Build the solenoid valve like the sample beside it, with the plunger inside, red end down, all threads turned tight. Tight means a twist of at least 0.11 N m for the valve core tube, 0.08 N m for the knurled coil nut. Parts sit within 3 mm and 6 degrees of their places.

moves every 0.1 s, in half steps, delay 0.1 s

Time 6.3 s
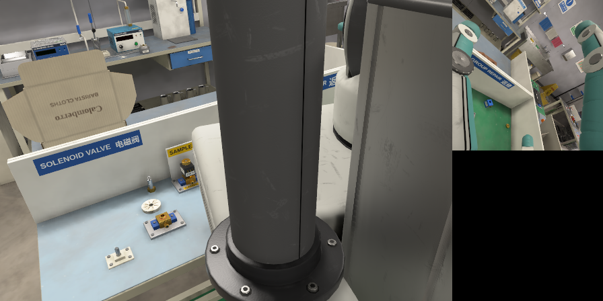C530 R583544447482507598598502518158t500410647i585472647m553573647r447573647l415472647e571443361

hold
B501497503
B504490510
R503500499 B509479519
B514468528
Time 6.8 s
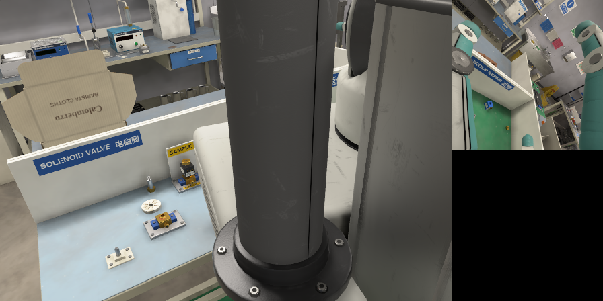C530 R582543450479507597598502521158t500410647i585472647m553573647r447573647l415472647e573443364

B519460537
R504502505 B522453544
B525447550
B527443554
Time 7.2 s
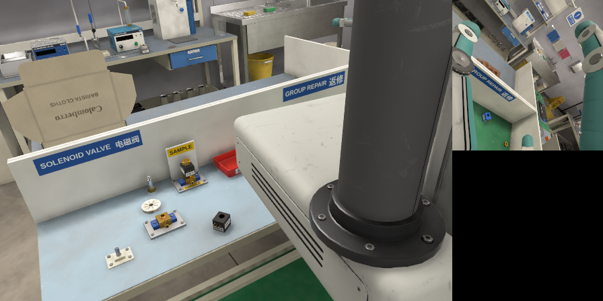C530 R582544467466507594594502534158t500410647i585472647m553573647r447573647l415472647e584443381

B528441556
B528441556
B528443554
B526446551
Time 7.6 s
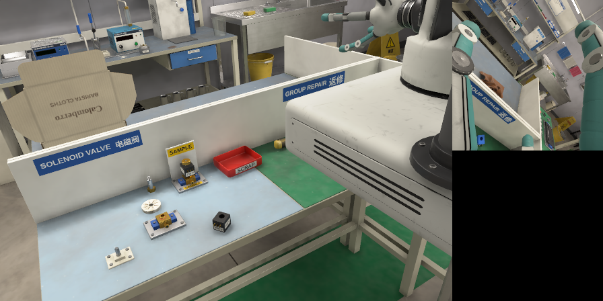C530 R579544490451507587587502549158t500410647i585472647m553573647r447573647l415472647e595443405

B523451547
B520457541
B516465533
B511474524
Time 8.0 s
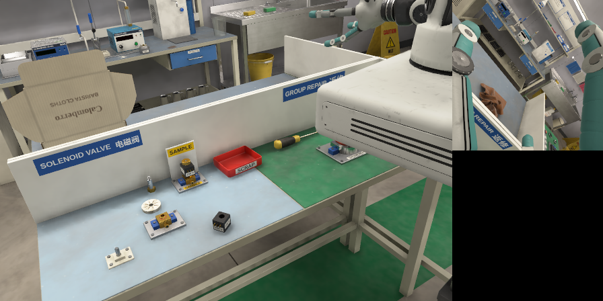C530 R573544506440507580580502560158t500410647i585472647m553573647r447573647l415472647e600443423

B507485515
B503494506
hold
hold
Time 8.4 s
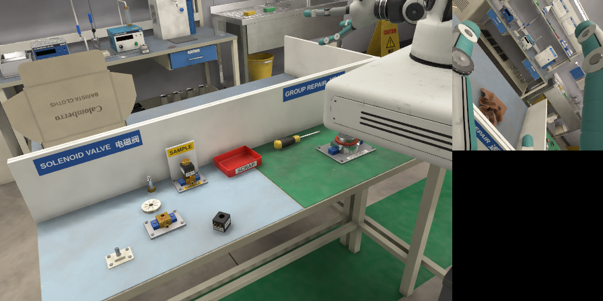C530 R571544509438507578578502562158t500410647i585472647m553573647r447573647l415472647e601443427

hold
hold
hold
hold
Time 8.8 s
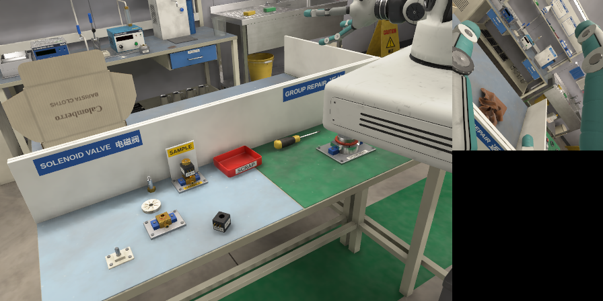C530 R572544509438507578579502562158t500410647i585472647m553573647r447573647l415472647e601443427

hold
R483504490497496501500t500502500i498501500m499498500r501498500l502501500
R463510480495492501500t500505500i495502500m497496500r503496500l505502500
R443516470492484502500t500509500i492503500m495493500r505493500l508503500
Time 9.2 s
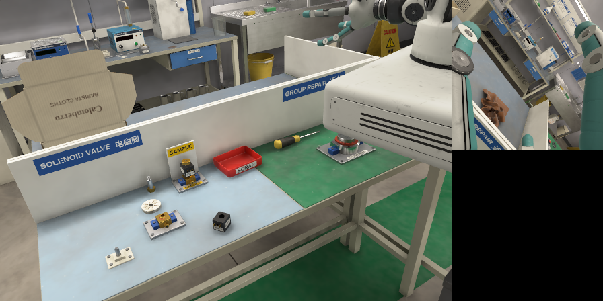C530 R568545507436508576577504564158t500412647i583473647m551571647r449571647l417473647e600443427

R427520462490478501500t500510500i491503500m494492500r506492500l509503500
R414524457487472502500t500510500i490503500m494491500r506491500l510503500
R407526453485466502500t500507500i490503500m494491500r506491500l510503500
R404528453484460500500t500506500i490503500m494491500r506491500l510503500
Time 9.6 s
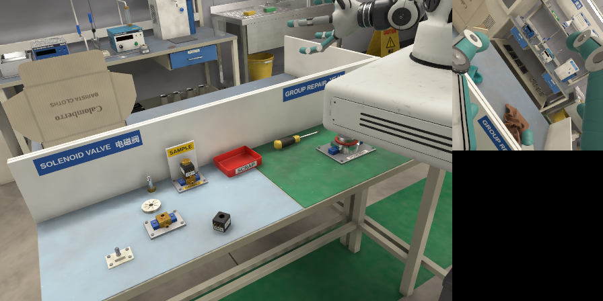C530 R549551497422514561562511577134t500425647i571477647m544560647r456560647l429477647e595444430

R404528453482456498500t500505500i490503500m493491500r507491500l510503500
R404528453483450494500t500506500i490503500m493491500r507491500l510503500
R404526453483446490500t500507500i490503500m493491500r507491500l510503500
R407528453485444486500t500508500i489503500m493491500r507491500l511503500
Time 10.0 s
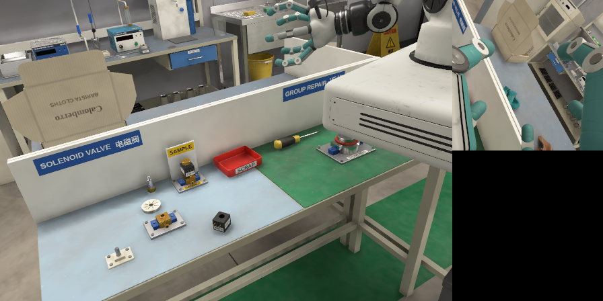C530 R525558485406525522527522594109t500433647i558481647m535548647r465548647l442481647e587447435

R408530451488442481500t500508500i489504500m493491500r507491500l511504500
R409532449490442478500t500508500i489504500m493491500r507491500l511504500
R411532446494442475500t500509500i489504500m493490500r507490500l511504500
R412534444499444471500t500509500i489504500m493490500r507490500l511504500
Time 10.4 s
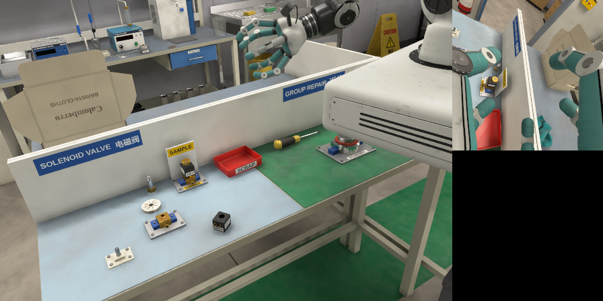C530 R505566472412542479489526596084t500443647i546485647m527538647r473538647l454485647e576450438

R413534442503444469500t500509500i489504500m493490500r507490500l511504500
R417536437507446469500t500510500i488504500m493490500r507490500l512504500
R419538437512448470500t500511500i494502500m497495500r504495500l506502500
R420540435517450468500t500511499i494502499m497496499r503496499l506502499
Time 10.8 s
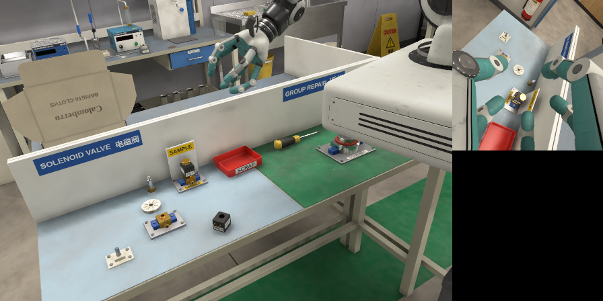C530 R489574460435560453461527588062t500454647i535489647m521529647r479528647l465489647e560454437

R421540433520452468500t500511499
R423542430522452471500t500503499i495501498m497495498r503495498l505501498
R426544426526454473500t500511496i482506493m489485493r511485493l518506493
R426544426531458477500t500501500i500500501m500500501r500500501l500500501
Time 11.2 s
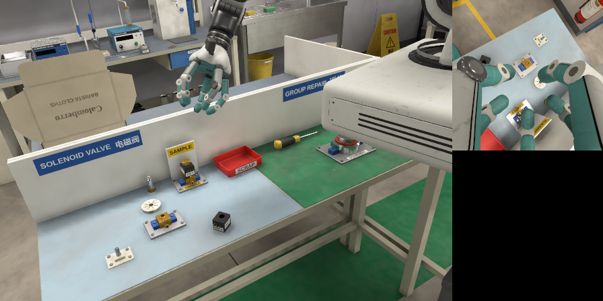C530 R472585444470580448437525574046t500464645i528491645m517523645r483523645l472491645e542460430

R426544426534458479500t500502501i503499502r497504502l497499502
R428544426537460482500t500498501i504499502m503504502r497504502l496499502
R428546426536464487500t500502501i504498501m503504501r497504501l496498501
R428546426535466493500
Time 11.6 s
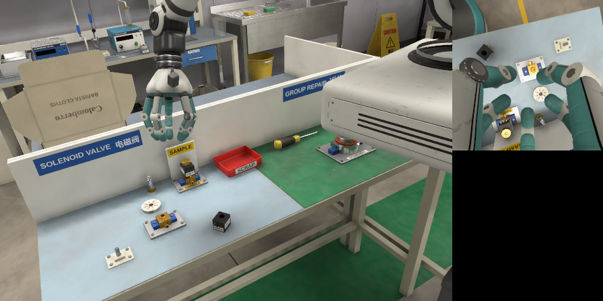C530 R456596429495594466420517558047t500466646i529491646m518524646r482524646l471491646e526467417

R428546426535466496500i503499501l497499501
R428548426531470500500
R430554427527474502500
R434560432523478505500
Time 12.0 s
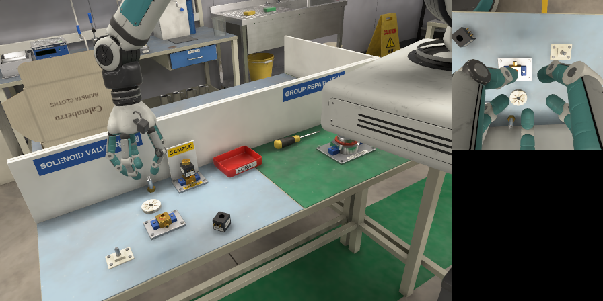C530 R440608413503599489409507540050t500467647i531490647m519526646r481527646l469490647e514478403

R442564434517480506500
R450570444511484505500
R458572453507488504500
R473568467504492505500
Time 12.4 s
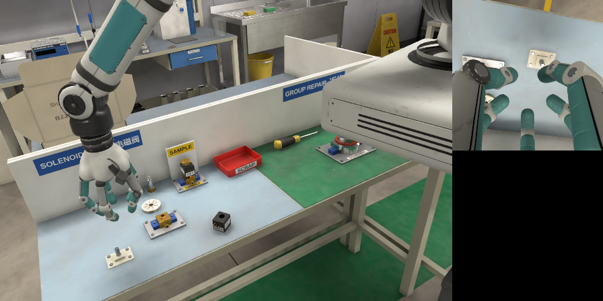C530 R428623401501600499404501529050t500467647i531490647m520527646r481527646l469490647e505494394

R486560480502496504500
R494548487500498500500
R499534495
R501516498
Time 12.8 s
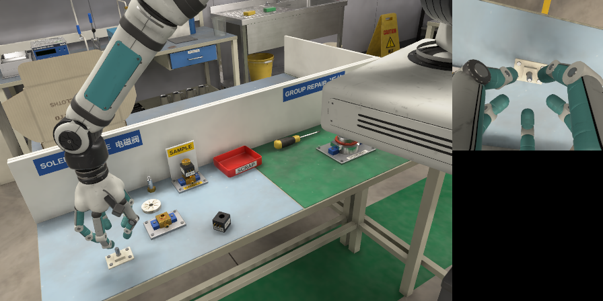C530 R425635397501600500404501527050t500467647i531490647m520527647r481527646l469490647e502505392

hold
R503498499
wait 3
R504494500
hold
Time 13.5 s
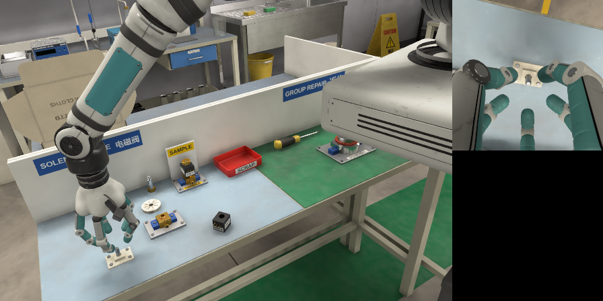C530 R425635397500600500404501527050t500467647i531490647m520527646r481527646l469490647e502505392

hold
hold
R501512503t500503500i496501500m498497500r502498500l504501500
R496528507t500507500i493502500m496495500r504495500l507502500
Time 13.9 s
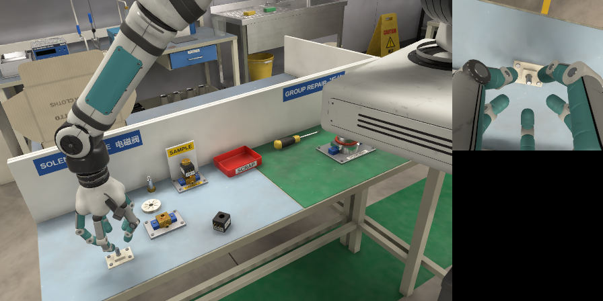C530 R425635397500600500404500527050t500467647i531490647m520527647r481527646l469490647e502506392

R496540507502498501500t500510500i490503500m494492500r506492500l510503500
R498540503t500511500i489504500m493491500r507491500l511504500
R502532501t500503499i495502498m497496498r502497498l505502498
R503520499t500512494i482506490m489485491r511485491l518506490
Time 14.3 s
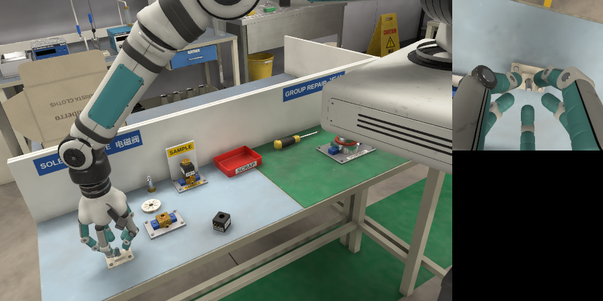C530 R424645399500600500403500526028t500479646i520494647m513518647r487518646l480493647e501515393

R503510499t500502500i497501500m499498500r501498500l503501500
Rt500502501i499500502m500500502l501500502
Rt500498503m502503504r498503504
Rt500506497i491503495m494493496r505492496l509503495
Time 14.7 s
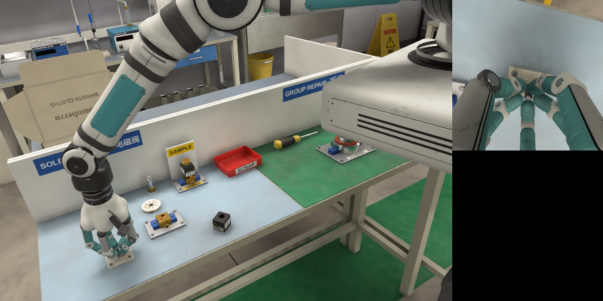C530 R424646398500600500403500526021t500482646i516495646m511515646r489515646l484495646e501516393

Rt500500501i500500501m500500501r500500501l500500501
Rt500502501i498501501m499499501r501499501l502501501
Rt500501502i501500503m500500503r500500503l499500503
Rt500504500i497501501m498498501r502498501l503501501
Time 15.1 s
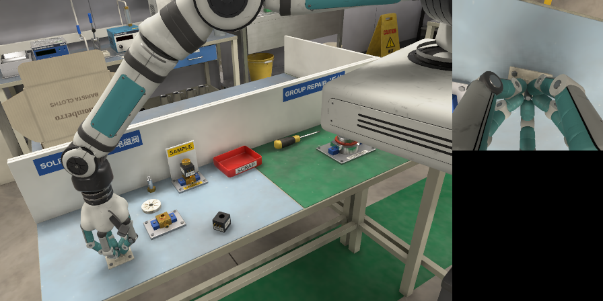C530 R424646398500600500403500526015t500485647i514496647m509513647r491513646l486496647e501516393

Rt500505500i495501500m497496500r503496500l505501500
Rt500505500i495502500m497495500r503495500l505502500
Rt500505500i494502500m497495500r503495500l506502500
Rt500506499i499500499m500499499r504495499l501500499
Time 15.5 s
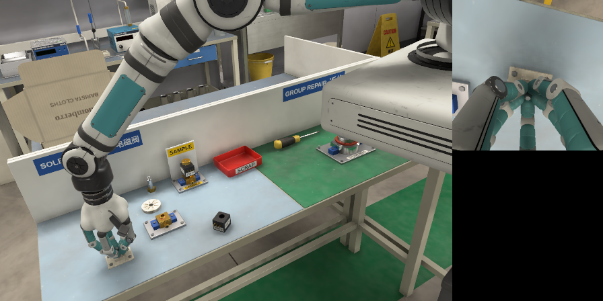C530 R424646398500600500403500526008t500489647i511497648m507510648r493510648l489497648e501516393

Rt500502499i496501498m498497498r502497498l504501498
Rt500505497i491502495m494492495r505493495l509503495
Rt500508495i486504492m491488492r507490492l513504492
Rt500508495r508489492
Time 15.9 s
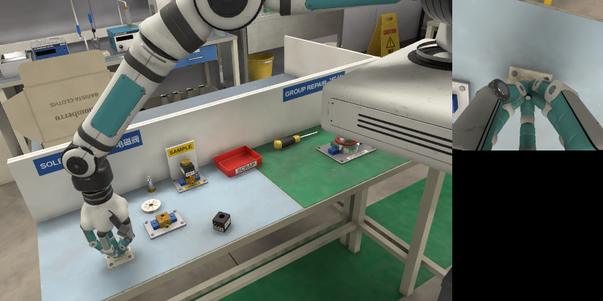C530 R424646398500600500403500526005t500490647i510497648m506509647r494509647l491497647e501516393

Rr507490493
hold
Rl512505493
hold
hold
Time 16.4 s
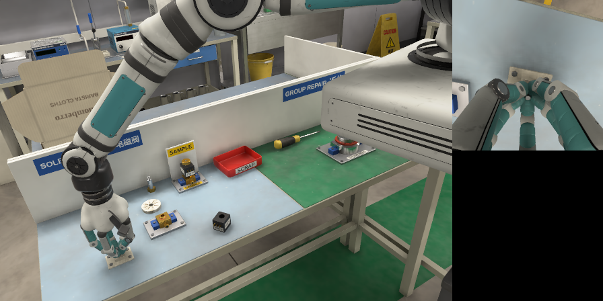C530 R424646398500600500403500526005t500490647i510497647m506509647r494508647l491497647e501516393

R503482499
R503464502
R509444508500498500500
R520434517500492500500
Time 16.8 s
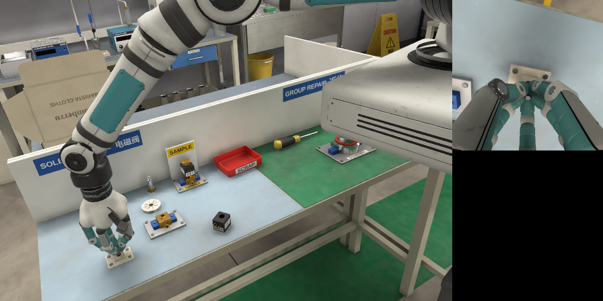C530 R424640399500600500403500525005t500490647i510497647m506509647r494508647l491497647e501509393

R536440536500474500500
R552456553500458500500
R561474565500452500500
R563488566500450500500
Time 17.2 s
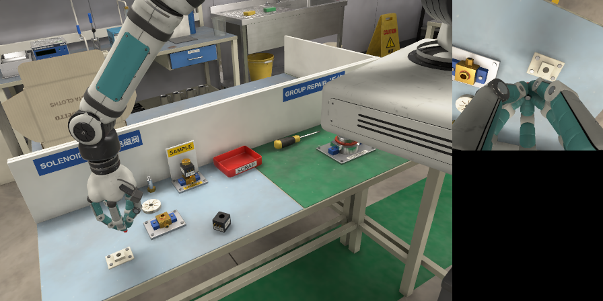C530 R432631408499600500400499503005t500490647i510497647m506509647r494508647l491497647e506494399

R560500563500454500500
R554508554501462498500
R544518543501478498500
R532524531500492500500
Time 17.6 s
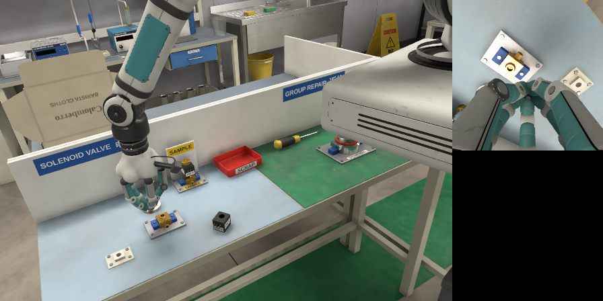C530 R444632421500600500404500472005t500490647i510497647m506509647r494508647l491497647e508490406

R520526517
R510522506
R503512502
R502502501502500501500
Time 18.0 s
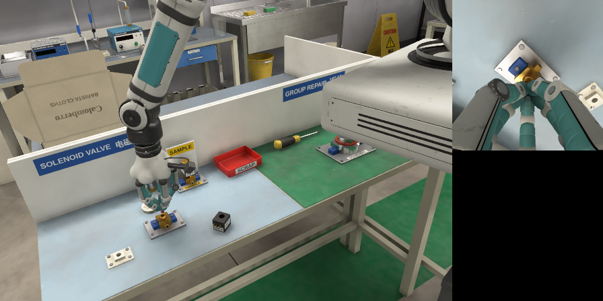C530 R448637424500600500404500471005t500490647i510497647m506509647r494508647l491497647e508493408

hold
hold
hold
R501500498i487505492m493489493l512506492
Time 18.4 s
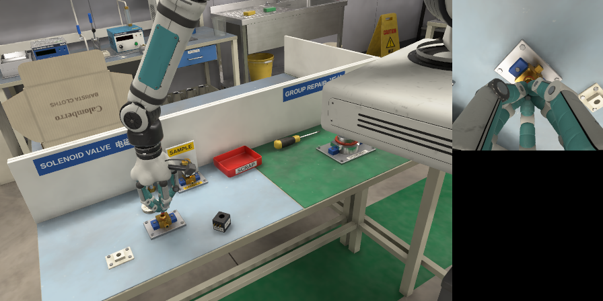C530 R447637425499600501404500471005t500490647i510497647m506509647r494508647l491497647e508493408

R499502497
R499502497
R500502500
R500504500
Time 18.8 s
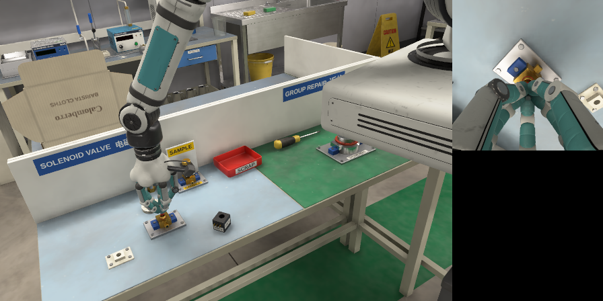C530 R447638424499600501404500471005t500490647i510497647m506509647r494508647l491497647e507494408

R503506499
R503506499
R503506499
R502508501
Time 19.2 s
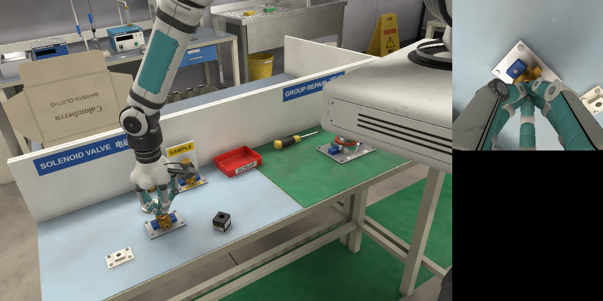C530 R447640424499600501404500471005t500490647i510497647m506509647r494508647l491497647e507496408

R503508499
hold
hold
hold
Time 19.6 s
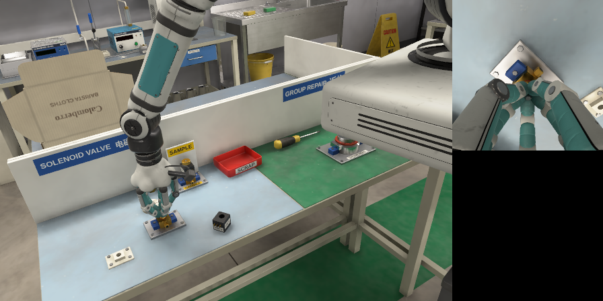C530 R447641424499600501404500471005t500490647i510497647m506509647r494508647l491497647e507497408

Rt500503498i493503496m496494496r504495496l506502496
Rt500501500i500501500m500499500r500499500l501500500
Rt500499500i501500500m500501500r500501500l499500500
Ri501500500m501501500r500501500
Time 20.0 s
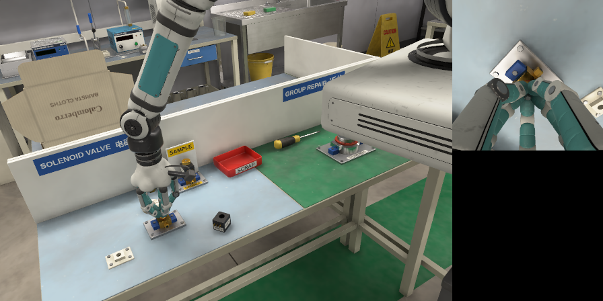C530 R447641424499600501404500471007t500489647i511497648m507509648r493509648l489496648e507497408

Rt500499499r500501499l499500499
Ri501500499m501501499r499501499
Rt500495499i505498499m503504499r497504499l495499499
Rt500493500i508497499m504506499r496506500l491497499
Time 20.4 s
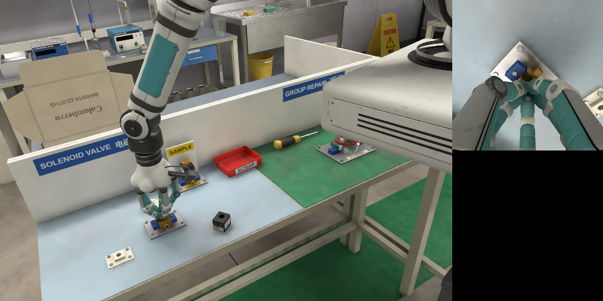C530 R447642424499600501404500471013t500486646i514496647m509512647r491512646l487496647e507497408

Ri506498499m503505500l493498500
Rm502503500r498503500l496499500
Ri501499500
hold
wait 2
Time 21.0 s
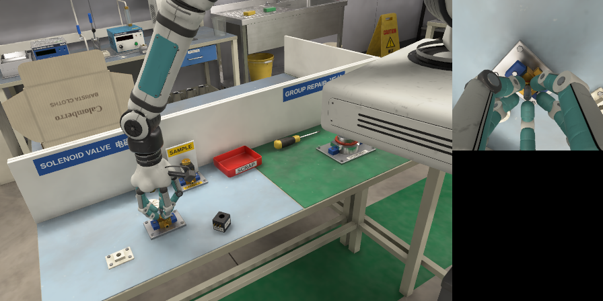C530 R447641424499600501404500471022t500481647i518494646m511516647r489516646l482494646e507497408

hold
R502496501
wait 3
R503482499t500498500i502500500m501501500r499501500l498499500
R503464499
R500446504505502503500
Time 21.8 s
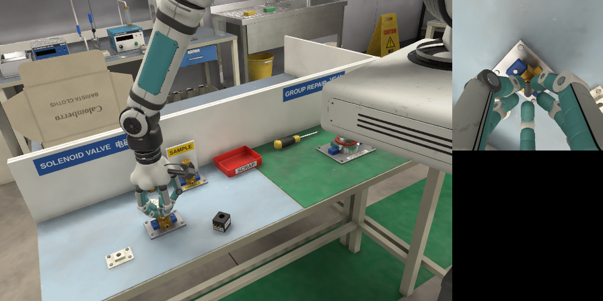C530 R447638424499600501404500471024t500480647i519494646m512516647r488516646l480494646e508494408

R497436512510504506500
R493448531514504508500
R487468548517506510500
R481490561519508511500
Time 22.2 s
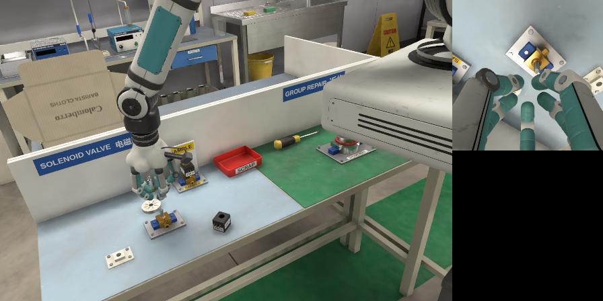C530 R444627433492599512403496475025t500479647i520494646m512517647r488516646l480494646e511486408

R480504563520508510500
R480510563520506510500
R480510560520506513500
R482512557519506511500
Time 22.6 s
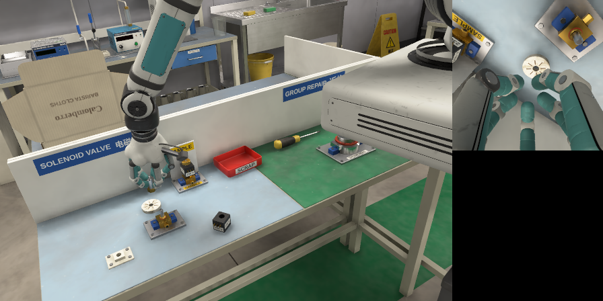C530 R439630445487596525403492478025t500479647i520494646m512517647r488517646l480494646e510490411

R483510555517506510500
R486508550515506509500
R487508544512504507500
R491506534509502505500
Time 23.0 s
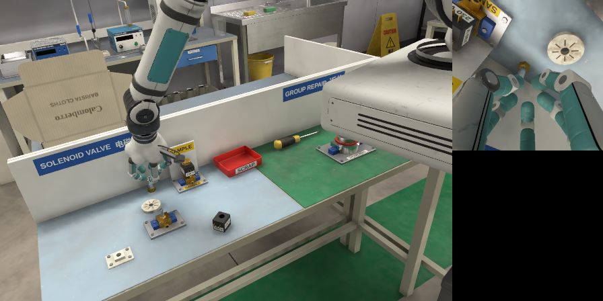C530 R435632458482591536403488481025t500479647i520494646m512517647r488517646l480494646e509496414

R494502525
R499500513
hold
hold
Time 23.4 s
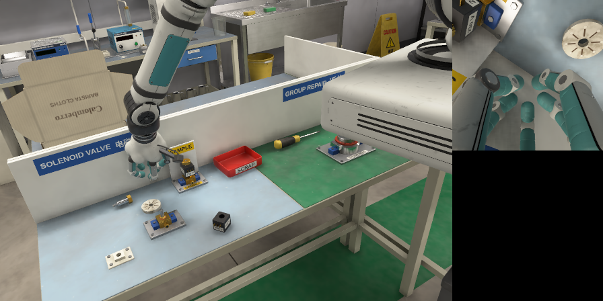C530 R434633460481591537403487481025t500479647i520494646m512517647r488517646l480494646e508498415

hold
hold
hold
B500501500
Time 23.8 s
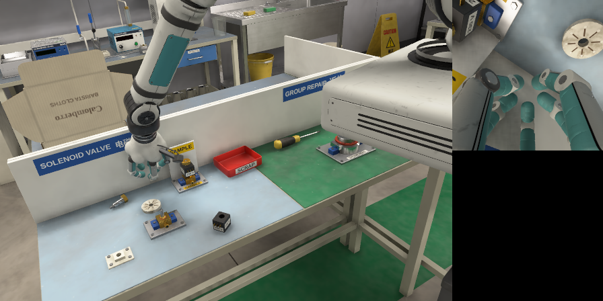C530 R434633460481591537403487481025t500479647i520494646m512517647r488517646l480494646e508498415

B501508500
B503520500
B506534500
B507546500
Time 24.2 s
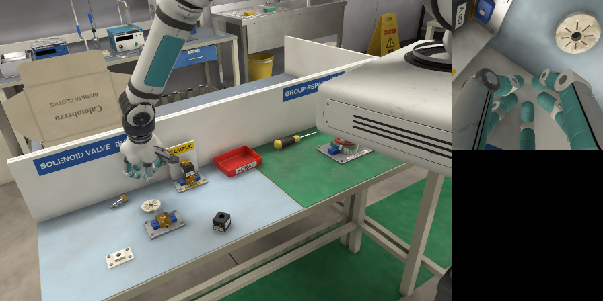C530 R428633457481591537403487481025t500479647i520494646m512517647r488517646l480494646e501498411

B508554500
B509556499
R503496499 B509554499
B508548500
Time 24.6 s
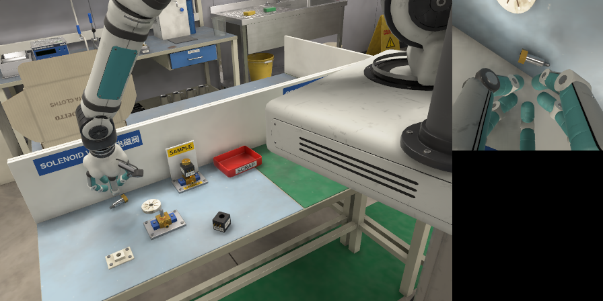C530 R406633444481591538403488481025t500479647i520494646m512517647r488517646l480494646e480498399

B506538500
B504526500
B501512500
hold
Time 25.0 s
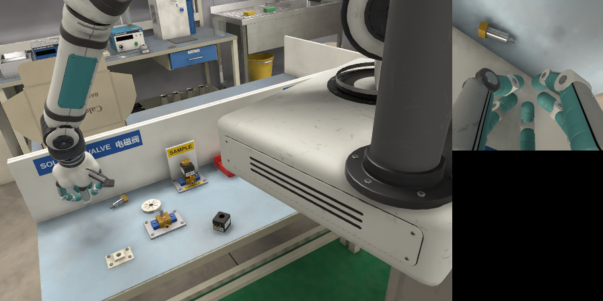C530 R395633438481591538403488481025t500479647i520494646m512517647r488517646l480494646e470497393

hold
hold
hold
hold
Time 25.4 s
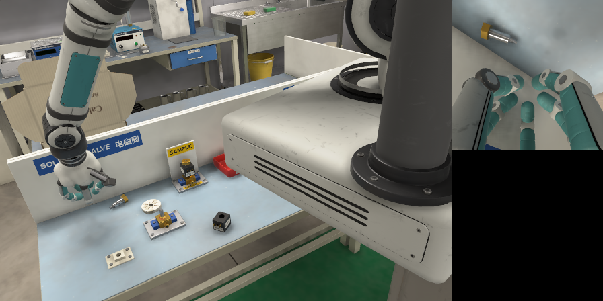C530 R396633439481591537403487481025t500479647i520494646m512517647r488517646l480494646e470498393

hold
hold
hold
R505498499500504500500t500497500i503499500m502503500r498503500l498499500
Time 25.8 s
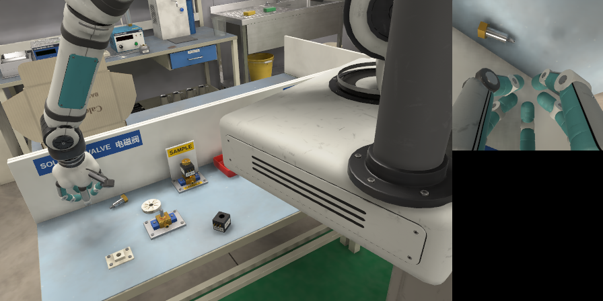C530 R395633439481591537403487481025t500479647i520494646m512517647r488517646l480494646e470498393

R507500497497508501500t500493500i506498500m504506500r496506500l494498500
R508500495495512501500t500490500i509497500m506508500r494508500l491497500
R509500496492518502500t500489500i510496500m507509500r493509500l489496500
R510502495489528503500t500489500i511496500m507510500r493510500l489496500
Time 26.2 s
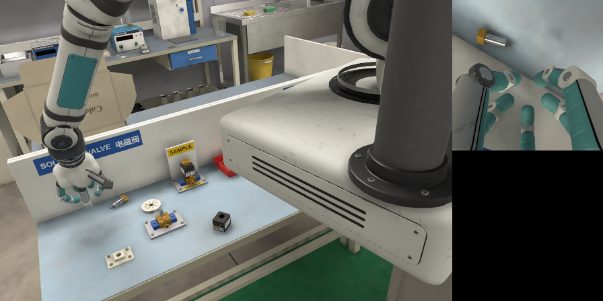C530 R397633438484592536401486491043t500470647i528491646m517524646r483524646l472491646e470498393

R512504496489534503500t500489500i512496500m507510500r493510500l488496500
R515504495487536502500t500489500i512496500m507510500r493510500l488496500
R515504495485538502500t500489500i512496500m507510500r493510500l488496500
R514506497485540502500t500489500i512496500m507510500r493510500l489496500
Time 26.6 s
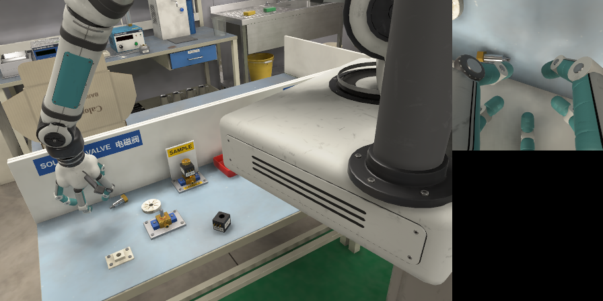C530 R399635437491595530403485520071t500456647i541487646m525535647r475535646l459486646e470500394

R515508498486540503500t500491500i509497500m506508500r494508500l491497500
R517508499486538503500
R514508499485538502500
R512508503485538502500
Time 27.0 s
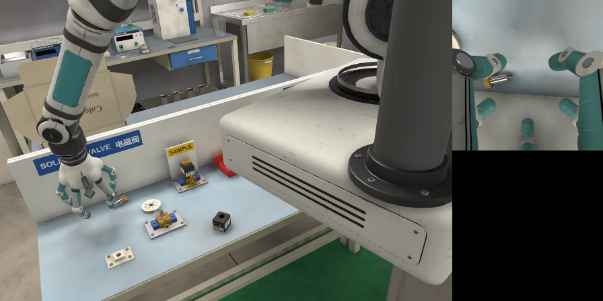C530 R402637436497598521414487549089t500447647i550484646m531542647r469542646l450484646e470502397

R516510505485538502500
R513510506486540503500
R511508505486540503500
R509508508486536503500
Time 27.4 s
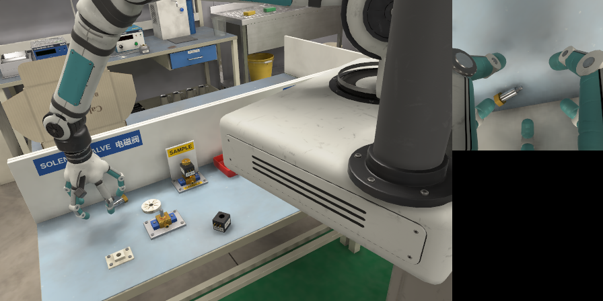C530 R404640437500600509435493576090t500447647i550484646m531543646r469543646l450483646e471506400

R511508509487534502500
R507506507489530503500
R509506505490522501500
R507504504495514501500
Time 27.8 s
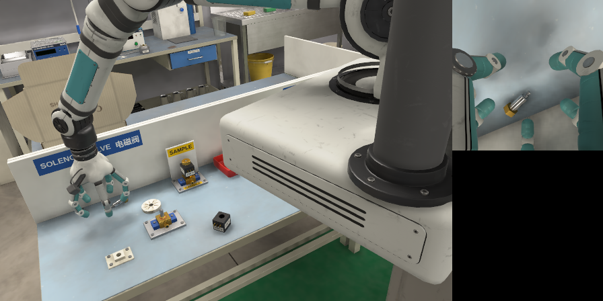C530 R406642438500600502451499587090t500447647i550484646m531543646r469543646l450483646e472509404

R503502502497510501500
hold
hold
hold
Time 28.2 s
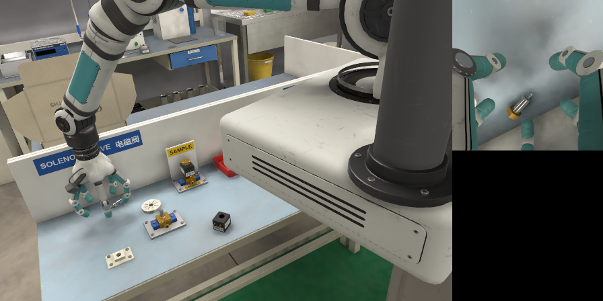C530 R406642439500600500455500589090t500447647i550484646m531543646r469543646l450483646e472510404

R502506504
R500518507
R500528507
R499530506
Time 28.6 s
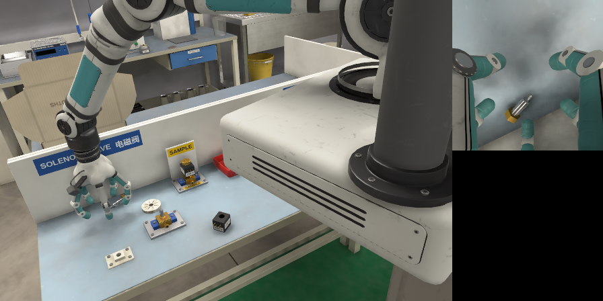C530 R405646440500600500455500589090t500447647i550484646m531543646r469543646l450483646e472514405

R501526503
R503516499
R506506494
R510502487
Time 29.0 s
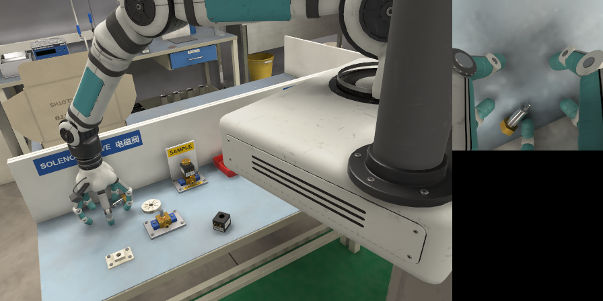C530 R405651440500600500455500589090t500447647i550484646m531543646r469543646l450483646e472518405

R510498483
R510496483
R509496485
R510498483
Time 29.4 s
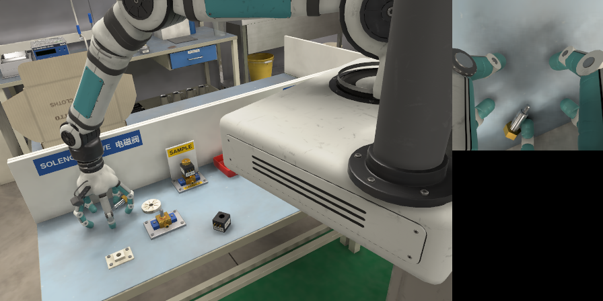C530 R407651436500600500455500589090t500447647i550484646m531543646r469543646l450483646e471515404

R509498482
R506496483
R507496485
R508498486
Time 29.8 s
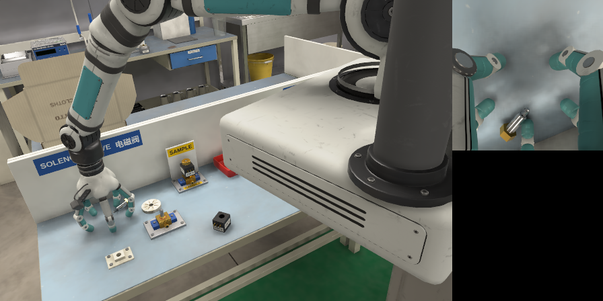C530 R408651433500600500455500589090t500447647i550484646m531543646r469543646l450483646e471513403

R507498488
R506498490
hold
hold
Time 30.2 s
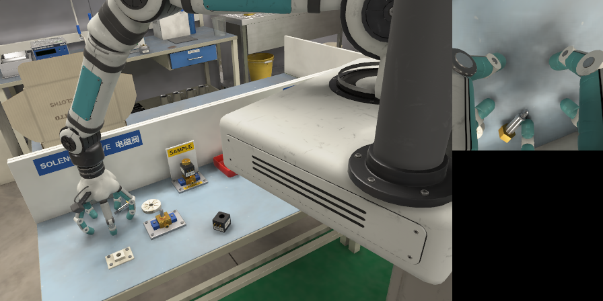C530 R409651431500600500455500589090t500447647i550484646m531543646r469543646l450483646e471512402

hold
R504492505t500504500i497501500m498497500r502497500l503501500
R504486509t500507500i493502500m496494500r504494500l506502500
R504478512t500510500i490503500m494492500r506492500l509503500
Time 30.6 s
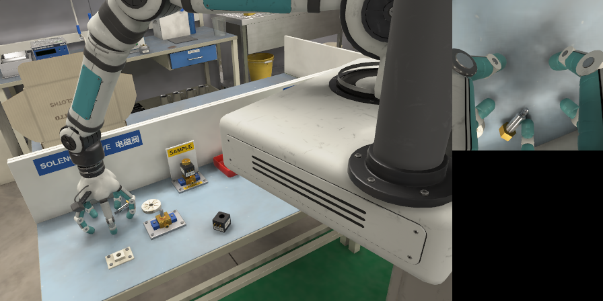C530 R409650432500600500454500589085t500450647i548485646m530541647r470541646l452484646e471511402

R504472512t500511500i489504500m493491500r507491500l511504500
R504472512500506500500t500511500i489504500m493490500r507491500l511504500
R504476512500514500500t500511500i489504500m493490500r507491500l511504500
R507486511500524500500t500511500i489503500m493491500r507491500l511504500
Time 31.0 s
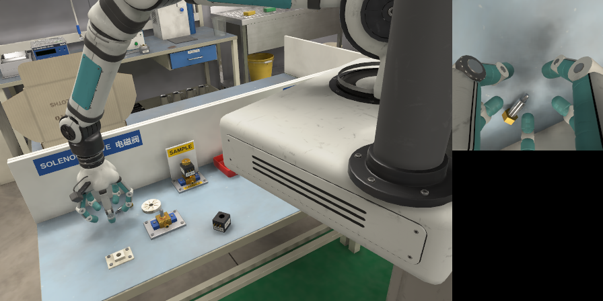C530 R410644435500600500461500592055t500465647i534489647m521529647r479530646l466489646e472507403

R508496510500536500500t500505500i495501500m497496500r502496500l504501500
R508498510500550500500t500504500i495501500m497496500r502496500l504501500
R510498511500558500500t500502499i497501499m498497499r501498499l502501499
R510498511500564500500t500506498i493503497m495493497r505494497l507502497
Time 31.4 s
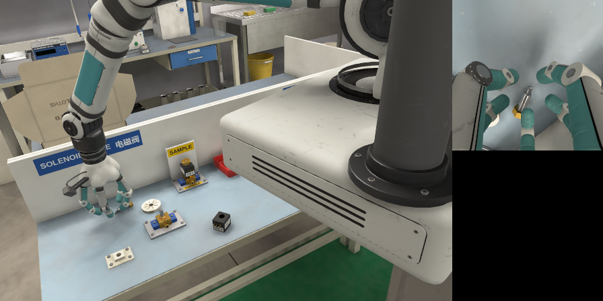C530 R411644437501600500499500600043t500471646i528491646m517524646r482525646l471491646e473507405

R509498512500566500500t500501500i499500500m499499500r501499500l502501500
R509498512500568500500t500501500i498501500m499498500r501499500l502500500
R511498513502568501500t500503499i495502499m497496499r503496499l505501499
R510498511502564501500t500498501i502500501m501502501r500500501l499500501
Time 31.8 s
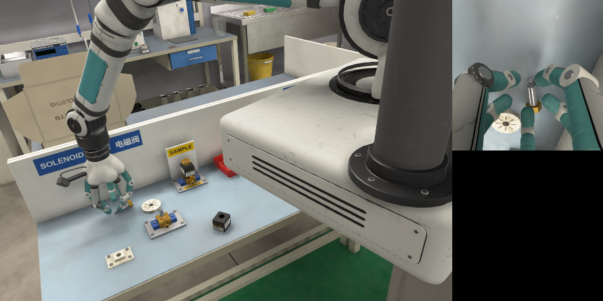C530 R412644440501600500543500590038t500473646i525492646m515521646r484523645l474491645e474507406

R508498510500558500500i503499501
R507498507500546500500
R506498506500534500500
R505498503499518502500
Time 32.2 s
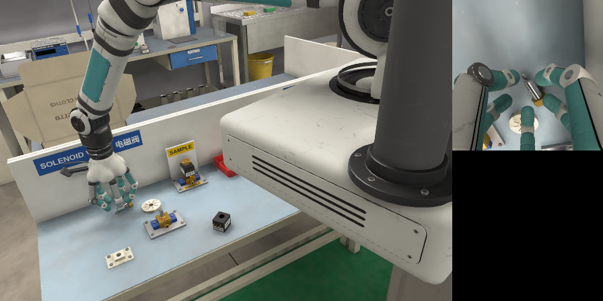C530 R413644442501600500573500568041t500471647i527491646m517523647r484523646l472491646e474507407

hold
hold
hold
R501506498
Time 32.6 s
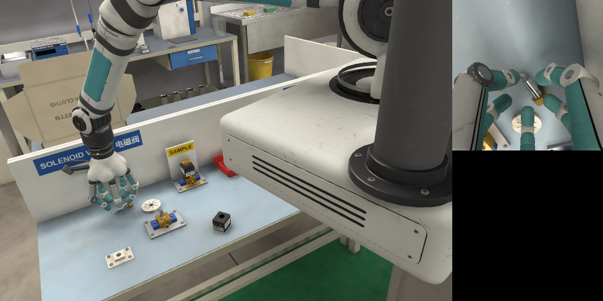C530 R414644442500600500574500568041t500471647i527491646m517523647r483523646l472491646e474507408

R499514497
R499522497503498499500
R501524498
R501520498500498500500
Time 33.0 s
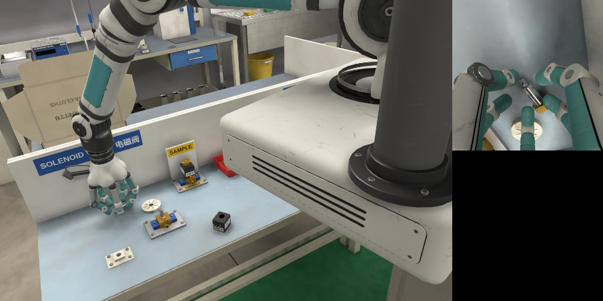C530 R413649441501600501573499568041t500471647i527491646m517523647r483523646l472491646e473511407

R502512501
R503506499
hold
hold
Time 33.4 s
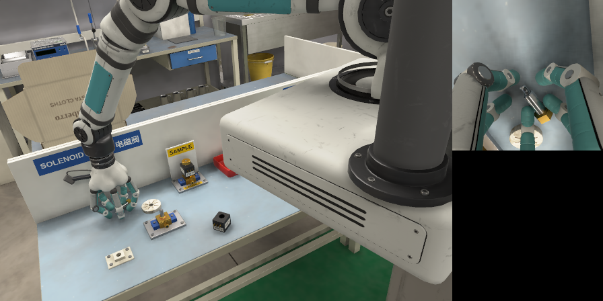C530 R413651441500600500573500569041t500472647i527491646m517523647r483523646l472491646e473513407

Rt500502500i499500500m499498500r501499500l501500500
Rt500505500i496501500m497496500r503496500l504501500
hold
Rt500506500i496501500m497495500r503496500l505501500
Rt500506500i495501500m497495500r503496500l505501500
Rt500506500i496501500m500499500r500499500l505502500
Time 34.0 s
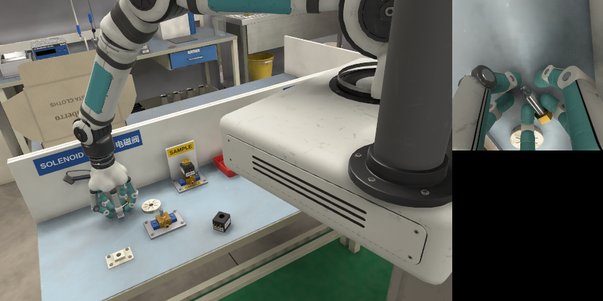C530 R413651441500600500572500569031t500477647i523492647m514519647r486519647l477492647e473513407

R504500500t500506499i495502500r500501500l505502500
Rt500506499i495502500l505502500
Rt500503499i495502500l505502500
Rt500500499i495502500l505502500
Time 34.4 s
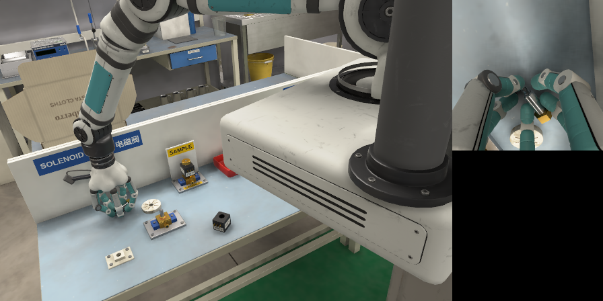C530 R413651441500600500572500569028t500482647i518494647m515519647r486520647l483494647e473513407

Rt500499500i495502500l505502500
Ri495502500l505502500
Ri495502500l506502500
Ri494502500l506502499
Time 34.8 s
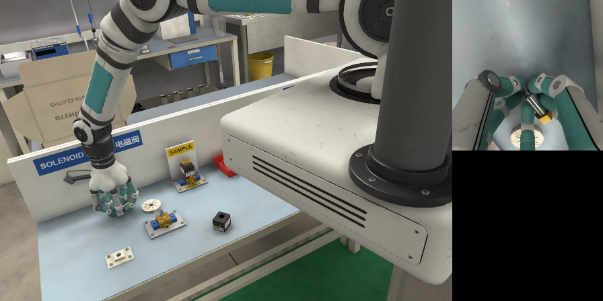C530 R413651441501600500572499569029t500481647i513496647m515519647r486520647l486495648e473513407

Ri494502500l507503499
Ri493502502l508503501
Rt500503499i496501497m497497498r503496498l505502497
Rt500506497i492502493m494493496r506492496l510503493
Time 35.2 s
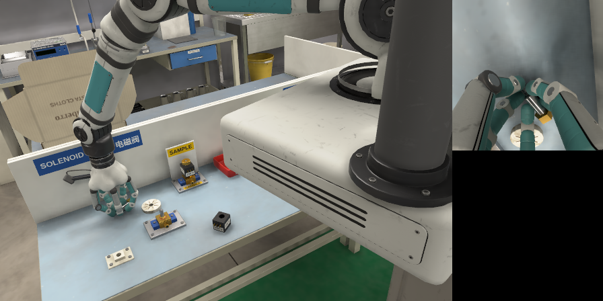C530 R413650441500600500572500569028t500482647i509497650m514519647r486520647l490497650e473513407

Rt500509496i488504489m492489494r508489494l514504489
Rt500507496i487504490l513504490
Rm494493496
Ri487502492m494496497r507495496l512503492
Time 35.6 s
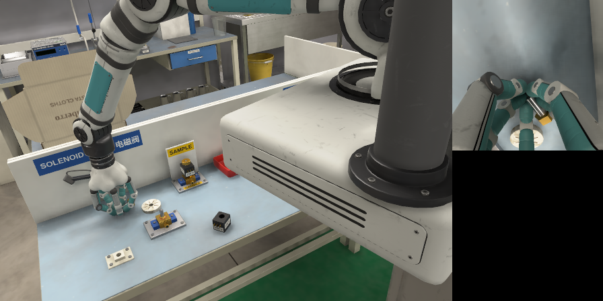C530 R413651441501600500572499569018t500486645i509498647m512513644r487514645l491498647e473513407

Rt500504498m493497497r507496496l513502492
hold
hold
R503492499
R503484499i487501493r508497497l513501493
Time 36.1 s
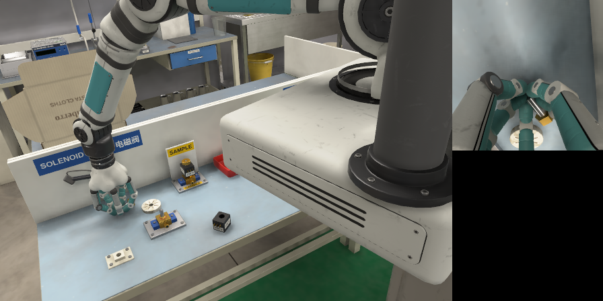C530 R413651441501600500572499569018t500486644i508498646m512513644r487514644l491498646e473513407

R502480501t500503499i489500494m494499498r507498498l511500494
R502480501i489499494
R502486501m493499497r508498497
Rt500503498l511499494
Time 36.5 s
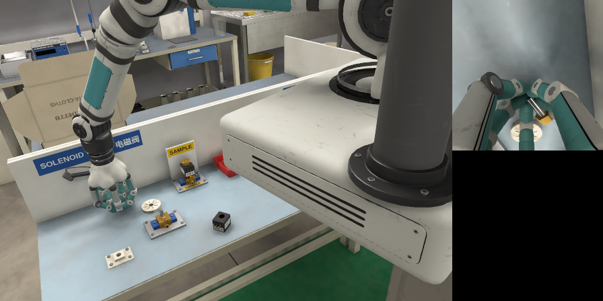C530 R413648442500600500573499569018t500486645i508498647m512514645r487515645l491498647e474510407

hold
hold
R503492499
R503488499
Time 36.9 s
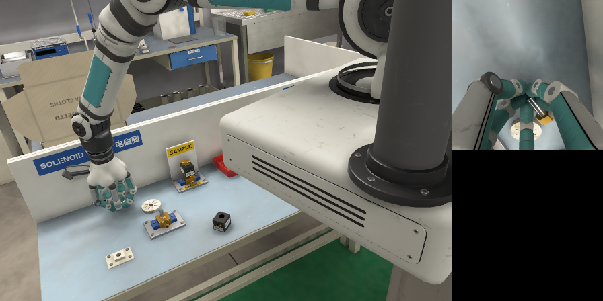C530 R413648441501600500573499569018t500486645i508498647m512514644r487515645l491497646e474510407

R503480499499500502500
R503472499493502503500i489498494m492499498r508498497
R501460498485504505500
R500454493479504508500
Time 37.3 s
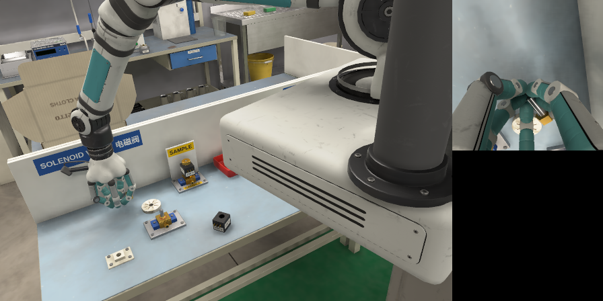C530 R413642441498600495574505568018t500486645i508498647m512514645r487515645l491497647e475505409

R491458480470502514500t500504498i488498493m491499496r509498496l512498493
R485470467463502518500
R478484459460500520500i487498493m490498496r510497496l513498493
R475494452459500524500t500505498
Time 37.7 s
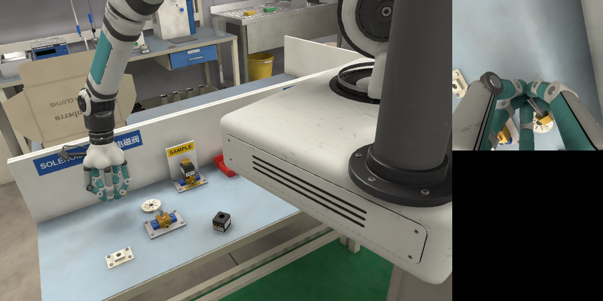C530 R409635434487595470572530562018t500486645i508497646m512513644r488514645l491497646e478504412

R475500452461500530500
R477500453460502534500
R477502453461504537500i490504493m495495496r506494495l510504493
R477502453464504539500
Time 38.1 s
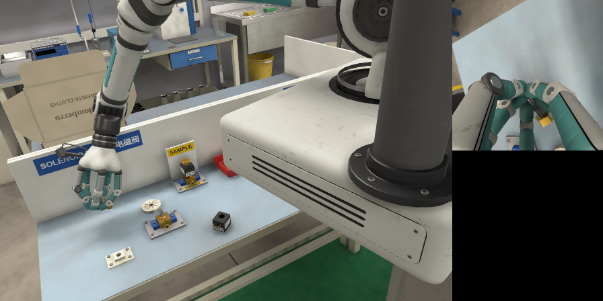C530 R402635423465576446562562548017t500487645i506497646m512513644r487515645l493497645e480511417

R482502461473506533500
Rt500503498r506495497
hold
hold
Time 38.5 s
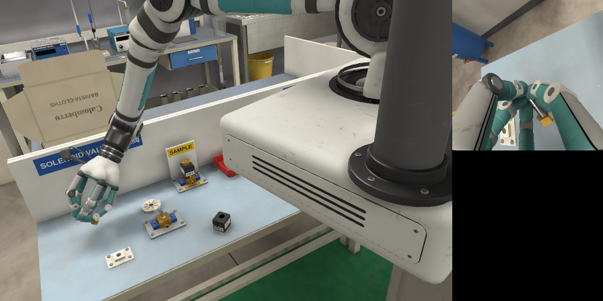C530 R399635418454564438553575539015t500488644i506499645m512513644r488513644l493499645e480515418

R503498499t500498501i496500498m498500500r502500500l504500498
Rt500497501i498499499m499502501r501502500l502500499
hold
hold
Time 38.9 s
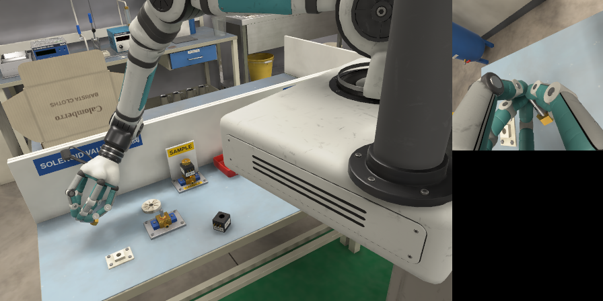C530 R399635418454564438553576538019t500485645i506499645m512514645r488515645l493499645e480516418

R500498496t500501500i497500498m498499499r502499499l503500498
R497498489498500503500t500504498i493502495m495495496r505495497l508501495
R492500479493500512500t500505497i492502494m494493495r506493496l509502494
R489500472489502519500t500503498i495502496m496496497r504496497l506501496
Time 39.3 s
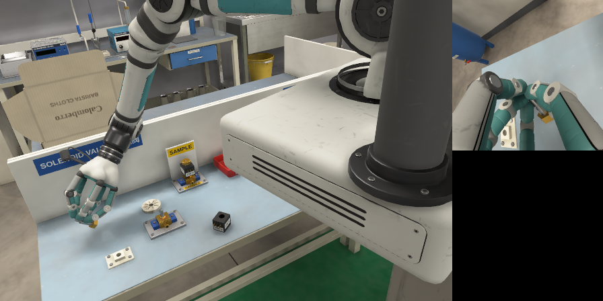C530 R398635416453562437552577537018t500486644i505499644m512514645r488515645l494499645e479517417

R485500467485506524500t500498501i500500499m499501500r501501500l501500500
R484500465485508528500l500499500
R485504463485508528500i500499500
R484508465487510529500t500502499i496501498m496497498r503498498l504500497
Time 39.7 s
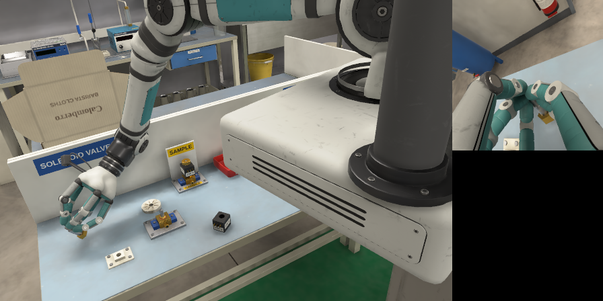C530 R394635409440545434538589527019t500485645i507499644m512514645r488515645l493499645e479524416

R489518472489512529500t500506497i491502495m494493496r506494496l508502494
R495526481493514524500
R499524490495510516500t500502499i495501497m496497498r504496498l505501497
R502516497499504509500t500498501i500499500m499502500r501501500l500499500
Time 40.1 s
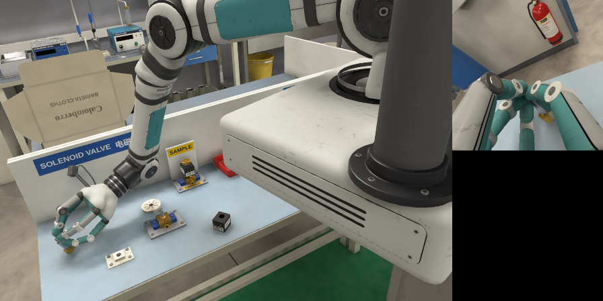C530 R391640404428528437522596518016t500487644i505500644m512513644r488514644l494499644e478534414

R503506499501502503500i501499500
Rl500499500
Rt500502499i496501498m496498499r503498499l504501498
Rt500505497i491502495m494494496r506495496l508502495
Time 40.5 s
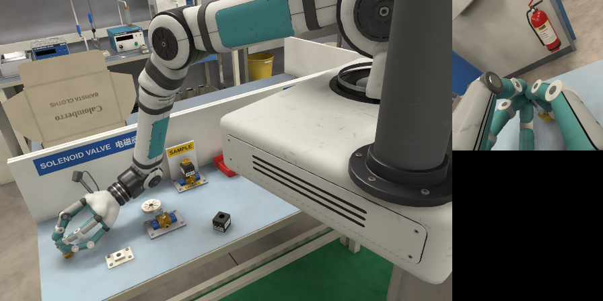C530 R391641403426527438520596517018t500485645i507499644m512514645r488514644l493499644e478535414

hold
Rt500504498l508502495
Rt500498501i500499500m499502500r501502500l500499500
hold
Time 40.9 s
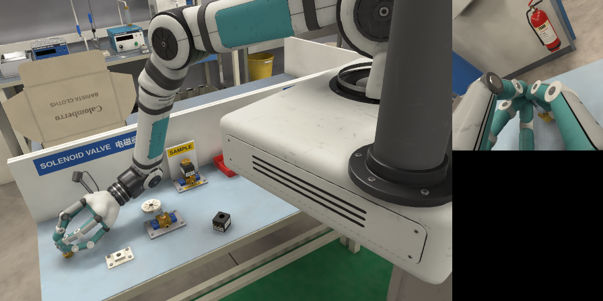C530 R391641403426527438521596517017t500487644i506499644m512513645r488513644l493499644e478535414

hold
Rt500502499i496501498m497499498r503499499l504501498
Rt500505497i492502495m494495496r506494496l509502495
Ri491502495
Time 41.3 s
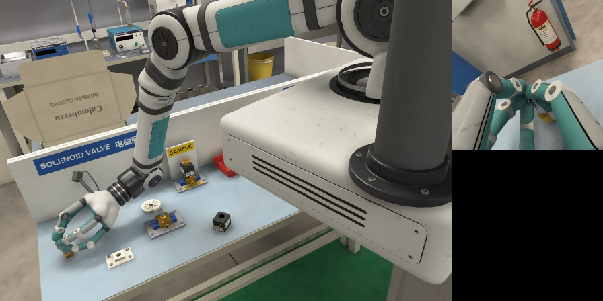C530 R391641403426527438521596517017t500486644i506499644m512513644r488514644l493499644e478535414

Rt500504498i492502495l508502495
Rt500498501i500499500m499501500r501502500l500499500
hold
hold
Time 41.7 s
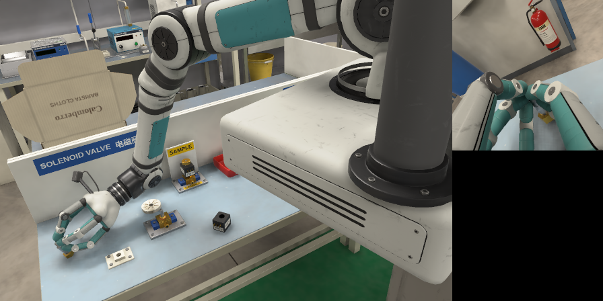C530 R391641403426527438521596517018t500486644i506499644m512513644r488514644l493499644e478535414

Rt500502499i497501498m497499499r503499499l503501498
Rt500505498i492502495m494495497r505495497l508502495
Rt500506498r506494497l509503495
Rt500504498r505495497l507502496
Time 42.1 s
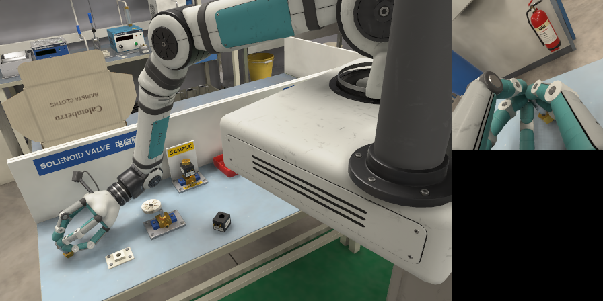C530 R391641403426527438521596517017t500487644i506499644m512513644r488514644l493499644e478535414

Rt500498501i500499500m499501500r501501500l500499500
hold
hold
Rt500501499i497501498m497499499r503499499l503501498
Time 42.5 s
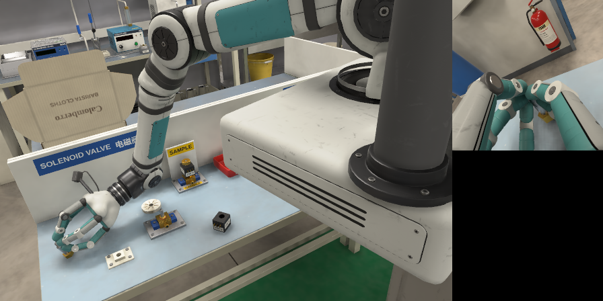C530 R391641403426527438521596517018t500485645i507499644m512513644r488514644l493498645e478535414

Rt500505497i492502495m494495496r505495496l508502495
Ri491502495r506495496l509503495
Rl508502495
Rt500500501i497500499m497500500r502500500l503500499
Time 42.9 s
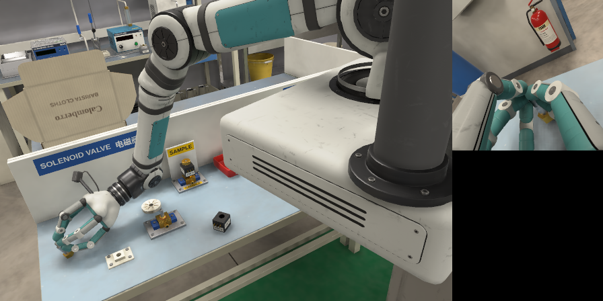C530 R391641403426527438521596517016t500487644i506499644m512513644r488513644l493499644e478535414

Rt500498501i500499500m499502500r501502500l501499500
Rt500498501
Rt500499500i499499499m499501500r502501500
Rt500503498i494501496m496497498r504497498l506501496
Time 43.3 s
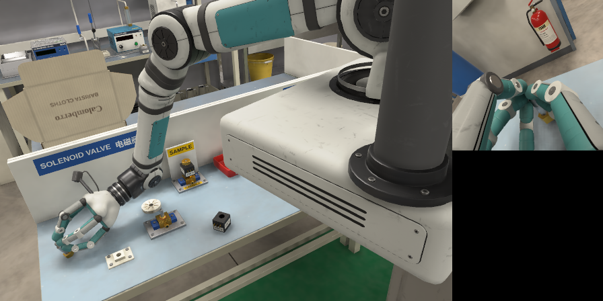C530 R391641403426527438521596517019t500485645i507499645m512514644r488514644l493498645e478535414

Rt500506497i491502494m494494496r506494496l509503494
Ri491502495
Rt500500501i497500499m497500499r502500499l503500498
Rt500497502i500499501m499502501r501502501l501499501
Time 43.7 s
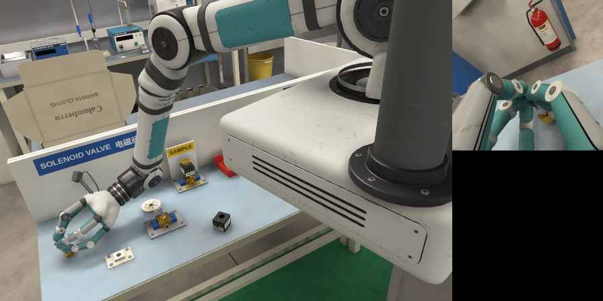C530 R391641403426527438521596517015t500488644i505500643m512512644r488513644l494500644e478535414

Rl500499500
Rt500499500m498501500l501499499
Rt500503498i494501496m496497497r504497498l506501496
Rt500506497i491502495m494494496r506494496l509502495
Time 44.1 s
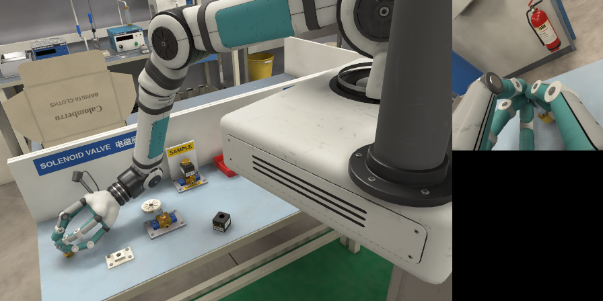C530 R391641403426527438521596517019t500485645i507499645m512514645r488514645l493499644e478535414

Ri491502494l509502495
Rt500503499i493501496m495496497r505496497l508501496
Rt500497501i500499500m499502500r501503500l500499500
hold
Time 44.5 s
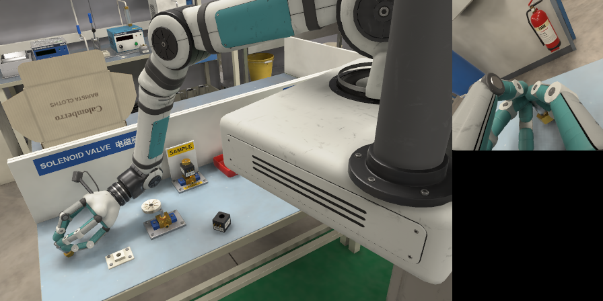C530 R391641403426527438521596517015t500487644i506500644m512512644r488512644l494500644e478535414

Rr501502500
Rt500502499i497500498m497499499r503499499l503500498
Rt500505497i493502495m494495496r506495496l508502495
Rt500505497i492502495m494494496r506494496
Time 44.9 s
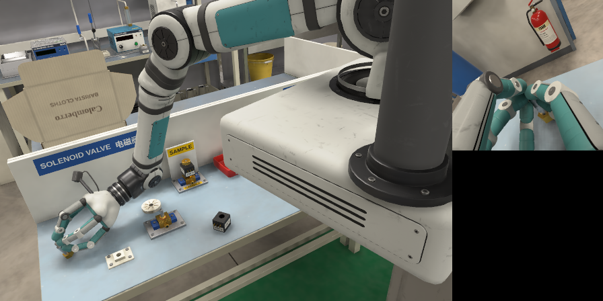C530 R391641403426527438521596517018t500486645i506499644m512514645r488514644l493499644e478535414

Ri494502496m495495497r505495497l507502496
Rt500498501i500499500m499501500r501501500l500499500
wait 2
Rt500502499i498501498m497499499r503499499l503501498
Rt500505497i493502495m495495496r506495496l508502495
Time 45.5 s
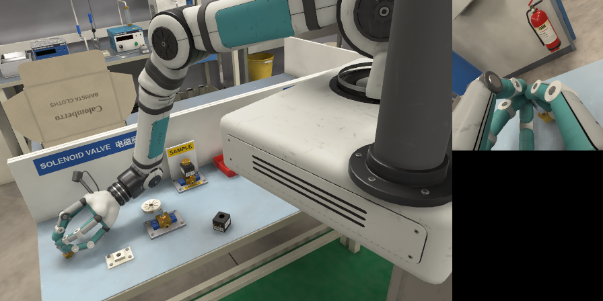C530 R391641403426527438521596517018t500485644i506499644m512514644r488514644l493499644e478535414

Rt500506497i492502495m494495496
Rt500504498m494495496l508502495
Rt500498501i500499500m499502500r501501500l500499500
hold
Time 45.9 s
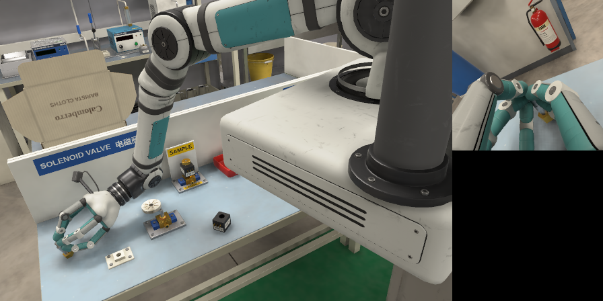C530 R391641403426527438521596517017t500487644i506499644m512513644r488514644l493499644e478535414

Rt500498501
Rt500502500i496501498m497498499r503498499l504501498
Rt500505498i491502495m494494497r506495497l509502495
Rr506494496
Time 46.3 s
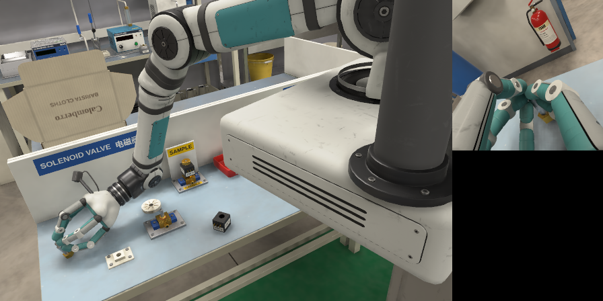C530 R391641403426527438521596517017t500486645i506499644m512513644r488514644l493499644e478535414

Rt500503498i494501496m495496497r505496497l507501496
Rt500498501i499499500m499502500r501502500l501500500
hold
hold
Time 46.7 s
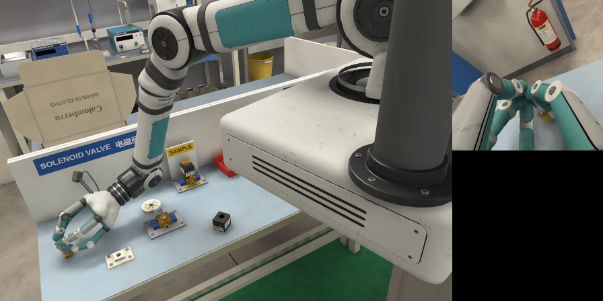C530 R391641403426527438521596517019t500485645i507499645m512514645r488514645l493499645e478535414

Rt500502499i496501498m497498499r503498499l505501498
Rt500505497i491502494m494494496r506494496l509502494
Rt500505497
Rt500503498i494502496m495496497r504496497l506501496
Rt500498501i499500500m499502500r501501500l501500500
hold
Ri500499500
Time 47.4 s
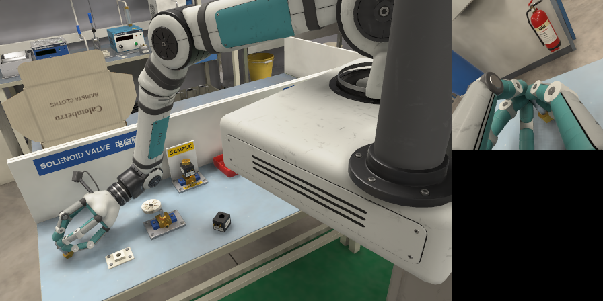C530 R391641403426527438521596517018t500485645i506499644m512513644r488514645l493499645e478535414

Rt500502499i497501498m497498499r503499499l504501498
Rt500506497i493502494m494494496r506495496l508502494
Ri492502495
Rt500503498i494501496m495496497r504496497l506501495
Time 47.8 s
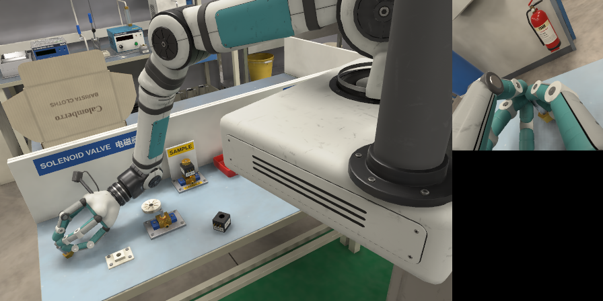C530 R391641403426527438521596517016t500487644i506500644m512513645r488513644l494500644e478535414

Rt500497501i500499500m498502500r501502500l500499500
Rl499499500
Rt500498501i501499500
Rt500502499i497500498m497498498r503498499l504500498
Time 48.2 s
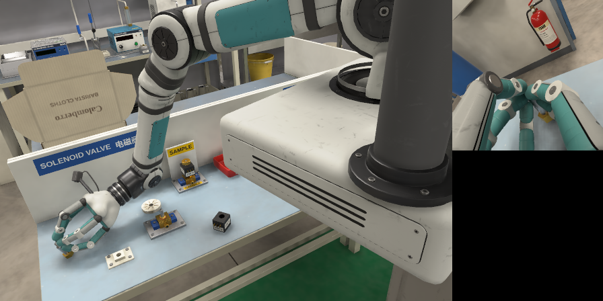C530 R391641403426527438521596517019t500485645i507499644m512514645r488514644l492499644e478535414

Rt500505497i492502495m494494496r506494496l509502495
hold
Rt500504498
Rt500498502i500499501m499502501r501503501l500499501
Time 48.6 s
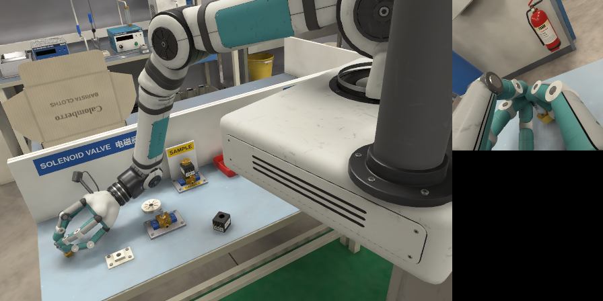C530 R391641403426527438521596517015t500487643i506500643m512512644r488512644l494500644e478535414

Ri501499501r501503501
R503498499t500498501m499502500l500499500
Rt500501499i497500498m497499498r503499499l503500498
R503500499t500505497i492502495m494495496r505495496l508502494
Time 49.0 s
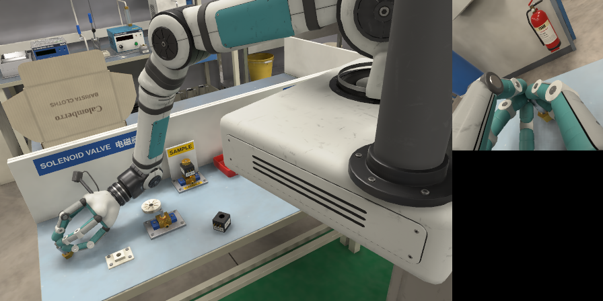C530 R391641403426527438521596517018t500485645i507499644m512514645r488514645l493499645e478535414

R503500499i491502495m494494496r506494496
R504500500499500502500i493502496m495495497r505496497l507502496
R504500500498500503500t500498501i499500500m499502500r501502500l501500500
R505500503495500504500m499502500
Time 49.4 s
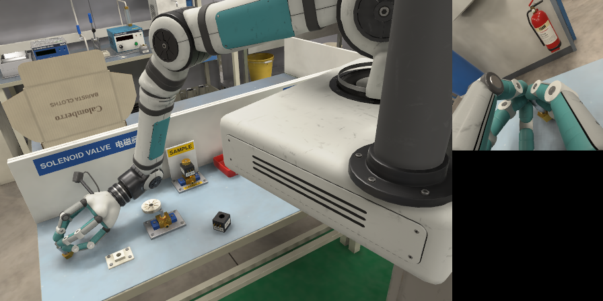C530 R391642403426525438519597516016t500486644i506499644m512513644r488513644l493498644e479536414

R505500503494500506500
R505500503493500507500t500502499i497501498m497499499r503499499l504501498
R506500501493500507500t500505498i492502495m494495497r505495497l508502495
R505498503493500507500t500506497m494495496r506494496l509503494
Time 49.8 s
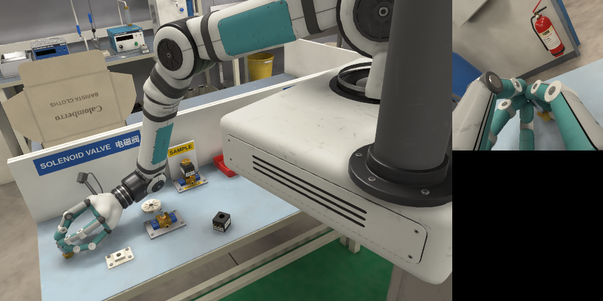C530 R392642404425519437515598512018t500486645i506499644m512514644r488514644l493498645e480541415

R505498503493500507500t500504498m495495497r505495497l508502495
R505498503494500506500t500498501i499500500m499501500r501501500l502500499
R506500501494500506500
R506498501
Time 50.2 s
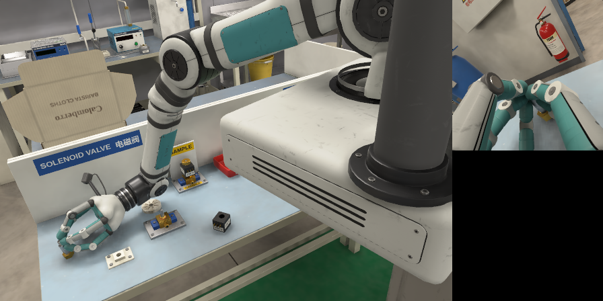C530 R393642405424512436510599506018t500485645i506499645m512513645r488514644l493498645e482546415

R505498503t500502499i496500498m497499499r503499499l504501498
R505498503t500505497i491502495m494495496r505495497l509502495
R505498503t500505497i490502494m494494496r506494496l510502494
Ri491502495m495495497r505495497l509502495
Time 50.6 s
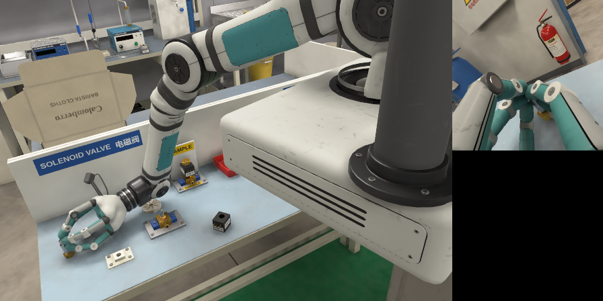C530 R393642405424512436510599506017t500487644i506499645m512513644r488513644l493498645e482547415

Rt500498501i498500499m499501500r501502500l502500499
hold
Ri499500499
Rt500502499i496501497m497499499r503499499l504501497
Rt500505497i492502494m494495496r505495496l508502494
Rt500506497i491502494r506494496l509503494
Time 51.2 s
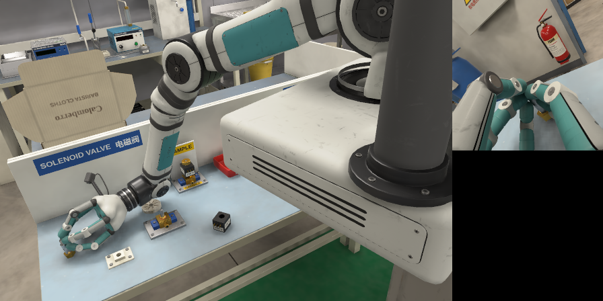C530 R393642406424512436510599506018t500485645i506499645m512513645r488514644l493498645e482547415

hold
Rt500500499i498500497m496498498r504498498l503501497
Rt500494501i509497500m500503500r500503501l492497500
Rt500490502i516494502m502506502r498507503l485495502
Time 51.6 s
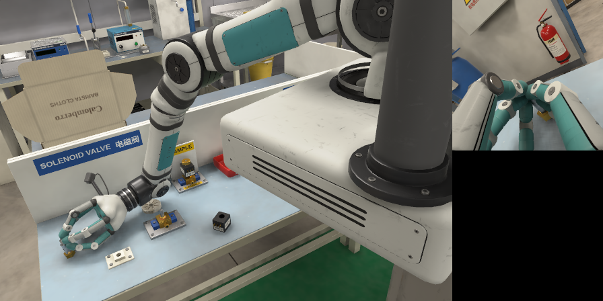C530 R393642406424512436510599507016t500486644i506499644m512513644r488512644l493498644e482547415

Rt500491502i516494503m502507502l485494503
Rt500494502r498506503
Rr499502501l495498501
hold
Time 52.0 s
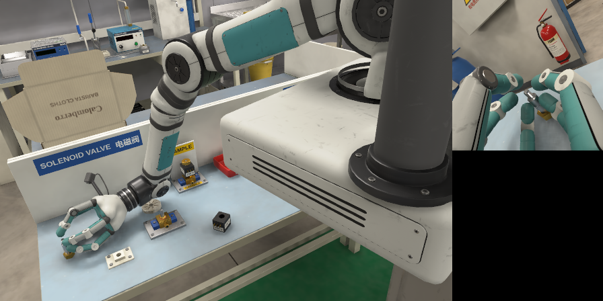C530 R393642406424512436510599507031t500476646i522493646m514519646r486519647l479493646e482547415

Rm500500501
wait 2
R504496500
R506494501
R507494504503500499500
R509492505505500496500
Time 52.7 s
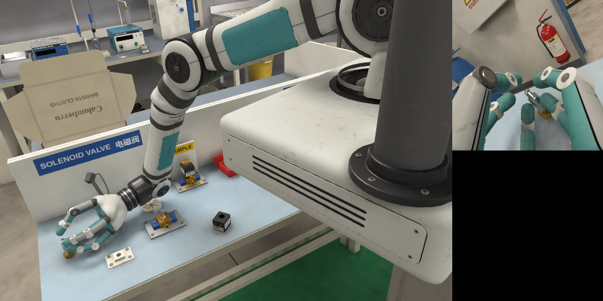C530 R394642406424512436510599507032t500476647i523493646m514520647r486519647l477493647e482546416

R512488507509500489500
R512484507516500482500
R510480506522500476500
R508478502528498473500
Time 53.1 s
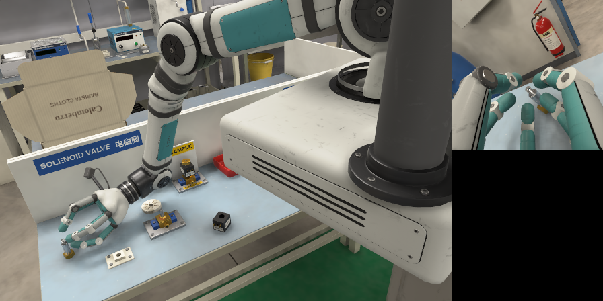C530 R395640408426525438520597516032t500476647i523493646m514520647r486519647l477493647e480531418

R506474501537494474500
R504470500546488479500
R503470499553478486500
R503474499557470491500
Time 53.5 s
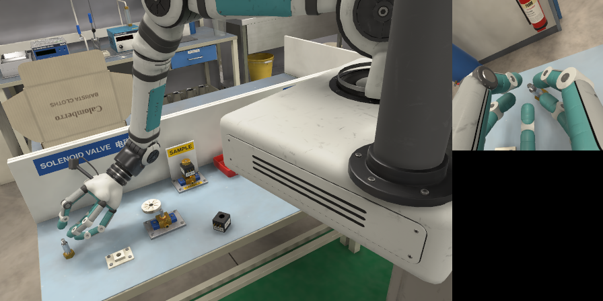C530 R396636408436555446533583545032t500476647i523493646m514520647r486519647l477493647e477509413

R501476498557466491500
R499476497556462490500
R495476492555458487500
R493478489552456485500
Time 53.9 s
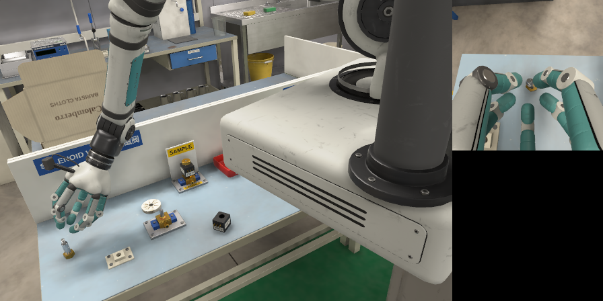C530 R396631408457582463518548586032t500476647i523493646m514520647r486519647l477493647e475496404

R487484487545456483500
R487492487541456483500
R487498487538456481500
R488498485536454480500
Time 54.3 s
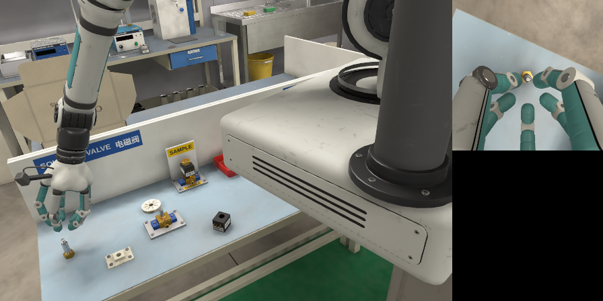C530 R394630406478595480490518598032t500476647i523493646m514520647r486519647l477493647e472494394

R491500488532454478500
R494500491528454477500
R494498494523460481500
R498498496515472488500
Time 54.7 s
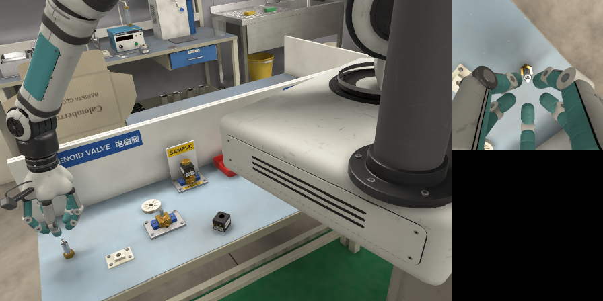C530 R392630404496600495463503593032t500476647i523493646m514520647r486519647l477493647e468499387

R501498498507486493500
hold
R501498498
hold
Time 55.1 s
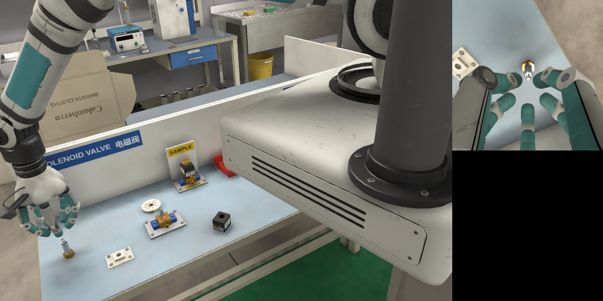C530 R391630404500600500454500589032t500476647i523493646m514520647r486519647l477493647e467501385

hold
hold
R504512500t500502500i499500500m499498500r501498500l502501500
R504528500t500503499i498501499m498497498r502497499l503501499
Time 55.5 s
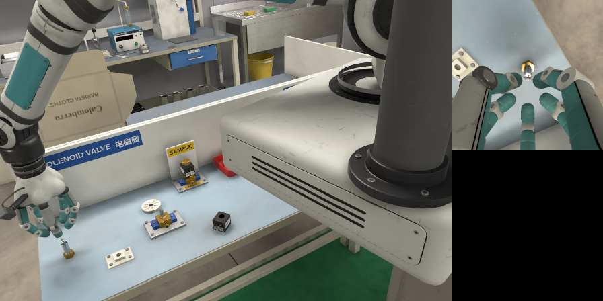C530 R391632404500600500454500589030t500477647i523493646m513519647r487519647l478493647e467502385

R503542499500498500500t500506497i493502497m495493496r505493496l507502497
R503548499t500501500i498500500m500499500r500499500l501500500
R503546499t500502499i497501499m498497499r502498499l503501499
R503538499t500504499i495501498m497495498r503496498l505502498
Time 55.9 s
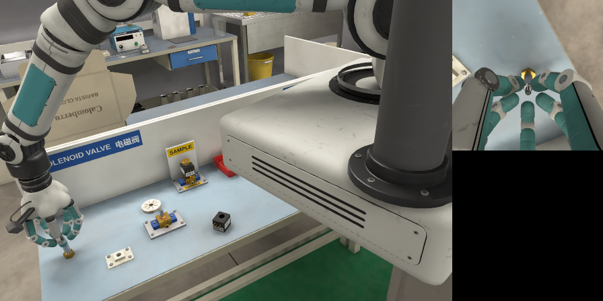C530 R391642404501600500453500589023t500479646i519494645m511516646r489515645l481494645e465510386

R504528500t500499501i501500501m501501501r499501501l499500501
R504518500501500503500m502503502r498503502l497499502
R503508499
hold
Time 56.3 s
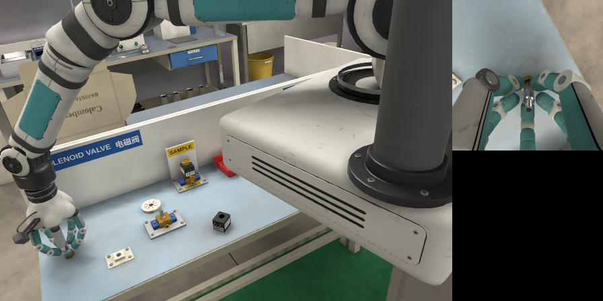C530 R391647404500600500454500589026t500479647i520494646m512517647r488517647l480494647e465514386

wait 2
Rt500504500i497501500m498497500r502497500l504501500
Rt500505500i496501500m497496500r503496500l505502500
Rt500505500i496501500m497496500r503495500l505502500
Rt500505500i496501500m497495500r503495500l506502500
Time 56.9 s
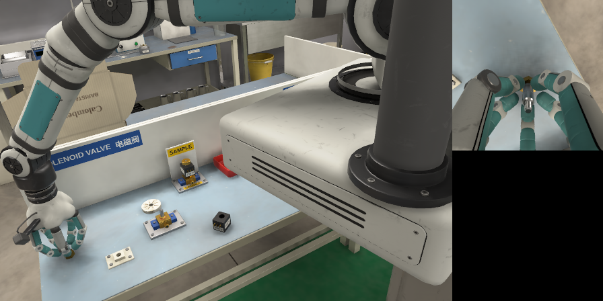C530 R391647404500600500454500589018t500483647i517495646m510514647r490514647l484495647e465514386

Rt500505500i496501500m497495500r503495500l506502500
Rt500505500i496501500m497495500r504495500l506502500
Rt500506500i495502500m499499499r504495499l506502499
Rt500502499i499501500m498498499r502498499l503501499
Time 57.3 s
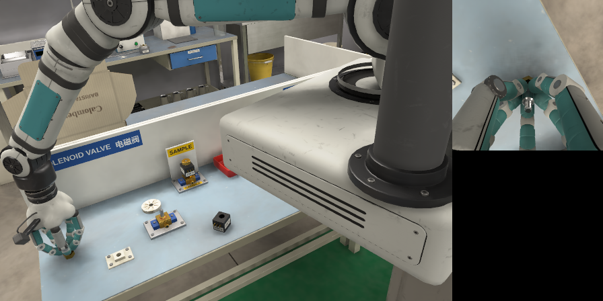C530 R391646404500600500454500589011t500487648i514495647m509511648r492511648l488496648e465514386

Rt500507495i491503494m492491493r506491493l511503493
Rt500513491i483505488m487483487r511484487l518506487
Rt500517489i478507484m484479483r514479483l523507483
Rt500516490r514481484
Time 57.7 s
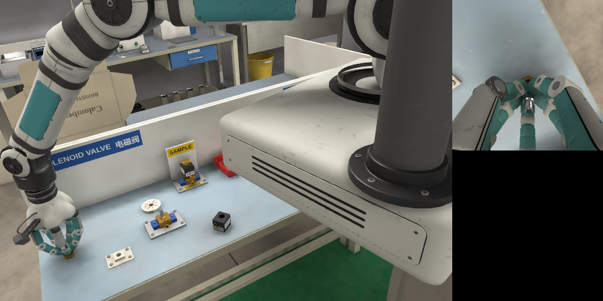C530 R391647404500600500454500589008t500488646i513496646m508510647r493509647l490497647e465514386

Ri480507486
Ri480508486l521507485
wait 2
R503478499
R504456500
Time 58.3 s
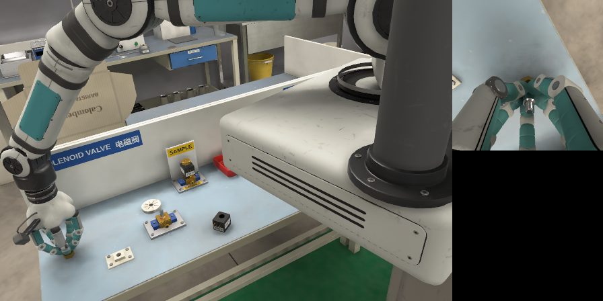C530 R391646404500600500454500589008t500489646i512495646m508510647r493509647l490497646e465513386

R508434502500496500500
R518422504500488500500
R541420513500470500500
R565430524498452499500m485480484r515483485
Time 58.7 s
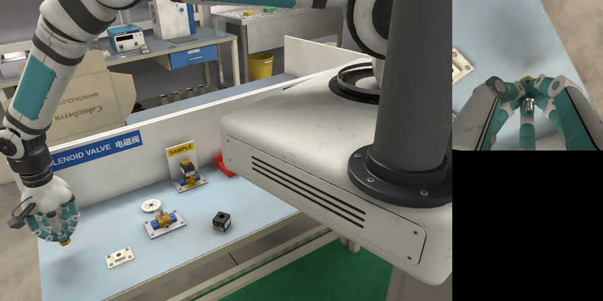C530 R394632405499600500447499585008t500489646i512496646m508510647r493509647l490497646e468497386

R584454531498444499500
R595476532501442498500
R598492534501444498500
R598496534501444498500
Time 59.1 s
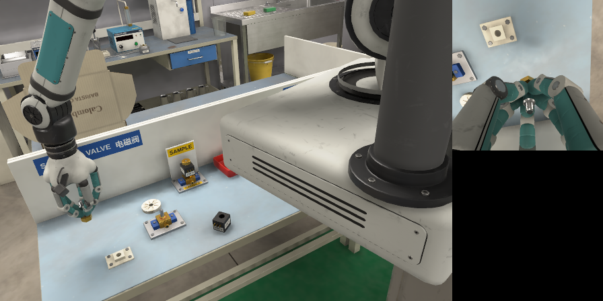C530 R412624411500600500417500556008t500489646i512496646m508510647r493509647l490497646e476481391

R600498536500444500500
R598498534500446500500
R591502532500454500500
R583506530500462500500
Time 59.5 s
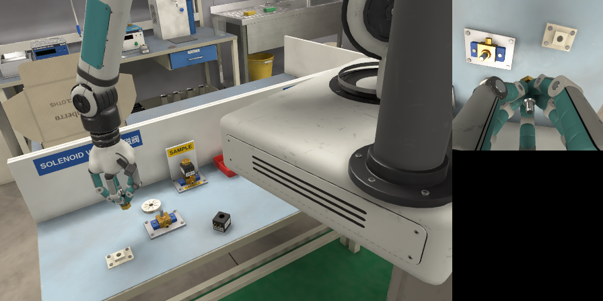C530 R433624419499600500402499519008t500489646i512496646m508510647r493509647l490497646e483474397

R570516524500478500500
R552524518i480509486r515483485
R531528510
R514526504
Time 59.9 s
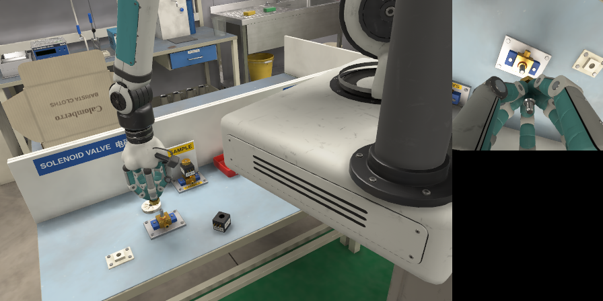C530 R447629424499600499400499505008t500489646i512496646m508510647r493509647l490497646e486474402

R505514499501500498500
R503502499
hold
hold
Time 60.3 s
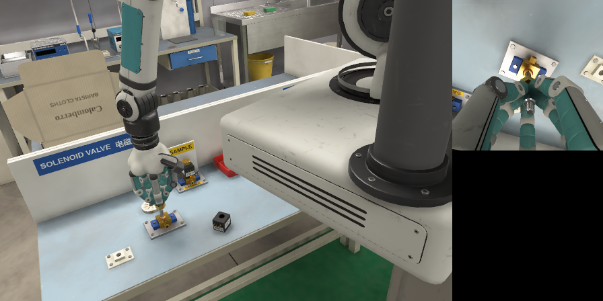C530 R447631424500600500400500505008t500489646i513497646m508510647r493509647l490497646e485476403

R503500499
R502502501
R502504501
R502506501t501515491m484480483r516483485l520507486
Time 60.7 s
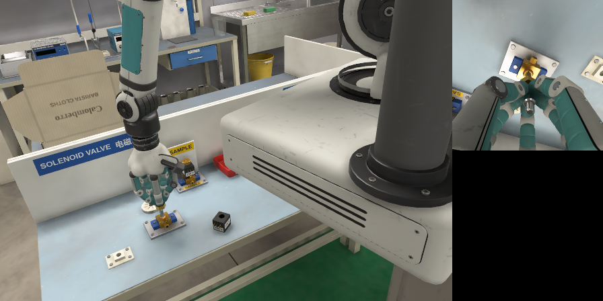C530 R447632424500600500400500505008t500489646i513497646m508510647r493509647l490497646e484477403

R500506500
R500506500
R502508501
R503508499
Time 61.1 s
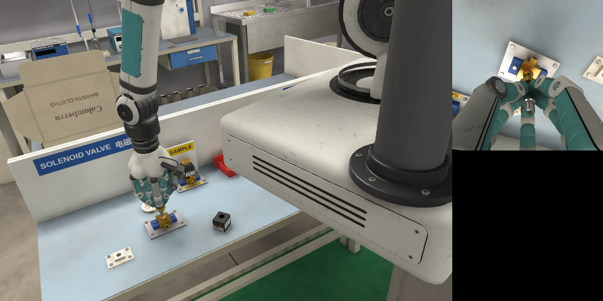C530 R447634425500600500400500505008t500489646i513497646m508510647r493510647l490497646e484478404

R503508499
R503508499
R503508499
R503508499
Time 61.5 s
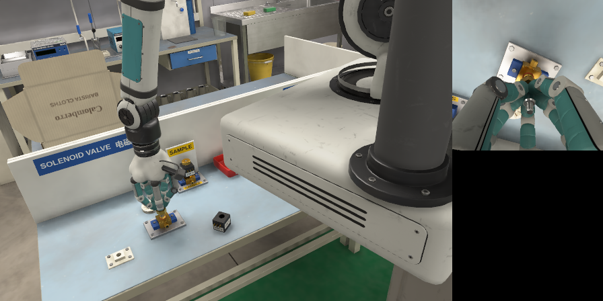C530 R447637425500600500400500505008t500489646i513497646m508510647r493510647l490497646e483480404

R503508499
R503508499
R503508499
R503508499
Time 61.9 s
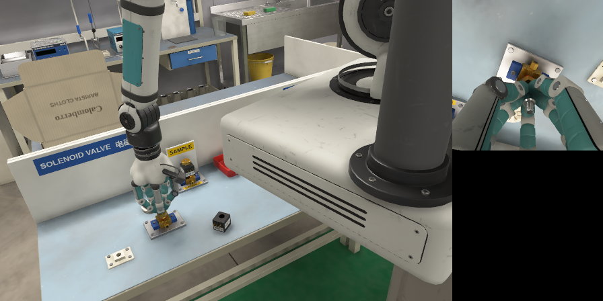C530 R447639425500600500400500505008t500489646i513497646m508510647r493510647l490497646e482482405

R502506501
hold
hold
R502498501t501515491i479507486
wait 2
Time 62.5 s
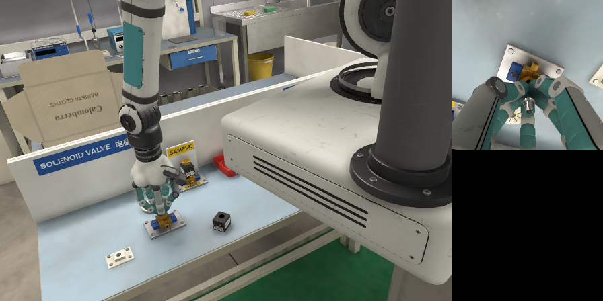C530 R447639425500600500400500505008t500489646i513497646m508510647r494509646l490497646e482483405

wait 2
Rt501515491i478506485r516484485l519508487
R501498498500502500500t501515491
R501498498500506500500t501515491
R501498498500512500500t501515491
R501498498500520500500t501515491
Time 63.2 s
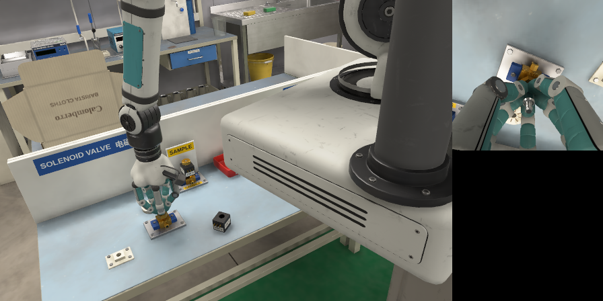C530 R447639425500600500401500510008t500488646i512496646m508510647r494509646l490497647e482482405

R501498498500542500500t501515491
R501498498500572500500t501515491i479508485m483481483r515483485l520506487
R501498498500594500500t501515491
R501498498500602500500t502515491m482482483l520505487
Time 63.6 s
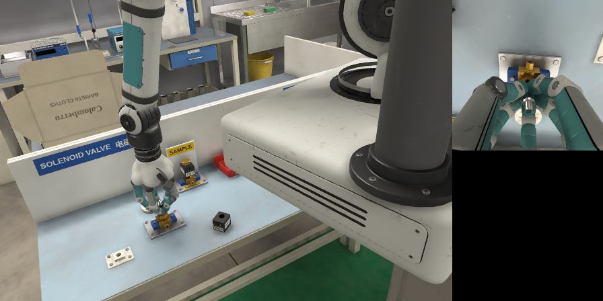C530 R447639424500600500417500556008t500488646i512495646m509509647r495510646l490498647e482482405

R501498498502602501500t502515491
R501498498502602501500t502515491m481482483r514482485
R500498500499602502500t502515491l520504487
R500498500499602502500t502515491
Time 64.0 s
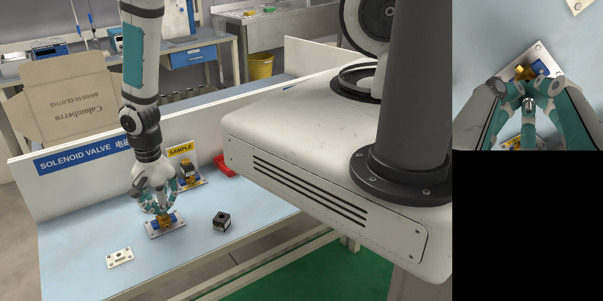C530 R447639424500600500487500599008t500488646i512495646m509509647r494510647l490498647e482482404

R500498500500602500500t502515491i480509486
R500498500500602500500t502515491
R500498500502604501500t502515491
R500498500502604501500t502515491
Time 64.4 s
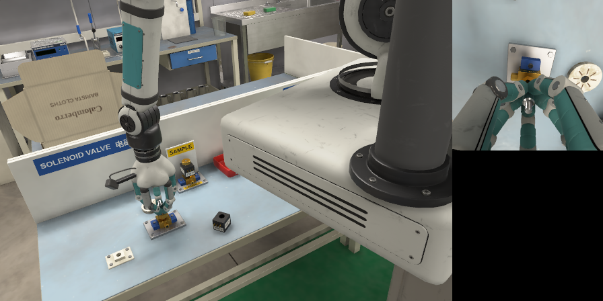C530 R447639424500600500560499580008t500488646i512496646m508509647r494510647l490497647e481482404

R500498500500602500500t502515491l521504487
R501498503499604502500t502515491r514482485
R501498503502606501500t502515491
R502498501502608501500t502515490l521504486
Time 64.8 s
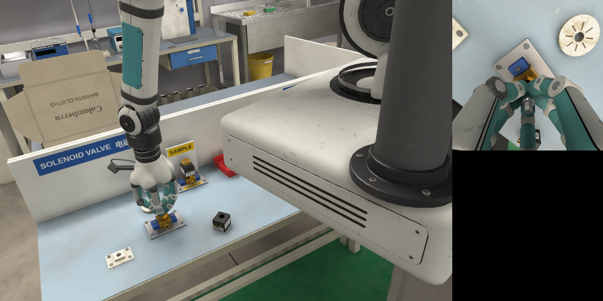C530 R447639424501600500597499525008t500488646i512496646m508509647r493509647l490497647e481483404

R502498501500604500500t502516490
R502498501500572500500t502516490
Rt502515490
Rt502515490
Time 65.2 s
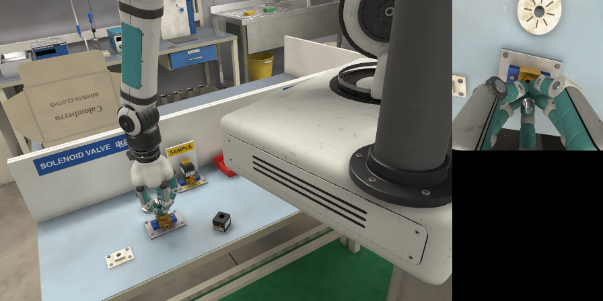C530 R447639424501600500596499473008t500488646i512496646m508510647r493509647l490497647e481483404

Rt502515490
Rt502513492i482507488m485484486r513485488l518504489
Rt501506497i492503496m493493495r506493496l508502496
Rt500499500i501500500m500500501r499500500l500499500
R503496502m500501500l499500500
R503496502500498500500m500500499r500500499
R502498501500492500500t500500499i501500499m500500499r500500499l500500499
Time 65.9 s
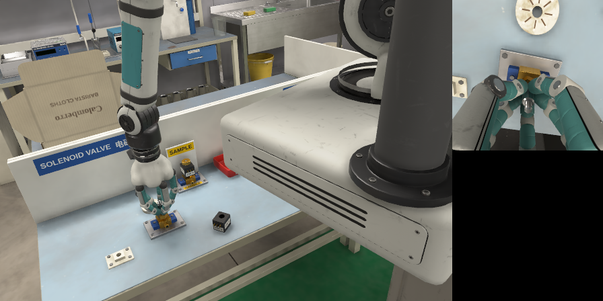C530 R447639424501600500597499474012t500486647i514496646m509511647r491511648l487497648e481482404

R503496499500484500500t500498499i502499500m501502499r500501499l499499499
R503496499500456500500t500494500i506498500m504505499r497505499l494497499
R503496499499420502500t500494500r497506499l493497499
R503498499499402502500m502504500r497505499l495498499
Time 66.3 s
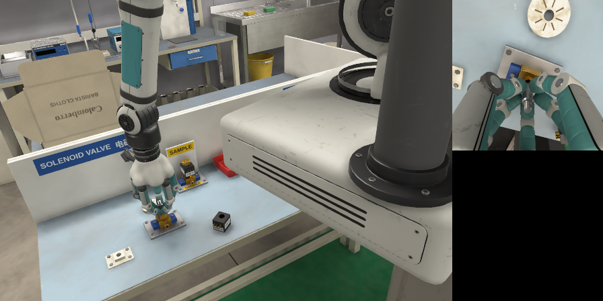C530 R447639424500600500600500508020t500482646i518495646m511514646r490514646l483495646e482482404

R504498500500398500500t500499500i501499501m500501500r499502500l498499500
R503498499500398500500
R503498499500398500500r500499501
R503498499500398500500
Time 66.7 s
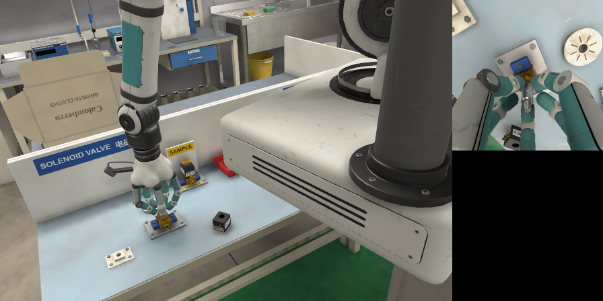C530 R447639424500600500566500575023t500481646i519494647m512516646r488516646l481494646e482482404

R503498499499398502500
R503498499499398502500
R502498501500398500500
R502498501500396500500
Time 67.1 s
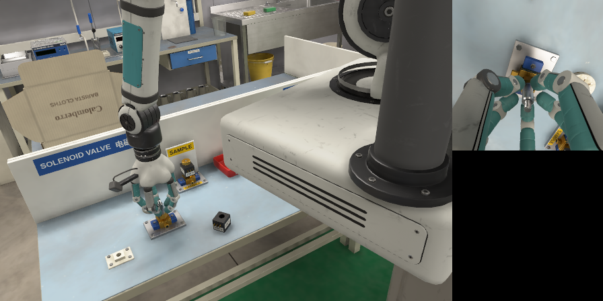C530 R447639424500600500495500600023t500481646i519494647m512515646r488516647l481494646e482482404

R503498499500396500500
R503498499500398500500
R503498499500398500500
R503498499500398500500
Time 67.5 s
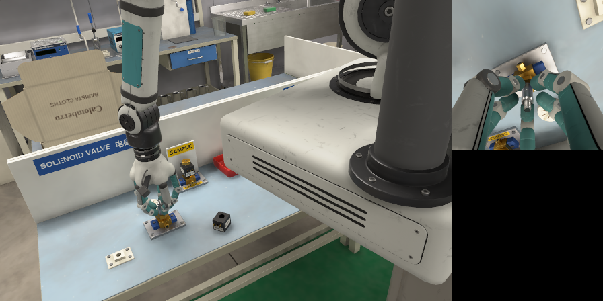C530 R447639424500600500426500567023t500481646i519494647m512515646r488516647l481494646e482482404

R503498499500398500500
R503498499499398502500
R503498499499398502500
R502498501500398500500
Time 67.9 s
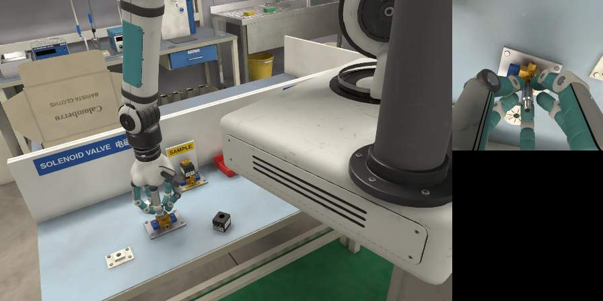C530 R447639424500600499400500497023t500481646i519494647m512515646r488516647l481494646e482482405

R502498501500396500500
R503498499500396500500
R503498499500398500500
R503498499500398500500
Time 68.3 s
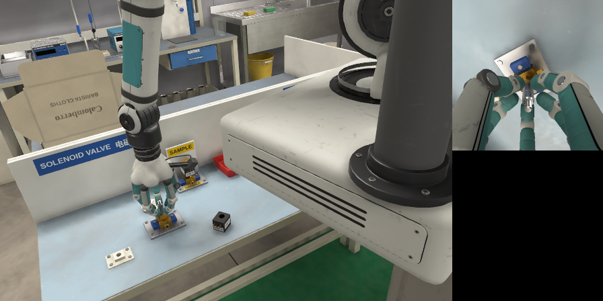C530 R447639424500600499431500428023t500481646i519494647m512515646r488516647l481494646e482482404

R503498499502396501500
R503498499502394501500
R503498499500394500500
R503498499500392500500
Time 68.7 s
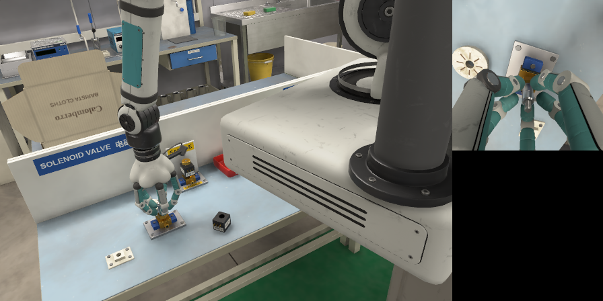C530 R447639424500600500503500400023t500481646i519494647m512515646r488516647l481494646e482482404

R503498499500394500500
R503498499500396500500
R503498499500424500500
R503498499500466500500
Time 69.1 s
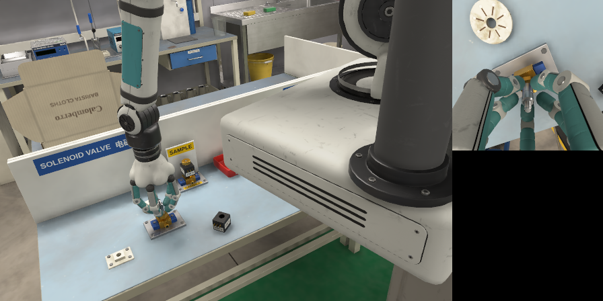C530 R447639424501600500568500427023t500481646i519494647m512515646r488516647l481494646e482482404

hold
hold
Rt500501500i498501500r502498500l502501500
Rt500504500i495502500m498497501r504496500l504501500
R502498501499502502500r504495500l504501500
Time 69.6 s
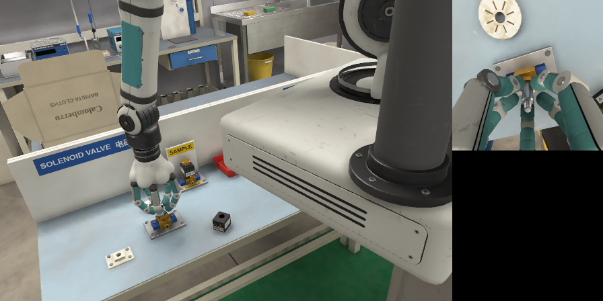C530 R447639424501600500571500429021t500482646i517494647m511515646r490514647l482494647e482482404

R502500501499504502500t500504500i495502500m497497500r504495499l505502500
R503500499500510500500t500504501i495502500m496495500r503495500l505502500
R503498499500524500500t500504501i495502500r501499500l505502500
R503498499500556500500t500505500m497495500r500500499l505502500
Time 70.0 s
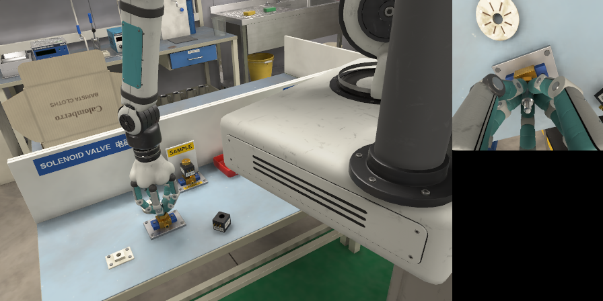C530 R447639424500600500559500419012t500487648i513496648m508511648r492512648l487496647e482482404

R503500499500588500500t500504497i493502496m496495496r505493496l506502497
R503500499500604500500t500512492i482506488m489486488r511483488l517504489
R503500499500608500500t500519487i473510479m483478479r517475480l527507480
R503498499500608500500t500520486i471511477m482476478r517474477l529507477
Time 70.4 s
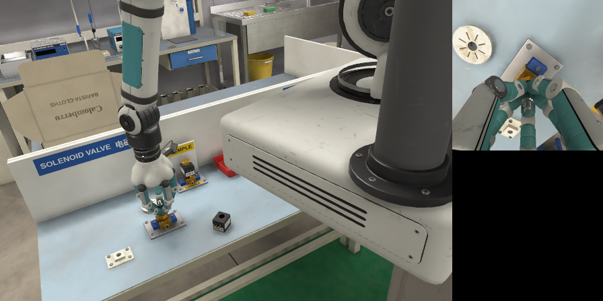C530 R447639424500600500486500401008t500488646i511495647m507509646r494510647l489498646e482483404

R503496499500606500500i472512477m482477479
R502496501500606500500r516475478l528506478
R503496499500606500500l528505479
R503496499500606500500
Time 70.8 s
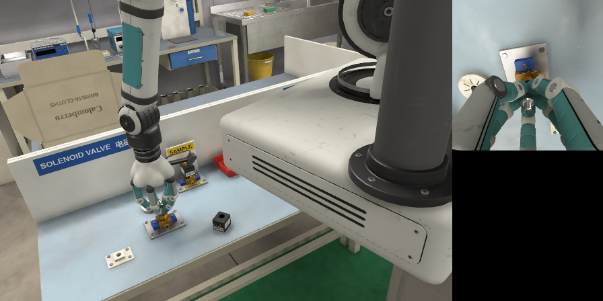C530 R447639424500600500425500434007t500488646i511495647m507509646r494510646l489498646e482483405

R503496499500606500500
R503496499500606500500
R503496499500604500500i473513478l528504479
R503496499500602500500
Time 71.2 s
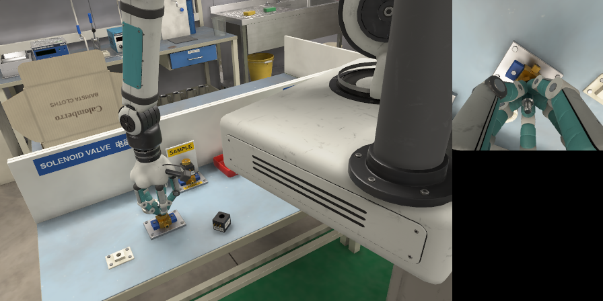C530 R447639424500600500400500507007t500488646i511495647m507509646r494510646l489498646e482483405

R503496499500602500500
R503496499500602500500
R503496499500602500500
R503496499500602500500i473514477m483478479r515475478l528503478
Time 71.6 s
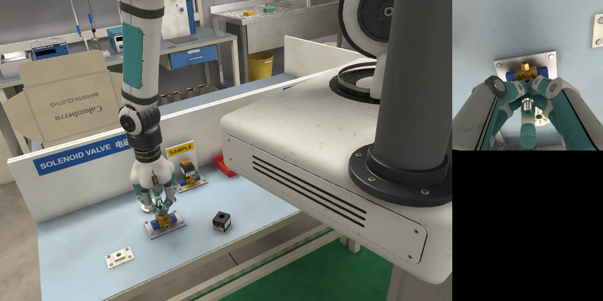C530 R447639424500600500433500574007t500488646i511495647m507509646r494510646l489497646e482483404

R503496499500602500500
R503496499500602500500
R503496499500602500500
R503496499502600501500
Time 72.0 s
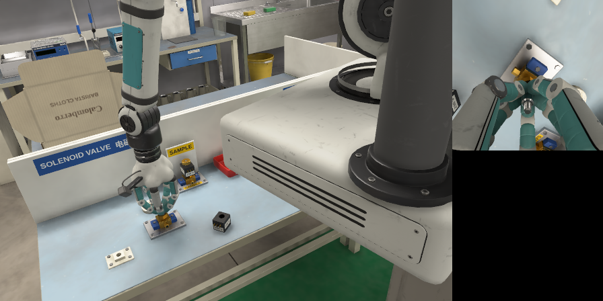C530 R447640424500600500504500600007t500488646i511496647m506510646r493509646l489496646e481483404

R503496499502600501500l528506479
R502496501500602500500l527508479
R502496501500602500500
R503496499500602500500l526510479
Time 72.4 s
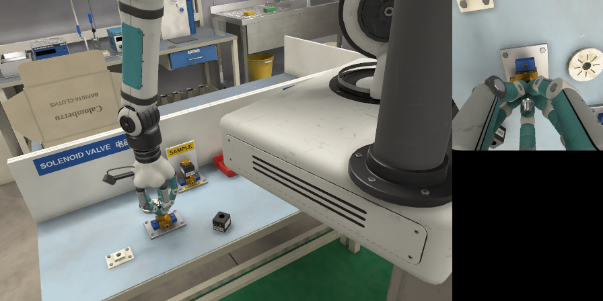C530 R447640424501600500572499570007t500488646i511496646m506510646r493509646l490494646e481483404

R503496499499602502500
R503496499500602500500m485477479
R503496499500602500500
R503496499502592501500
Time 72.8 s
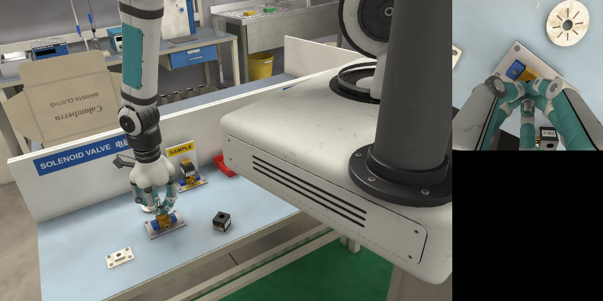C530 R447640424500600500600500491007t500489646i511496646m507510646r493509647l490495646e481483404

R503496499502556501500
Rl526511479
hold
hold
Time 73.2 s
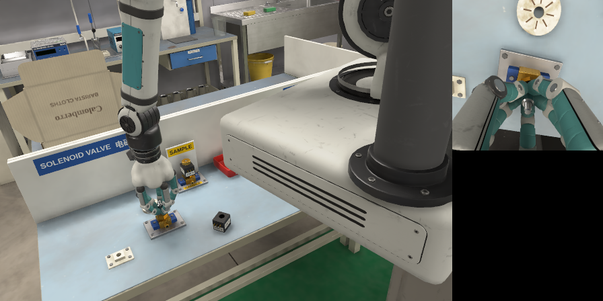C530 R447640424500600500597500476007t500489646i511496646m507510646r493509647l489496646e481483404

Rt500514491i480510485m488483486r511481486l519508486
R502494501t500504498i494503497m496495497r504494497l506502497
R502494501500498500500t500499500i501500500m500501500r500501500l500499500
R503494499500496500500
R503496499500492500500t500499499m500500499r500500499l500499499
R503496499500482500500i500500499m500500499r500500499l500499499
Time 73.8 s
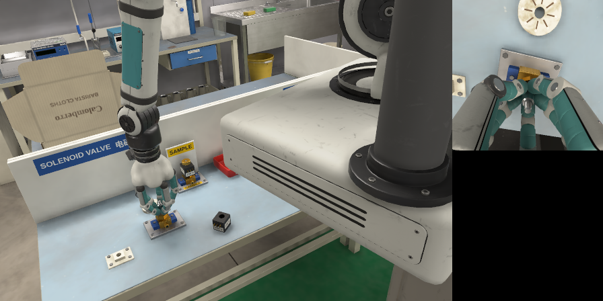C530 R447639424500600500598500478012t500486646i513495647m508512647r492512647l487495647e481482404

R503496499500448500500t500497499i502499499m502502499r498502499l498499499
R503496499500416500500t500494500i506498499m503504499r496505499l495498499
R503498499499402502500i507498499m503504500r496505499l495499500
R503498499499398502500t500497501i504499500r497503500l496500501
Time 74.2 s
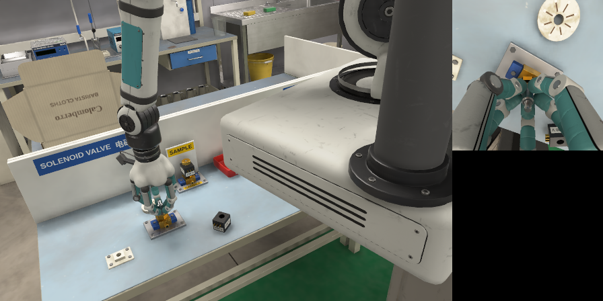C530 R447639424500600501597499523019t500482646i516494646m510514646r490514646l485494645e482482404

R502498501500398500500m501501501r499501501
R502498501500398500500
R503498499500398500500
R503498499500398500500
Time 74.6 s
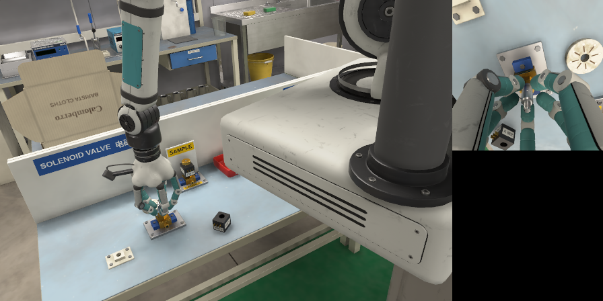C530 R447639424500600500553500585023t500480646i519494646m511516647r488516647l482494647e482482404

R503498499500398500500
R503498499500398500500
R503498499500398500500
R502498501500398500500
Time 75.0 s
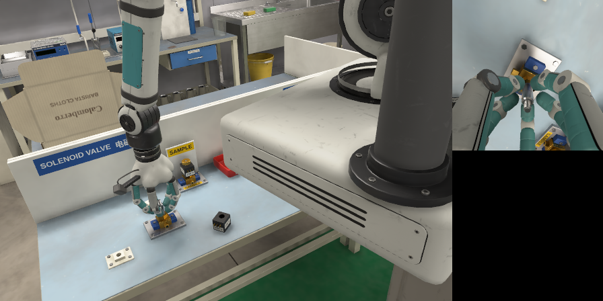C530 R447639424500600500479500598023t500480646i519494646m511516647r488516647l482494647e482482404

R502498501500398500500
R503498499500398500500
R503498499500398500500
R503498499500398500500
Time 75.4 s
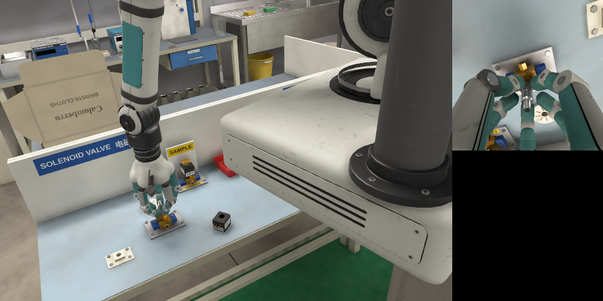C530 R447639424500600500412500547023t500480646i519494646m511516647r488516647l482494647e482482404

R503498499500398500500
R503498499500398500500
R503498499500396500500
R503498499500396500500
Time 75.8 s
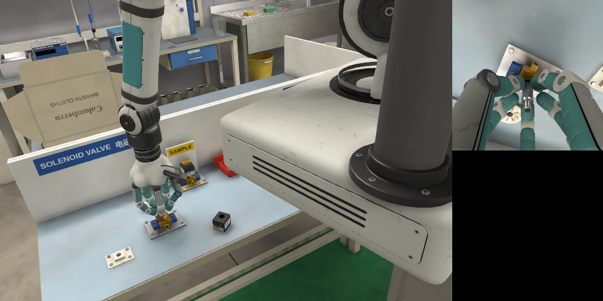C530 R447639424500600500402500482023t500480646i519494646m511516647r488516647l482494647e482482404

R503498499500398500500
R502498501500396500500
R502498501500394500500
R503498499500394500500
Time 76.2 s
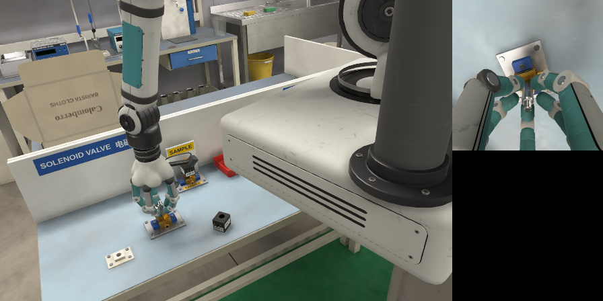C530 R447639424500600500444500417023t500480646i519494646m511516647r488516647l482494647e482482404

R504498498500392500500
R503498499500392500500
R503498499500394500500
R503498499500394500500
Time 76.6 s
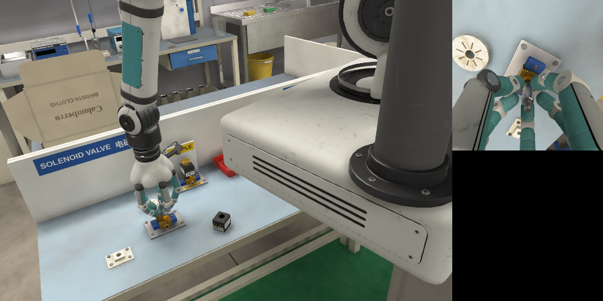C530 R447639424501600500521500402023t500480646i519494646m511516647r488516647l482494647e481482404

R503498499500400500500
R503498499500436500500
hold
hold
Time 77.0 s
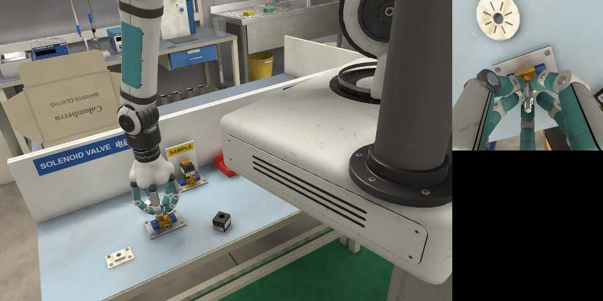C530 R447639424501600500571500430023t500480646i519494646m511516647r488516647l482494647e481482404

hold
Rt500503500i497501500m498497500r502497500l503501500
Rt500505500i496502500m497496500r503495500l505502500
R502498501499502502500m497496500r503495500
R503498502499504502500t500505500i496502500m497496500r504495499l505502500
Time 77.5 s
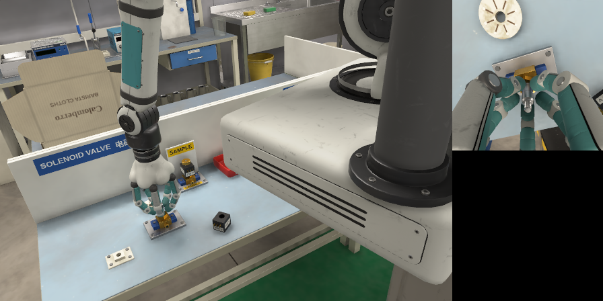C530 R447639424500600500571500429015t500485647i516495646m509513647r491513647l485495647e481482404

R504498500500510500500t500505500i496501500m497496500r504495499l505502500
R503498499500522500500t500505500i495501500m497495500r501499499l503501500
R503498499500556500500t500500499i495501500m500499499l500500499
R503498499500590500500t500505497i495502497m496494496r504494496l507502496
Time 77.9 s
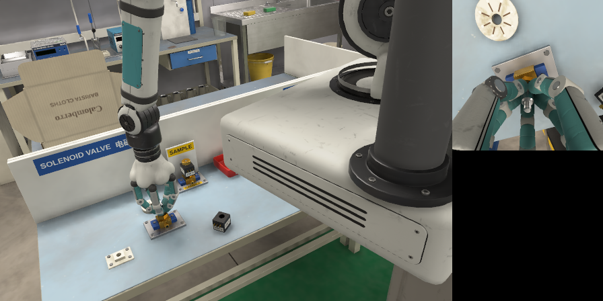C530 R447639424500600500560500420011t500487648i513496647m508511648r492512647l487496648e482482404

R503498499500604500500t500513492i485506489m488486488r511484489l519505488
R503498499500606500500t500520488i477509482m482478481r516476481l528508481
R503498499500606500500t500522486i474510479m480476478r517474478l530508478
R503496499500608500500t500521486m480477478
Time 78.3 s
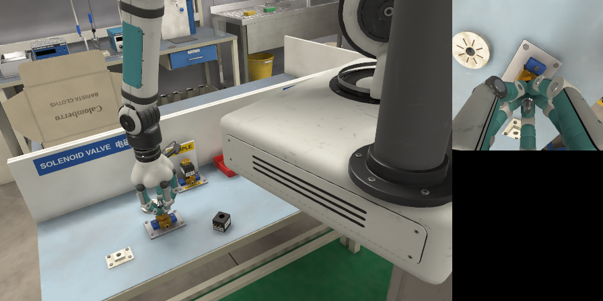C530 R447639424500600499487500401008t500488646i511496646m508508646r493510646l488498646e482483405

R502496501500608500500m480478478l529506478
R502496501500606500500i475511480
R502496501500606500500m479479478l529505479
R502496501500606500500
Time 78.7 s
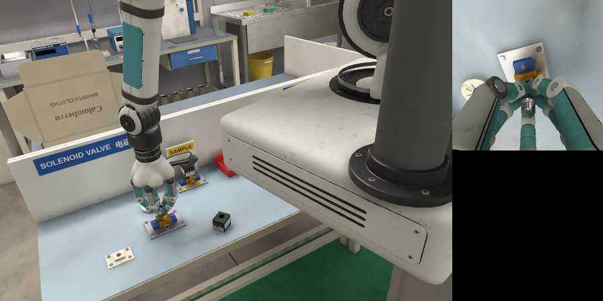C530 R447639424500600499414500449007t500489646i510495646m508508646r494510646l488498646e482483405

R502496501500604500500
R502496501500604500500
R502496501500602500500
R502496501500602500500
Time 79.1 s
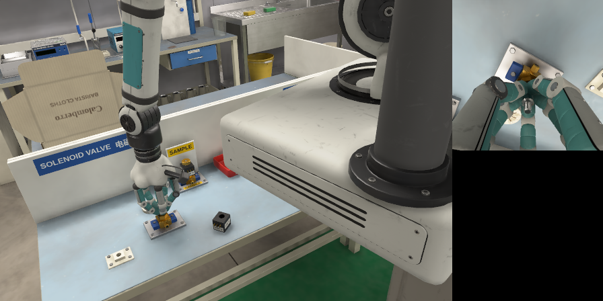C530 R447639424500600500401500515007t500489646i511495646m508508646r494510646l489497646e482483405

R502496501500602500500i475512480m478479478r515474479l529504479
R502496501500602500500
R503496502500602500500
R503496502502602501500
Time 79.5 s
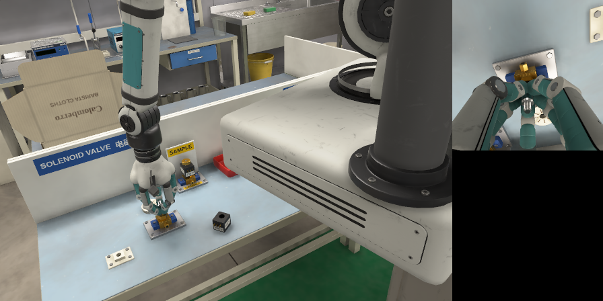C530 R447639424500600500440500580007t500488646i511496646m508508646r493510646l489497646e482483405

R503496502502602501500
R503496502500602500500i475513480m477480478
R503496502500602500500
R504496500500602500500
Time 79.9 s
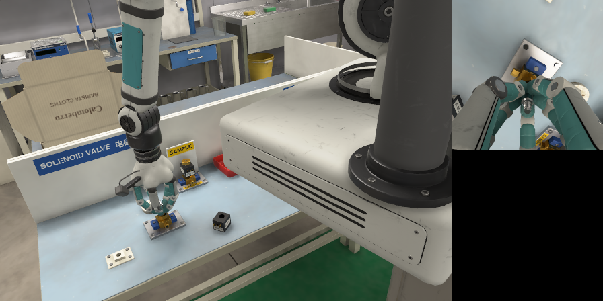C530 R447639424500600500512500599007t500488646i511496646m507509646r493509646l489496646e481483404

R504496500500600500500
R504496500500600500500i475509480m481477478r519477478l528510478
R505496499500602500500i476506481m484476479r522480479l527513479
R505494499500602500500i477502483m488475480r525481479l526517479
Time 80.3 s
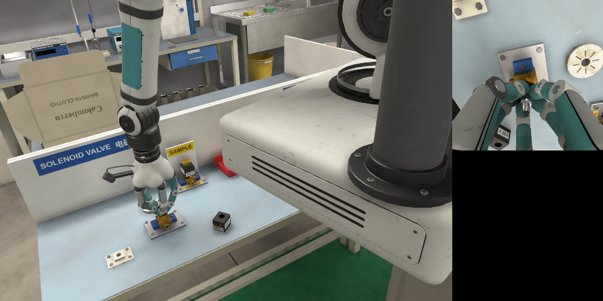C530 R447640425500600500577500564008t500489646i510503644m499512645r487505646l491490646e481483405

R505494499500602500500i477498484m493474481r526484479l522521480
R505494499502602501500i477497484m494473481r527484479l521522480
R505494499500592500500i476496484m495472481r528484479l521524480
R504494498500556500500t499520487i476495484m495471481r528485479l521525480
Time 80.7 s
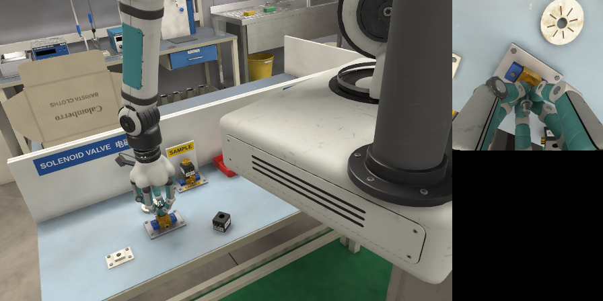C530 R447640425500600500600500493008t500489646i510503644m499512645r488505646l492491646e481483405

Rt499520486i475494483m495471480r528484478l520526479
hold
Rt499521486i473494482m494470479r528484478l520526479
Rt499521486i472495481m492470478l520526478
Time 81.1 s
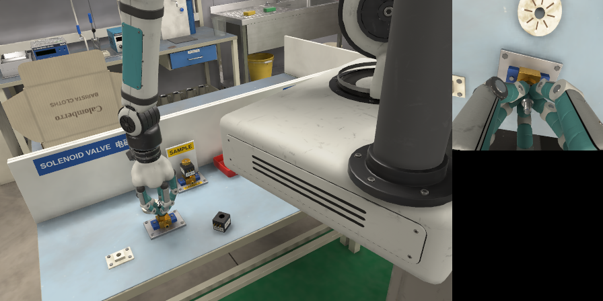C530 R447640424500600500597500477007t500489646i512500645m503512646r490507646l491494646e481483404

Rt499521486i471497480
Rt499521486i473505480m482476477r518477478l524512480
Rt499514491i485507489m484491489r501482490l516493492
Rt500503498i499504499m493505501r491497502l501489503
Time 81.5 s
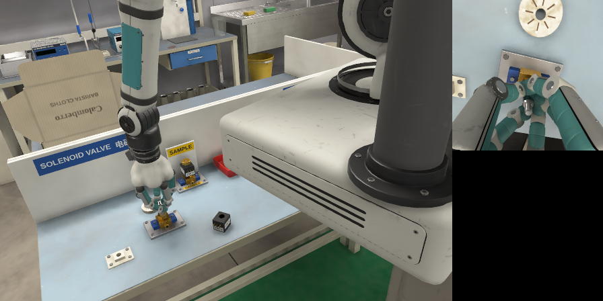C530 R446640424500600500597500477009t500489646i506490644m513496642r511509640l495514639e481483404

Rt500497500i506501502m498512504r486505506l492488506
R504496500500498500500t500494500i509501502m500515504r485507506l489488506
R503496499500496500500t500493500i510501502m502513503r487507504l487487505
R500496500500492500500i508501501m502509501l489489503
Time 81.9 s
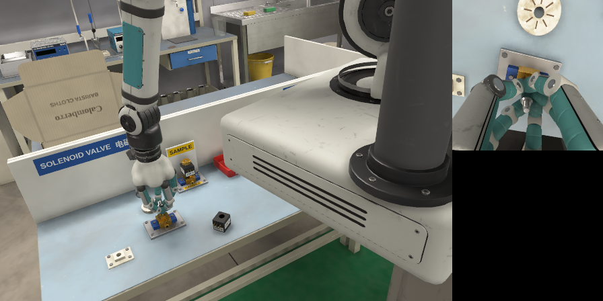C530 R447639424500600500598500478014t500484647i512490646m512508646r498515646l486504645e482482404

R500498500500478500500i505504501m499506501r492500501l494489502
R503498499500444500500m498504500l499495500
R504498500500414500500i501503500r496498500l502498500
R503498499500400500500t500501500
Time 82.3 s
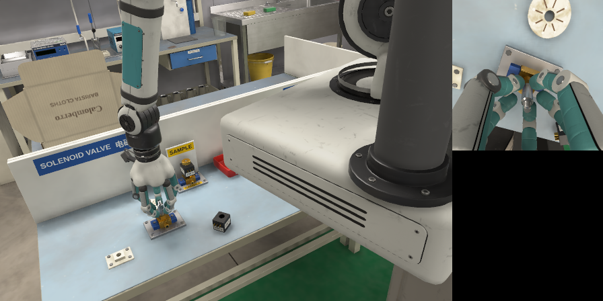C530 R447639424500600500600500508023t500480647i519493647m512515647r489516647l479493647e482482404

R503498499500398500500l502501500
R503498499500398500500
R503498499500396500500
R503498499499396502500
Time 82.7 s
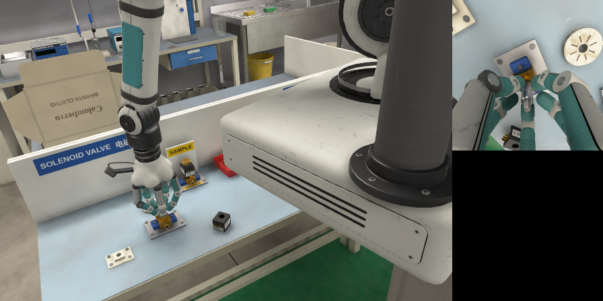C530 R447639424500600501566499575023t500481647i519494647m512516646r489516647l481494647e481482404

R502498501499398502500
R502498501500398500500
R503498499500398500500
R503498499500398500500
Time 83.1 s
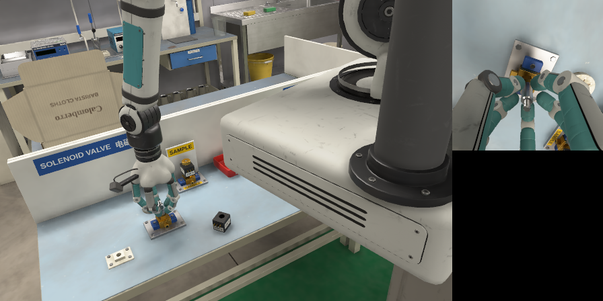C530 R447639424500600500494500600022t500481647i519494647m512516646r489516647l481494647e482482404

R503496499500398500500
R503496499500396500500
R503498499500396500500
R502498501500398500500
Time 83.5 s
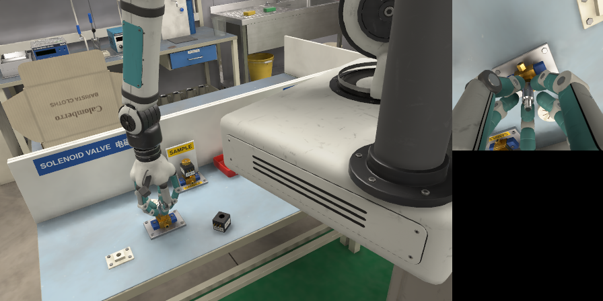C530 R447639424500600500419500559022t500481647i519494647m512516646r489516647l481494647e482482404

R502498501500398500500
R503498499500398500500
R503498499500398500500
R503498499500396500500
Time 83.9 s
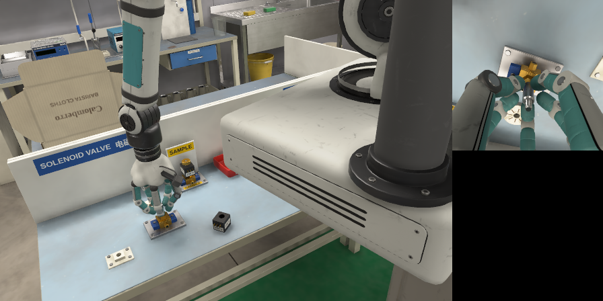C530 R447639424500600500400500496022t500481647i519494647m512516646r489516647l481494647e482482405

R503498499500396500500
R503498499500398500500
R503498499500398500500
R503498499500398500500
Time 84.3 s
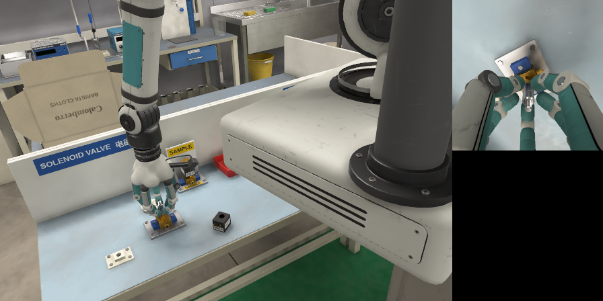C530 R447639424500600500439500421022t500481647i519494647m512516646r489516647l481494647e482482404

R503498499500398500500
R503498499500396500500
R503498499500406500500
R503498499499444502500
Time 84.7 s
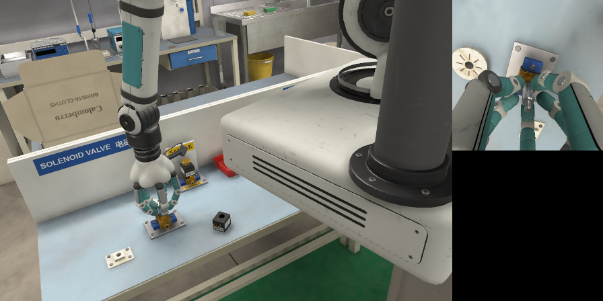C530 R447639424501600500502500400022t500481647i519494647m512516646r489516647l481494647e482482404

hold
hold
Rt500501500r500499500l501500500
Rt500504500i496501500m498497500r502497500l504501500
Rt500506500i495501500m497496500r503496500l506502500
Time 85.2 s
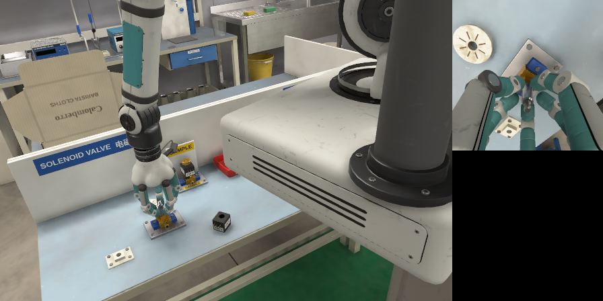C530 R447639424500600500517500402022t500481647i519494647m512516646r489515647l482494647e482482405

R503498499500502500500t500506500r503496500
Rt500506500i495502500m497496500r503495500l506502500
R503500499500504500500i495502500m497496500r503495500l506502499
R503500499500510500500t500500499i495502500m497496500r501499499l501501499
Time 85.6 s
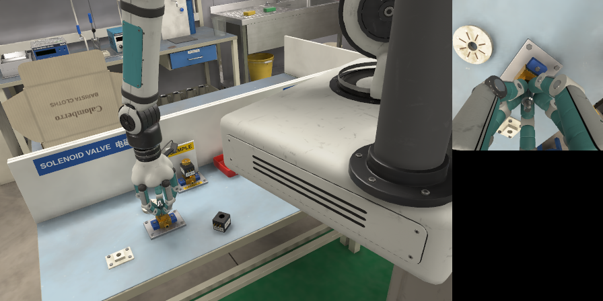C530 R447639424500600500516500401012t500487648i513495647m509512647r491512648l487496648e482482405

R503500499500518500500t500503498i498501499m498498499r502497498l504501498
R503500499500532500500t500511494i488504492m492490492r509488491l515505491
R503500499500560500500t500519489i478508484m486481484r515479484l525508483
R503500499500586500500m486482484
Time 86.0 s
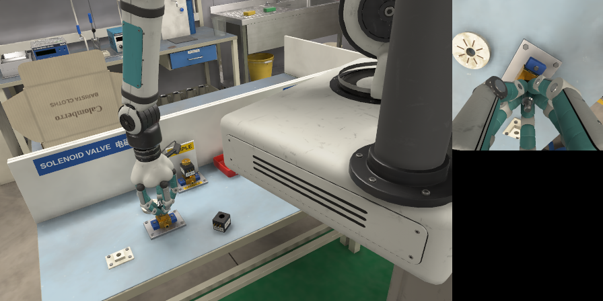C530 R447639424500600500488500401009t500489647i511496646m508510647r493511647l489497647e482482405

R503498499500598500500r513479484
R503498499500602500500t500519488i477509482m484480482r514477482l525507482
R503498499500602500500t500521487i474510480m482478480r515475479l528508479
R503498499500600500500t500522486i473510479m482477479r516474478l529508478
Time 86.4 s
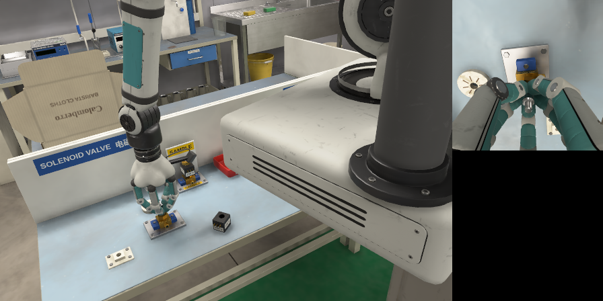C530 R447639424500600500423500436008t500489647i511496646m508510646r494511647l489497647e482483405

R503498499500600500500i474510479m482477478
R502498501500602500500
R502498501500602500500
R502498501500600500500
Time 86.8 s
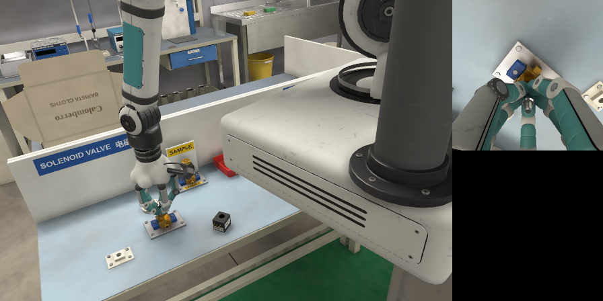C530 R447639424500600500400500497008t500489647i511496646m508510646r494511647l489497647e482483405

R502498501500600500500
R502498501500602500500
R502498501502602501500
R502498501502600501500i474511479m481478478r515474478
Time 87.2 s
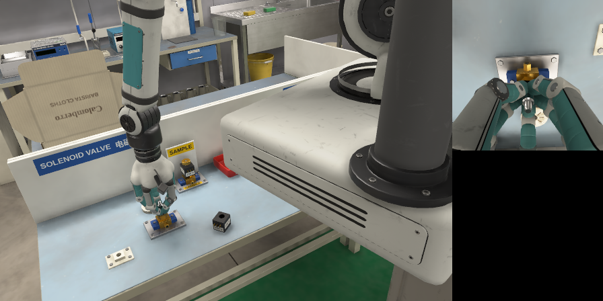C530 R447639424500600500432500573008t500489647i511496646m508509646r494510647l489497647e481483404

R502498501500600500500
R502498501499602502500
R503498502502602501500
R503498502500602500500
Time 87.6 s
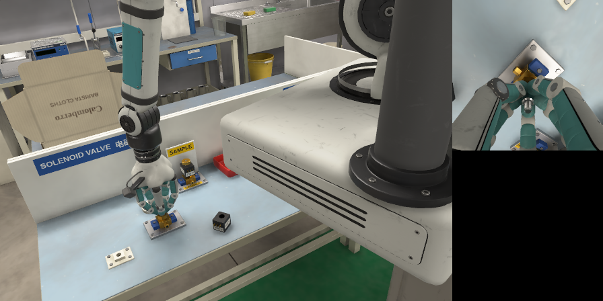C530 R447639424500600500502500600007t500489647i511496646m508509646r494510647l489496647e481483404

R503498502500602500500
R503498502500598500500
R503498502502588501500
R503498502502578501500t500522485i474512479r514474478
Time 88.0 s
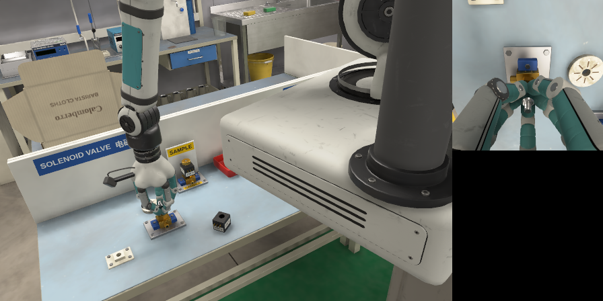C530 R447640424500600500562500579007t500489647i511496646m508509646r493510647l489496647e481483404

R503496502500568500500
R503496502500558500500
R504498500500546500500
R504498500500538500500
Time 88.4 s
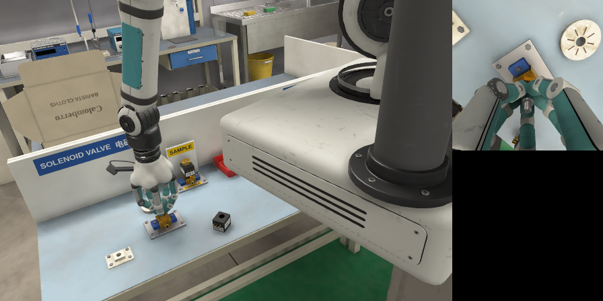C530 R447640424500600500593500538007t500489647i511496646m507510646r492510647l489496647e481483404

R504496500500532500500
R504496500500526500500
R504498500500520500500
R504498500500514500500
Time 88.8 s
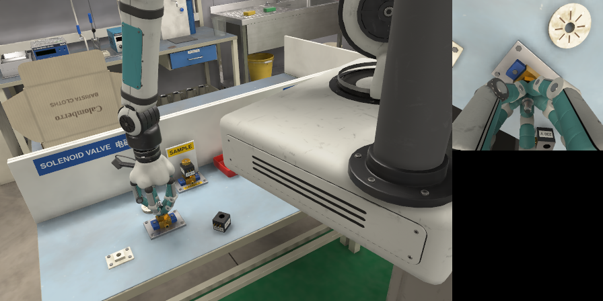C530 R447640424500600500598500520007t500489647i511497646m507510646r492509647l489496647e481483404

R504496500500510500500
R504496500500508500500i474510480m484477479r516475478l528510478
R504498500500506500500
R504498500500504500500
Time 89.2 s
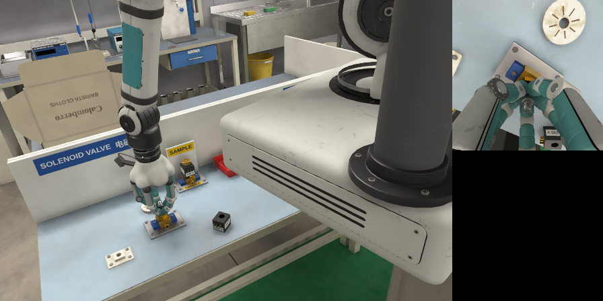C530 R447640424500600500599500512007t500489647i511497646m507510646r492509647l489496647e481483405

hold
hold
R504496500500504500500
R504496500500510500500l528511478
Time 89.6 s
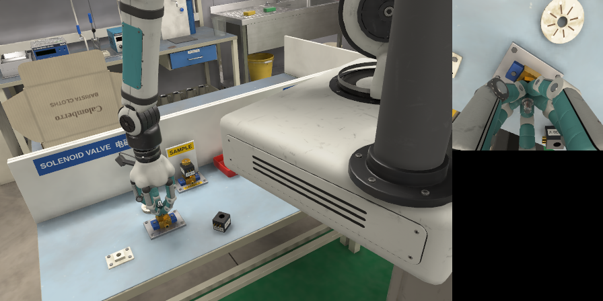C530 R447639424500600500600500509007t500489647i511497646m507510646r492509647l489496647e481483405

R504498500500520500500
R504498500500530500500
R504496500500530500500
R504496500500526500500
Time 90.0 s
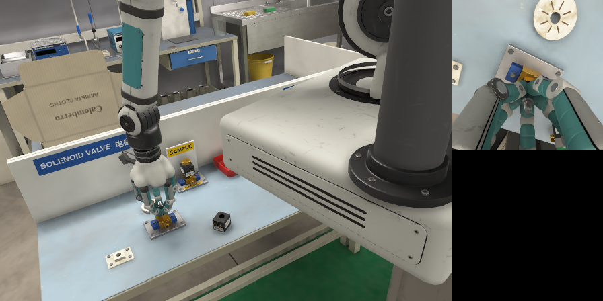C530 R447640424500600500600500492007t500489647i511496646m507510646r493510647l489496647e481483405

R504498500501520498500
R504498500501514498500
R504496500500510500500
R504496500500508500500
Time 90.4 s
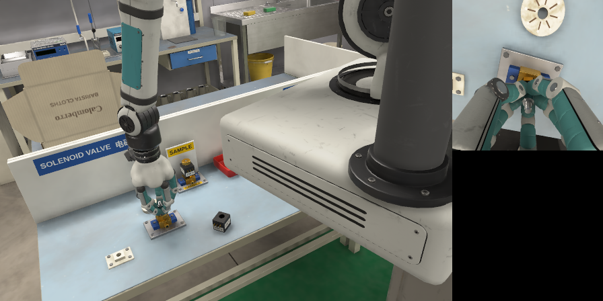C530 R447640424501600500598499478008t500489647i510495646m508509646r494510647l489497647e481483404

R504498500500506500500
R504498500500506500500i475512480m482478479r514473478l529508478
hold
hold
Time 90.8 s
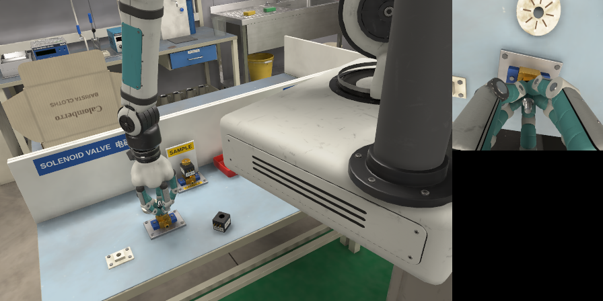C530 R447640424500600500596499474008t500489647i510495646m508509646r494511647l489497647e481483404

Rt500517489i480510485m485483485r511479484l523505484
Rt500506497i493504496m495494496r504492496l508502496
Rt500499500i501500500m501500500r499500500l499500500
hold
R504498500t500499499m500500499r500500499
Rt500500499i500500499m500501499r500500499l500500499
Rt500498499i502499499m501503499r499502499l498499499
Rt500494499i507499499m504506500r496505499l494498499
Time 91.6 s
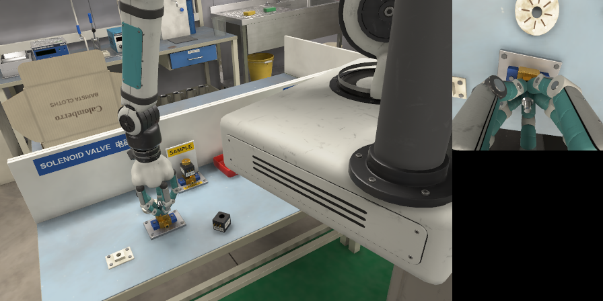C530 R447639424501600500596499474013t500486647i512494646m510510646r492513647l486496647e481483405

Ri506499501m503506501l494497499
Rt500496500i504500501m502504501r497503500l496498500
Rm499501501r499500501l499499500
Ri501501500
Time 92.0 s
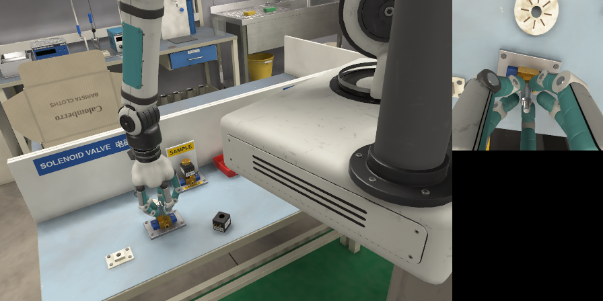C530 R447639424501600500596499474023t500480647i518494646m512516647r489516647l481494646e481483405

Rr500499500
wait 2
R503496499502488501500
R503496499502472501500
R503496499500444500500
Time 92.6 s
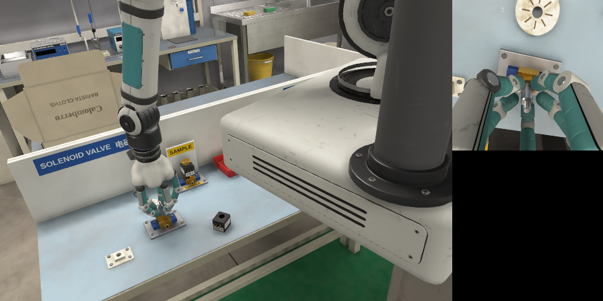C530 R447639424500600501598500480023t500480647i519494646m511516647r489516646l481494646e481482404

R502498501500418500500
R502498501499406502500
R503498499500404500500
R503498499500404500500
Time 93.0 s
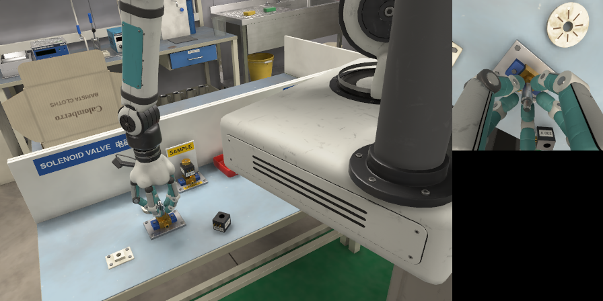C530 R447639424500600500592500540023t500480647i519494646m511516647r489516646l481494646e482482404

R503498499500410500500
R502498501500444500500
R502498501500480500500
hold
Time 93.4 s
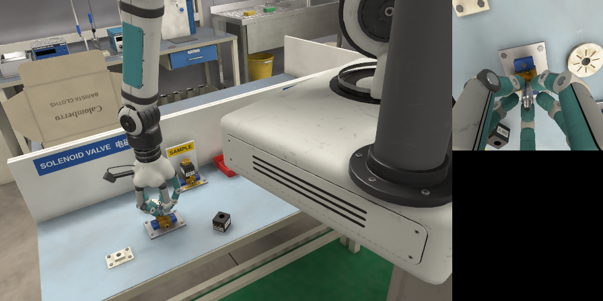C530 R447639424500600501559499580023t500480647i519494646m511516647r489516646l481494646e481482404

R503498499
Rt500502500i499500500m499498500r501499500l501500500
Rt500505500i496501500m497496500r503496500l504501500
Rt500505500m497495500
R503498499500502500500t500505500i495501500m497495500r503496500l505501500
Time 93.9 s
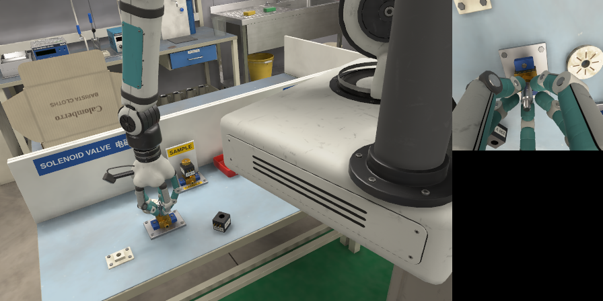C530 R447639424500600501560499580015t500485647i516495647m509512647r491513647l484495647e481482404

Rt500505500i495501500m496495500r503496500l505502500
R503500499499504502500t500501500i495501500m496495500r503496500l505502500
R503500499499510502500i495502500m499499499r500499500l505502500
R503500499500518500500t500505497i495502497m495493495r504495496l506502497
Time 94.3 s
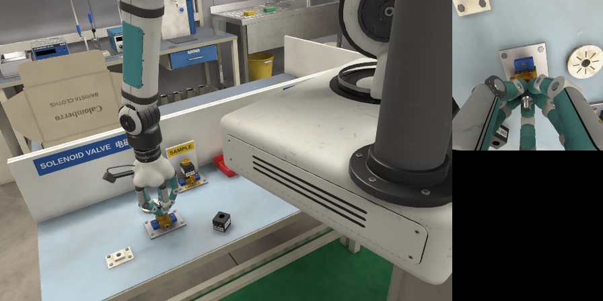C530 R447639424500600500563500578011t500485647i513495648m508510649r492511648l487496648e482482404

R503500499500528500500t500514492i484506489m488484487r510486489l516505489
R503500499500542500500t500521487i475509480m482477479r516478481l526508480
R503498499500552500500t500522486i473509478m481475476r516476479l528508478
R503498499500562500500m480476477l528506479
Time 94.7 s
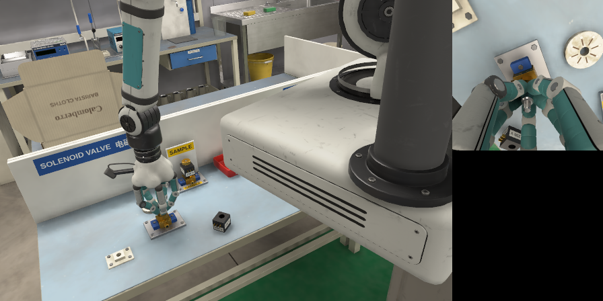C530 R447640424500600500586500551007t500488646i510494646m509507647r496511646l488499646e481483404

R503498499500570500500i475511480r513475480l528504479
R502496501500566500500t500518489i478512483m480481481r509477484l525501483
R502496501500556500500t500520488i476513481m477481479r507475483l527499482
R502496501502546501500t500518488i479514482m477484481r505476484l525497483
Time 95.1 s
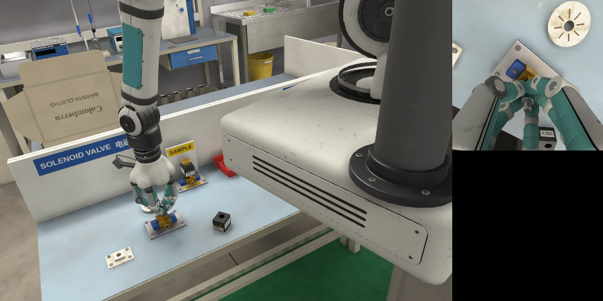C530 R447640424500600500600500508007t500488646i509492645m510505646r499511645l488501646e481483404

R502496501502540501500t500520487i478516481m475483479r505474482l528496481
R503496499500532500500t500521486i478518481m475484479r506472481l530494480
R503496499500526500500i479519481m474485480r505472481l530492480
R503496499500520500500t501521486i480520481m473486480r504471481l531491479
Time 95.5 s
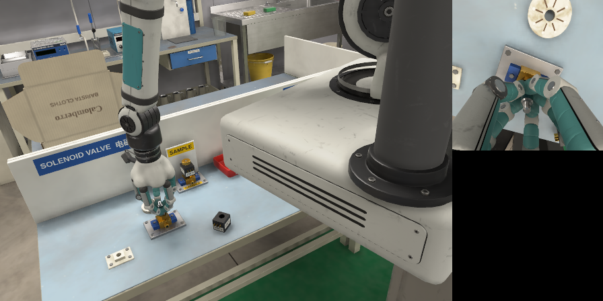C530 R447640424500600500599500487007t500488646i508492645m510503646r499511645l488501646e481483404

R503496499500514500500
R503496499500512500500t501521486i480521481m472487480r503470481l532490479
R503496499500510500500t501521485i481522480m471488479l532489478
R503496499500508500500t501521485i481523480r502469480l532488477
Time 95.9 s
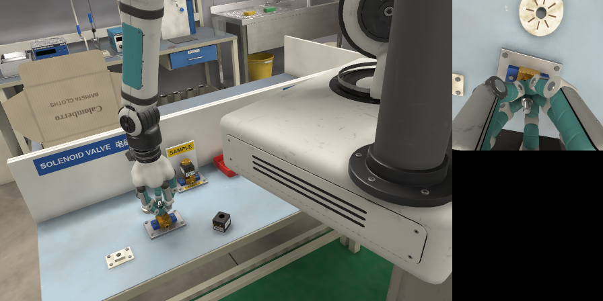C530 R447640424501600500598499478007t500488646i508492645m510503646r499511645l488500646e481483404

R503496499500506500500
Rt501521486i482524481m470489480r501468480l533488477
Rt501521486m470490480
Rt501521486r501468480l533490477
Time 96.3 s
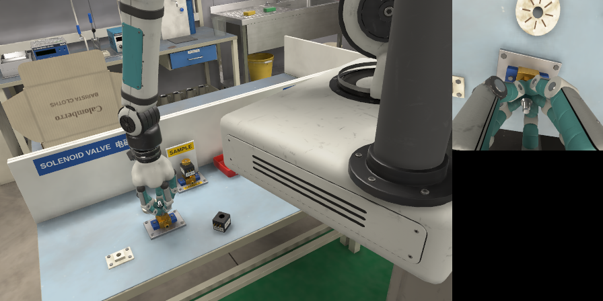C530 R447640425501600500597499476005t500488646i508501644m504506645r495511646l493487644e481483405

Ri477508481m481479479r514474479l522520481
R501498498i479501485m491474480r517477479
Rm490474480r520478478
Ri480501485
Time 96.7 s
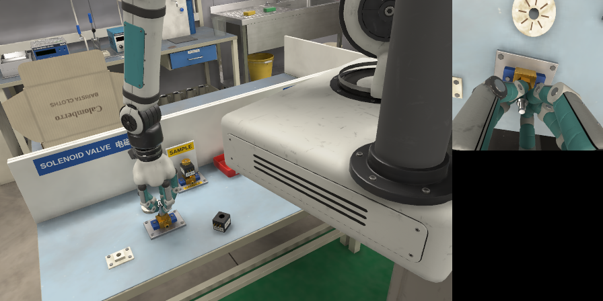C530 R448639426501600500597499476007t500488646i506503642m500510645r493510647l493487645e482483405

Rm489475479
R503498499
hold
Rm490475479r519477478l521520481
Rt500520486i481502484m490474479r519477477l520520481
R503498499m491474479r516476478
Ri482502484m492474479r515476478l519520481
Ri483502484l518520481
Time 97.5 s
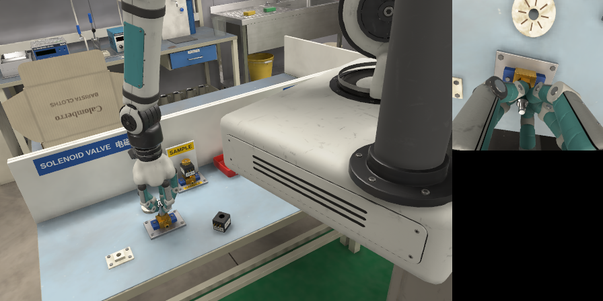C530 R448640426501600500597499475006t500489646i506502641m500509645r492510646l493487644e482483405

Ri484502485m493475480r513476479
Rt500519486m494475480l517520482
Rt500510493i493502493m499485490r505486490l508510492
Rt500500499i504501500m506498499r495498499l495502500
Rt500498500i505501501m507500501r493500501l493501501
Ri505501501m508500501r492500501l492501501
Rt500498500i504501500m506500500r494500500l494501501
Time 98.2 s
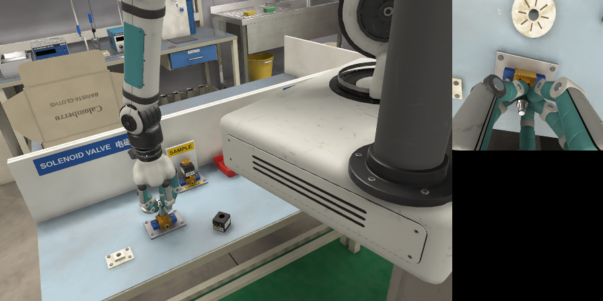C530 R448639426501600500597499475013t500486646i512501642m504511645r487511646l486486644e482483405

Rm504500500
Rt500496500i504499500m505502500r499504500l497499500
Rt500495500i506497502m509504500r500504500l496503501
Ri507496504m510504501r501503501l497505502
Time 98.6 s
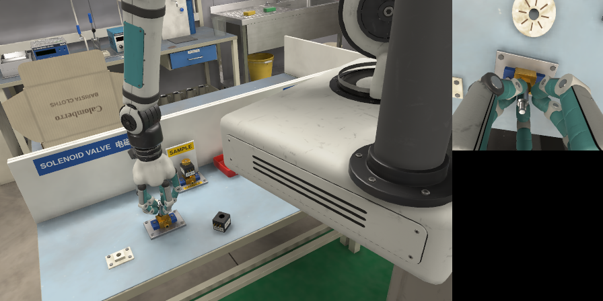C530 R448639426501600500597499476020t500483646i517500642m510513645r484514646l482487645e482483405

Ri505495504m506503502r502502501l498506502
Rm502502501l499504501
Rt500500501i500497501m499501501r502500500l500503500
Rm498500500
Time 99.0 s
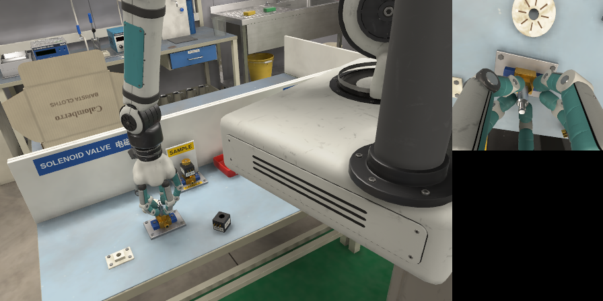C530 R448639426501600500597499475026t500480646i521494646m516516647r486516647l479493647e482483405

R501498498500496500500i499499500r501500500l501501500
R500496493500484500500m498499500r501500500
R498496492499462502500i499500500r501500500
R500498496499430502500r501500500l501500500
R503498499502408501500i499500500m499500500
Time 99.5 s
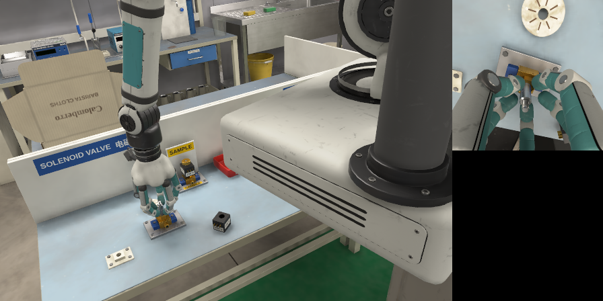C530 R447639425500600500600500497024t500481647i520494646m514516647r487516647l480494647e482482405

R503498499502400501500m499500500l501500500
R501498498500410500500
R503498499500448500500m499500500
R502498501i499500500m499500500r501500500
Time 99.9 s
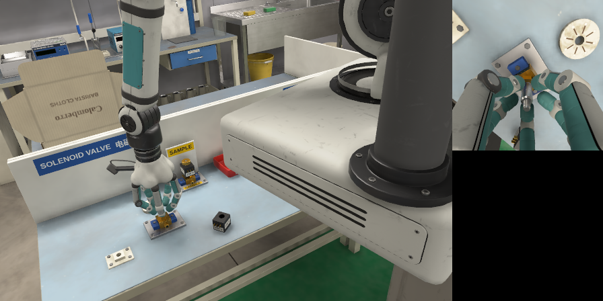C530 R447639424500600501580499560024t500481647i520494646m513516647r488516647l481494647e481482404

Rm499500500
hold
Rt500503500i499500500m498498500r502498500l502500500
Rt500505500i496501500m497496500r503496500l505501500
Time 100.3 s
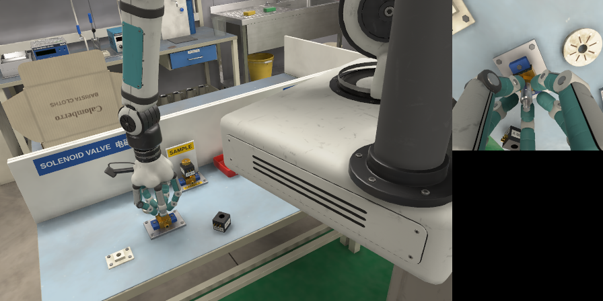C530 R447639425500600501579500561022t500481647i519494646m512515647r489516647l481494647e482482404

Rt500505500m497496500r503496500
R503498499500502500500t500505500i496501500m496496500r503495500l505502500
R503498499500504500500t500506500i496502500m496496500r503495500l505502500
R503498499500506500500t500500499i496502501m496495500r503495500l505502500
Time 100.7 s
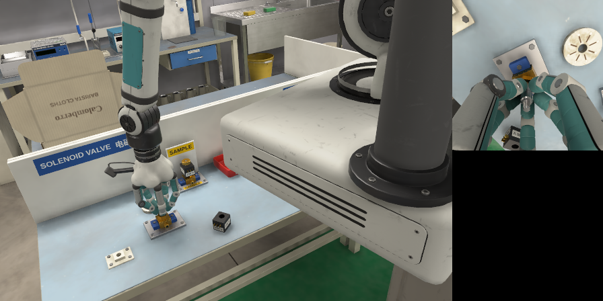C530 R447639424500600501580499560011t500486648i514496647m508511647r492511648l486496647e481482404

R503500499500510500500i495502500m496495499r501499499l500500499
R503500499500518500500i495501500m499499499
R503500499500530500500t500508496i492502495m494492494r506492494l510503494
R503500499500546500500t500516492i483506487m488483486r513482487l522507487
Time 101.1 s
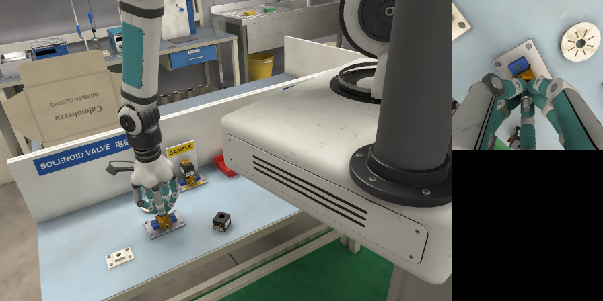C530 R447639425501600500590499544009t500486646i511496647m507509647r493511647l486496646e481483404

R503500499499556502500t500520489i477508482m484479481r516477482l527508482
R503498499499556502500t500516492i481508486m485482485r512480486l523505486
R503498499500552500500m484483485r509479486l523503486
R502498501500544500500t500516491i480510486m482484485r507478486l523501487
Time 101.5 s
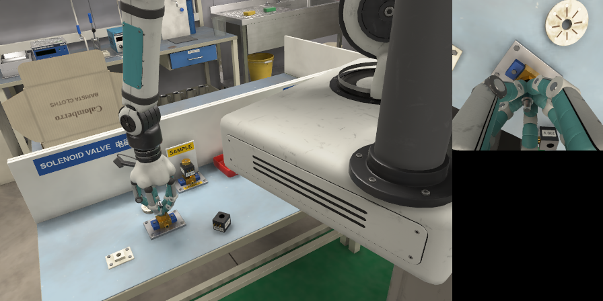C530 R447639424500600500600500509007t500487647i511494646m509507647r498511646l488499646e481483404

R502498501500538500500t500518489i478512483m479482482r507475484l526501484
R502498501500530500500t500520487i476514480m477481479r507472481l529500480
R502498501502524501500t500522485i475516478m476480477r507471479l531499478
R502498501502518501500i476517479r505470480l531497479
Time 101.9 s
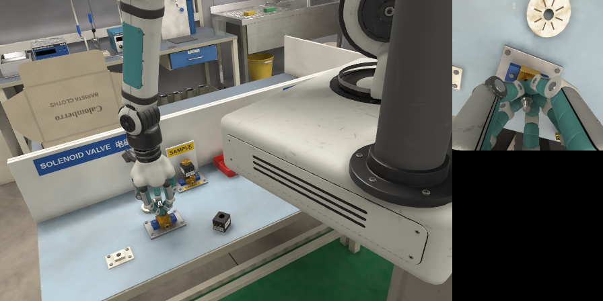C530 R447639424500600500599500486006t500487647i509493646m509506646r500511646l487501646e482483405

R502498501500514500500i477518479m476482478l532496478
R502498501500512500500r503470480l532495478
R500498500500510500500t501522485i478519479l533493477
R501496498500506500500t501522485i478520479m475483478r502469480l533492477
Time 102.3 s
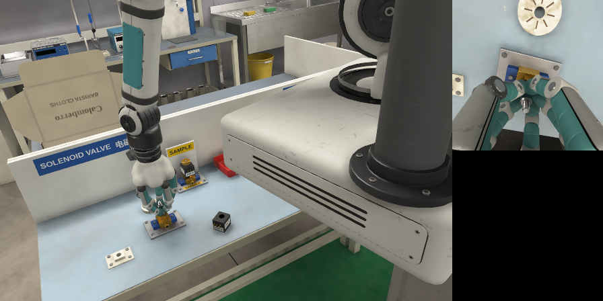C530 R447640424501600500597499477006t500488647i509493646m509505646r500511645l487500646e481483405

R502496501502504501500
Rt501522485i478521479m474484478r500468480
R500496500500502500500t501522485i479521479m474484479l534493477
Rt501522485i479522479m474485479r499467480
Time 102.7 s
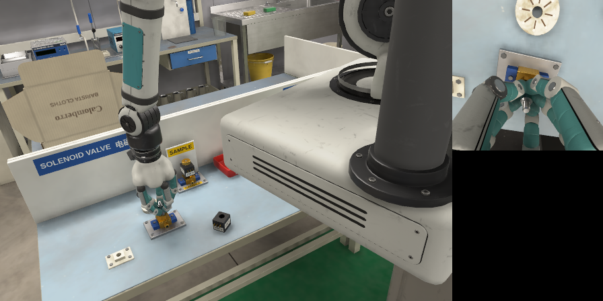C530 R447640424501600500597499475006t500488647i509493646m509505646r500511645l487498647e481483405

Rt501522485l534492476
Rt501522485i480523479m473485479
Rt501523485r500467479l535491476
Rt501515491i485516487m482488487r505477486l525496485
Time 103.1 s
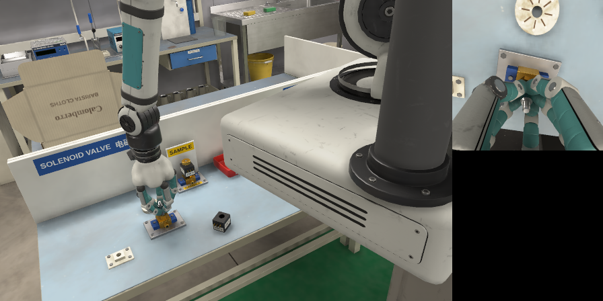C530 R447640424501600500597499475006t500488647i509494646m508506646r499511646l487497647e481483405

Rt500504498i496504497m495497497r500494497l506500497
Rt500499500i500499500m501500500r499500500l500501500
R503498499i501500500r498500500l499500500
R503498499t500499499m500500499
Rt500499499i501500499r499499499l500499499
Rt500496499i503500499m501503499r497502499l497498499
Rt500494500i506500500m502507500r492505500l495497499
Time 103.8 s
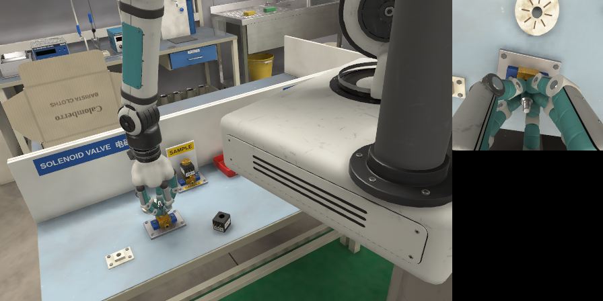C530 R447639424501600500597499475014t500483646i512492645m511508646r498514646l484497647e481483404

Rt500496500i506501501r490505500l495496499
Rm501506500r491502501l498498500
Rm500503500r496500501
Rm499502500
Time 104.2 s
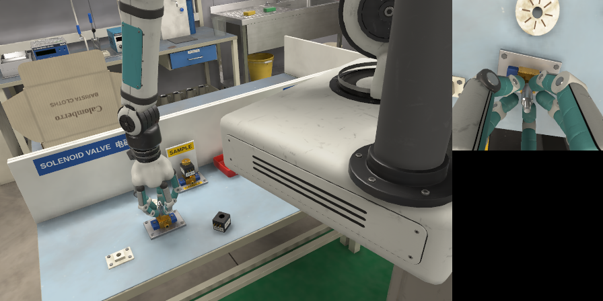C530 R447639424501600500597499475023t500480646i517493646m512515646r489517647l481494647e481483404

Ri501501500r500499500
hold
Rr500499500
Rt500497500i503499500m502503500r498502500l498499500
R503496499500498500500t500494500i507498500m504506500r496505500l494498500
R503492499500494500500t500491500i509497500m506508500r494507500l491496500
R503486499500490500500t500489500i511496500m507509500r493509500l489496500
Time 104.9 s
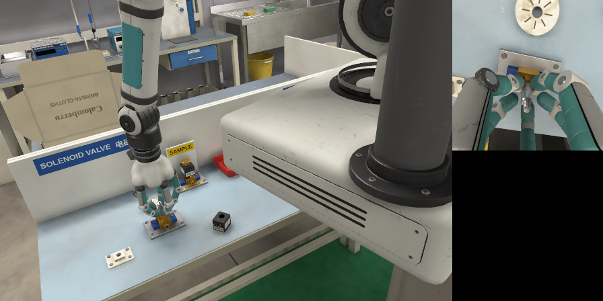C530 R447639424501600500597499476030t500476646i522493646m513518646r486519646l478493646e482482404

R503480499499486502500t500489500i512496500m507510500r493510500l489496500
R502478501499484502500t500489500i512496500m507510500r493510500l489496500
R502478501502482501500t500489500i512496500m507510500r493510500l488496500
R503476499502480501500t500488500i512496500m507510500r493510500l488496500
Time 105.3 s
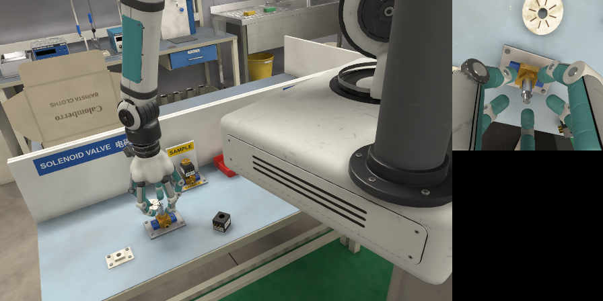C530 R447635425500600500599500488061t500461646i536488646m522531646r477531646l464488646e483479404

R503476499500480500500t500490500i510497500m506508500r494508500l490497500
R503474499500480500500
R503474499500482500500m502503500r498503500
R505478499500482500500
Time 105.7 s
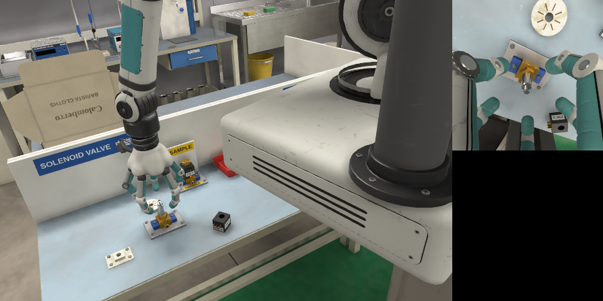C530 R447630424500600501600500502079t500452646i545485646m528538646r472538646l455485647e485475402

R507480497500482500500
R511484493500482500500
R514490492500486500500
R512494496500490500500
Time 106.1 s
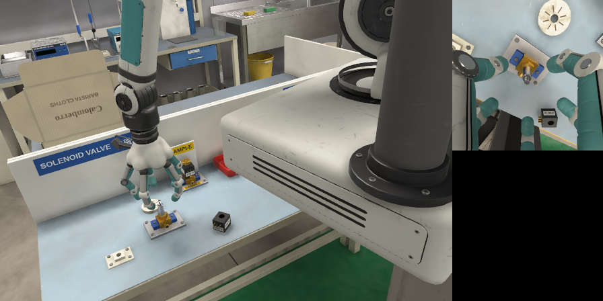C530 R448627423500600501599500515081t500451646i546485646m528539646r472539646l454485647e487471401

R507498497
hold
R503498499
hold
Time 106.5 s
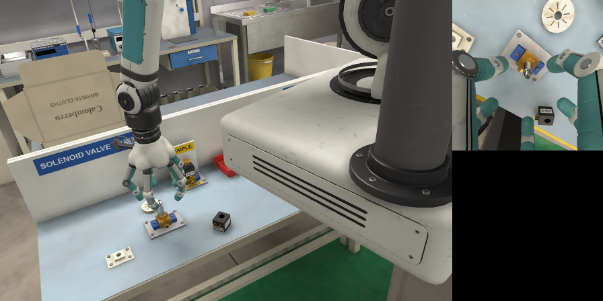C530 R449626423500600501598500518081t500451646i546485646m528539646r472539646l454485647e487471401

hold
B499499501
B497492506
B494480514
B490467522
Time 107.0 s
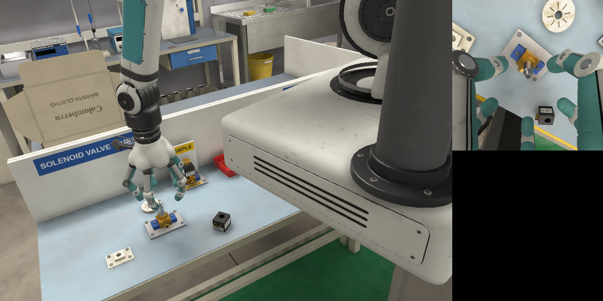C530 R450627422500600501598499519081t500451646i546485646m528539646r472539646l454485647e490471401

B487457529
B484449534
B483445538
B483444539
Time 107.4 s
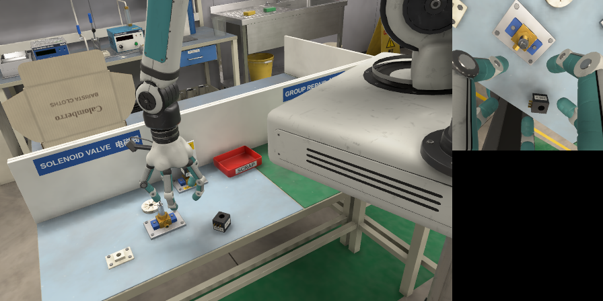C530 R464626420500600501596500528081t500451646i546485646m528539646r472539646l454485647e506471402

B484446538
B485451534
B488458529
B490468522
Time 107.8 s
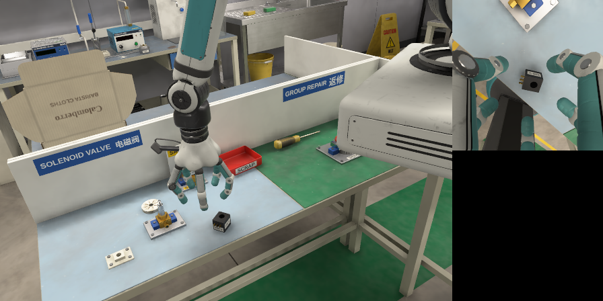C530 R481626418500600501592500539081t500451646i546485646m528539646r472539646l454485647e522471405

B494480514
B497492506
R499500497
hold
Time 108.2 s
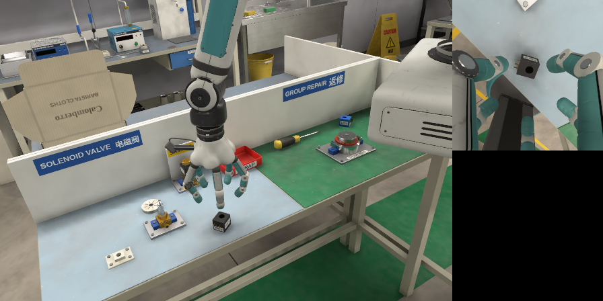C530 R484626418500600501591500542081t500451646i546485646m528539646r472539646l454485647e526471406

hold
hold
hold
hold
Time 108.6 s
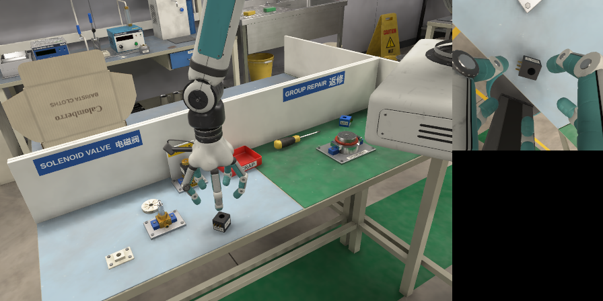C530 R484626418500600501591500542081t500451646i546485646m528539646r472539646l454485647e526471406

hold
hold
R503512499t500503500i497501500m498497500r502497500l503501500
R504528500t500505500i496501500m497496500r503496500l505501500
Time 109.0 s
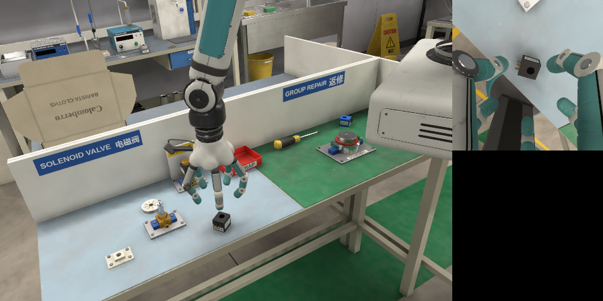C530 R484627418500600501591500542080t500452646i546485646m528539646r472539646l454485647e525472406

R503544502i496501500
R502552501t500505500i496501500m497496500r503496500l505501500
R503558499t500505500i496501500m497496500r503496500l505502500
R503556499499498502500t500505500i496501500r503496500
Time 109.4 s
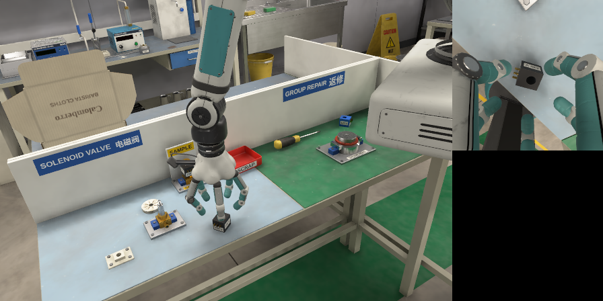C530 R484639418500600501591500542068t500458646i541487646m525534646r475534646l460487646e520481408

R504546500t500505500i496501500m497496500r503496500l504502500
R504536500t500505500i496501500m497496500r503496500l504502500
R502526501500500500500t500504500i496502500r503496500l504501500
R503518499t500504500i496502500m497496500r503496500l505501500
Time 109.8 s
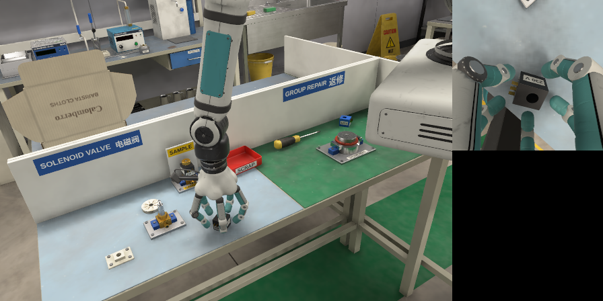C530 R484648418500600500590500543055t500465646i536488646m521529646r479529646l465489646e517489409

R503508499t500504500i496502500r503496500l505501500
Rt500504500i496501500m497496500r503496500l504502500
R502498501t500504500i496501500m497496500r503496500l504502500
Rt500504500i496501500r503496500l504502500
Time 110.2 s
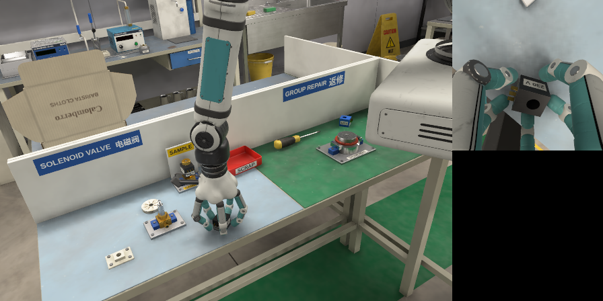C530 R484649418500600500590500543046t500469646i532490646m519526646r482525646l470490647e517490409

Rt500504500i496501500m497496500r503496500l505501500
Rt500504500i496501500m497496500r503496500l505501500
Rt500504500i496501500r503496500l505501500
Rt500505500i496501500m501500500r503496500l505502500
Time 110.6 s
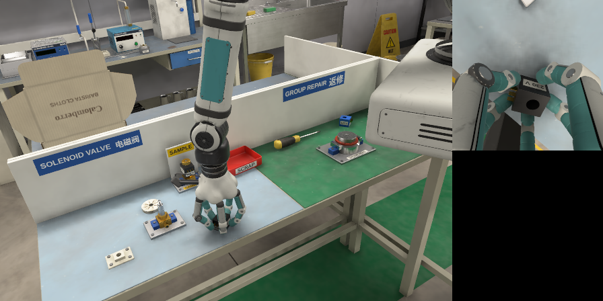C530 R484649418500600500590500543037t500473647i527491646m516523647r485520647l474492647e517490409

Rt500499500i496501500r503496500l500500499
Ri496501501r500499500
Ri496502500m499500499r500500499l499500499
Ri495502500m499500500
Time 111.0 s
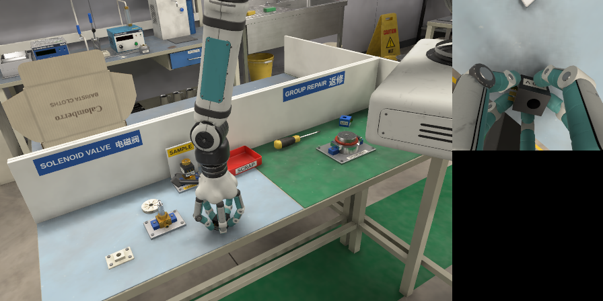C530 R484649418500600500590500543038t500472647i524492647m518523647r486519647l474491646e517490409

Rt500503499i497501498m497498499r503497498l502501499
Rt500508497i491503495m494492496r507490495l509503496
Rt500512495i485505492m490486493r511485492l516505493
Rt500513494i482506490m489485491r512484490l517505491
hold
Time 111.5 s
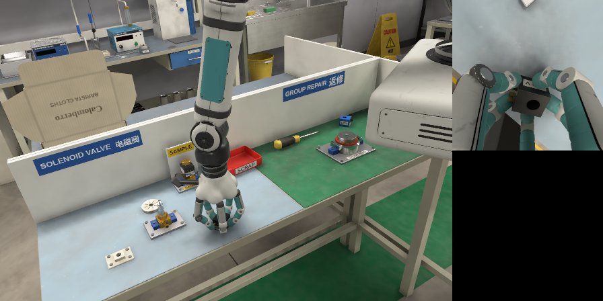C530 R484649418500600500590500543033t500475646i522493646m516522646r487518646l477492645e517490409

Rt500511495l515506493
Rl514506493
R502494501i483506491
R502478501
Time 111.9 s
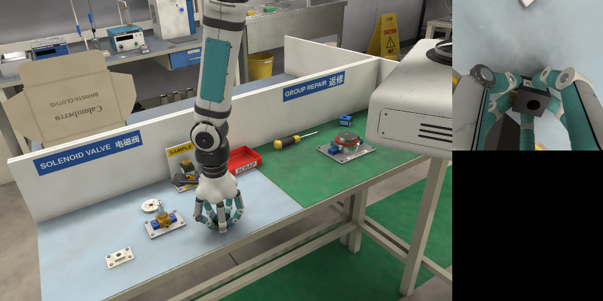C530 R484649418500600500590500543033t500475646i522493646m516522646r487517646l477492645e517490409

R503458499500498500500
R503436499500492500500
R500418500500484500500
R489410503500468500500
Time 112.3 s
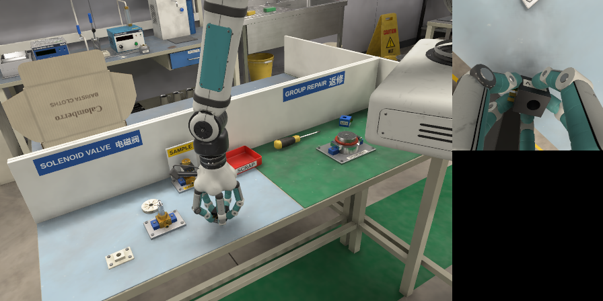C530 R484639418500600500589500546033t500475646i521493646m516522646r487517646l477492645e521479407

R476412504500450500500
R453428509500442500500
R430448511498440499500
R417472513499440497500r513486490
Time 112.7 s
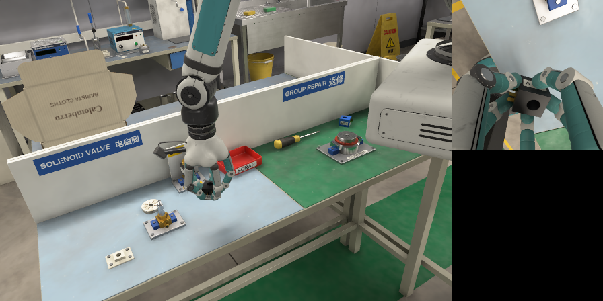C530 R476622419500600500565500576033t500475646i521493646m516522646r487517646l477492645e526471405

R414488513500442500500
R420498512499446502500
R427506512499452502500
R438516509502466501500
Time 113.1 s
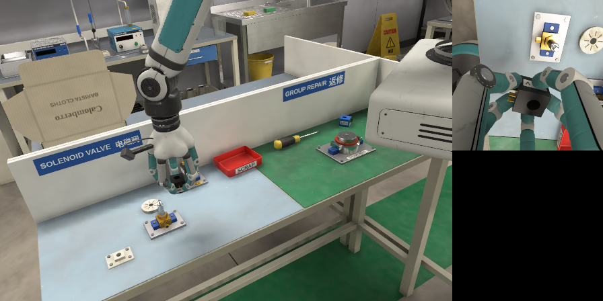C530 R455621422501600500524500597033t500475646i521493646m516522646r487518646l477492645e520480406

R450522509502482501500
R471526506499492502500
R489526503
R500514500i484507491m490485492l514507493
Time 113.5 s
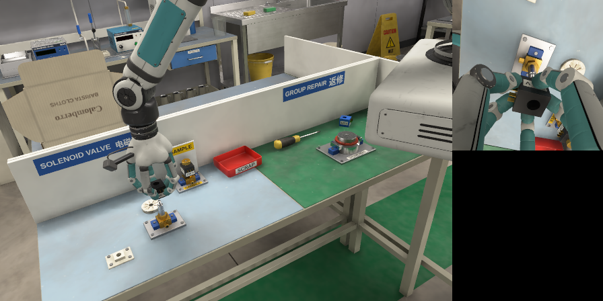C530 R448626423501600500515500599033t500475646i522493646m516522646r487518646l477492645e516490406

hold
hold
hold
R502498501
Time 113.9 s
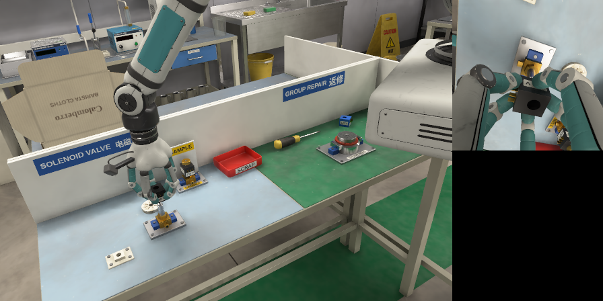C530 R448627423500600500515500599033t500475646i522493646m517522646r488518646l477493645e516490406

R503502502502504501500
R504506500502506501500
R505508499500506500500
R503508499
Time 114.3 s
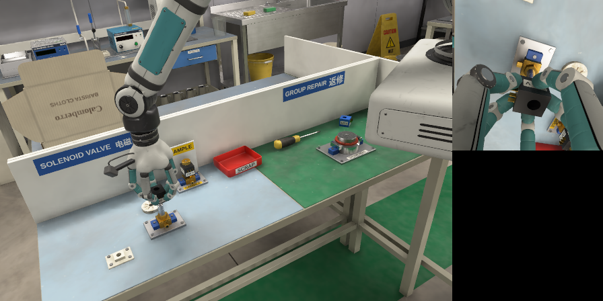C530 R448629423500600500519500598033t500475646i522493646m517522646r488518646l477493645e516491406

R502508501i484508491m488485491l514505493
R503508499
R503508499
R502508501
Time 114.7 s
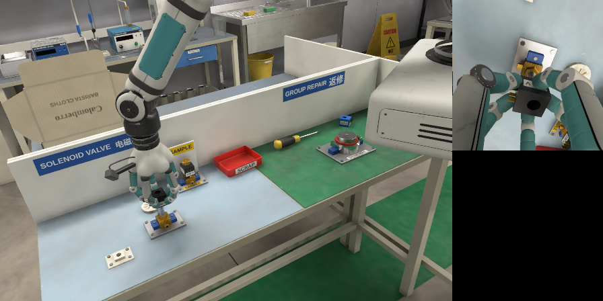C530 R448631423500600500519500598033t500475646i522493646m516522646r487518646l477493645e515493406

R502508501
R504508500
R504508500
R504508500
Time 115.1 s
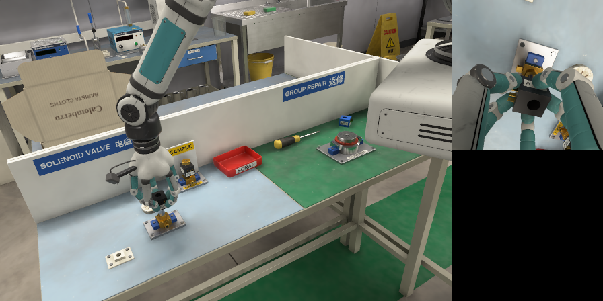C530 R448633423500600500519500598033t500475646i522493646m516522646r487518646l477493645e514495407

R503508499
R503508499
R503508502
R503508502
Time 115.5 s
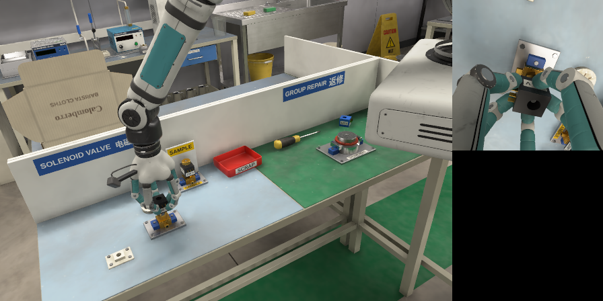C530 R448636423500600500519500598033t500475646i522493646m516522646r487518646l477492645e514496407

R503508499t501510495l513506493
R503510499
R503508502
R503506502
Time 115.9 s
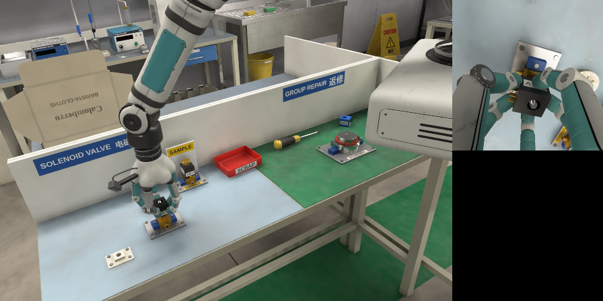C530 R448638423500600500519500598033t500475646i522493646m516522646r487518646l477493645e513498407

R504508500
R503510502
R502506501t501510496i485507492
hold
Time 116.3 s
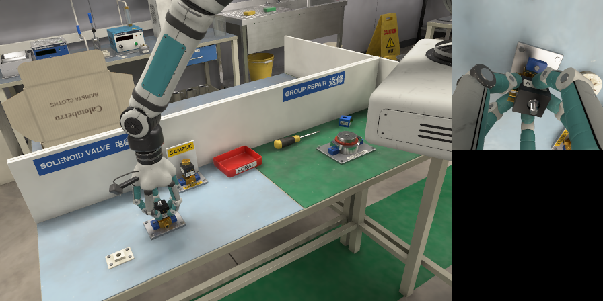C530 R448640423500600500519500598033t500475646i522493646m516522646r487518646l477493645e513500407

Rt501510496i484508492r513485490l512506494
hold
R502498501
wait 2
Rt501510495i484508491m488484490
hold
Rt501506497i491505495m493491495r508492495l507503497
R503500499t500501500i499500500m499499500r501499500l501500500
Rt500499500i501500500m500501500r500501500l499500500
Rm500501500r500501500
R504502500t500499500i501500500m500501500l499500500
Rt500499500m501501500r500501500
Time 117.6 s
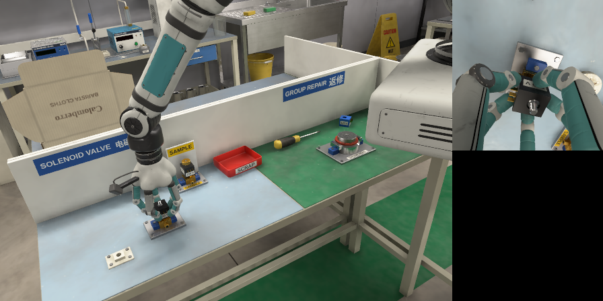C530 R448640423500600500519500598037t500473646i524492647m517523646r486519647l475492646e513500407

Rt500495500i504499500m503503500r498503500l496499500
Rt500493500i509498500m504505500r494508500l492498500
R502498501t500495500i509497499m503504500l494498500
Ri505498500m501502500r496505500
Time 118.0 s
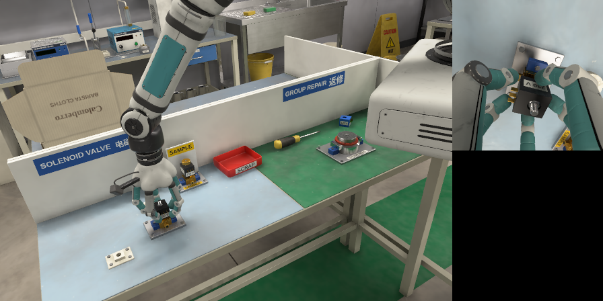C530 R448641423500600500519500598049t500467646i530490646m520527646r482525647l470490646e513500407

Rm499500500l499500501
Rm499499500
R503496499i499501500
hold
hold
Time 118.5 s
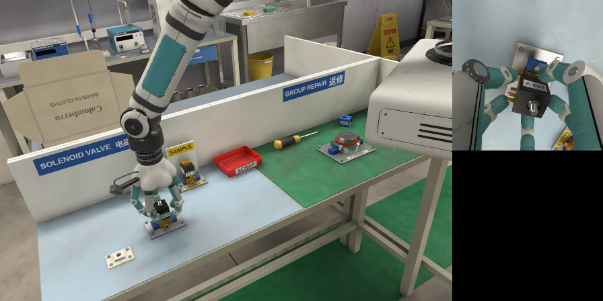C530 R448640423500600500519500598050t500467646i531490646m520527646r481527647l468490647e513500407

hold
R502476501t500496500i504499500m502503500r498503500l497499500
R505452503501498503500t500493500i507498500m504506500r496506500l493498500
R517432510501496503500t500490500i510497500m506508500r494508500l490497500
R533424523502492501500t500489500i511496500m507509500r493509500l489496500
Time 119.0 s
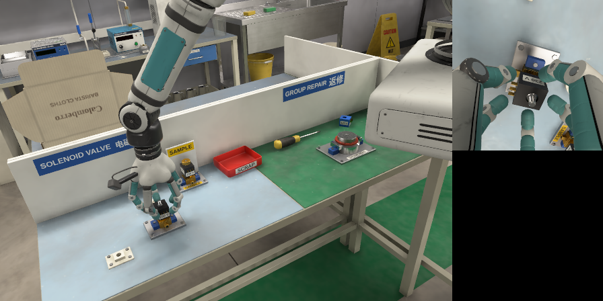C530 R448634423499600501518500598059t500462646i535489646m522530646r478530647l465489647e515492407

R556428543507488497500t500489500i511496500m507509500r493510500l489496500
R576442560515482495500t500489500i511496500m507510500r493510500l489496500
R589460569523476493500t500489500i511496500m507510500r493510500l489496500
R594474572531474491500t500489500i512496500m507510500r493510500l488496500
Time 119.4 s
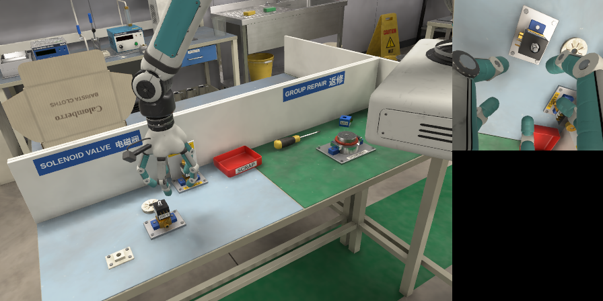C530 R464619436501599511504489599089t500447646i549484647m531542647r469542647l450484647e524476410

R593482571534472490500t500488500i512496500m507510500r493510500l488496500
R591486570533472488500t500488500i512496500m507510500r493510500l488496500
R593488571533472485500t500490500i510497500m506509500r494508500l490497500
R594488572532470482500
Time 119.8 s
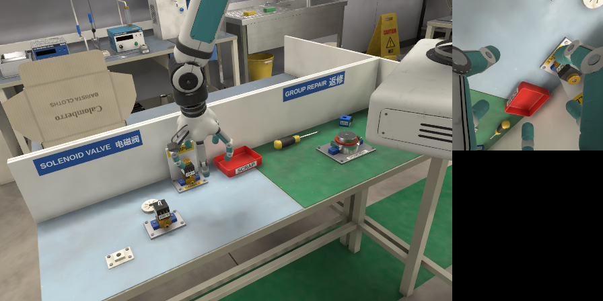C530 R484616452504594535482467592117t500433647i563479647m539554647r461554647l437479647e530469412

R597490571531470479500m502503500
R600492571532472478500
R601496569536472475500
R601498569537472474500
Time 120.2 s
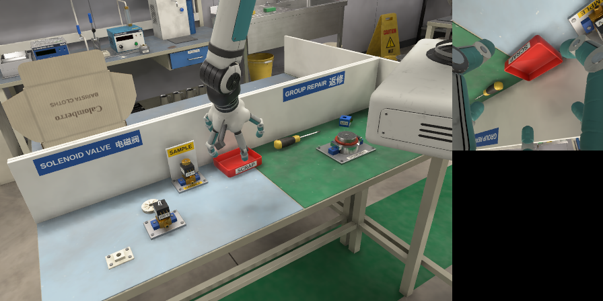C530 R502614466508584554459453579123t500430647i566479647m541557647r460556647l434479647e533467417

R599500568532474475500
R601502569526478473500
R602502567513486471500
R602500567503494469500
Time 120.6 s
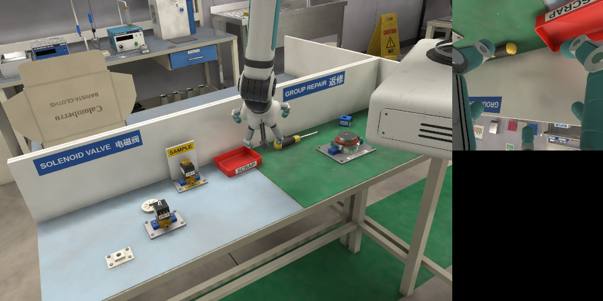C530 R524614481512569571437450559123t500430647i566479647m541557647r459556647l434479647e536471427

R603500565495498469500
R605502562493500470500
R607502559490502470500
R607502556484504472500
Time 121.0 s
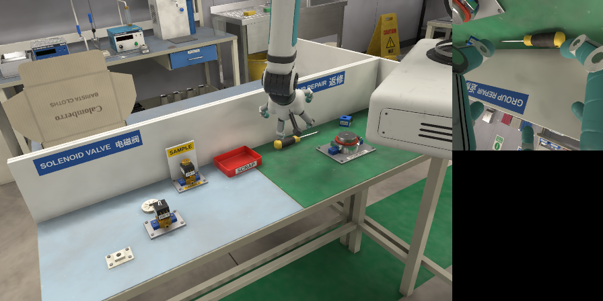C530 R550614497528568568425471560123t500430647i566479647m541557647r459556647l434479647e546472440

R606502553474508477500
R605500550464512483500
R598500546462516493500
R589500543465518504500
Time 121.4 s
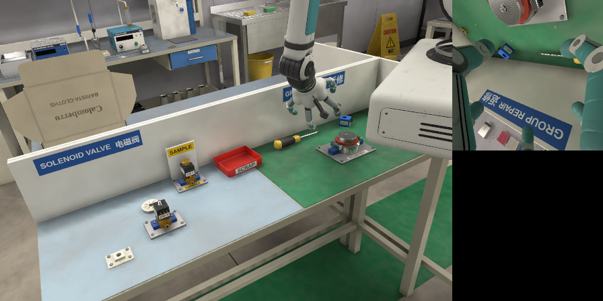C530 R573615507542578547428496570123t500430647i566479647m541557647r459556647l434479647e562470450

R588500540466520510500
R595502540472524516500
R603506539478530521500
R610510539480532525500
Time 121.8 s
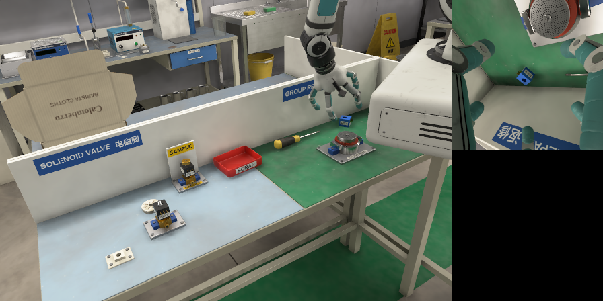C530 R593616516538590522443505582123t500430647i566479647m541557647r459556647l434479647e580470456

R613512538483534527500
R615516535487534529500
R617520532487534532500
R616526529491530534500
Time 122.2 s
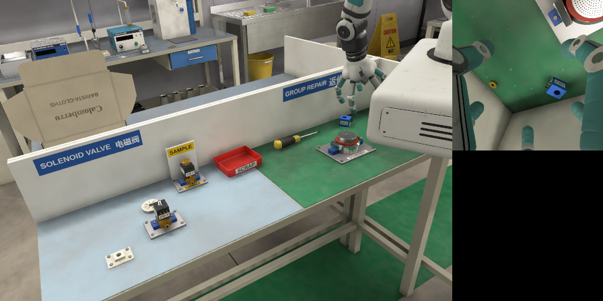C530 R615620523523597505462505592123t500430647i566479647m541557647r459556647l434479647e602476462

R611532526496526533500
R600542521499522525500
R584550521501516517500
R561554516503512507500
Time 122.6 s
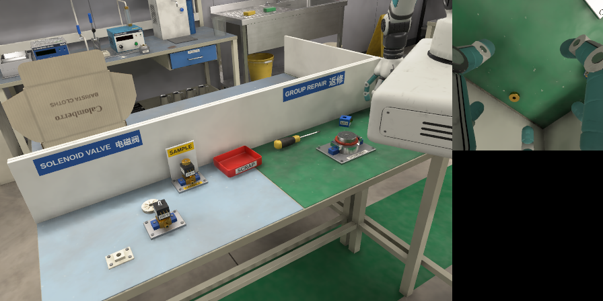C530 R638629529501600499479502598123t500430647i566479647m541557647r459556647l434479647e620490466

R542552512504508500500
R524544510503504499500
R515532507
R506516501
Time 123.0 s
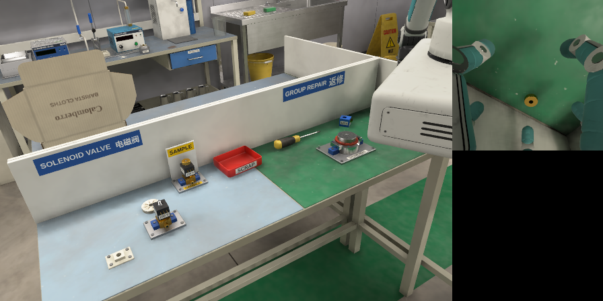C530 R646639532499600500484500599123t500430647i566479647m541557647r459556647l434479647e625501468

R501504498
hold
hold
hold
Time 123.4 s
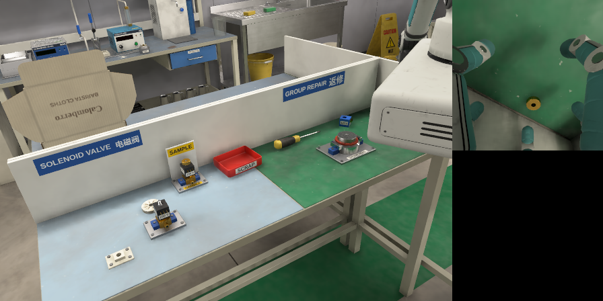C530 R646641532500600500484500599123t500430647i566479647m541557647r459556647l434479647e625502468

hold
hold
R498498496
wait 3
R503510499
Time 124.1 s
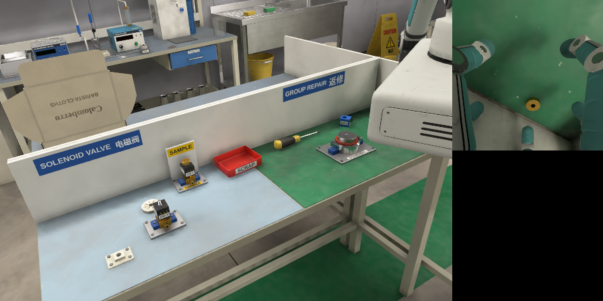C530 R646641532500600500484500599123t500430647i566479647m541557647r459556647l434479647e624502468

R505524499
R507536497
R504536498
R501530498
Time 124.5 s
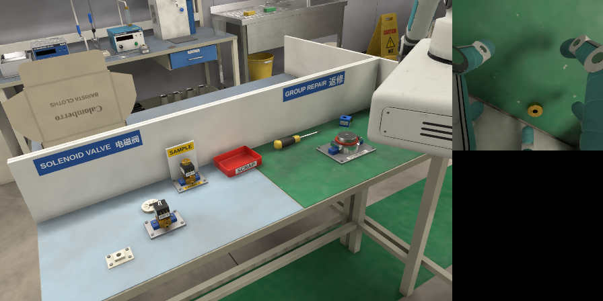C530 R647647532500600500484500599123t500430647i566479647m541557647r459556647l434479647e625508469

R498518499
R495508497
R491502492
R489498491
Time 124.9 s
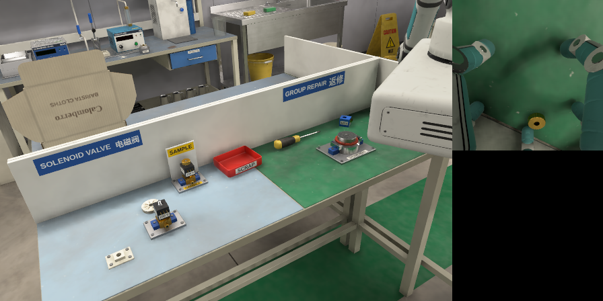C530 R647651532500600500484500599123t500430647i566479647m541557647r459556647l434479647e625510469

R488498493
R488498493
R488498493
R488498493
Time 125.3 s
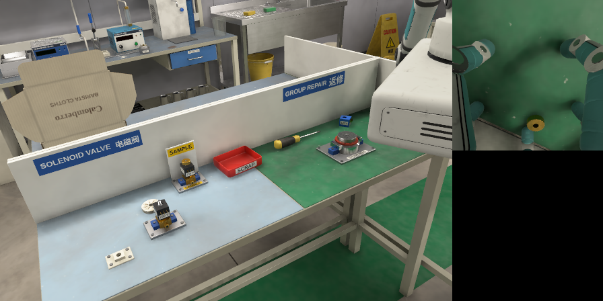C530 R644651530500600500484500599124t500430647i566479647m541557647r459556647l433479647e624509469

R488496493
R488496493
R488498493
R488500493
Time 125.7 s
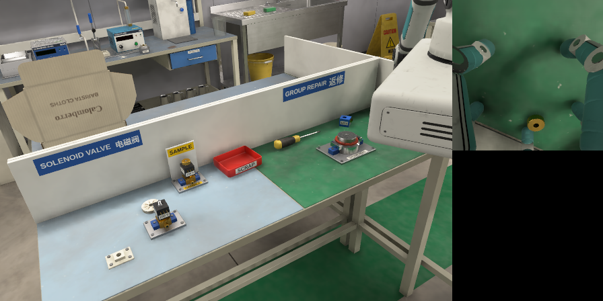C530 R641651529500600500484500599124t500430647i566479647m541557647r459556647l433479647e623507470

R489498491
R494492494
R501486498
R503476502
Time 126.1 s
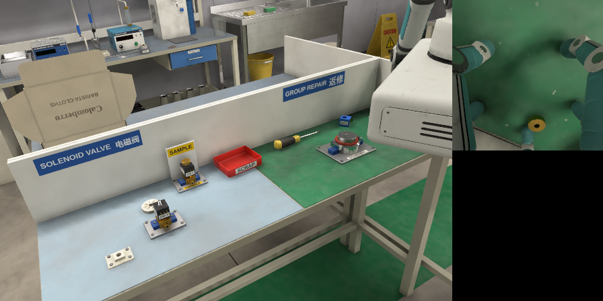C530 R640650528500600500484500599124t500430647i566479647m541557647r459556647l433479647e622505470

R503472499
R501482498
hold
hold
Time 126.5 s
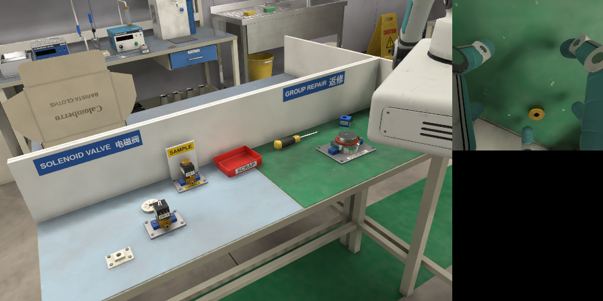C530 R641646529500600500484500599124t500430647i566479647m541557647r459556647l433479647e622503469

R500496500t500504500i498500500m500499500r501499500
R500492500t500508500i495502500m497496500r503496500l504501500
R500488504t500511500i492503500m495493500r505494500l507502500
R502486508t500510500i490503500m494491500r506492500l510503500
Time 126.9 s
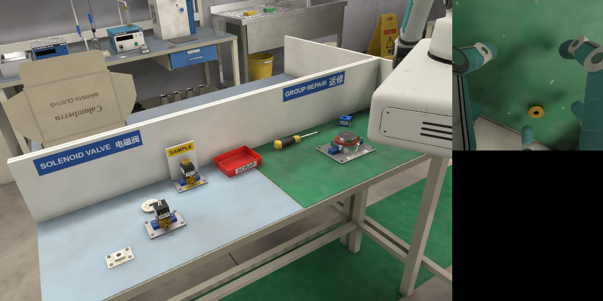C530 R641645530500600500484500599110t500439647i561480647m538552647r462552647l438480647e622502469

R502486513i489503500m493491500r507491500l510503500
R502484515i489503500m493491500r507490500l510503500
R502484515t500503500i489504500m493490500r507490500l511503500
R501484514t500505500i489504500m493490500r507490500l511504500
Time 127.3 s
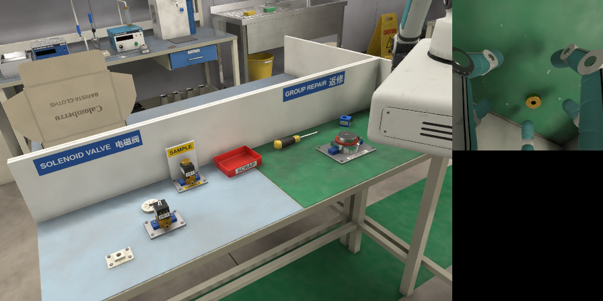C530 R641642533500600500484500599089t500444647i548484647m530541647r470541647l450483647e622502469

R501484514t500508500i489504500m493490500r507491500l511504500
R502482515t500510500i495502500m497496500r503496500l505502500
R502486515t500511500i495501500m497496500r503496500l506502500
R502490515t500502500i496501499m498497499r502496499l505501499
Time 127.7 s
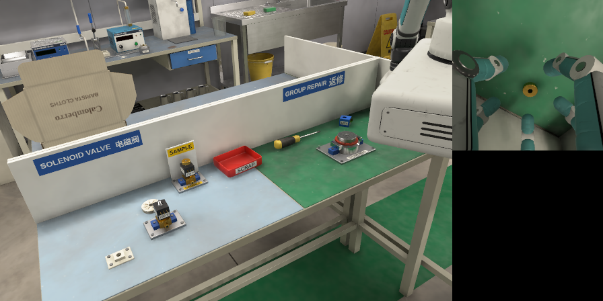C530 R642639537500600500484500599072t500454647i541487647m525535647r475535647l457486647e621502469

R502494515500498500500t500505498i489503497m493491497r507490497l512504497
R502494515t500502500i499500500m499499500r500499500l502501500
R502496513t500504499i498501499m498498499r502498499l503501499
R501498510t500508499i493503498m496494498r504494498l508502498
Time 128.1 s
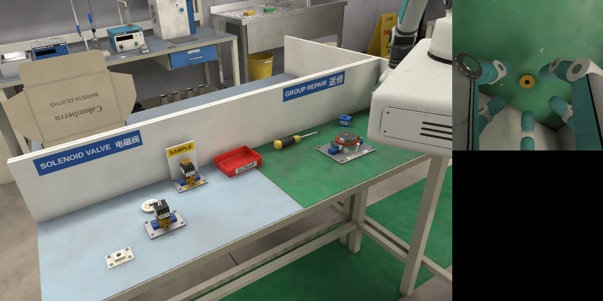C530 R642638540500600500483500599062t500458646i536488646m522531646r478530646l464488646e621505470

R500500504t500501501i503499501m502503501r498503501l497499501
R501498503t500499501
hold
hold
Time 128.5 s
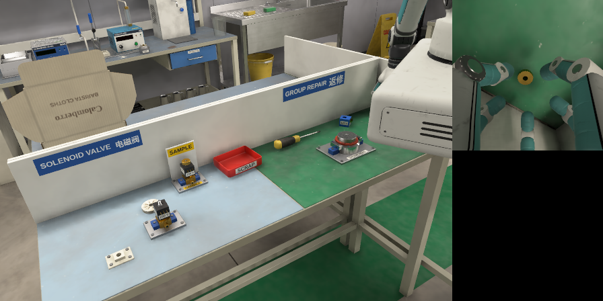C530 R642639542500600500483500599064t500460646i537488646m523532647r476532647l462488647e621506470

Rm501501500l499500500
hold
R501500498t500502500i498501500m499498500r501498500l503501500
R502514497t500505500i495502500m497495500r503496500l506502500
R504530498t500508500i492503500m495493500r505493500l509503500
R504540498t500510500i490503500m494491500r507491500l510503500
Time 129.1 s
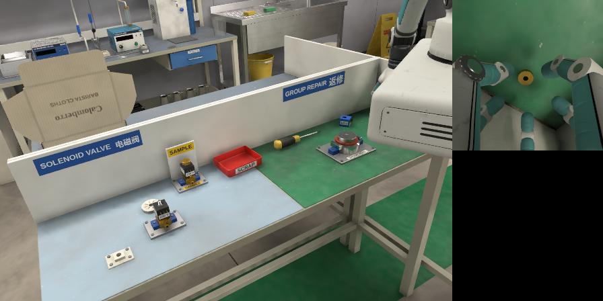C530 R643641541500600500483500599060t500462647i536488647m522531647r477531647l464489647e622509470

R502542497501500498500t500510500i490503500m494491500r507491500l506502500
R502536497t500505500i495502500m497496500r503496500l506502500
R499524497t500501499i499500499r501499499l502501499
Rt500504498i494502497m496495497r504495497l508503497
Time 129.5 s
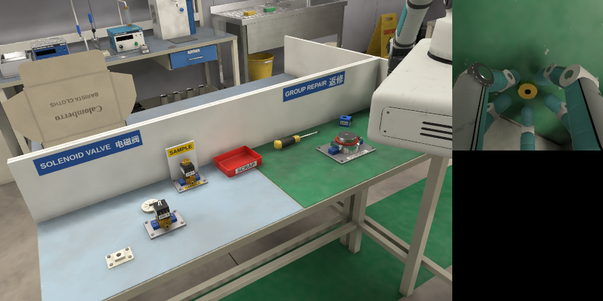C530 R643650541500600500483500599040t500472647i526491647m517523647r484523647l473491647e622516471

R499502497t500501500i499500500m499499500r501498500l502500500
Rt500502500i497501499m497497499r502497499l504501499
Rt500505498i492503497m494492496r505493496l509503496
Rt500500501i501500501m500500501r500500501l500500501
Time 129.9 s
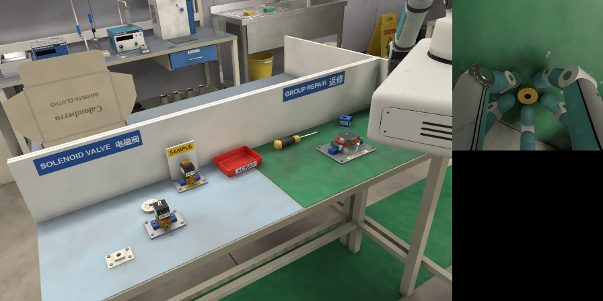C530 R643651541500600500483500599032t500475645i523493645m514519645r486519645l478493645e622516471

Rt500502502i499500502m500499502r501499502l501500502
Rt500501502i500500503m503504503l500500503
Rt500504500i497501501r502498501l503501501
Rt500506500i495502500m501502500r503496500l505502500
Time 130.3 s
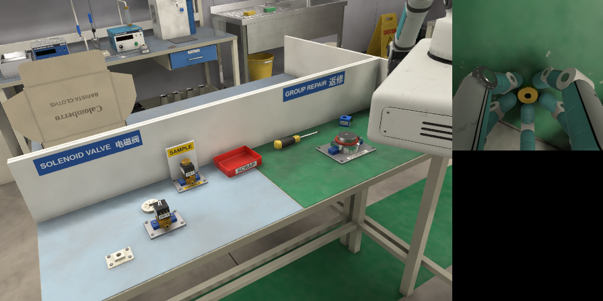C530 R643650541500600500483500599030t500477647i522493647m514519647r487518647l479493647e622516471

Rt500505500i494502500r503496500l506502500
Rt500505500i495502500r503495500l506502500
Rt500502499i498501499m499498499r501498499l503501498
Rt500505497i493502496m496494497r504494496l507502495
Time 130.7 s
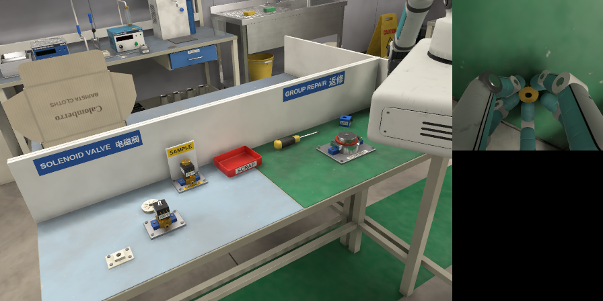C530 R643650541500600500483500599026t500481647i519494648m515521647r489516648l483494648e622516471

Rt500507496i488503493m493490495r507490493l511504493
Rt500507496
hold
Rm496495497l510503495
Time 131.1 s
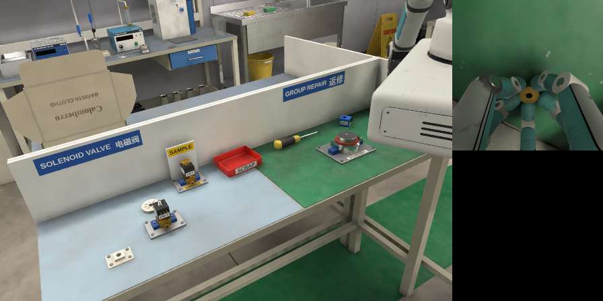C530 R643651541500600500483500599022t500483646i518495647m512516645r489515647l484495646e622516471

Rt500504499i491502496m498497499r505493496l507502497
hold
R501494498t500505497i489502494m496496497r506491494l509502495
R501476498t500507496i487503493m495494496r507490493l511503494
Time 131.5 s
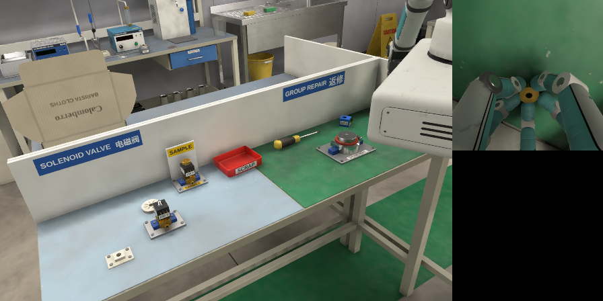C530 R643650541500600500483500599022t500482647i518494647m513517645r489515647l484495647e622516471

R499454497r507489493
R497428498500498500500i487503493l511503494
R491408495r507490494
R475398483500492500500t500508496i486503492m495494496r508489493l512503493
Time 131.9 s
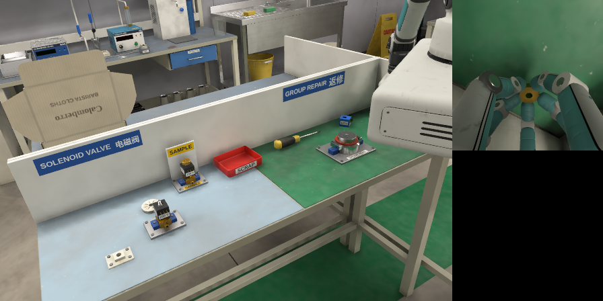C530 R643639541500600501483500598021t500483646i518495647m512516645r489515646l484495646e621503469

R452404468500486500500t500507496m495494497r507490494l511503494
R423432453500478500500t500508496r508489493
R404464442499472502500t500509495i484503491m494492495r509488492l513504492
R396488436497468501500t500507496i486503492m495493496r508489493l512504494
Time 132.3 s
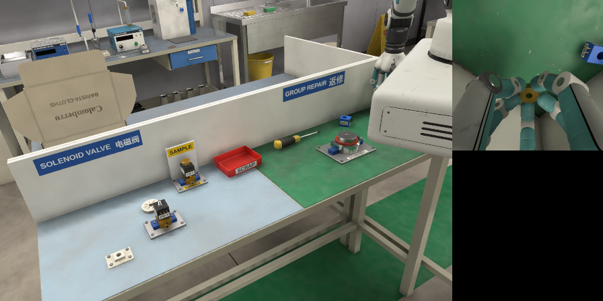C530 R630622533500600501470499595021t500483646i518495647m512516645r489515646l484495646e613483464

R396496436498466499500t500508496i484503491m494492495r509488492l513504493
R396498436500462500500t500507497i486502493m495494497r507490494l511503495
R394498435499460502500i486503492m495494496r508489493l512503493
R394498435499460502500i487503493m495495497r507490494l511503494
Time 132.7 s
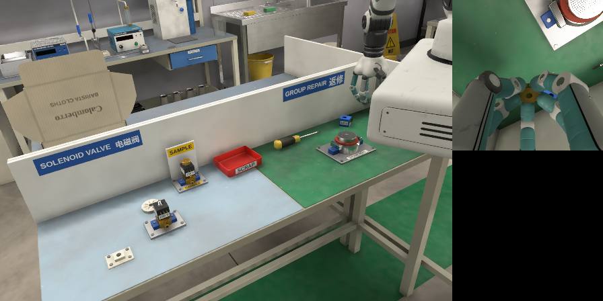C530 R604621518501600501442500582021t500483646i518494646m512516645r489515646l484495647e601474461

R396498436499460502500t500508496i486503492m495494496r508489493l512503493
R397498435499458502500t500509495i484503491m494493495r509488492l513504492
R395498434500456500500t500507496i486502493m495495497r508490494l511503494
R394498435500454500500t500508496i485503492m494493496r509489493l512504493
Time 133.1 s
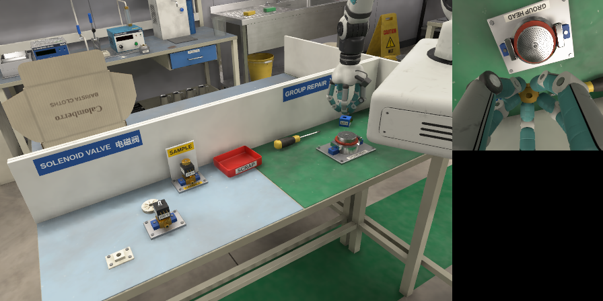C530 R584621506500600501422500563021t500483646i518494646m512516645r489515646l484495646e587468457

R396498436499454502500t500507497i486502493m495495497r508490494l511503495
R398498437499454502500t500507496i485502492m495494496r508489493l511503494
R397498435499452502500t500509495i484503491m494492495r509488492l513504493
R397498435499450502500t500510495i483504490m493491495r510486491l515504492
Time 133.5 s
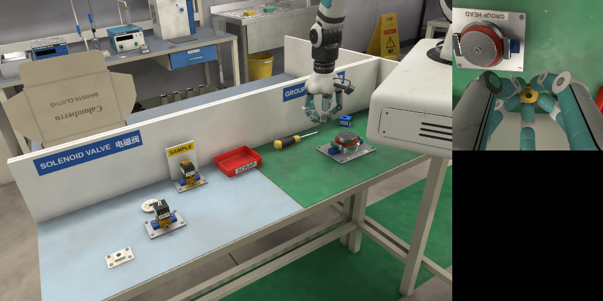C530 R561621492500600500405500531021t500483646i518494646m512516645r489515646l484495646e572466451

R396498436501450503500i482504489m493490494r511486490l516505491
R396498436499452502500t500510495
R396498436500452500500
R398498437500450500500
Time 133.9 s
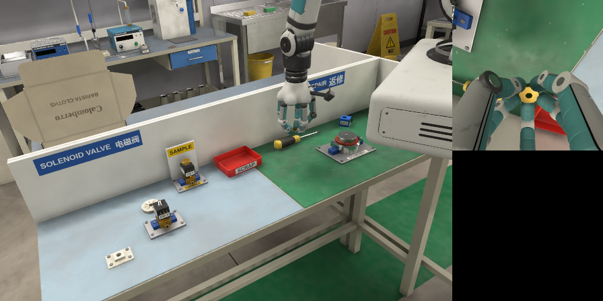C530 R537621478500600500400500494021t500483646i518494646m512516645r489515646l484495646e558465443

R398498437499450502500
R398498437499452502500
R398498437499452502500
R398498437499454502500
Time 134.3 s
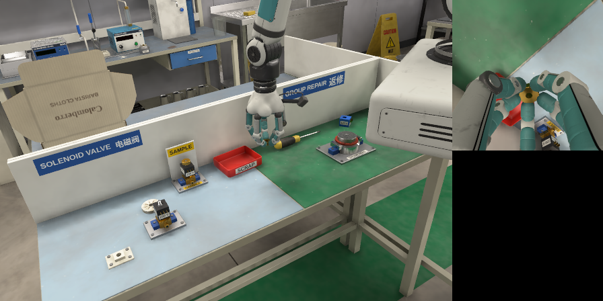C530 R514621465500600501409500458021t500483646i518494646m512516645r489515646l484495646e545466433

R398498437499454502500
R398498437499456502500i482503490m492491494r510486490l516504491
R397498439499458502500t500509495i484503491m493493495r509487491l514503492
R398498437499458502500t500510494i482503490m492491494r510486490l516503491
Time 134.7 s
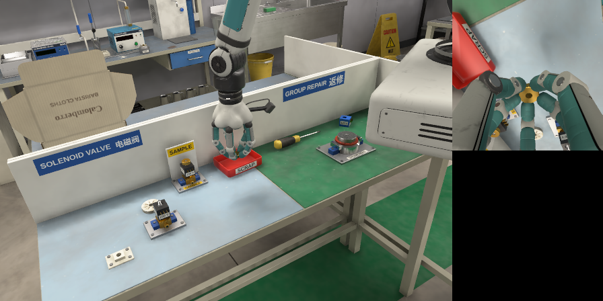C530 R491621451500600500429500430021t500483646i518494646m512516645r489515646l484495646e534471423

R398498437499460502500t500508496i484503492m493493496r509488492l513503493
R398498437499462502500t500507496i486502493m495495497r508490493l511503494
R398498440499466502500t500507497r507490494l510503495
R405500444499472502500t500508496i484502491m494494496r508489493l512504494
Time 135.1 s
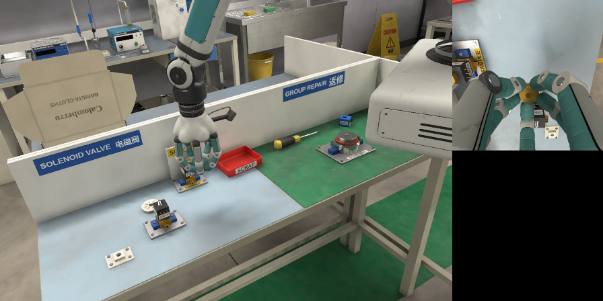C530 R468621437500600500453500412021t500483646i518494647m512516645r489514646l484494646e524478413

R415504448499478502500i485502492m495494496r508490493l511503494
R428512456499484502500t500509495i483503490m494493495r509489492l513504492
R445522467499490502500t500507496i486502493m496495497r508491494l511503494
R469528481t500508496i484502492m495494497r509489493l512504494
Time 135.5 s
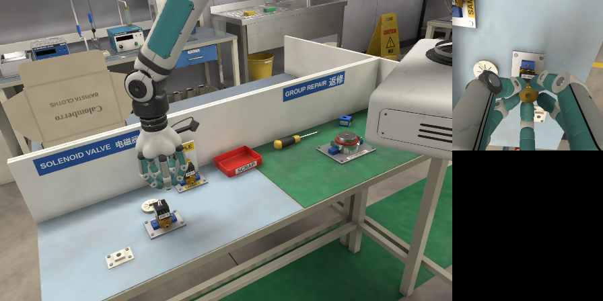C530 R449625425500600499468499405021t500483646i518494646m512516645r489514646l484494646e517488407

R488528493501498503500t500507497i486502493m496495498r508491494l511503495
R498516499m495495497r507490494
hold
R503498499500500500500
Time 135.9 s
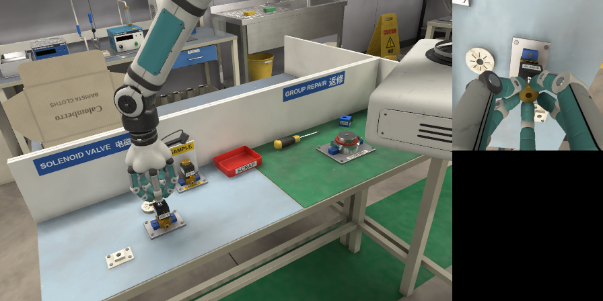C530 R446629424499600500469499405021t500482646i518494647m512516645r489515646l484494647e516492407

hold
hold
hold
hold
R506496501
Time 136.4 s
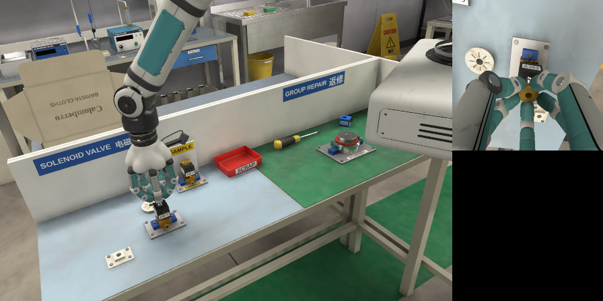C530 R447629424499600500469500405021t500482646i518494647m512516645r489514646l484494647e515492407

hold
R505498503
R503498502
hold
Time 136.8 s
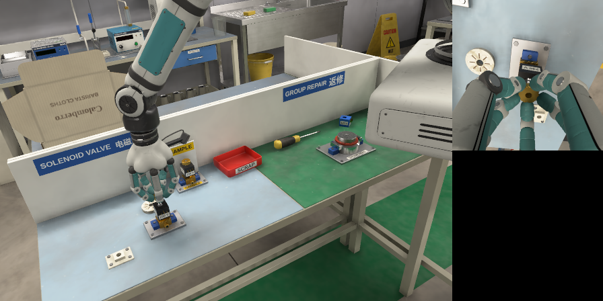C530 R447629424499600500469500405021t500482646i518494647m512516645r489514646l484494647e516491407

hold
R503498499
R503500499
R500502500
R500502500
R500504500
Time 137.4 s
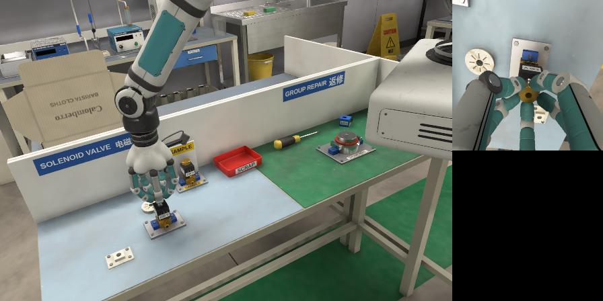C530 R447630424499600500469500405021t500482646i518494647m512516645r489514646l484494647e515492407

R502504501
R503506499
R503506499
R503506499
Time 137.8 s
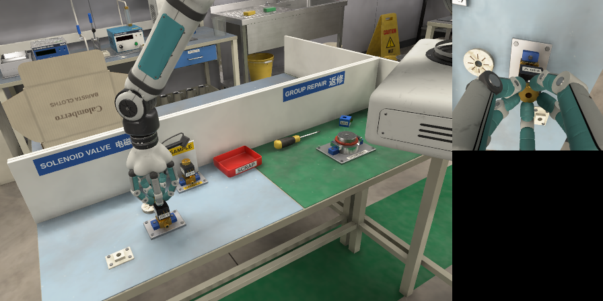C530 R447631424499600500469500405021t500482647i518494647m512516645r489514646l484494647e515494407

R502506501
R502504501t500508496m496495497r507491494l511503494
Rt500509495i484503491m495494496r508490493l513504492
Rt500510494i482503490m494493495r509489492l514504491
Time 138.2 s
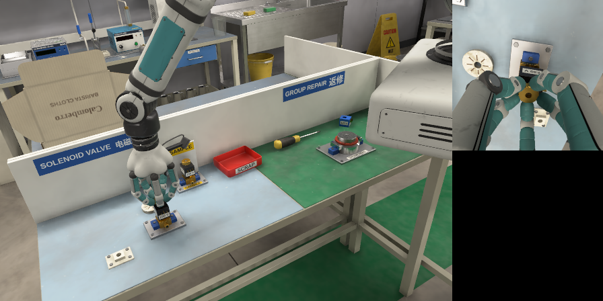C530 R447632424499600500469500405021t500482646i518494646m512516645r489514646l485494646e515494407

R503502499t500511494i481504489m493491495r510487491l516505491
Ri481503489
R503502499500502500500
R503502499500504500500
R504502498500512500500
R504502498500522500500
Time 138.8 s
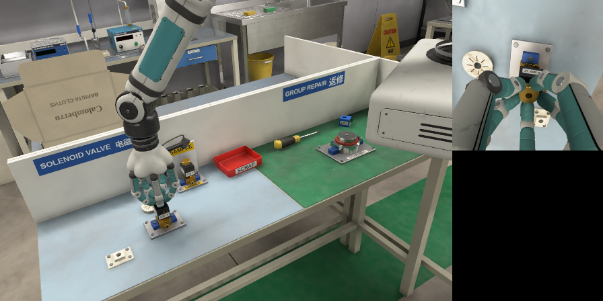C530 R447632424500600500465500406020t500482646i517493646m512515645r490514646l484494646e515494407

R504502498500542500500
R504502498500572500500
R504502498500594500500
R504502498500602500500
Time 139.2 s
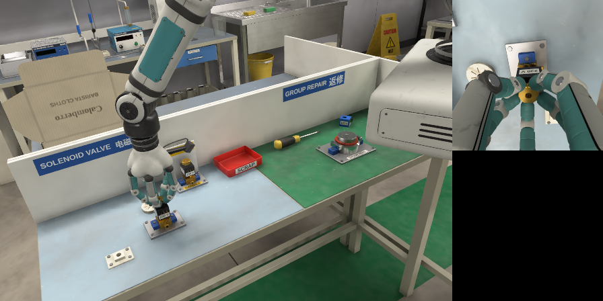C530 R447632424500600500431500427020t500482646i517493646m512515645r490514646l484495647e515494407

R503502499498604499500i482505490m492493495l516503491
R503502499498604499500
R503502499500602500500
R503502499500602500500
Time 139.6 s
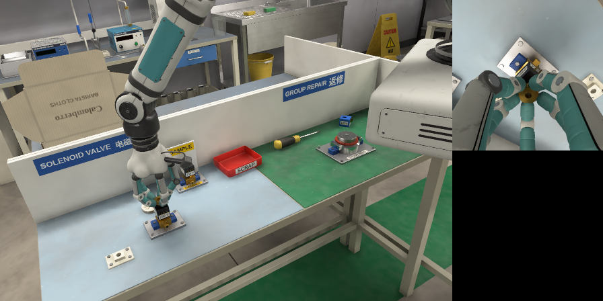C530 R447632424500600500400500495020t500482646i517493646m512515645r489514646l484494647e514495407

R501502498499604502500
R501502498499604502500
R503500499500604500500
R501502498500604500500
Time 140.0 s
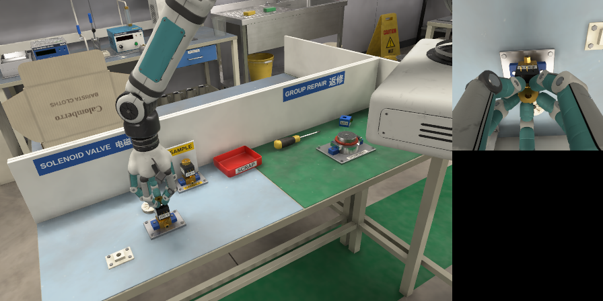C530 R447632424500600500425500566020t500482646i517494646m511515645r489514646l484494647e515495407

R501502498500602500500
R502500501500602500500
R502502501500604500500
R502502501502604501500
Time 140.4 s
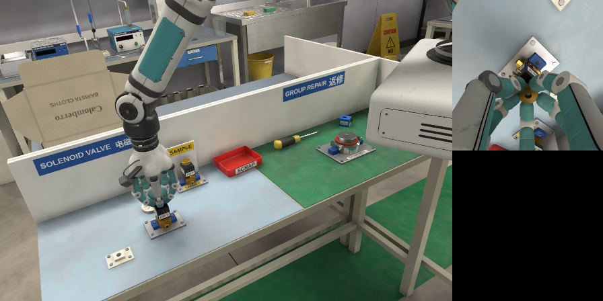C530 R447632424501600500492500600020t500482646i517494646m511515645r489514646l484493647e514495407

R502502501502602501500
R502502501499602502500
R502502501499604502500
R502502501500604500500
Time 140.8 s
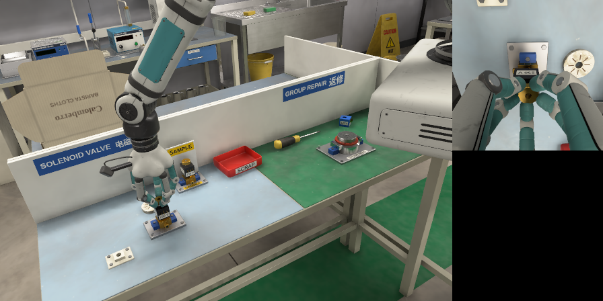C530 R447632424500600500571500571020t500482646i517494646m511515645r489514646l484494647e514495407

R502502501500604500500t499511494i482503489m494492495r511489492l516505490
R503502502500604500500
R503500502500584500500
R503500502500542500500
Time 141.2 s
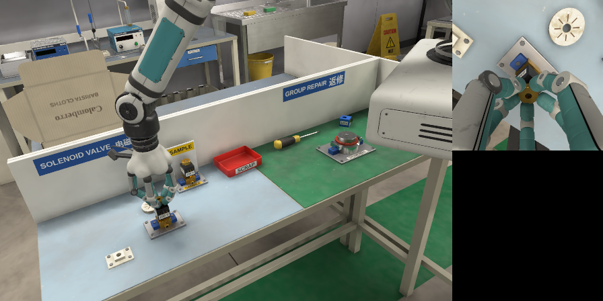C530 R447632424500600500599500512021t500482646i517493646m512515645r489514646l484494646e514495407

R504500500500512500500
hold
Ri482504490r509487492l517503491
Rt500506497i490502495m496496497r505493496l509502495
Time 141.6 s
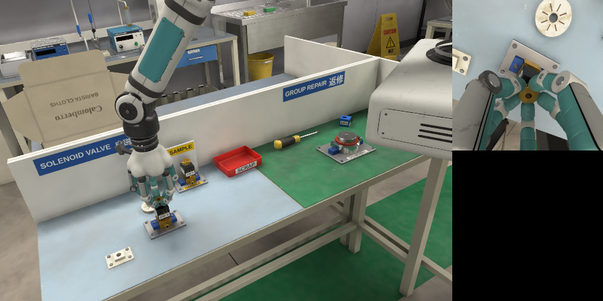C530 R447632424500600500600500501021t500482646i517493646m512515645r490515646l484495646e514495407

Rt500501500i499500500m500499500r501499500l501500500
Rt500499500i501500500m500501500r500501500l499500500
R503500502500498500500m500501500
R503502502500494500500t500499499i500500499m500501499r500501499l499500499
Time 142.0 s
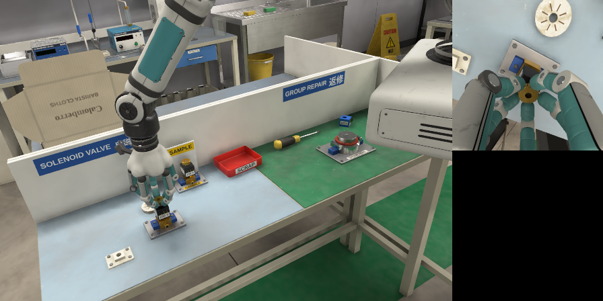C530 R447632424500600500600500502024t500481647i519493646m513516645r488516647l482494647e514495407

R504500500500490500500i501499500m501501500
R504498500500470500500t500495500i504498500m503504500r498504500l496499500
R504498500502434501500t500494500i506498500m503505501r496505500l493498500
R502498501502408501500i504499500l494498500
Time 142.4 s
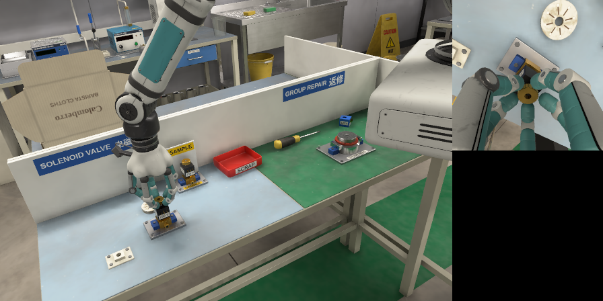C530 R447633424500600500593500537033t500476646i523491646m515520645r486519646l478493646e514495407

R502496501500400500500i503500500m501502501r498502500l497499500
R503498499500398500500
R503498499500398500500m499499501
R503498499500398500500t500500501m499499501
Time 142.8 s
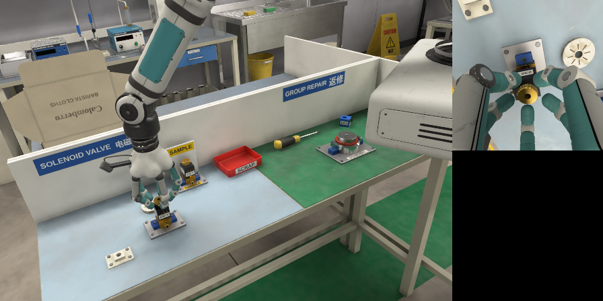C530 R447633424500600500550500587036t500474646i524492646m516521646r485521646l476492646e514495407

R502498501500398500500
R502498501500398500500
R502496501500398500500
R504496500498398499500
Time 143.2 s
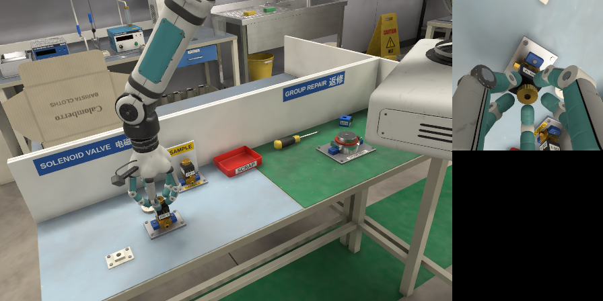C530 R447633424500600501475499597035t500474647i524492646m515520647r485521646l476492646e514495407

R504498500498398499500
R502498501500398500500
R502498501500398500500
R503498499500398500500
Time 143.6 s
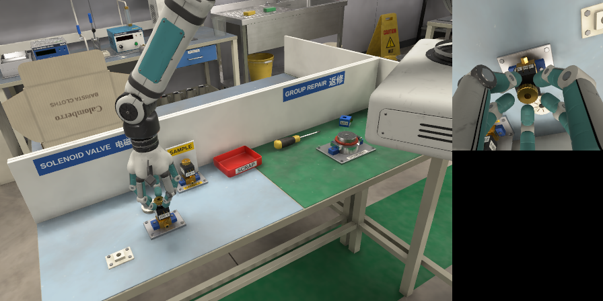C530 R447632424500600500414500552035t500474647i524492646m515520647r485521646l476492646e514495407

R504498500500398500500
R503498499499398502500
R503498499499398502500
R502498501500398500500
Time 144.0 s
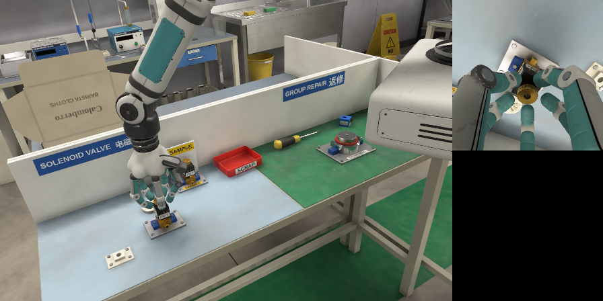C530 R447633424500600500403500477035t500474647i524492646m515520647r485521646l476492646e515495407

R502496501500398500500
R503498499500400500500
R504498500500400500500
R504498500500398500500
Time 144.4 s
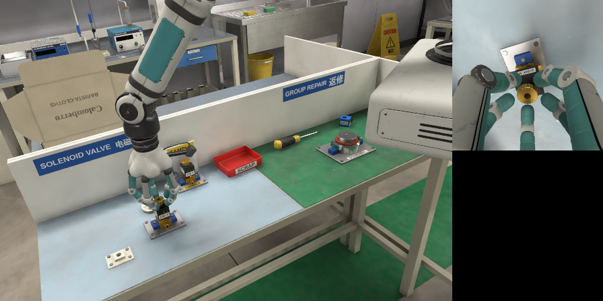C530 R447633424500600500445500416035t500474647i524492646m515520647r485521646l476492646e514495407

R502496501500398500500
R502496501500398500500
R503498499500398500500
R503498499499398502500
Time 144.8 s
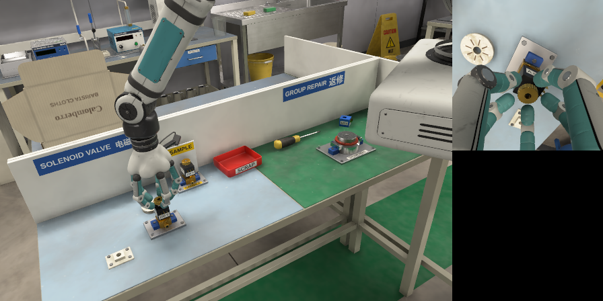C530 R447633424501600500529500404035t500474647i524492646m515520647r485521646l476492646e514495407

R503498499499398502500
R503498502500398500500
R504498500500404500500
R503498499499440502500
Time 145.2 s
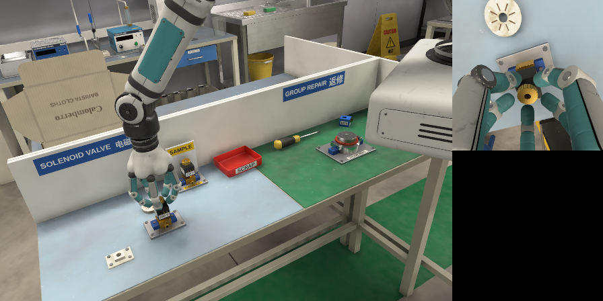C530 R447633424501600500584499446035t500474647i524492646m515520647r485521646l476492646e514495407

hold
hold
hold
Rt500504500i498501501m498497500r502498501l503501501
Rt500506500i496502501m497496500r503497501l504501501
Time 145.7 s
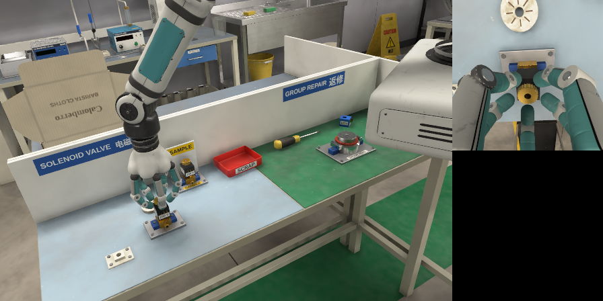C530 R447633424500600499586500449034t500475647i524492646m515520647r485521647l476492647e514495407

R502498501502502501500t500506500i496502500m497496500r503496500l505501500
R502498501502504501500t500506500i494502500m496496500r504495500l506502500
R503498499500510500500t500506500i494502500m496496500r504495500l506502500
R503498499500522500500t500501500m498497500r503495500l506502500
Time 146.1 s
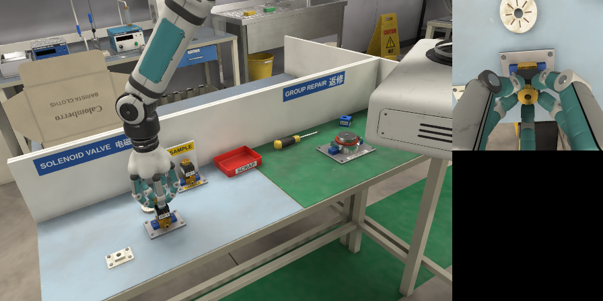C530 R447633424500600500584500446023t500481648i519494647m512516648r489516648l481494648e514495407

R504500500500556500500t500500499m499499499r500499499l501500499
R504500500500590500500t500507496i492503495m494492495r505492495l509503495
R503500499500604500500t500513493i486505491m490487491r509487491l515505490
R503500499500606500500t500516491i482507488m487484488r512483488l520506487
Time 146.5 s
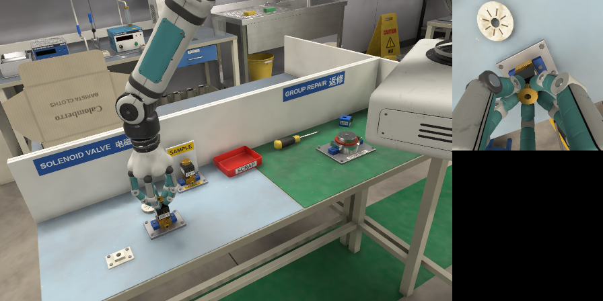C530 R447633424500600500541500409021t500482647i517494647m512515647r489515647l482495647e514495407

R503498499500606500500t500515492l520505488
R503498499500604500500i483506490r511484489
R503498499500602500500l519504489
R503496499500600500500
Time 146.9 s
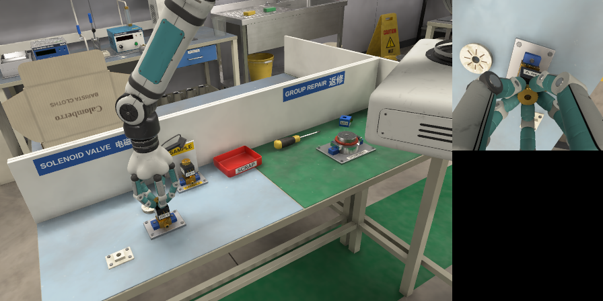C530 R447633424500600500455500410020t500482647i517494646m511515646r490515647l483495646e514495407

R503496499500600500500
R503498499499602502500
R503498499499602502500
R502496501500602500500
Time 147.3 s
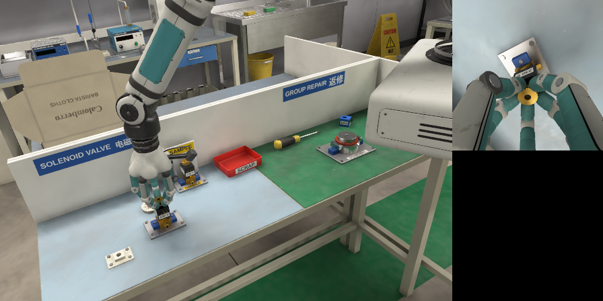C530 R447633424500600500409500457020t500483647i517494646m511515646r489515647l483495647e514495407

R502498501500602500500
R503498499500602500500
R503496499500602500500
R502498501500602500500
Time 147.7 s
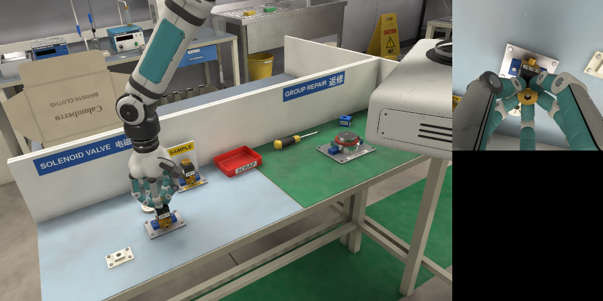C530 R447633424500600500405500533020t500483647i517494646m511515646r489515647l483495647e514495407

R502498501500602500500i483507490m487486490l520503489
R502496501500602500500
R502498501500602500500
R503498499501600503500
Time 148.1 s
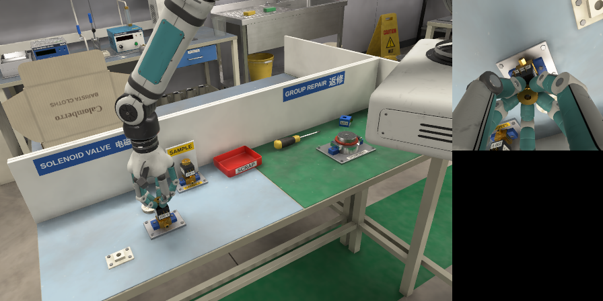C530 R447633424501600500464500593020t500482647i517495646m510515647r489514647l483494647e514495407

R504496500501600503500
R502498501500602500500
R502498501500602500500
R504496500500602500500
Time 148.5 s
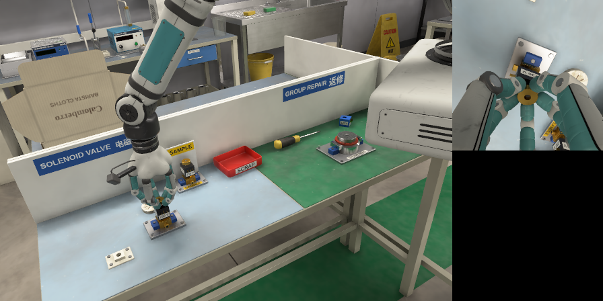C530 R447633424500600500538500592020t500483647i517495646m510515647r489514647l483494647e514495407

R504498500500602500500
R503498499500604500500t500514493i483505490m489484489r513485489
R504498500500606500500
R504498500500606500500
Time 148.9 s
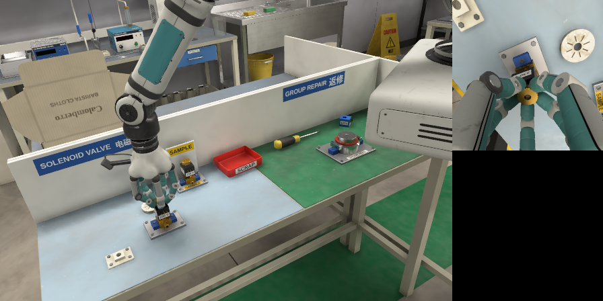C530 R447633424500600500588500547020t500482647i517494646m511515647r490515647l483494647e514495407

R503498499500600500500
R503498499500562500500
R503498499500522500500
hold
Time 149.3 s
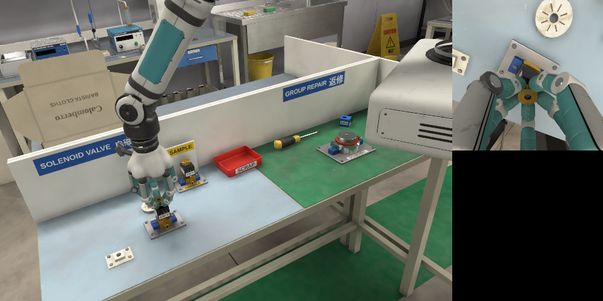C530 R447633424500600500600500501020t500482647i517494646m511515647r490515647l483494647e514495407

hold
R504496500t500511494i487505492m490489492r508488492l515504492
Rt500504499i495502498m496496498r503496498l505501498
R503496499500498500500t500499500i501500500m501500500r500501500l499500500
R503496499500496500500m501500500r500501500
R502496501500492500500m500501499
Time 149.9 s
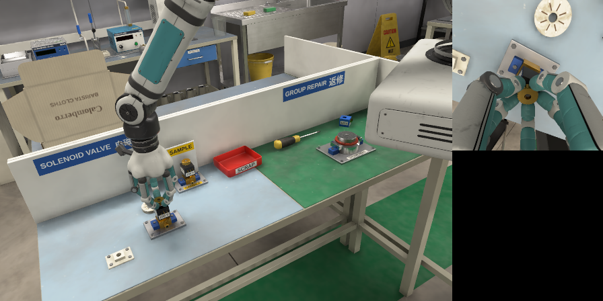C530 R447633424501600500600500502023t500481648i518493647m512516647r489516647l482494647e514495407

R502496501500480500500t500500499i500500499m500501499r500501499l499499499
R503496499500448500500t500497499i502499499m501502499r498502499l498499499
R503496499499416502500t500493499i506498499m504505499r496505499l494498499
R504496500499402502500i507498500m503504500r496505500
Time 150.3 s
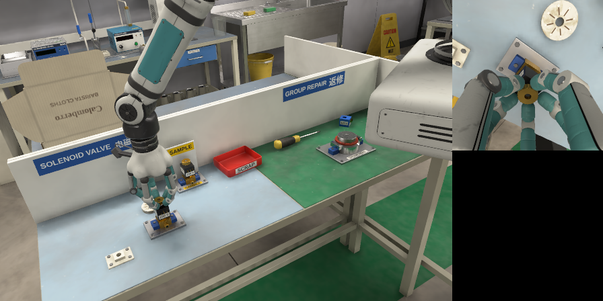C530 R447633424500600500592500539028t500478647i521493646m513518646r488518646l479493646e514495407

R503498502500398500500t500496500i505499500r497503500l496499500
R502498501500398500500t500500501i502500501m500501501
R502498501500398500500t500501500
R503498499499398502500i499500500
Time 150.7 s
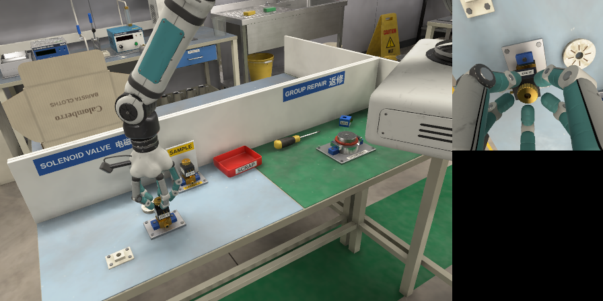C530 R447633424501600500548500588036t500474647i525492647m515521647r485521646l476492646e514495407

R503498499499398502500
R502496501500398500500
R502496501500398500500
R503498499500398500500
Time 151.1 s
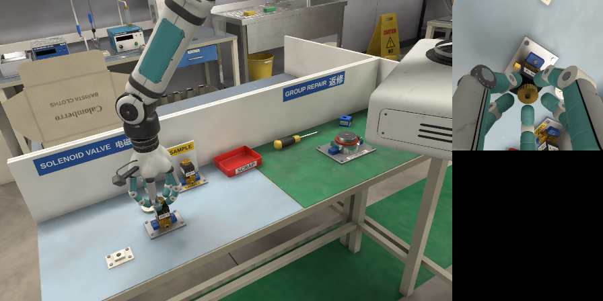C530 R447632424500600500473500596035t500475646i525492646m515521647r485521646l476492646e514495407

R504498500500398500500
R504498500500398500500
R502498501500398500500
R502498501500398500500
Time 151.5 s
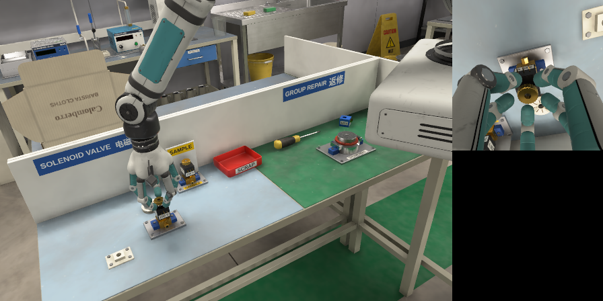C530 R447633424500600500413500550035t500475646i525492646m515521647r485521646l476492646e514495407

R503498499500398500500
R503498499500398500500
R502496501499398502500
R502496501500398500500
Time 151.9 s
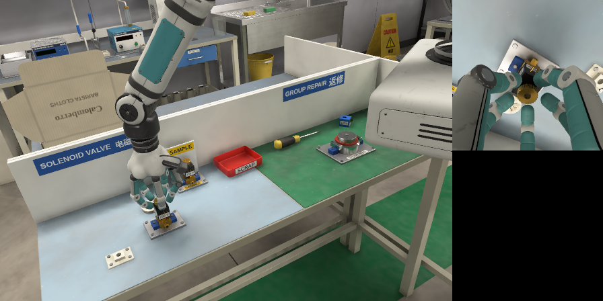C530 R447633424500600500406500466035t500475646i525492646m515521647r485521646l476492646e514495407

R504498500500398500500
R503498499500398500500
R503498499500398500500
R503498499500398500500
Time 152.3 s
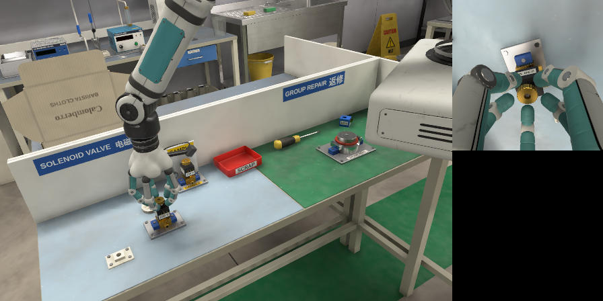C530 R447633424500600500448500415035t500475646i525492646m515521647r485521646l476492646e514495407

R504498500500398500500
R502496501500398500500
R502496501500398500500
R503498499499398502500
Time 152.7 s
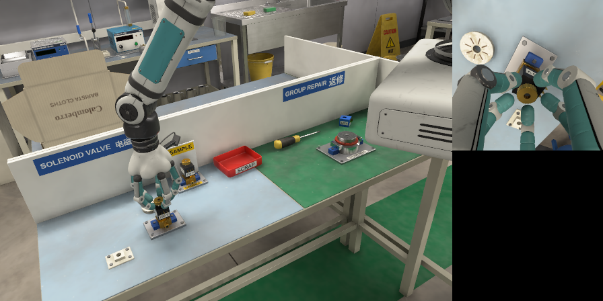C530 R447632424500600500531500405035t500475646i525492646m515521647r485521646l476492646e514495407

R504498500499398502500
R503498502500398500500
R502498501500424500500
R503498499500466500500
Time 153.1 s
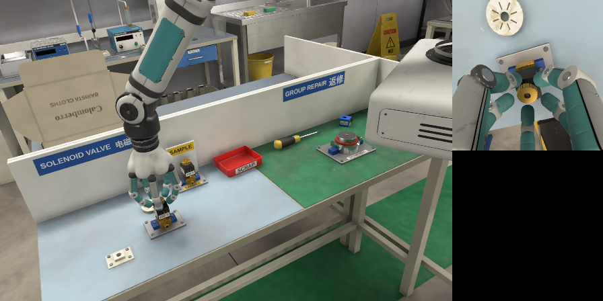C530 R447633424500600500585500447035t500475646i525492646m515521647r485521646l476492646e514495407

hold
hold
Rm499499499
Rt500503500i497501500m497496499r502498500l503501500
Rt500505500i496502500r502497500l504501500
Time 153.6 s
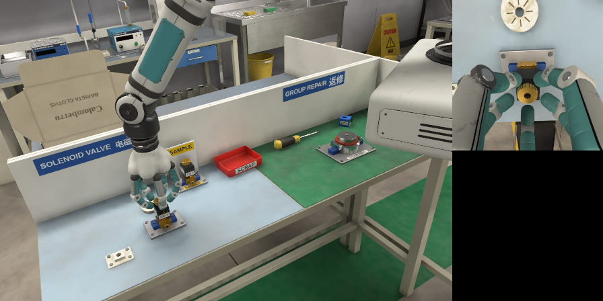C530 R447633424500600500587500450034t500475646i524492646m514520646r485521646l476492646e514495407

R502498501500502500500i496502500m497496500r502497500
R502498501500504500500t500505500i495502500m498497500r502496500l504501500
R503500499500510500500t500505500i495501500m498497500r502496500l504501500
R503500499500524500500t500505500i495501500m500500501r503497500l504502500
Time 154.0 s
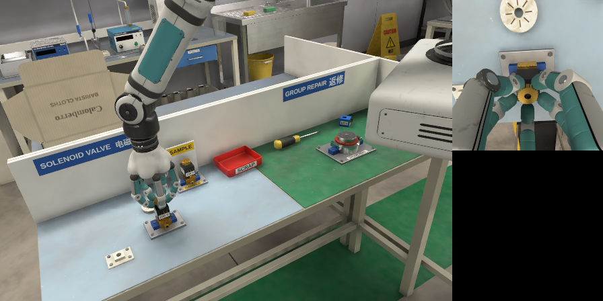C530 R447633424501600500585500447024t500481647i519494647m512516647r487517646l480493646e514495407

R503498499500556500500t500499500i497501500r503497500l504502500
R504498500500588500500t500502499i498501499m499498499r501499500l501500500
R504500500500604500500t500506496i492503495m494492495r504493496l507502496
R504500500500606500500t500512494i485506491m490487491r507488492l513504492
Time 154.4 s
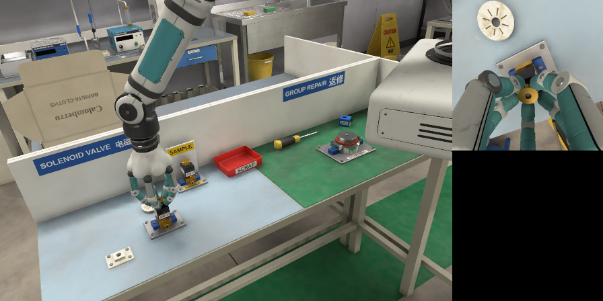C530 R447633424500600500532500405021t500482646i517494647m511515646r489516646l482494646e514495407

R503498499500604500500t500514492i481507488m489485489r510485489l517505489
R503498499502604501500i483507489m490485490
R503498499502602501500t500513493i483507490l516505491
R503496499500602500500r509486491
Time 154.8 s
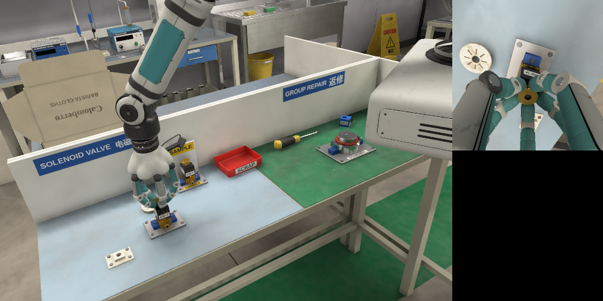C530 R447633424500600500465500406020t500483646i517494646m511515646r489515646l483494646e514495407

R503496499499602502500
R503496499499602502500
R503496499500602500500
R502496501500602500500
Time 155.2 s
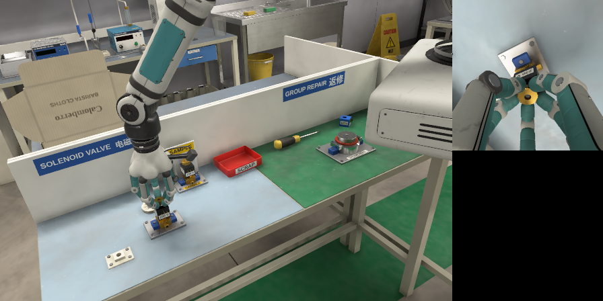C530 R447633424500600500410500457020t500483646i516494646m511515646r489515646l483494646e514495407

R502496501500600500500
R502496501500602500500
R502496501500602500500m491486491r509485490
R502496501499602502500
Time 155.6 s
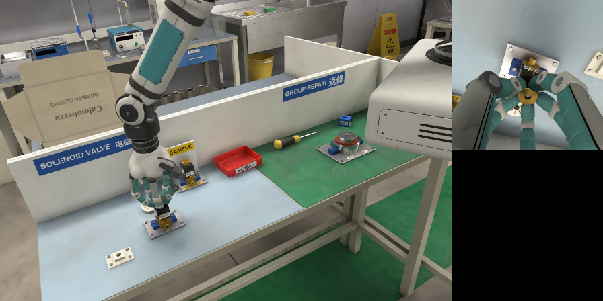C530 R447633424500600500405500532020t500483646i517494646m511515646r489515646l483494646e514495407

R502496501499602502500
R502496501500602500500
R502496501500602500500
R502496501500600500500
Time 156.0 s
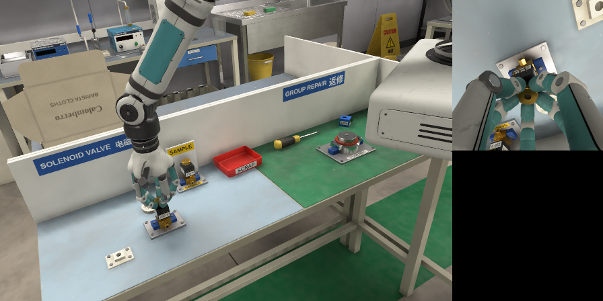C530 R447633424500600500454500589020t500483646i517494646m511515646r489515646l483494646e514495407

R502496501500600500500i484508490m492485491r508485490l516506490
R502496501502602501500
R503496499502602501500
R503496499500602500500
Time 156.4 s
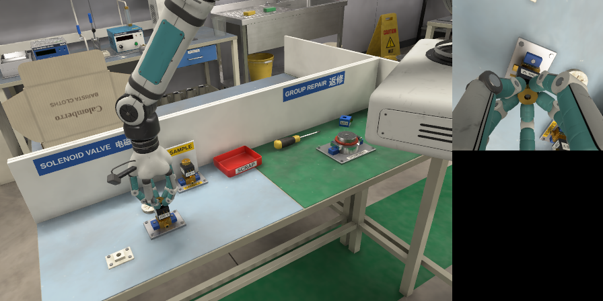C530 R447633424500600500528500596020t500483646i517494646m511515646r489515646l483494646e514495407

R503498502500602500500
R503498502500604500500
R504496500500606500500
R504496500500606500500
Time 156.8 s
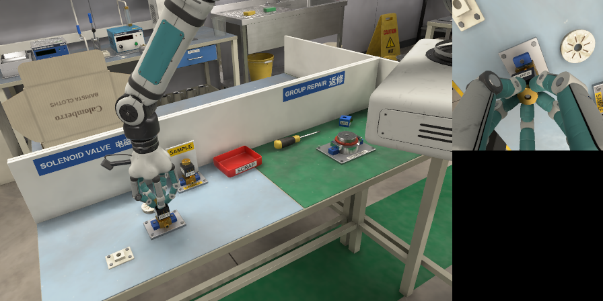C530 R447633424500600500588500548020t500483646i517494646m511515646r489515646l483494646e514495407

R504496500500600500500
R504496500500562500500i483507490m493485492
R504496500500522500500
hold
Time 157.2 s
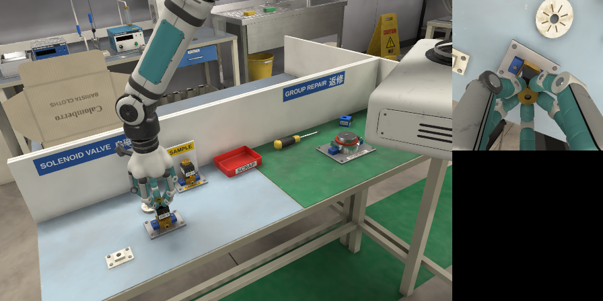C530 R447633424500600500600500502020t500483646i517494646m511515646r489515646l483494646e514495407

hold
Rt500510495i487506493m494489494r507488493l512505493
R503496499500498500500t500503498i496502498m498496498r502496498l504502498
Rt500499500i501500500m500501500r500501500l499500500
R503494499500496500500
R503494499500490500500m501500500r499500500
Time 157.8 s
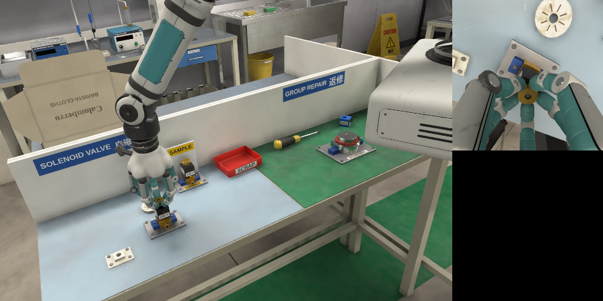C530 R447633424500600500600500502023t500481647i518493647m512516647r488516646l482493646e514495407

R503496499500480500500t500500499i500500499m501500499r499500499l500500499
R504496500500448500500t500497499i502499499m502502499r498502499l498499499
R503496502500416500500t500494500i505498500m503504500r497504500l494498500
R502496501500402500500t500493500i506499500m503504500r497505501
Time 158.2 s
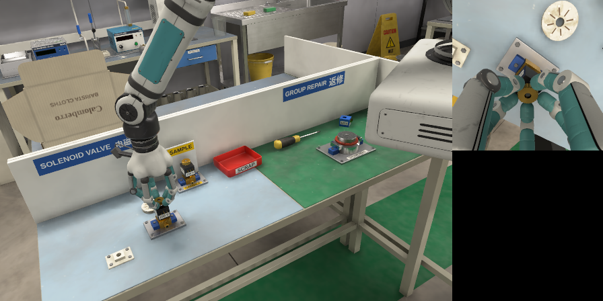C530 R447633424500600500595499531026t500479646i520493646m513517646r487517645l481493645e514495407

R503498499499398502500t500496500i504499500r499503501l496499501
R503498499499398502500t500499500i502500500l499500501
R502498501500398500500
R502498501500398500500
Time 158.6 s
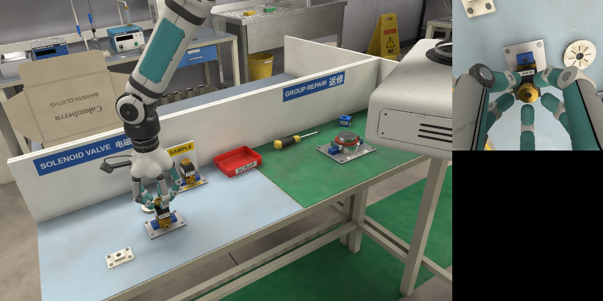C530 R447633424500600500547500588035t500474646i524492646m515521646r485520646l476492647e514495407

R503498499500398500500
R504498500500398500500
R503496499500398500500
R502496501500398500500
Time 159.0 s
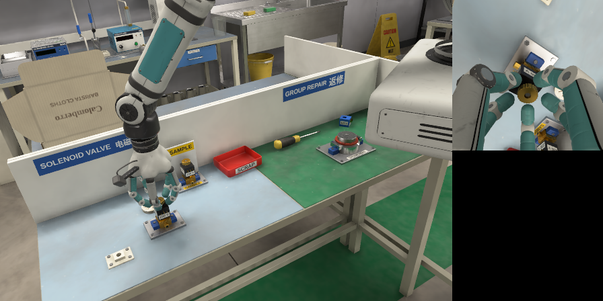C530 R447633424500600500472500596035t500474646i524492646m515521646r485520646l476492647e514495407

R502498501500398500500
R503498502500398500500
R504498500500398500500
R503498499500398500500
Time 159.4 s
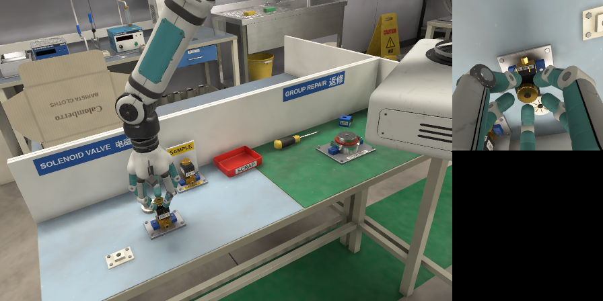C530 R447633424500600500413500549035t500474646i524492646m515521646r485520646l476492647e514495407

R503498499500398500500
R502498501500400500500
R502496501500400500500
R503496499500398500500
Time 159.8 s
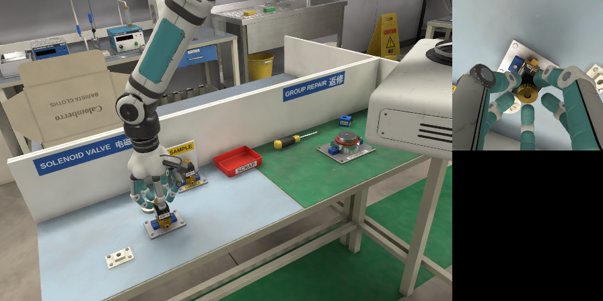C530 R447633424500600500403500475035t500474646i524492646m515521646r485520646l476492647e514495407

R503498499500398500500
R503498499500398500500
R502498501500398500500
R502498501500398500500
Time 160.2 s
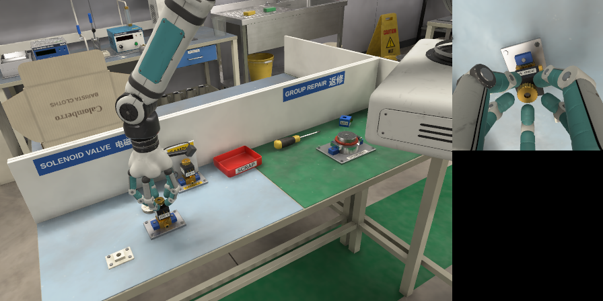C530 R447633424500600500448500415035t500474646i524492646m515521646r485520646l476492647e514495407

R504498500500398500500
R504498500500398500500
R503496499500398500500
R503496499500398500500
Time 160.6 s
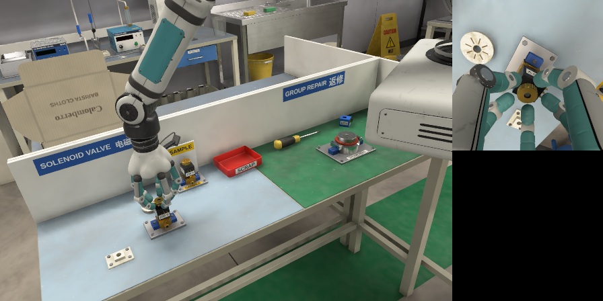C530 R447633424500600500532500405035t500474646i524492646m515521646r485520646l476492647e514495407

R503498499500398500500
R502498501499398502500
R502498501499424502500
R503498502500466500500
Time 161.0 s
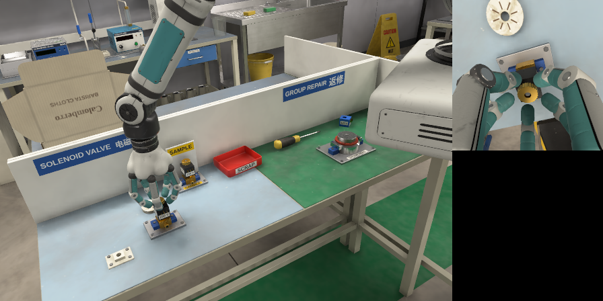C530 R447633424500600500583500444035t500474646i524492646m515521646r485520646l476492647e514495407

R504498500
hold
hold
Rt500503500i497501500m498498500r502497500l504502500
Rt500504500i496501500m497497500r502496500l505502500
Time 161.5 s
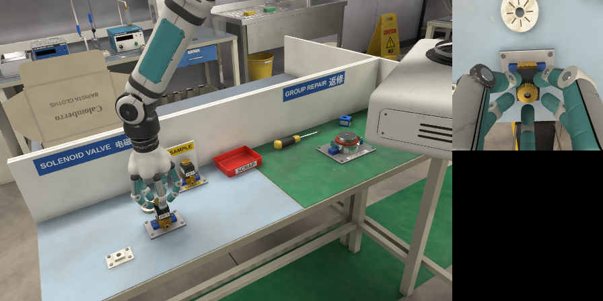C530 R447633424500600500587500450035t500474646i524492646m515521646r485520646l476492647e514495407

R502498501500502500500t500504500m497497500r503496500l505502500
Rt500504500i496502500m497496500r503496500l505502499
R503498499500508500500t500504500i496502500m497496500r503496500l505502499
R503498499500516500500t500504500i496502500m497496500r503496500l503501500
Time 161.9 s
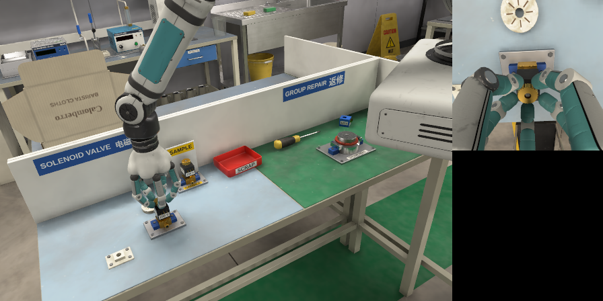C530 R447633424500600500586500449025t500479646i520493646m512517646r488516647l481494647e514495407

R504498500500542500500t500504500i500500501m497496500r499500500l500500499
R504500500500578500500t500503498i495502497m497496497r503495497l505502497
R503500499500600500500t500507496i488504493m493491493r507489493l513504493
R503500499500606500500t500512493i482506489m490486489r512484489l519506489
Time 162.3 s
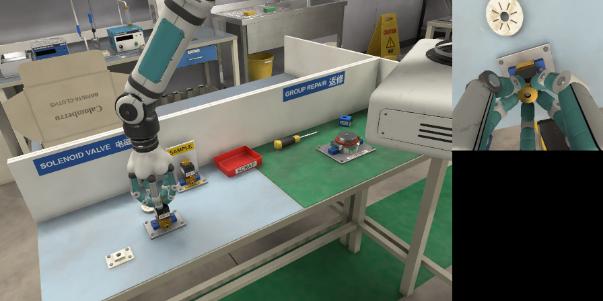C530 R447633424501600500557500418022t500481647i518494647m511515647r489515647l482494646e514495407

R502498501500606500500t500512493m490486490
R503498502500604500500m490487491r510485490
R504496500502602501500r509485490
R504496500502600501500
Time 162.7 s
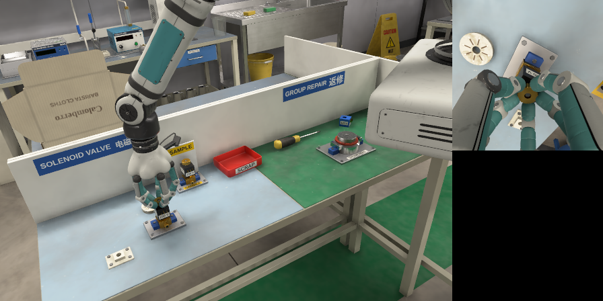C530 R447633424500600500482500402020t500482646i518495646m511514646r490515646l483494646e514495407

R503498499500602500500
R503496499500602500500
R503496499500602500500
R503498499500602500500
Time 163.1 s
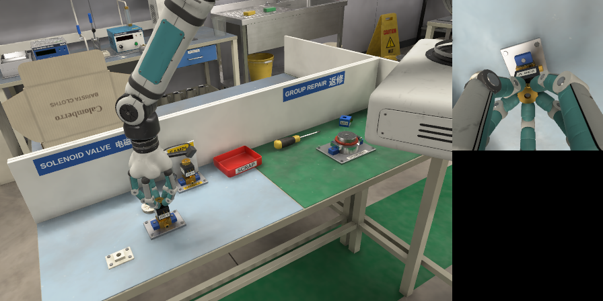C530 R447633424500600500413500450020t500482646i518495646m511514646r490515646l483494646e514495407

R504496500499602502500
R503496499499602502500
R503498499500602500500
R503496499500600500500
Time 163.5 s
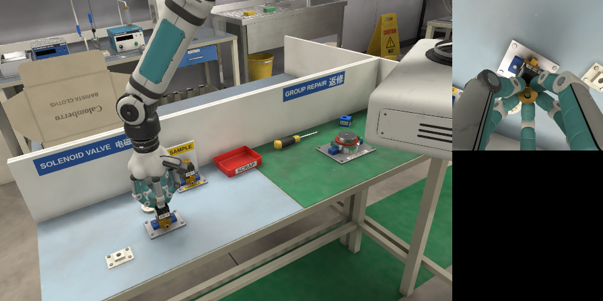C530 R447633424500600500403500524020t500482646i518495646m511514646r490515646l483494646e514495407

R503496499500600500500
R503498499500602500500i483504491r508484490l517507490
R503496499500602500500
R503496499499602502500
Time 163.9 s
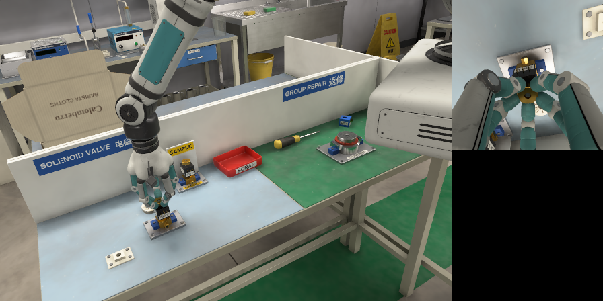C530 R447633424500600500439500579020t500482646i518494646m511514646r490515646l483494646e514495407

R503498499499602502500
R503496499500602500500
R503496499500602500500
R503498499500602500500
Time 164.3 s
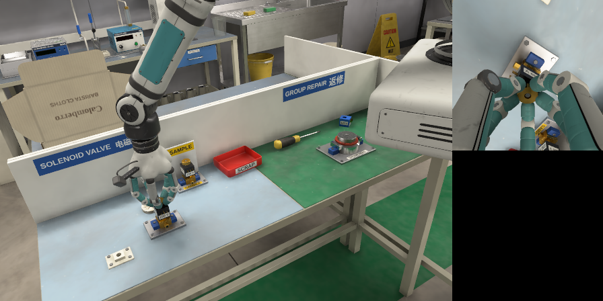C530 R447633424500600500511500599020t500482646i518494646m511514646r490515646l483494646e514495407

R502496501500602500500
R502496501500602500500
R503498499500604500500
R503498499502606501500
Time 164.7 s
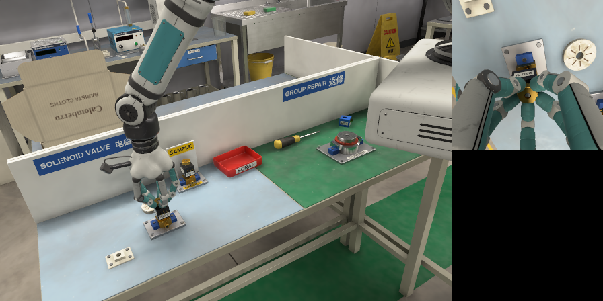C530 R447633424501600500577500563020t500482646i518494646m510514646r490515646l483494646e514495407

R503496499502606501500
R503496499499580502500
R502498501499536502500
R502496501500508500500t500509495i486504492m491490493r506486492l515506492
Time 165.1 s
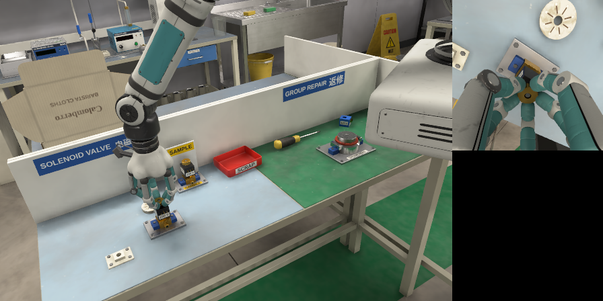C530 R447633424500600500600500503020t500482646i518494646m511514646r490515646l483494646e514495407

Rt500507497i488503494m493492495r505488494l512505494
Ri489503494
Rt500504498i495501497m497496498r503494497l506502497
Rt500500499i499500500m500499500r501500500l501500500
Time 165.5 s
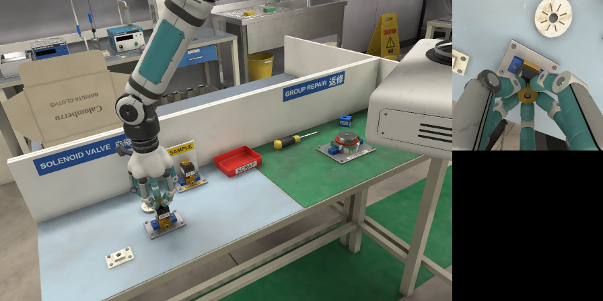C530 R447633424500600500600500502022t500481646i519494647m511516647r489516647l482494647e514495407

Ri501500500m501500500r500500499l500500499
R503496499500498500500t500499500r500500499l499500500
R503496499500494500500t500499500i501500499m500500499r500500499l499500499
R503496499500488500500t500498500m501501499r499501500l499500500
R503496502500464500500t500496500i504498500m502503499r497503500l496499500
R503496502500428500500t500497500m503504499
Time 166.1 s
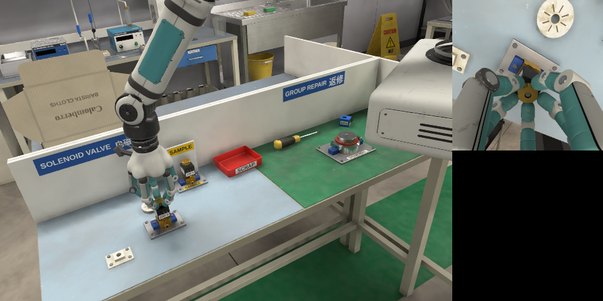C530 R447633424501600500599499511025t500479646i520494646m512517646r488517647l481493647e514495407

R503498499499408502500m502503500r498503500
R503498499499402502500t500499500l497499500
R504498500500402500500t500499500m501501501r499501500
R503498502500402500500t500498501r499501500
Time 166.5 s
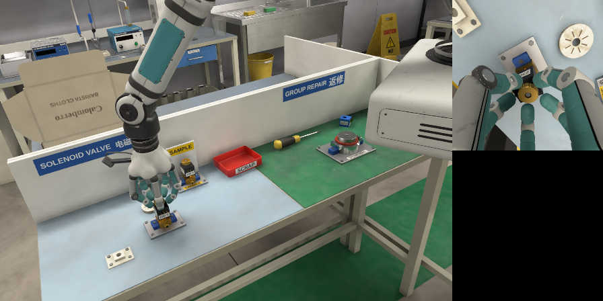C530 R447633424500600500570500571032t500476646i524492647m514520646r486520647l477492647e514495407

R503498499500402500500
R503498499500402500500
R503496499500400500500
R502496501500400500500
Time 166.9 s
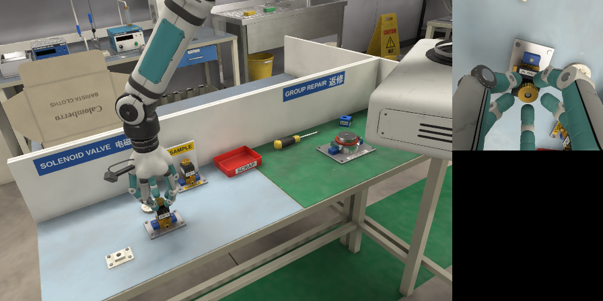C530 R447633424500600500494500600035t500475647i524492647m515520646r485520647l476492647e514495407

R502498501500402500500
R502498501500402500500
R503498499499402502500
R503498499499402502500
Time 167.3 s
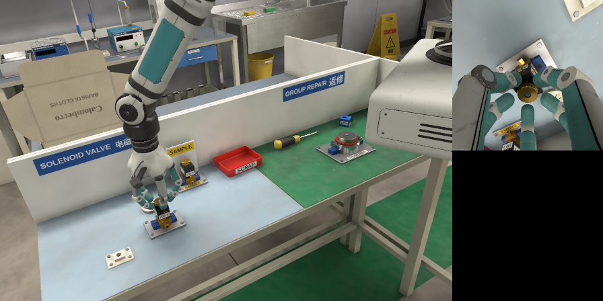C530 R447633424500600500435500576035t500475647i524492647m515520646r485521647l476492647e514495407

R503498502500402500500
R502496501500402500500
R503498499500402500500
R503498499500400500500
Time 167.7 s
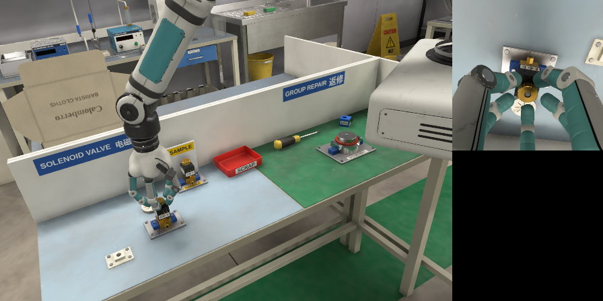C530 R447633424500600500401500512035t500475647i524492647m515520646r485521647l476492647e514495407

R503498499500400500500
R502496501500402500500
R503498502500402500500
R504498500500402500500
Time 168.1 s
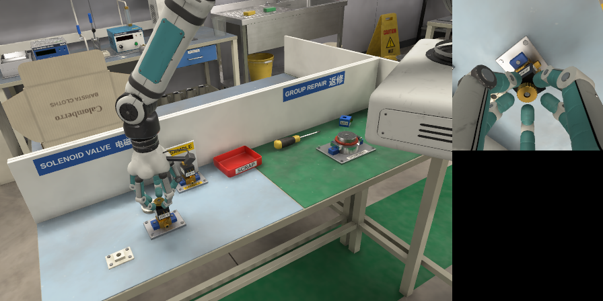C530 R447633424500600500419500441035t500475647i524492647m515520646r485521647l476492647e514495407

R503498499500428500500
R503496499500468500500
hold
hold
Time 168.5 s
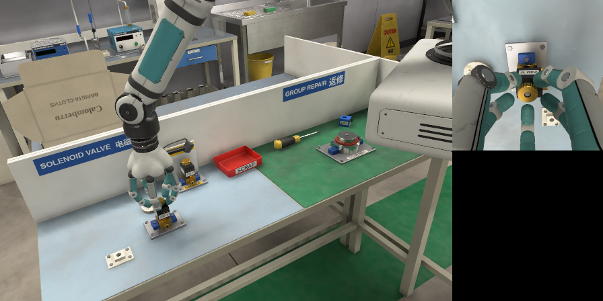C530 R447633424500600500451500413035t500475647i524492647m515520646r485521647l476492647e514495407

Rt500501500
Rt500504500i497501500m498497500r502497500l504501500
Rt500506500i495502500r503496500l505502500
R502500501t500506500m497496500r503496500
R502500501500502500500t500506500i495502500m497496500r503496500l505502500
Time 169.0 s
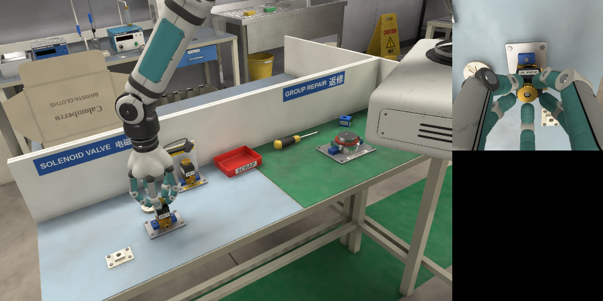C530 R447633424500600500450500413027t500480647i520493647m513518646r487518647l480493647e514495407

R503498499500506500500i495502500m497496500r503496500l505502500
R503498499501508503500t500500499i499500500m497496500r503496500l505502500
R503498499501518503500t500504498i496501498m498498499r502497498l504501498
R503500499500532500500t500509495i489503494m494492495r506491494l510503494
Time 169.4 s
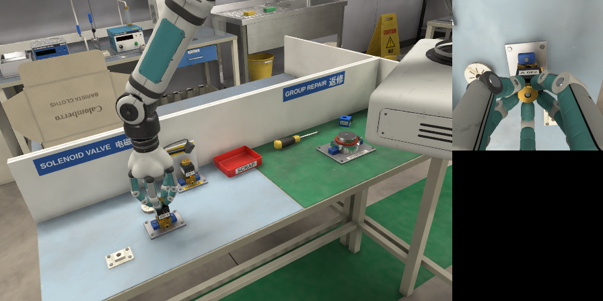C530 R447633424500600500443500418023t500481647i519494647m512515647r489516648l482494648e514495407

R503500499500560500500t500514493i483506490m490487491r510486490l516505490
R503498499500586500500t500515492i482507489m489486489r511485489l518506489
R503498499500598500500
R503498499500602500500i483505490m490486490r510485490
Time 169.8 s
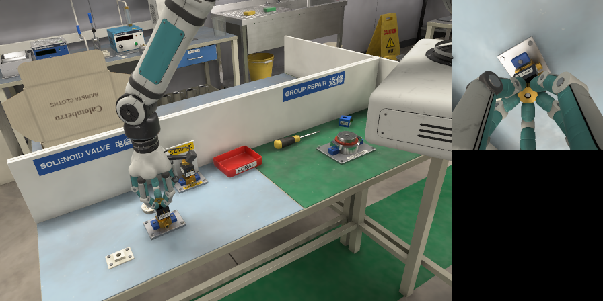C530 R447633424500600500408500462020t500482647i517495646m510515646r490515646l483494646e514495407

R502496501500602500500t500514493
R502496501499602502500
R503496499499602502500
R503496499500602500500
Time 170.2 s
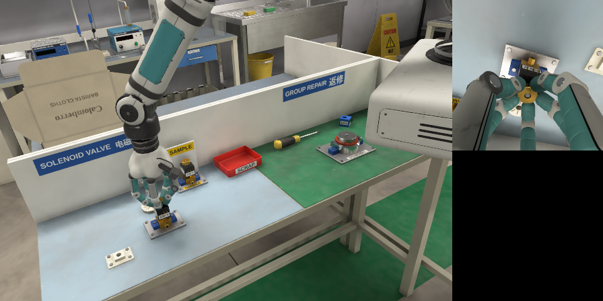C530 R447633424500600500411500546020t500482647i517495646m511515646r490515646l483495646e514495407

R502498501500602500500
R502498501500600500500
R503496499500600500500
R503496499500602500500r509484490
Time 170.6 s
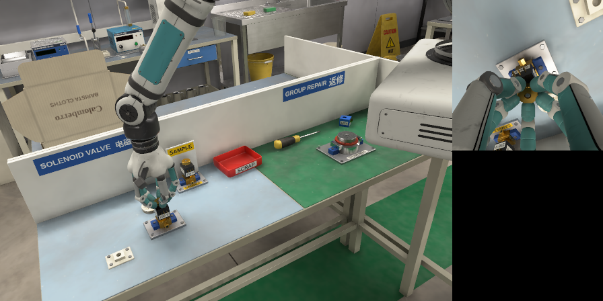C530 R447633424501600500458500591020t500482647i517495646m511515646r490515646l483495646e514495407

R502498501501602503500
R502498501502602501500
R503496499500602500500
R503496499500602500500i483504490
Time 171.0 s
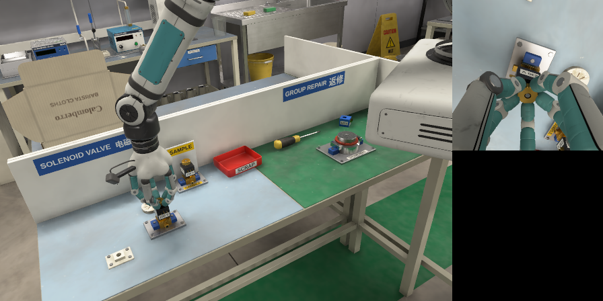C530 R447633424500600500534500594020t500483647i517495646m511515646r489515646l483495646e514495407

R503498502500602500500
R503496499500598500500
R503496499502586501500
R502498501502572501500
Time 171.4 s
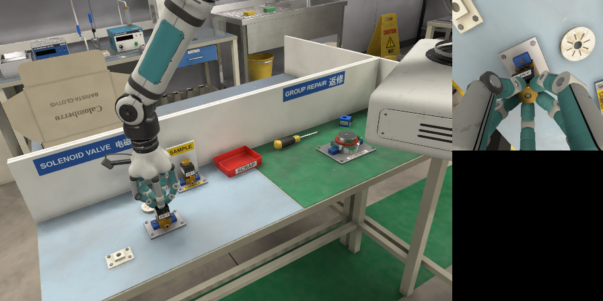C530 R447633424500600500587500549020t500482647i517494646m512514646r490515646l483496646e514495407

R503496502500560500500l518503489
R503496502500550500500m487488491r508483490l518501490
R503498499500540500500i485508491r506483490l519499490
R503496499500530500500i486510491m485490491r506482490l519498490
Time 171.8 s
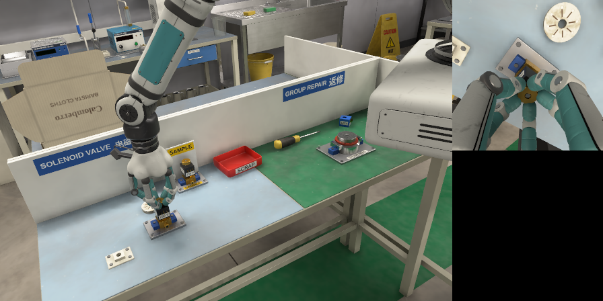C530 R447633424500600500600500509020t500483647i516491646m514512646r491516646l483498646e514495407

R504496500500520500500
R504496500500510500500i486511491m484491490r505482490l519497490
R503496499500504500500l520496489
hold
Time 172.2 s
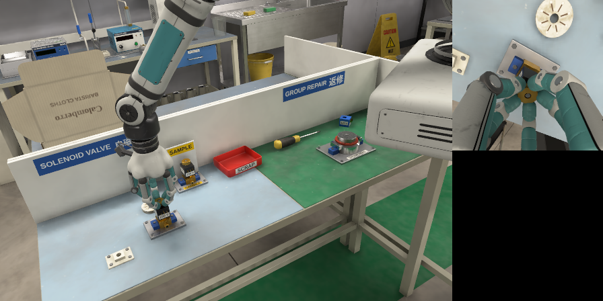C530 R447633424500600500600500503020t500482647i516492646m513513646r491515646l483497646e514495407

Ri486512491m483491490r504481490l520495489
hold
Ri486513491m482492490l520494489
hold
Rt500507497i493506496m492495496r503491496l510499496
Rt500499500i500499500m500499500r501500500l500501500
Rm501500500r500501500
Ri501500500m500501500l499500500
R503498502t500500499r499500499
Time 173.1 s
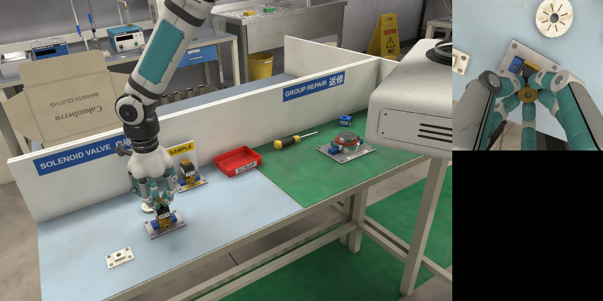C530 R447633424501600500600499503024t500480647i518491647m515514647r490517647l481497647e514495407

Rt500499499i501501499m499501499r499500499l499499499
Rt500495499i505500499m502505499r496503499l496497499
Rt500493500i507500500m502508500r495505500l494496500
Rt500495500i506500500r496504500l495496500
Ri503501501m500503501r498502501l497498501
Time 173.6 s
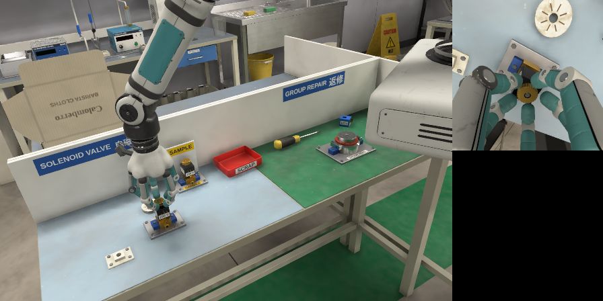C530 R447633424501600500600499503035t500474647i523491646m516520646r486521646l476493646e514495407

Rm499500500l500499500
hold
Rm499500500
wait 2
R503478499t500496500i504499500m502503500r498503500l496499500
R504456500t500493500i507498500m504506500r496506500l493498500
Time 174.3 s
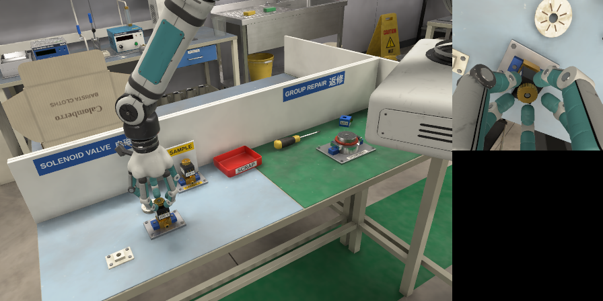C530 R447632424501600500600499503037t500473647i525492647m516521646r485521647l475492646e515494407

R511430497502498504500t500490500i510497500m506509500r494508500l490497500
R522418495502494508500t500489500i511496500m507510500r493509500l489496500
R536426491505484522500t500489500i511496500m507510500r493509500l489496500
R548444490511476535500
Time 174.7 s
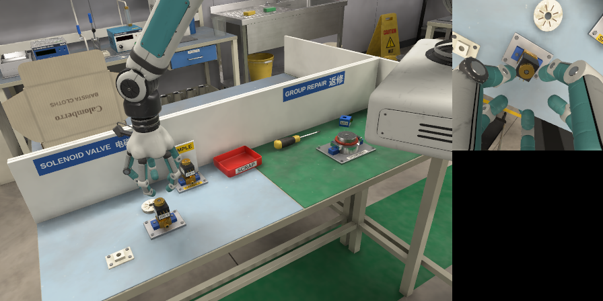C530 R451617423492600502599508509061t500461647i536488647m523531646r478531647l464488646e522477405

R554460488515476540500r497504500
R553472486517478541500
R548480487517480541500i501500500
R544482489518482539500
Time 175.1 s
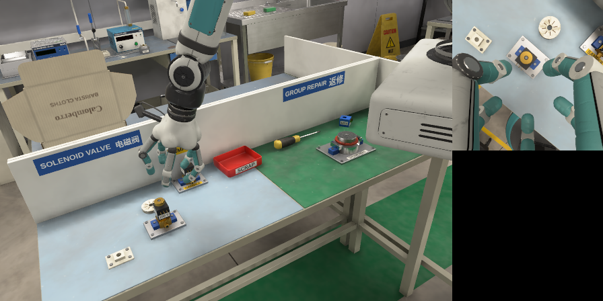C530 R462609420457590511587538530070t500457647i541486647m526535646r475535647l459487646e532462402

R545484492520482536500
R546482490521482534500
R544482489521484531500
R541482490518486525500
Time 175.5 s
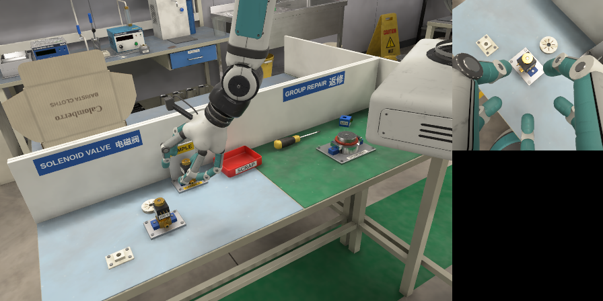C530 R469606418437576516573550546070t500457647i541487647m526535646r475535647l459487646e535459402

R538484491514490516500
R533484492508494510500
R522488495
hold
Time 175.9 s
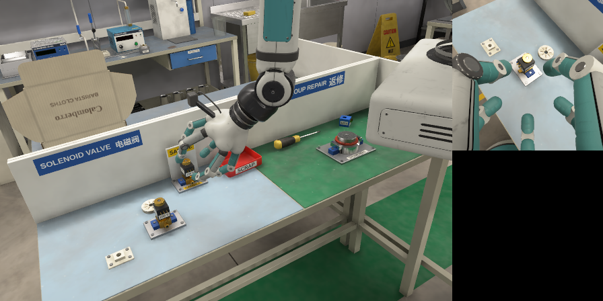C530 R476602417431570518566553553070t500457647i541487647m526535646r475535647l459487646e536458402

hold
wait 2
R504498500
hold
hold
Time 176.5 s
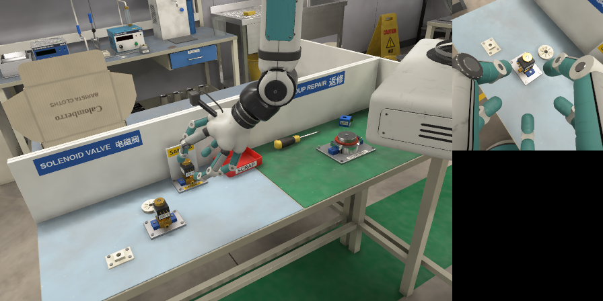C530 R476602417431570518567553553070t500457647i541487647m526535646r475535647l459487646e536458402

hold
hold
hold
hold
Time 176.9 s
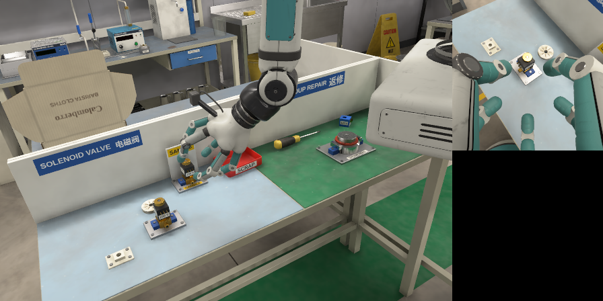C530 R476602417431570518567553553070t500457647i541487647m526535646r475535647l459487646e536458402

hold
hold
hold
hold
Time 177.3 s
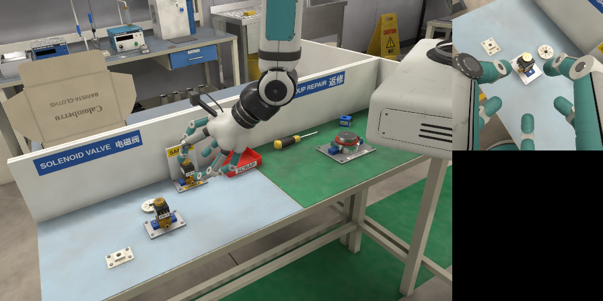C530 R476602417431570518567553553070t500457647i541487647m526535646r475535647l459487646e536458402

done
